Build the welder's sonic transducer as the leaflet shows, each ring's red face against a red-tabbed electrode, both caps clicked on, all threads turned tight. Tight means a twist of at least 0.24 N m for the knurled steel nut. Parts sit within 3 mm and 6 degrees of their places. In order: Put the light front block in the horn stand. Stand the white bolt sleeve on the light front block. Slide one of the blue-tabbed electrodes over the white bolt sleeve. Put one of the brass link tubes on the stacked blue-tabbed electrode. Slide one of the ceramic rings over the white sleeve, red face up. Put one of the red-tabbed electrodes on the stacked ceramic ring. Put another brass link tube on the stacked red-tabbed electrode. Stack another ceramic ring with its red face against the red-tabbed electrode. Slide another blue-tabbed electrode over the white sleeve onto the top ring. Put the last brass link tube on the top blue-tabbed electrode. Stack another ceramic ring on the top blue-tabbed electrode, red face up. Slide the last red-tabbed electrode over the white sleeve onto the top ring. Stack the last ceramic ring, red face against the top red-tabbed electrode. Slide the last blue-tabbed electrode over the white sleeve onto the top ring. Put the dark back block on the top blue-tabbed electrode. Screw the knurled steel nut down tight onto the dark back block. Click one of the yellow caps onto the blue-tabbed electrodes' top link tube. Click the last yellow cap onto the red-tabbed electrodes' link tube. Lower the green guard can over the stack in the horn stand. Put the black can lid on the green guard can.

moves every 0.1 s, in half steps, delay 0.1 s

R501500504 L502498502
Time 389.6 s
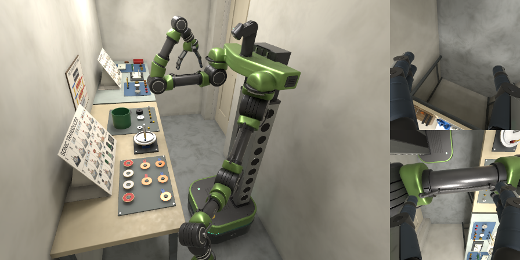C534 R502598563500600500406500465126t500425646i512574647m488574647e455621546 L518726327481588456590533527126t500575645i512426647m488426647e553685421

R501498504 L502496502
R502492502e500496500 L502490502e498492500
R502484502e500488500 L502482502e498482500
R502474502e500478500 L500472502e498472500
R501466504e500470500 L502464502e498464500
R501458504e500462500 L502456502e498456500
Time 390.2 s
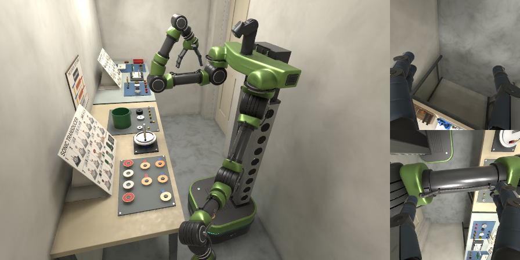C534 R502595563500600500406500465126t500425646i512574647m488574647e455619546 L518723327481588456590533527126t500575645i512426647m488426647e553683421

R501450504e500454500 L502446502e498450498
R502442502e500446500 L502440502e498446498
R504438503e500440500 L500434502e496444497
R504438503e500442500 L500436502e496444497
R501444504e500446500 L500440502e498444498
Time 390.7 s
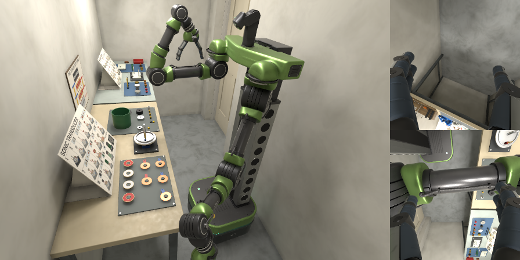C534 R502583563500600500406500465126t500425646i512574647m488574647e455608546 L518712327481588456590533527126t500575645i512426647m488426647e553674421

R501448504e500452500 L502444502e498446500
R501448504e500452500 L502444502e498446500
R501446504e500450500 L502444502e498446500
R502448502e500452500 L502446502e498446500
R502446502e500450500 L502444502e498446500
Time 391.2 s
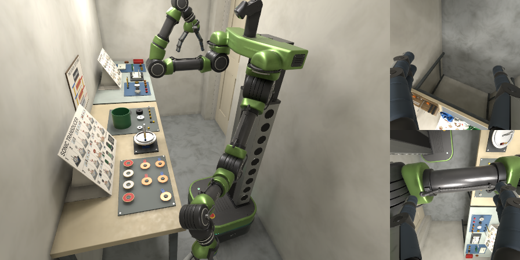C534 R502572563500600500406500465126t500425646i512574647m488574647e455596546 L518700327481588456590533527126t500575645i512426647m488426647e553662421

R502448502e500452500 L502446502e498446500
R501446504e500450500 L502444502e498446500
R501448504e500450500 L502444502e498446500
R501448504e500452500 L502446502e498446500
R503448505e500452500 L502446502e498446500
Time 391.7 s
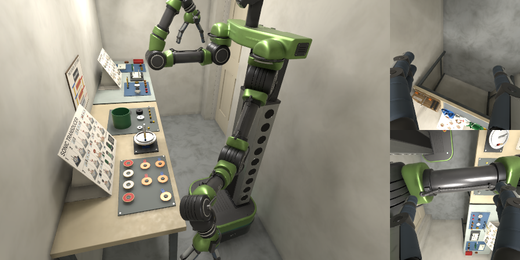C534 R502561563500600500406500465126t500425646i512574647m488574647e455585546 L518689327481588456590533527126t500575645i512426647m488426647e553651421

R503450505e500452500 L502448502e498446500
R501450504e500454500 L502446502e498446500
R502450502e500454500 L502446502e498446500
R502448502e500452500 L502446502e498446500
R502446502e500448500 L500444502e498446500
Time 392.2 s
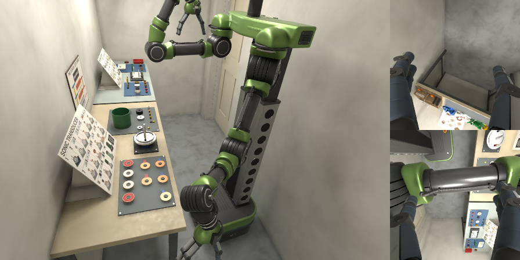C534 R502550563500600500406500465126t500425646i512574647m488574647e455575546 L518678327481588456590533527126t500575645i512426647m488426647e553641421

R501446504e500450500 L499444504e498446500
R501448504e500452500 L501444504e498446500
R503446505e500450500 L501444504e498444500
R503444505e500448500 L502442502e498444498
R503446505e500450500 L502444502e498444498
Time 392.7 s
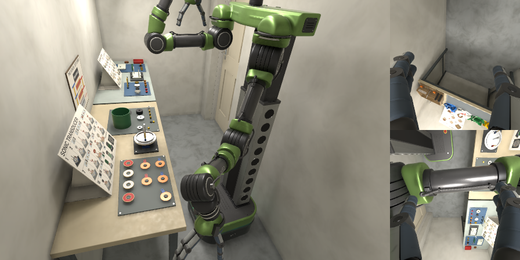C534 R502539563500600500406500465126t500425646i512574647m488574647e455564546 L518667327481588456590533527126t500575645i512426647m488426647e553630421

R501446504e500452500 L502444502e498444498
R501448504e500452500 L502446502e498444500
R501448504e500452500 L502446502e498444500
R501446504e500450500 L502444502e498444500
R501446504e500450500 L502442502e498444500
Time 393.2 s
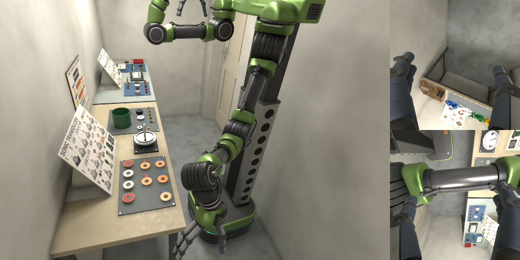C534 R502528563500600500406500465126t500425646i512574647m488574647e455552546 L518656327481588456590533527126t500575645i512426647m488426647e553618421

R501446504e500450500 L502442502e498444500
R503446505e500450500 L502444502e498444500
R504446503e500450500 L501444504e498444500
R504446503e500450498 L501444504e498444500
R501448504e500454500 L501446504e498444500
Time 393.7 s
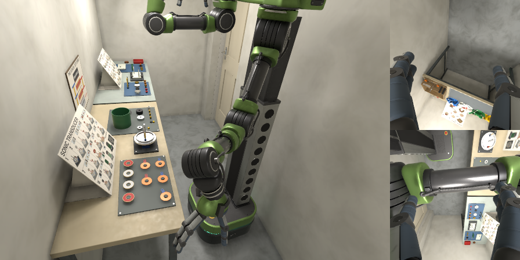C534 R502516563500600500406500465126t500425646i512574647m488574647e455541546 L518645327481588456590533527126t500575645i512426647m488426647e553607421

R501454504e500460500 L502452502e498444500
R501464504e500468502 L502462502e498450500
R501474504 L502470502e498462500
R501482504 L501480504e498478500
hold
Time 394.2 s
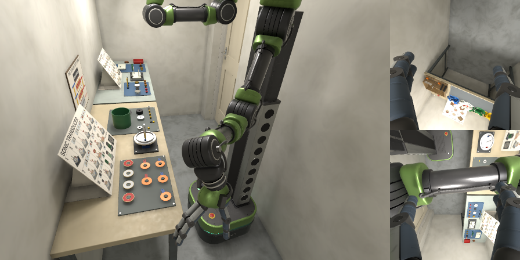C534 R502508563500600500406500465126t500425646i512574647m488574647e455532546 L518637327481588456590533527126t500575645i512426647m488426647e553597421

hold
hold
hold
R490524525509514471500t500506500i500494500m500494500 L462512544503522496500
R478546547516530442500t500512500i500488500m500488500 L422526586506546491500
R476556565521540416500 L393540625508564487500
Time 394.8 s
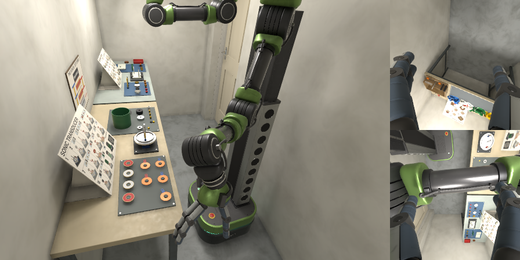C534 R502508563503600501406503466126t500426646i512573647m488573647e455533547 L517636328480588457591533525126t500575645i512426647m488426647e553596422

R485546573518540408500t500511499i500490499m500490499 L388540643509572485500
R500522569513536405500t500511500i500489500m500489500 L398540653509574483500
R514500557509532402500t500511500i500489500m500489500 L414542655509576483500
R516478547505530401500t500512500i500488500m500488500 L430542658509576481500
R509464542501528401500t500511500i500489500m500489500 L441542664508578479500
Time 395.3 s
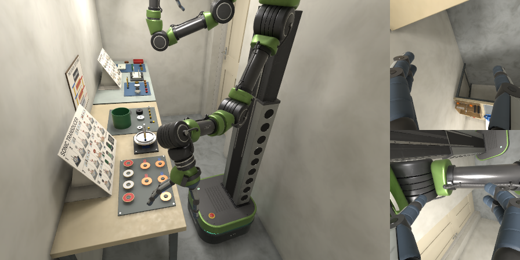C534 R500516576564577504423564494093t500444646i512554647m488554647e461569574 L494645357473593475595522479126t500575645i512426647m488426647e550604438

R493452541497526400500t500511500i500489500m500489500 L450538668508580477500
R474444544493524399500t500501500i500499500m500499500 L461538674506584475500
R453440549489522399500t500505500i500496500m500496500 L475534678505586472500
R438440554485522400500t500505500i500495500m500495500 L491532681503590470500
R421446559483520400500t500504500i500497500m500497500 L511528681502594468500
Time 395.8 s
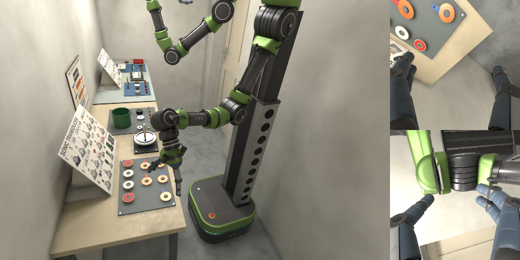C534 R498504585598515487486599501072t500455646i512544647m488544647e478591588 L484654392481598494570509430126t500575645i512426647m488426647e554611456

R407452565479520401500t500502500i500498500m500498500 L524524667502590468500
R392466572477520401500t500502500i500498500m500498500 L524516616500566476500
R383478579473518402500t500505499i500496499m500496499 L516508560
R371498587470518403500t500502500i500499500m500499500 L507502517
R366516592468516405500i500499500m500499500
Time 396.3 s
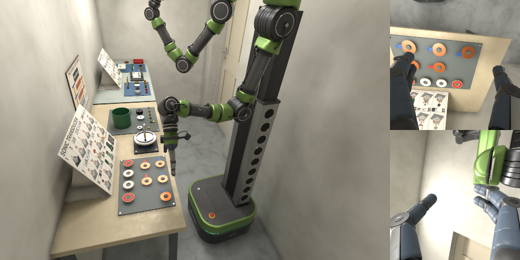C534 R478494599580444476553583484061t500461646i512539647m488539647e497604593 L487659423499600499524499403126t500575645i512426647m488426647e564616469

R365538596467516409500t500498500
R373556600467514413500t500499500
R383572601466512417500
R393586601465512421500
R403600599464512425500
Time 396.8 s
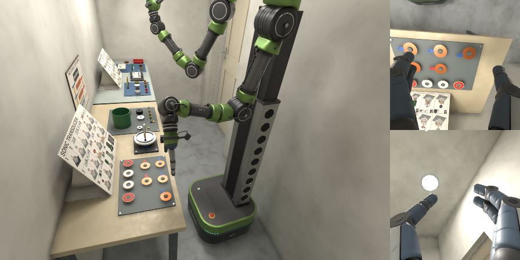C534 R448501620526404489588528462060t500461645i512538647m488538647e512612592 L487659423500600500523500403126t500575645i512426647m488426647e564616469

R412610594464512429500
R426614585467510433500
R438614574468508440500
R450616564476510441500
R454622555487518437500
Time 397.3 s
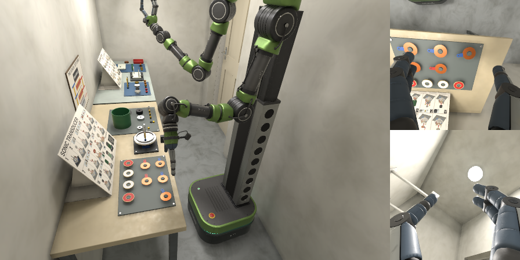C534 R428524640476404513585473455060t500461645i512538647m488538647e523615589 L487659423500600500523500403126t500575645i512426647m488426647e564616469

R455624539507524428500
R456620521526530423500
R460620507543528418500
R465624502551526416500
R473632501554522414500
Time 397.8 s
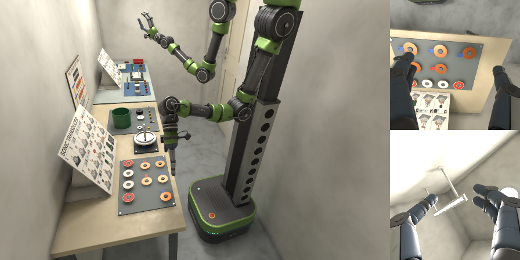C534 R417550647435426516552440439060t500461645i512538647m488538647e530617587 L487659423500600500523500403126t500575645i512426647m488426647e564616469

R481642503552518412500
R495650507550514409500
R508656510548510409500
R525660510545504406500
R539662511543500406500
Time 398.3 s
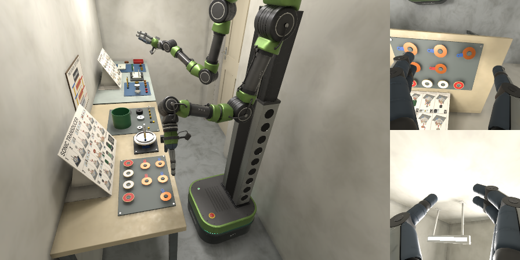C534 R412582648403476507506451413060t500461645i512538647m488538647e534617585 L487659423500600500523500403126t500575645i512426647m488426647e564616469

R555660510539496405500
R569658510537492405500
R584650509533488406500
R599642505528486408500
R611634501522482406500
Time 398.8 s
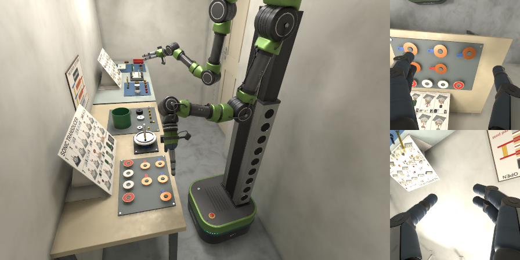C534 R423617651409541506485482403060t500461645i512538647m488538647e538618582 L487659423500600500523500403126t500575645i512426647m488426647e564616469

R624622499519480406500
R635608497515476405500
R645596493510472406500
R652582488504470405500
R659566483500468405500
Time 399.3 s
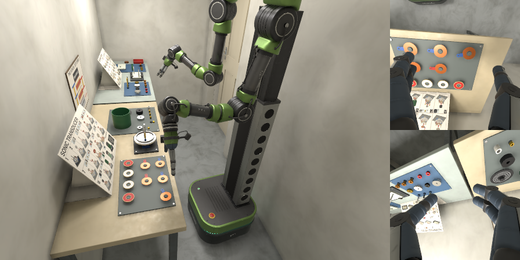C534 R450644650453588504496503400060t500461645i512538647m488538647e542618580 L487659423500600500523500403126t500575645i512426647m488426647e564616469

R635546483498472420500
R585524489496482451500
R540508495498492477500
hold
hold
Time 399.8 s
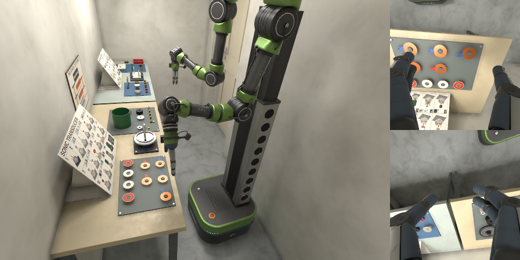C534 R475654647499600500514500401060t500461645i512538647m488538647e543618579 L487659423500600500523500403126t500575645i512426647m488426647e564616469

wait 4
L504498501
hold
hold
hold
B501500501
B508496511
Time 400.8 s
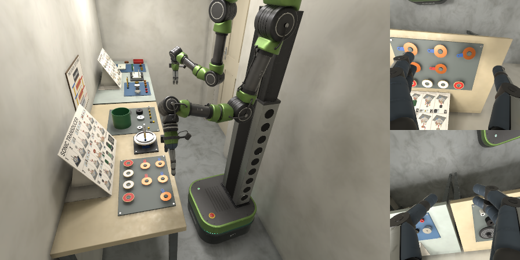C534 R475654648500600500514500401060t500461645i512538647m488538647e543618579 L487659423500600500523500403126t500575645i512426647m488426647e564616469

B520490528
R498500500 B532484546
B539482554
B538482553
B530486541
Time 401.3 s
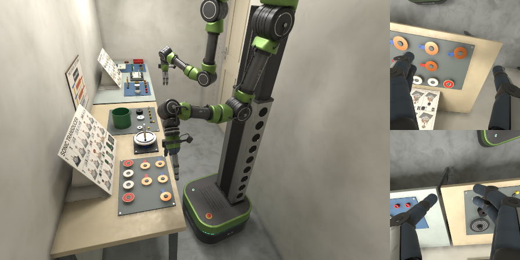C534 R451653636500600500526500403060t500461645i512538647m488538647e526618575 L489658414499600500534500406126t500575645i512426647m488426647e559616468

B516492523
L519494501
hold
hold
hold
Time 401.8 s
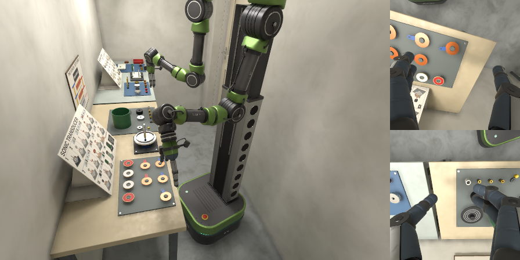C534 R434653625500600500533500406060t500461645i512538647m488538647e514618571 L489658407500600500541500409126t500575645i512426647m488426647e556616467

hold
hold
R496502499
hold
hold
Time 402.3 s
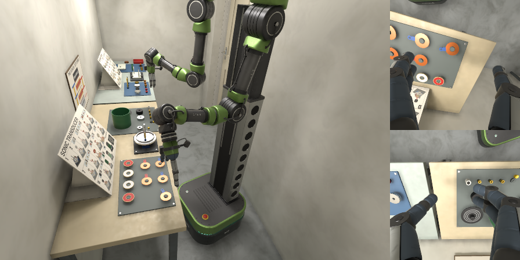C534 R433654625501600500533500406060t500461645i512538647m488538647e514618571 L488659407500600500541500409126t500575645i512426647m488426647e555616467

hold
hold
hold
hold
B504500500
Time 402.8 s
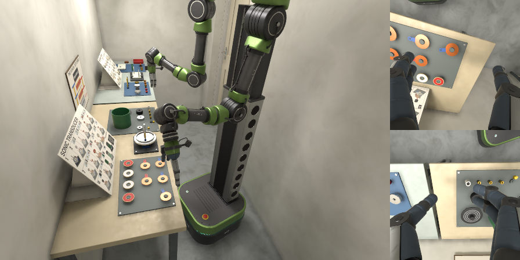C534 R434654626500600500533500406060t500461645i512538647m488538647e514618571 L489658408500600500541500409126t500575645i512426647m488426647e555616467

B511499500
B515498500
B511498500
hold
hold
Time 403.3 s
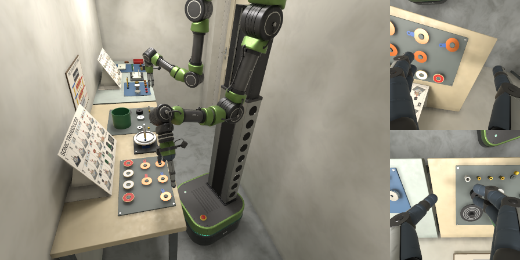C534 R429654624500600500533500406060t500461645i512538647m488538647e510618569 L484659405500600500541500409126t500575645i512426647m488426647e551616465

hold
hold
hold
hold
hold
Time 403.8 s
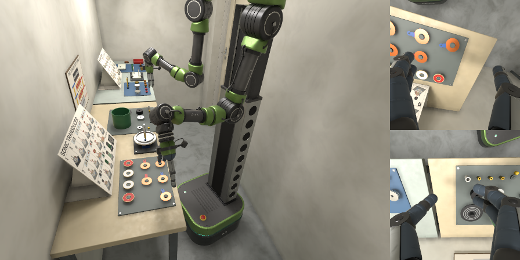C534 R430653624500600500533500406060t500461645i512538647m488538647e510618569 L485658406499600500541500409126t500575645i512426647m488426647e551616465

L500500500
hold
hold
hold
hold
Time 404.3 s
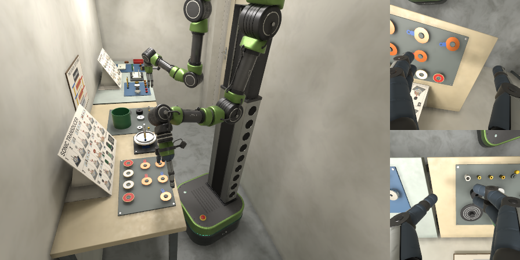C534 R429654624500600500533500406060t500461645i512538647m488538647e510618569 L484659406500600500541500409126t500575645i512426647m488426647e551616465

hold
hold
hold
hold
hold
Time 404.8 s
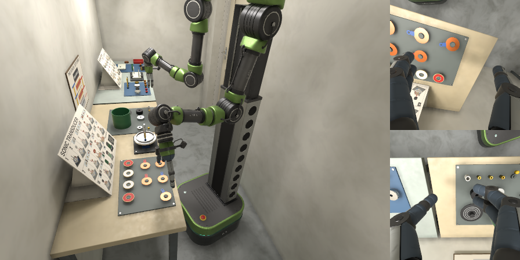C534 R429654624500600500533500406060t500461645i512538647m488538647e510618569 L484659406500600500541500409126t500575645i512426647m488426647e551616465

hold
hold
hold
hold
R494500455500482500500
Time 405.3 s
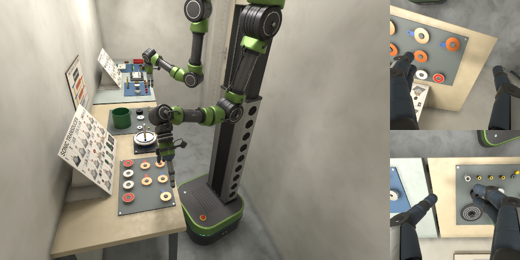C534 R429654624500600500533500406060t500461645i512538647m488538647e510618569 L484659406500600500541500409126t500575645i512426647m488426647e551616465

R486504413500464500500
R482522384500450500500
R480542383499444502500
R484574391499442502500
R485598400499440502500
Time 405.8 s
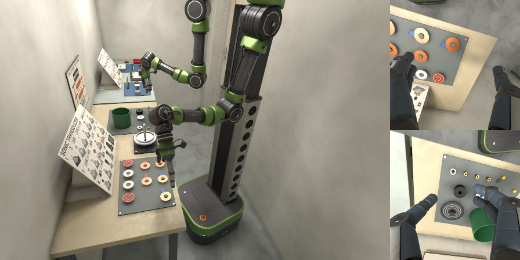C534 R426658606501600500558500418060t500461645i512538647m488538647e516618567 L484659406500600500541500409126t500575645i512426647m488426647e551616465

R485614404499438502500
R483616404497436501500
R483596399497440501500
R484568397497446501500
R485546411499458502500
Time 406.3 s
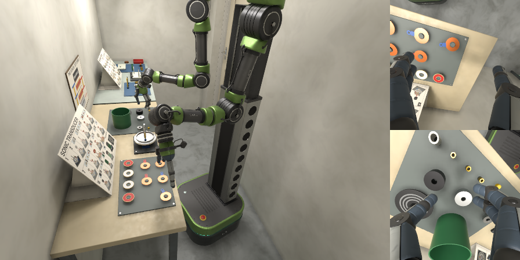C534 R422680585501600500587500451060t500461645i512538647m488538647e523617568 L484659406500600500541500409126t500575645i512426647m488426647e551616465

R490536430499468502500
R494524459
hold
R500502496497498501500
hold
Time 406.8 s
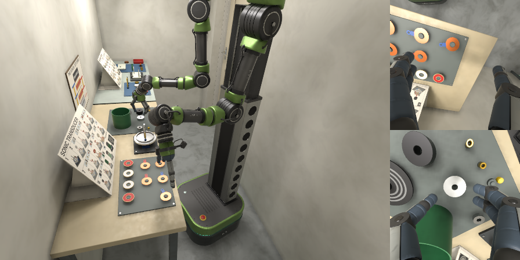C534 R420686574500600501594500467060t500461645i512538647m488538647e522617569 L484659406500600500541500409126t500575645i512426647m488426647e551616465

hold
hold
R502520501 L501518503500478500500t500492500i500509500m500509500
R501538503 L498544506500452500500t500488500i500512500m500512500
R501548503 L497584507500416500500t500488500i500511500m500511500
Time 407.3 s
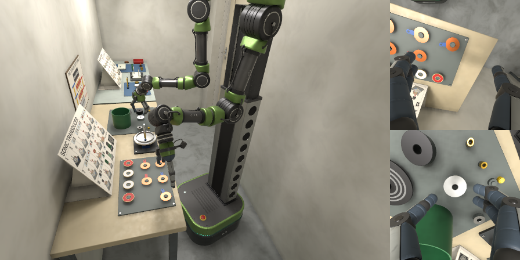C534 R420687574500600500594500467060t500461645i512538647m488538647e522617569 L484660406500600500547500412123t500571646i512431647m488431647e551616465

R501546503 L497612507500388500500t500489499i500511499m500511499
R502540501 L500624506500376506500t500489500i500511500m500511500
R502532501t500504500i500496500m500496500 L502618505496382511500t500489500i500511500m500511500
R502522501t500505500i500495500m500495500 L503594503498414506500t500488500i500512500m500512500
Rt500505500i500495500m500495500 L501566503502450494500t500488498i500512497m500512497
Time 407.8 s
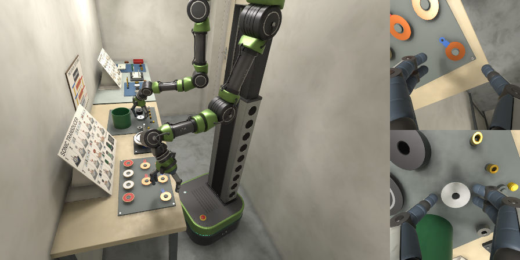C534 R420696574500600500594500467057t500463646i512537647m488537647e520618569 L483683407496600498595503469088t500553646i512448647m488448647e542613459

R504504501t500505500i500495500m500495500 L499534502505478491500t500489493i500512493m500512493
Rt500505500i500495500m500495500 Lt500488487i500513487m500513487
Rt500505500i500495500m500495500 Lt500491492i500505496m500505496
Rt500505500i500495500m500495500 Lt500496500i500502500m500502500
Rt500502500i500499500m500499500 Lt500496494i500503494m500503494
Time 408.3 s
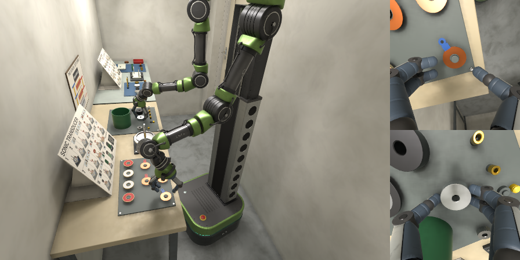C534 R420697574500600500594500467045t500469646i512530647m488531647e520618569 L483690407500600500599500484055t500536635i512464638m488464638e536610455

Rt500506499i500496499m500496499 Lt500499499i500502498m500502498
Rt500510497i500493498m500493498 Lt500500496i500500496m500500496
R502498501t500512497i500491498m500491498 Lt500501500i500499500m500499500
R502490501t500512497i500491498m500490498 Lt500498499i500502499m500502499
R502476501 Lt500500499i500499500m500499500
R502452501 Lt500498499i500501500m500501500
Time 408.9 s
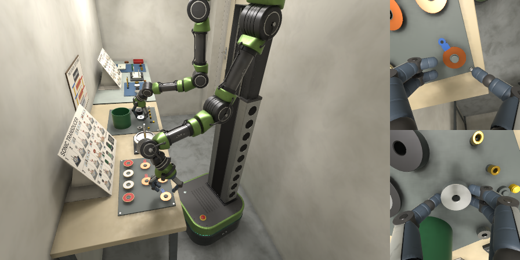C534 R420697574500600500594500467042t500470645i512530647m488530647e520618569 L483689407500600500599500484051t500535633i512466635m488466635e536610455

R502436501 Lt500499497i500502496m500502496
R502444501 Lt500499500i500501500m500501500
Lt500498499i500501499m500501499
Lt500501500i500499500m500499500
R502496501 Lt500498499i500502499m500502499
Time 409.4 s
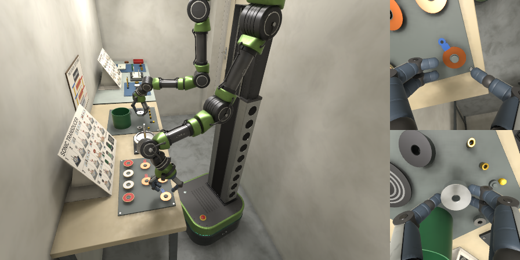C534 R420687574500600500594500467042t500470645i512530647m488530647e522617569 L483689407500600500599500484048t500533632i512468633m488468633e536610455

Lt500498499
Lt500498499i500501499m500501499
R508496479 Lt500501500i500499500m500499500
R520492441 Lt500498498i500502498m500502498
R533480403 Lt500502499i500500498m500500498
R541460376 Lt500501499
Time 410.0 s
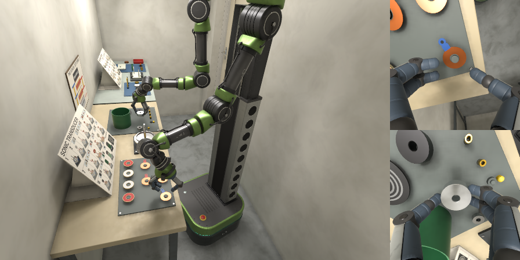C534 R421687571500600500594500467042t500470645i512530647m488530647e523617570 L483689407500600500599500484045t500531630i512469632m488469632e536610455

R544442367
R543430366 Li500499500m500499500
R540426372
R542426375
R542424375
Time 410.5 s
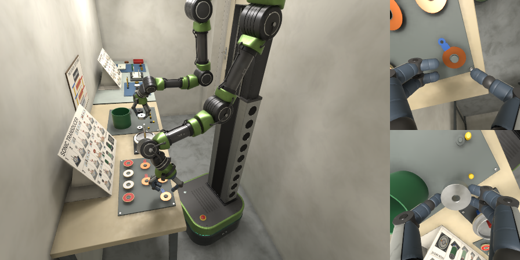C534 R429676545499600501594501467042t500470645i512530647m488530647e524617576 L483689407500600500599500484046t500532629i512469630m488469630e536610455

R543422371
R544426369
R541434370
R538456384
R531486407
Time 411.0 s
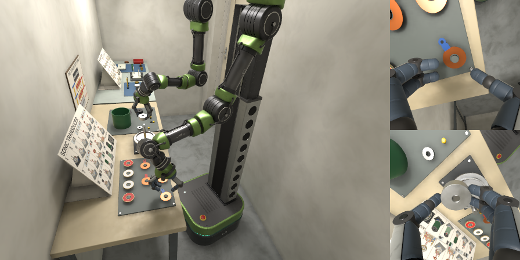C534 R437661518499600500594501467042t500470645i512530647m488530647e514618574 L483689407500600500599500484046t500532629i512469630m488469630e536610455

R522506438
R512508468
hold
R503500499
hold
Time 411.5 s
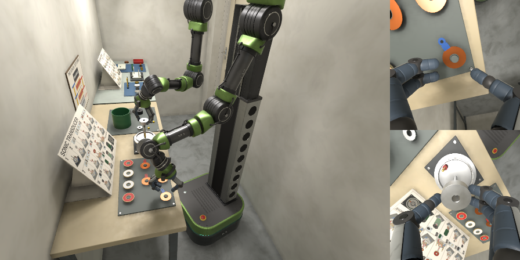C534 R442660505499600500594501467042t500470645i512530647m488530647e509618568 L483690407500600500599500484046t500532629i512469630m488469630e536610455

hold
R500500504
R498502506499498497500
R500508506
R500516504
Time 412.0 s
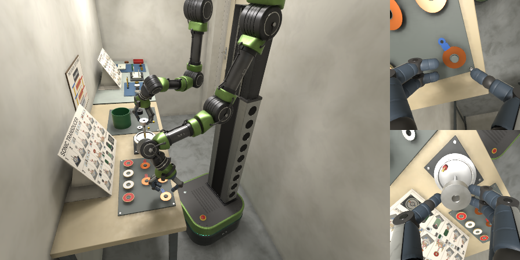C534 R441661505500600500594500467042t500470645i512530647m488530647e509618568 L483690407500600500599500484046t500532629i512469630m488469630e536610455

R501526503500500500500
R502534501
R502546501
R502554501
R501562503
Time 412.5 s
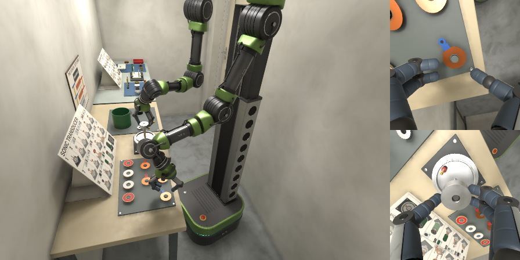C534 R441668505501600500595499467042t500470645i512530647m488530647e509618568 L483689407500600500599500484046t500532629i512469630m488469630e536610455

R501564503
R503566503
R504564501
R504554501
R502540501
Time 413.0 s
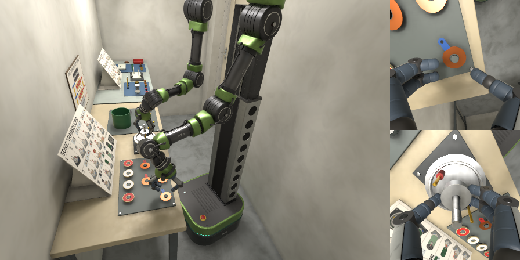C534 R441681505501600500595499467042t500470645i512530647m488530647e509618569 L483690407500600500599500484046t500532629i512469630m488469630e536610455

R502524501
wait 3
Rt500508498i500493498m500493498
R501500503t500503500i500498500m500497500
Rt500499500i500501500m500501500
Rt500498500i500502500m500502500
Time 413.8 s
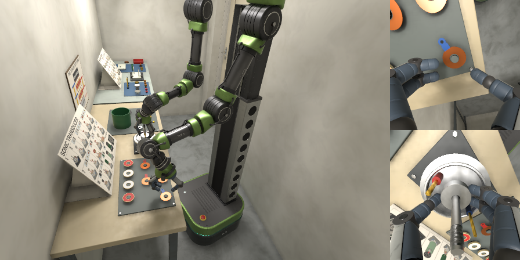C534 R441686505501600500595499467043t500470645i512530647m488530647e509618568 L483690407500600500599500484046t500532629i512469630m488469630e536610455

Rt500497500i500503500m500503500
R502492501t500496500i500504500m500504500
R502456501t500495500i500504500m500504500
R502414501
R502382501i500502500
R502376505500502500500t500505500i500495500m500495500
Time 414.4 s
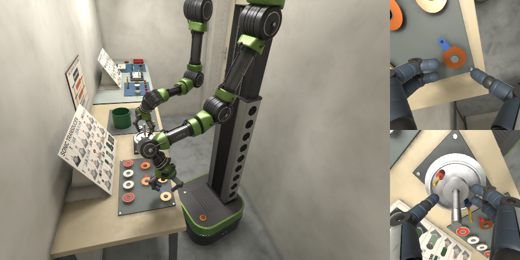C534 R441678505500600500595499467054t500464645i512535647m488535647e509618569 L483690407500600500599500484046t500532629i512469630m488469630e536610455

R499398525500506500500t500512500i500488500m500488500
R494432554500514500500t500512500m500488500
R488476605502526501500t500503499i500497499m500497499
R483506645502538501500t500502500i500498500m500497500
R481526668502542501500t500502500i500498500m500498500
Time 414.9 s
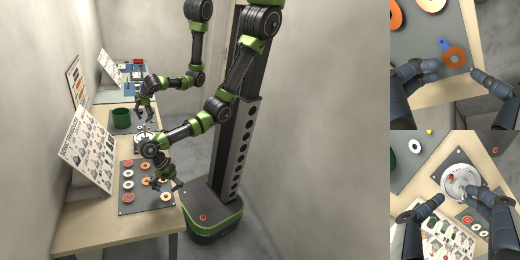C534 R440662516500600499591500459035t500473645i512526646m488526646e512618571 L483690407500600500599500484046t500532629i512469630m488469630e536610455

R482530669500542500500t500507499i500495499m500494499
R483532663500542500500t500501500i500499500m500499500
R482532660502542501500t500503499i500497499m500497499
R482534658502542501500t500499501i500500501m500501501
R482534658502540501500
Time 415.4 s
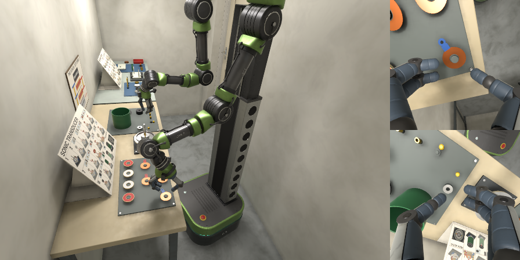C534 R436668550501600499574499433028t500477645i512523646m488522646e525617577 L483689407500600500599500484046t500532629i512469630m488469630e536610455

R482532658502540501500
R481532662504542501500t500499500
R481532666504542501500
R481534668504544501500
R480534664502542501500
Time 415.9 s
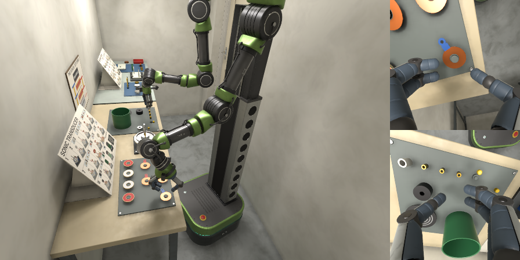C534 R432675583501600499551498414030t500476645i512523647m488523647e527616570 L483689407500600500599500484046t500532629i512469630m488469630e536610455

R483534652502540501500
R487536624502532501500
R490540593504524501500
R494530554
R499516525
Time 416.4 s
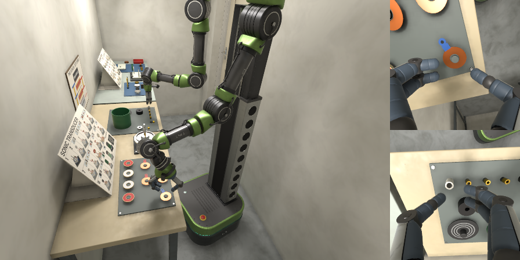C534 R428683610500600498529498404030t500476645i512523647m488523647e516618567 L483689407500600500599500484046t500532629i512469630m488469630e536610455

hold
R502500501
R502500501
hold
hold
R502520501500502500500
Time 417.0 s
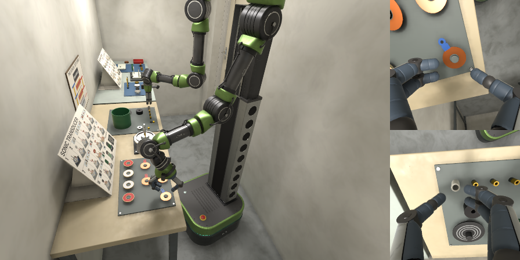C534 R428684611500600500528500404030t500476645i512523647m488523647e514618568 L483689407500600500599500484046t500532629i512469630m488469630e536610455

R502540501
R502550501
R502544501
R502536501
R502530501t500504500i500495500m500495500
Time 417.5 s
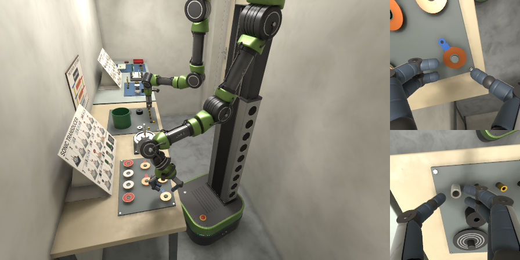C534 R428692612500600500527500404030t500476645i512523647m488523647e513618568 L483689407500600500599500484046t500532629i512469630m488469630e536610455

R502520501t500505500i500494500m500494500
Rm500494500
Rt500505500i500494500m500494500
Rt500505500i500494500m500494500
Rt500505500i500494500m500494500
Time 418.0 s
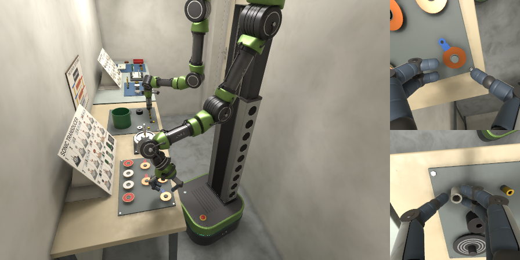C534 R428695612500600500527500404017t500482645i512516647m488516647e512618568 L483689407500600500599500484046t500532629i512469630m488469630e536610455

R502500501t500505500i500494499m500494499
Rt500499500i500497499m500494499
Rt500502499m500498499
Rt500506497i500495498m500496498
R503498499t500507498i500497499m500498499
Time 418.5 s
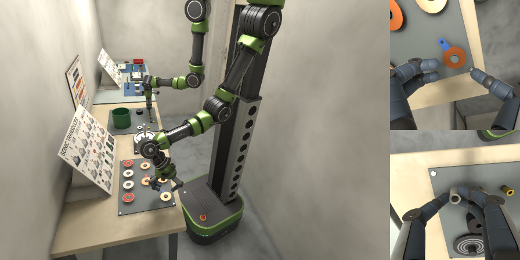C534 R428695612500600500527500404011t500483646i512512647m488511647e512618568 L483689407500600500599500484046t500532629i512469630m488469630e536610455

R503490499t500505498m500498499
R503476499t500504499
R502452501t500503499
R502436501
R502446501
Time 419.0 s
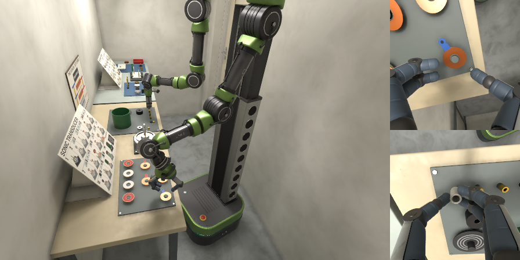C534 R428691611500600500527500404010t500485645i512512647m488512647e513618568 L483689407500600500599500484046t500532629i512469630m488469630e536610455

R502468501
hold
Rt500504499i500496499m500497499
hold
hold
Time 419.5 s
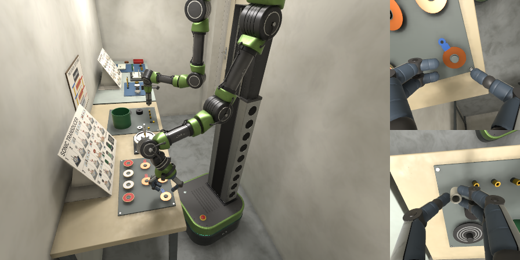C534 R428685612500600500527500404010t500485645i512512647m488512647e514618568 L483689407500600500599500484046t500532629i512469630m488469630e536610455

R509498448501488498500i500496498 L502510501500474500500
R515498394501476498500 L502520501499446502500
R520500352501466498500 L500528500499422502500
R522496341500462500500 L501528498502416501500
R523488340498460499500t500505498i500495498m500496498 L503530499502420501500
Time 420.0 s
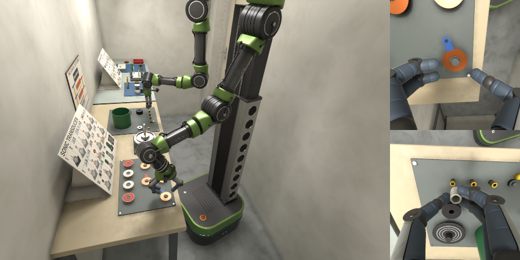C534 R430685595501600501540500408010t500485645i512512647m488512647e520618567 L483693408500600499599500514046t500532629i512469630m488469630e534609452

R523476346498460499500 L502530501502430501500
R520456351496460499500m500496499 L501532503500452500500
R520436358496462499500 L501530503t500496500i500504500m500504500
R519420362496462499500 L501522503t500495500i500505500m500505500
R520412364497462497500 L502512501t500495500
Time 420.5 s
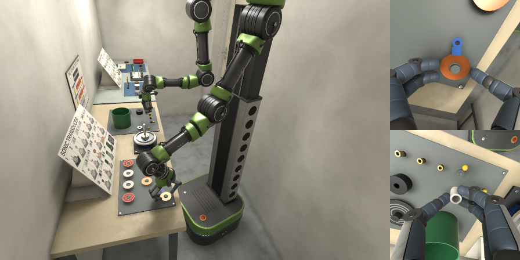C534 R434677564501600501564500423010t500485645i512512646m488512647e527616574 L483700407500600500586500550043t500531629i512470630m488470630e529605446

R520410364497460497500 Lt500495500i500505500m500505500
R520412364497460497500 Lt500499500i500501500m500501500
R519424360497460497500 Lt500497499m500502500
R519438355497460497500 L502502501i500501499m500501499
R520458347497460497500 Lt500497499i500502499m500503499
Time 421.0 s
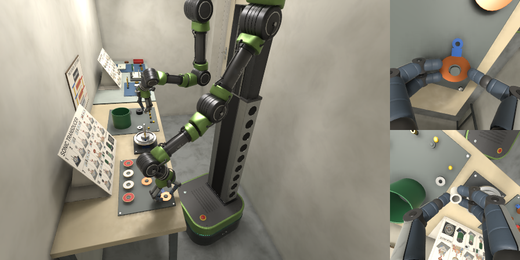C534 R438660535502600502583499444010t500485645i512512646m488512647e520617577 L483700407500600500586500551036t500527629i512473631m488473631e528604445

R520478347497462497500 L502500501
R520498364499468497500 L502494501
R516512392498474499500 L504486501500506500500
R512514436498484499500 L501478503499522502500
R507508471 L503472503500544500500
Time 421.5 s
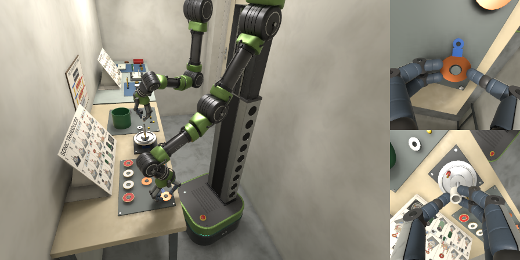C534 R441658508503600502594498465010t500485645i512512646m488512647e509618568 L483700407500600500587500549034t500526629i512474630m488474630e529604445

L502468505500564500500
L501464503500576500500
R499500502498500499500 L501464503500582500500
R500500500 L502466501500580500500
L502476501498558499500
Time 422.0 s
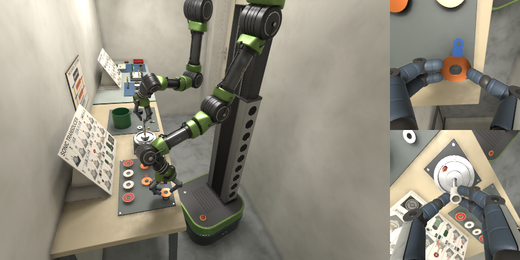C534 R441659505503600501594497467010t500485645i512512646m488512647e508618566 L483693407499600500600501503034t500526629i512474630m488474630e533608451

R502498501 L504486501498532499500
hold
hold
hold
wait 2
L499500502
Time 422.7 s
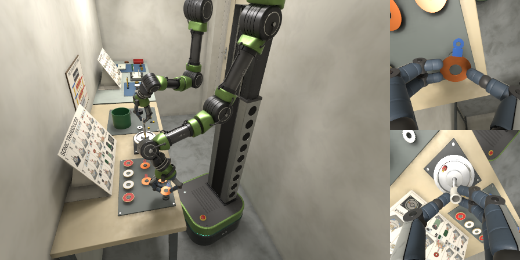C534 R441659505504600501594497467010t500485645i512512646m488512647e508618566 L483691407500600500599500483034t500526629i512474630m488474630e536610455

R501500503
hold
L501498503
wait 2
R502500501499500502500
R502502501497500501500
R502510501
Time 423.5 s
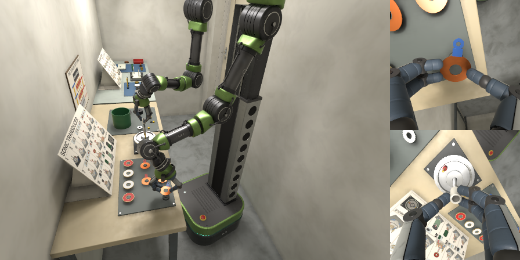C534 R441659505503600501594497467010t500485645i512512646m488512647e508618566 L483691408500600500599500483034t500526629i512474630m488474630e536610455

R501518503497500501500
R501528503
R502536501
R502546501 Lt500497499i500501500m500501500
R502556501
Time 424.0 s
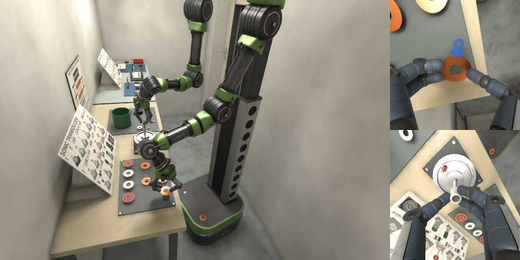C534 R441663505503600500594497467010t500485645i512512646m488512647e509618568 L483691408500600500599500483034t500526629i512474630m488474630e536610455

R501564503
R501564503
R502554501
R502542501
R502524501
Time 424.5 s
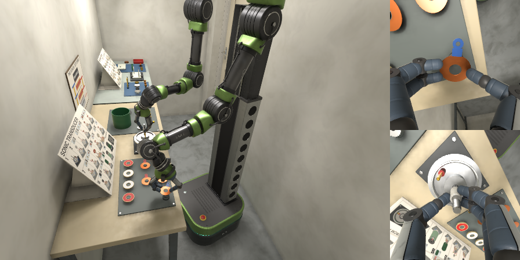C534 R441676505503600500594497467010t500485645i512512646m488512647e509618568 L483691408500600500599500483034t500525629i512474630m488474630e536610455

hold
hold
hold
R501500503t500504499i500497499m500497499
R501502503t500501500i500499500m500499500
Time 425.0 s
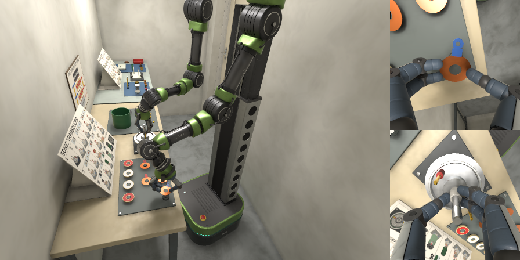C534 R441679505503600500594497467010t500485645i512512646m488512647e509618568 L483691408500600500599500483034t500525629i512474630m488474630e536610455

Rt500499500i500501500m500501500
Rt500498500i500502500m500502500 L497498507500506500500
Rt500496500i500503500m500504500 L483498545500532500500
R502492501t500496500i500505500m500505500 L465498587500562500500
R502456501t500495500i500506500m500507500 L452498619500586500500
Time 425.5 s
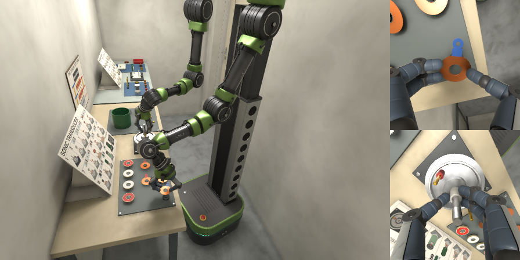C534 R441679505503600500594497467014t500483645i512514647m488514647e509618568 L482691409500600500598500479034t500525629i512474630m488474630e536610456

R501414503t500498500 L447496632500596500500
R501380503t500499500 L448492634500598500500
R503376510500504500500t500501500i500500499m500500499 L450486631500598500500
R499418542500526500500i500499500m500499500 L450472624500598500500
R496470584500554500500m500499500 L452456621500598500500
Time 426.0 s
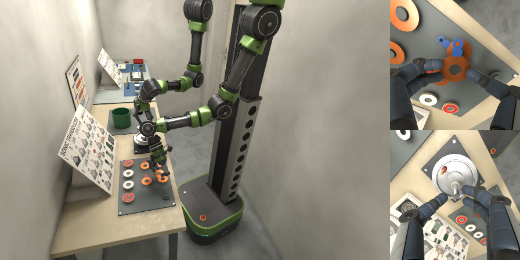C534 R441663506502600499594498467023t500479645i512520647m488520647e509618568 L471690435500600500564500423034t500525629i512474630m488474630e541614469

R493514626500580500500 L453440617502598501500
R493534647500594500500 L454430613502598501500
R492538655499598502500 L454422613502598501500
R491540657499600502500 L455420611500598500500
R490540655500598500500 L455424611500598500500
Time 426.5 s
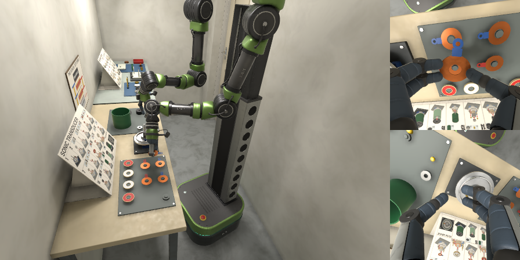C534 R439663529501600497565497424022t500480645i512519647m488519647e515618573 L461678460501600500498500400034t500525629i512474630m488474630e547616476

R490540655498598499500 L455430611502598501500
R490540655498598499500 L454442615502598501500
R492542655498600499500 L452454619502598501500
R492548649498596499500 L450472624502598501500
R493556636499588497500 L450488624502596501500
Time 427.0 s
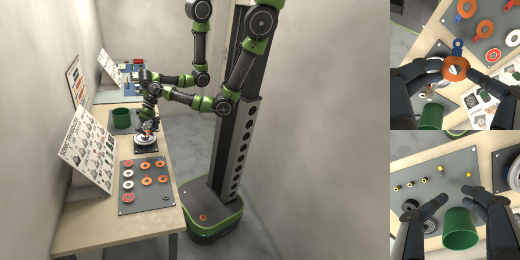C534 R437671561499600494499494400022t500480645i512519647m488519647e520617572 L451664483501600499433500426034t500525629i512474630m488474630e546616480

R496566595499560497500 L456504609502582501500
R500570551501534498500 L468516584501564503500
R500552517502512501500 L481516550501538503500
R501528503 L494510521502518501500
L500502504
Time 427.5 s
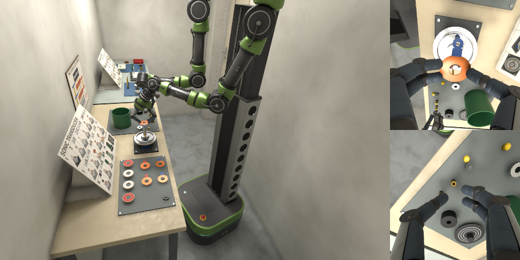C534 R436684580498600493459493409022t500480645i512519647m488519647e516618569 L442665505500600498404500473034t500525629i512474630m488474630e541614484

hold
L504500500502500501500
R502498501
hold
L503498499
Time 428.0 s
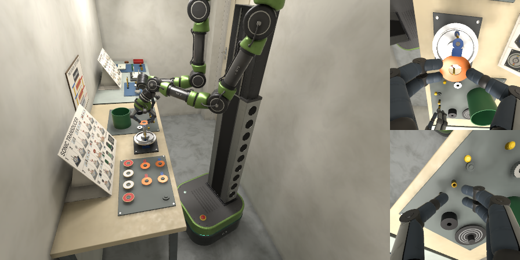C534 R436685580497600494459493409022t500480645i512519647m488519647e516618569 L442665505500600500403500475034t500525629i512474630m488474630e541614484

hold
R503496497 L504498495
hold
hold
hold
hold
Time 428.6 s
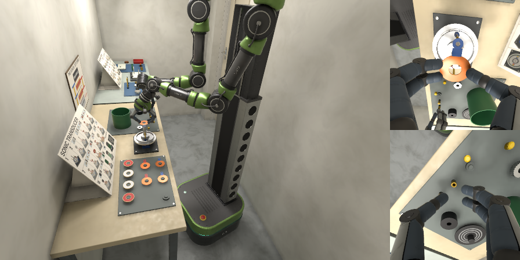C534 R436685579497600494459493409022t500480645i512519647m488519647e516618569 L442665505500600500403500475034t500525629i512474630m488474630e541614484

L503500499500498500500
L503504497
L503522497
L503540497
L503548499
L503546499
L502538501
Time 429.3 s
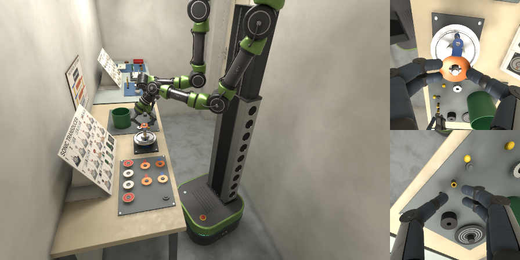C534 R436685579497600494459493409022t500480645i512519647m488519647e516618569 L442671505501600500403500474034t500525629i512474630m488474630e541614484

L503532499
L503520499
hold
hold
hold
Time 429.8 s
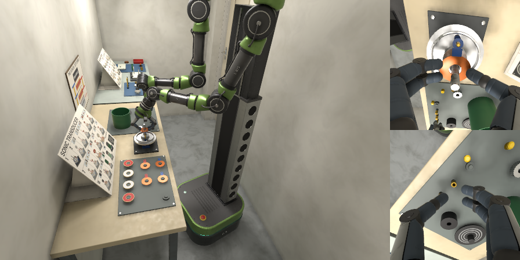C534 R436685579497600494459493409022t500480645i512519647m488519647e516618569 L442677505500600500403500474034t500525629i512474630m488474630e541614484

L502500501
L502502501502500501500
L502508501
L503514499
L504522500
L503528499
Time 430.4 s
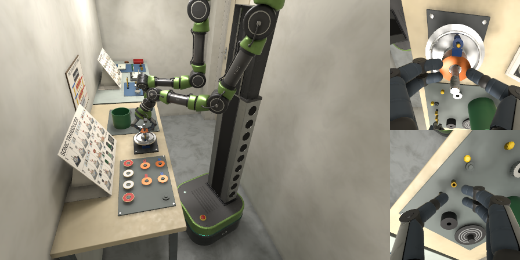C534 R436685579497600494459493409022t500480645i512519647m488519647e516618569 L441679505500600500403500474034t500525629i512474630m488474630e541614484

L503534499
L502534501
L503524499
hold
hold
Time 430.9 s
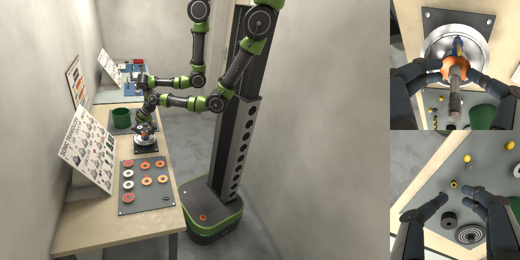C534 R436685579497600494459493409022t500480645i512519647m488519647e516618569 L441685505500600500403500474034t500525629i512474630m488474630e540613484

L504500500
hold
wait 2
R503522499 L503500499t500498499i500501500
R503542499 L503502499t500499500m500501500
R503552499 Lt500501500i500499500m500499500
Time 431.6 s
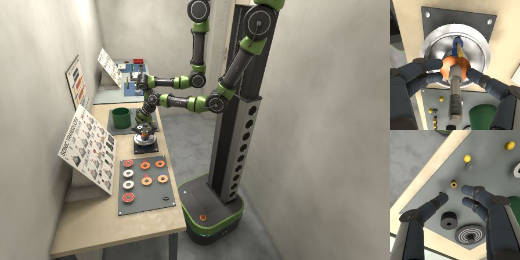C534 R436685579497600494459493409022t500480645i512519647m488519647e516618569 L442685505500600500403500474034t500525629i512474630m488474630e540613484

R502546501 L502494501t500503500i500498500m500498500
R502536501499500502500 L502458501t500504500i500496500m500496500
R502528501t500504500i500496500m500495500 L503418499t500501500i500499500m500499500
R503518499i500495500 L502390494t500505500i500496500m500496500
Rt500504500i500495500m500495500 L503390482500498500500t500508505i500494504m500494504
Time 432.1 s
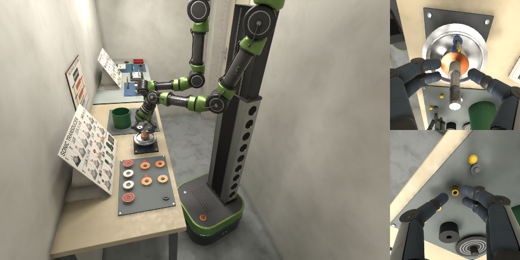C534 R436695580497600494459493409021t500481645i512518647m488518647e514618569 L441680505500600501403500474040t500528629i512471631m488471631e541614484

R503502499t500504500i500495500m500494500 L503422443500492500500
Rt500504500i500495500m500495500 L504458401500488500500
Rt500504500i500495500m500494500 L504486367498484499500
Rt500504500i500494500m500494500 L503498353500482500500
Rt500505500i500500499m500494499 L503506351500482500500
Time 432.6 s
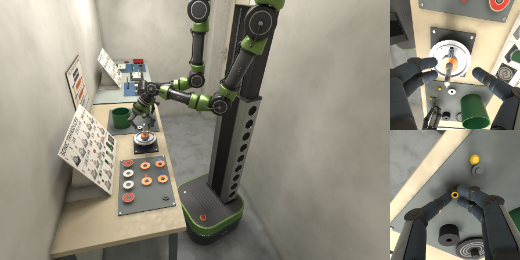C534 R436696580497600494459493409007t500487645i512512647m488510647e514618569 L442666492500600501405500469053t500536634i512466634m488466635e543615480

Rt500501499i500498499m500499499 L505516354500482500500
Rt500504498i500495498m500498499 L503532358498482499500
Ri500493498m500499499 L502546360497482501500
R503490499t500504498i500493498m500498499 L504556362497480501500
R503476499 L505562365497480501500
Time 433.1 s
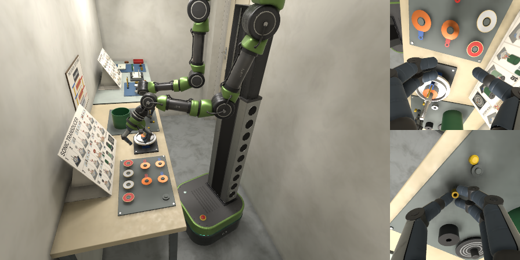C534 R436696580497600494459493409002t500489645i512511647m488506646e514618569 L441670461500600501410500457053t500536634i512466634m488465635e544615474

R503452499 L505562365500482500500
R504436500 L503560364500482500500
R504446501 L502550360499482502500
L503538358497482501500
R502488501 L504522356497482501500
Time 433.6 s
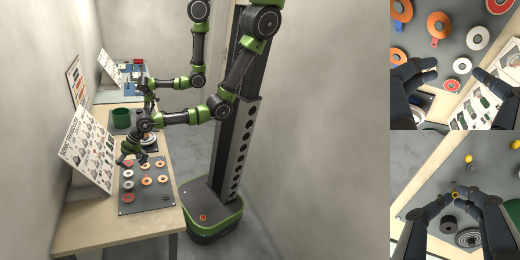C534 R436688579497600494459493409001t500489645i512511647m488505645e516618569 L442683432500600501417501445053t500536634i512466634m488465635e538613466

L503512358497482501500
L504512384497484501500
L505518414
L505518453498494499500
hold
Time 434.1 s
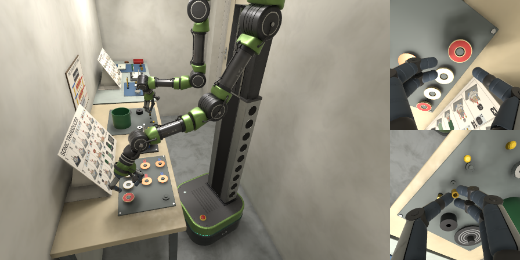C534 R436686579497600494459493409001t500489645i512511647m488505645e516618569 L442688406500600500424500435053t500536634i512466634m488465635e529608455

L501502496
hold
R502500501
hold
hold
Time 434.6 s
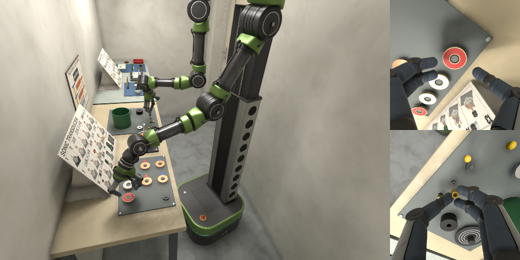C534 R436686579497600494459493409001t500489645i512511647m488505645e516618569 L442689403500600500424500434053t500536634i512466634m488465635e528606454

hold
R502500501 L501498503
hold
Rt500503499i500493497
L502500501
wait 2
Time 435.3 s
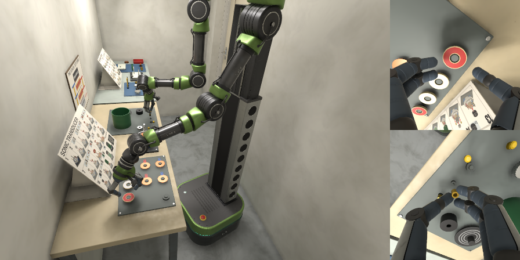C534 R436687579497600494459493409001t500489645i512511647m488505645e516618569 L442689403500600500424500434053t500536634i512466634m488465635e528606454

hold
R503452480501478498500 L503524499
R505404459503458499500 L505548498
R506368440503440497500 L505562498
R509364431503434499500 L505556498501500503500t500497496i500502496m500502496
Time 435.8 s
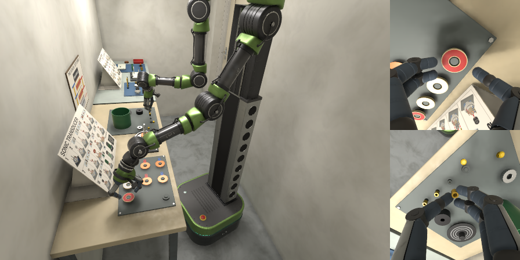C534 R436678576498600494472494404002t500489645i512510647m488505645e517618570 L442694403500600500424500434053t500536634i512466634m488465635e526605453

R511382416502432501500 L503538499t500497500i500502500m500502500
R513408400501432503500 L502520501t500497497i500503497m500503497
R515442377499432502500 L502508501t500496498i500505498m500504498
R517470361498432499500 L502502501i500504497
R516488347500432496500 Lt500497499i500503499m500503499
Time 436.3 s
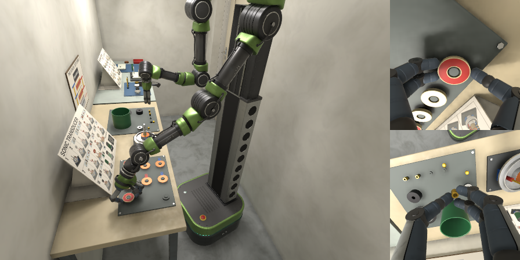C534 R438657556500600496520496402001t500489645i512510647m488505645e520617573 L442701403499600500424500434045t500532630i512470631m488469631e522602450

R516496341499432491500 Lt500500499m500500499
R515498337500432489500 Lt500498498i500503499m500501499
R518500336500432489500
R519500334499432491500 Lt500496498i500504499m500502499
R518502336497430492500 Lt500497499
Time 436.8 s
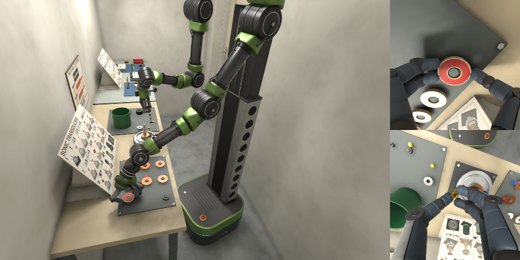C534 R441657523508600499564495423001t500489645i512510647m488505645e510618569 L442701402499600500424500434044t500532629i512470631m488470630e522602450

R517516348494430493500 L503488503
R515534371494434493500 L503476503m500502500
R510560412493446495500 L501452503
R506576451493458495500 L503434503
R503562480494474498500 L501442503
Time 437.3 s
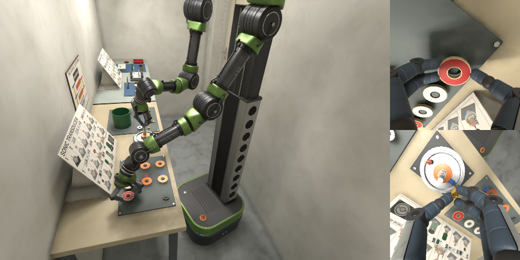C534 R443663496512599502591490459001t500489645i512510647m488505645e502617558 L442697402499600500425500434044t500531629i512471631m488470631e524604451

R504536495 L503466503
hold
L502496501
hold
hold
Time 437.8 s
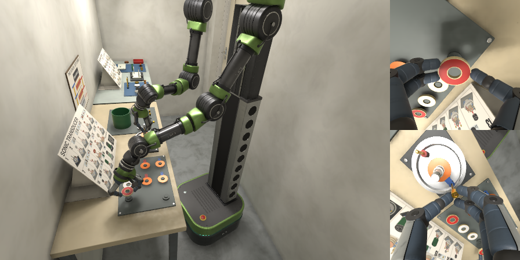C534 R444669494513599501594488467001t500489645i512510647m488505645e502617559 L442691403499600500424500434044t500531629i512471631m488470631e528606453

R500500500
R498504499
R498508499
R499514502
R501522503
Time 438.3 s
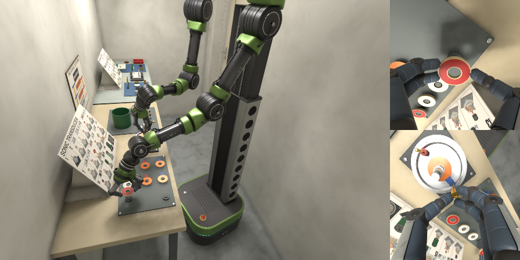C534 R443671494513599501594488467001t500489645i512510647m488505645e502617558 L442691403499600500424500434044t500531629i512471631m488470631e528606453

R501528503
R502534501
R502536501
R502540501
R502538501
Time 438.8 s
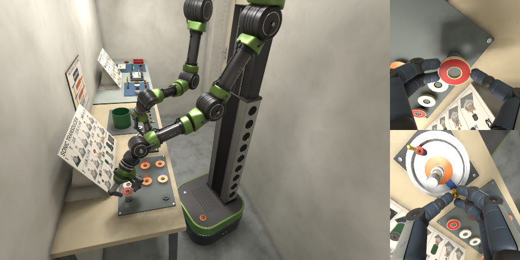C534 R443677494513599501594488467001t500489645i512511647m488505645e502617558 L442691402499600500424500434044t500531629i512471631m488470631e528606453

R501528503
hold
hold
hold
hold
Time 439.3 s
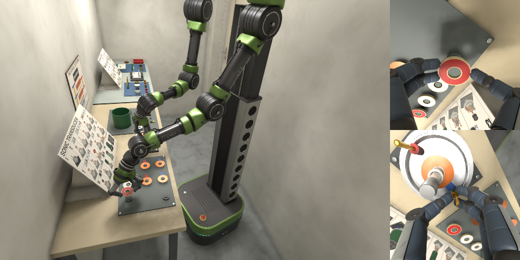C534 R443682494513599501594488467001t500489645i512511647m488505645e502617558 L442691402499600500424500434044t500531629i512471631m488470631e528606453

hold
R502500501t500502500i500494498
Rt500501500i500498499
Rt500499500i500501500m500501500
Rt500498499i500502500m500503500 L501498509500502500500
Rt500497500i500503500m500504500 L502498552500506500500
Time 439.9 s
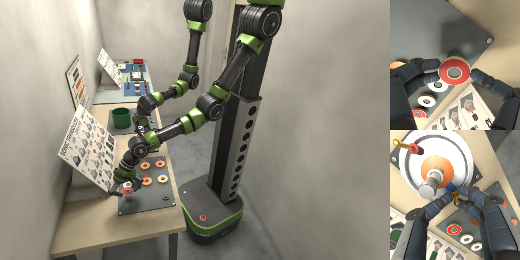C534 R443682494513599501594488467003t500488645i512512647m488505645e502617558 L442691402499600500424500434044t500531629i512471631m488470631e528606453

R502492501t500496500i500504500m500505500 L500498601498512499500
R501458503t500496501i500504500m500508501 L500498639498516499500
R501416503m500508501 L501494655498518499500
R501386503 L501486655500518500500
R502380505t500497500i500503500m500506501 L500474650500518500500
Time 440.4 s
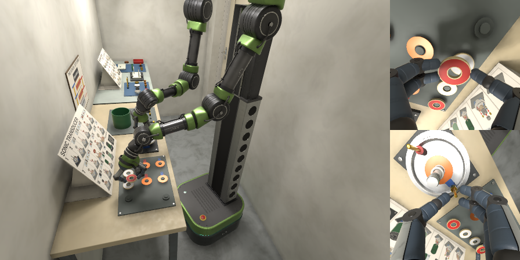C534 R443674494513599501594488467015t500483646i512516647m488514646e502617559 L442691425500600499419499442044t500531629i512471631m488470631e534611462

R501404520500504500500t500497500 L501456642502518501500
R495436545500508500500 L502440636503518499500
R490478594499518502500m500502500 L500426633503518499500
R486508638501526503500 L500418633501518498500
R485526661500530504500 L500414633500518500500
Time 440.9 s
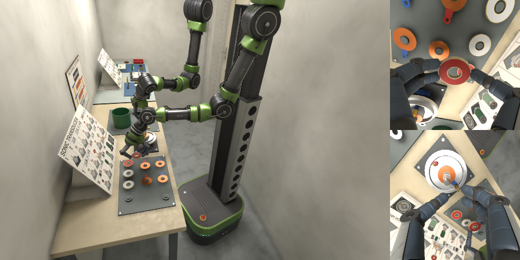C534 R442659503512599499592489461021t500480646i512519647m488518647e504618561 L442680454500600500412500453044t500531629i512471631m488470631e542615472

R485530661500530504500 L500416633500518500500
R486530655500528504500 L502428636501518498500
R485530651502528505500 L501442637501518498500
R485532651502528505500 L499462641503518499500
R485532651502528505500 L499480643503516499500
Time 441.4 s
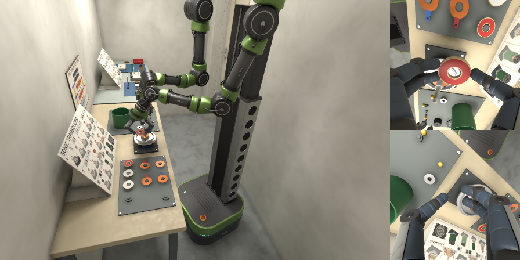C534 R438665536509600497582491443022t500480646i512519647m488519646e518618575 L442665483500600499406499465044t500531629i512471631m488470631e544615478

R487530651500528504500 L501500625503514499500
R487530651500528504500 L503514600500512500500
R486530653500528504500 L503522559
R486532653501528503500 L503524527
R485538646501528503500 L502530507
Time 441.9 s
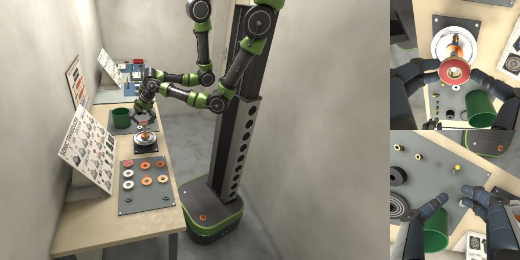C534 R435672568506600494568491428022t500480646i512519647m488519646e528616573 L441667504500600499404500473044t500531629i512471631m488470631e541614484

R487548630503524503500 L502540501
R491560591503516503500 L503552499
R497566548 L503554499502500501500
R500550517 L504540500
hold
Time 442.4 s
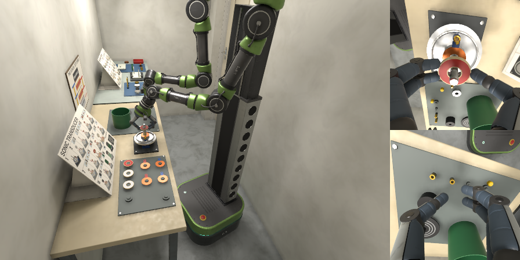C534 R433683589505600493558492419022t500480646i512519647m488519646e526617567 L441676505500600499404500473044t500531629i512471631m488470631e540614484

R502508501 L503506499
hold
hold
hold
L503500499
L503502497
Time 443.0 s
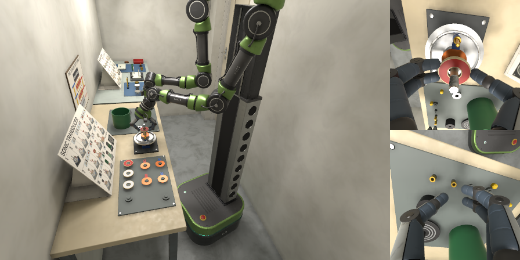C534 R433685589504600494558493419022t500480646i512519647m488519646e525617567 L441678505500600500404500473044t500531629i512471631m488470631e540614484

L503512497
L503522497
L503536499
L503540499
L504532501
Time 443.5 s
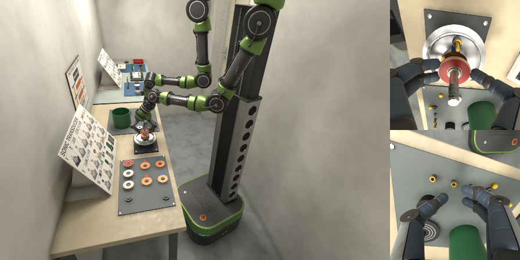C534 R433685589504600494558493419022t500480646i512519647m488519646e525617567 L441683504500600500404500473044t500531629i512471631m488470631e540613484

hold
hold
L503500499
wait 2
L503500499t500499500i500502499m500501499
Lt500501500i500501500m500501500
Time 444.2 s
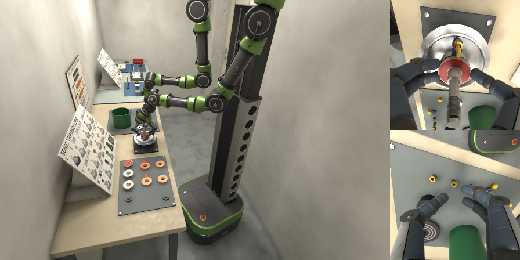C534 R433685589504600494558493419022t500480646i512519647m488519646e525617567 L441686505500600500404500473044t500531629i512471631m488470631e539613484

Lt500502501i500498500m500498500
L503492499t500503503i500497501m500497502
L503456499i500497501m500496502
L503416499t500499499i500499500m500499500
L505390493
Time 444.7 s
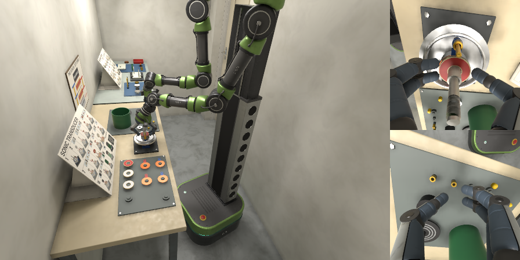C534 R433685589504600494558493419022t500480646i512519647m488519646e525617567 L441684504500600500404500473049t500535632i512469631m488468632e540613484

L507390481
L513422443501498498500
L521464407501496498500
L527514380
L527550373500496500500
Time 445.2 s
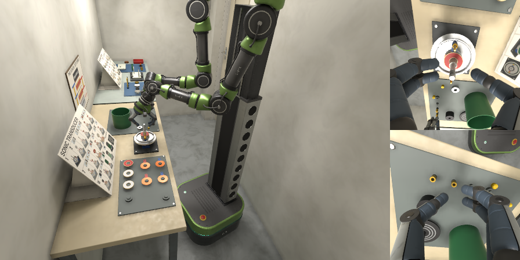C534 R433685589504600494558493419022t500480646i512519647m488519646e525617567 L443666497500600500404500472047t500533629i512469631m488468631e544615481

L527582373500496500500
L526598375498494499500
L526588377497494501500
L525568383
L523548402499496502500
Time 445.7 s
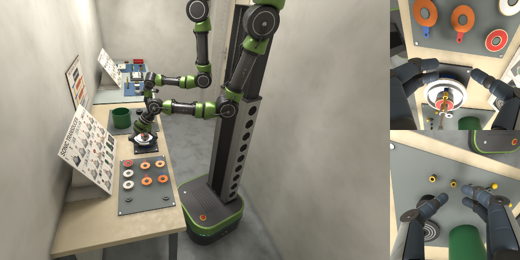C534 R433685589504600494558493419022t500480646i512519647m488519646e525617567 L448681471501600500405501469047t500533629i512469631m488468631e550616475

L519538424
L512524453
hold
hold
hold
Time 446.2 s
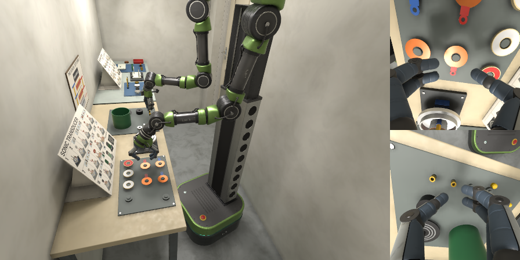C534 R433685589504600494558493419022t500480646i512519647m488519646e525617567 L451689456500600500405500468047t500533629i512469631m488468631e551617473

hold
L503526499
L503552499499498502500
L503564499
L503556499t500496500i500503499m500504499
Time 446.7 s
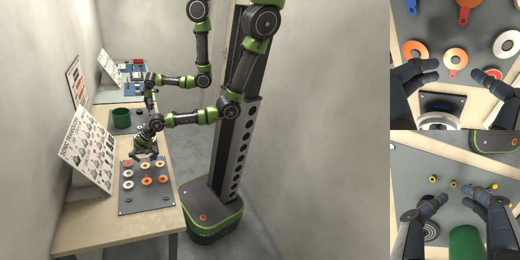C534 R433685589504600494558493419022t500480646i512519647m488519646e525617567 L451693455500600500405500467047t500533629i512469631m488468631e550616473

L502536501t500495500i500504499
L504520501i500505500m500505500
L502506501t500495500i500505500m500505500
Lt500496500i500505500m500505500
Lt500499500i500500499m500501500
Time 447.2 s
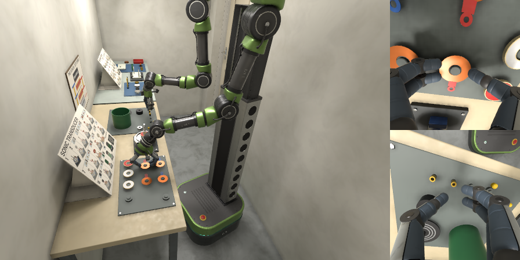C534 R433685589504600494558493419022t500480646i512519647m488519646e525617567 L451701455500600500406500467038t500528629i512473631m488472631e548616473

Lt500498499i500500499m500501499
hold
L503500499t500497500i500502500m500502500
L503492499t500498500m500503500
L504478500
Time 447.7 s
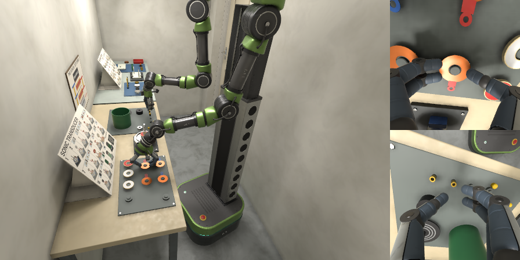C534 R433685589504600494558493419022t500480646i512519647m488519646e525617567 L450701455499600500406499467035t500525628i512474630m488473630e548616473

L502454501
L504436501
L502444501
hold
hold
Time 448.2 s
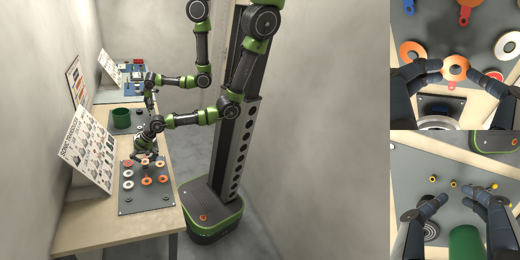C534 R433685589504600494558493419022t500480646i512519647m488519646e525617567 L451692455499600500406499467034t500526629i512475630m488474630e551617473

hold
hold
R502520501 L500464511
R504540501 L498430527
R504550501 L492408561
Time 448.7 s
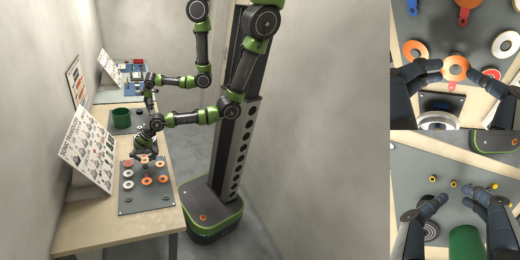C534 R432686589504600494558493419022t500480646i512519647m488519646e525617567 L451690456500600500406500467034t500526629i512475630m488474630e551617473

R504546501 L486410593501498498500
R503536499 L481420617
R503528499t500505500i500494499m500496500 L478428624
R503518499m500495500 L478432629
Rt500505500i500494499 L478434631t500497499
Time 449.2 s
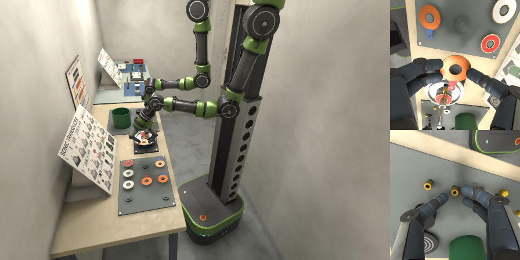C534 R433695589504600494558493419021t500481646i512518647m488519646e524617568 L447672474500600500406500466034t500526629i512475630m488474630e550616476

R502502501t500505500i500495500m500495500 L480442631
Rt500505500i500495500m500495500 L481456623
Rt500505500m500495500 L485488599
Rt500501500i500499500m500495500 L491516569
Rm500495500 L496532537
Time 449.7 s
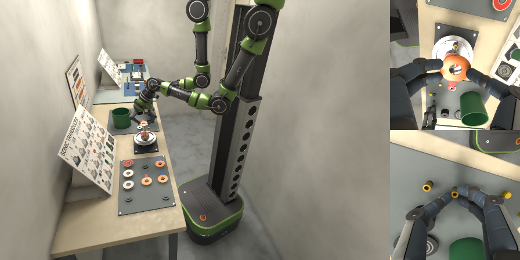C534 R433696589504600494558493419006t500488646i512511647m488511647e523617568 L442662500500600500406500466034t500525629i512475631m488474631e542614483

Rm500495500 L501536515
Rt500502499i500498499m500499500 L501542503
Rt500506498i500495498m500499499 L502550501
R503490499t500507497i500494498m500498498 L503542499
R503478499
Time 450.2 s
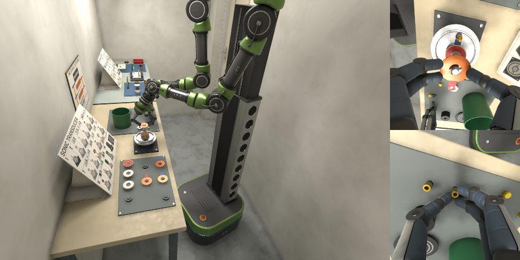C534 R433696589504600494558493419003t500489646i512512647m488507646e523617568 L442670505500600500406500466034t500525629i512475631m488474631e540614484

R503452499t500505498
R503436499i500493498
R503444499t500504499i500493497
hold
R503488499
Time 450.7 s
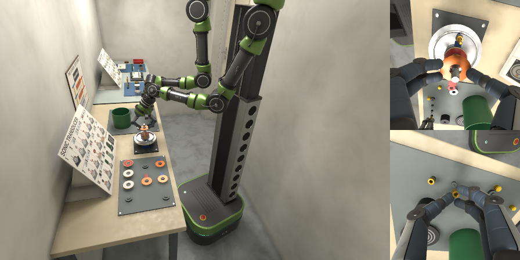C534 R433688589504600494558493419001t500490645i512512647m488505645e525617567 L442674505500600500406500466034t500525629i512475631m488474631e540614484

hold
hold
hold
L502500501500502500500
L502504501
L502512501
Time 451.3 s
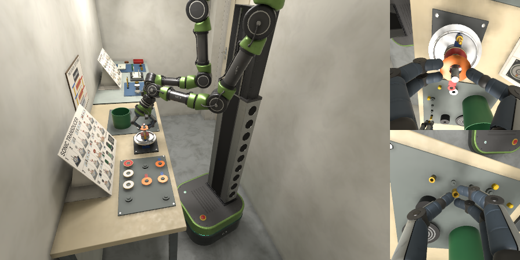C534 R433686589504600494558493419001t500490645i512512647m488505645e525617567 L442674505500600500406500466034t500525629i512475631m488474631e540614484

L503520499
L504528500
L504532500
L503538499499500502500
L503540499
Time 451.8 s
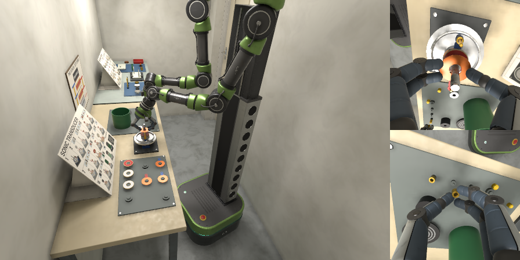C534 R433686589504600494558493419001t500490645i512512647m488505645e525617567 L442678505500600500406500467034t500525629i512475631m488474630e540613484

L503530499
hold
hold
hold
hold
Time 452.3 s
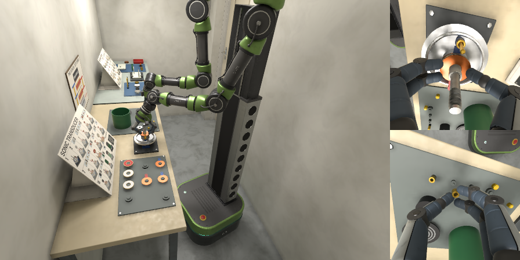C534 R433686589504600494558493419001t500490645i512512647m488505645e525617567 L442684505500600500406500467034t500525629i512475631m488474631e539613484

hold
hold
hold
L504498500
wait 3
L503500499t500498499
R503498493500498500500 L503502499t500499500i500501500m500501500
R506498451502480501500 Lt500501500i500499500m500499500
R511498404502458501500 L503492499t500502500i500497500m500498500
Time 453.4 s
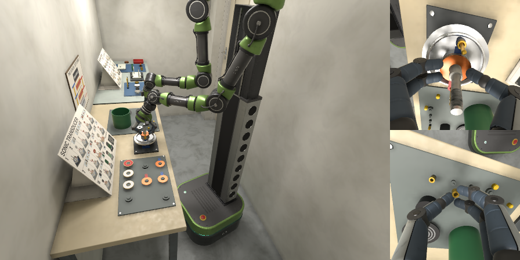C534 R433686589504600494559493419001t500490645i512512647m488505645e525617567 L442684505500600500406500467034t500525629i512475631m488474631e540613484

R514492368504440501500 L503456499t500504500i500496500m500496500
R516484356504434501500 L501416496t500501500i500499500m500499500
R516466358502432501500 L503396482500496500500t500505500i500496500m500496500
R515450365500432500500 L501404460500492500500t500508504i500493504m500494504
R515430371501430498500 L499436418501484498500
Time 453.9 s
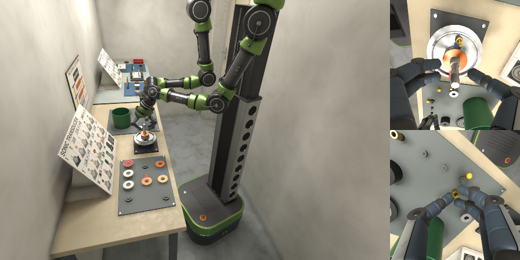C534 R435684565505600499584495447001t500490645i512512647m488505645e530616574 L442673504499600500406499466039t500528629i512472631m488471631e541614484

R514418375501430498500 L496470381501476498500
R513412372501430496500 L496498355500470500500
R514416368501430496500 L496516349500468500500t500501501
R515434365502430494500 L495534350498468499500
R515454366500434494500 L495552357498468499500
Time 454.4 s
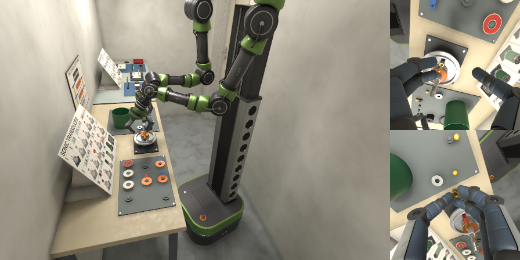C534 R437669539506600504600494493001t500490645i512512647m488505645e525616578 L441667481500600500413500451053t500536633i512465635m488465635e542614478

R513480381500442494500 L496566359497468501500
R511500399500452496500 L497574364499468502500
R509524433500468496500 L495572361499468502500
R505538464 L494562359497466501500
R504534489 L496544355497466501500
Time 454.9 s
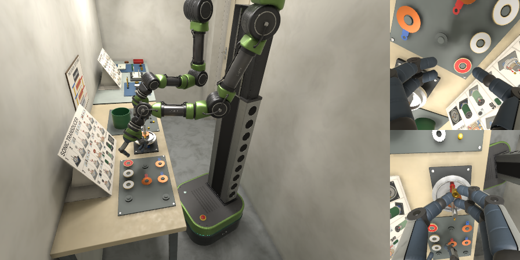C534 R439665515507599509594491532001t500490645i512512647m488505645e515618574 L439680451500600501426501432054t500536634i512465635m488465635e537613472

L497526357497468501500
R502506501 L497520379499476502500
R502500501 L498522409500482500500
L500518449498490499500
L502510477
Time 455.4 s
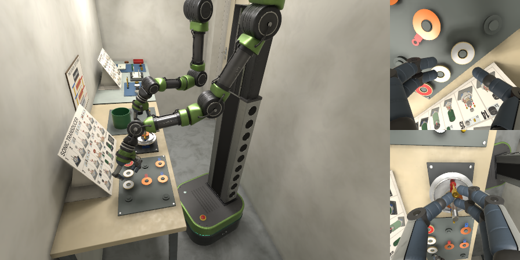C534 R439669514508599508593490535001t500490645i512512647m488505645e515618574 L438688424500600501442501419054t500536634i512465635m488465635e528608463

hold
hold
hold
hold
hold
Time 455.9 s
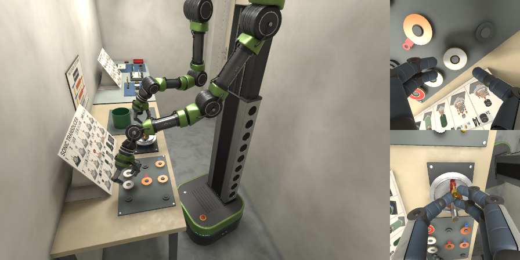C534 R439669514508599508593490535001t500490645i512512647m488505645e515618574 L438689421500600500444500417054t500536634i512465635m488465635e526607462

hold
L500498500
L499498502
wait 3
R502500501
R501504498502500501500
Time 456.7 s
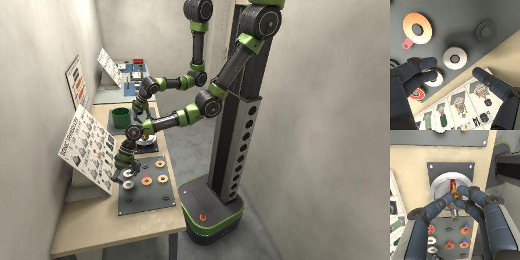C534 R439669514508599508593490535001t500490645i512512647m488505645e515618574 L437689421501600500444500417054t500536634i512465635m488465635e526607462

R501510498t500503499i500492497
R503518499
R502528501
R502536501
R502540501
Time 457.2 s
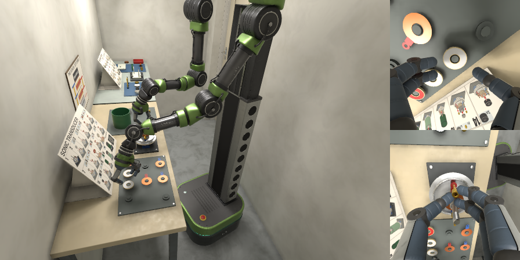C534 R439672513507599509593490535001t500490645i512511647m488505645e514618574 L437689421501600500444500417054t500536634i512465635m488465635e526607462

R502542501
R502530501
R502516501
hold
hold
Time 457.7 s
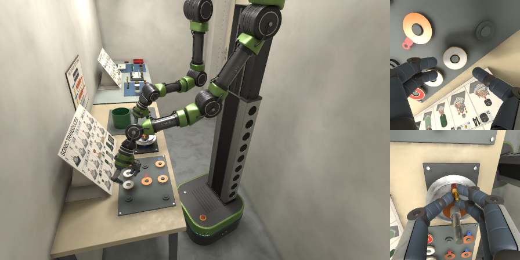C534 R439679513507599509593490535001t500490645i512511647m488505645e514618574 L437689421501600500444500417054t500536634i512465635m488465635e526607462

hold
R502500501t500502499i500496498 L503526499501500503500
Rt500501500i500500501 L503552499
R502502501t500498500i500502500m500502500 L503564499
Rt500497500i500503500m500503500 L503556499t500497496i500503496m500503496
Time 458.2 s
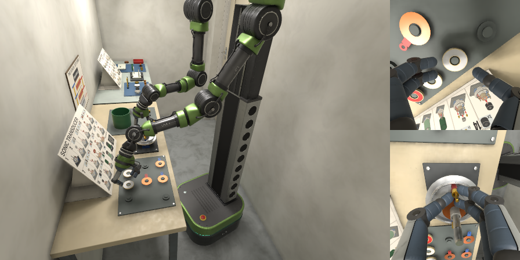C534 R439680513507599509593490535002t500489646i512512647m488505645e514618574 L438693421500600500444500417054t500536634i512465635m488465635e525606461

Rt500496500i500504499m500505500 L504538500t500497500i500502500m500502500
R502492501t500494500i500505500m500508501 L504522501t500497496i500503496m500503496
R502454501i500503500m500508502 Lt500496498i500504498m500504498
R502416505500502500500m500507502 L502502501
R500400523500510500500t500496500i500502500m500507501 L502500501t500497499i500504499m500500499
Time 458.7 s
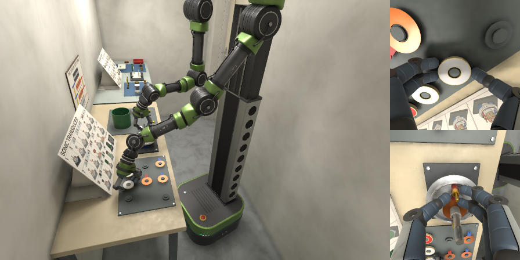C534 R439678513507599509593490535014t500483646i512517647m488512645e515618574 L438701421500600500444500417046t500532630i512469632m488469631e520604459

R498412551499520502500 Lt500499499i500501499m500501499
R492444593499536504500t500498500 Lt500497498i500502499m500503499
R489474629499550504500
R488500649498560506500 Lt500497499
R486516653498564506500 L502496501
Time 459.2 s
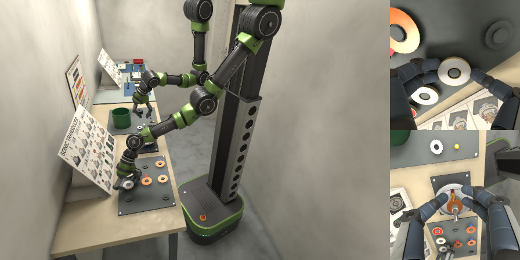C534 R438663526507600506598492518022t500480646i512519647m488518647e520617577 L438701421500600500443500417043t500531629i512471630m488469630e520603459

R487536651498566506500 L502488501500498500500
R487552647500566504500 L502476501
R487566645499566504500 L502452501
R486572642499566502500 L502436501
R487570647499568502500 L502444501
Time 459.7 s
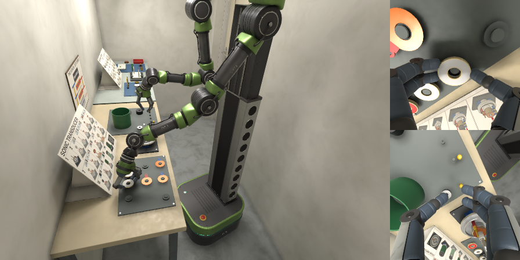C534 R434670557506600501596494472022t500480646i512519647m488519647e531615575 L438698421500600500444500417043t500531629i512471630m488470631e522605460

R486560649499568502500
R486542653499566502500
R486526649499562502500 L502496501
R488522626500552500500
R492524593500538500500
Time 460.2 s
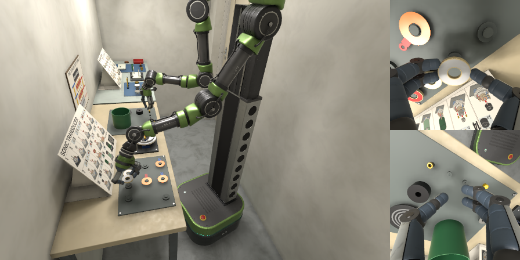C534 R431681587505600495572494431022t500480646i512519647m488519647e527617567 L438691421500600500444500417043t500531629i512471630m488470631e525607461

R496520554500522500500
R501512526
R501504509502504501500
hold
hold
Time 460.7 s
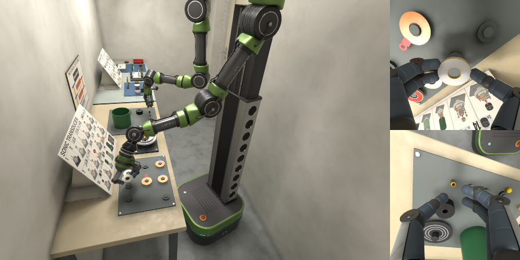C534 R430685600504600494559493419022t500480646i512519647m488519647e521617566 L438691421500600500444500417043t500531629i512471630m488470631e525607461

hold
L503498548500510500500
L506498596500520500500
L510496637500526500500
R504498501 L511488644500528500500
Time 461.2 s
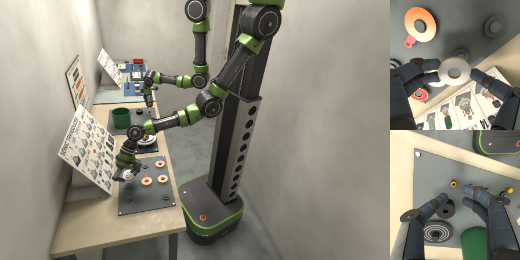C534 R430685599504600495558493419022t500480646i512519647m488519647e521617566 L438691427500600500441500420043t500531629i512471630m488470631e528608464

L510474641500528500500
L509458634500528500500
L507438627500528500500
L507422621502528501500
L507410616503530499500
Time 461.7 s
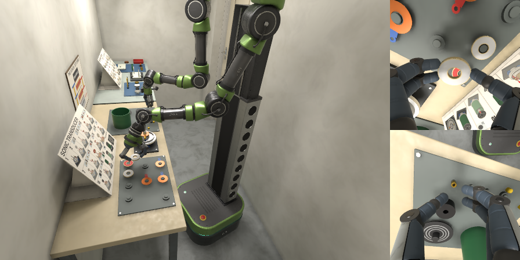C534 R430685600504600495558493419022t500480646i512519647m488519647e521617566 L439685456500600499426499433043t500531629i512471630m488470631e537613473

L509406617503530499500
L507412621501530498500
L510426626501528498500
L507448631501528498500
L507470631502526501500
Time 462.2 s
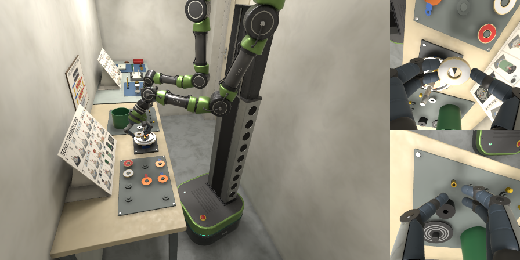C534 R430685600504600495558493419022t500480646i512519647m488519647e521617566 L440668481500600499413500450043t500531629i512471630m488470631e541614479

L508494614502522501500
L507512588502518501500
L505520553
L503524525
L503530508
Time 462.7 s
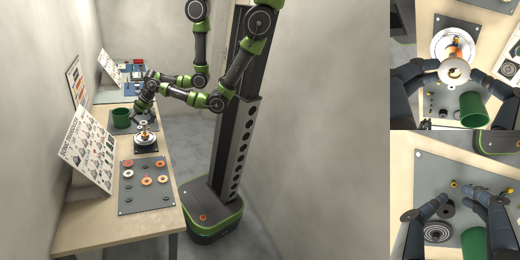C534 R430685600504600495558493419022t500480646i512519647m488519647e521617566 L441666503500600500407500464043t500531629i512471630m488470631e540614484

L502540501
L503550499
L503556499
L504542500
hold
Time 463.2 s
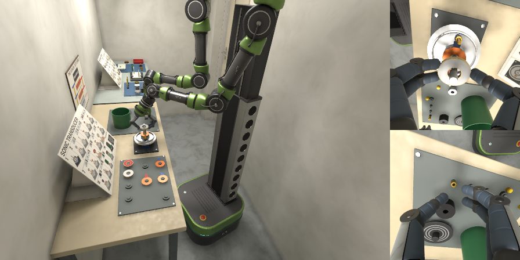C534 R430685600504600495558493419022t500480646i512519647m488519647e521617566 L441675504500600500406500465043t500531629i512471630m488470631e540613484

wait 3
L503498499
hold
hold
L503498497
hold
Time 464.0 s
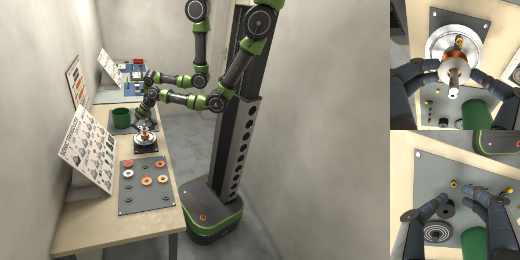C534 R430685600504600495558493419022t500480646i512519647m488519647e521617566 L441678504500600500406500465043t500531629i512471630m488470631e540613484

hold
hold
L502500501
L502502501498500499500
L502510501
L502516501
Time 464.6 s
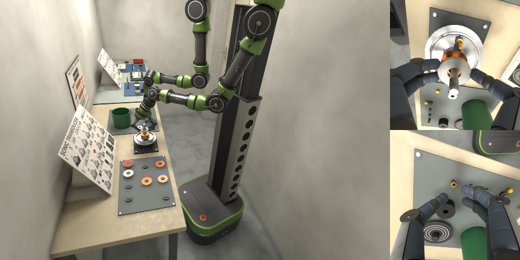C534 R430685600504600495558493419022t500480646i512519647m488519647e521617566 L441678504500600500406500465043t500531629i512471630m488470631e540613484

L504526501
L504530501
L504524500
hold
hold
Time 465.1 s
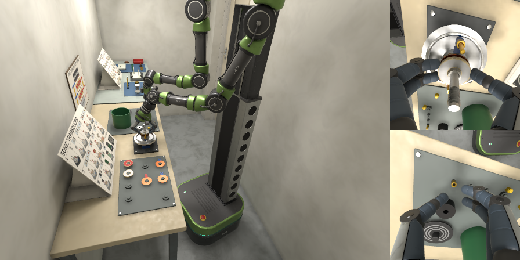C534 R430685600504600495558493419022t500480646i512519647m488519647e521617566 L441683504500600499406500465043t500531629i512471630m488470631e539613485

L503500499
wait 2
L503500499t500499500m500502499
Lt500500499i500501500m500501500
Lt500502500i500498500m500498500
L502492501t500503502i500497501m500497503
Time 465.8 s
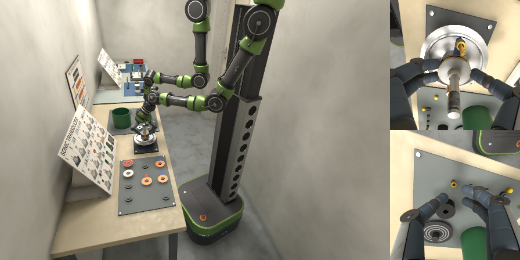C534 R430685600504600495558493419022t500480646i512519647m488519647e521617566 L441684504500600499406500465044t500531629i512471630m488470631e539613485

L502458501t500503503i500496502m500496503
L503420499t500499500i500499500m500500499
L507398494500494500500t500499499m500502498
L512400485500486500500
L526430465500460500500
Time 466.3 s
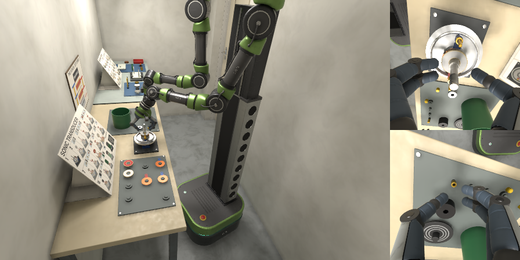C534 R430685600504600495558493419022t500480646i512519647m488519647e521617566 L441674504500600500407500464047t500533630i512468631m488468631e540614484

L539462444500436500500
L545492432501418498500
L547508428501412498500
L546522430500410500500
L545536432498406499500
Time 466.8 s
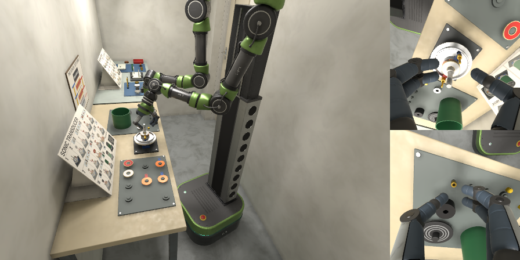C534 R430685600504600495558493419022t500480646i512519647m488519647e521617566 L448666494500600501430501428047t500533630i512469631m488468631e543615482

L545550434498402499500
L542560435498400499500
L543566433498396499500
L545568432498394499500
L545558432498398499500
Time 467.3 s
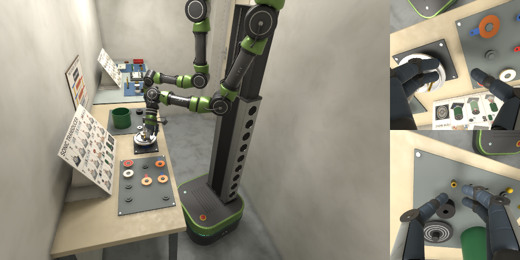C534 R430685600504600495558493419022t500480646i512519647m488519647e521617566 L457677480500600501494501400047t500533630i512469631m488468631e543615480

L545546434500404500500
L545530434502410507500
L546520436502416511500
L540518445500432504500
L529520458500450494500
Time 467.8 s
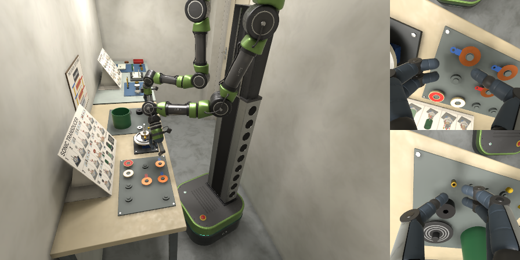C534 R430685600504600495558493419022t500480646i512519647m488519647e521617566 L466686466497600500559502420047t500533630i512469631m488468631e543615476

L516518476500472489500
L506510490
hold
hold
hold
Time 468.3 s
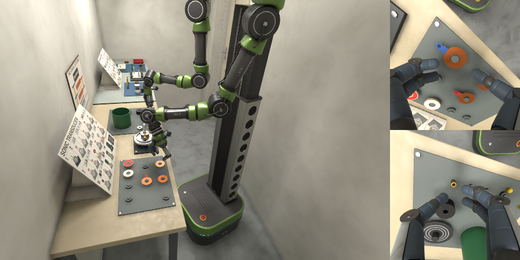C534 R430685600504600495558493419022t500480646i512519647m488519647e521617566 L469689461500600500576500435047t500533630i512469631m488468631e540614474

hold
hold
L503510499502470505500
L503520499502440511500
L503528499503416514500
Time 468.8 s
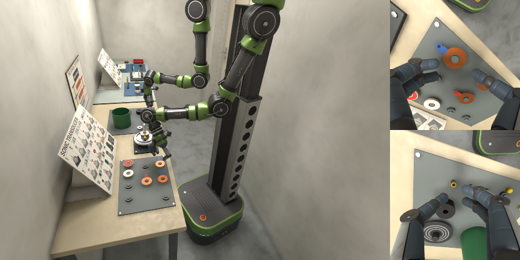C534 R430685600504600495558493419022t500480646i512519647m488519647e521617566 L469690461500600500578500437047t500533630i512469631m488468631e540614474

L503530499503410514500
L503530499504412506500
L503532499505418498500
L501532498504442489500
L501532498503468486500t500496500i500504500m500504500
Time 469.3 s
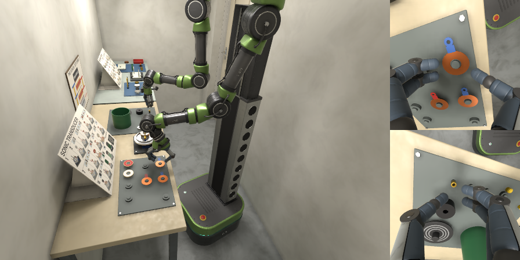C534 R430685600504600495558493419022t500480646i512519647m488519647e521617566 L469696461493600499600507493047t500533630i512469631m488468631e538613472

L500524500502488488500i500505500m500505500
Lt500495500i500505500m500505500
L504504500t500495500i500505500m500505500
L504500500t500498499i500501500m500501500
Lt500497498i500501499m500501499
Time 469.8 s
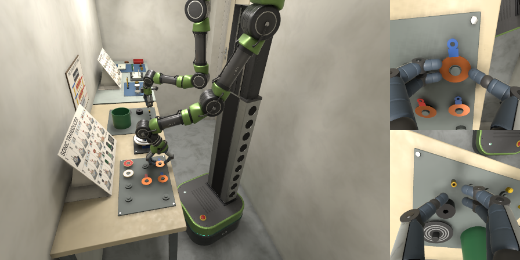C534 R430685600504600495558493419022t500480646i512519647m488519647e521617566 L469701461500600500600500508038t500529630i512473631m488473631e530610470

hold
Lt500497499i500503499m500503499
L503500499
L503494499
L504486500499508502500
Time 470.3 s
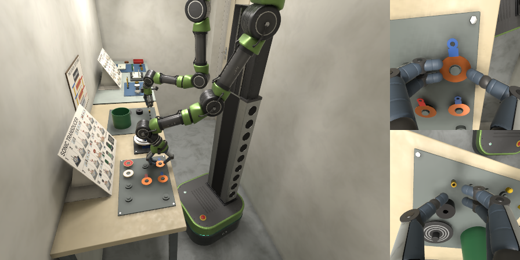C534 R430685600504600495558493419022t500480646i512519647m488519647e521617566 L469701461500600500600500508034t500526628i512474630m488474630e530610470

L504476500498528506500t500498500
L504470501498552510500
L502468501498574506500
L502468501498586499500
L502466501498592495500
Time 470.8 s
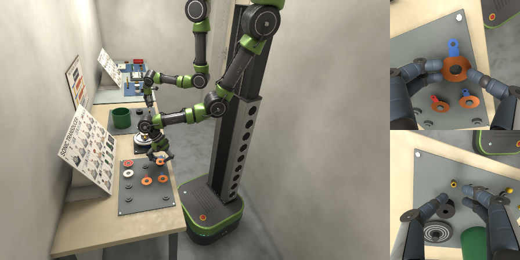C534 R430685600504600495558493419022t500480646i512519647m488519647e521617566 L469696461496600500597504478034t500526629i512475630m488475630e536612472

L502468501498588493500
L503476499500562496500
L503488499499534497500
hold
hold
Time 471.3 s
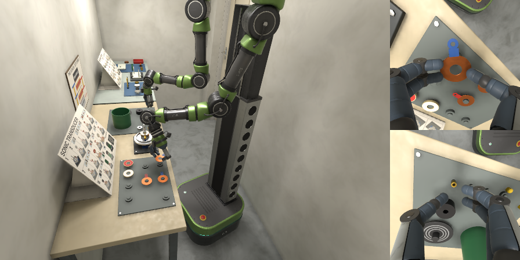C534 R430685600504600495558493419022t500480646i512519647m488519647e521617566 L469691460500600501576500435034t500526629i512475630m488475630e540614474

hold
R503520499 L486498527500530500500
R503542499 L470498551500560500500
R502552501 L460494570500584500500
R502546501 L460490570500590500500
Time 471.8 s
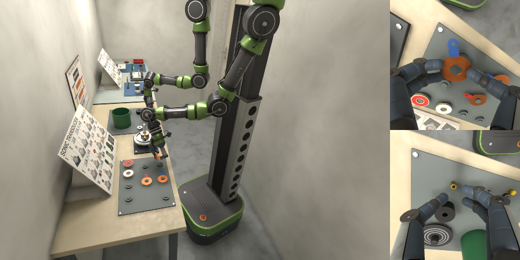C534 R430689599504600495558493419022t500480646i512519647m488519647e520617566 L466691465500600500562500421034t500526629i512475630m488475630e539614476

R502534501500500500500 L462480567499592502500
R502526501t500505500i500495500m500496500 L463468563499594502500
R503516499i500494500m500495500 L466452560501596503500
R503508499t500505500i500494500 L468438556502600501500
Rt500506500i500494500m500495500 L471430553500600500500
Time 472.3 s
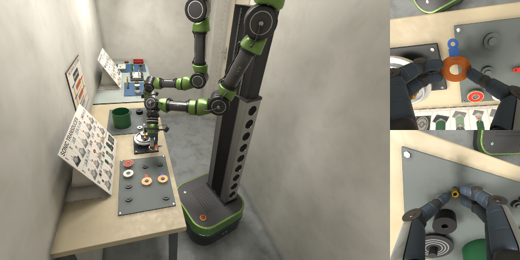C534 R430696600504600495558493419014t500484646i512515647m488515647e519618567 L458685479500600500498500400034t500526629i512475630m488475630e541614480

Rt500505500i500494500m500495500 L472426551499600502500
Rt500505500i500494500m500495500 L470424551499602502500
Rt500501500i500498499m500495500 L469424552500606500500
Rm500495500 L467430554500604500500
Rm500495500 L468442556499600502500t500497498i500501500
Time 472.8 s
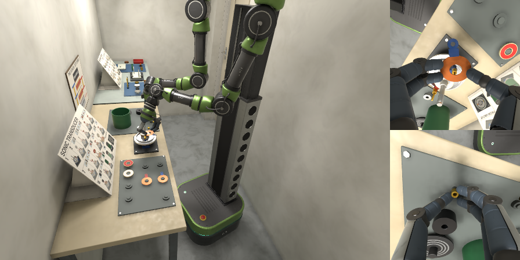C534 R430696600504600495558493419005t500488646i512511648m488509647e519618567 L451670490501600500431500428034t500526629i512475630m488475630e546615481

Rt500504498i500495498m500499499 L465462557501592503500
Rt500508497i500493498m500498498 L464478559501586503500
R503490499 L469498552502572501500
R503476499t500506498 L475514544502556501500t500498500i500503499
R503452499i500492497 L486524527502534501500
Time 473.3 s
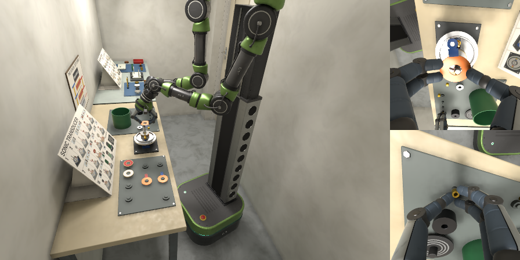C534 R430696600504600495558493419001t500490645i512512648m488505645e519618567 L443664502500600499402500483034t500525628i512474630m488474630e544615482

R502434501 L495528513
R504444500 L501540503
L504550500500502500500
L505542498
L503522499
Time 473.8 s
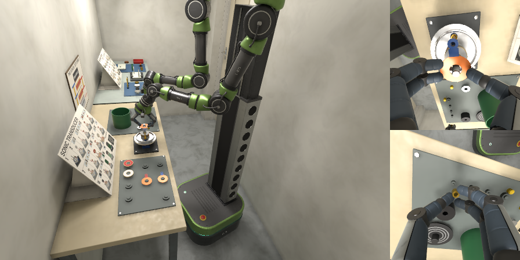C534 R430686600504600495558493419001t500490645i512512648m488505645e521617566 L442672505501600500400501494034t500526629i512475630m488475630e542614482

R500498500
hold
hold
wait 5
L503502499501498503500
R504496500 L503504499
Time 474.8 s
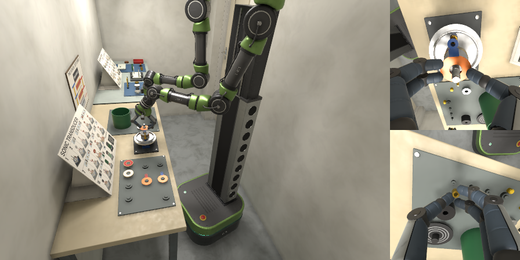C534 R430686600504600495558493419001t500490645i512512648m488505645e521617566 L442674505501600500400501494034t500526629i512475630m488475630e542614482

L503512499
L502516501
L502522501
L502526501
L503530499
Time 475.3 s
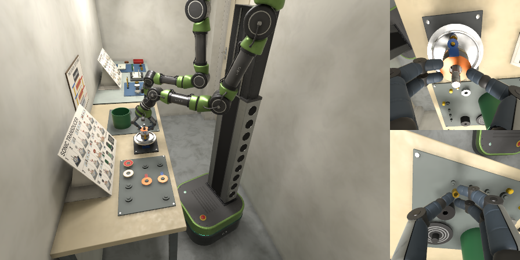C534 R430686600504600495558493419001t500490645i512512648m488505645e521617566 L442677505500600500400500493034t500526629i512475630m488475630e543614482

L503532499
L503524499
hold
Rt500503499i500491497
hold
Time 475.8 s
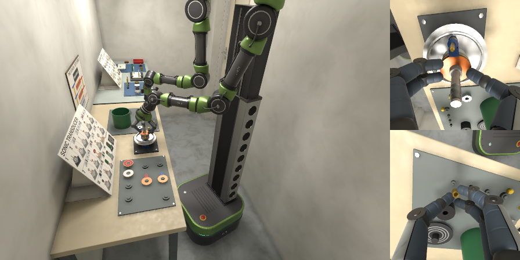C534 R430686600504600495558493419001t500490645i512512648m488505645e521617566 L442682505500600500400500493034t500526629i512475630m488475630e542614483

hold
hold
hold
R505456476500486500500 Li500502500m500502500
R508412452502472501500 L503502499t500499500i500501500m500501500
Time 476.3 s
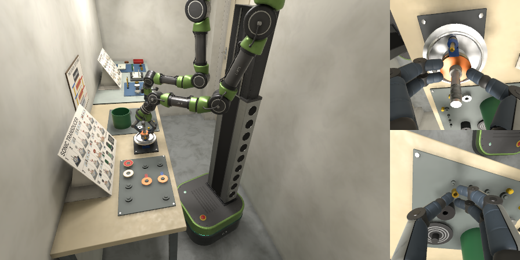C534 R430686600504600495558493419001t500490646i512511648m488505645e521617566 L442682505499600500400499493034t500526629i512475630m488475630e542614483

R511378433502462501500 Lt500503500i500498500m500497500
R513370426502458501500 L504494500t500505501i500496500m500496500
R515384416502456501500 L504460500t500506501i500495500m500495500
R516404403502456501500 L501420496t500506501m500496500
R518436385500456500500 L495404479500498500500t500507504i500493504m500493504
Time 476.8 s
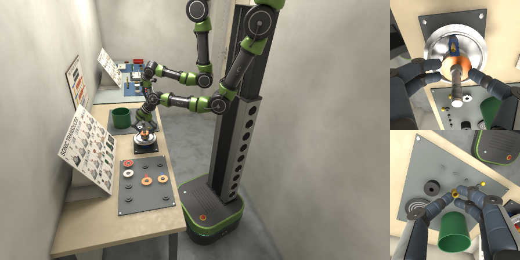C534 R432665587504600497576495435001t500489646i512511648m488505645e528616567 L442681505499600500400499493040t500529629i512472630m488472631e542614482

R520460369500458500500 L490414453500494500500
R525482357501458498500 L485450417500488500500
R523492350501456498500 L478484389501484498500
R523498346501456498500 L474524372501480498500
R523500346498456499500 L472552367500478500500
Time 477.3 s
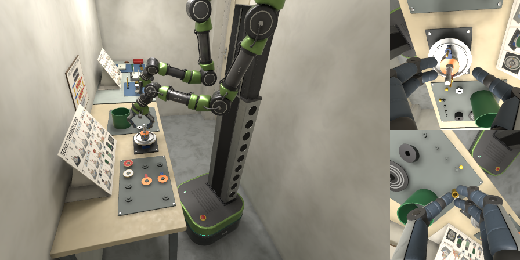C534 R435656561505600501592496462001t500490646i512511648m488505645e531616575 L439667494499600500401499487054t500536633i512465634m488465634e542614480

R523500346498458499500 L472576367500478500500
R524500347499458497500 L474584368497478501500
R524498347501458498500 L475572370497478501500
R525500345501456498500 L477554376497480501500
R526500343499454497500 L480538396499484502500
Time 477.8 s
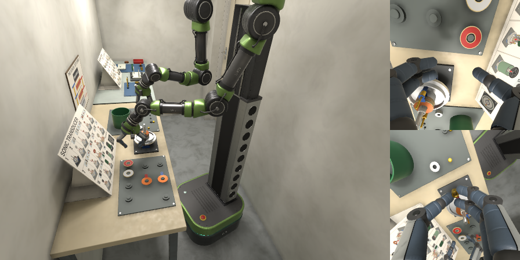C534 R439656529505600504600495492001t500490646i512511648m488505645e521617578 L433681466500600501404501472054t500536633i512465634m488465634e535612474

R526504343500454496500 L485532421499490502500
R522520359500456496500 L494522455499494502500
R519538383500460496500 L498510478
R514562424499466497500
R510576457499474497500 L502498501
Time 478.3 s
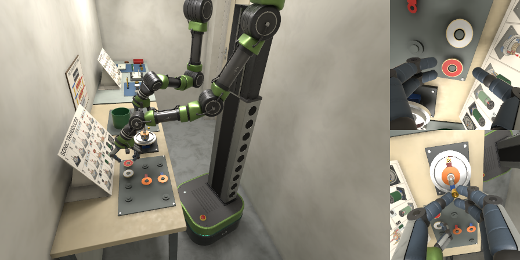C534 R443659499506600507597493524001t500489646i512511648m488505645e509618568 L430687450500600501406500465054t500536633i512465634m488465635e529610469

R506562483498484499500
hold
hold
R500502500
hold
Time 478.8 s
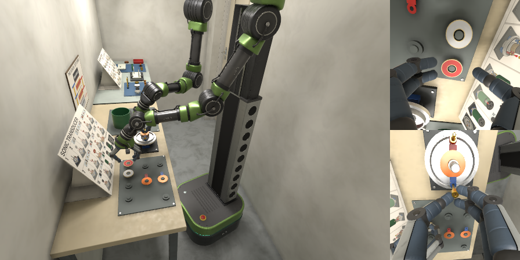C534 R445669494506600507593492535001t500490646i512511648m488505645e508618566 L430687450499600500406500465054t500536633i512465634m488465634e529610469

hold
hold
hold
L501498503
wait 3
R502502501i500491496
R502504501503500499500
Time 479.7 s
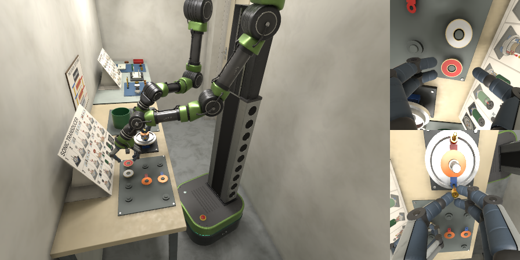C534 R444669494506600507593492535001t500489646i512511648m488505645e508618566 L429687450500600500406500465054t500536633i512465634m488465634e529610469

R504510501
R502514501
R502522501
R502526501
R502532501
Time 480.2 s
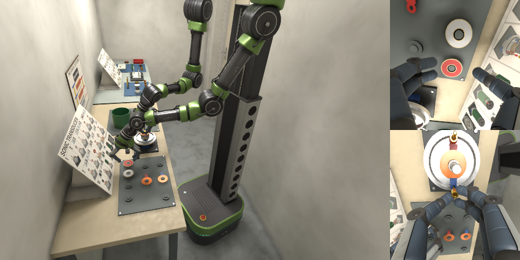C534 R444672494506599508593491535001t500489646i512510647m488505645e507618566 L429687450500600500406500465054t500536633i512465634m488465635e529610469

R502534501
R502526501
R502514501
hold
hold
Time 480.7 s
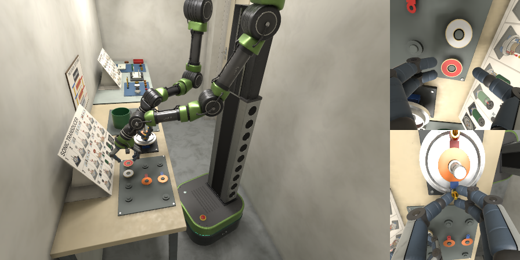C534 R444678494506599508593491535001t500489646i512510647m488505645e507618566 L429687450500600500406500465054t500536633i512465634m488465634e529610469

hold
R502500501t500504499i500494498
Rt500501499i500498499
Rt500499500i500501500m500501500
R502500501t500498500i500502500m500503500
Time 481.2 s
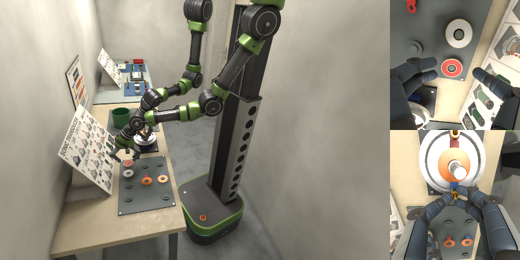C534 R444678494506599508593491535002t500489646i512511647m488505645e508618566 L429687450500600500406500465054t500536633i512465634m488465634e529610469

Rt500496500i500503500m500504500
R502492501t500495500i500504500m500505500
R502456501t500495500i500505499m500508501
R502412501t500497500i500503500 L500498504
R502382501t500491500i500510500m500514502 L496494526
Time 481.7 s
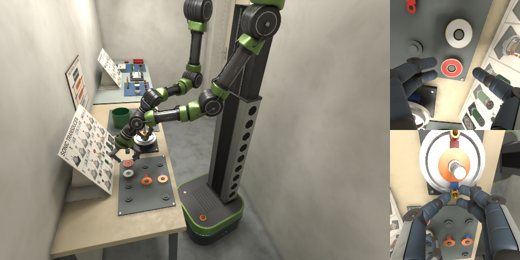C534 R444677494506600508593491535012t500484646i512515647m488510645e508618566 L429687450500600500406500465054t500536633i512465634m488465634e529610469

R500382511500502500500t500483500i500517500m500520501 L490494548
R486424553499512502500t500480500i500520500m500523501 L490502548
R471474604500524504500 L493514534
R459512641500534504500 L499516515
R456524654500536504500
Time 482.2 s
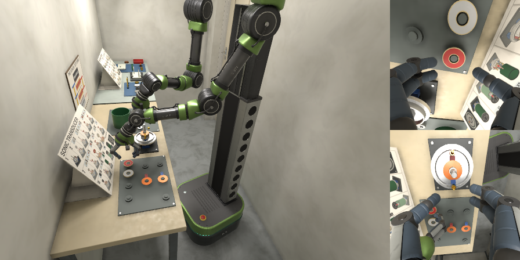C534 R442658501505600507595493530053t500464646i512534647m488534647e509618568 L428688457500600500406500465054t500536633i512465634m488465635e528609471

R456526654499538504500
R456528654500538506500t500499500
R456528654500538506500
R454528654500538506500
R454528654500538504500
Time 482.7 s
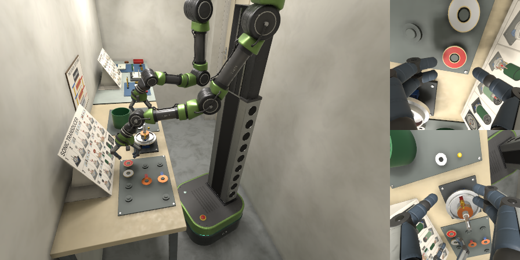C534 R432664533504600504600496503059t500461646i512537647m488538647e521617576 L428689458500600500407500465054t500536633i512465634m488465634e527609471

R456528654500536504500
R456530654500536504500
R456528654500538506500
R453528656500538506500
R455528656500538504500
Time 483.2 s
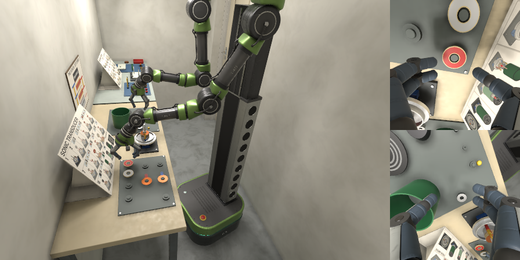C534 R423670564503600501597498477059t500461646i512537647m488538647e524617571 L428689458499600500406500465054t500536633i512465634m488465635e527609471

R455536652500536504500
R459544641500534504500
R470558600501524503500
R485566556
R497552520
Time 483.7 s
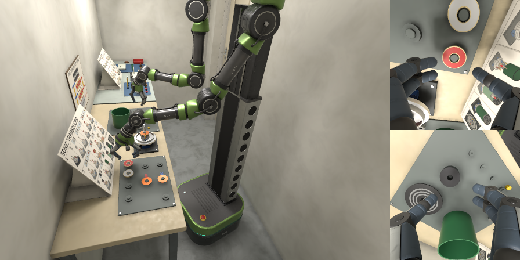C534 R414678594501600499588499453059t500461646i512537647m488538647e514618568 L427689458500600500406500465054t500536633i512465634m488465634e527609471

hold
R503508499
hold
hold
hold
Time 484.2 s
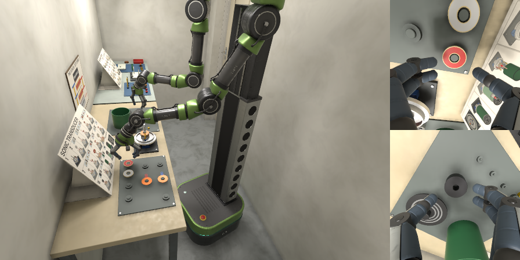C534 R413685596501600500588500452059t500461646i512537647m488538647e512618569 L428689458500600500406500465054t500536633i512465634m488465634e527609471

L503526499
L503552497
L503564497
L503556497500500500500t500497496i500503496m500503496
L503538499t500497500i500502500m500502500
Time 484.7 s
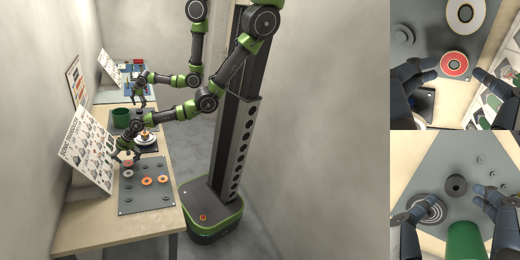C534 R413685596501600500588500452059t500461646i512537647m488538647e512618569 L427697457500600500407500465054t500536633i512465634m488465634e524607471

L503522499t500497497i500503497m500503497
Lt500495498i500505498m500505498
L504504500t500496498i500504498m500504498
Lt500497499i500504499m500504499
Li500501500m500499499
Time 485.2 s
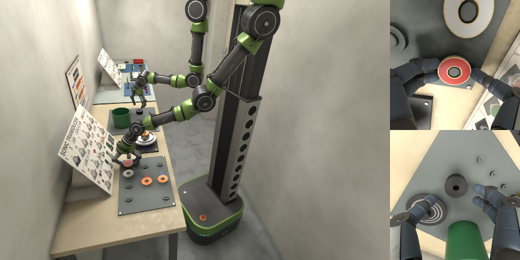C534 R413685596501600500588500452059t500461646i512537647m488538647e512618569 L428701457500600500406500465044t500531630i512470631m488470631e521605471

Lt500495498i500503499m500501499
hold
hold
L502496501
L502488501
L502476501
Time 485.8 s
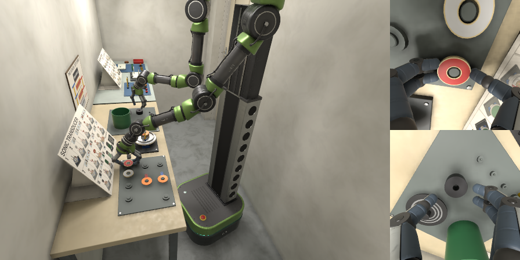C534 R413685596501600500588500452059t500461646i512537647m488538647e512618569 L428701457500600500406500465043t500530629i512470631m488469631e521605471

L503452499
L503436499
L504444500
L504466500
hold
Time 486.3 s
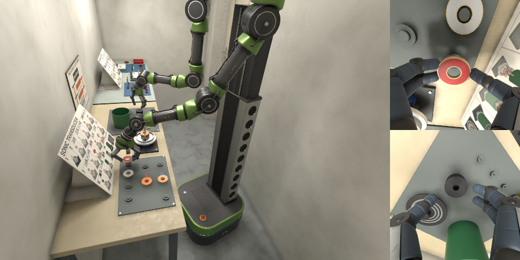C534 R413685596501600500588500452059t500461646i512537647m488538647e512618569 L428693457500600500406500465043t500530629i512470631m488469631e526608471

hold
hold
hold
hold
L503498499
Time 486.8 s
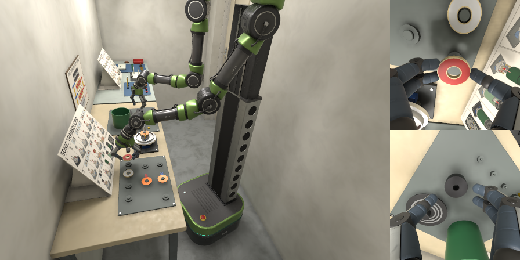C534 R413685596501600500588500452059t500461646i512537647m488538647e512618569 L428691457500600500406500465043t500530629i512470631m488469631e526608471

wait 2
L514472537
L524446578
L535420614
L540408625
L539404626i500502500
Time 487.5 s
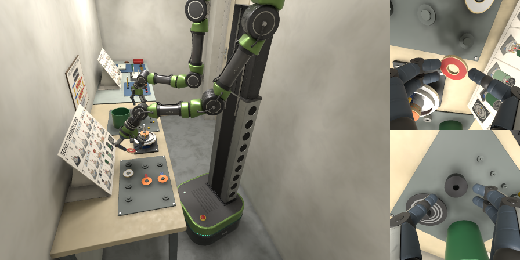C534 R413685596501600500588500452059t500461646i512537647m488538647e512618569 L431683470499600500406499465039t500528628i512472630m488470630e532611475

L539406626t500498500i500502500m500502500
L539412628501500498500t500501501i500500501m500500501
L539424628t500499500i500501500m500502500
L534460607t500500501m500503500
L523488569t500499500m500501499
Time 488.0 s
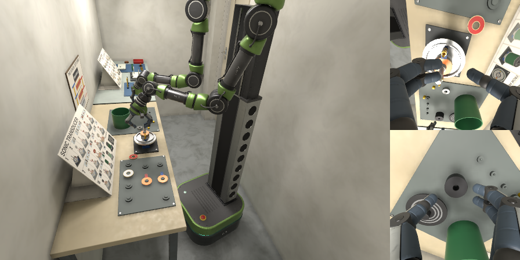C534 R413685596501600500588500452059t500461646i512537647m488538647e512618569 L439665496499600500406499465037t500526629i512474630m488471631e540614482

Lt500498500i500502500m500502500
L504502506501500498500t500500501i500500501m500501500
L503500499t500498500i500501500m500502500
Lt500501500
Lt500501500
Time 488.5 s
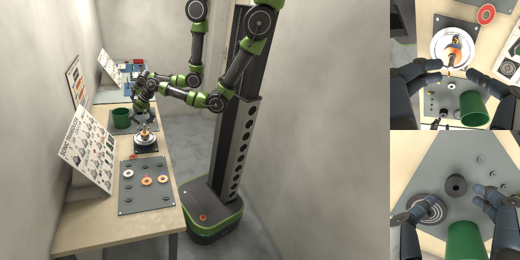C534 R413685596501600500588500452059t500461646i512537647m488538647e512618569 L441665502500600500407500464033t500525629i512475631m488474630e540613484

L503488499t500507500i500494500m500495500
L503456499t500509502i500492502m500492502
L499446487498502499500
L484490453492508499500
L472552416488516498500t500502501
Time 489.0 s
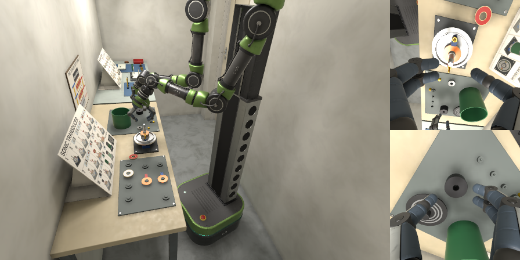C534 R413685596501600500588500452059t500461646i512537647m488538647e512618569 L440659501500600499406500465048t500533631i512468632m488468632e539613484

L464596394485520494500
L462610391485520494500
L463616396484520496500
L470618409486516497500
L482608440492512499500
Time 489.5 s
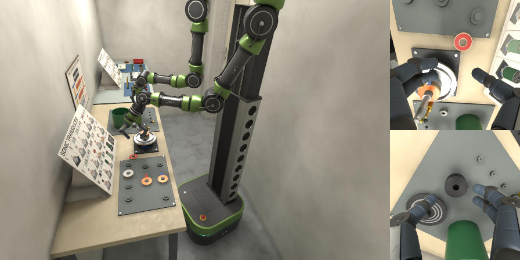C534 R413685596501600500588500452059t500461646i512537647m488538647e512618569 L432679481504599489402501478051t500535631i512467632m488467632e533611480

L494588470496506500500
L500554489
hold
hold
hold
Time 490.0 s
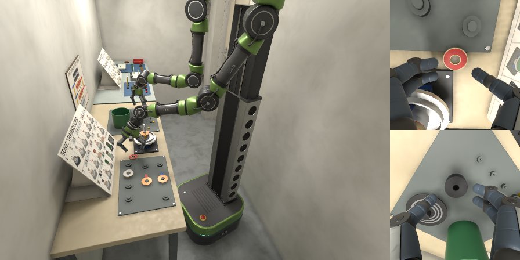C534 R413685596501600500588500452059t500461646i512537647m488538647e512618569 L430693475504599486402501482051t500535631i512467632m488467632e527609479

L504524495499490502500
L505546493501480503500
L505556491501480503500
L503548493t500496498i500504498m500504498
L504532495499494502500t500488498i500511498m500511498
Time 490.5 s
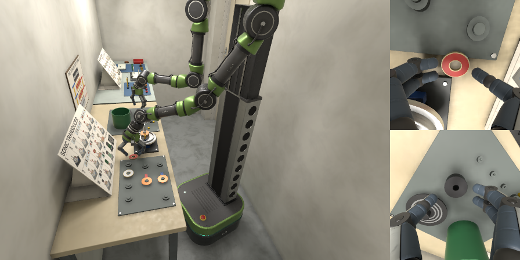C534 R413685596501600500588500452059t500461646i512537647m488538647e512618569 L431700474504599486404500473051t500535631i512467632m488467632e524607479

Lt500498499i500501499m500502499
Lt500500499i500503499m500501499
Lt500498499m500501499
L503502499t500495498i500503499m500503499
hold
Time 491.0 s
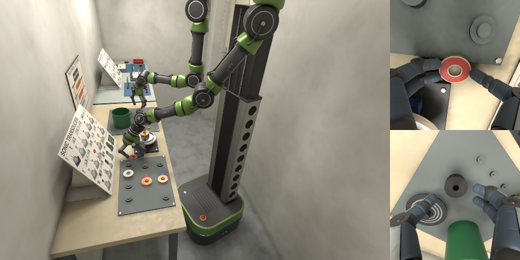C534 R413685596501600500588500452059t500461646i512537647m488538647e512618569 L431703473504599486404500471042t500530629i512472630m488471630e521606479

hold
hold
Lt500497500
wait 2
L504498500
hold
L504498500
hold
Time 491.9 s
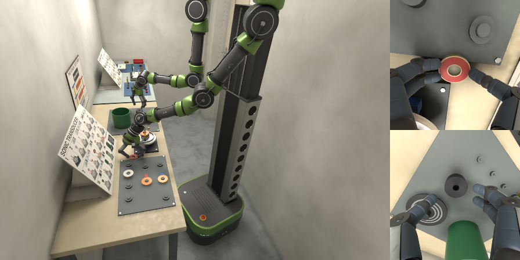C534 R413685596501600500588500452059t500461646i512537647m488538647e512618569 L431702473504599486404500471040t500529629i512472630m488471630e521606479

L503496499
hold
L503494499
hold
Lt500497499i500503500
L503494499m500502500
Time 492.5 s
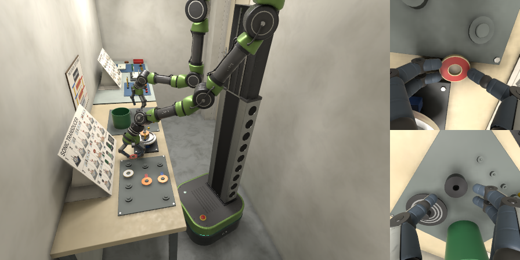C534 R413685596501600500588500452059t500461646i512537647m488538647e512618569 L431702473504599486404500471037t500527629i512473630m488472630e522606479

L503488499m500502500
L503482497504500501500
L503474497507500503500t500498499i500502499m500503499
L505458491518500505500
L507446488525500507500
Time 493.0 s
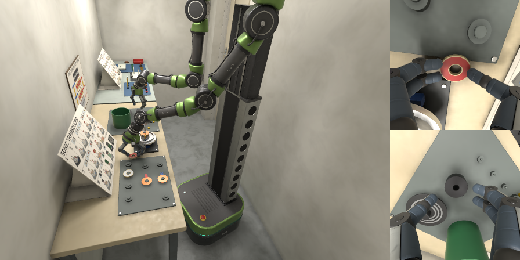C534 R413685596501600500588500452059t500461646i512537647m488538647e512618569 L431699473503599488404500471036t500527629i512474631m488473630e524607479

L506454490523500507500i500502499
L505472493
hold
hold
hold
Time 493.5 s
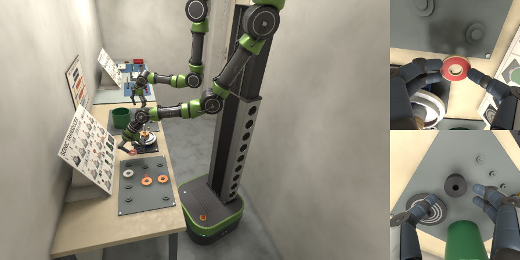C534 R413685596501600500588500452059t500461646i512537647m488538647e512618569 L431692472500600500404500471036t500527629i512474630m488473630e531611476

hold
L505458508
L509418521
L520386555500496500500
L533382588500494500500
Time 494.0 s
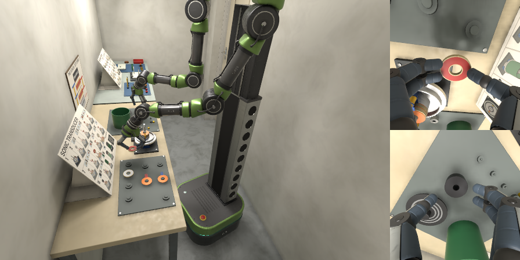C534 R413685596501600500588500452059t500461646i512537647m488538647e512618569 L432685474500600500404500471036t500527629i512474630m488473630e533611476

L539386611500492500500
L542396619
L540406618501492498500
L538424613501492498500
L529472582
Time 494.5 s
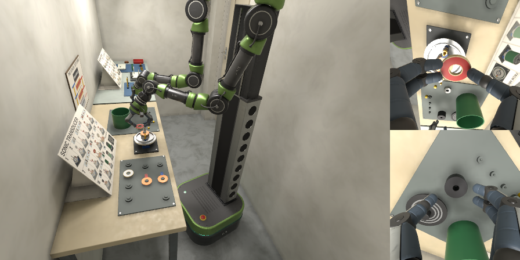C534 R413685596501600500588500452059t500461646i512537647m488538647e512618569 L439663496499600500406499466036t500527629i512474630m488473630e540614481

L518518548
L509540516
L505538504
L503536499
L503542499
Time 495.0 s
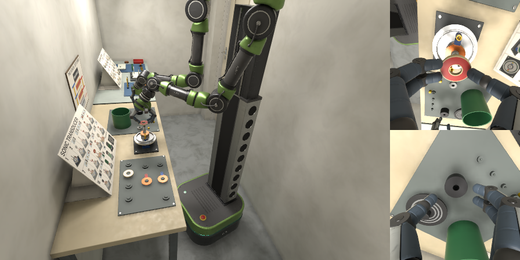C534 R413685596501600500588500452059t500461646i512537647m488538647e512618569 L442665505500600500407500464036t500527629i512474630m488473630e540614484

L503550499
L504554501
L504542500
hold
L503506499
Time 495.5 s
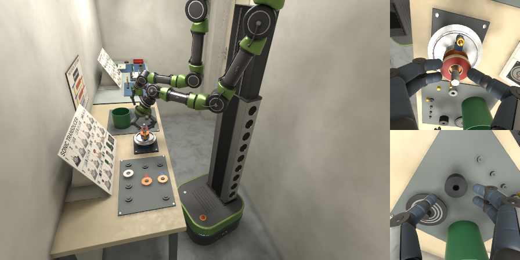C534 R413685596501600500588500452059t500461646i512537647m488538647e512618569 L442675505500600500407500464036t500527629i512474630m488473630e540614484

hold
hold
L504500501502500505500
L504502500505500508500
L504506500505500508500
L504512500
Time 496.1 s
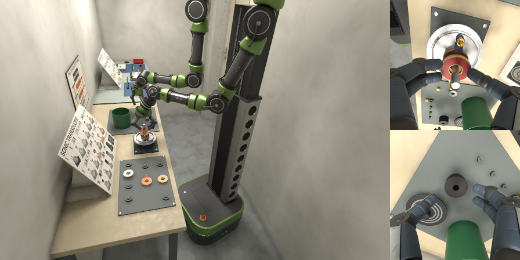C534 R413685596501600500588500452059t500461646i512537647m488538647e512618569 L442676505498600501407499464036t500527629i512474630m488473630e541614484

L504518500
L503522499
L503516499
hold
hold
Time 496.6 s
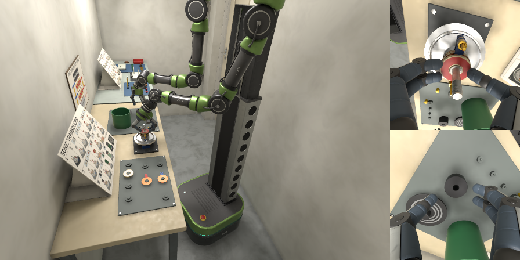C534 R413685596501600500588500452059t500461646i512537647m488538647e512618569 L442680505496600502407497464036t500527629i512474630m488473630e542614483

hold
L503500499t500498500m500501500
Lt500499500i500501500
Lt500501500i500499500m500499500
Lt500502500i500497500m500498500
Lt500504500i500496500m500496500
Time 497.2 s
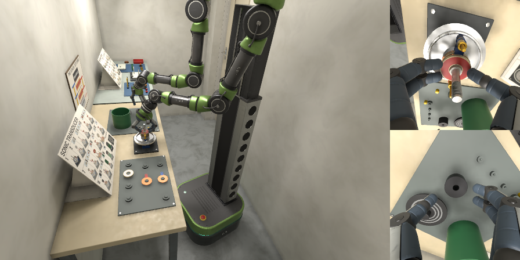C534 R413685596501600500588500452059t500461646i512537647m488538647e512618569 L442680505496600502407497464036t500527629i512474630m488473630e542614483

L504492500t500507503i500493503m500493503
L504456500
L505418493t500502500i500498500m500499500
L509408465500498500500m500501498
L517430427500494500500
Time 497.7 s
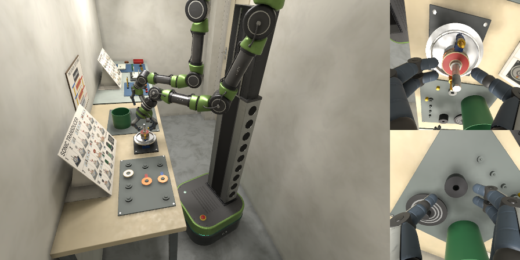C534 R413685596501600500588500452059t500461646i512537647m488538647e512618569 L442675505496600502407497464049t500534631i512467633m488467633e543614483

L527464386499490497500
L531492362499488497500
L533518352499488497500
L534540355499488497500
L533560358497486497500
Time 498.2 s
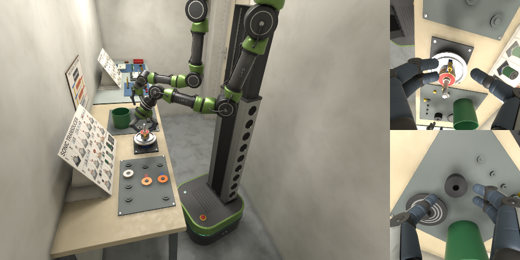C534 R413685596501600500588500452059t500461646i512537647m488538647e512618569 L446667483497600502409498459047t500532630i512468631m488469631e550616478

L531574362496486499500
L531580362496486499500
L532576360498486499500
L534556357498486499500
L533538358498488499500
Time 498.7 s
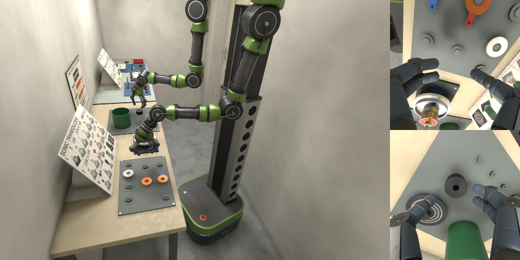C534 R413685596501600500588500452059t500461646i512537647m488538647e512618569 L452682453499600501413499450047t500532630i512468631m488469631e554617473

L529528380496490499500
L522526410
L514520447498496499500
hold
L503502493
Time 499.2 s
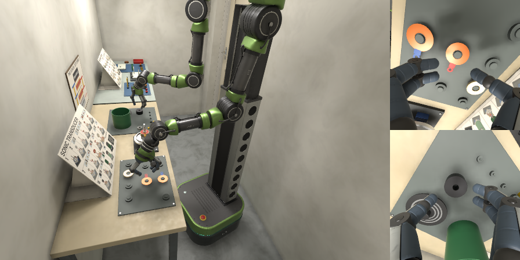C534 R413685596501600500588500452059t500461646i512537647m488538647e512618569 L458689430500600500417500444047t500532630i512468631m488469631e552617469

hold
hold
L503526499498498499500
L501550496
L501564498
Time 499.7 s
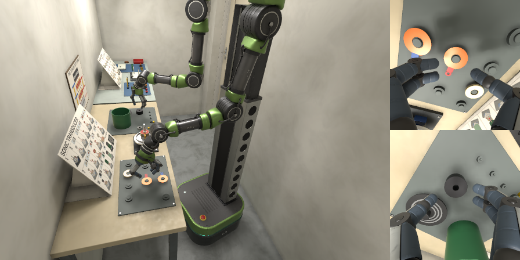C534 R413685596501600500588500452059t500461646i512537647m488538647e512618569 L458691429500600500417500444047t500532630i512468631m488469631e552616469

L501556498t500496500i500504500m500504500
L503536499t500495500m500505500
L502518501t500495500m500505500
Lt500495500i500505500m500505500
Lt500498499i500502499m500501499
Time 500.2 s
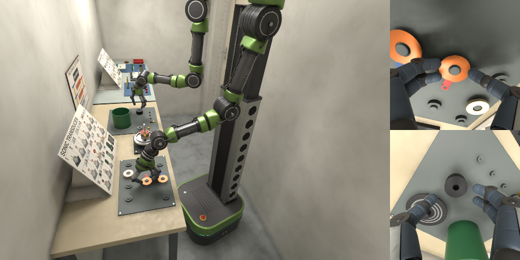C534 R413685596501600500588500452059t500461646i512537647m488538647e512618569 L457701429500600499418500443038t500528630i512472631m488473631e548616468

Lt500497499i500502499m500502499
hold
Lt500497499i500503499m500502499
L503500499m500502500
L503492499
L504478500
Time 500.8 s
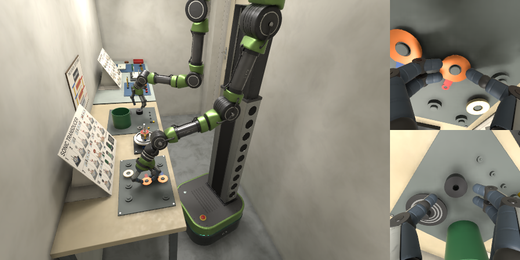C534 R413685596501600500588500452059t500461646i512537647m488538647e512618569 L457700429500600499418500443034t500525628i512474630m488474630e548616468

L502454501t500499500i500501500
L502434501
L502444501
Li500501500
hold
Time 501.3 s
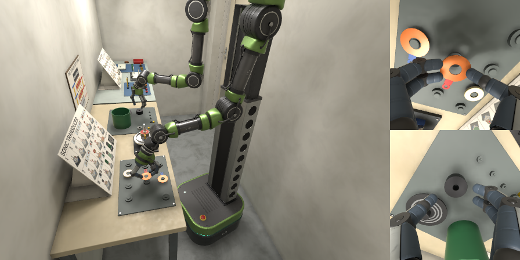C534 R413685596501600500588500452059t500461646i512537647m488538647e512618569 L458691429500600499418500443034t500525629i512474630m488475631e551616469

hold
hold
hold
L492482542
L485464584
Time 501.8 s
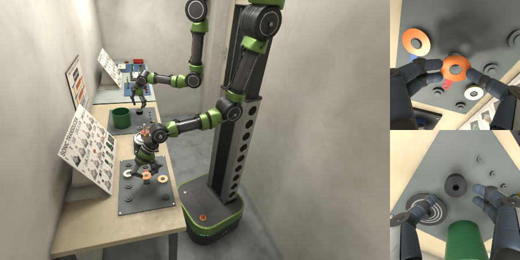C534 R413685596501600500588500452059t500461646i512537647m488538647e512618569 L458691429500600499418500443034t500525629i512474630m488475631e551616469

L475446626
L473436642
L472432646
L473430644t500498499m500502499
L472432639t500497499i500502500
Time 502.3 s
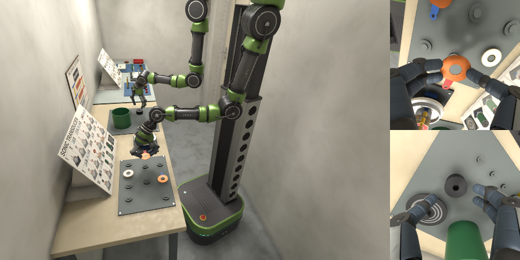C534 R413685596501600500588500452059t500461646i512537647m488538647e512618569 L452679455500600499418499443034t500525629i512474630m488475631e553617473

L472432639
L472432641
L472432646
L473442644t500498500
L476458636i500501500
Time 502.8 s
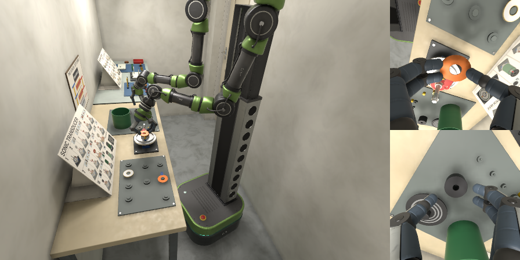C534 R413685596501600500588500452059t500461646i512537647m488538647e512618569 L446665485500600499418499443034t500525629i512474630m488475630e546616479

L480490614502498501500
L484518586t500498499
L491532550
L498534523
L502542505
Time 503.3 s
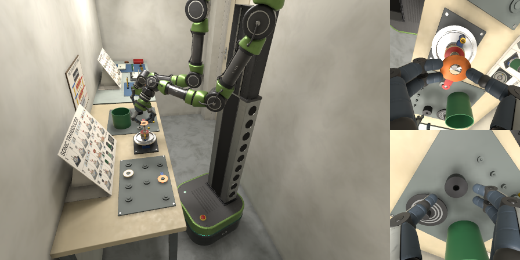C534 R413685596501600500588500452059t500461646i512537647m488538647e512618569 L442666505500600499418499443034t500525629i512474630m488475630e538613486

L504550500
L504542500
hold
hold
hold
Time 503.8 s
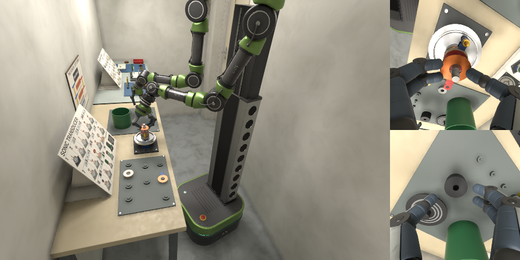C534 R413685596501600500588500452059t500461646i512537647m488538647e512618569 L442673505500600500418500442033t500525629i512474630m488475630e538612486

hold
L503500499500502500500
L503502499
L503508499
L503514499
L503520499502500501500
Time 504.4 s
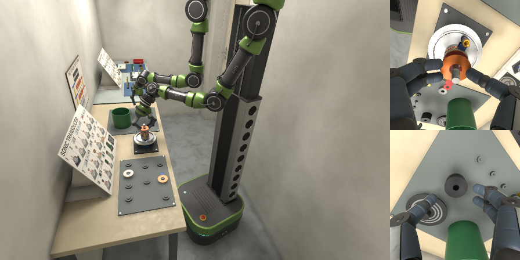C534 R413685596501600500588500452059t500461646i512537647m488538647e512618569 L442674505500600500418500443033t500525629i512474630m488475630e538612486

L503522499
L503524499
L503526499
L503520497i500502498m500501501
hold
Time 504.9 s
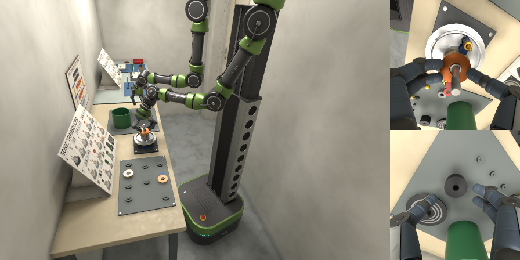C534 R413685596501600500588500452059t500461646i512537647m488538647e512618569 L442679505499600501418500443034t500525629i512474631m488474629e537612486

hold
Li500503500m500502500
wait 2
L504494500
L504484500
L504482500
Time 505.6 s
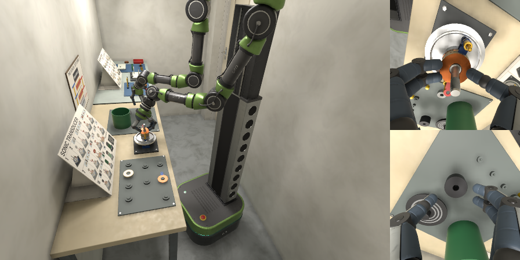C534 R413685596501600500588500452059t500461646i512537647m488538647e512618569 L442679505499600500418500443035t500526629i512474630m488474630e537612486

Li500501500m500502500
hold
L503496499
hold
hold
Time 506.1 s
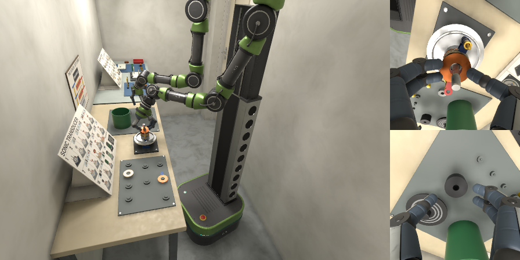C534 R413685596501600500588500452059t500461646i512537647m488538647e512618569 L442677505500600500418500443035t500526629i512474630m488474631e538613486

L499500502498498499500
L499502504499496497500
L499506504
L502508501
L503508499
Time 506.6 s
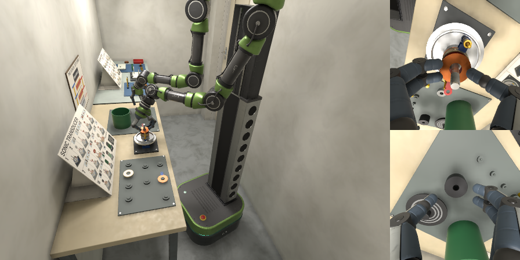C534 R413685596501600500588500452059t500461646i512537647m488538647e512618569 L441677505501600500419500442035t500526629i512474630m488474631e536612487

L503504497
hold
L505502498i500502500
L504502500t500497499
L504500501
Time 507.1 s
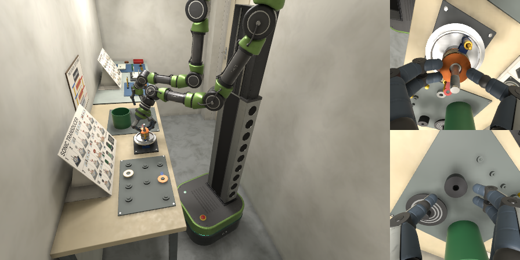C534 R413685596501600500588500452059t500461646i512537647m488538647e512618569 L441679505501600500419501442035t500526629i512474630m488474631e536612487

L503500503
L503500503
L501500503
L499502502
L498502499
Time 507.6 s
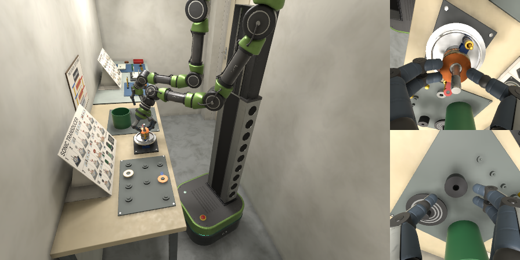C534 R413685596501600500588500452059t500461646i512537647m488538647e512618569 L441679505501600500419501442035t500526629i512474631m488474631e536612487

hold
L501502498
Lm500503499
hold
L503504499
L502506501
L502508501
hold
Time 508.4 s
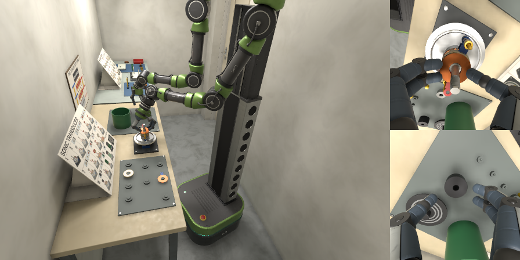C534 R413685596501600500588500452059t500461646i512537647m488538647e512618569 L441679505501600500419501442035t500526629i512474630m488474630e536612487

hold
hold
L502494501
L502484501
L502482501
Lm500502500
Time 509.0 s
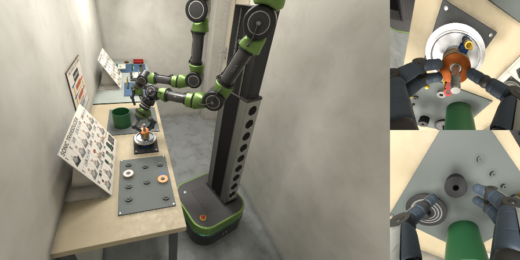C534 R413685596501600500588500452059t500461646i512537647m488538647e512618569 L441678505501600500419501442035t500526629i512474631m488474630e536612487

hold
hold
hold
hold
L503500497
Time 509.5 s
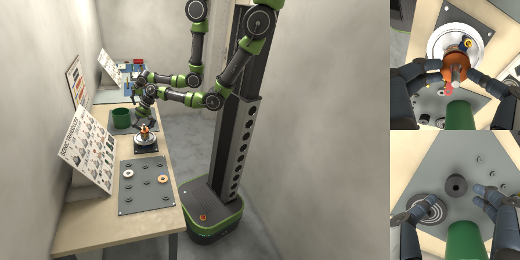C534 R413685596501600500588500452059t500461646i512537647m488538647e512618569 L441677505501600500419501442035t500526629i512474631m488474631e536612487

L503504497501498503500
L503506497
L503510499
L503508499
L503506497
hold
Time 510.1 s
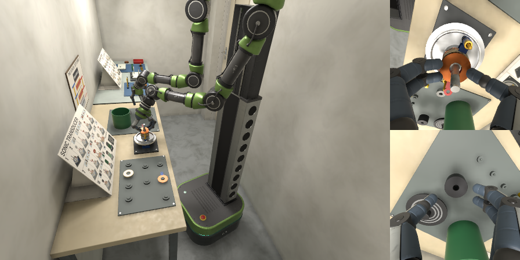C534 R413685596501600500588500452059t500461646i512537647m488538647e512618569 L441678505500600500419500441035t500526629i512474631m488474631e537612486

L505500498
L506500502
hold
L503500503
L501502503
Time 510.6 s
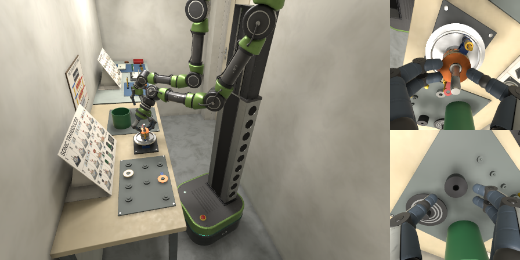C534 R413685596501600500588500452059t500461646i512537647m488538647e512618569 L442679505500600500419500441035t500526629i512474631m488474631e537612486

L499502502
hold
L499502497
Lm500503499
L501504496
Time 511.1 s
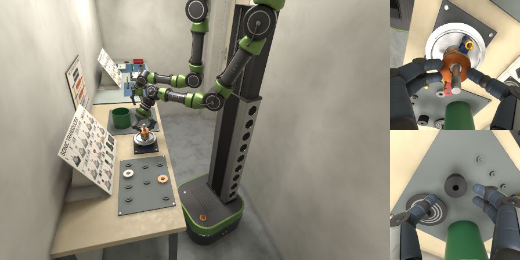C534 R413685596501600500588500452059t500461646i512537647m488538647e512618569 L441679505500600500419500441035t500526629i512474631m488474631e536612487

hold
hold
L503504499
L504506500
L504508500
L504510500
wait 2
L503500499
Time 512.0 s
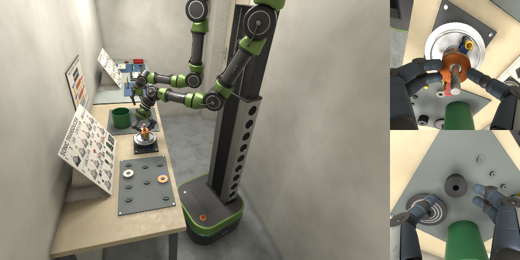C534 R413685596501600500588500452059t500461646i512537647m488538647e512618569 L441679505499600500419500441035t500526629i512474630m488474630e536612486

L503490499
L503480499
L503472499
L503468499m500502500
L505472498
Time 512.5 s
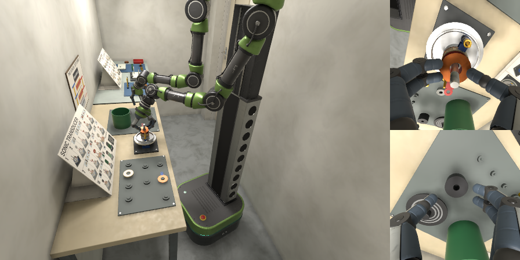C534 R413685596501600500588500452059t500461646i512537647m488538647e512618569 L441676505500600500419500441035t500526629i512474631m488474630e537612486

L505480498
hold
hold
hold
L502498501490504498500
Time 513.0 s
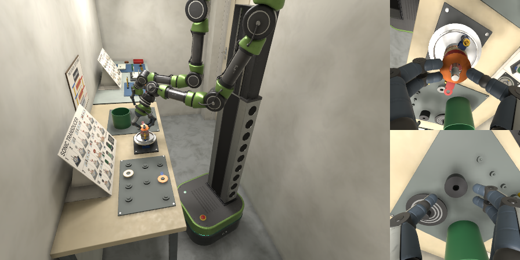C534 R413685596501600500588500452059t500461646i512537647m488538647e512618569 L441673505500600500419500441035t500526629i512474631m488474631e537612486

L501498503482508495500
L503500503474510494500
L503500503472510494500
L501500503472510494500
L503500503472512494500
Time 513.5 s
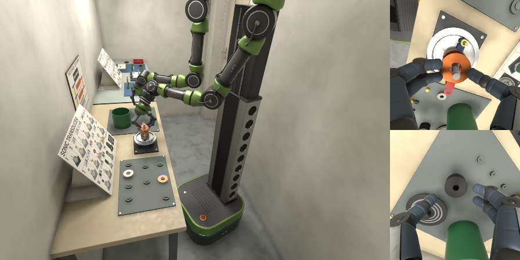C534 R413685596501600500588500452059t500461646i512537647m488538647e512618569 L441673505503599486416495446035t500526629i512474631m488474631e535611489

L501500503474512494500
L503500503474510494500
L504500501482506497500
hold
hold
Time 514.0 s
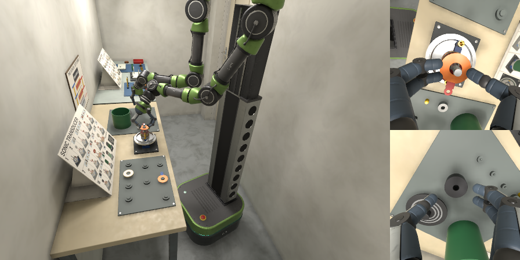C534 R413685596501600500588500452059t500461646i512537647m488538647e512618569 L441673505505595469412490453035t500526629i512474631m488474631e531609493

hold
L503502497503502499500
L503504497503502497500
L503506497
L503506499
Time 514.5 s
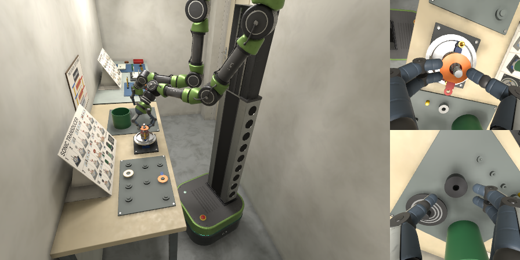C534 R413685596501600500588500452059t500461646i512537647m488538647e512618569 L442674505506595469412491454035t500526629i512474631m488474631e531609493

L503504499
L503502499
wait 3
L503504499
L504510501
L504516501
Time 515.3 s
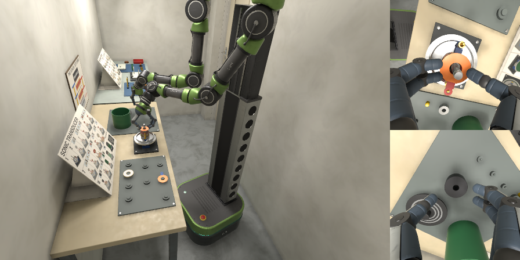C534 R413685596501600500588500452059t500461646i512537647m488538647e512618569 L442675505506595470412491454035t500526629i512474631m488474631e531609493

L504520501
L503520499
L503520499
L503514499
hold
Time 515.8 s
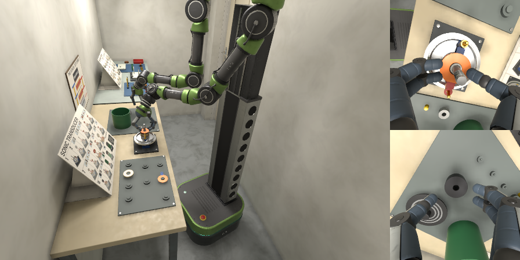C534 R413685596501600500588500452059t500461646i512537647m488538647e512618569 L442679505506595470412491454035t500526629i512474631m488474631e530608493

hold
Lt500497499
hold
L503502499500500500500
hold
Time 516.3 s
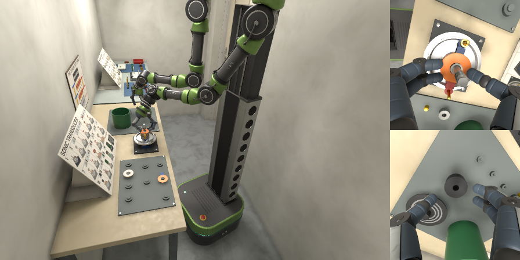C534 R413685596501600500588500452059t500461646i512537647m488538647e512618569 L442680505506595470411491454035t500526629i512474631m488475629e530608494

hold
L503504499t500498499m500501500
Lt500501500i500501500m500501500
Lt500502500i500498500m500499500
L503496499t500503500i500496500m500497501
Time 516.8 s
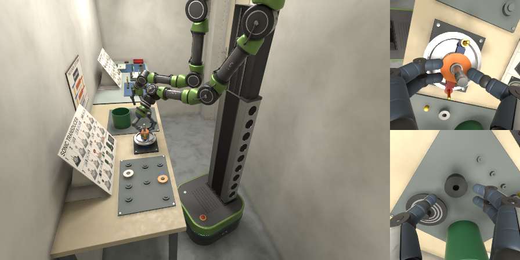C534 R413685596501600500588500452059t500461646i512537647m488538647e512618569 L442680505506595470411492454035t500527629i512475631m488475628e530608494

L501458498t500504500i500495500m500495501
L501416498t500501500i500499500m500498501
L503386497t500507504i500493504m500493506
L505390487i500494504m500494505
L497436441508498501500m500494504
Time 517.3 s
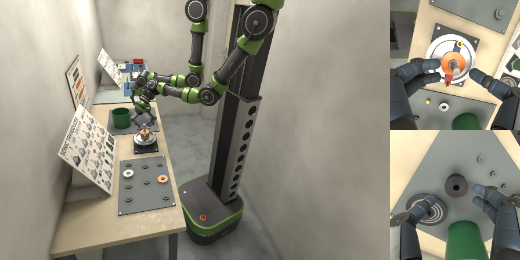C534 R413685596501600500588500452059t500461646i512537647m488538647e512618569 L441670505506595470411491454043t500531630i512470632m488471630e532609493

L487490388514498503500
L483530350520496503500
L482544339519496505500
L482546339521496506500
L483546344519498505500
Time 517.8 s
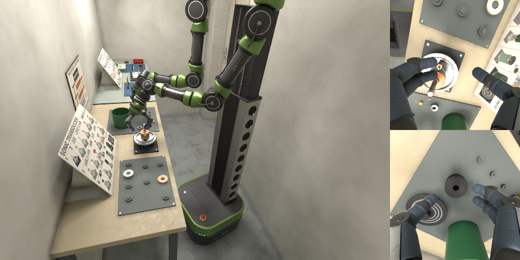C534 R413685596501600500588500452059t500461646i512537647m488538647e512618569 L439666484505598480412495452054t500536634i512465635m488465634e535612483

L483546344519498505500
L484548346519498507500
L483554348519498507500
L484562357519498507500
L490570398513498505500
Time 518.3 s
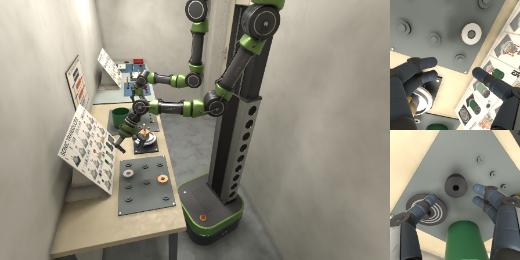C534 R413685596501600500588500452059t500461646i512537647m488538647e512618569 L434677452502600494413499450054t500536634i512465635m488465634e534612472

L495572445
L501554481
L503528499
hold
hold
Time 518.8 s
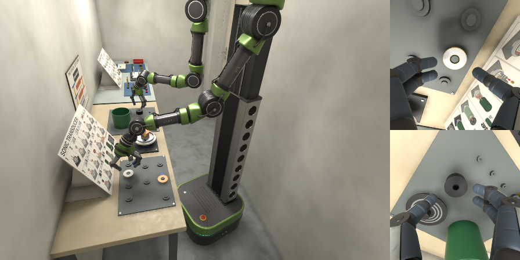C534 R413685596501600500588500452059t500461646i512537647m488538647e512618569 L433689439500600500414501449054t500536634i512465635m488465634e529609466

hold
hold
L503524499
L503550497500498500500
L503562499
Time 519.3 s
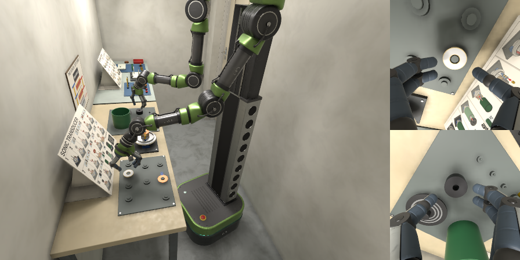C534 R413685596501600500588500452059t500461646i512537647m488538647e512618569 L433690439500600500414500449054t500536634i512465635m488465634e529609466

L503556499t500497496i500503496m500503496
L503538499t500497500i500502500m500502500
L504522500t500497497i500503497m500503497
L503508499t500496498i500504498m500504498
L502502501
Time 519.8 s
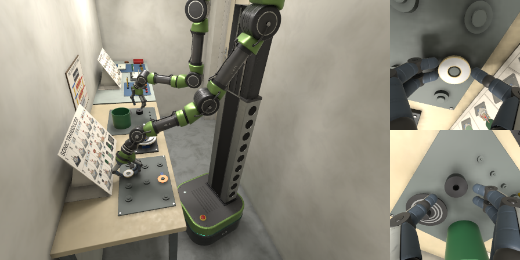C534 R413685596501600500588500452059t500461646i512537647m488538647e512618569 L433701439500600500414500449049t500533632i512467633m488467633e524606465

L502502501t500497499i500503499m500504499
Lt500499499i500501499m500501499
Lt500496498i500502499m500502499
Lm500502499
hold
L503496499
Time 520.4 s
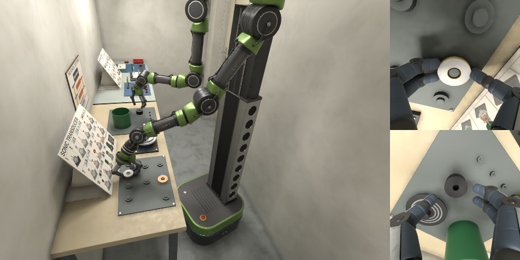C534 R413685596501600500588500452059t500461646i512537647m488538647e512618569 L433701439500600500414500449043t500530629i512471630m488470630e523606465

L503488499
L503476499
L504452500
L504434501
L504444501
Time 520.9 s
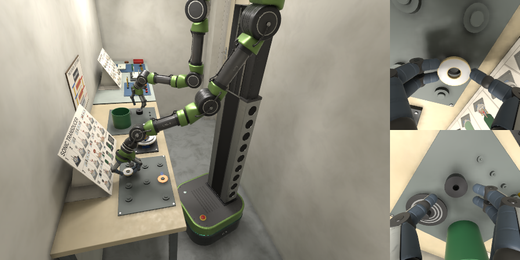C534 R413685596501600500588500452059t500461646i512537647m488538647e512618569 L433697439500600500414500449043t500530629i512471631m488470630e525607465

L502466501
hold
hold
hold
hold
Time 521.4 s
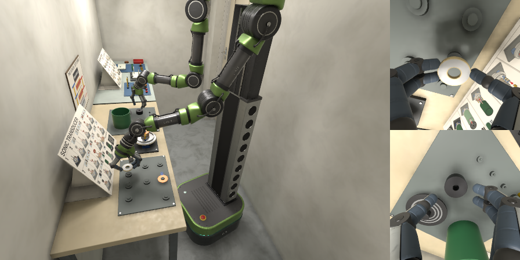C534 R413685596501600500588500452059t500461646i512537647m488538647e512618569 L433691439500600500414500449043t500530629i512471631m488470630e528609466

L510498547
L516498592
L520490626
L521476630
L519454625
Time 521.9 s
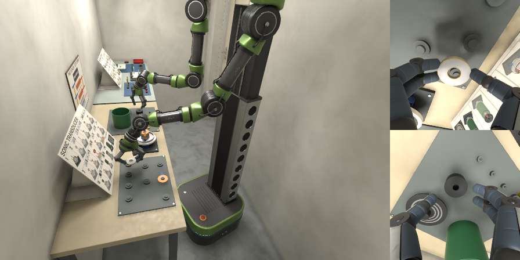C534 R413685596501600500588500452059t500461646i512537647m488538647e512618569 L435691453500600500414500449043t500530629i512471631m488470630e532611470

L518436616
L517416607
L516404603
L518402605
L517408612
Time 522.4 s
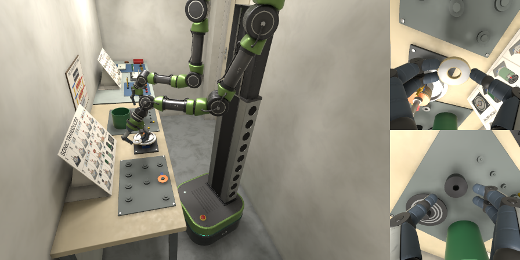C534 R413685596501600500588500452059t500461646i512537647m488538647e512618569 L438676477500600499414499449043t500530629i512471631m488470630e539613477

L518428616
L518454616
L515486600
L512508580
L510520547
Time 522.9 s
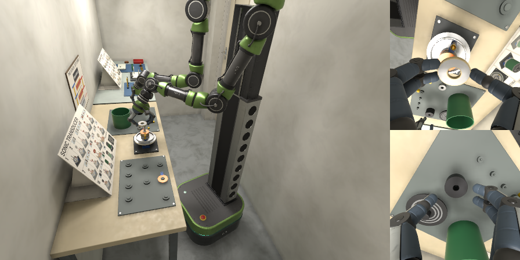C534 R413685596501600500588500452059t500461646i512537647m488538647e512618569 L441665500500600499414500449043t500530629i512471631m488470630e539613484

L507524522
L504530506
L502540501502502501500
L503550499
L503554499
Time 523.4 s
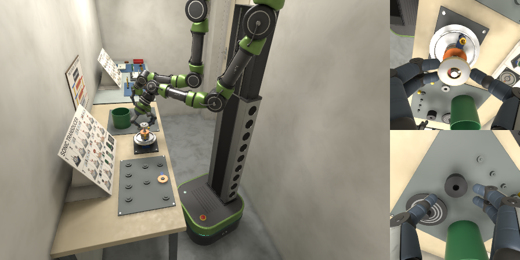C534 R413685596501600500588500452059t500461646i512537647m488538647e512618569 L441672504500600500414500449043t500530629i512471631m488470630e538613485

L504540500
L504522500
hold
hold
L503498499t500498500i500503499m500503499
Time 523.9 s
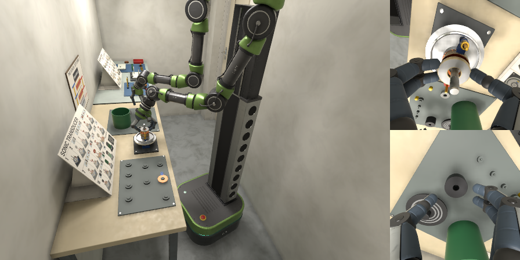C534 R413685596501600500588500452059t500461646i512537647m488538647e512618569 L442678504500600500414500449043t500530629i512471631m488470630e538613485

hold
L500498500
L500500500
L500506500
L502512501
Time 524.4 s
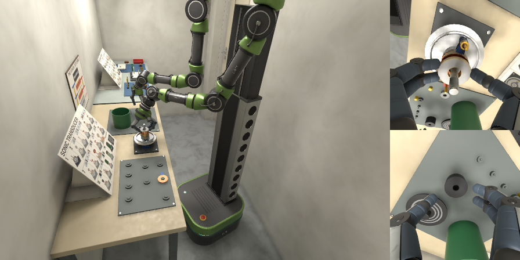C534 R413685596501600500588500452059t500461646i512537647m488538647e512618569 L441678504500600500414500449043t500531630i512471630m488470630e538613485

L503512499
L503508499
hold
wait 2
Lt500498500i500501500m500501500
L503500499t500501500i500501500m500501500
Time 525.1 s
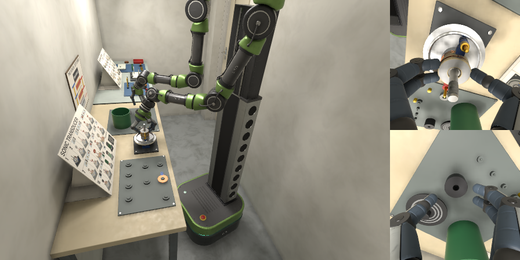C534 R413685596501600500588500452059t500461646i512537647m488538647e512618569 L441681504500600500414500449043t500531630i512471630m488470630e538613486

Lt500502500i500498500m500498500
L503494499t500503501i500497501m500497502
L502456501t500503502i500496502m500496503
L504418495498496499500t500500499i500499500m500500499
L516408474498478499500t500499499m500501498
L532426446500456500500m500502498
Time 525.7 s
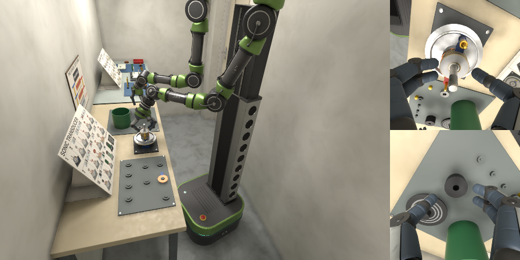C534 R413685596501600500588500452059t500461646i512537647m488538647e512618569 L441675504500600500414500449050t500534631i512468632m488467632e538613485

L549458412500432500500
L557484389500414500500
L562506378498404499500
L562524378498400499500
L560544382499398497500
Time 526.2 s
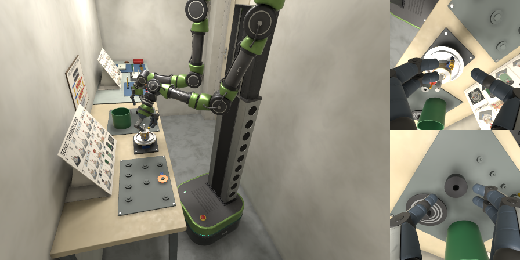C534 R413685596501600500588500452059t500461646i512537647m488538647e512618569 L450666487499600501446500416047t500533630i512469631m488469630e543615481

L560558384499398497500
L559570385499396497500
L558574387498396499500
L561570386498396499500
L561558384498398499500
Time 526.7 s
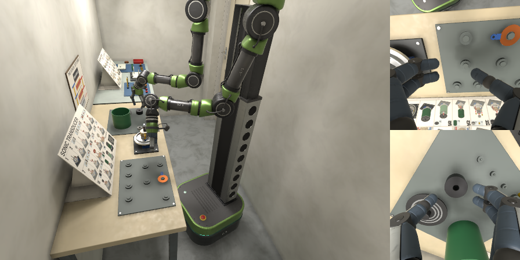C534 R413685596501600500588500452059t500461646i512537647m488538647e512618569 L462678463500600501518501402047t500533630i512469631m488469630e545615476

L563540381498400499500
L560524384498404499500
L552520402498422499500
L541522428499442497500
L525518458499466497500
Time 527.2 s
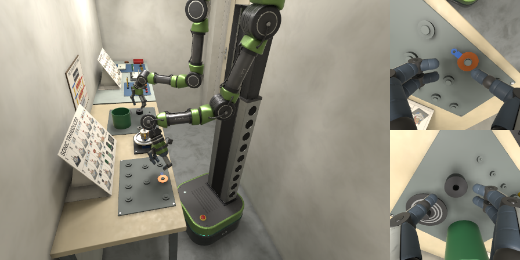C534 R413685596501600500588500452059t500461646i512537647m488538647e512618569 L473687439500600500577500437047t500533630i512469631m488469630e543615469

L512510481500484500500
hold
hold
hold
L502514501500468500500
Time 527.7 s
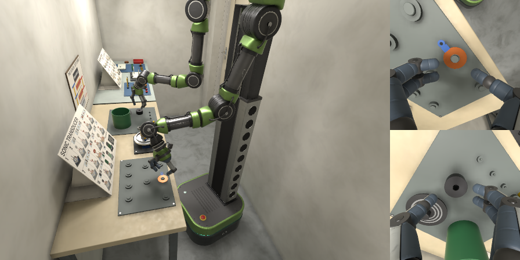C534 R413685596501600500588500452059t500461646i512537647m488538647e512618569 L476689434500600500586500449047t500533630i512469631m488469630e542614467

L500528500500434500500
L501540498498408499500
L501542498498408499500
L503542499500430500500
L504540500500458500500t500496500i500504500m500504500
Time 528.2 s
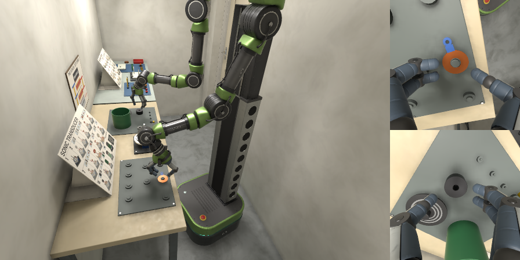C534 R413685596501600500588500452059t500461646i512537647m488538647e512618569 L476695434500600499599500489047t500533630i512469631m488469630e536612464

L504528500t500495500i500505500m500505500
L502516501t500495500i500505500
Lt500495500i500505500m500505500
Lt500499499i500501500m500501500
Lt500497498i500501499
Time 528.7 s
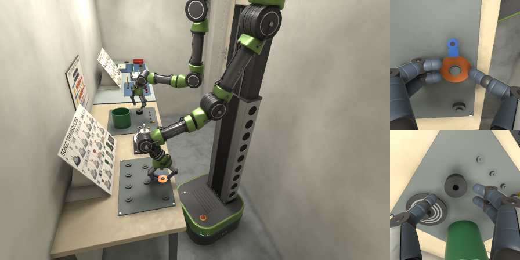C534 R413685596501600500588500452059t500461646i512537647m488538647e512618569 L476701434500600499600500508038t500529630i512473631m488473630e532610461

Li500501499
Lt500496499i500502500m500502500
L504500500i500502500
L504492500500502500500
L504482500500510500500
L502470501500536500500i500502500
L502460501502566501500
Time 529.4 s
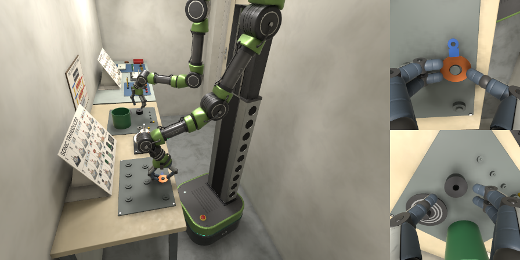C534 R413685596501600500588500452059t500461646i512537647m488538647e512618569 L476700434501600499600499506034t500526629i512475630m488475631e533610462

L502454501500588500500
L504456501500594500500
L504468501498570499500
Lt500498499m500502499
L503494499t500497499
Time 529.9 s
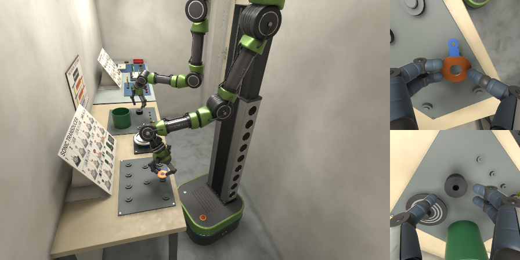C534 R413685596501600500588500452059t500461646i512537647m488538647e512618569 L476692434500600500589500454034t500526629i512475631m488475631e540614467

Lt500498500
Lm500501500
L502498501
Lt500498499
hold
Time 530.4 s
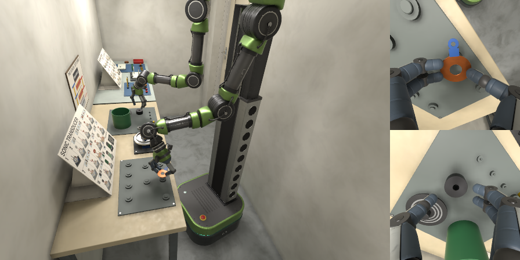C534 R413685596501600500588500452059t500461646i512537647m488538647e512618569 L476691434500600499586499449034t500526629i512475631m488475631e541614467

L503498503
hold
hold
hold
R504524500 L484500537502534501500
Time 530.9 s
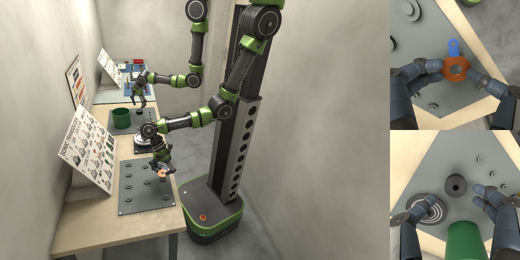C534 R413685596501600500588500452059t500461646i512537647m488538647e512618569 L476691434500600499586499449034t500525629i512475631m488475631e541614467

R504548500499500502500 L466500573502566501500
R506560500 L452498602502592501500
R504554501t500504500i500495500m500496500 L450492609500600500500
R502536501t500505500m500495500 L450482607500602500500
Rt500505500i500495500m500495500 L452470604500602500500
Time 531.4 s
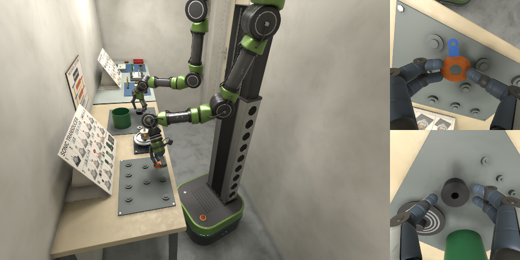C534 R414694596500600500588500452057t500462646i512536647m488537647e511618569 L468690450501600500550500414034t500525629i512475631m488475631e543615472

Rt500505500i500494500m500495500 L456454597502602501500m500502499
Rt500505500i500494500m500495500 L459440591502602501500t500497499i500502499
Rt500505500i500494500m500495500 L461428586502602501500
Rt500502500i500499500m500494500 L461422584501602503500
Rt500500499m500494499 L461418586502604501500i500503499
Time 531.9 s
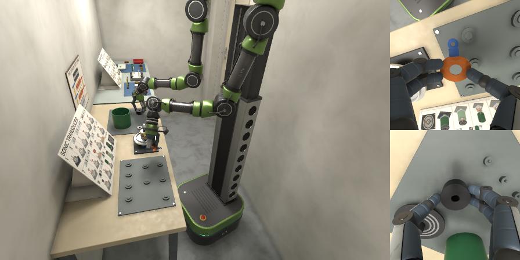C534 R413696596500600500588500452044t500468646i512530647m488530647e510618569 L458679470501600500478500402033t500525629i512475630m488475631e547616477

Rt500504499i500496499m500498499 L460418587502604501500
Rt500509498i500492498m500495499 L457428589502604501500
R502498501t500513497i500490497m500493498 L456442592502604501500
Rt500513497i500490498m500492498 L455460596501602503500
L455478596501596503500
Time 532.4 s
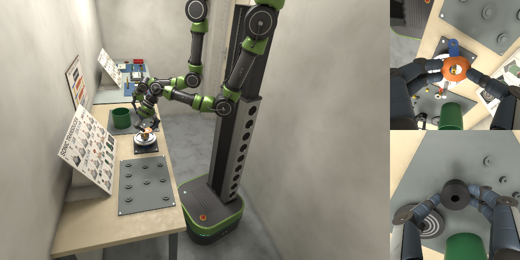C534 R413696596500600500588500452042t500469645i512529647m488529647e510618569 L449665489502600500417501444033t500525629i512475630m488475631e548616480

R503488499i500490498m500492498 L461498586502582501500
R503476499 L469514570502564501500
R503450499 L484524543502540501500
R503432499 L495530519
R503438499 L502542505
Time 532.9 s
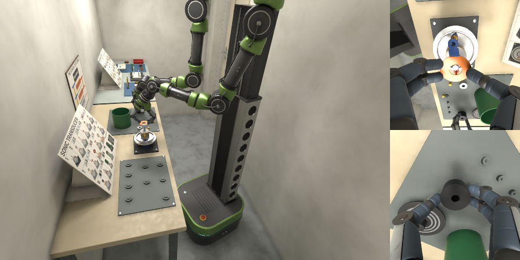C534 R413692596500600500588500452042t500470645i512529647m488529647e511618569 L442666505501600499400501490033t500525629i512475630m488475631e542614483

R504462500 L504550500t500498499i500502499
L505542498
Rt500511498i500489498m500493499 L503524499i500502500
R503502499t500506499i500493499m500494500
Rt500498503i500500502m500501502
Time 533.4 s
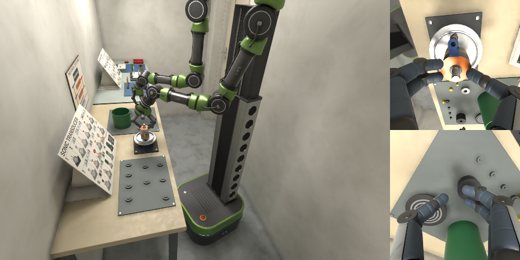C534 R413685596500600500588500452022t500481643i512519645m488521645e512618569 L442674505501600500400501492033t500526629i512475630m488475631e542614483

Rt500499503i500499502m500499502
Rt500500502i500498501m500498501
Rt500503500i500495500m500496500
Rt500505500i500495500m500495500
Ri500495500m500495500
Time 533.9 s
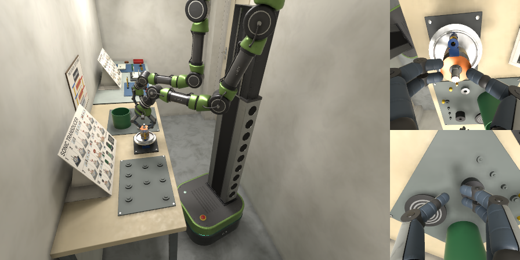C534 R413686596500600500588500452017t500482645i512516646m488518646e512618569 L442674505501600500400501491033t500526629i512475631m488475631e542614483

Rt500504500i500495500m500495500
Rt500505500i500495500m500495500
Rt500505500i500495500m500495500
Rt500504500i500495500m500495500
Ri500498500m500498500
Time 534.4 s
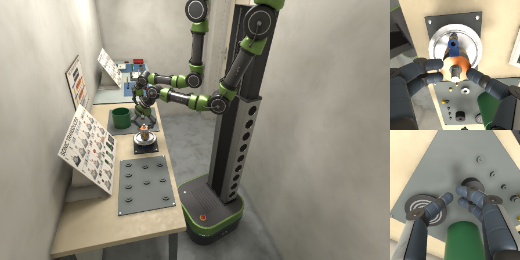C534 R413686596500600500588500452003t500489645i512509647m488511647e512618569 L442674505501600500400501491033t500526629i512475631m488475631e542614483

R505498498500502500500t500489500i500512500m500510500 L503500499
R508496495500506500500t500480500i500521500m500519500 L503502497499502502500
R512496490500508500500t500473500i500526500m500526500 L505506498
R513496488500510500500t500479500i500522500m500522500 L505512498
R514498486500510500500m500514500 L504516500
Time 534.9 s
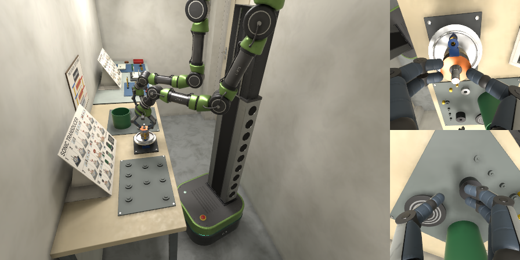C534 R414686595500600500586500449041t500469646i512527647m488528647e513618568 L442674505500600500400500492033t500526629i512475631m488475631e542614482

R514498486500510500500 L503522499
R516498487500510500500 L502520501
R515496489500510500500
R515496489500510500500i500501500
R515496489500510500500
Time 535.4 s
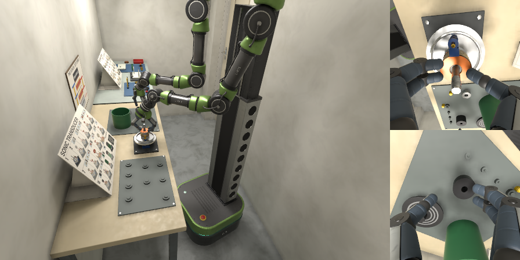C534 R417685593500600500582500443059t500461645i512537647m488538647e516618568 L442678505500600500400500492033t500526629i512475631m488475631e542614483

R516498487500510500500
R514498486500510500500
R511498489500508500500
hold
R505498498
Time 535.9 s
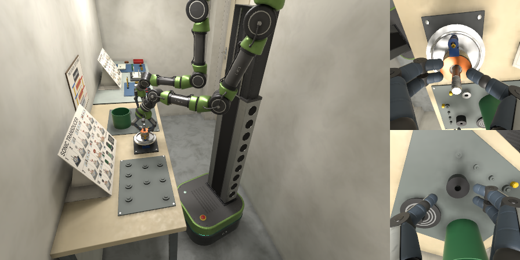C534 R419685590500600500578500437059t500461645i512538647m488538647e518618568 L442678505500600500400500492033t500526629i512475631m488475631e542614483

hold
L503498499
hold
hold
hold
R503498499
R503498497 L503500497
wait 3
R505524498499500502500
R508548497 L503500499t500501500i500500499m500500499
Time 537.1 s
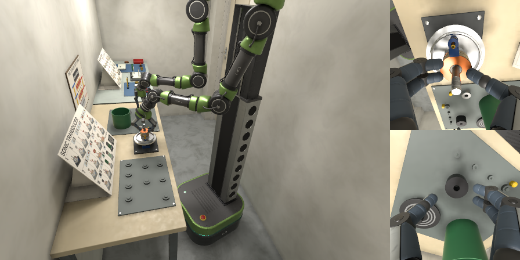C534 R420685590500600500578500437059t500461645i512538647m488538647e518618568 L442678504500600500400500492033t500526629i512475631m488475631e542614482

R508562497 Lt500503500i500497500m500497500
R506554496t500504500i500496500m500496500 L503494499t500505500i500495500m500495500
R503536497t500505500i500495500m500495500 L503458499t500505501
R503518499t500505500i500495500m500495500 L505422493t500504501
Rt500505500i500495500m500495500 L520418465502490501500
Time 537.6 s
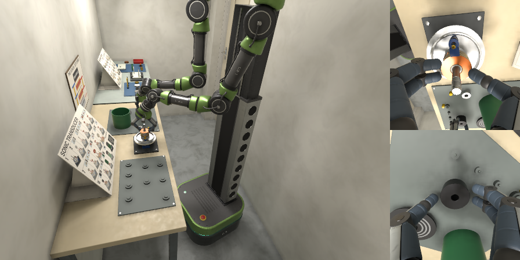C534 R420695589500600500578500437055t500464646i512535647m488536647e517618568 L442677504500600499400500492041t500530629i512472630m488471631e543614482

Rt500505500i500495500m500495500 L540440430500478500500t500501500
Rt500505500i500495500m500495500 L559468396500466500500
Rt500505500i500495500m500494500 L568482378500458500500
Rt500500499i500495500m500499500 L572484369501454498500
Rt500501500i500499500m500499500 L572476367501454498500
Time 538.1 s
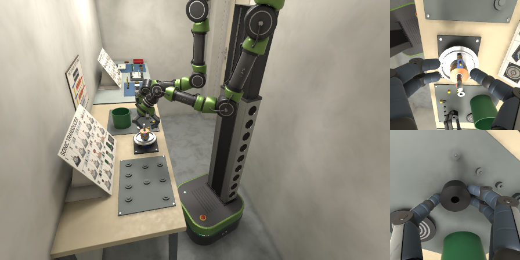C534 R420696589500600500578500437044t500469646i512529647m488530647e517618568 L449665490499600500403499477044t500532630i512470630m488470631e552617478

Rt500509498i500495499m500494499 L572464369498454499500
Rt500518496i500490497m500488497 L571456371498454499500
Rt500522493i500485495m500484495 L571456371498454499500
R502496501m500484495 L572460369498454499500
R503488499i500485496m500483496 L572472369498454499500
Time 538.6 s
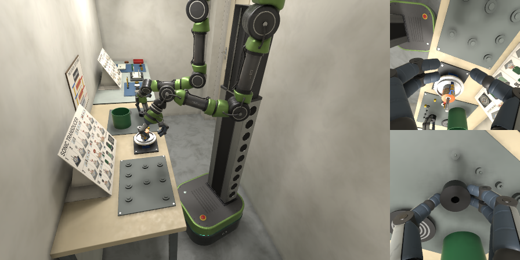C534 R420696589500600500578500437041t500470645i512528647m488529647e517618568 L464658463500600501416500446044t500532630i512470630m488470631e564618475

R503474499t500520494 L568484374498456499500
R503450499i500484496m500483495 L557502396498464499500
R502432501 L542516424498474499500
R502440501 L525518456
hold
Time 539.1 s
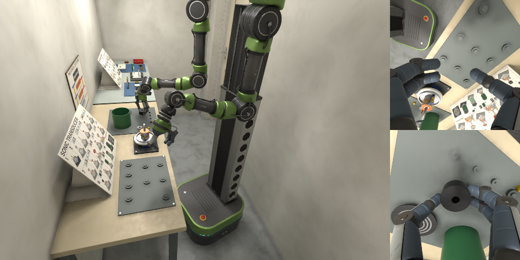C534 R420690589500600500578500437041t500471645i512528647m488529647e518618568 L476656439499600501435500424044t500532630i512470630m488470631e569618476

hold
hold
hold
hold
R515496450500498500500
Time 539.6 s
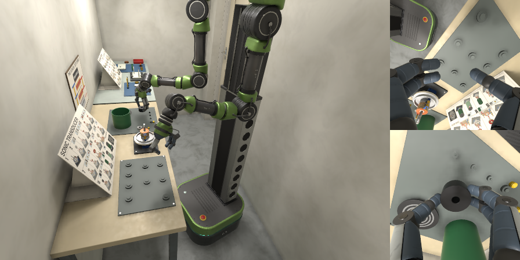C534 R420686589500600500578500437041t500471645i512528647m488529647e519618568 L478658436500600500437500423044t500532630i512470630m488470631e570618476

R527496401500494500500
R538492362500490500500
R541488355500488500500
R539472359500488500500
R537454364498488499500
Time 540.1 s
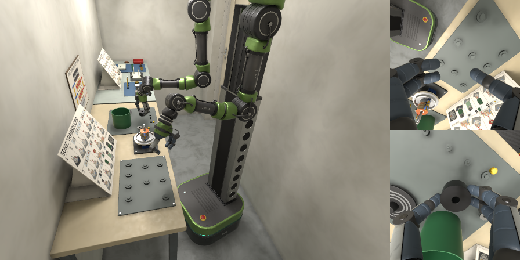C534 R425686571500600501580501441041t500471645i512528647m488529647e524617571 L478658436500600500437500423044t500532630i512470630m488470631e570618476

R534430372498488499500
R533414380498488499500
R532402382498488499500
R532398382498488499500
R534406378498488499500
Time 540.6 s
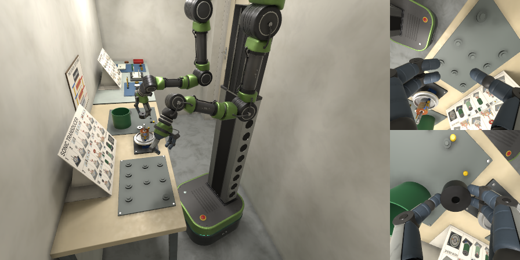C534 R432672544499600501585501448041t500471645i512528647m488529647e523617576 L478658436500600500437500423044t500532630i512470630m488470631e570618476

R535418374498488499500
R537442369499488497500
R536464366499488497500
R532492382499490497500
R526508405498492499500
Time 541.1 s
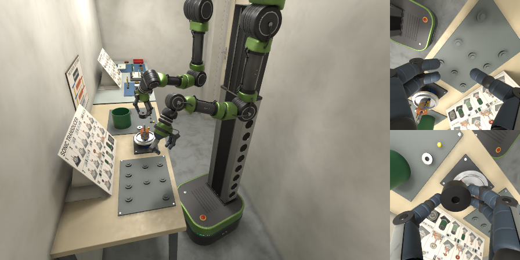C534 R438658518499600501589501455040t500471645i512528647m488529647e512618572 L478658436500600500437500423044t500532630i512470630m488470631e570618476

R518512443
hold
hold
hold
hold
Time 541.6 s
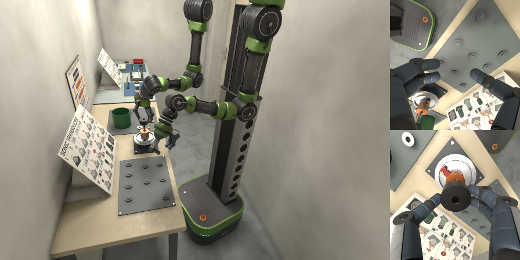C534 R442659505499600500591501458040t500471645i512528647m488529647e508618567 L478658436500600500437500423044t500532630i512470630m488470631e570618476

hold
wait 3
R501496503
hold
hold
hold
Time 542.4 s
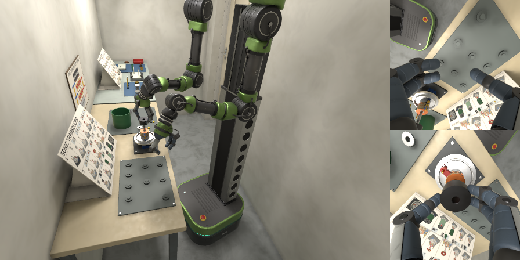C534 R441659506500600500591500458040t500471645i512528647m488529647e508618567 L478658436500600500437500423044t500532630i512470630m488470631e570618476

R502500501
R502502501
R502508501
R504514501
R504520501
R502526501
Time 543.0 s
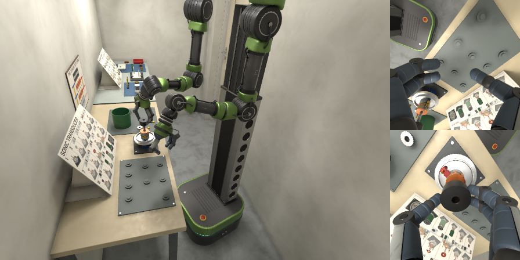C534 R441661506500600500591500458040t500471645i512528647m488529647e508618567 L478658436500600500437500423044t500532630i512470630m488470631e570618476

R502538501
R502546501
R502546501
R502534501
R502518501
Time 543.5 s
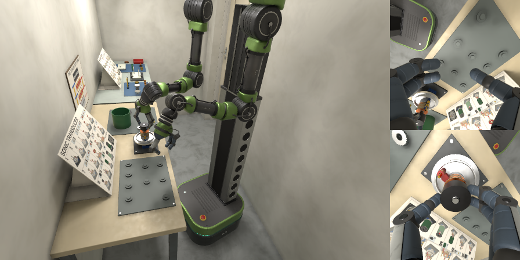C534 R442669506500600500591500458040t500471645i512528647m488529647e509618568 L478658436500600500437500423044t500532630i512470630m488470631e570618476

hold
R501500503
hold
hold
hold
R502500501t500510498i500491498m500491498
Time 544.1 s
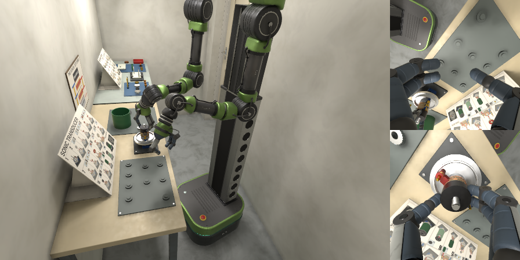C534 R441672506500600500591500458040t500471645i512528647m488529647e509618568 L478658436500600500437500423044t500532630i512470630m488470631e570618476

Rt500499500i500499500m500499500
Rt500498500i500502500m500501500
R502500501t500498500i500503500m500503500
Rt500497500i500504500m500504500
R502494501t500495500i500506500m500506500
R502460501t500495500m500504500
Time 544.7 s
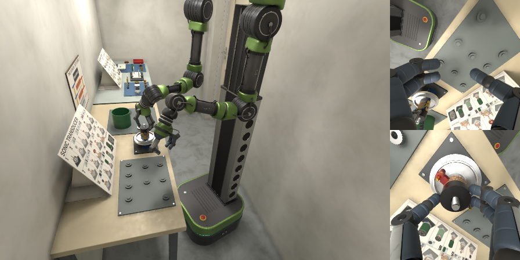C534 R441673506500600500591500458048t500467645i512531647m488533647e509618568 L478658436500600500437500423044t500532630i512470630m488470631e570618476

R501424503t500503500i500497500m500495500
R499410508m500495500
R493424523501504498500t500503500i500497500m500497500
R473466565501512498500t500502500i500498500m500498500
R454506609501522498500t500506499i500495499m500494499
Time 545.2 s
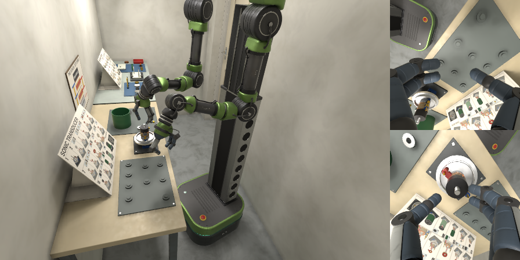C534 R441659508500600500590500457046t500468645i512531647m488531647e509618567 L478658436500600500437500423044t500532630i512470630m488470631e570618476

R443534637500526500500t500502500i500498500m500498500
R443544639500526500500t500506499i500495499m500495499
R445550631501524503500t500499501i500501500m500501500
R450560618501522503500
R463576591501518503500
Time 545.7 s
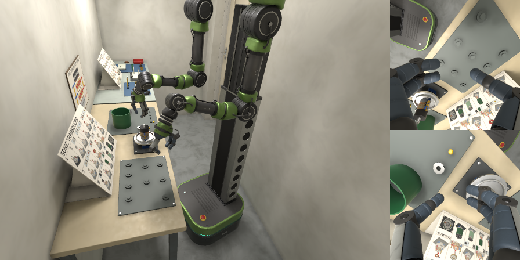C534 R429666534501600499582499442038t500472645i512527646m488527646e514618572 L478658436500600500437500423044t500532630i512470630m488470631e570618476

R478592558502512501500
R491596529t500499500
R498588512
R500560504
hold
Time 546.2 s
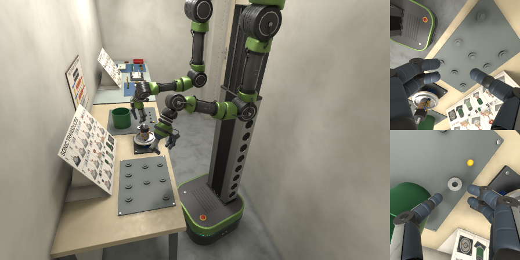C534 R425684543501600500578499437041t500470646i512528646m488529646e514618572 L478658436500600500437500423044t500532630i512470630m488470631e570618476

hold
hold
hold
R504520501
R504538501499500502500
R504548501
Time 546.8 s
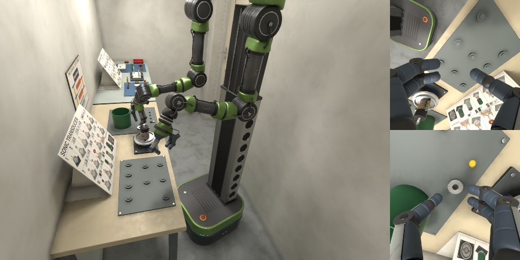C534 R425687544500600500578500437041t500470646i512528646m488529646e514618571 L478658436500600500437500423044t500532630i512470630m488470631e570618476

R502544501
R502538501
R502532501t500505500i500497500m500496500
R502522501i500496500m500495500
Rt500506500i500496500
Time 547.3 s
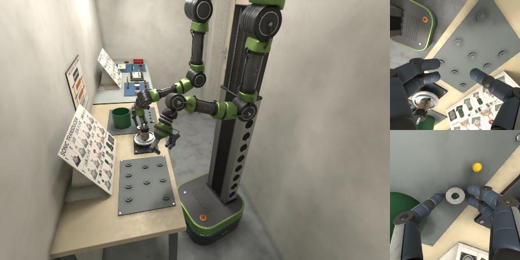C534 R425696544500600500578500437041t500470646i512528646m488528646e513618571 L478658436500600500437500423044t500532630i512470630m488470631e570618476

Rt500506500i500496500m500495500
Rt500506500i500496500m500495500
Rt500506499i500496500m500495500
Rt500500499i500496500m500500501
Ri500496501m500501500
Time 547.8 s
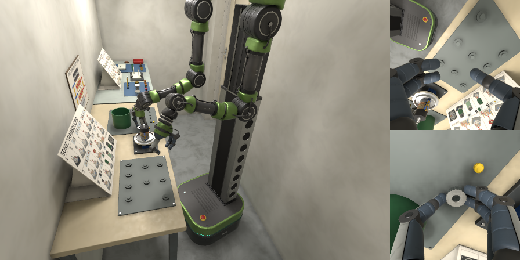C534 R425698544500600500578500437027t500478646i512522646m488522647e513618571 L478658436500600500437500423044t500532630i512470630m488470631e570618476

Rt500503499i500499500m500497499
Rt500508498i500497499m500494498
Rt500509498
R502490501t500508498i500496498m500494498
R502476501t500508498i500495498m500493498
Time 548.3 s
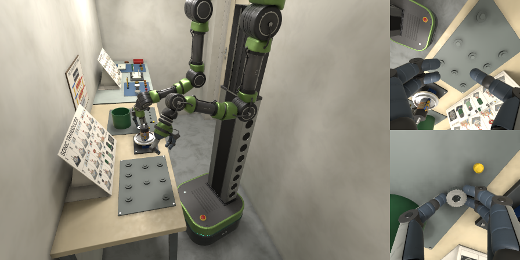C534 R425698544500600500578500437025t500479645i512521647m488522647e513618571 L478658436500600500437500423044t500532630i512470630m488470631e570618476

R502452501
R502436501i500494498
R501444498m500492498
Rt500509497i500493498m500491498
R502488501t500510497m500491497
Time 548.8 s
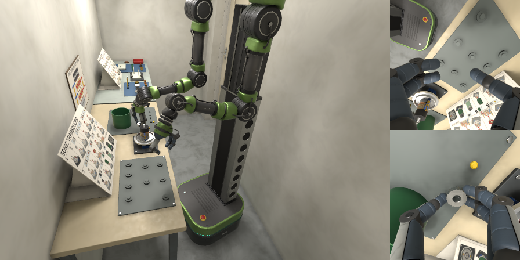C534 R425689544499600500578500437024t500480645i512521646m488522647e515618572 L478658436500600500437500423044t500532630i512470630m488470631e570618476

Ri500492498
Rm500491497
hold
R508484484500486500500
R522460455500458500500
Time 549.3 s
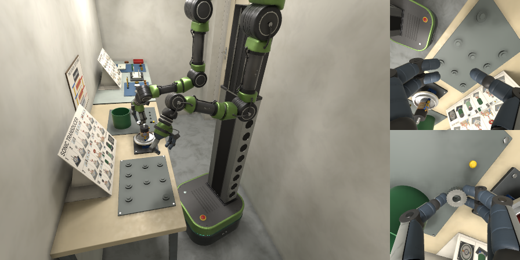C534 R425688544500600500578500437024t500480645i512521646m488522647e515618572 L478658436500600500437500423044t500532630i512470630m488470631e570618476

R534432423500428500500
R543410405503408499500
R546398398503400499500
R546396396501398498500
R545400395499396497500
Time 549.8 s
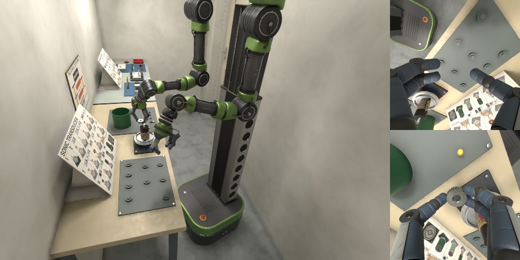C534 R431675529500600501598500479024t500480645i512521646m488522647e518617575 L478658436500600500437500423044t500532630i512470630m488470631e570618476

R546406391499394497500
R542434402499404497500
R535478421499426497500
R521508450499454497500
R512516475
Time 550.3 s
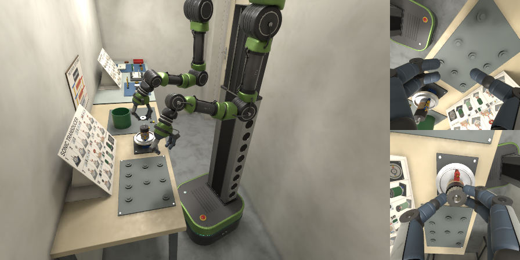C534 R440659508500600502588499547024t500480645i512521646m488522647e516618575 L478658436500600500437500423044t500532630i512470630m488470631e570618476

R505508491498492499500
hold
hold
hold
R500500500498500499500
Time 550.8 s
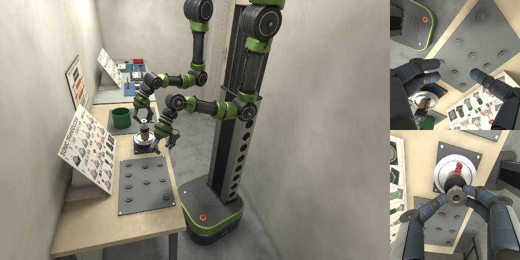C534 R441661505501600502583498556024t500480645i512521646m488522647e515618575 L478658436500600500437500423044t500532630i512470630m488470631e570618476

R500504500
R500508500
R501512503499500502500
R501514503
R503516503
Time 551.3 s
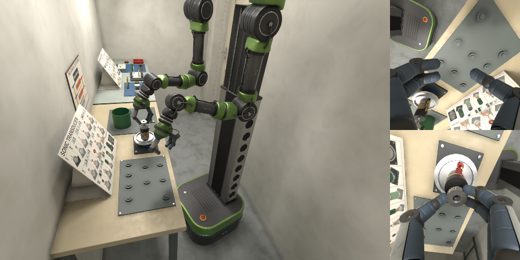C534 R441663505501600501583499556024t500480645i512521646m488522647e515618575 L478658436500600500437500423044t500532630i512470630m488470631e570618476

R502516501
R502516501
R502510501
hold
hold
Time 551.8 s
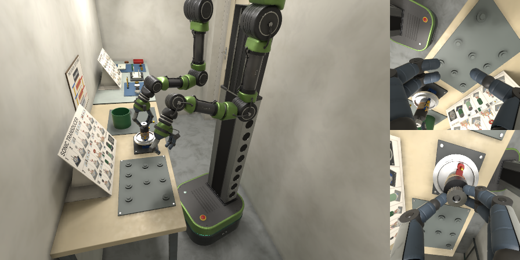C534 R441666505501600501583499556024t500480645i512521646m488522647e516618575 L478658436500600500437500423044t500532630i512470630m488470631e570618476

hold
R501500503497544501500t500513495i500489496m500488496
R502500505497588501500t500514495
R502500505497626501500i500489496
R502500505499634502500t500511496i500492497m500490497
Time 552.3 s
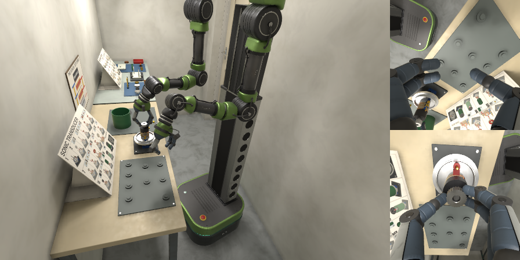C534 R441666505501600500595499530023t500480645i512520646m488521646e515618575 L478658436500600500437500423044t500532630i512470630m488470631e570618476

R503498503501602503500t500505498i500497499m500497499
R506496502501558503500t500499500i500501500m500501500
R515496516t500498500i500502500m500502500
R526496533t500499500
R516498542i500501500
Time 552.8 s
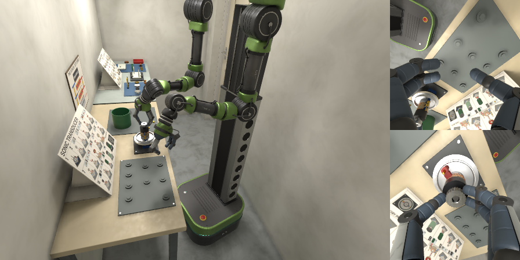C534 R442666506499600500597501476028t500477645i512522646m488523646e511618571 L478658436500600500437500423044t500532630i512470630m488470631e570618476

R495498535i500499500
R474498501t500499500i500499500m500499500
R464500465i500500501
R471500435i500501501
R485498421
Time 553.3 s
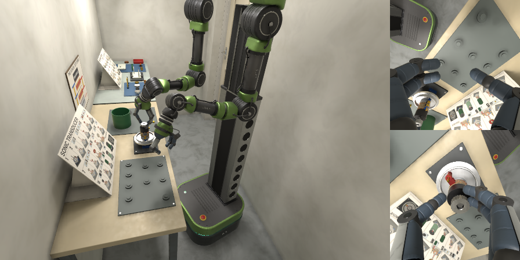C534 R440666509500600500597500476032t500477645i512522646m488530648e512618572 L478657436500600500437500423044t500532630i512470630m488470631e570618476

R505500436m500490499
R524498460i500493498m500495499
R540500502i500494498m500499500
R545498539i500498499m500501500
R534498567
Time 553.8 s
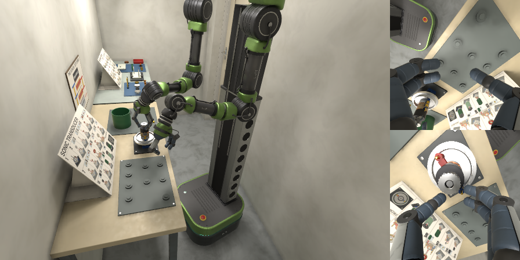C534 R442666500499600500597501476029t500476645i512522646m488522646e508618566 L477658436500600500437500423044t500532630i512470630m488470631e570618476

R519500580i500501501
R499502570t500510498
R480500542t500511498
R462498498t500504499
R459500461t500501500
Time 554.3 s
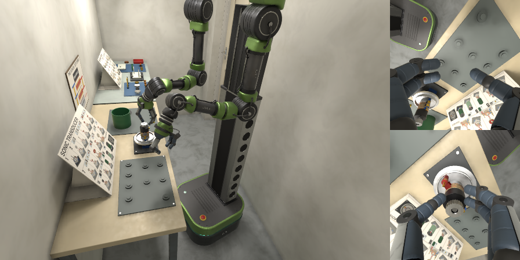C534 R443666512499600500597500476029t500477645i512523647m488523646e514618575 L478657437500600500437500423044t500532630i512470630m488470631e570618476

R469500435t500499501
R483500421
R507500436m500491499
R524498460i500493498
R539498504i500494499m500499500
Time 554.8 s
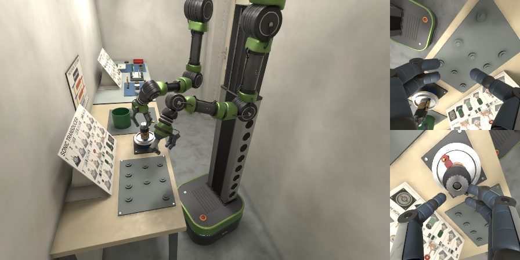C534 R439666500500600500597500476031t500476646i512526647m488523647e507618565 L478658436500600500437500423044t500532630i512470630m488470631e570618476

R544498541i500498500
R534498567
R519500580t500501499
R499502570t500509498
R480502542t500511497
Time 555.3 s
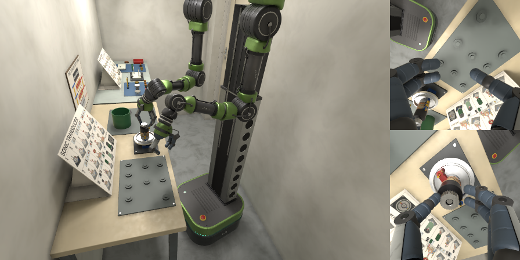C534 R445666508499600500597501476035t500471647i512523647m488523647e512618573 L477658436500600500437500423044t500532630i512470630m488470631e570618476

R464500499t500504499
R459500461t500501500
R470500433t500499501
R483498421m500495499
R507500436t500499500m500490498
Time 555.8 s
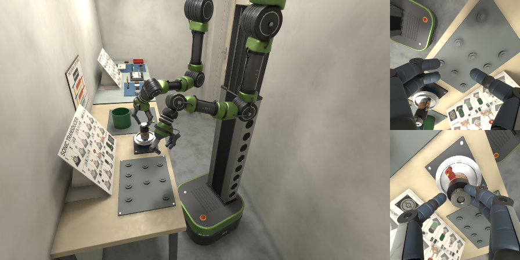C534 R439666506500600500597500476034t500477646i512527648m488529648e510618570 L478658436500600500437500423044t500532630i512470630m488470631e570618476

R524498460i500493498m500495499
R539500504i500494498m500499500
R544498541i500498499
R534498569
R519500580i500501500
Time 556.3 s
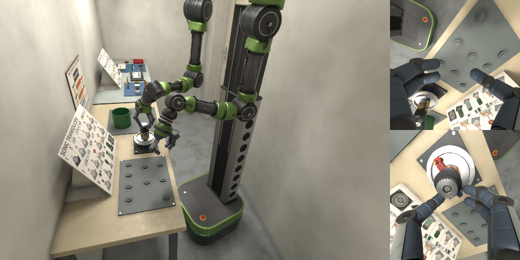C534 R444666501499600499597501476035t500470646i512522646m488522647e509618568 L478658436500600500437500423044t500532630i512470630m488470631e570618476

R499502568t500510498
R480500542t500511498
R462500498t500504499
R459500461t500500501
R470500433
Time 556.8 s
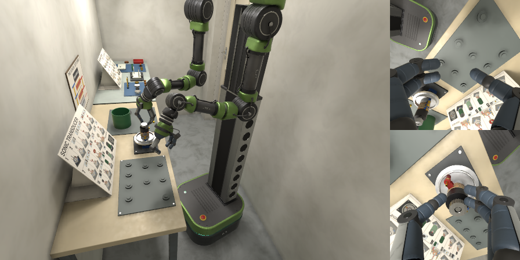C534 R442666511500600500597500476029t500478645i512523646m488525647e514618574 L478657437500600500437500423044t500532630i512470630m488470631e570618476

R485498421t500499500
R505500436m500491498
R524498460i500493499
R539500504i500494500m500499500
R544498541i500498500
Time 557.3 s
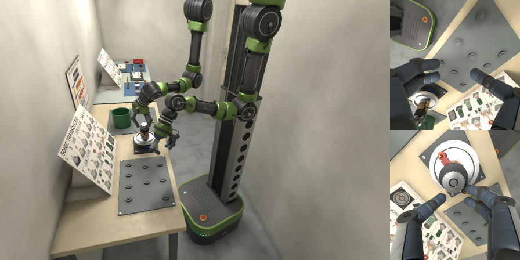C534 R441666499500600500597500476029t500476645i512524646m488522646e507618565 L477658436500600500437500423044t500532630i512470630m488470631e570618476

R534498569
R519500580t500501500
R501502569t500509499
R480500542t500510499
R464500499t500504499
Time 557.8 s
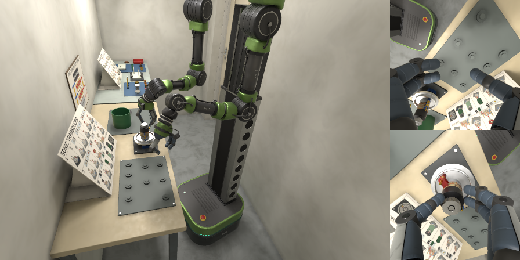C534 R445666511499600500597500476031t500475646i512523647m488523647e514618575 L478657436500600500437500423044t500532630i512470630m488470631e570618476

R457500460t500501500
R470500433t500499500
R483498421
R507500436m500491498
R524498460i500493499
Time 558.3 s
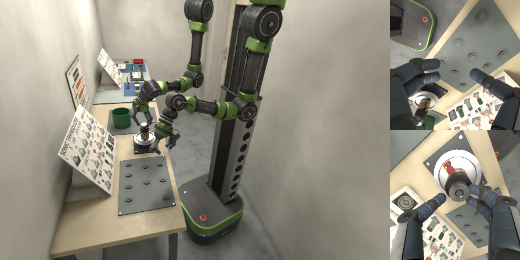C534 R439666502500600500597500476033t500476645i512529648m488525647e509618567 L478658436500600500437500423044t500532630i512470630m488470631e570618476

R539500504i500494499m500499500
R544498541i500498500
R534498569
R519500580i500501500
R499502568t500510498
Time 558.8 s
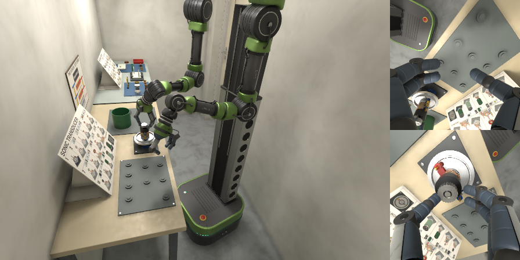C534 R444666505499600500597501476039t500467647i512522647m488523647e511618570 L478658436500600500437500423044t500532630i512470630m488470631e570618476

R480500542t500511498
R464500499t500504499
R459500461t500500501
R470500433t500498501
R483498421m500495499
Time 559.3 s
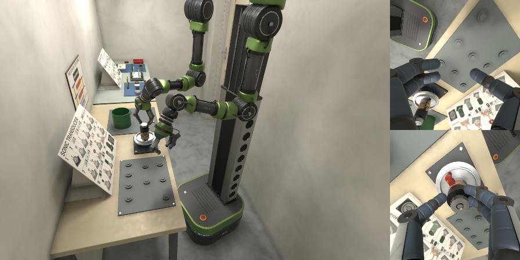C534 R440667509500600500597500476033t500477646i512523647m488530648e512618572 L478657436500600500437500423044t500532630i512470630m488470631e570618476

R505500438m500491498
R524498460i500493499
R541500505i500494499m500499500
R544498536i500498499
R520498548i500499500
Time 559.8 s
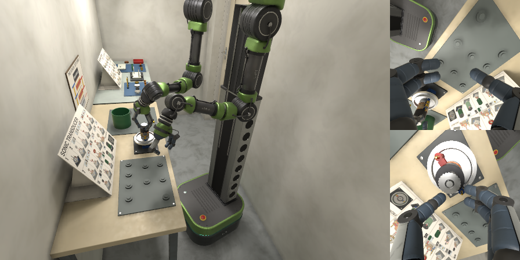C534 R442667500499600500597501476030t500476646i512523647m488522646e508618566 L477658436500600500437500423044t500532630i512470630m488470631e570618476

R491500539t500502499
R484502526t500508498
R488500510t500509498
Rt500506498
hold
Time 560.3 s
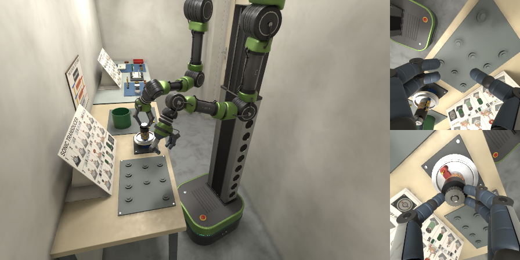C534 R442667506500600500597500476030t500476646i512523647m488523647e511618570 L478658436500600500437500423044t500532630i512470630m488470631e570618476

hold
hold
R514500518
R525500535t500502500
R514502542t500502500
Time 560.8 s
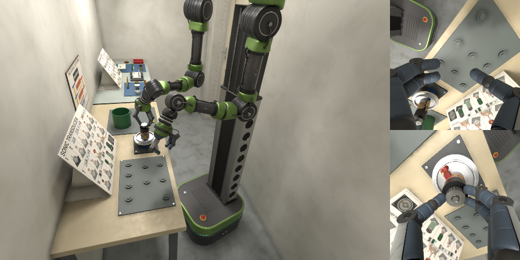C534 R442667506499600500597500476029t500476645i512523647m488523647e511618570 L478658436500600500437500423044t500532630i512470630m488470631e570618476

R494500532t500502500
R473500498t500500501
R464500465t500498501
R473500436
R486498424t500498500
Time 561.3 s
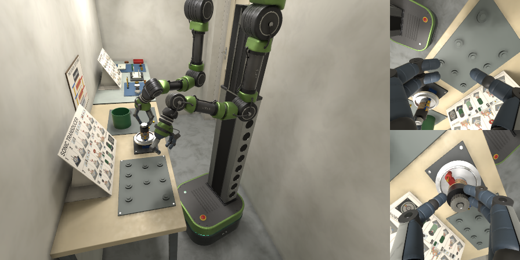C534 R440667508500600500597500476032t500477646i512523647m488531648e512618572 L478657436500600500437500423044t500532630i512470630m488470631e570618476

R507498436m500490498
R525498462m500496499
R540500507i500495499m500499500
R544498542i500499499
R534498569
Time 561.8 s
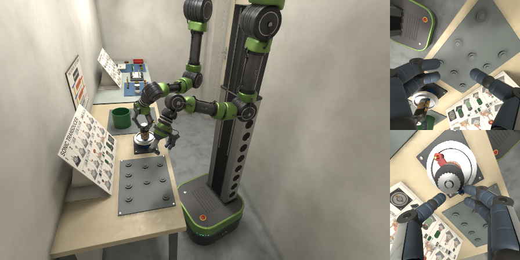C534 R443667500499600500597501476030t500476646i512523647m488522647e508618566 L477658436500600500437500423044t500532630i512470630m488470631e570618476

R517500579
R498502568t500510498
R477500538t500511498
R462500494t500504499
R459500456t500501500
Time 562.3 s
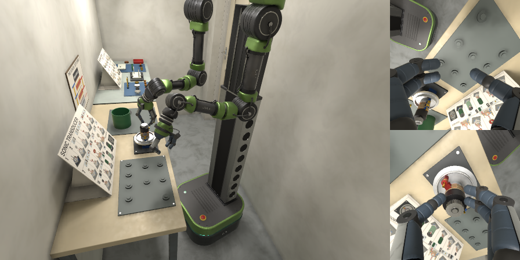C534 R443667512499600500597500476029t500477645i512523646m488523647e514618575 L478657437500600500437500423044t500532630i512470630m488470631e570618476

R471500431t500499501
R487500422
R508500439t500499500m500491498
R525498462i500492499m500496499
R540498507m500499500
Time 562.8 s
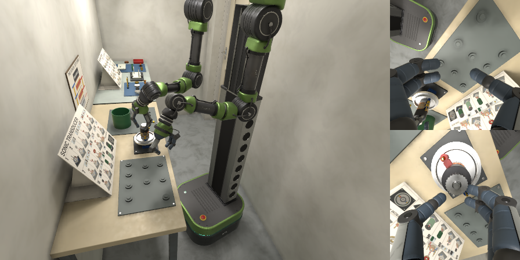C534 R440667499500600500597500476031t500476646i512525646m488523647e507618565 L478658436500600500437500423044t500532630i512470630m488470631e570618476

R541498539t500498500i500500501m500502500
R516498547i500502500
R490500537500496500500i500502500
R482502525501470498500t500506499
R487502512500438500500t500506499
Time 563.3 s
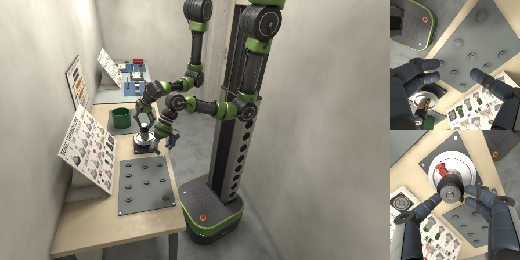C534 R443667504499600500597501478036t500471646i512524646m488524647e510618570 L478658436500600500437500423044t500532630i512470630m488470631e570618476

R494500504500414500500
R500500500499406502500t500501500
R501498498499404502500
R501496498499408502500t500504500i500496500m500496500
R498498499499434502500t500505500i500495500m500495500
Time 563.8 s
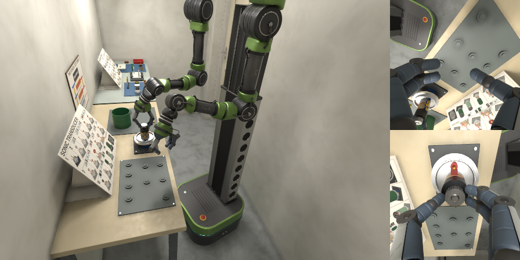C534 R442667505500600500593500538032t500475646i512524646m488524647e515618575 L478658436500600500437500423044t500532630i512470630m488470631e570618476

R499500502499464502500t500505500
Rt500499500i500501500m500499500
Rt500505498i500495499m500496499
Rt500511496i500491497m500492497
R502500501498504499500t500516494i500487496m500488496
R502498501498522499500
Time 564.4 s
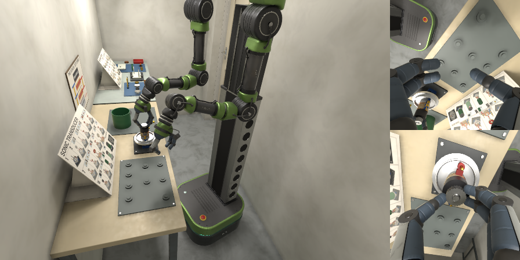C534 R441668505500600500582500557026t500479645i512522647m488521646e517618576 L478658436500600500437500423044t500532630i512470630m488470631e570618476

R501498503500544500500
R501498503500562500500
R501498503500570500500
R501498503500572500500
R501498503500572500500
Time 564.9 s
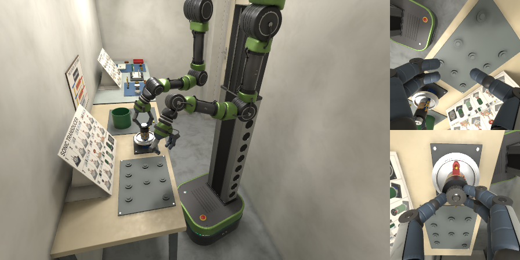C534 R441668505500600499595500531024t500479645i512521646m488520646e515618575 L478658436500600500437500423044t500532630i512470630m488470631e570618476

R501498503502572501500
R503498503502572501500
R503498503502572501500
R503498503500572500500
R504498501500572500500
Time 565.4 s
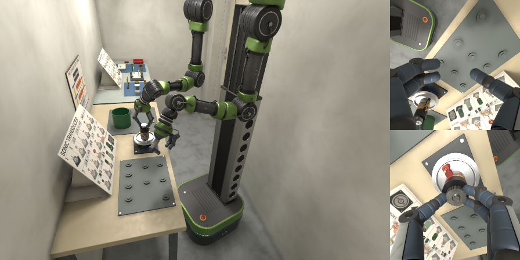C534 R441668505500600500598500480024t500479645i512521646m488520646e511618570 L478658436500600500437500423044t500532630i512470630m488470631e570618476

R502498501500572500500
R502500501500572500500
R502500501500572500500
R503498499500572500500
R502498501500568500500
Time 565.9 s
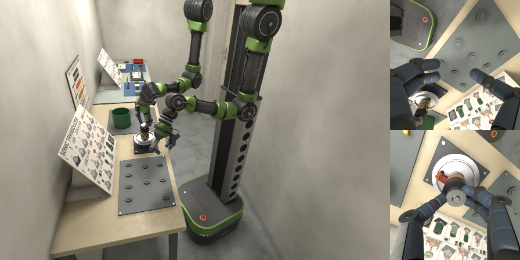C534 R441668506499600500575500434023t500480645i512519646m488521646e506618564 L478658436500600500437500423044t500532630i512470630m488470631e570618476

R500498500500550500500
hold
hold
hold
hold
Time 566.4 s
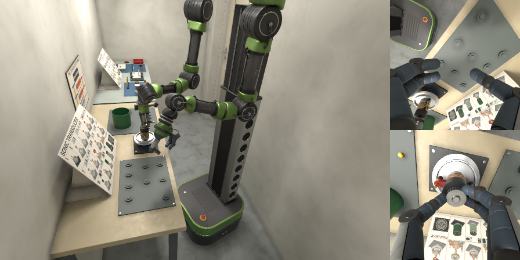C534 R442668506499600500551501414023t500480645i512519646m488521646e503617559 L478658436500600500437500423044t500532630i512470630m488470631e570618476

R501500498t500507498i500496499m500494498
Rt500499500i500499500m500499500
Rt500498500i500502500m500501500
R500502500500494500500t500498500i500503500m500503500
R500500500500454500500t500499500
R500498500500410500500
R502496501500376500500
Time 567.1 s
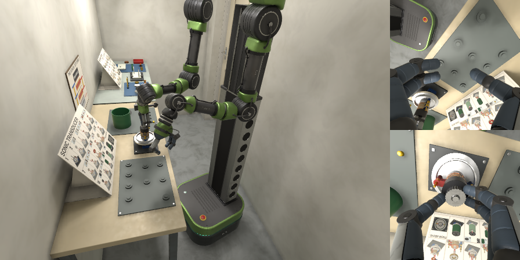C534 R441668505499600500556501417029t500476645i512522646m488523646e503617560 L478658436500600500437500423044t500532630i512470630m488470631e570618476

R502498501500362500500
R502498501499358502500
R502498501499356502500
R501496498497358503500
R501496498497366503500t500499500i500498500m500497500
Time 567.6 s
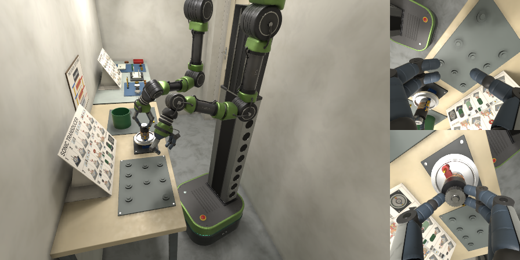C534 R441668505501600501600499497030t500476645i512523646m488524646e512618572 L478658436500600500437500423044t500532630i512470630m488470631e570618476

R499496497497404503500i500496500m500496500
R498498499497446503500m500496500
Ri500501500m500496500
Rt500502500i500498500m500499500
Rt500508498i500494498m500495498
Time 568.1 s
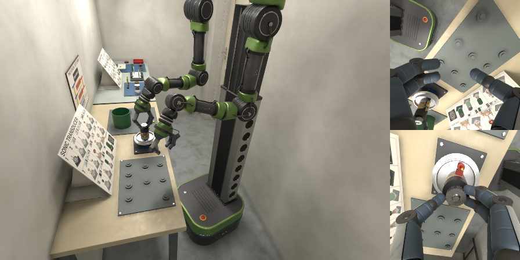C534 R441668505500600500582500557029t500475645i512522647m488521647e516618576 L478658436500600500437500423044t500532630i512470630m488470631e570618476

R502500501500504500500t500514496i500489497m500490497
R502498501500522500500t500513495i500488496m500489496
R502498501500544500500t500512495i500487496m500488496
R500498500500562500500t500512496
R500498500499570502500
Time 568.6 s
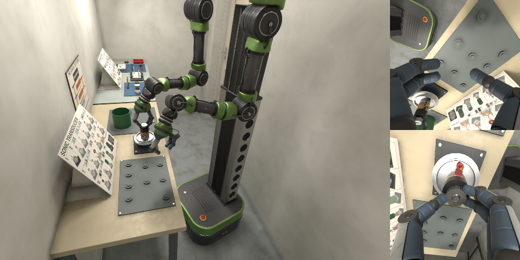C534 R441668505500600500587500549024t500479644i512520646m488520646e516618576 L478658436500600500437500423044t500532630i512470630m488470631e570618476

R502498501499572502500
R502498501499574502500i500489497
R502498501500574500500
R500498500500572500500
R500498500500554500500
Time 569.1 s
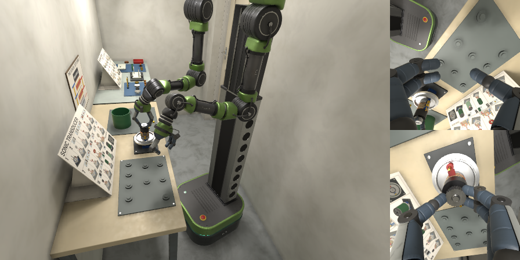C534 R441668505499600500600501501024t500479644i512520646m488520646e513618573 L478658436500600500437500423044t500532630i512470630m488470631e570618476

hold
hold
hold
hold
R501498498500524500500
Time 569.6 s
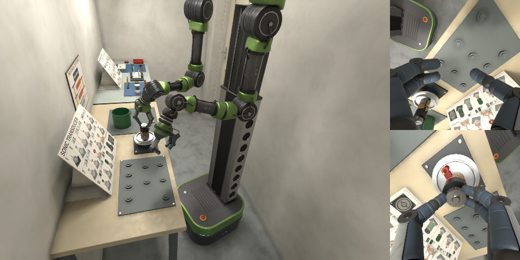C534 R441668506499600500598501478024t500479644i512519646m488521646e511618570 L478658436500600500437500423044t500532630i512470630m488470631e570618476

R501498498500542500500
R501498498500540500500
Ri500492497m500485496
R500498496
hold
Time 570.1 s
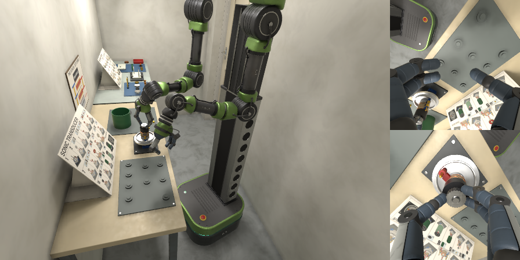C534 R441668506500600500592500461023t500479644i512518646m488521646e509618568 L478658436500600500437500423044t500532630i512470630m488470631e570618476

hold
Rt500510497i500493498m500490497
R501500498t500503499i500498499m500497499
Rt500499500i500501500m500501500
R501494498t500498500i500502500m500502500
R501458498t500497500i500503500m500503500
R501424503498502499500t500499501i500499500m500499500
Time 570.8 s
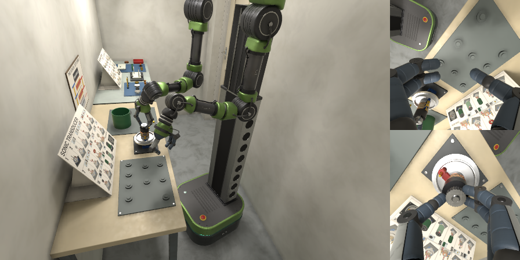C534 R441668505500600500591501460027t500477645i512521646m488522647e508618567 L478658436500600500437500423044t500532630i512470630m488470631e570618476

R500428523498514499500t500503500i500496499m500496499
R499466553498530499500m500495499
R496520595496554499500t500504499i500496499m500496499
R492558628495572496500t500500501i500501500m500500501
R490578644495582496500t500503500i500498500m500498500
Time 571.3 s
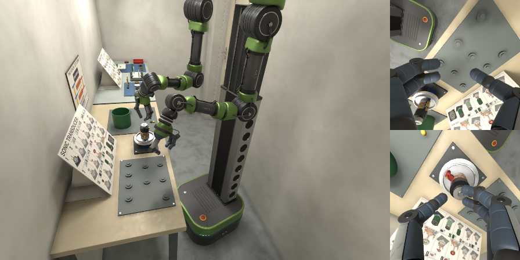C534 R441659512500600499585499447022t500479645i512518646m488519646e510618569 L478658436500600500437500423044t500532630i512470630m488470631e570618476

R489582646496584494500t500500501i500501500m500500501
R492584634498578495500i500502501m500501500
R494588617498568495500t500498500i500502501
R495588580499546497500t500499500
R499580542
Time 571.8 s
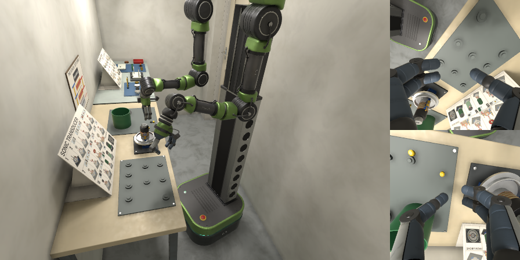C534 R438678542502600494539493408023t500479645i512520646m488520646e518618574 L478658436500600500437500423044t500532630i512470630m488470631e570618476

R501556513500510500500
hold
R502508501
hold
hold
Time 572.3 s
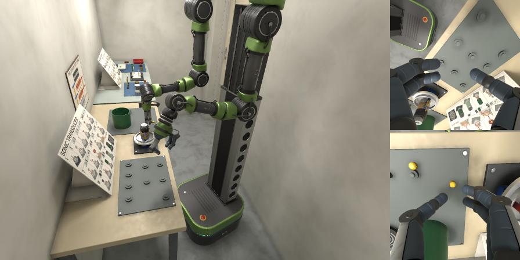C534 R438687545502600493532493405024t500479645i512520647m488520646e517618573 L478658436500600500437500423044t500532630i512470630m488470631e570618476

R501520503
R499542504500498500500
R499552504
R499548502
R500536500
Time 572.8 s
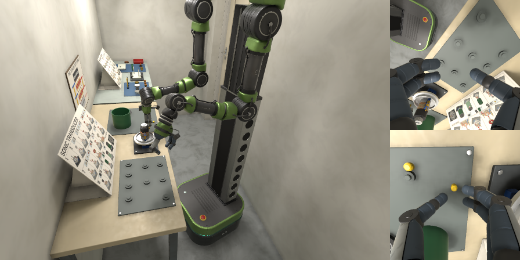C534 R438693546502600494532493406024t500479645i512520647m488520646e516618573 L478658436500600500437500423044t500532630i512470630m488470631e570618476

R502528501t500504500i500496500m500496500
R502516501i500495500m500495500
R502510501t500505500i500495500
Rt500505500i500495500m500495500
Rt500504500i500495500m500495500
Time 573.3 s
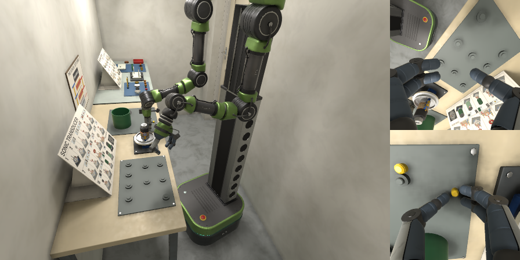C534 R438698546502600494533493406015t500483645i512515647m488516646e515618572 L478658436500600500437500423044t500532630i512470630m488470631e570618476

Rt500504500i500495500m500495500
Rt500504500i500495500m500495500
Rt500504500i500497500m500495500
R502500501500500500500t500499500i500500499m500495500
Ri500500499m500495500
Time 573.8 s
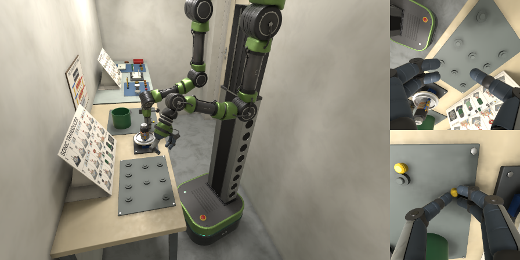C534 R437698546502600494533493406005t500488645i512512647m488509647e515618572 L478658436500600500437500423044t500532630i512470630m488470631e570618476

Rt500502499i500496498m500499499
Rt500506498i500493498m500498498
hold
R502490501
R502478501t500504499
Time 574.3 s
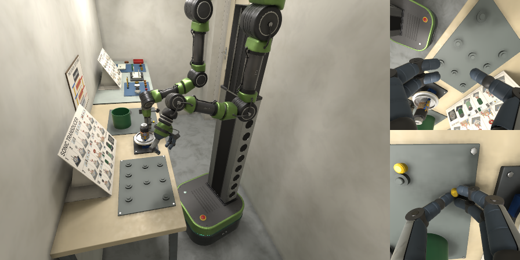C534 R437698546502600494533493406002t500489645i512512647m488505645e515618572 L478658436500600500437500423044t500532630i512470630m488470631e570618476

R502454501i500493498
R502436501
R502444501
hold
hold
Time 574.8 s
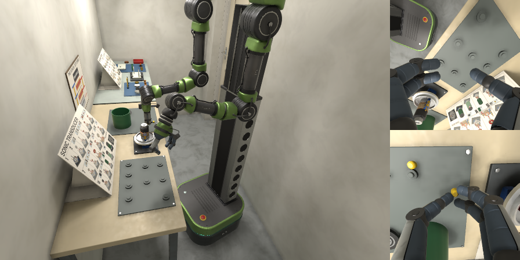C534 R438689546502600494533493406002t500489645i512511647m488505645e517618573 L478658436500600500437500423044t500532630i512470630m488470631e570618476

hold
hold
R502450501
R503402499
R502366494500496500500
R505364487500492500500
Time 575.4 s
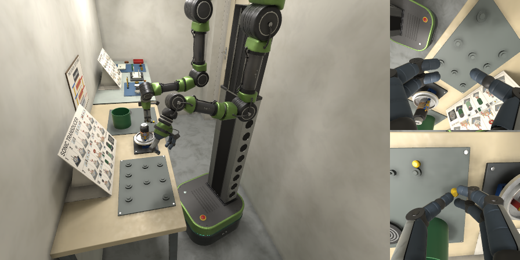C534 R437682546502600494533493406002t500489645i512511647m488505645e518618574 L478658436500600500437500423044t500532630i512470630m488470631e570618476

R507384466502478501500
R510410440502462501500
R513444404504442500500
R517470378503426499500
R517488361503414499500
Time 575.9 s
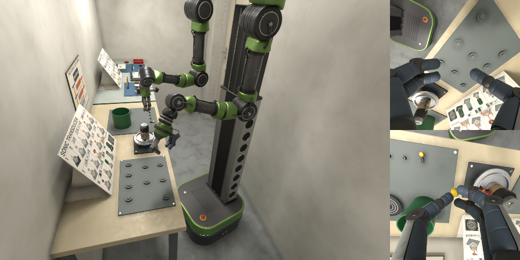C534 R439660537502600495550495413002t500489645i512511647m488505645e515618573 L478658436500600500437500423044t500532630i512470630m488470631e570618476

R520496353503408499500
R521500343501404498500
R523504344501404496500
R518520368499418497500
R513536404499440497500
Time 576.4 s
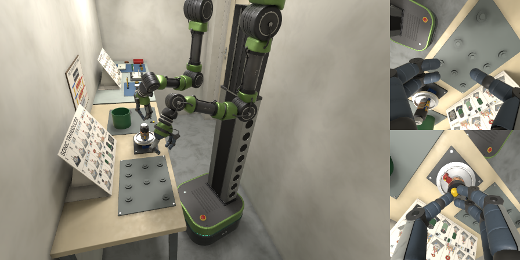C534 R442659507505600501592495461002t500489645i512511647m488505645e507618566 L478658436500600500437500423044t500532630i512470630m488470631e570618476

R507554447496466499500
R505558476
R504544495
R502524501
R501508503500500500500
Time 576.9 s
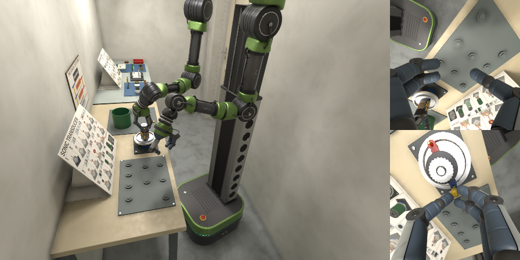C534 R444668494506600502599494488002t500489645i512511647m488505645e505618562 L478658436500600500437500423044t500532630i512470630m488470631e570618476

R501502503500500500500
hold
R502498501
R500498500
R500500500
R500506500
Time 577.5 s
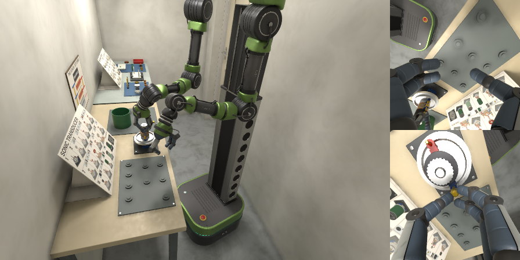C534 R444669494506600502599494488002t500489645i512511647m488505645e505618562 L478658436500600500437500423044t500532630i512470630m488470631e570618476

R500510500
R502514501
R501516503
R501514503
hold
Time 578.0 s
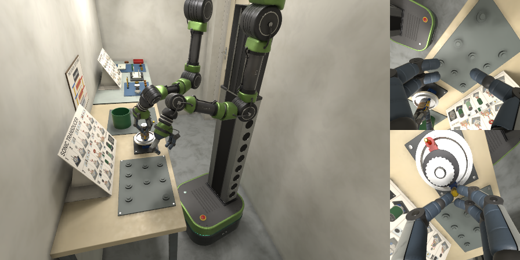C534 R444671494506600502599494488002t500489645i512511647m488505645e505618562 L478658436500600500437500423044t500532630i512470630m488470631e570618476

hold
hold
R502500501t500503499i500495498
R502502501t500501500i500498499
Rt500499500i500501500m500501500
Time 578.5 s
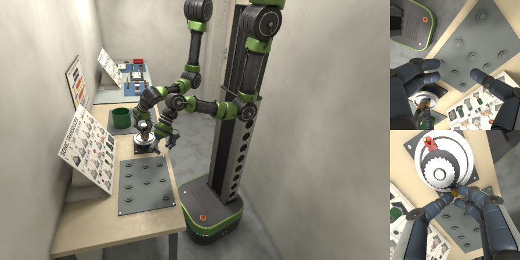C534 R444673494506600502599494488002t500489645i512511647m488505645e505618562 L478658436500600500437500423044t500532630i512470630m488470631e570618476

Rt500498500i500502500m500503500
Rt500496500i500503500m500504500
Rt500495500i500504500m500505500
Rt500492500i500507499m500510501
R502496501t500495500i500505499m500510501
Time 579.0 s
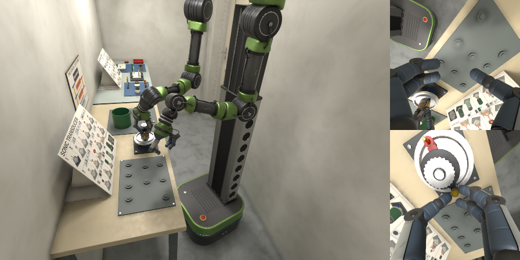C534 R444673494506600502599494488009t500485645i512515647m488508645e505618562 L478658436500600500437500423044t500532630i512470630m488470631e570618476

R502484501m500508501
R504472501i500501500m500505501
R514472503499500504500
R524482505497500507500
R531492508496500509500
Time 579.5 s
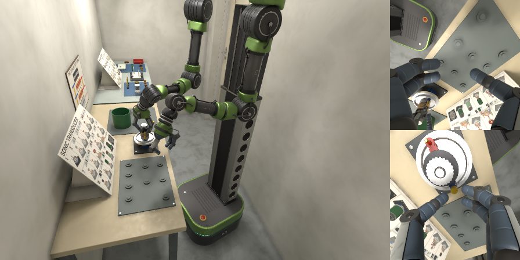C534 R444670494506600502599494488021t500480645i512519647m488518646e506618563 L478658436500600500437500423044t500532630i512470630m488470631e570618476

R531498508496500509500
R524502505497500507500
R514506503
R506510500
R502514501
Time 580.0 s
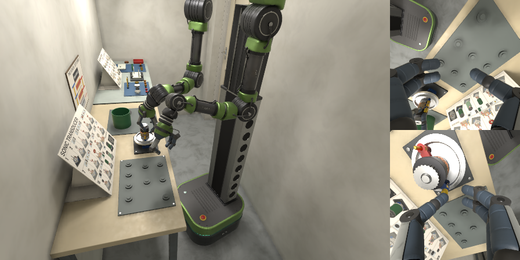C534 R449669495500600500599500488022t500480645i512519647m488519646e509618567 L478658436500600500437500423044t500532630i512470630m488470631e570618476

R500518500
R501522503t500499501
Rt500498501
Rt500497502
R504510501t500496502
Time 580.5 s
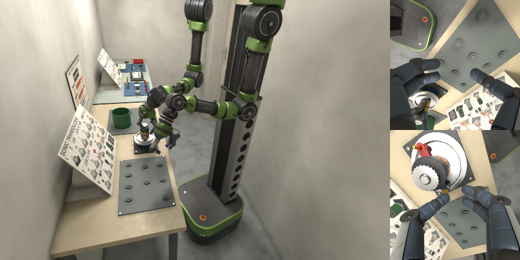C534 R449670495498600500599502488019t500483644i512519647m488519646e509618568 L478658436500600500437500423044t500532630i512470630m488470631e570618476

R504502501t500495503
R504494501
R500490500t500495503
R485494501498500493500t500495502
R470500499498500489500
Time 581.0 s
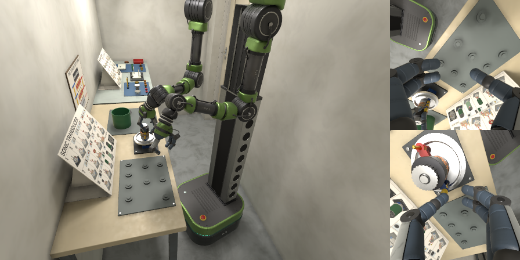C534 R449670495499600500599501488022t500480646i512519647m488519646e509618568 L478658436500600500437500423044t500532630i512470630m488470631e570618476

R468510500498500489500t500501499
R472516500499500491500t500503499
R483522500
R494524500t500506499i500496500m500497500
R500520500t500507499i500495500m500496500
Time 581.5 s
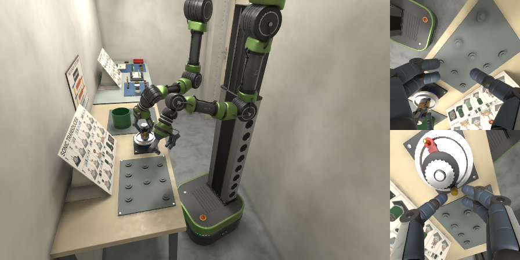C534 R443672494506600499599494488023t500479646i512519647m488519646e506618564 L478658436500600500437500423044t500532630i512470630m488470631e570618476

R502512501500500500500i500495500
Rt500505500i500495500m500496500
Rt500505500i500495500m500496500
Ri500495500m500496500
Rt500505500i500500499m500496500
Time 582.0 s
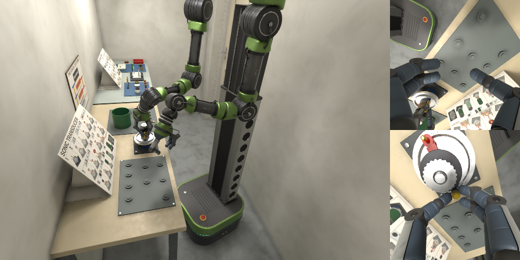C534 R443675494506600499599494488009t500487645i512514647m488514646e506618563 L478658436500600500437500423044t500532630i512470630m488470631e570618476

Rt500499500i500500499m500496500
Rt500499500m500496500
Rm500496501
Rm500496500
R502494501t500501500m500500499
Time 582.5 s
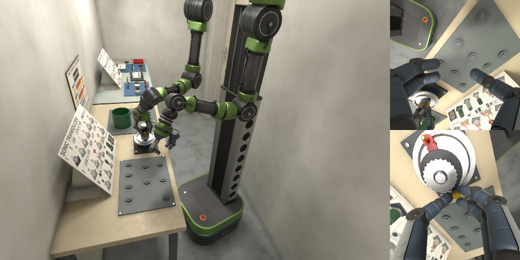C534 R443675494506600499599494488006t500488646i512515647m488508647e506618563 L478658436500600500437500423044t500532630i512470630m488470631e570618476

R502492501t500510495i500492497m500494496
R501490503t500515493i500488495m500491495
R501490503t500511494i500490496m500494497
Rt500512495i500488496m500495498
R504490501t500513494i500486495m500495498
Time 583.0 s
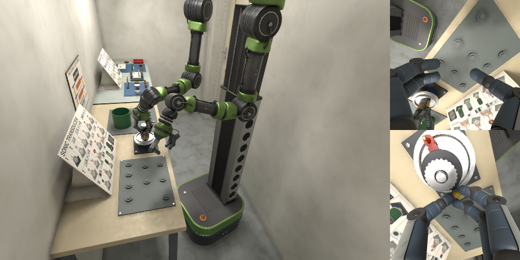C534 R443674494506600499599494488000t500492644i512514646m488501643e506618563 L478658436500600500437500423044t500532630i512470630m488470631e570618476

Rt500515493i500483493m500493497
R504494501t500517491i500481491m500491496
Rt500519489i500480490m500490495
Rt500520488i500479489m500490494
Rt500511495i500489496m500496498
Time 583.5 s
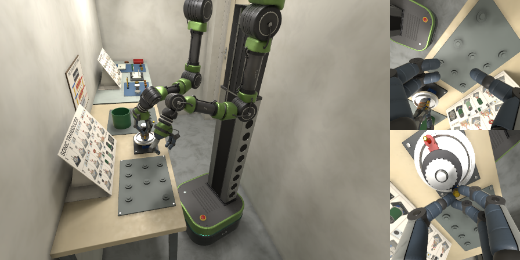C534 R443673494506600499599494488000t500492644i512513647m488499643e506618564 L478658436500600500437500423044t500532630i512470630m488470631e570618476

R504496501t500499500i500500501m500501500
Rt500498500i500502500m500503500
R504498501t500497500i500503499m500504500
Rt500497500i500504499m500504500
Rt500494500i500505500m500511502
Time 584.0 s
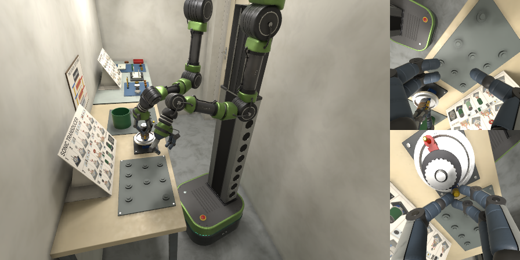C534 R443673494506600499599494488001t500489644i512515647m488501642e506618564 L478658436500600500437500423044t500532630i512470630m488470631e570618476

R501478503t500492501i500502500m500512503
R501438503t500494501m500512503
R500410504500502500500t500494501i500501500m500510502
R502408511500506500500m500507502
R504438546500524500500m500505501
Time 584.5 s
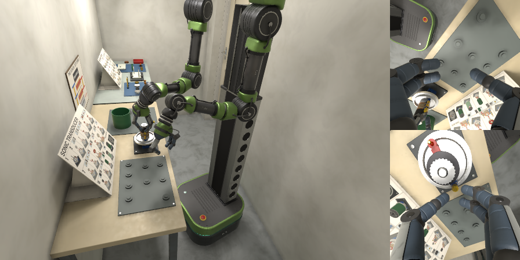C534 R443666494506600499599494487018t500481645i512519647m488515645e506618563 L478658436500600500437500423044t500532630i512470630m488470631e570618476

R505482598502550501500
R507516640502572501500
R506532657502580501500
R507536655501580503500
R509536651502578501500
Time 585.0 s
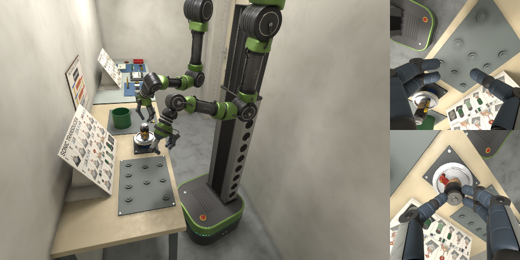C534 R444661513505600497589494455023t500479645i512520647m488520647e512618572 L478658436500600500437500423044t500532630i512470630m488470631e570618476

R508536647502578501500
R506536646502578501500
R507538648500580500500
R507540655500580500500
R508548642500574500500
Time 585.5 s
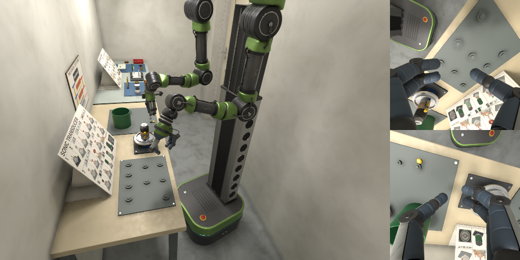C534 R445668544503600494551494414024t500479645i512520647m488520647e525616579 L478658436500600500437500423044t500532630i512470630m488470631e570618476

R507560616500560500500
R507572578502542501500
R503582542
R502572518
R500544504
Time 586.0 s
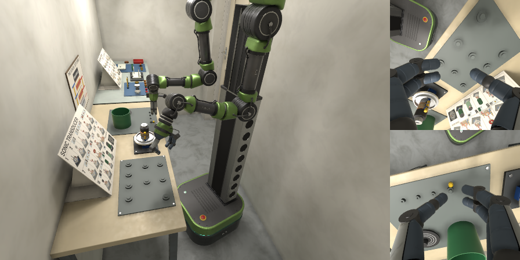C534 R446681566501600493513493401024t500479645i512520647m488520647e531616575 L478658436500600500437500423044t500532630i512470630m488470631e570618476

R502518501500500500500
hold
hold
hold
R499520504500474500500
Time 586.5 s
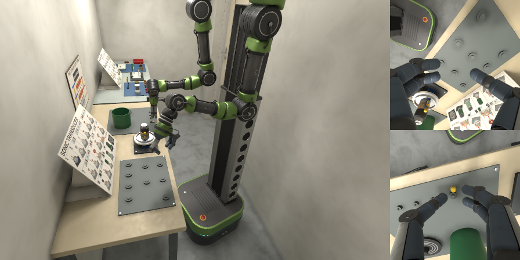C534 R446687566501600493512493401024t500479645i512520647m488520647e530616575 L478658436500600500437500423044t500532630i512470630m488470631e570618476

R498540506500450500500
R500550506500442500500
R500546504499454502500
R501536503499472502500
R503530503t500504500i500495500m500496500
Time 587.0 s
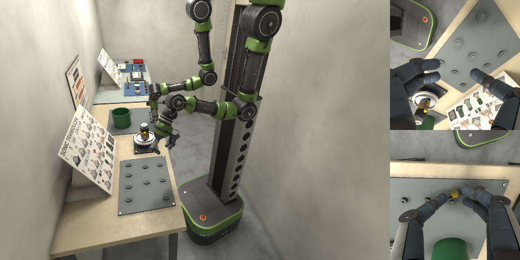C534 R446695567503600494540493409024t500479645i512520647m488520647e531615575 L478658436500600500437500423044t500532630i512470630m488470631e570618476

R501518503i500494500m500495500
R502510501t500505500
Rt500505500i500494499m500495500
Rt500504500i500494499m500495500
Rt500504500i500494500m500495500
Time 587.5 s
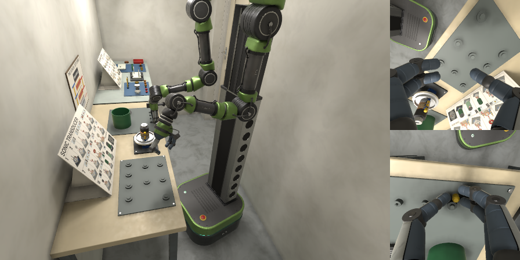C534 R445698567503600494543493410012t500485645i512513647m488514647e531615574 L478658436500600500437500423044t500532630i512470630m488470631e570618476

R502502501t500504500i500495500m500495500
Rt500504500i500495500m500495500
Rt500499500i500499500m500499500
Rt500502499i500498499m500496498
Rt500504498i500498498m500495497
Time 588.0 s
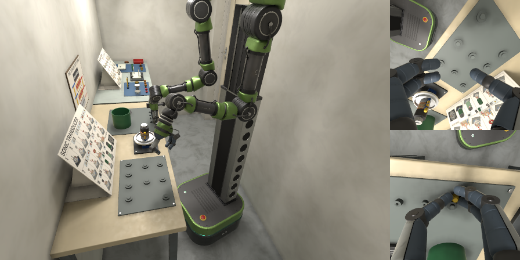C534 R445698567503600494543493410005t500487645i512507647m488511648e531615574 L478658436500600500437500423044t500532630i512470630m488470631e570618476

hold
R502500501t500505498i500498499m500495498
R504492501
R504478501t500504499
R502454501
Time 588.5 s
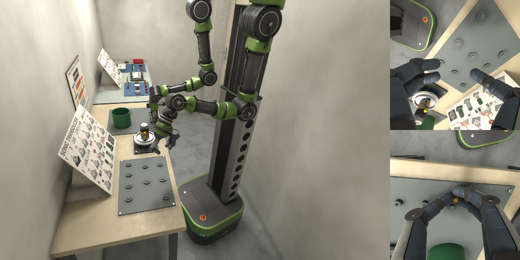C534 R446698567503600494543493410002t500488644i512504645m488511647e531615574 L478658436500600500437500423044t500532630i512470630m488470631e570618476

R502436501
R502446501
R503468499
hold
R502496501
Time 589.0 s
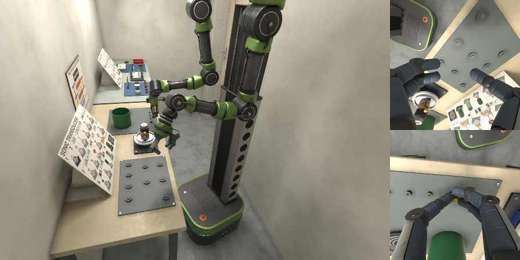C534 R446688567503600494543493410002t500488645i512504645m488511647e534615575 L478658436500600500437500423044t500532630i512470630m488470631e570618476

hold
hold
R496498455502470501500
R489494412501438503500
R484480380501412503500
R484460378499404504500
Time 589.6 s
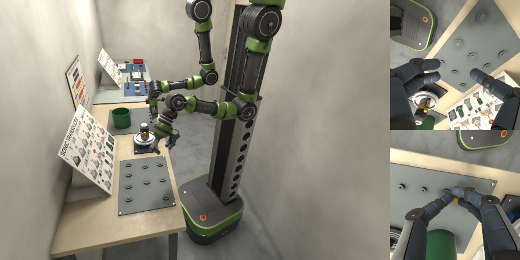C534 R445688562503600495555494417002t500488645i512504645m488511647e533615577 L478658436500600500437500423044t500532630i512470630m488470631e570618476

R487432384499398504500
R488410391497396501500
R486396390497392501500
R485398389497392501500
R483424387496398500500
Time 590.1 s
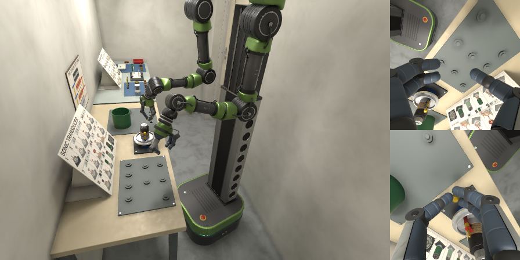C534 R441675538505600498596494474002t500488645i512504645m488511647e528616581 L478658436500600500437500423044t500532630i512470630m488470631e570618476

R486456392496410499500
R489494417496434499500
R493520446498458499500
R499526476
hold
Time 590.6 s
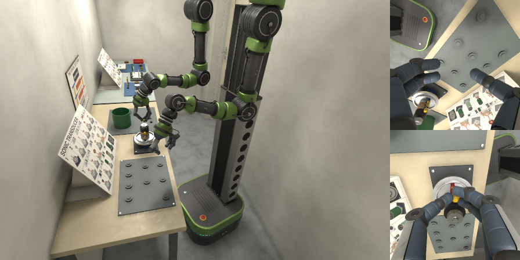C534 R438667518506600500595494532002t500488645i512504645m488511647e519617576 L478658436500600500437500423044t500532630i512470630m488470631e570618476

R502504501497498501500
hold
R502500501
R502500501
hold
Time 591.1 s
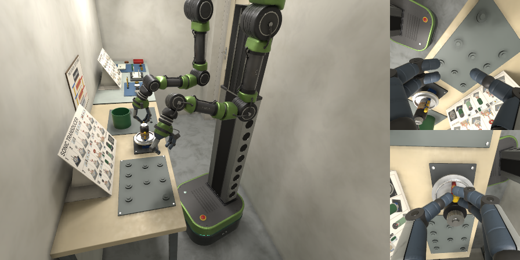C534 R438669517506600500593494535002t500488645i512504645m488511647e519617576 L478658436500600500437500423044t500532630i512470630m488470631e570618476

R502502501
R503506499501500498500
R503512499
R502516501
R502518501
R502514501
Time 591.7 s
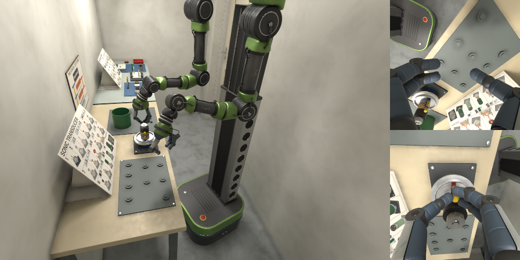C534 R438671516507600500593493535002t500488645i512504645m488511647e518617576 L478658436500600500437500423044t500532630i512470630m488470631e570618476

R502508501
hold
hold
hold
R502500501t500502499m500497499
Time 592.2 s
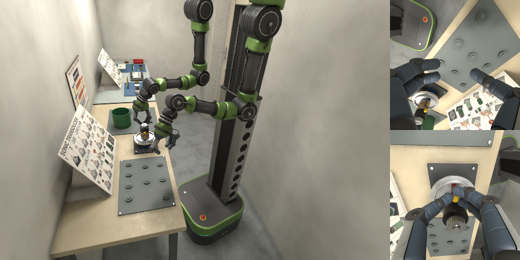C534 R438673516507600500593493535002t500488645i512504645m488511647e518617576 L478658436500600500437500423044t500532630i512470630m488470631e570618476

R502502501t500501500m500499500
Rt500498500i500502500m500502500
Rt500497500i500503500m500503500
Rt500496500i500505500m500504500
R502496501t500492500i500511501m500507500
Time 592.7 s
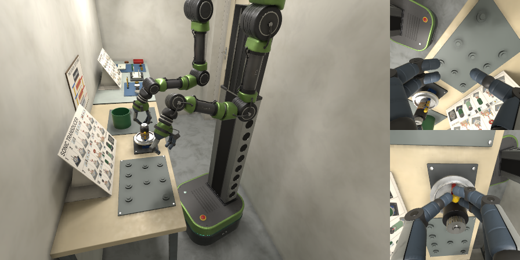C534 R438673516507600500593493535005t500487645i512505645m488513647e518617576 L478658436500600500437500423044t500532630i512470630m488470631e570618476

R502484501t500495500i500511501
R504472501499500502500i500509502m500504500
R514472503500498504500t500499501i500506501m500501500
R524482505499496508500
R533494504500494511500
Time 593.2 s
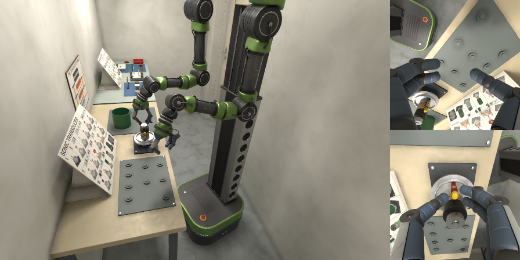C534 R439670516506600500593494535020t500481645i512517646m488519647e519617577 L478658436500600500437500423044t500532630i512470630m488470631e570618476

R533498504500494511500
R525502503
R512504502
R504510501
R500514500
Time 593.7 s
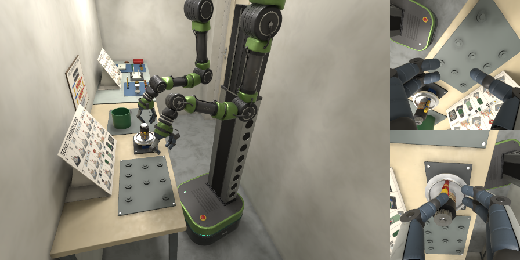C534 R444669517500600500592500539022t500480646i512519646m488519647e524616582 L478658436500600500437500423044t500532630i512470630m488470631e570618476

R502520501t500499500
R504524501
R506524502t500497501
R506520502
R507514505t500495502
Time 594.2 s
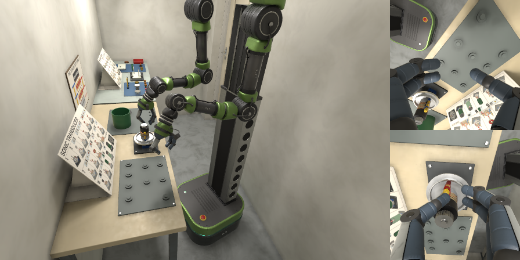C534 R443670517498600499592502539019t500483644i512519646m488519647e524616582 L478658436500600500437500423044t500532630i512470630m488470631e570618476

R505504504t500494503 L500500500
R505498504t500494503
R501492503t500494503
R487496499503498493500
R472502496504496491500
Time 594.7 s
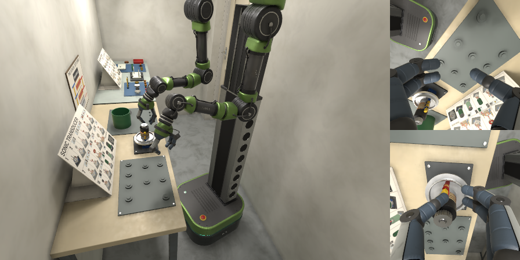C534 R444670517500600500592500539022t500480645i512519646m488519647e524616582 L478658436500600500437500423044t500532630i512470630m488470631e570618476

R466510493504494489500t500499500
R472516496504494491500t500503499
R484522498
R494524500t500507499i500496500m500495500
R502520501t500507499m500494499
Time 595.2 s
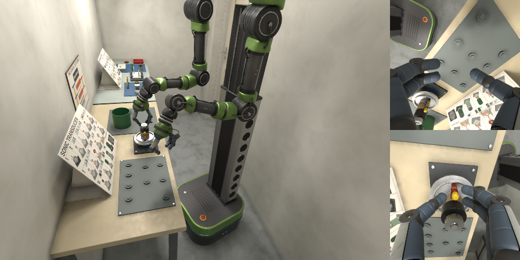C534 R438672516506600503591493542023t500478646i512519646m488519647e518617576 L478658436500600500437500423044t500532630i512470630m488470631e570618476

Ri500495500
R502504501t500505500i500495500m500494500
Rt500505500i500495500
Rt500505500i500495500m500495500
Rt500505500i500495500m500501500
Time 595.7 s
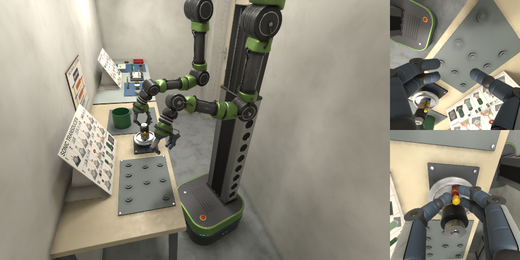C534 R438675516506600503591493542009t500487646i512513647m488513647e518617576 L478658436500600500437500423044t500532630i512470630m488470631e570618476

Rt500500499i500495500m500501499
Rt500499500i500495500
Rt500502499i500499500m500497499
Rt500512496i500494497m500490497
R502496501t500519491i500489494m500484494
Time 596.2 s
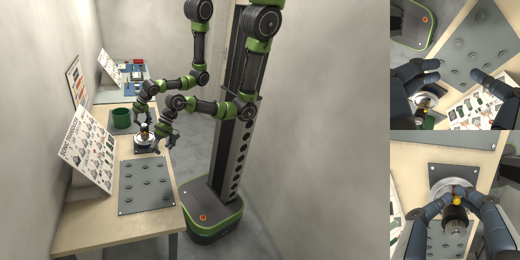C534 R438675516506600503591493542005t500488645i512506647m488514647e518618576 L478658436500600500437500423044t500532630i512470630m488470631e570618476

R502492501t500515493i500492495m500487495
R504488501t500514493i500494497m500485494
R504486501t500516492i500495497m500483493
Rt500518490i500493496m500481491
Rt500520488i500491495m500479490
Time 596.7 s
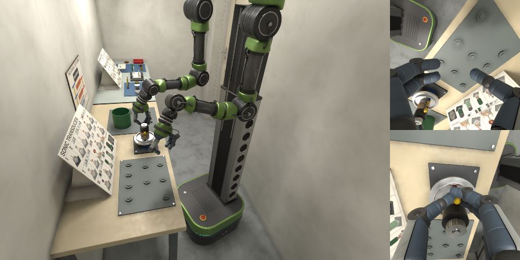C534 R438674516506600503591493542000t500492644i512500643m488513647e518618576 L478658436500600500437500423044t500532630i512470630m488470631e570618476

Rt500522487i500490495m500477489
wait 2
R504494500t500511495i500496498m500488495
Rt500500499i500501500m500500501
Rt500499500i500502500m500502500
Rt500498500i500503500m500503500
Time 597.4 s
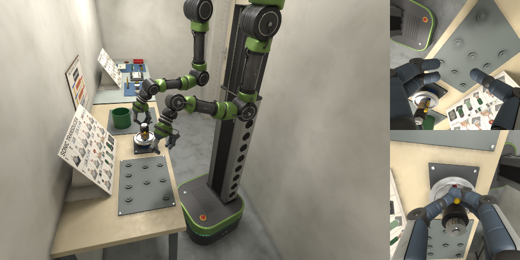C534 R438674516506600503591493542000t500490645i512499642m488514648e518617576 L478658436500600500437500423044t500532630i512470630m488470631e570618476

Rt500497500i500504500m500504499
R502492501t500502500i500501500m500500499
R499460504500502500500t500493500i500512502m500507500
R489428511500504500500t500481500i500523504m500514500
R458430537499516502500t500472500i500532504m500522500
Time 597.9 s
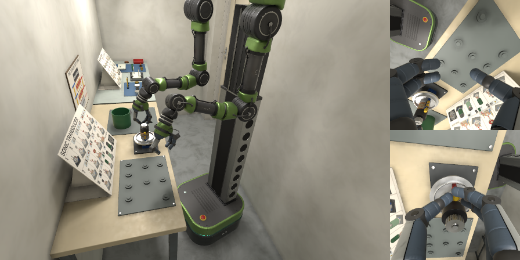C534 R438670516506600503591493541009t500486645i512506643m488518647e518617576 L478658436500600500437500423044t500532630i512470630m488470631e570618476

R426456566501528503500t500471500i500532502m500526499
R400486588500540504500t500472500i500533501m500528499
R387502598502544505500t500473500i500532500m500529499
R378510605502548507500t500475500i500531500m500526500
R376514611502548507500t500478500i500524500m500521500
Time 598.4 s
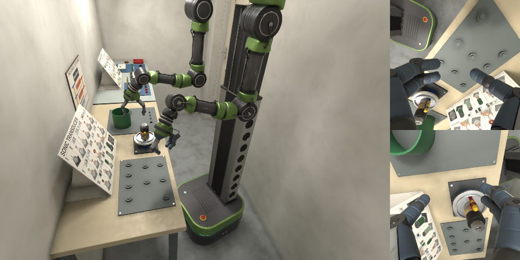C534 R421664531505600501598495520094t500444646i512554647m488557647e513618571 L478658436500600500437500423044t500532630i512470630m488470631e570618476

R379514608500548506500i500515499
R389512601500544506500
R411516582500536506500
R434522560500526504500
R463518535
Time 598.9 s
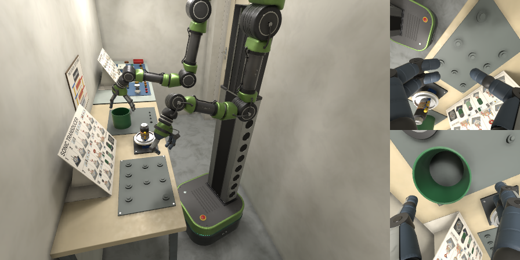C534 R397667551501600499599499489126t500426646i512573647m488573647e499617567 L478658436500600500437500423044t500532630i512470630m488470631e570618476

R484510515501506503500
hold
hold
hold
R501518503502502501500
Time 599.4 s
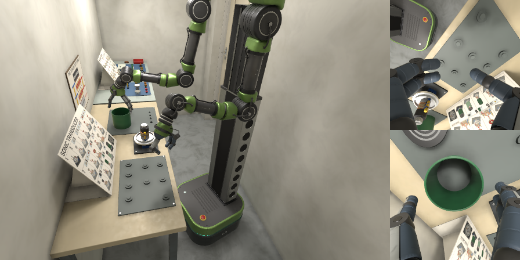C534 R394669554500600500599500484126t500426646i512573647m488573647e496617567 L478658436500600500437500423044t500532630i512470630m488470631e570618476

R502536505
R502546505
R503542503t500504500i500496500m500497500
R501528503i500495500m500496500
R502516501t500504500i500495500m500496500
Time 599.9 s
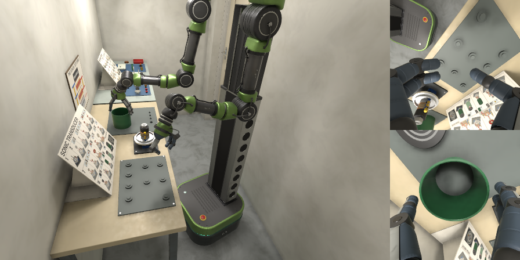C534 R394676554500600500599500484126t500428646i512571647m488571647e496617567 L478658436500600500437500423044t500532630i512470630m488470631e570618476

Rt500504500i500496500m500496500
Rt500504500i500495500m500496500
Rt500504500
Rt500499500i500496500m500497500
Ri500496500m500497500
Ri500501500m500497499
Ri500501500m500497499
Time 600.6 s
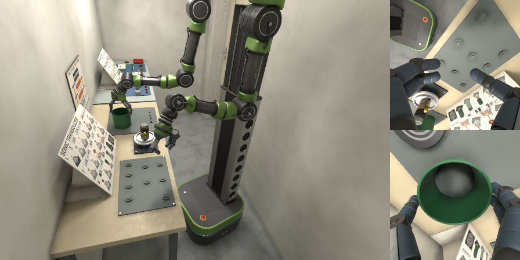C534 R394678554500600500599500484115t500431646i512563647m488563647e496617567 L478658436500600500437500423044t500532630i512470630m488470631e570618476

Rm500500499
Rt500506502i500494501m500497501
Rt500513503i500489502m500492502
Rt500518503i500485502m500487503
R502496501
R502488501i500485501m500487502
R502476501i500485502m500486502
R502450501501500503500
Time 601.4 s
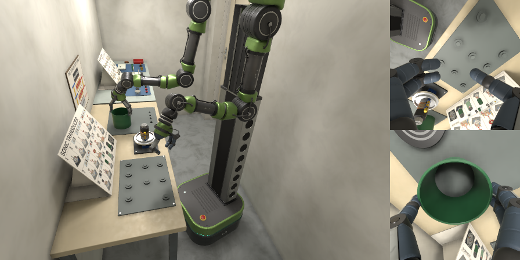C534 R394677554500600500599500484110t500435646i512562647m488562647e496617567 L478658436500600500437500423044t500532630i512470630m488470631e570618476

R502434501
R503440499
hold
R503484499
hold
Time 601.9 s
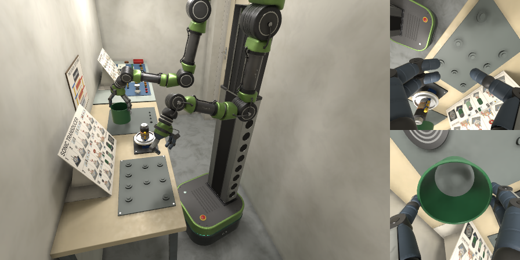C534 R394668554499600501599501483110t500435646i512562647m488562647e496617567 L478658436500600500437500423044t500532630i512470630m488470631e570618476

hold
hold
R529480475500492500500
R554462448498484499500
R582442420498476499500
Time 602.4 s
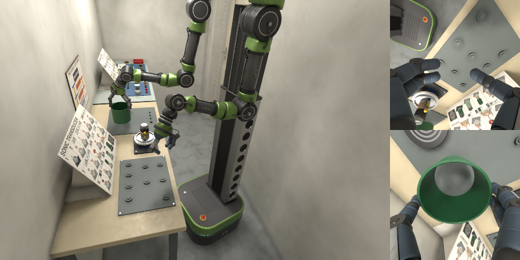C534 R395666553499600501599501485110t500435646i512562647m488562647e497617567 L478658436500600500437500423044t500532630i512470630m488470631e570618476

R596428406498472499500
R599422403500470500500
R596422406501470498500
R593426409499470497500
R593426409499470497500
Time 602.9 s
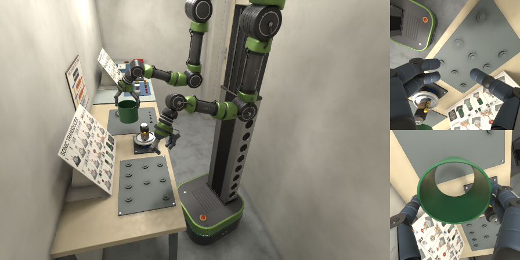C534 R414652534499600501600501506110t500435646i512562647m488562647e507618568 L478658436500600500437500423044t500532630i512470630m488470631e570618476

R593424407499470497500
R597426404499470497500
R596436406499472497500
R591456413497474497500
R575488428497478497500
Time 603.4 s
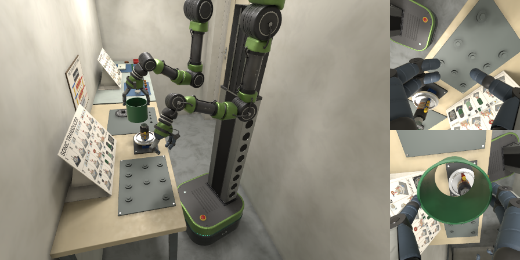C534 R433638514500600500596500526110t500435646i512562647m488562647e510618569 L478658436500600500437500423044t500532630i512470630m488470631e570618476

R557516447499482497500
R534522468
hold
hold
hold
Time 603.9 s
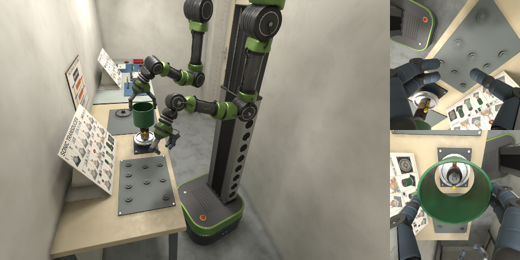C534 R442640505501600500593499536110t500435646i512562647m488562647e511618570 L478658436500600500437500423044t500532630i512470630m488470631e570618476

hold
R502500501498500499500i500485502m500488502
R501502503
R501514503
R501528503497500501500
R502546501
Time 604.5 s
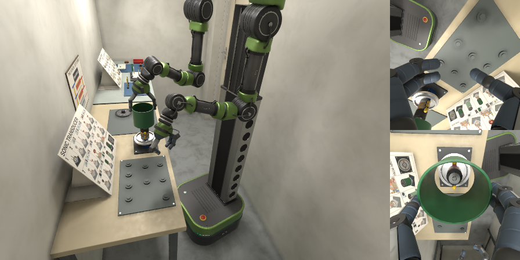C534 R442641505501600499593499536110t500435646i512562647m488562647e511618571 L478658436500600500437500423044t500532630i512470630m488470631e570618476

R504558501
R504564501
R504564501
R502566501
R502564501
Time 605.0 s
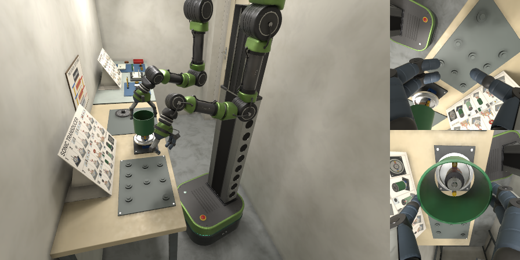C534 R442654505501600499593499536110t500435646i512562647m488562647e514618574 L478658436500600500437500423044t500532630i512470630m488470631e570618476

R502552501
R501538503
R502528501
R504522501
R504514501
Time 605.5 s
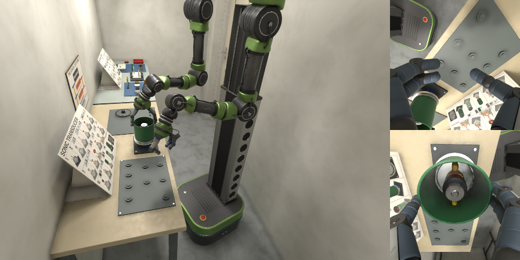C534 R442664505501600499593499535110t500435646i512562647m488562647e516618575 L478658436500600500437500423044t500532630i512470630m488470631e570618476

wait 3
R502500501t500511502i500488502m500491501
Rt500504501i500496501m500497501
Rt500499500i500501500m500501500
R501494503t500498500i500502500m500502500
R500460504t500497500i500503500m500503500
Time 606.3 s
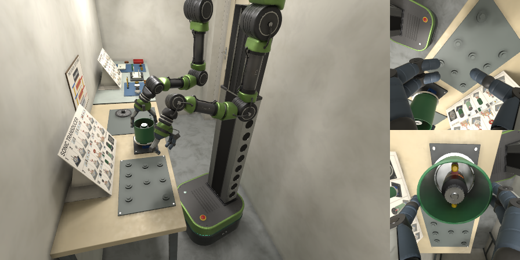C534 R442666505501600498593500536113t500433646i512563647m488563647e516618576 L478658436500600500437500423044t500532630i512470630m488470631e570618476

R492428514500504500500t500502500i500498500m500499500
R471428547500512500500t500509502i500492501m500493501
R447454582500520500500t500516503i500487502m500488502
R428482614502526501500t500501499i500498499m500499499
R420496626502530501500t500504498i500494499m500494499
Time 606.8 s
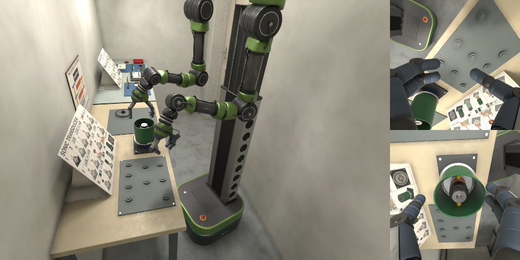C534 R436656513501600498596500529098t500442648i512556648m488557648e516618575 L478658436500600500437500423044t500532630i512470630m488470631e570618476

R418510629502532501500t500504498i500492499m500493499
R419522627502532501500t500508499i500489500m500490500
R421540622502532501500t500510500i500488500m500489500
R423556618504532501500t500511500i500489500m500489500
R426570615504534501500t500511500i500489500m500490500
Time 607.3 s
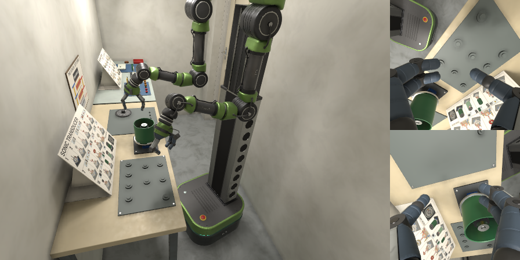C534 R419660539501600498600499507080t500449646i512545647m488547647e516618572 L478658436500600500437500423044t500532630i512470630m488470631e570618476

R426576615503534503500t500511500i500488500m500489500
R427578613501534503500t500511500i500488500m500488500
R427576613501532503500t500512500i500488500m500488500
R425564617501532503500t500512500i500495500m500489500
R424550621504532501500t500506500i500495500m500494500
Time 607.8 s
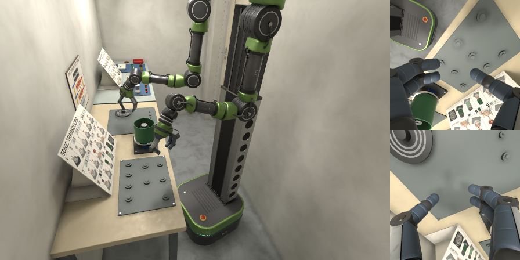C534 R403675563501600498598499483047t500466646i512529647m488531647e508618569 L478658436500600500437500423044t500532630i512470630m488470631e570618476

R420530624504532501500t500506500m500496500
R420516624502532501500t500506499i500494499m500495499
R432516605501526503500t500512497i500491498m500491498
R451520578501518503500t500501500i500500499m500499500
R475518544501510503500i500502500m500502500
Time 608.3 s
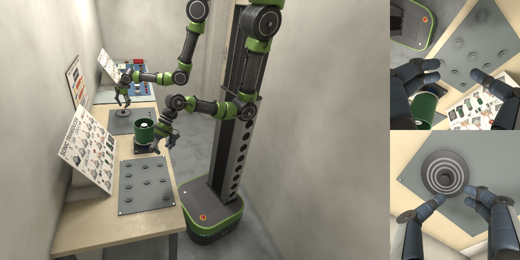C534 R388682587500600499592499462026t500478645i512521646m488521646e490616571 L478658436500600500437500423044t500532630i512470630m488470631e570618476

Rt500495501
R499500504502502501500
R503498499
hold
hold
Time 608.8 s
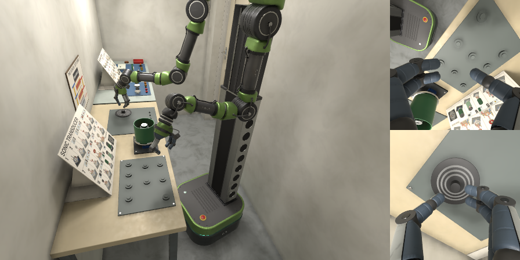C534 R385684591500600499591500459034t500474645i512524646m488525647e486615573 L478658436500600500437500423044t500532630i512470630m488470631e570618476

R501526498
R501550498502500501500
R501562498
R501554498t500504500i500497500m500496500
R501534498t500505500i500496500m500495500
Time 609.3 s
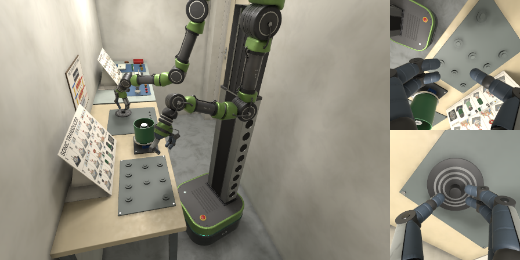C534 R385692591500600500591500459034t500474645i512524646m488525647e484615573 L478658436500600500437500423044t500532630i512470630m488470631e570618476

R503518499
Rt500505500i500496500m500495500
Rt500505500i500496500m500495500
Rt500505500m500495500
Rt500505500i500496500m500495500
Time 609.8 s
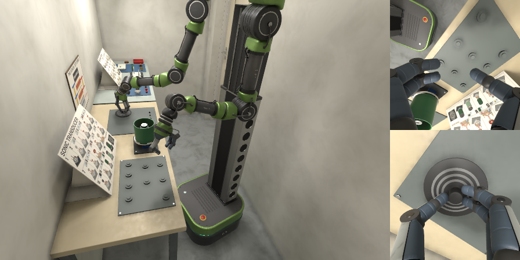C534 R385695591500600500591500459020t500481645i512519646m488518647e483614573 L478658436500600500437500423044t500532630i512470630m488470631e570618476

R502498501t500500501i500496500m500495500
Rt500501499i500501500m500499499
Rt500507497i500496499m500495498
Rt500513494i500493497m500492496
Rt500516493i500489496m500489496
R502496501t500514494
R503488499t500513495m500489496
R503474499
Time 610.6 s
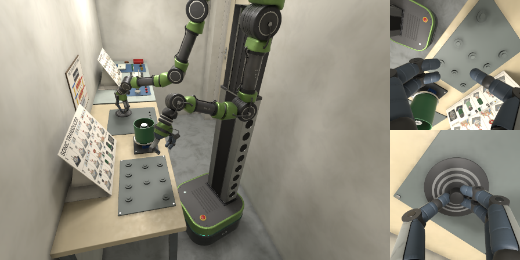C534 R385695591500600500591500459014t500485644i512517646m488515646e483614573 L478658436500600500437500423044t500532630i512470630m488470631e570618476

R503452499
R503434499i500489496
R502442501
hold
hold
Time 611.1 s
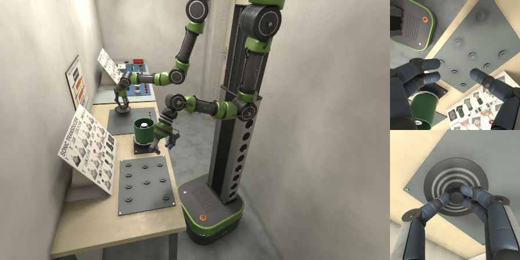C534 R385686591499600500591501459014t500485644i512517646m488515646e485615572 L478658436500600500437500423044t500532630i512470630m488470631e570618476

hold
hold
R513462482500492500500
R528428461501482498500
R553412424501472498500
R572420395501468498500
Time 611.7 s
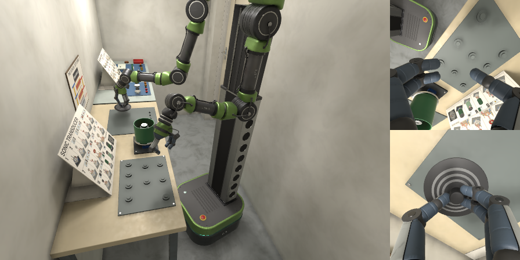C534 R386681589500600500593500462014t500485644i512517646m488515646e488615572 L477658436500600500437500423044t500532630i512470630m488470631e570618476

R587436375501466498500
R589446369499466497500
R587454368499466497500
R586456370499468497500
R586456370499468497500
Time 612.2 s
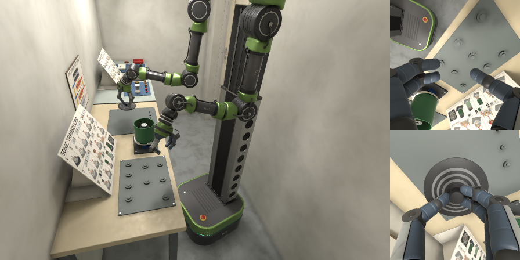C534 R402667565500600501599500485014t500485644i512517646m488515646e505618569 L478658436500600500437500423044t500532630i512470630m488470631e570618476

R588456371499468497500
R588456371499468497500
R588456371499468497500
R590456365498468495500
R591458363498466495500
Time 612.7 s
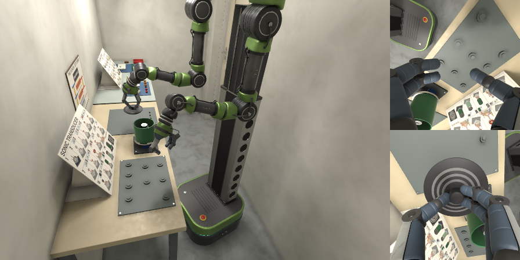C534 R419658538501600502600499508014t500485644i512517646m488515646e514618571 L478658436500600500437500423044t500532630i512470630m488470631e570618476

R589468367498468495500
R584482376497470497500
R572506397499474497500
R557524419499480497500
R536526450499488497500
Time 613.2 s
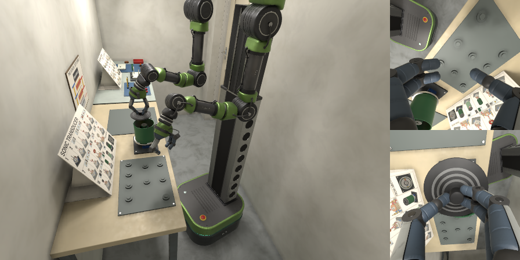C534 R437652511502600502595497530014t500485644i512517646m488515646e513618572 L478658436500600500437500423044t500532630i512470630m488470631e570618476

R518516475
R505506491498498499500
R503500499
Rt500512496i500488495
hold
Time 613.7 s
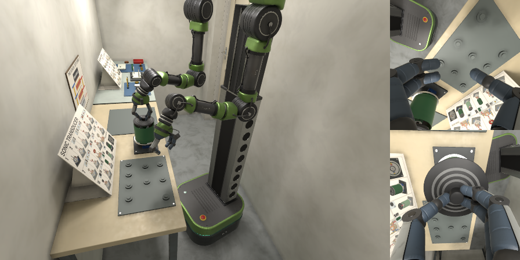C534 R441656505503600502593496535014t500485644i512517646m488515646e512618572 L478658436500600500437500423044t500532630i512470630m488470631e570618476

R502500501497500501500
R503500503
R503506503497500501500
R503510503497500501500
R502516501
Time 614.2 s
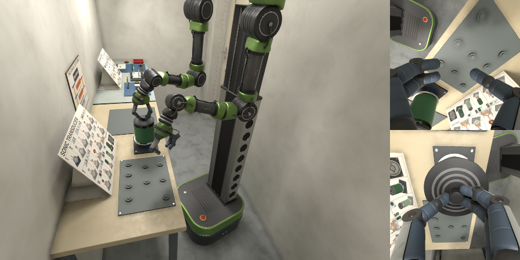C534 R441656505503600501593497535014t500484645i512516646m488515646e513618573 L478658436500600500437500423044t500532630i512470630m488470631e570618476

R502518501
R502516501
hold
hold
hold
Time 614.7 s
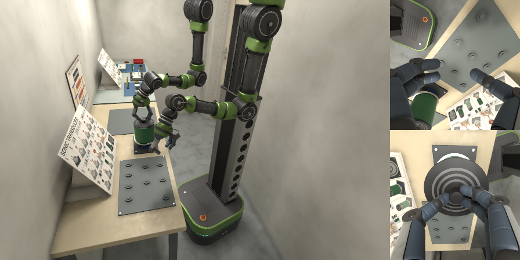C534 R441660505503600500594497535014t500484645i512517646m488515646e514618573 L478658436500600500437500423044t500532630i512470630m488470631e570618476

R502502501t500509497i500492497m500492497
Rt500503499i500497499m500497499
Rt500499500i500501500m500501500
R501494503t500498500i500502500m500502500
R501464503t500497500i500503500m500503500
R502430507t500497500i500503500m500504500
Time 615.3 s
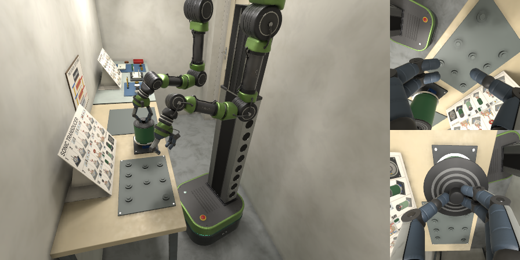C534 R441660505503600500593497535018t500483645i512518646m488516646e514618574 L478658436500600500437500423044t500532630i512470630m488470631e570618476

R504406527499500502500t500497500
R507400554t500497500i500501500m500503500
R508402580500500504500
R507410593500500504500t500498500i500501500m500502500
R507436571
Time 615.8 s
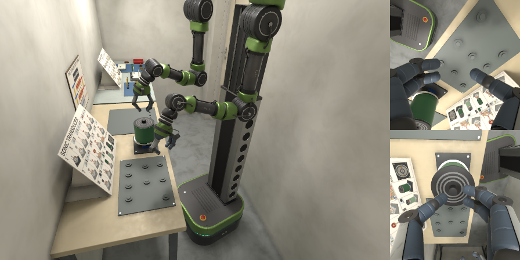C534 R441643512501600500594499535025t500478645i512521646m488521646e515618574 L478658436500600500437500423044t500532630i512470630m488470631e570618476

R506466541
hold
hold
hold
hold
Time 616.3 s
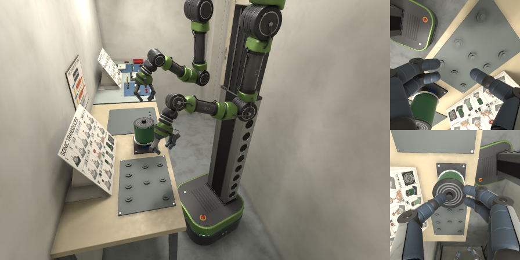C534 R442635521500600500594500535027t500477645i512522646m488522646e518617576 L478658436500600500437500423044t500532630i512470630m488470631e570618476

hold
hold
hold
hold
hold
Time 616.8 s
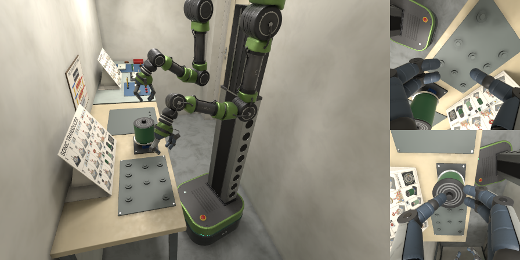C534 R442635521500600500594500535027t500477645i512522646m488522646e518617576 L478658436500600500437500423044t500532630i512470630m488470631e570618476

hold
hold
hold
hold
hold
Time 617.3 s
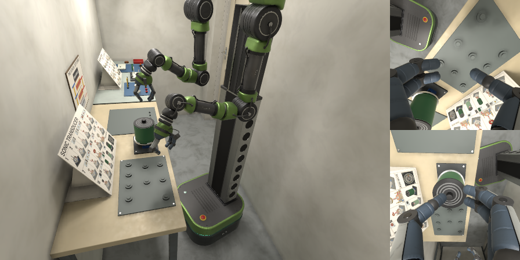C534 R442635521500600500594500535027t500477645i512522646m488522646e518617576 L478658436500600500437500423044t500532630i512470630m488470631e570618476

hold
hold
hold
hold
hold
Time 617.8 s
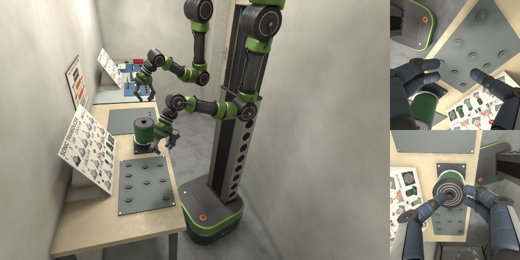C534 R442635521500600500594500535027t500477645i512522646m488522646e518617576 L478658436500600500437500423044t500532630i512470630m488470631e570618476

done
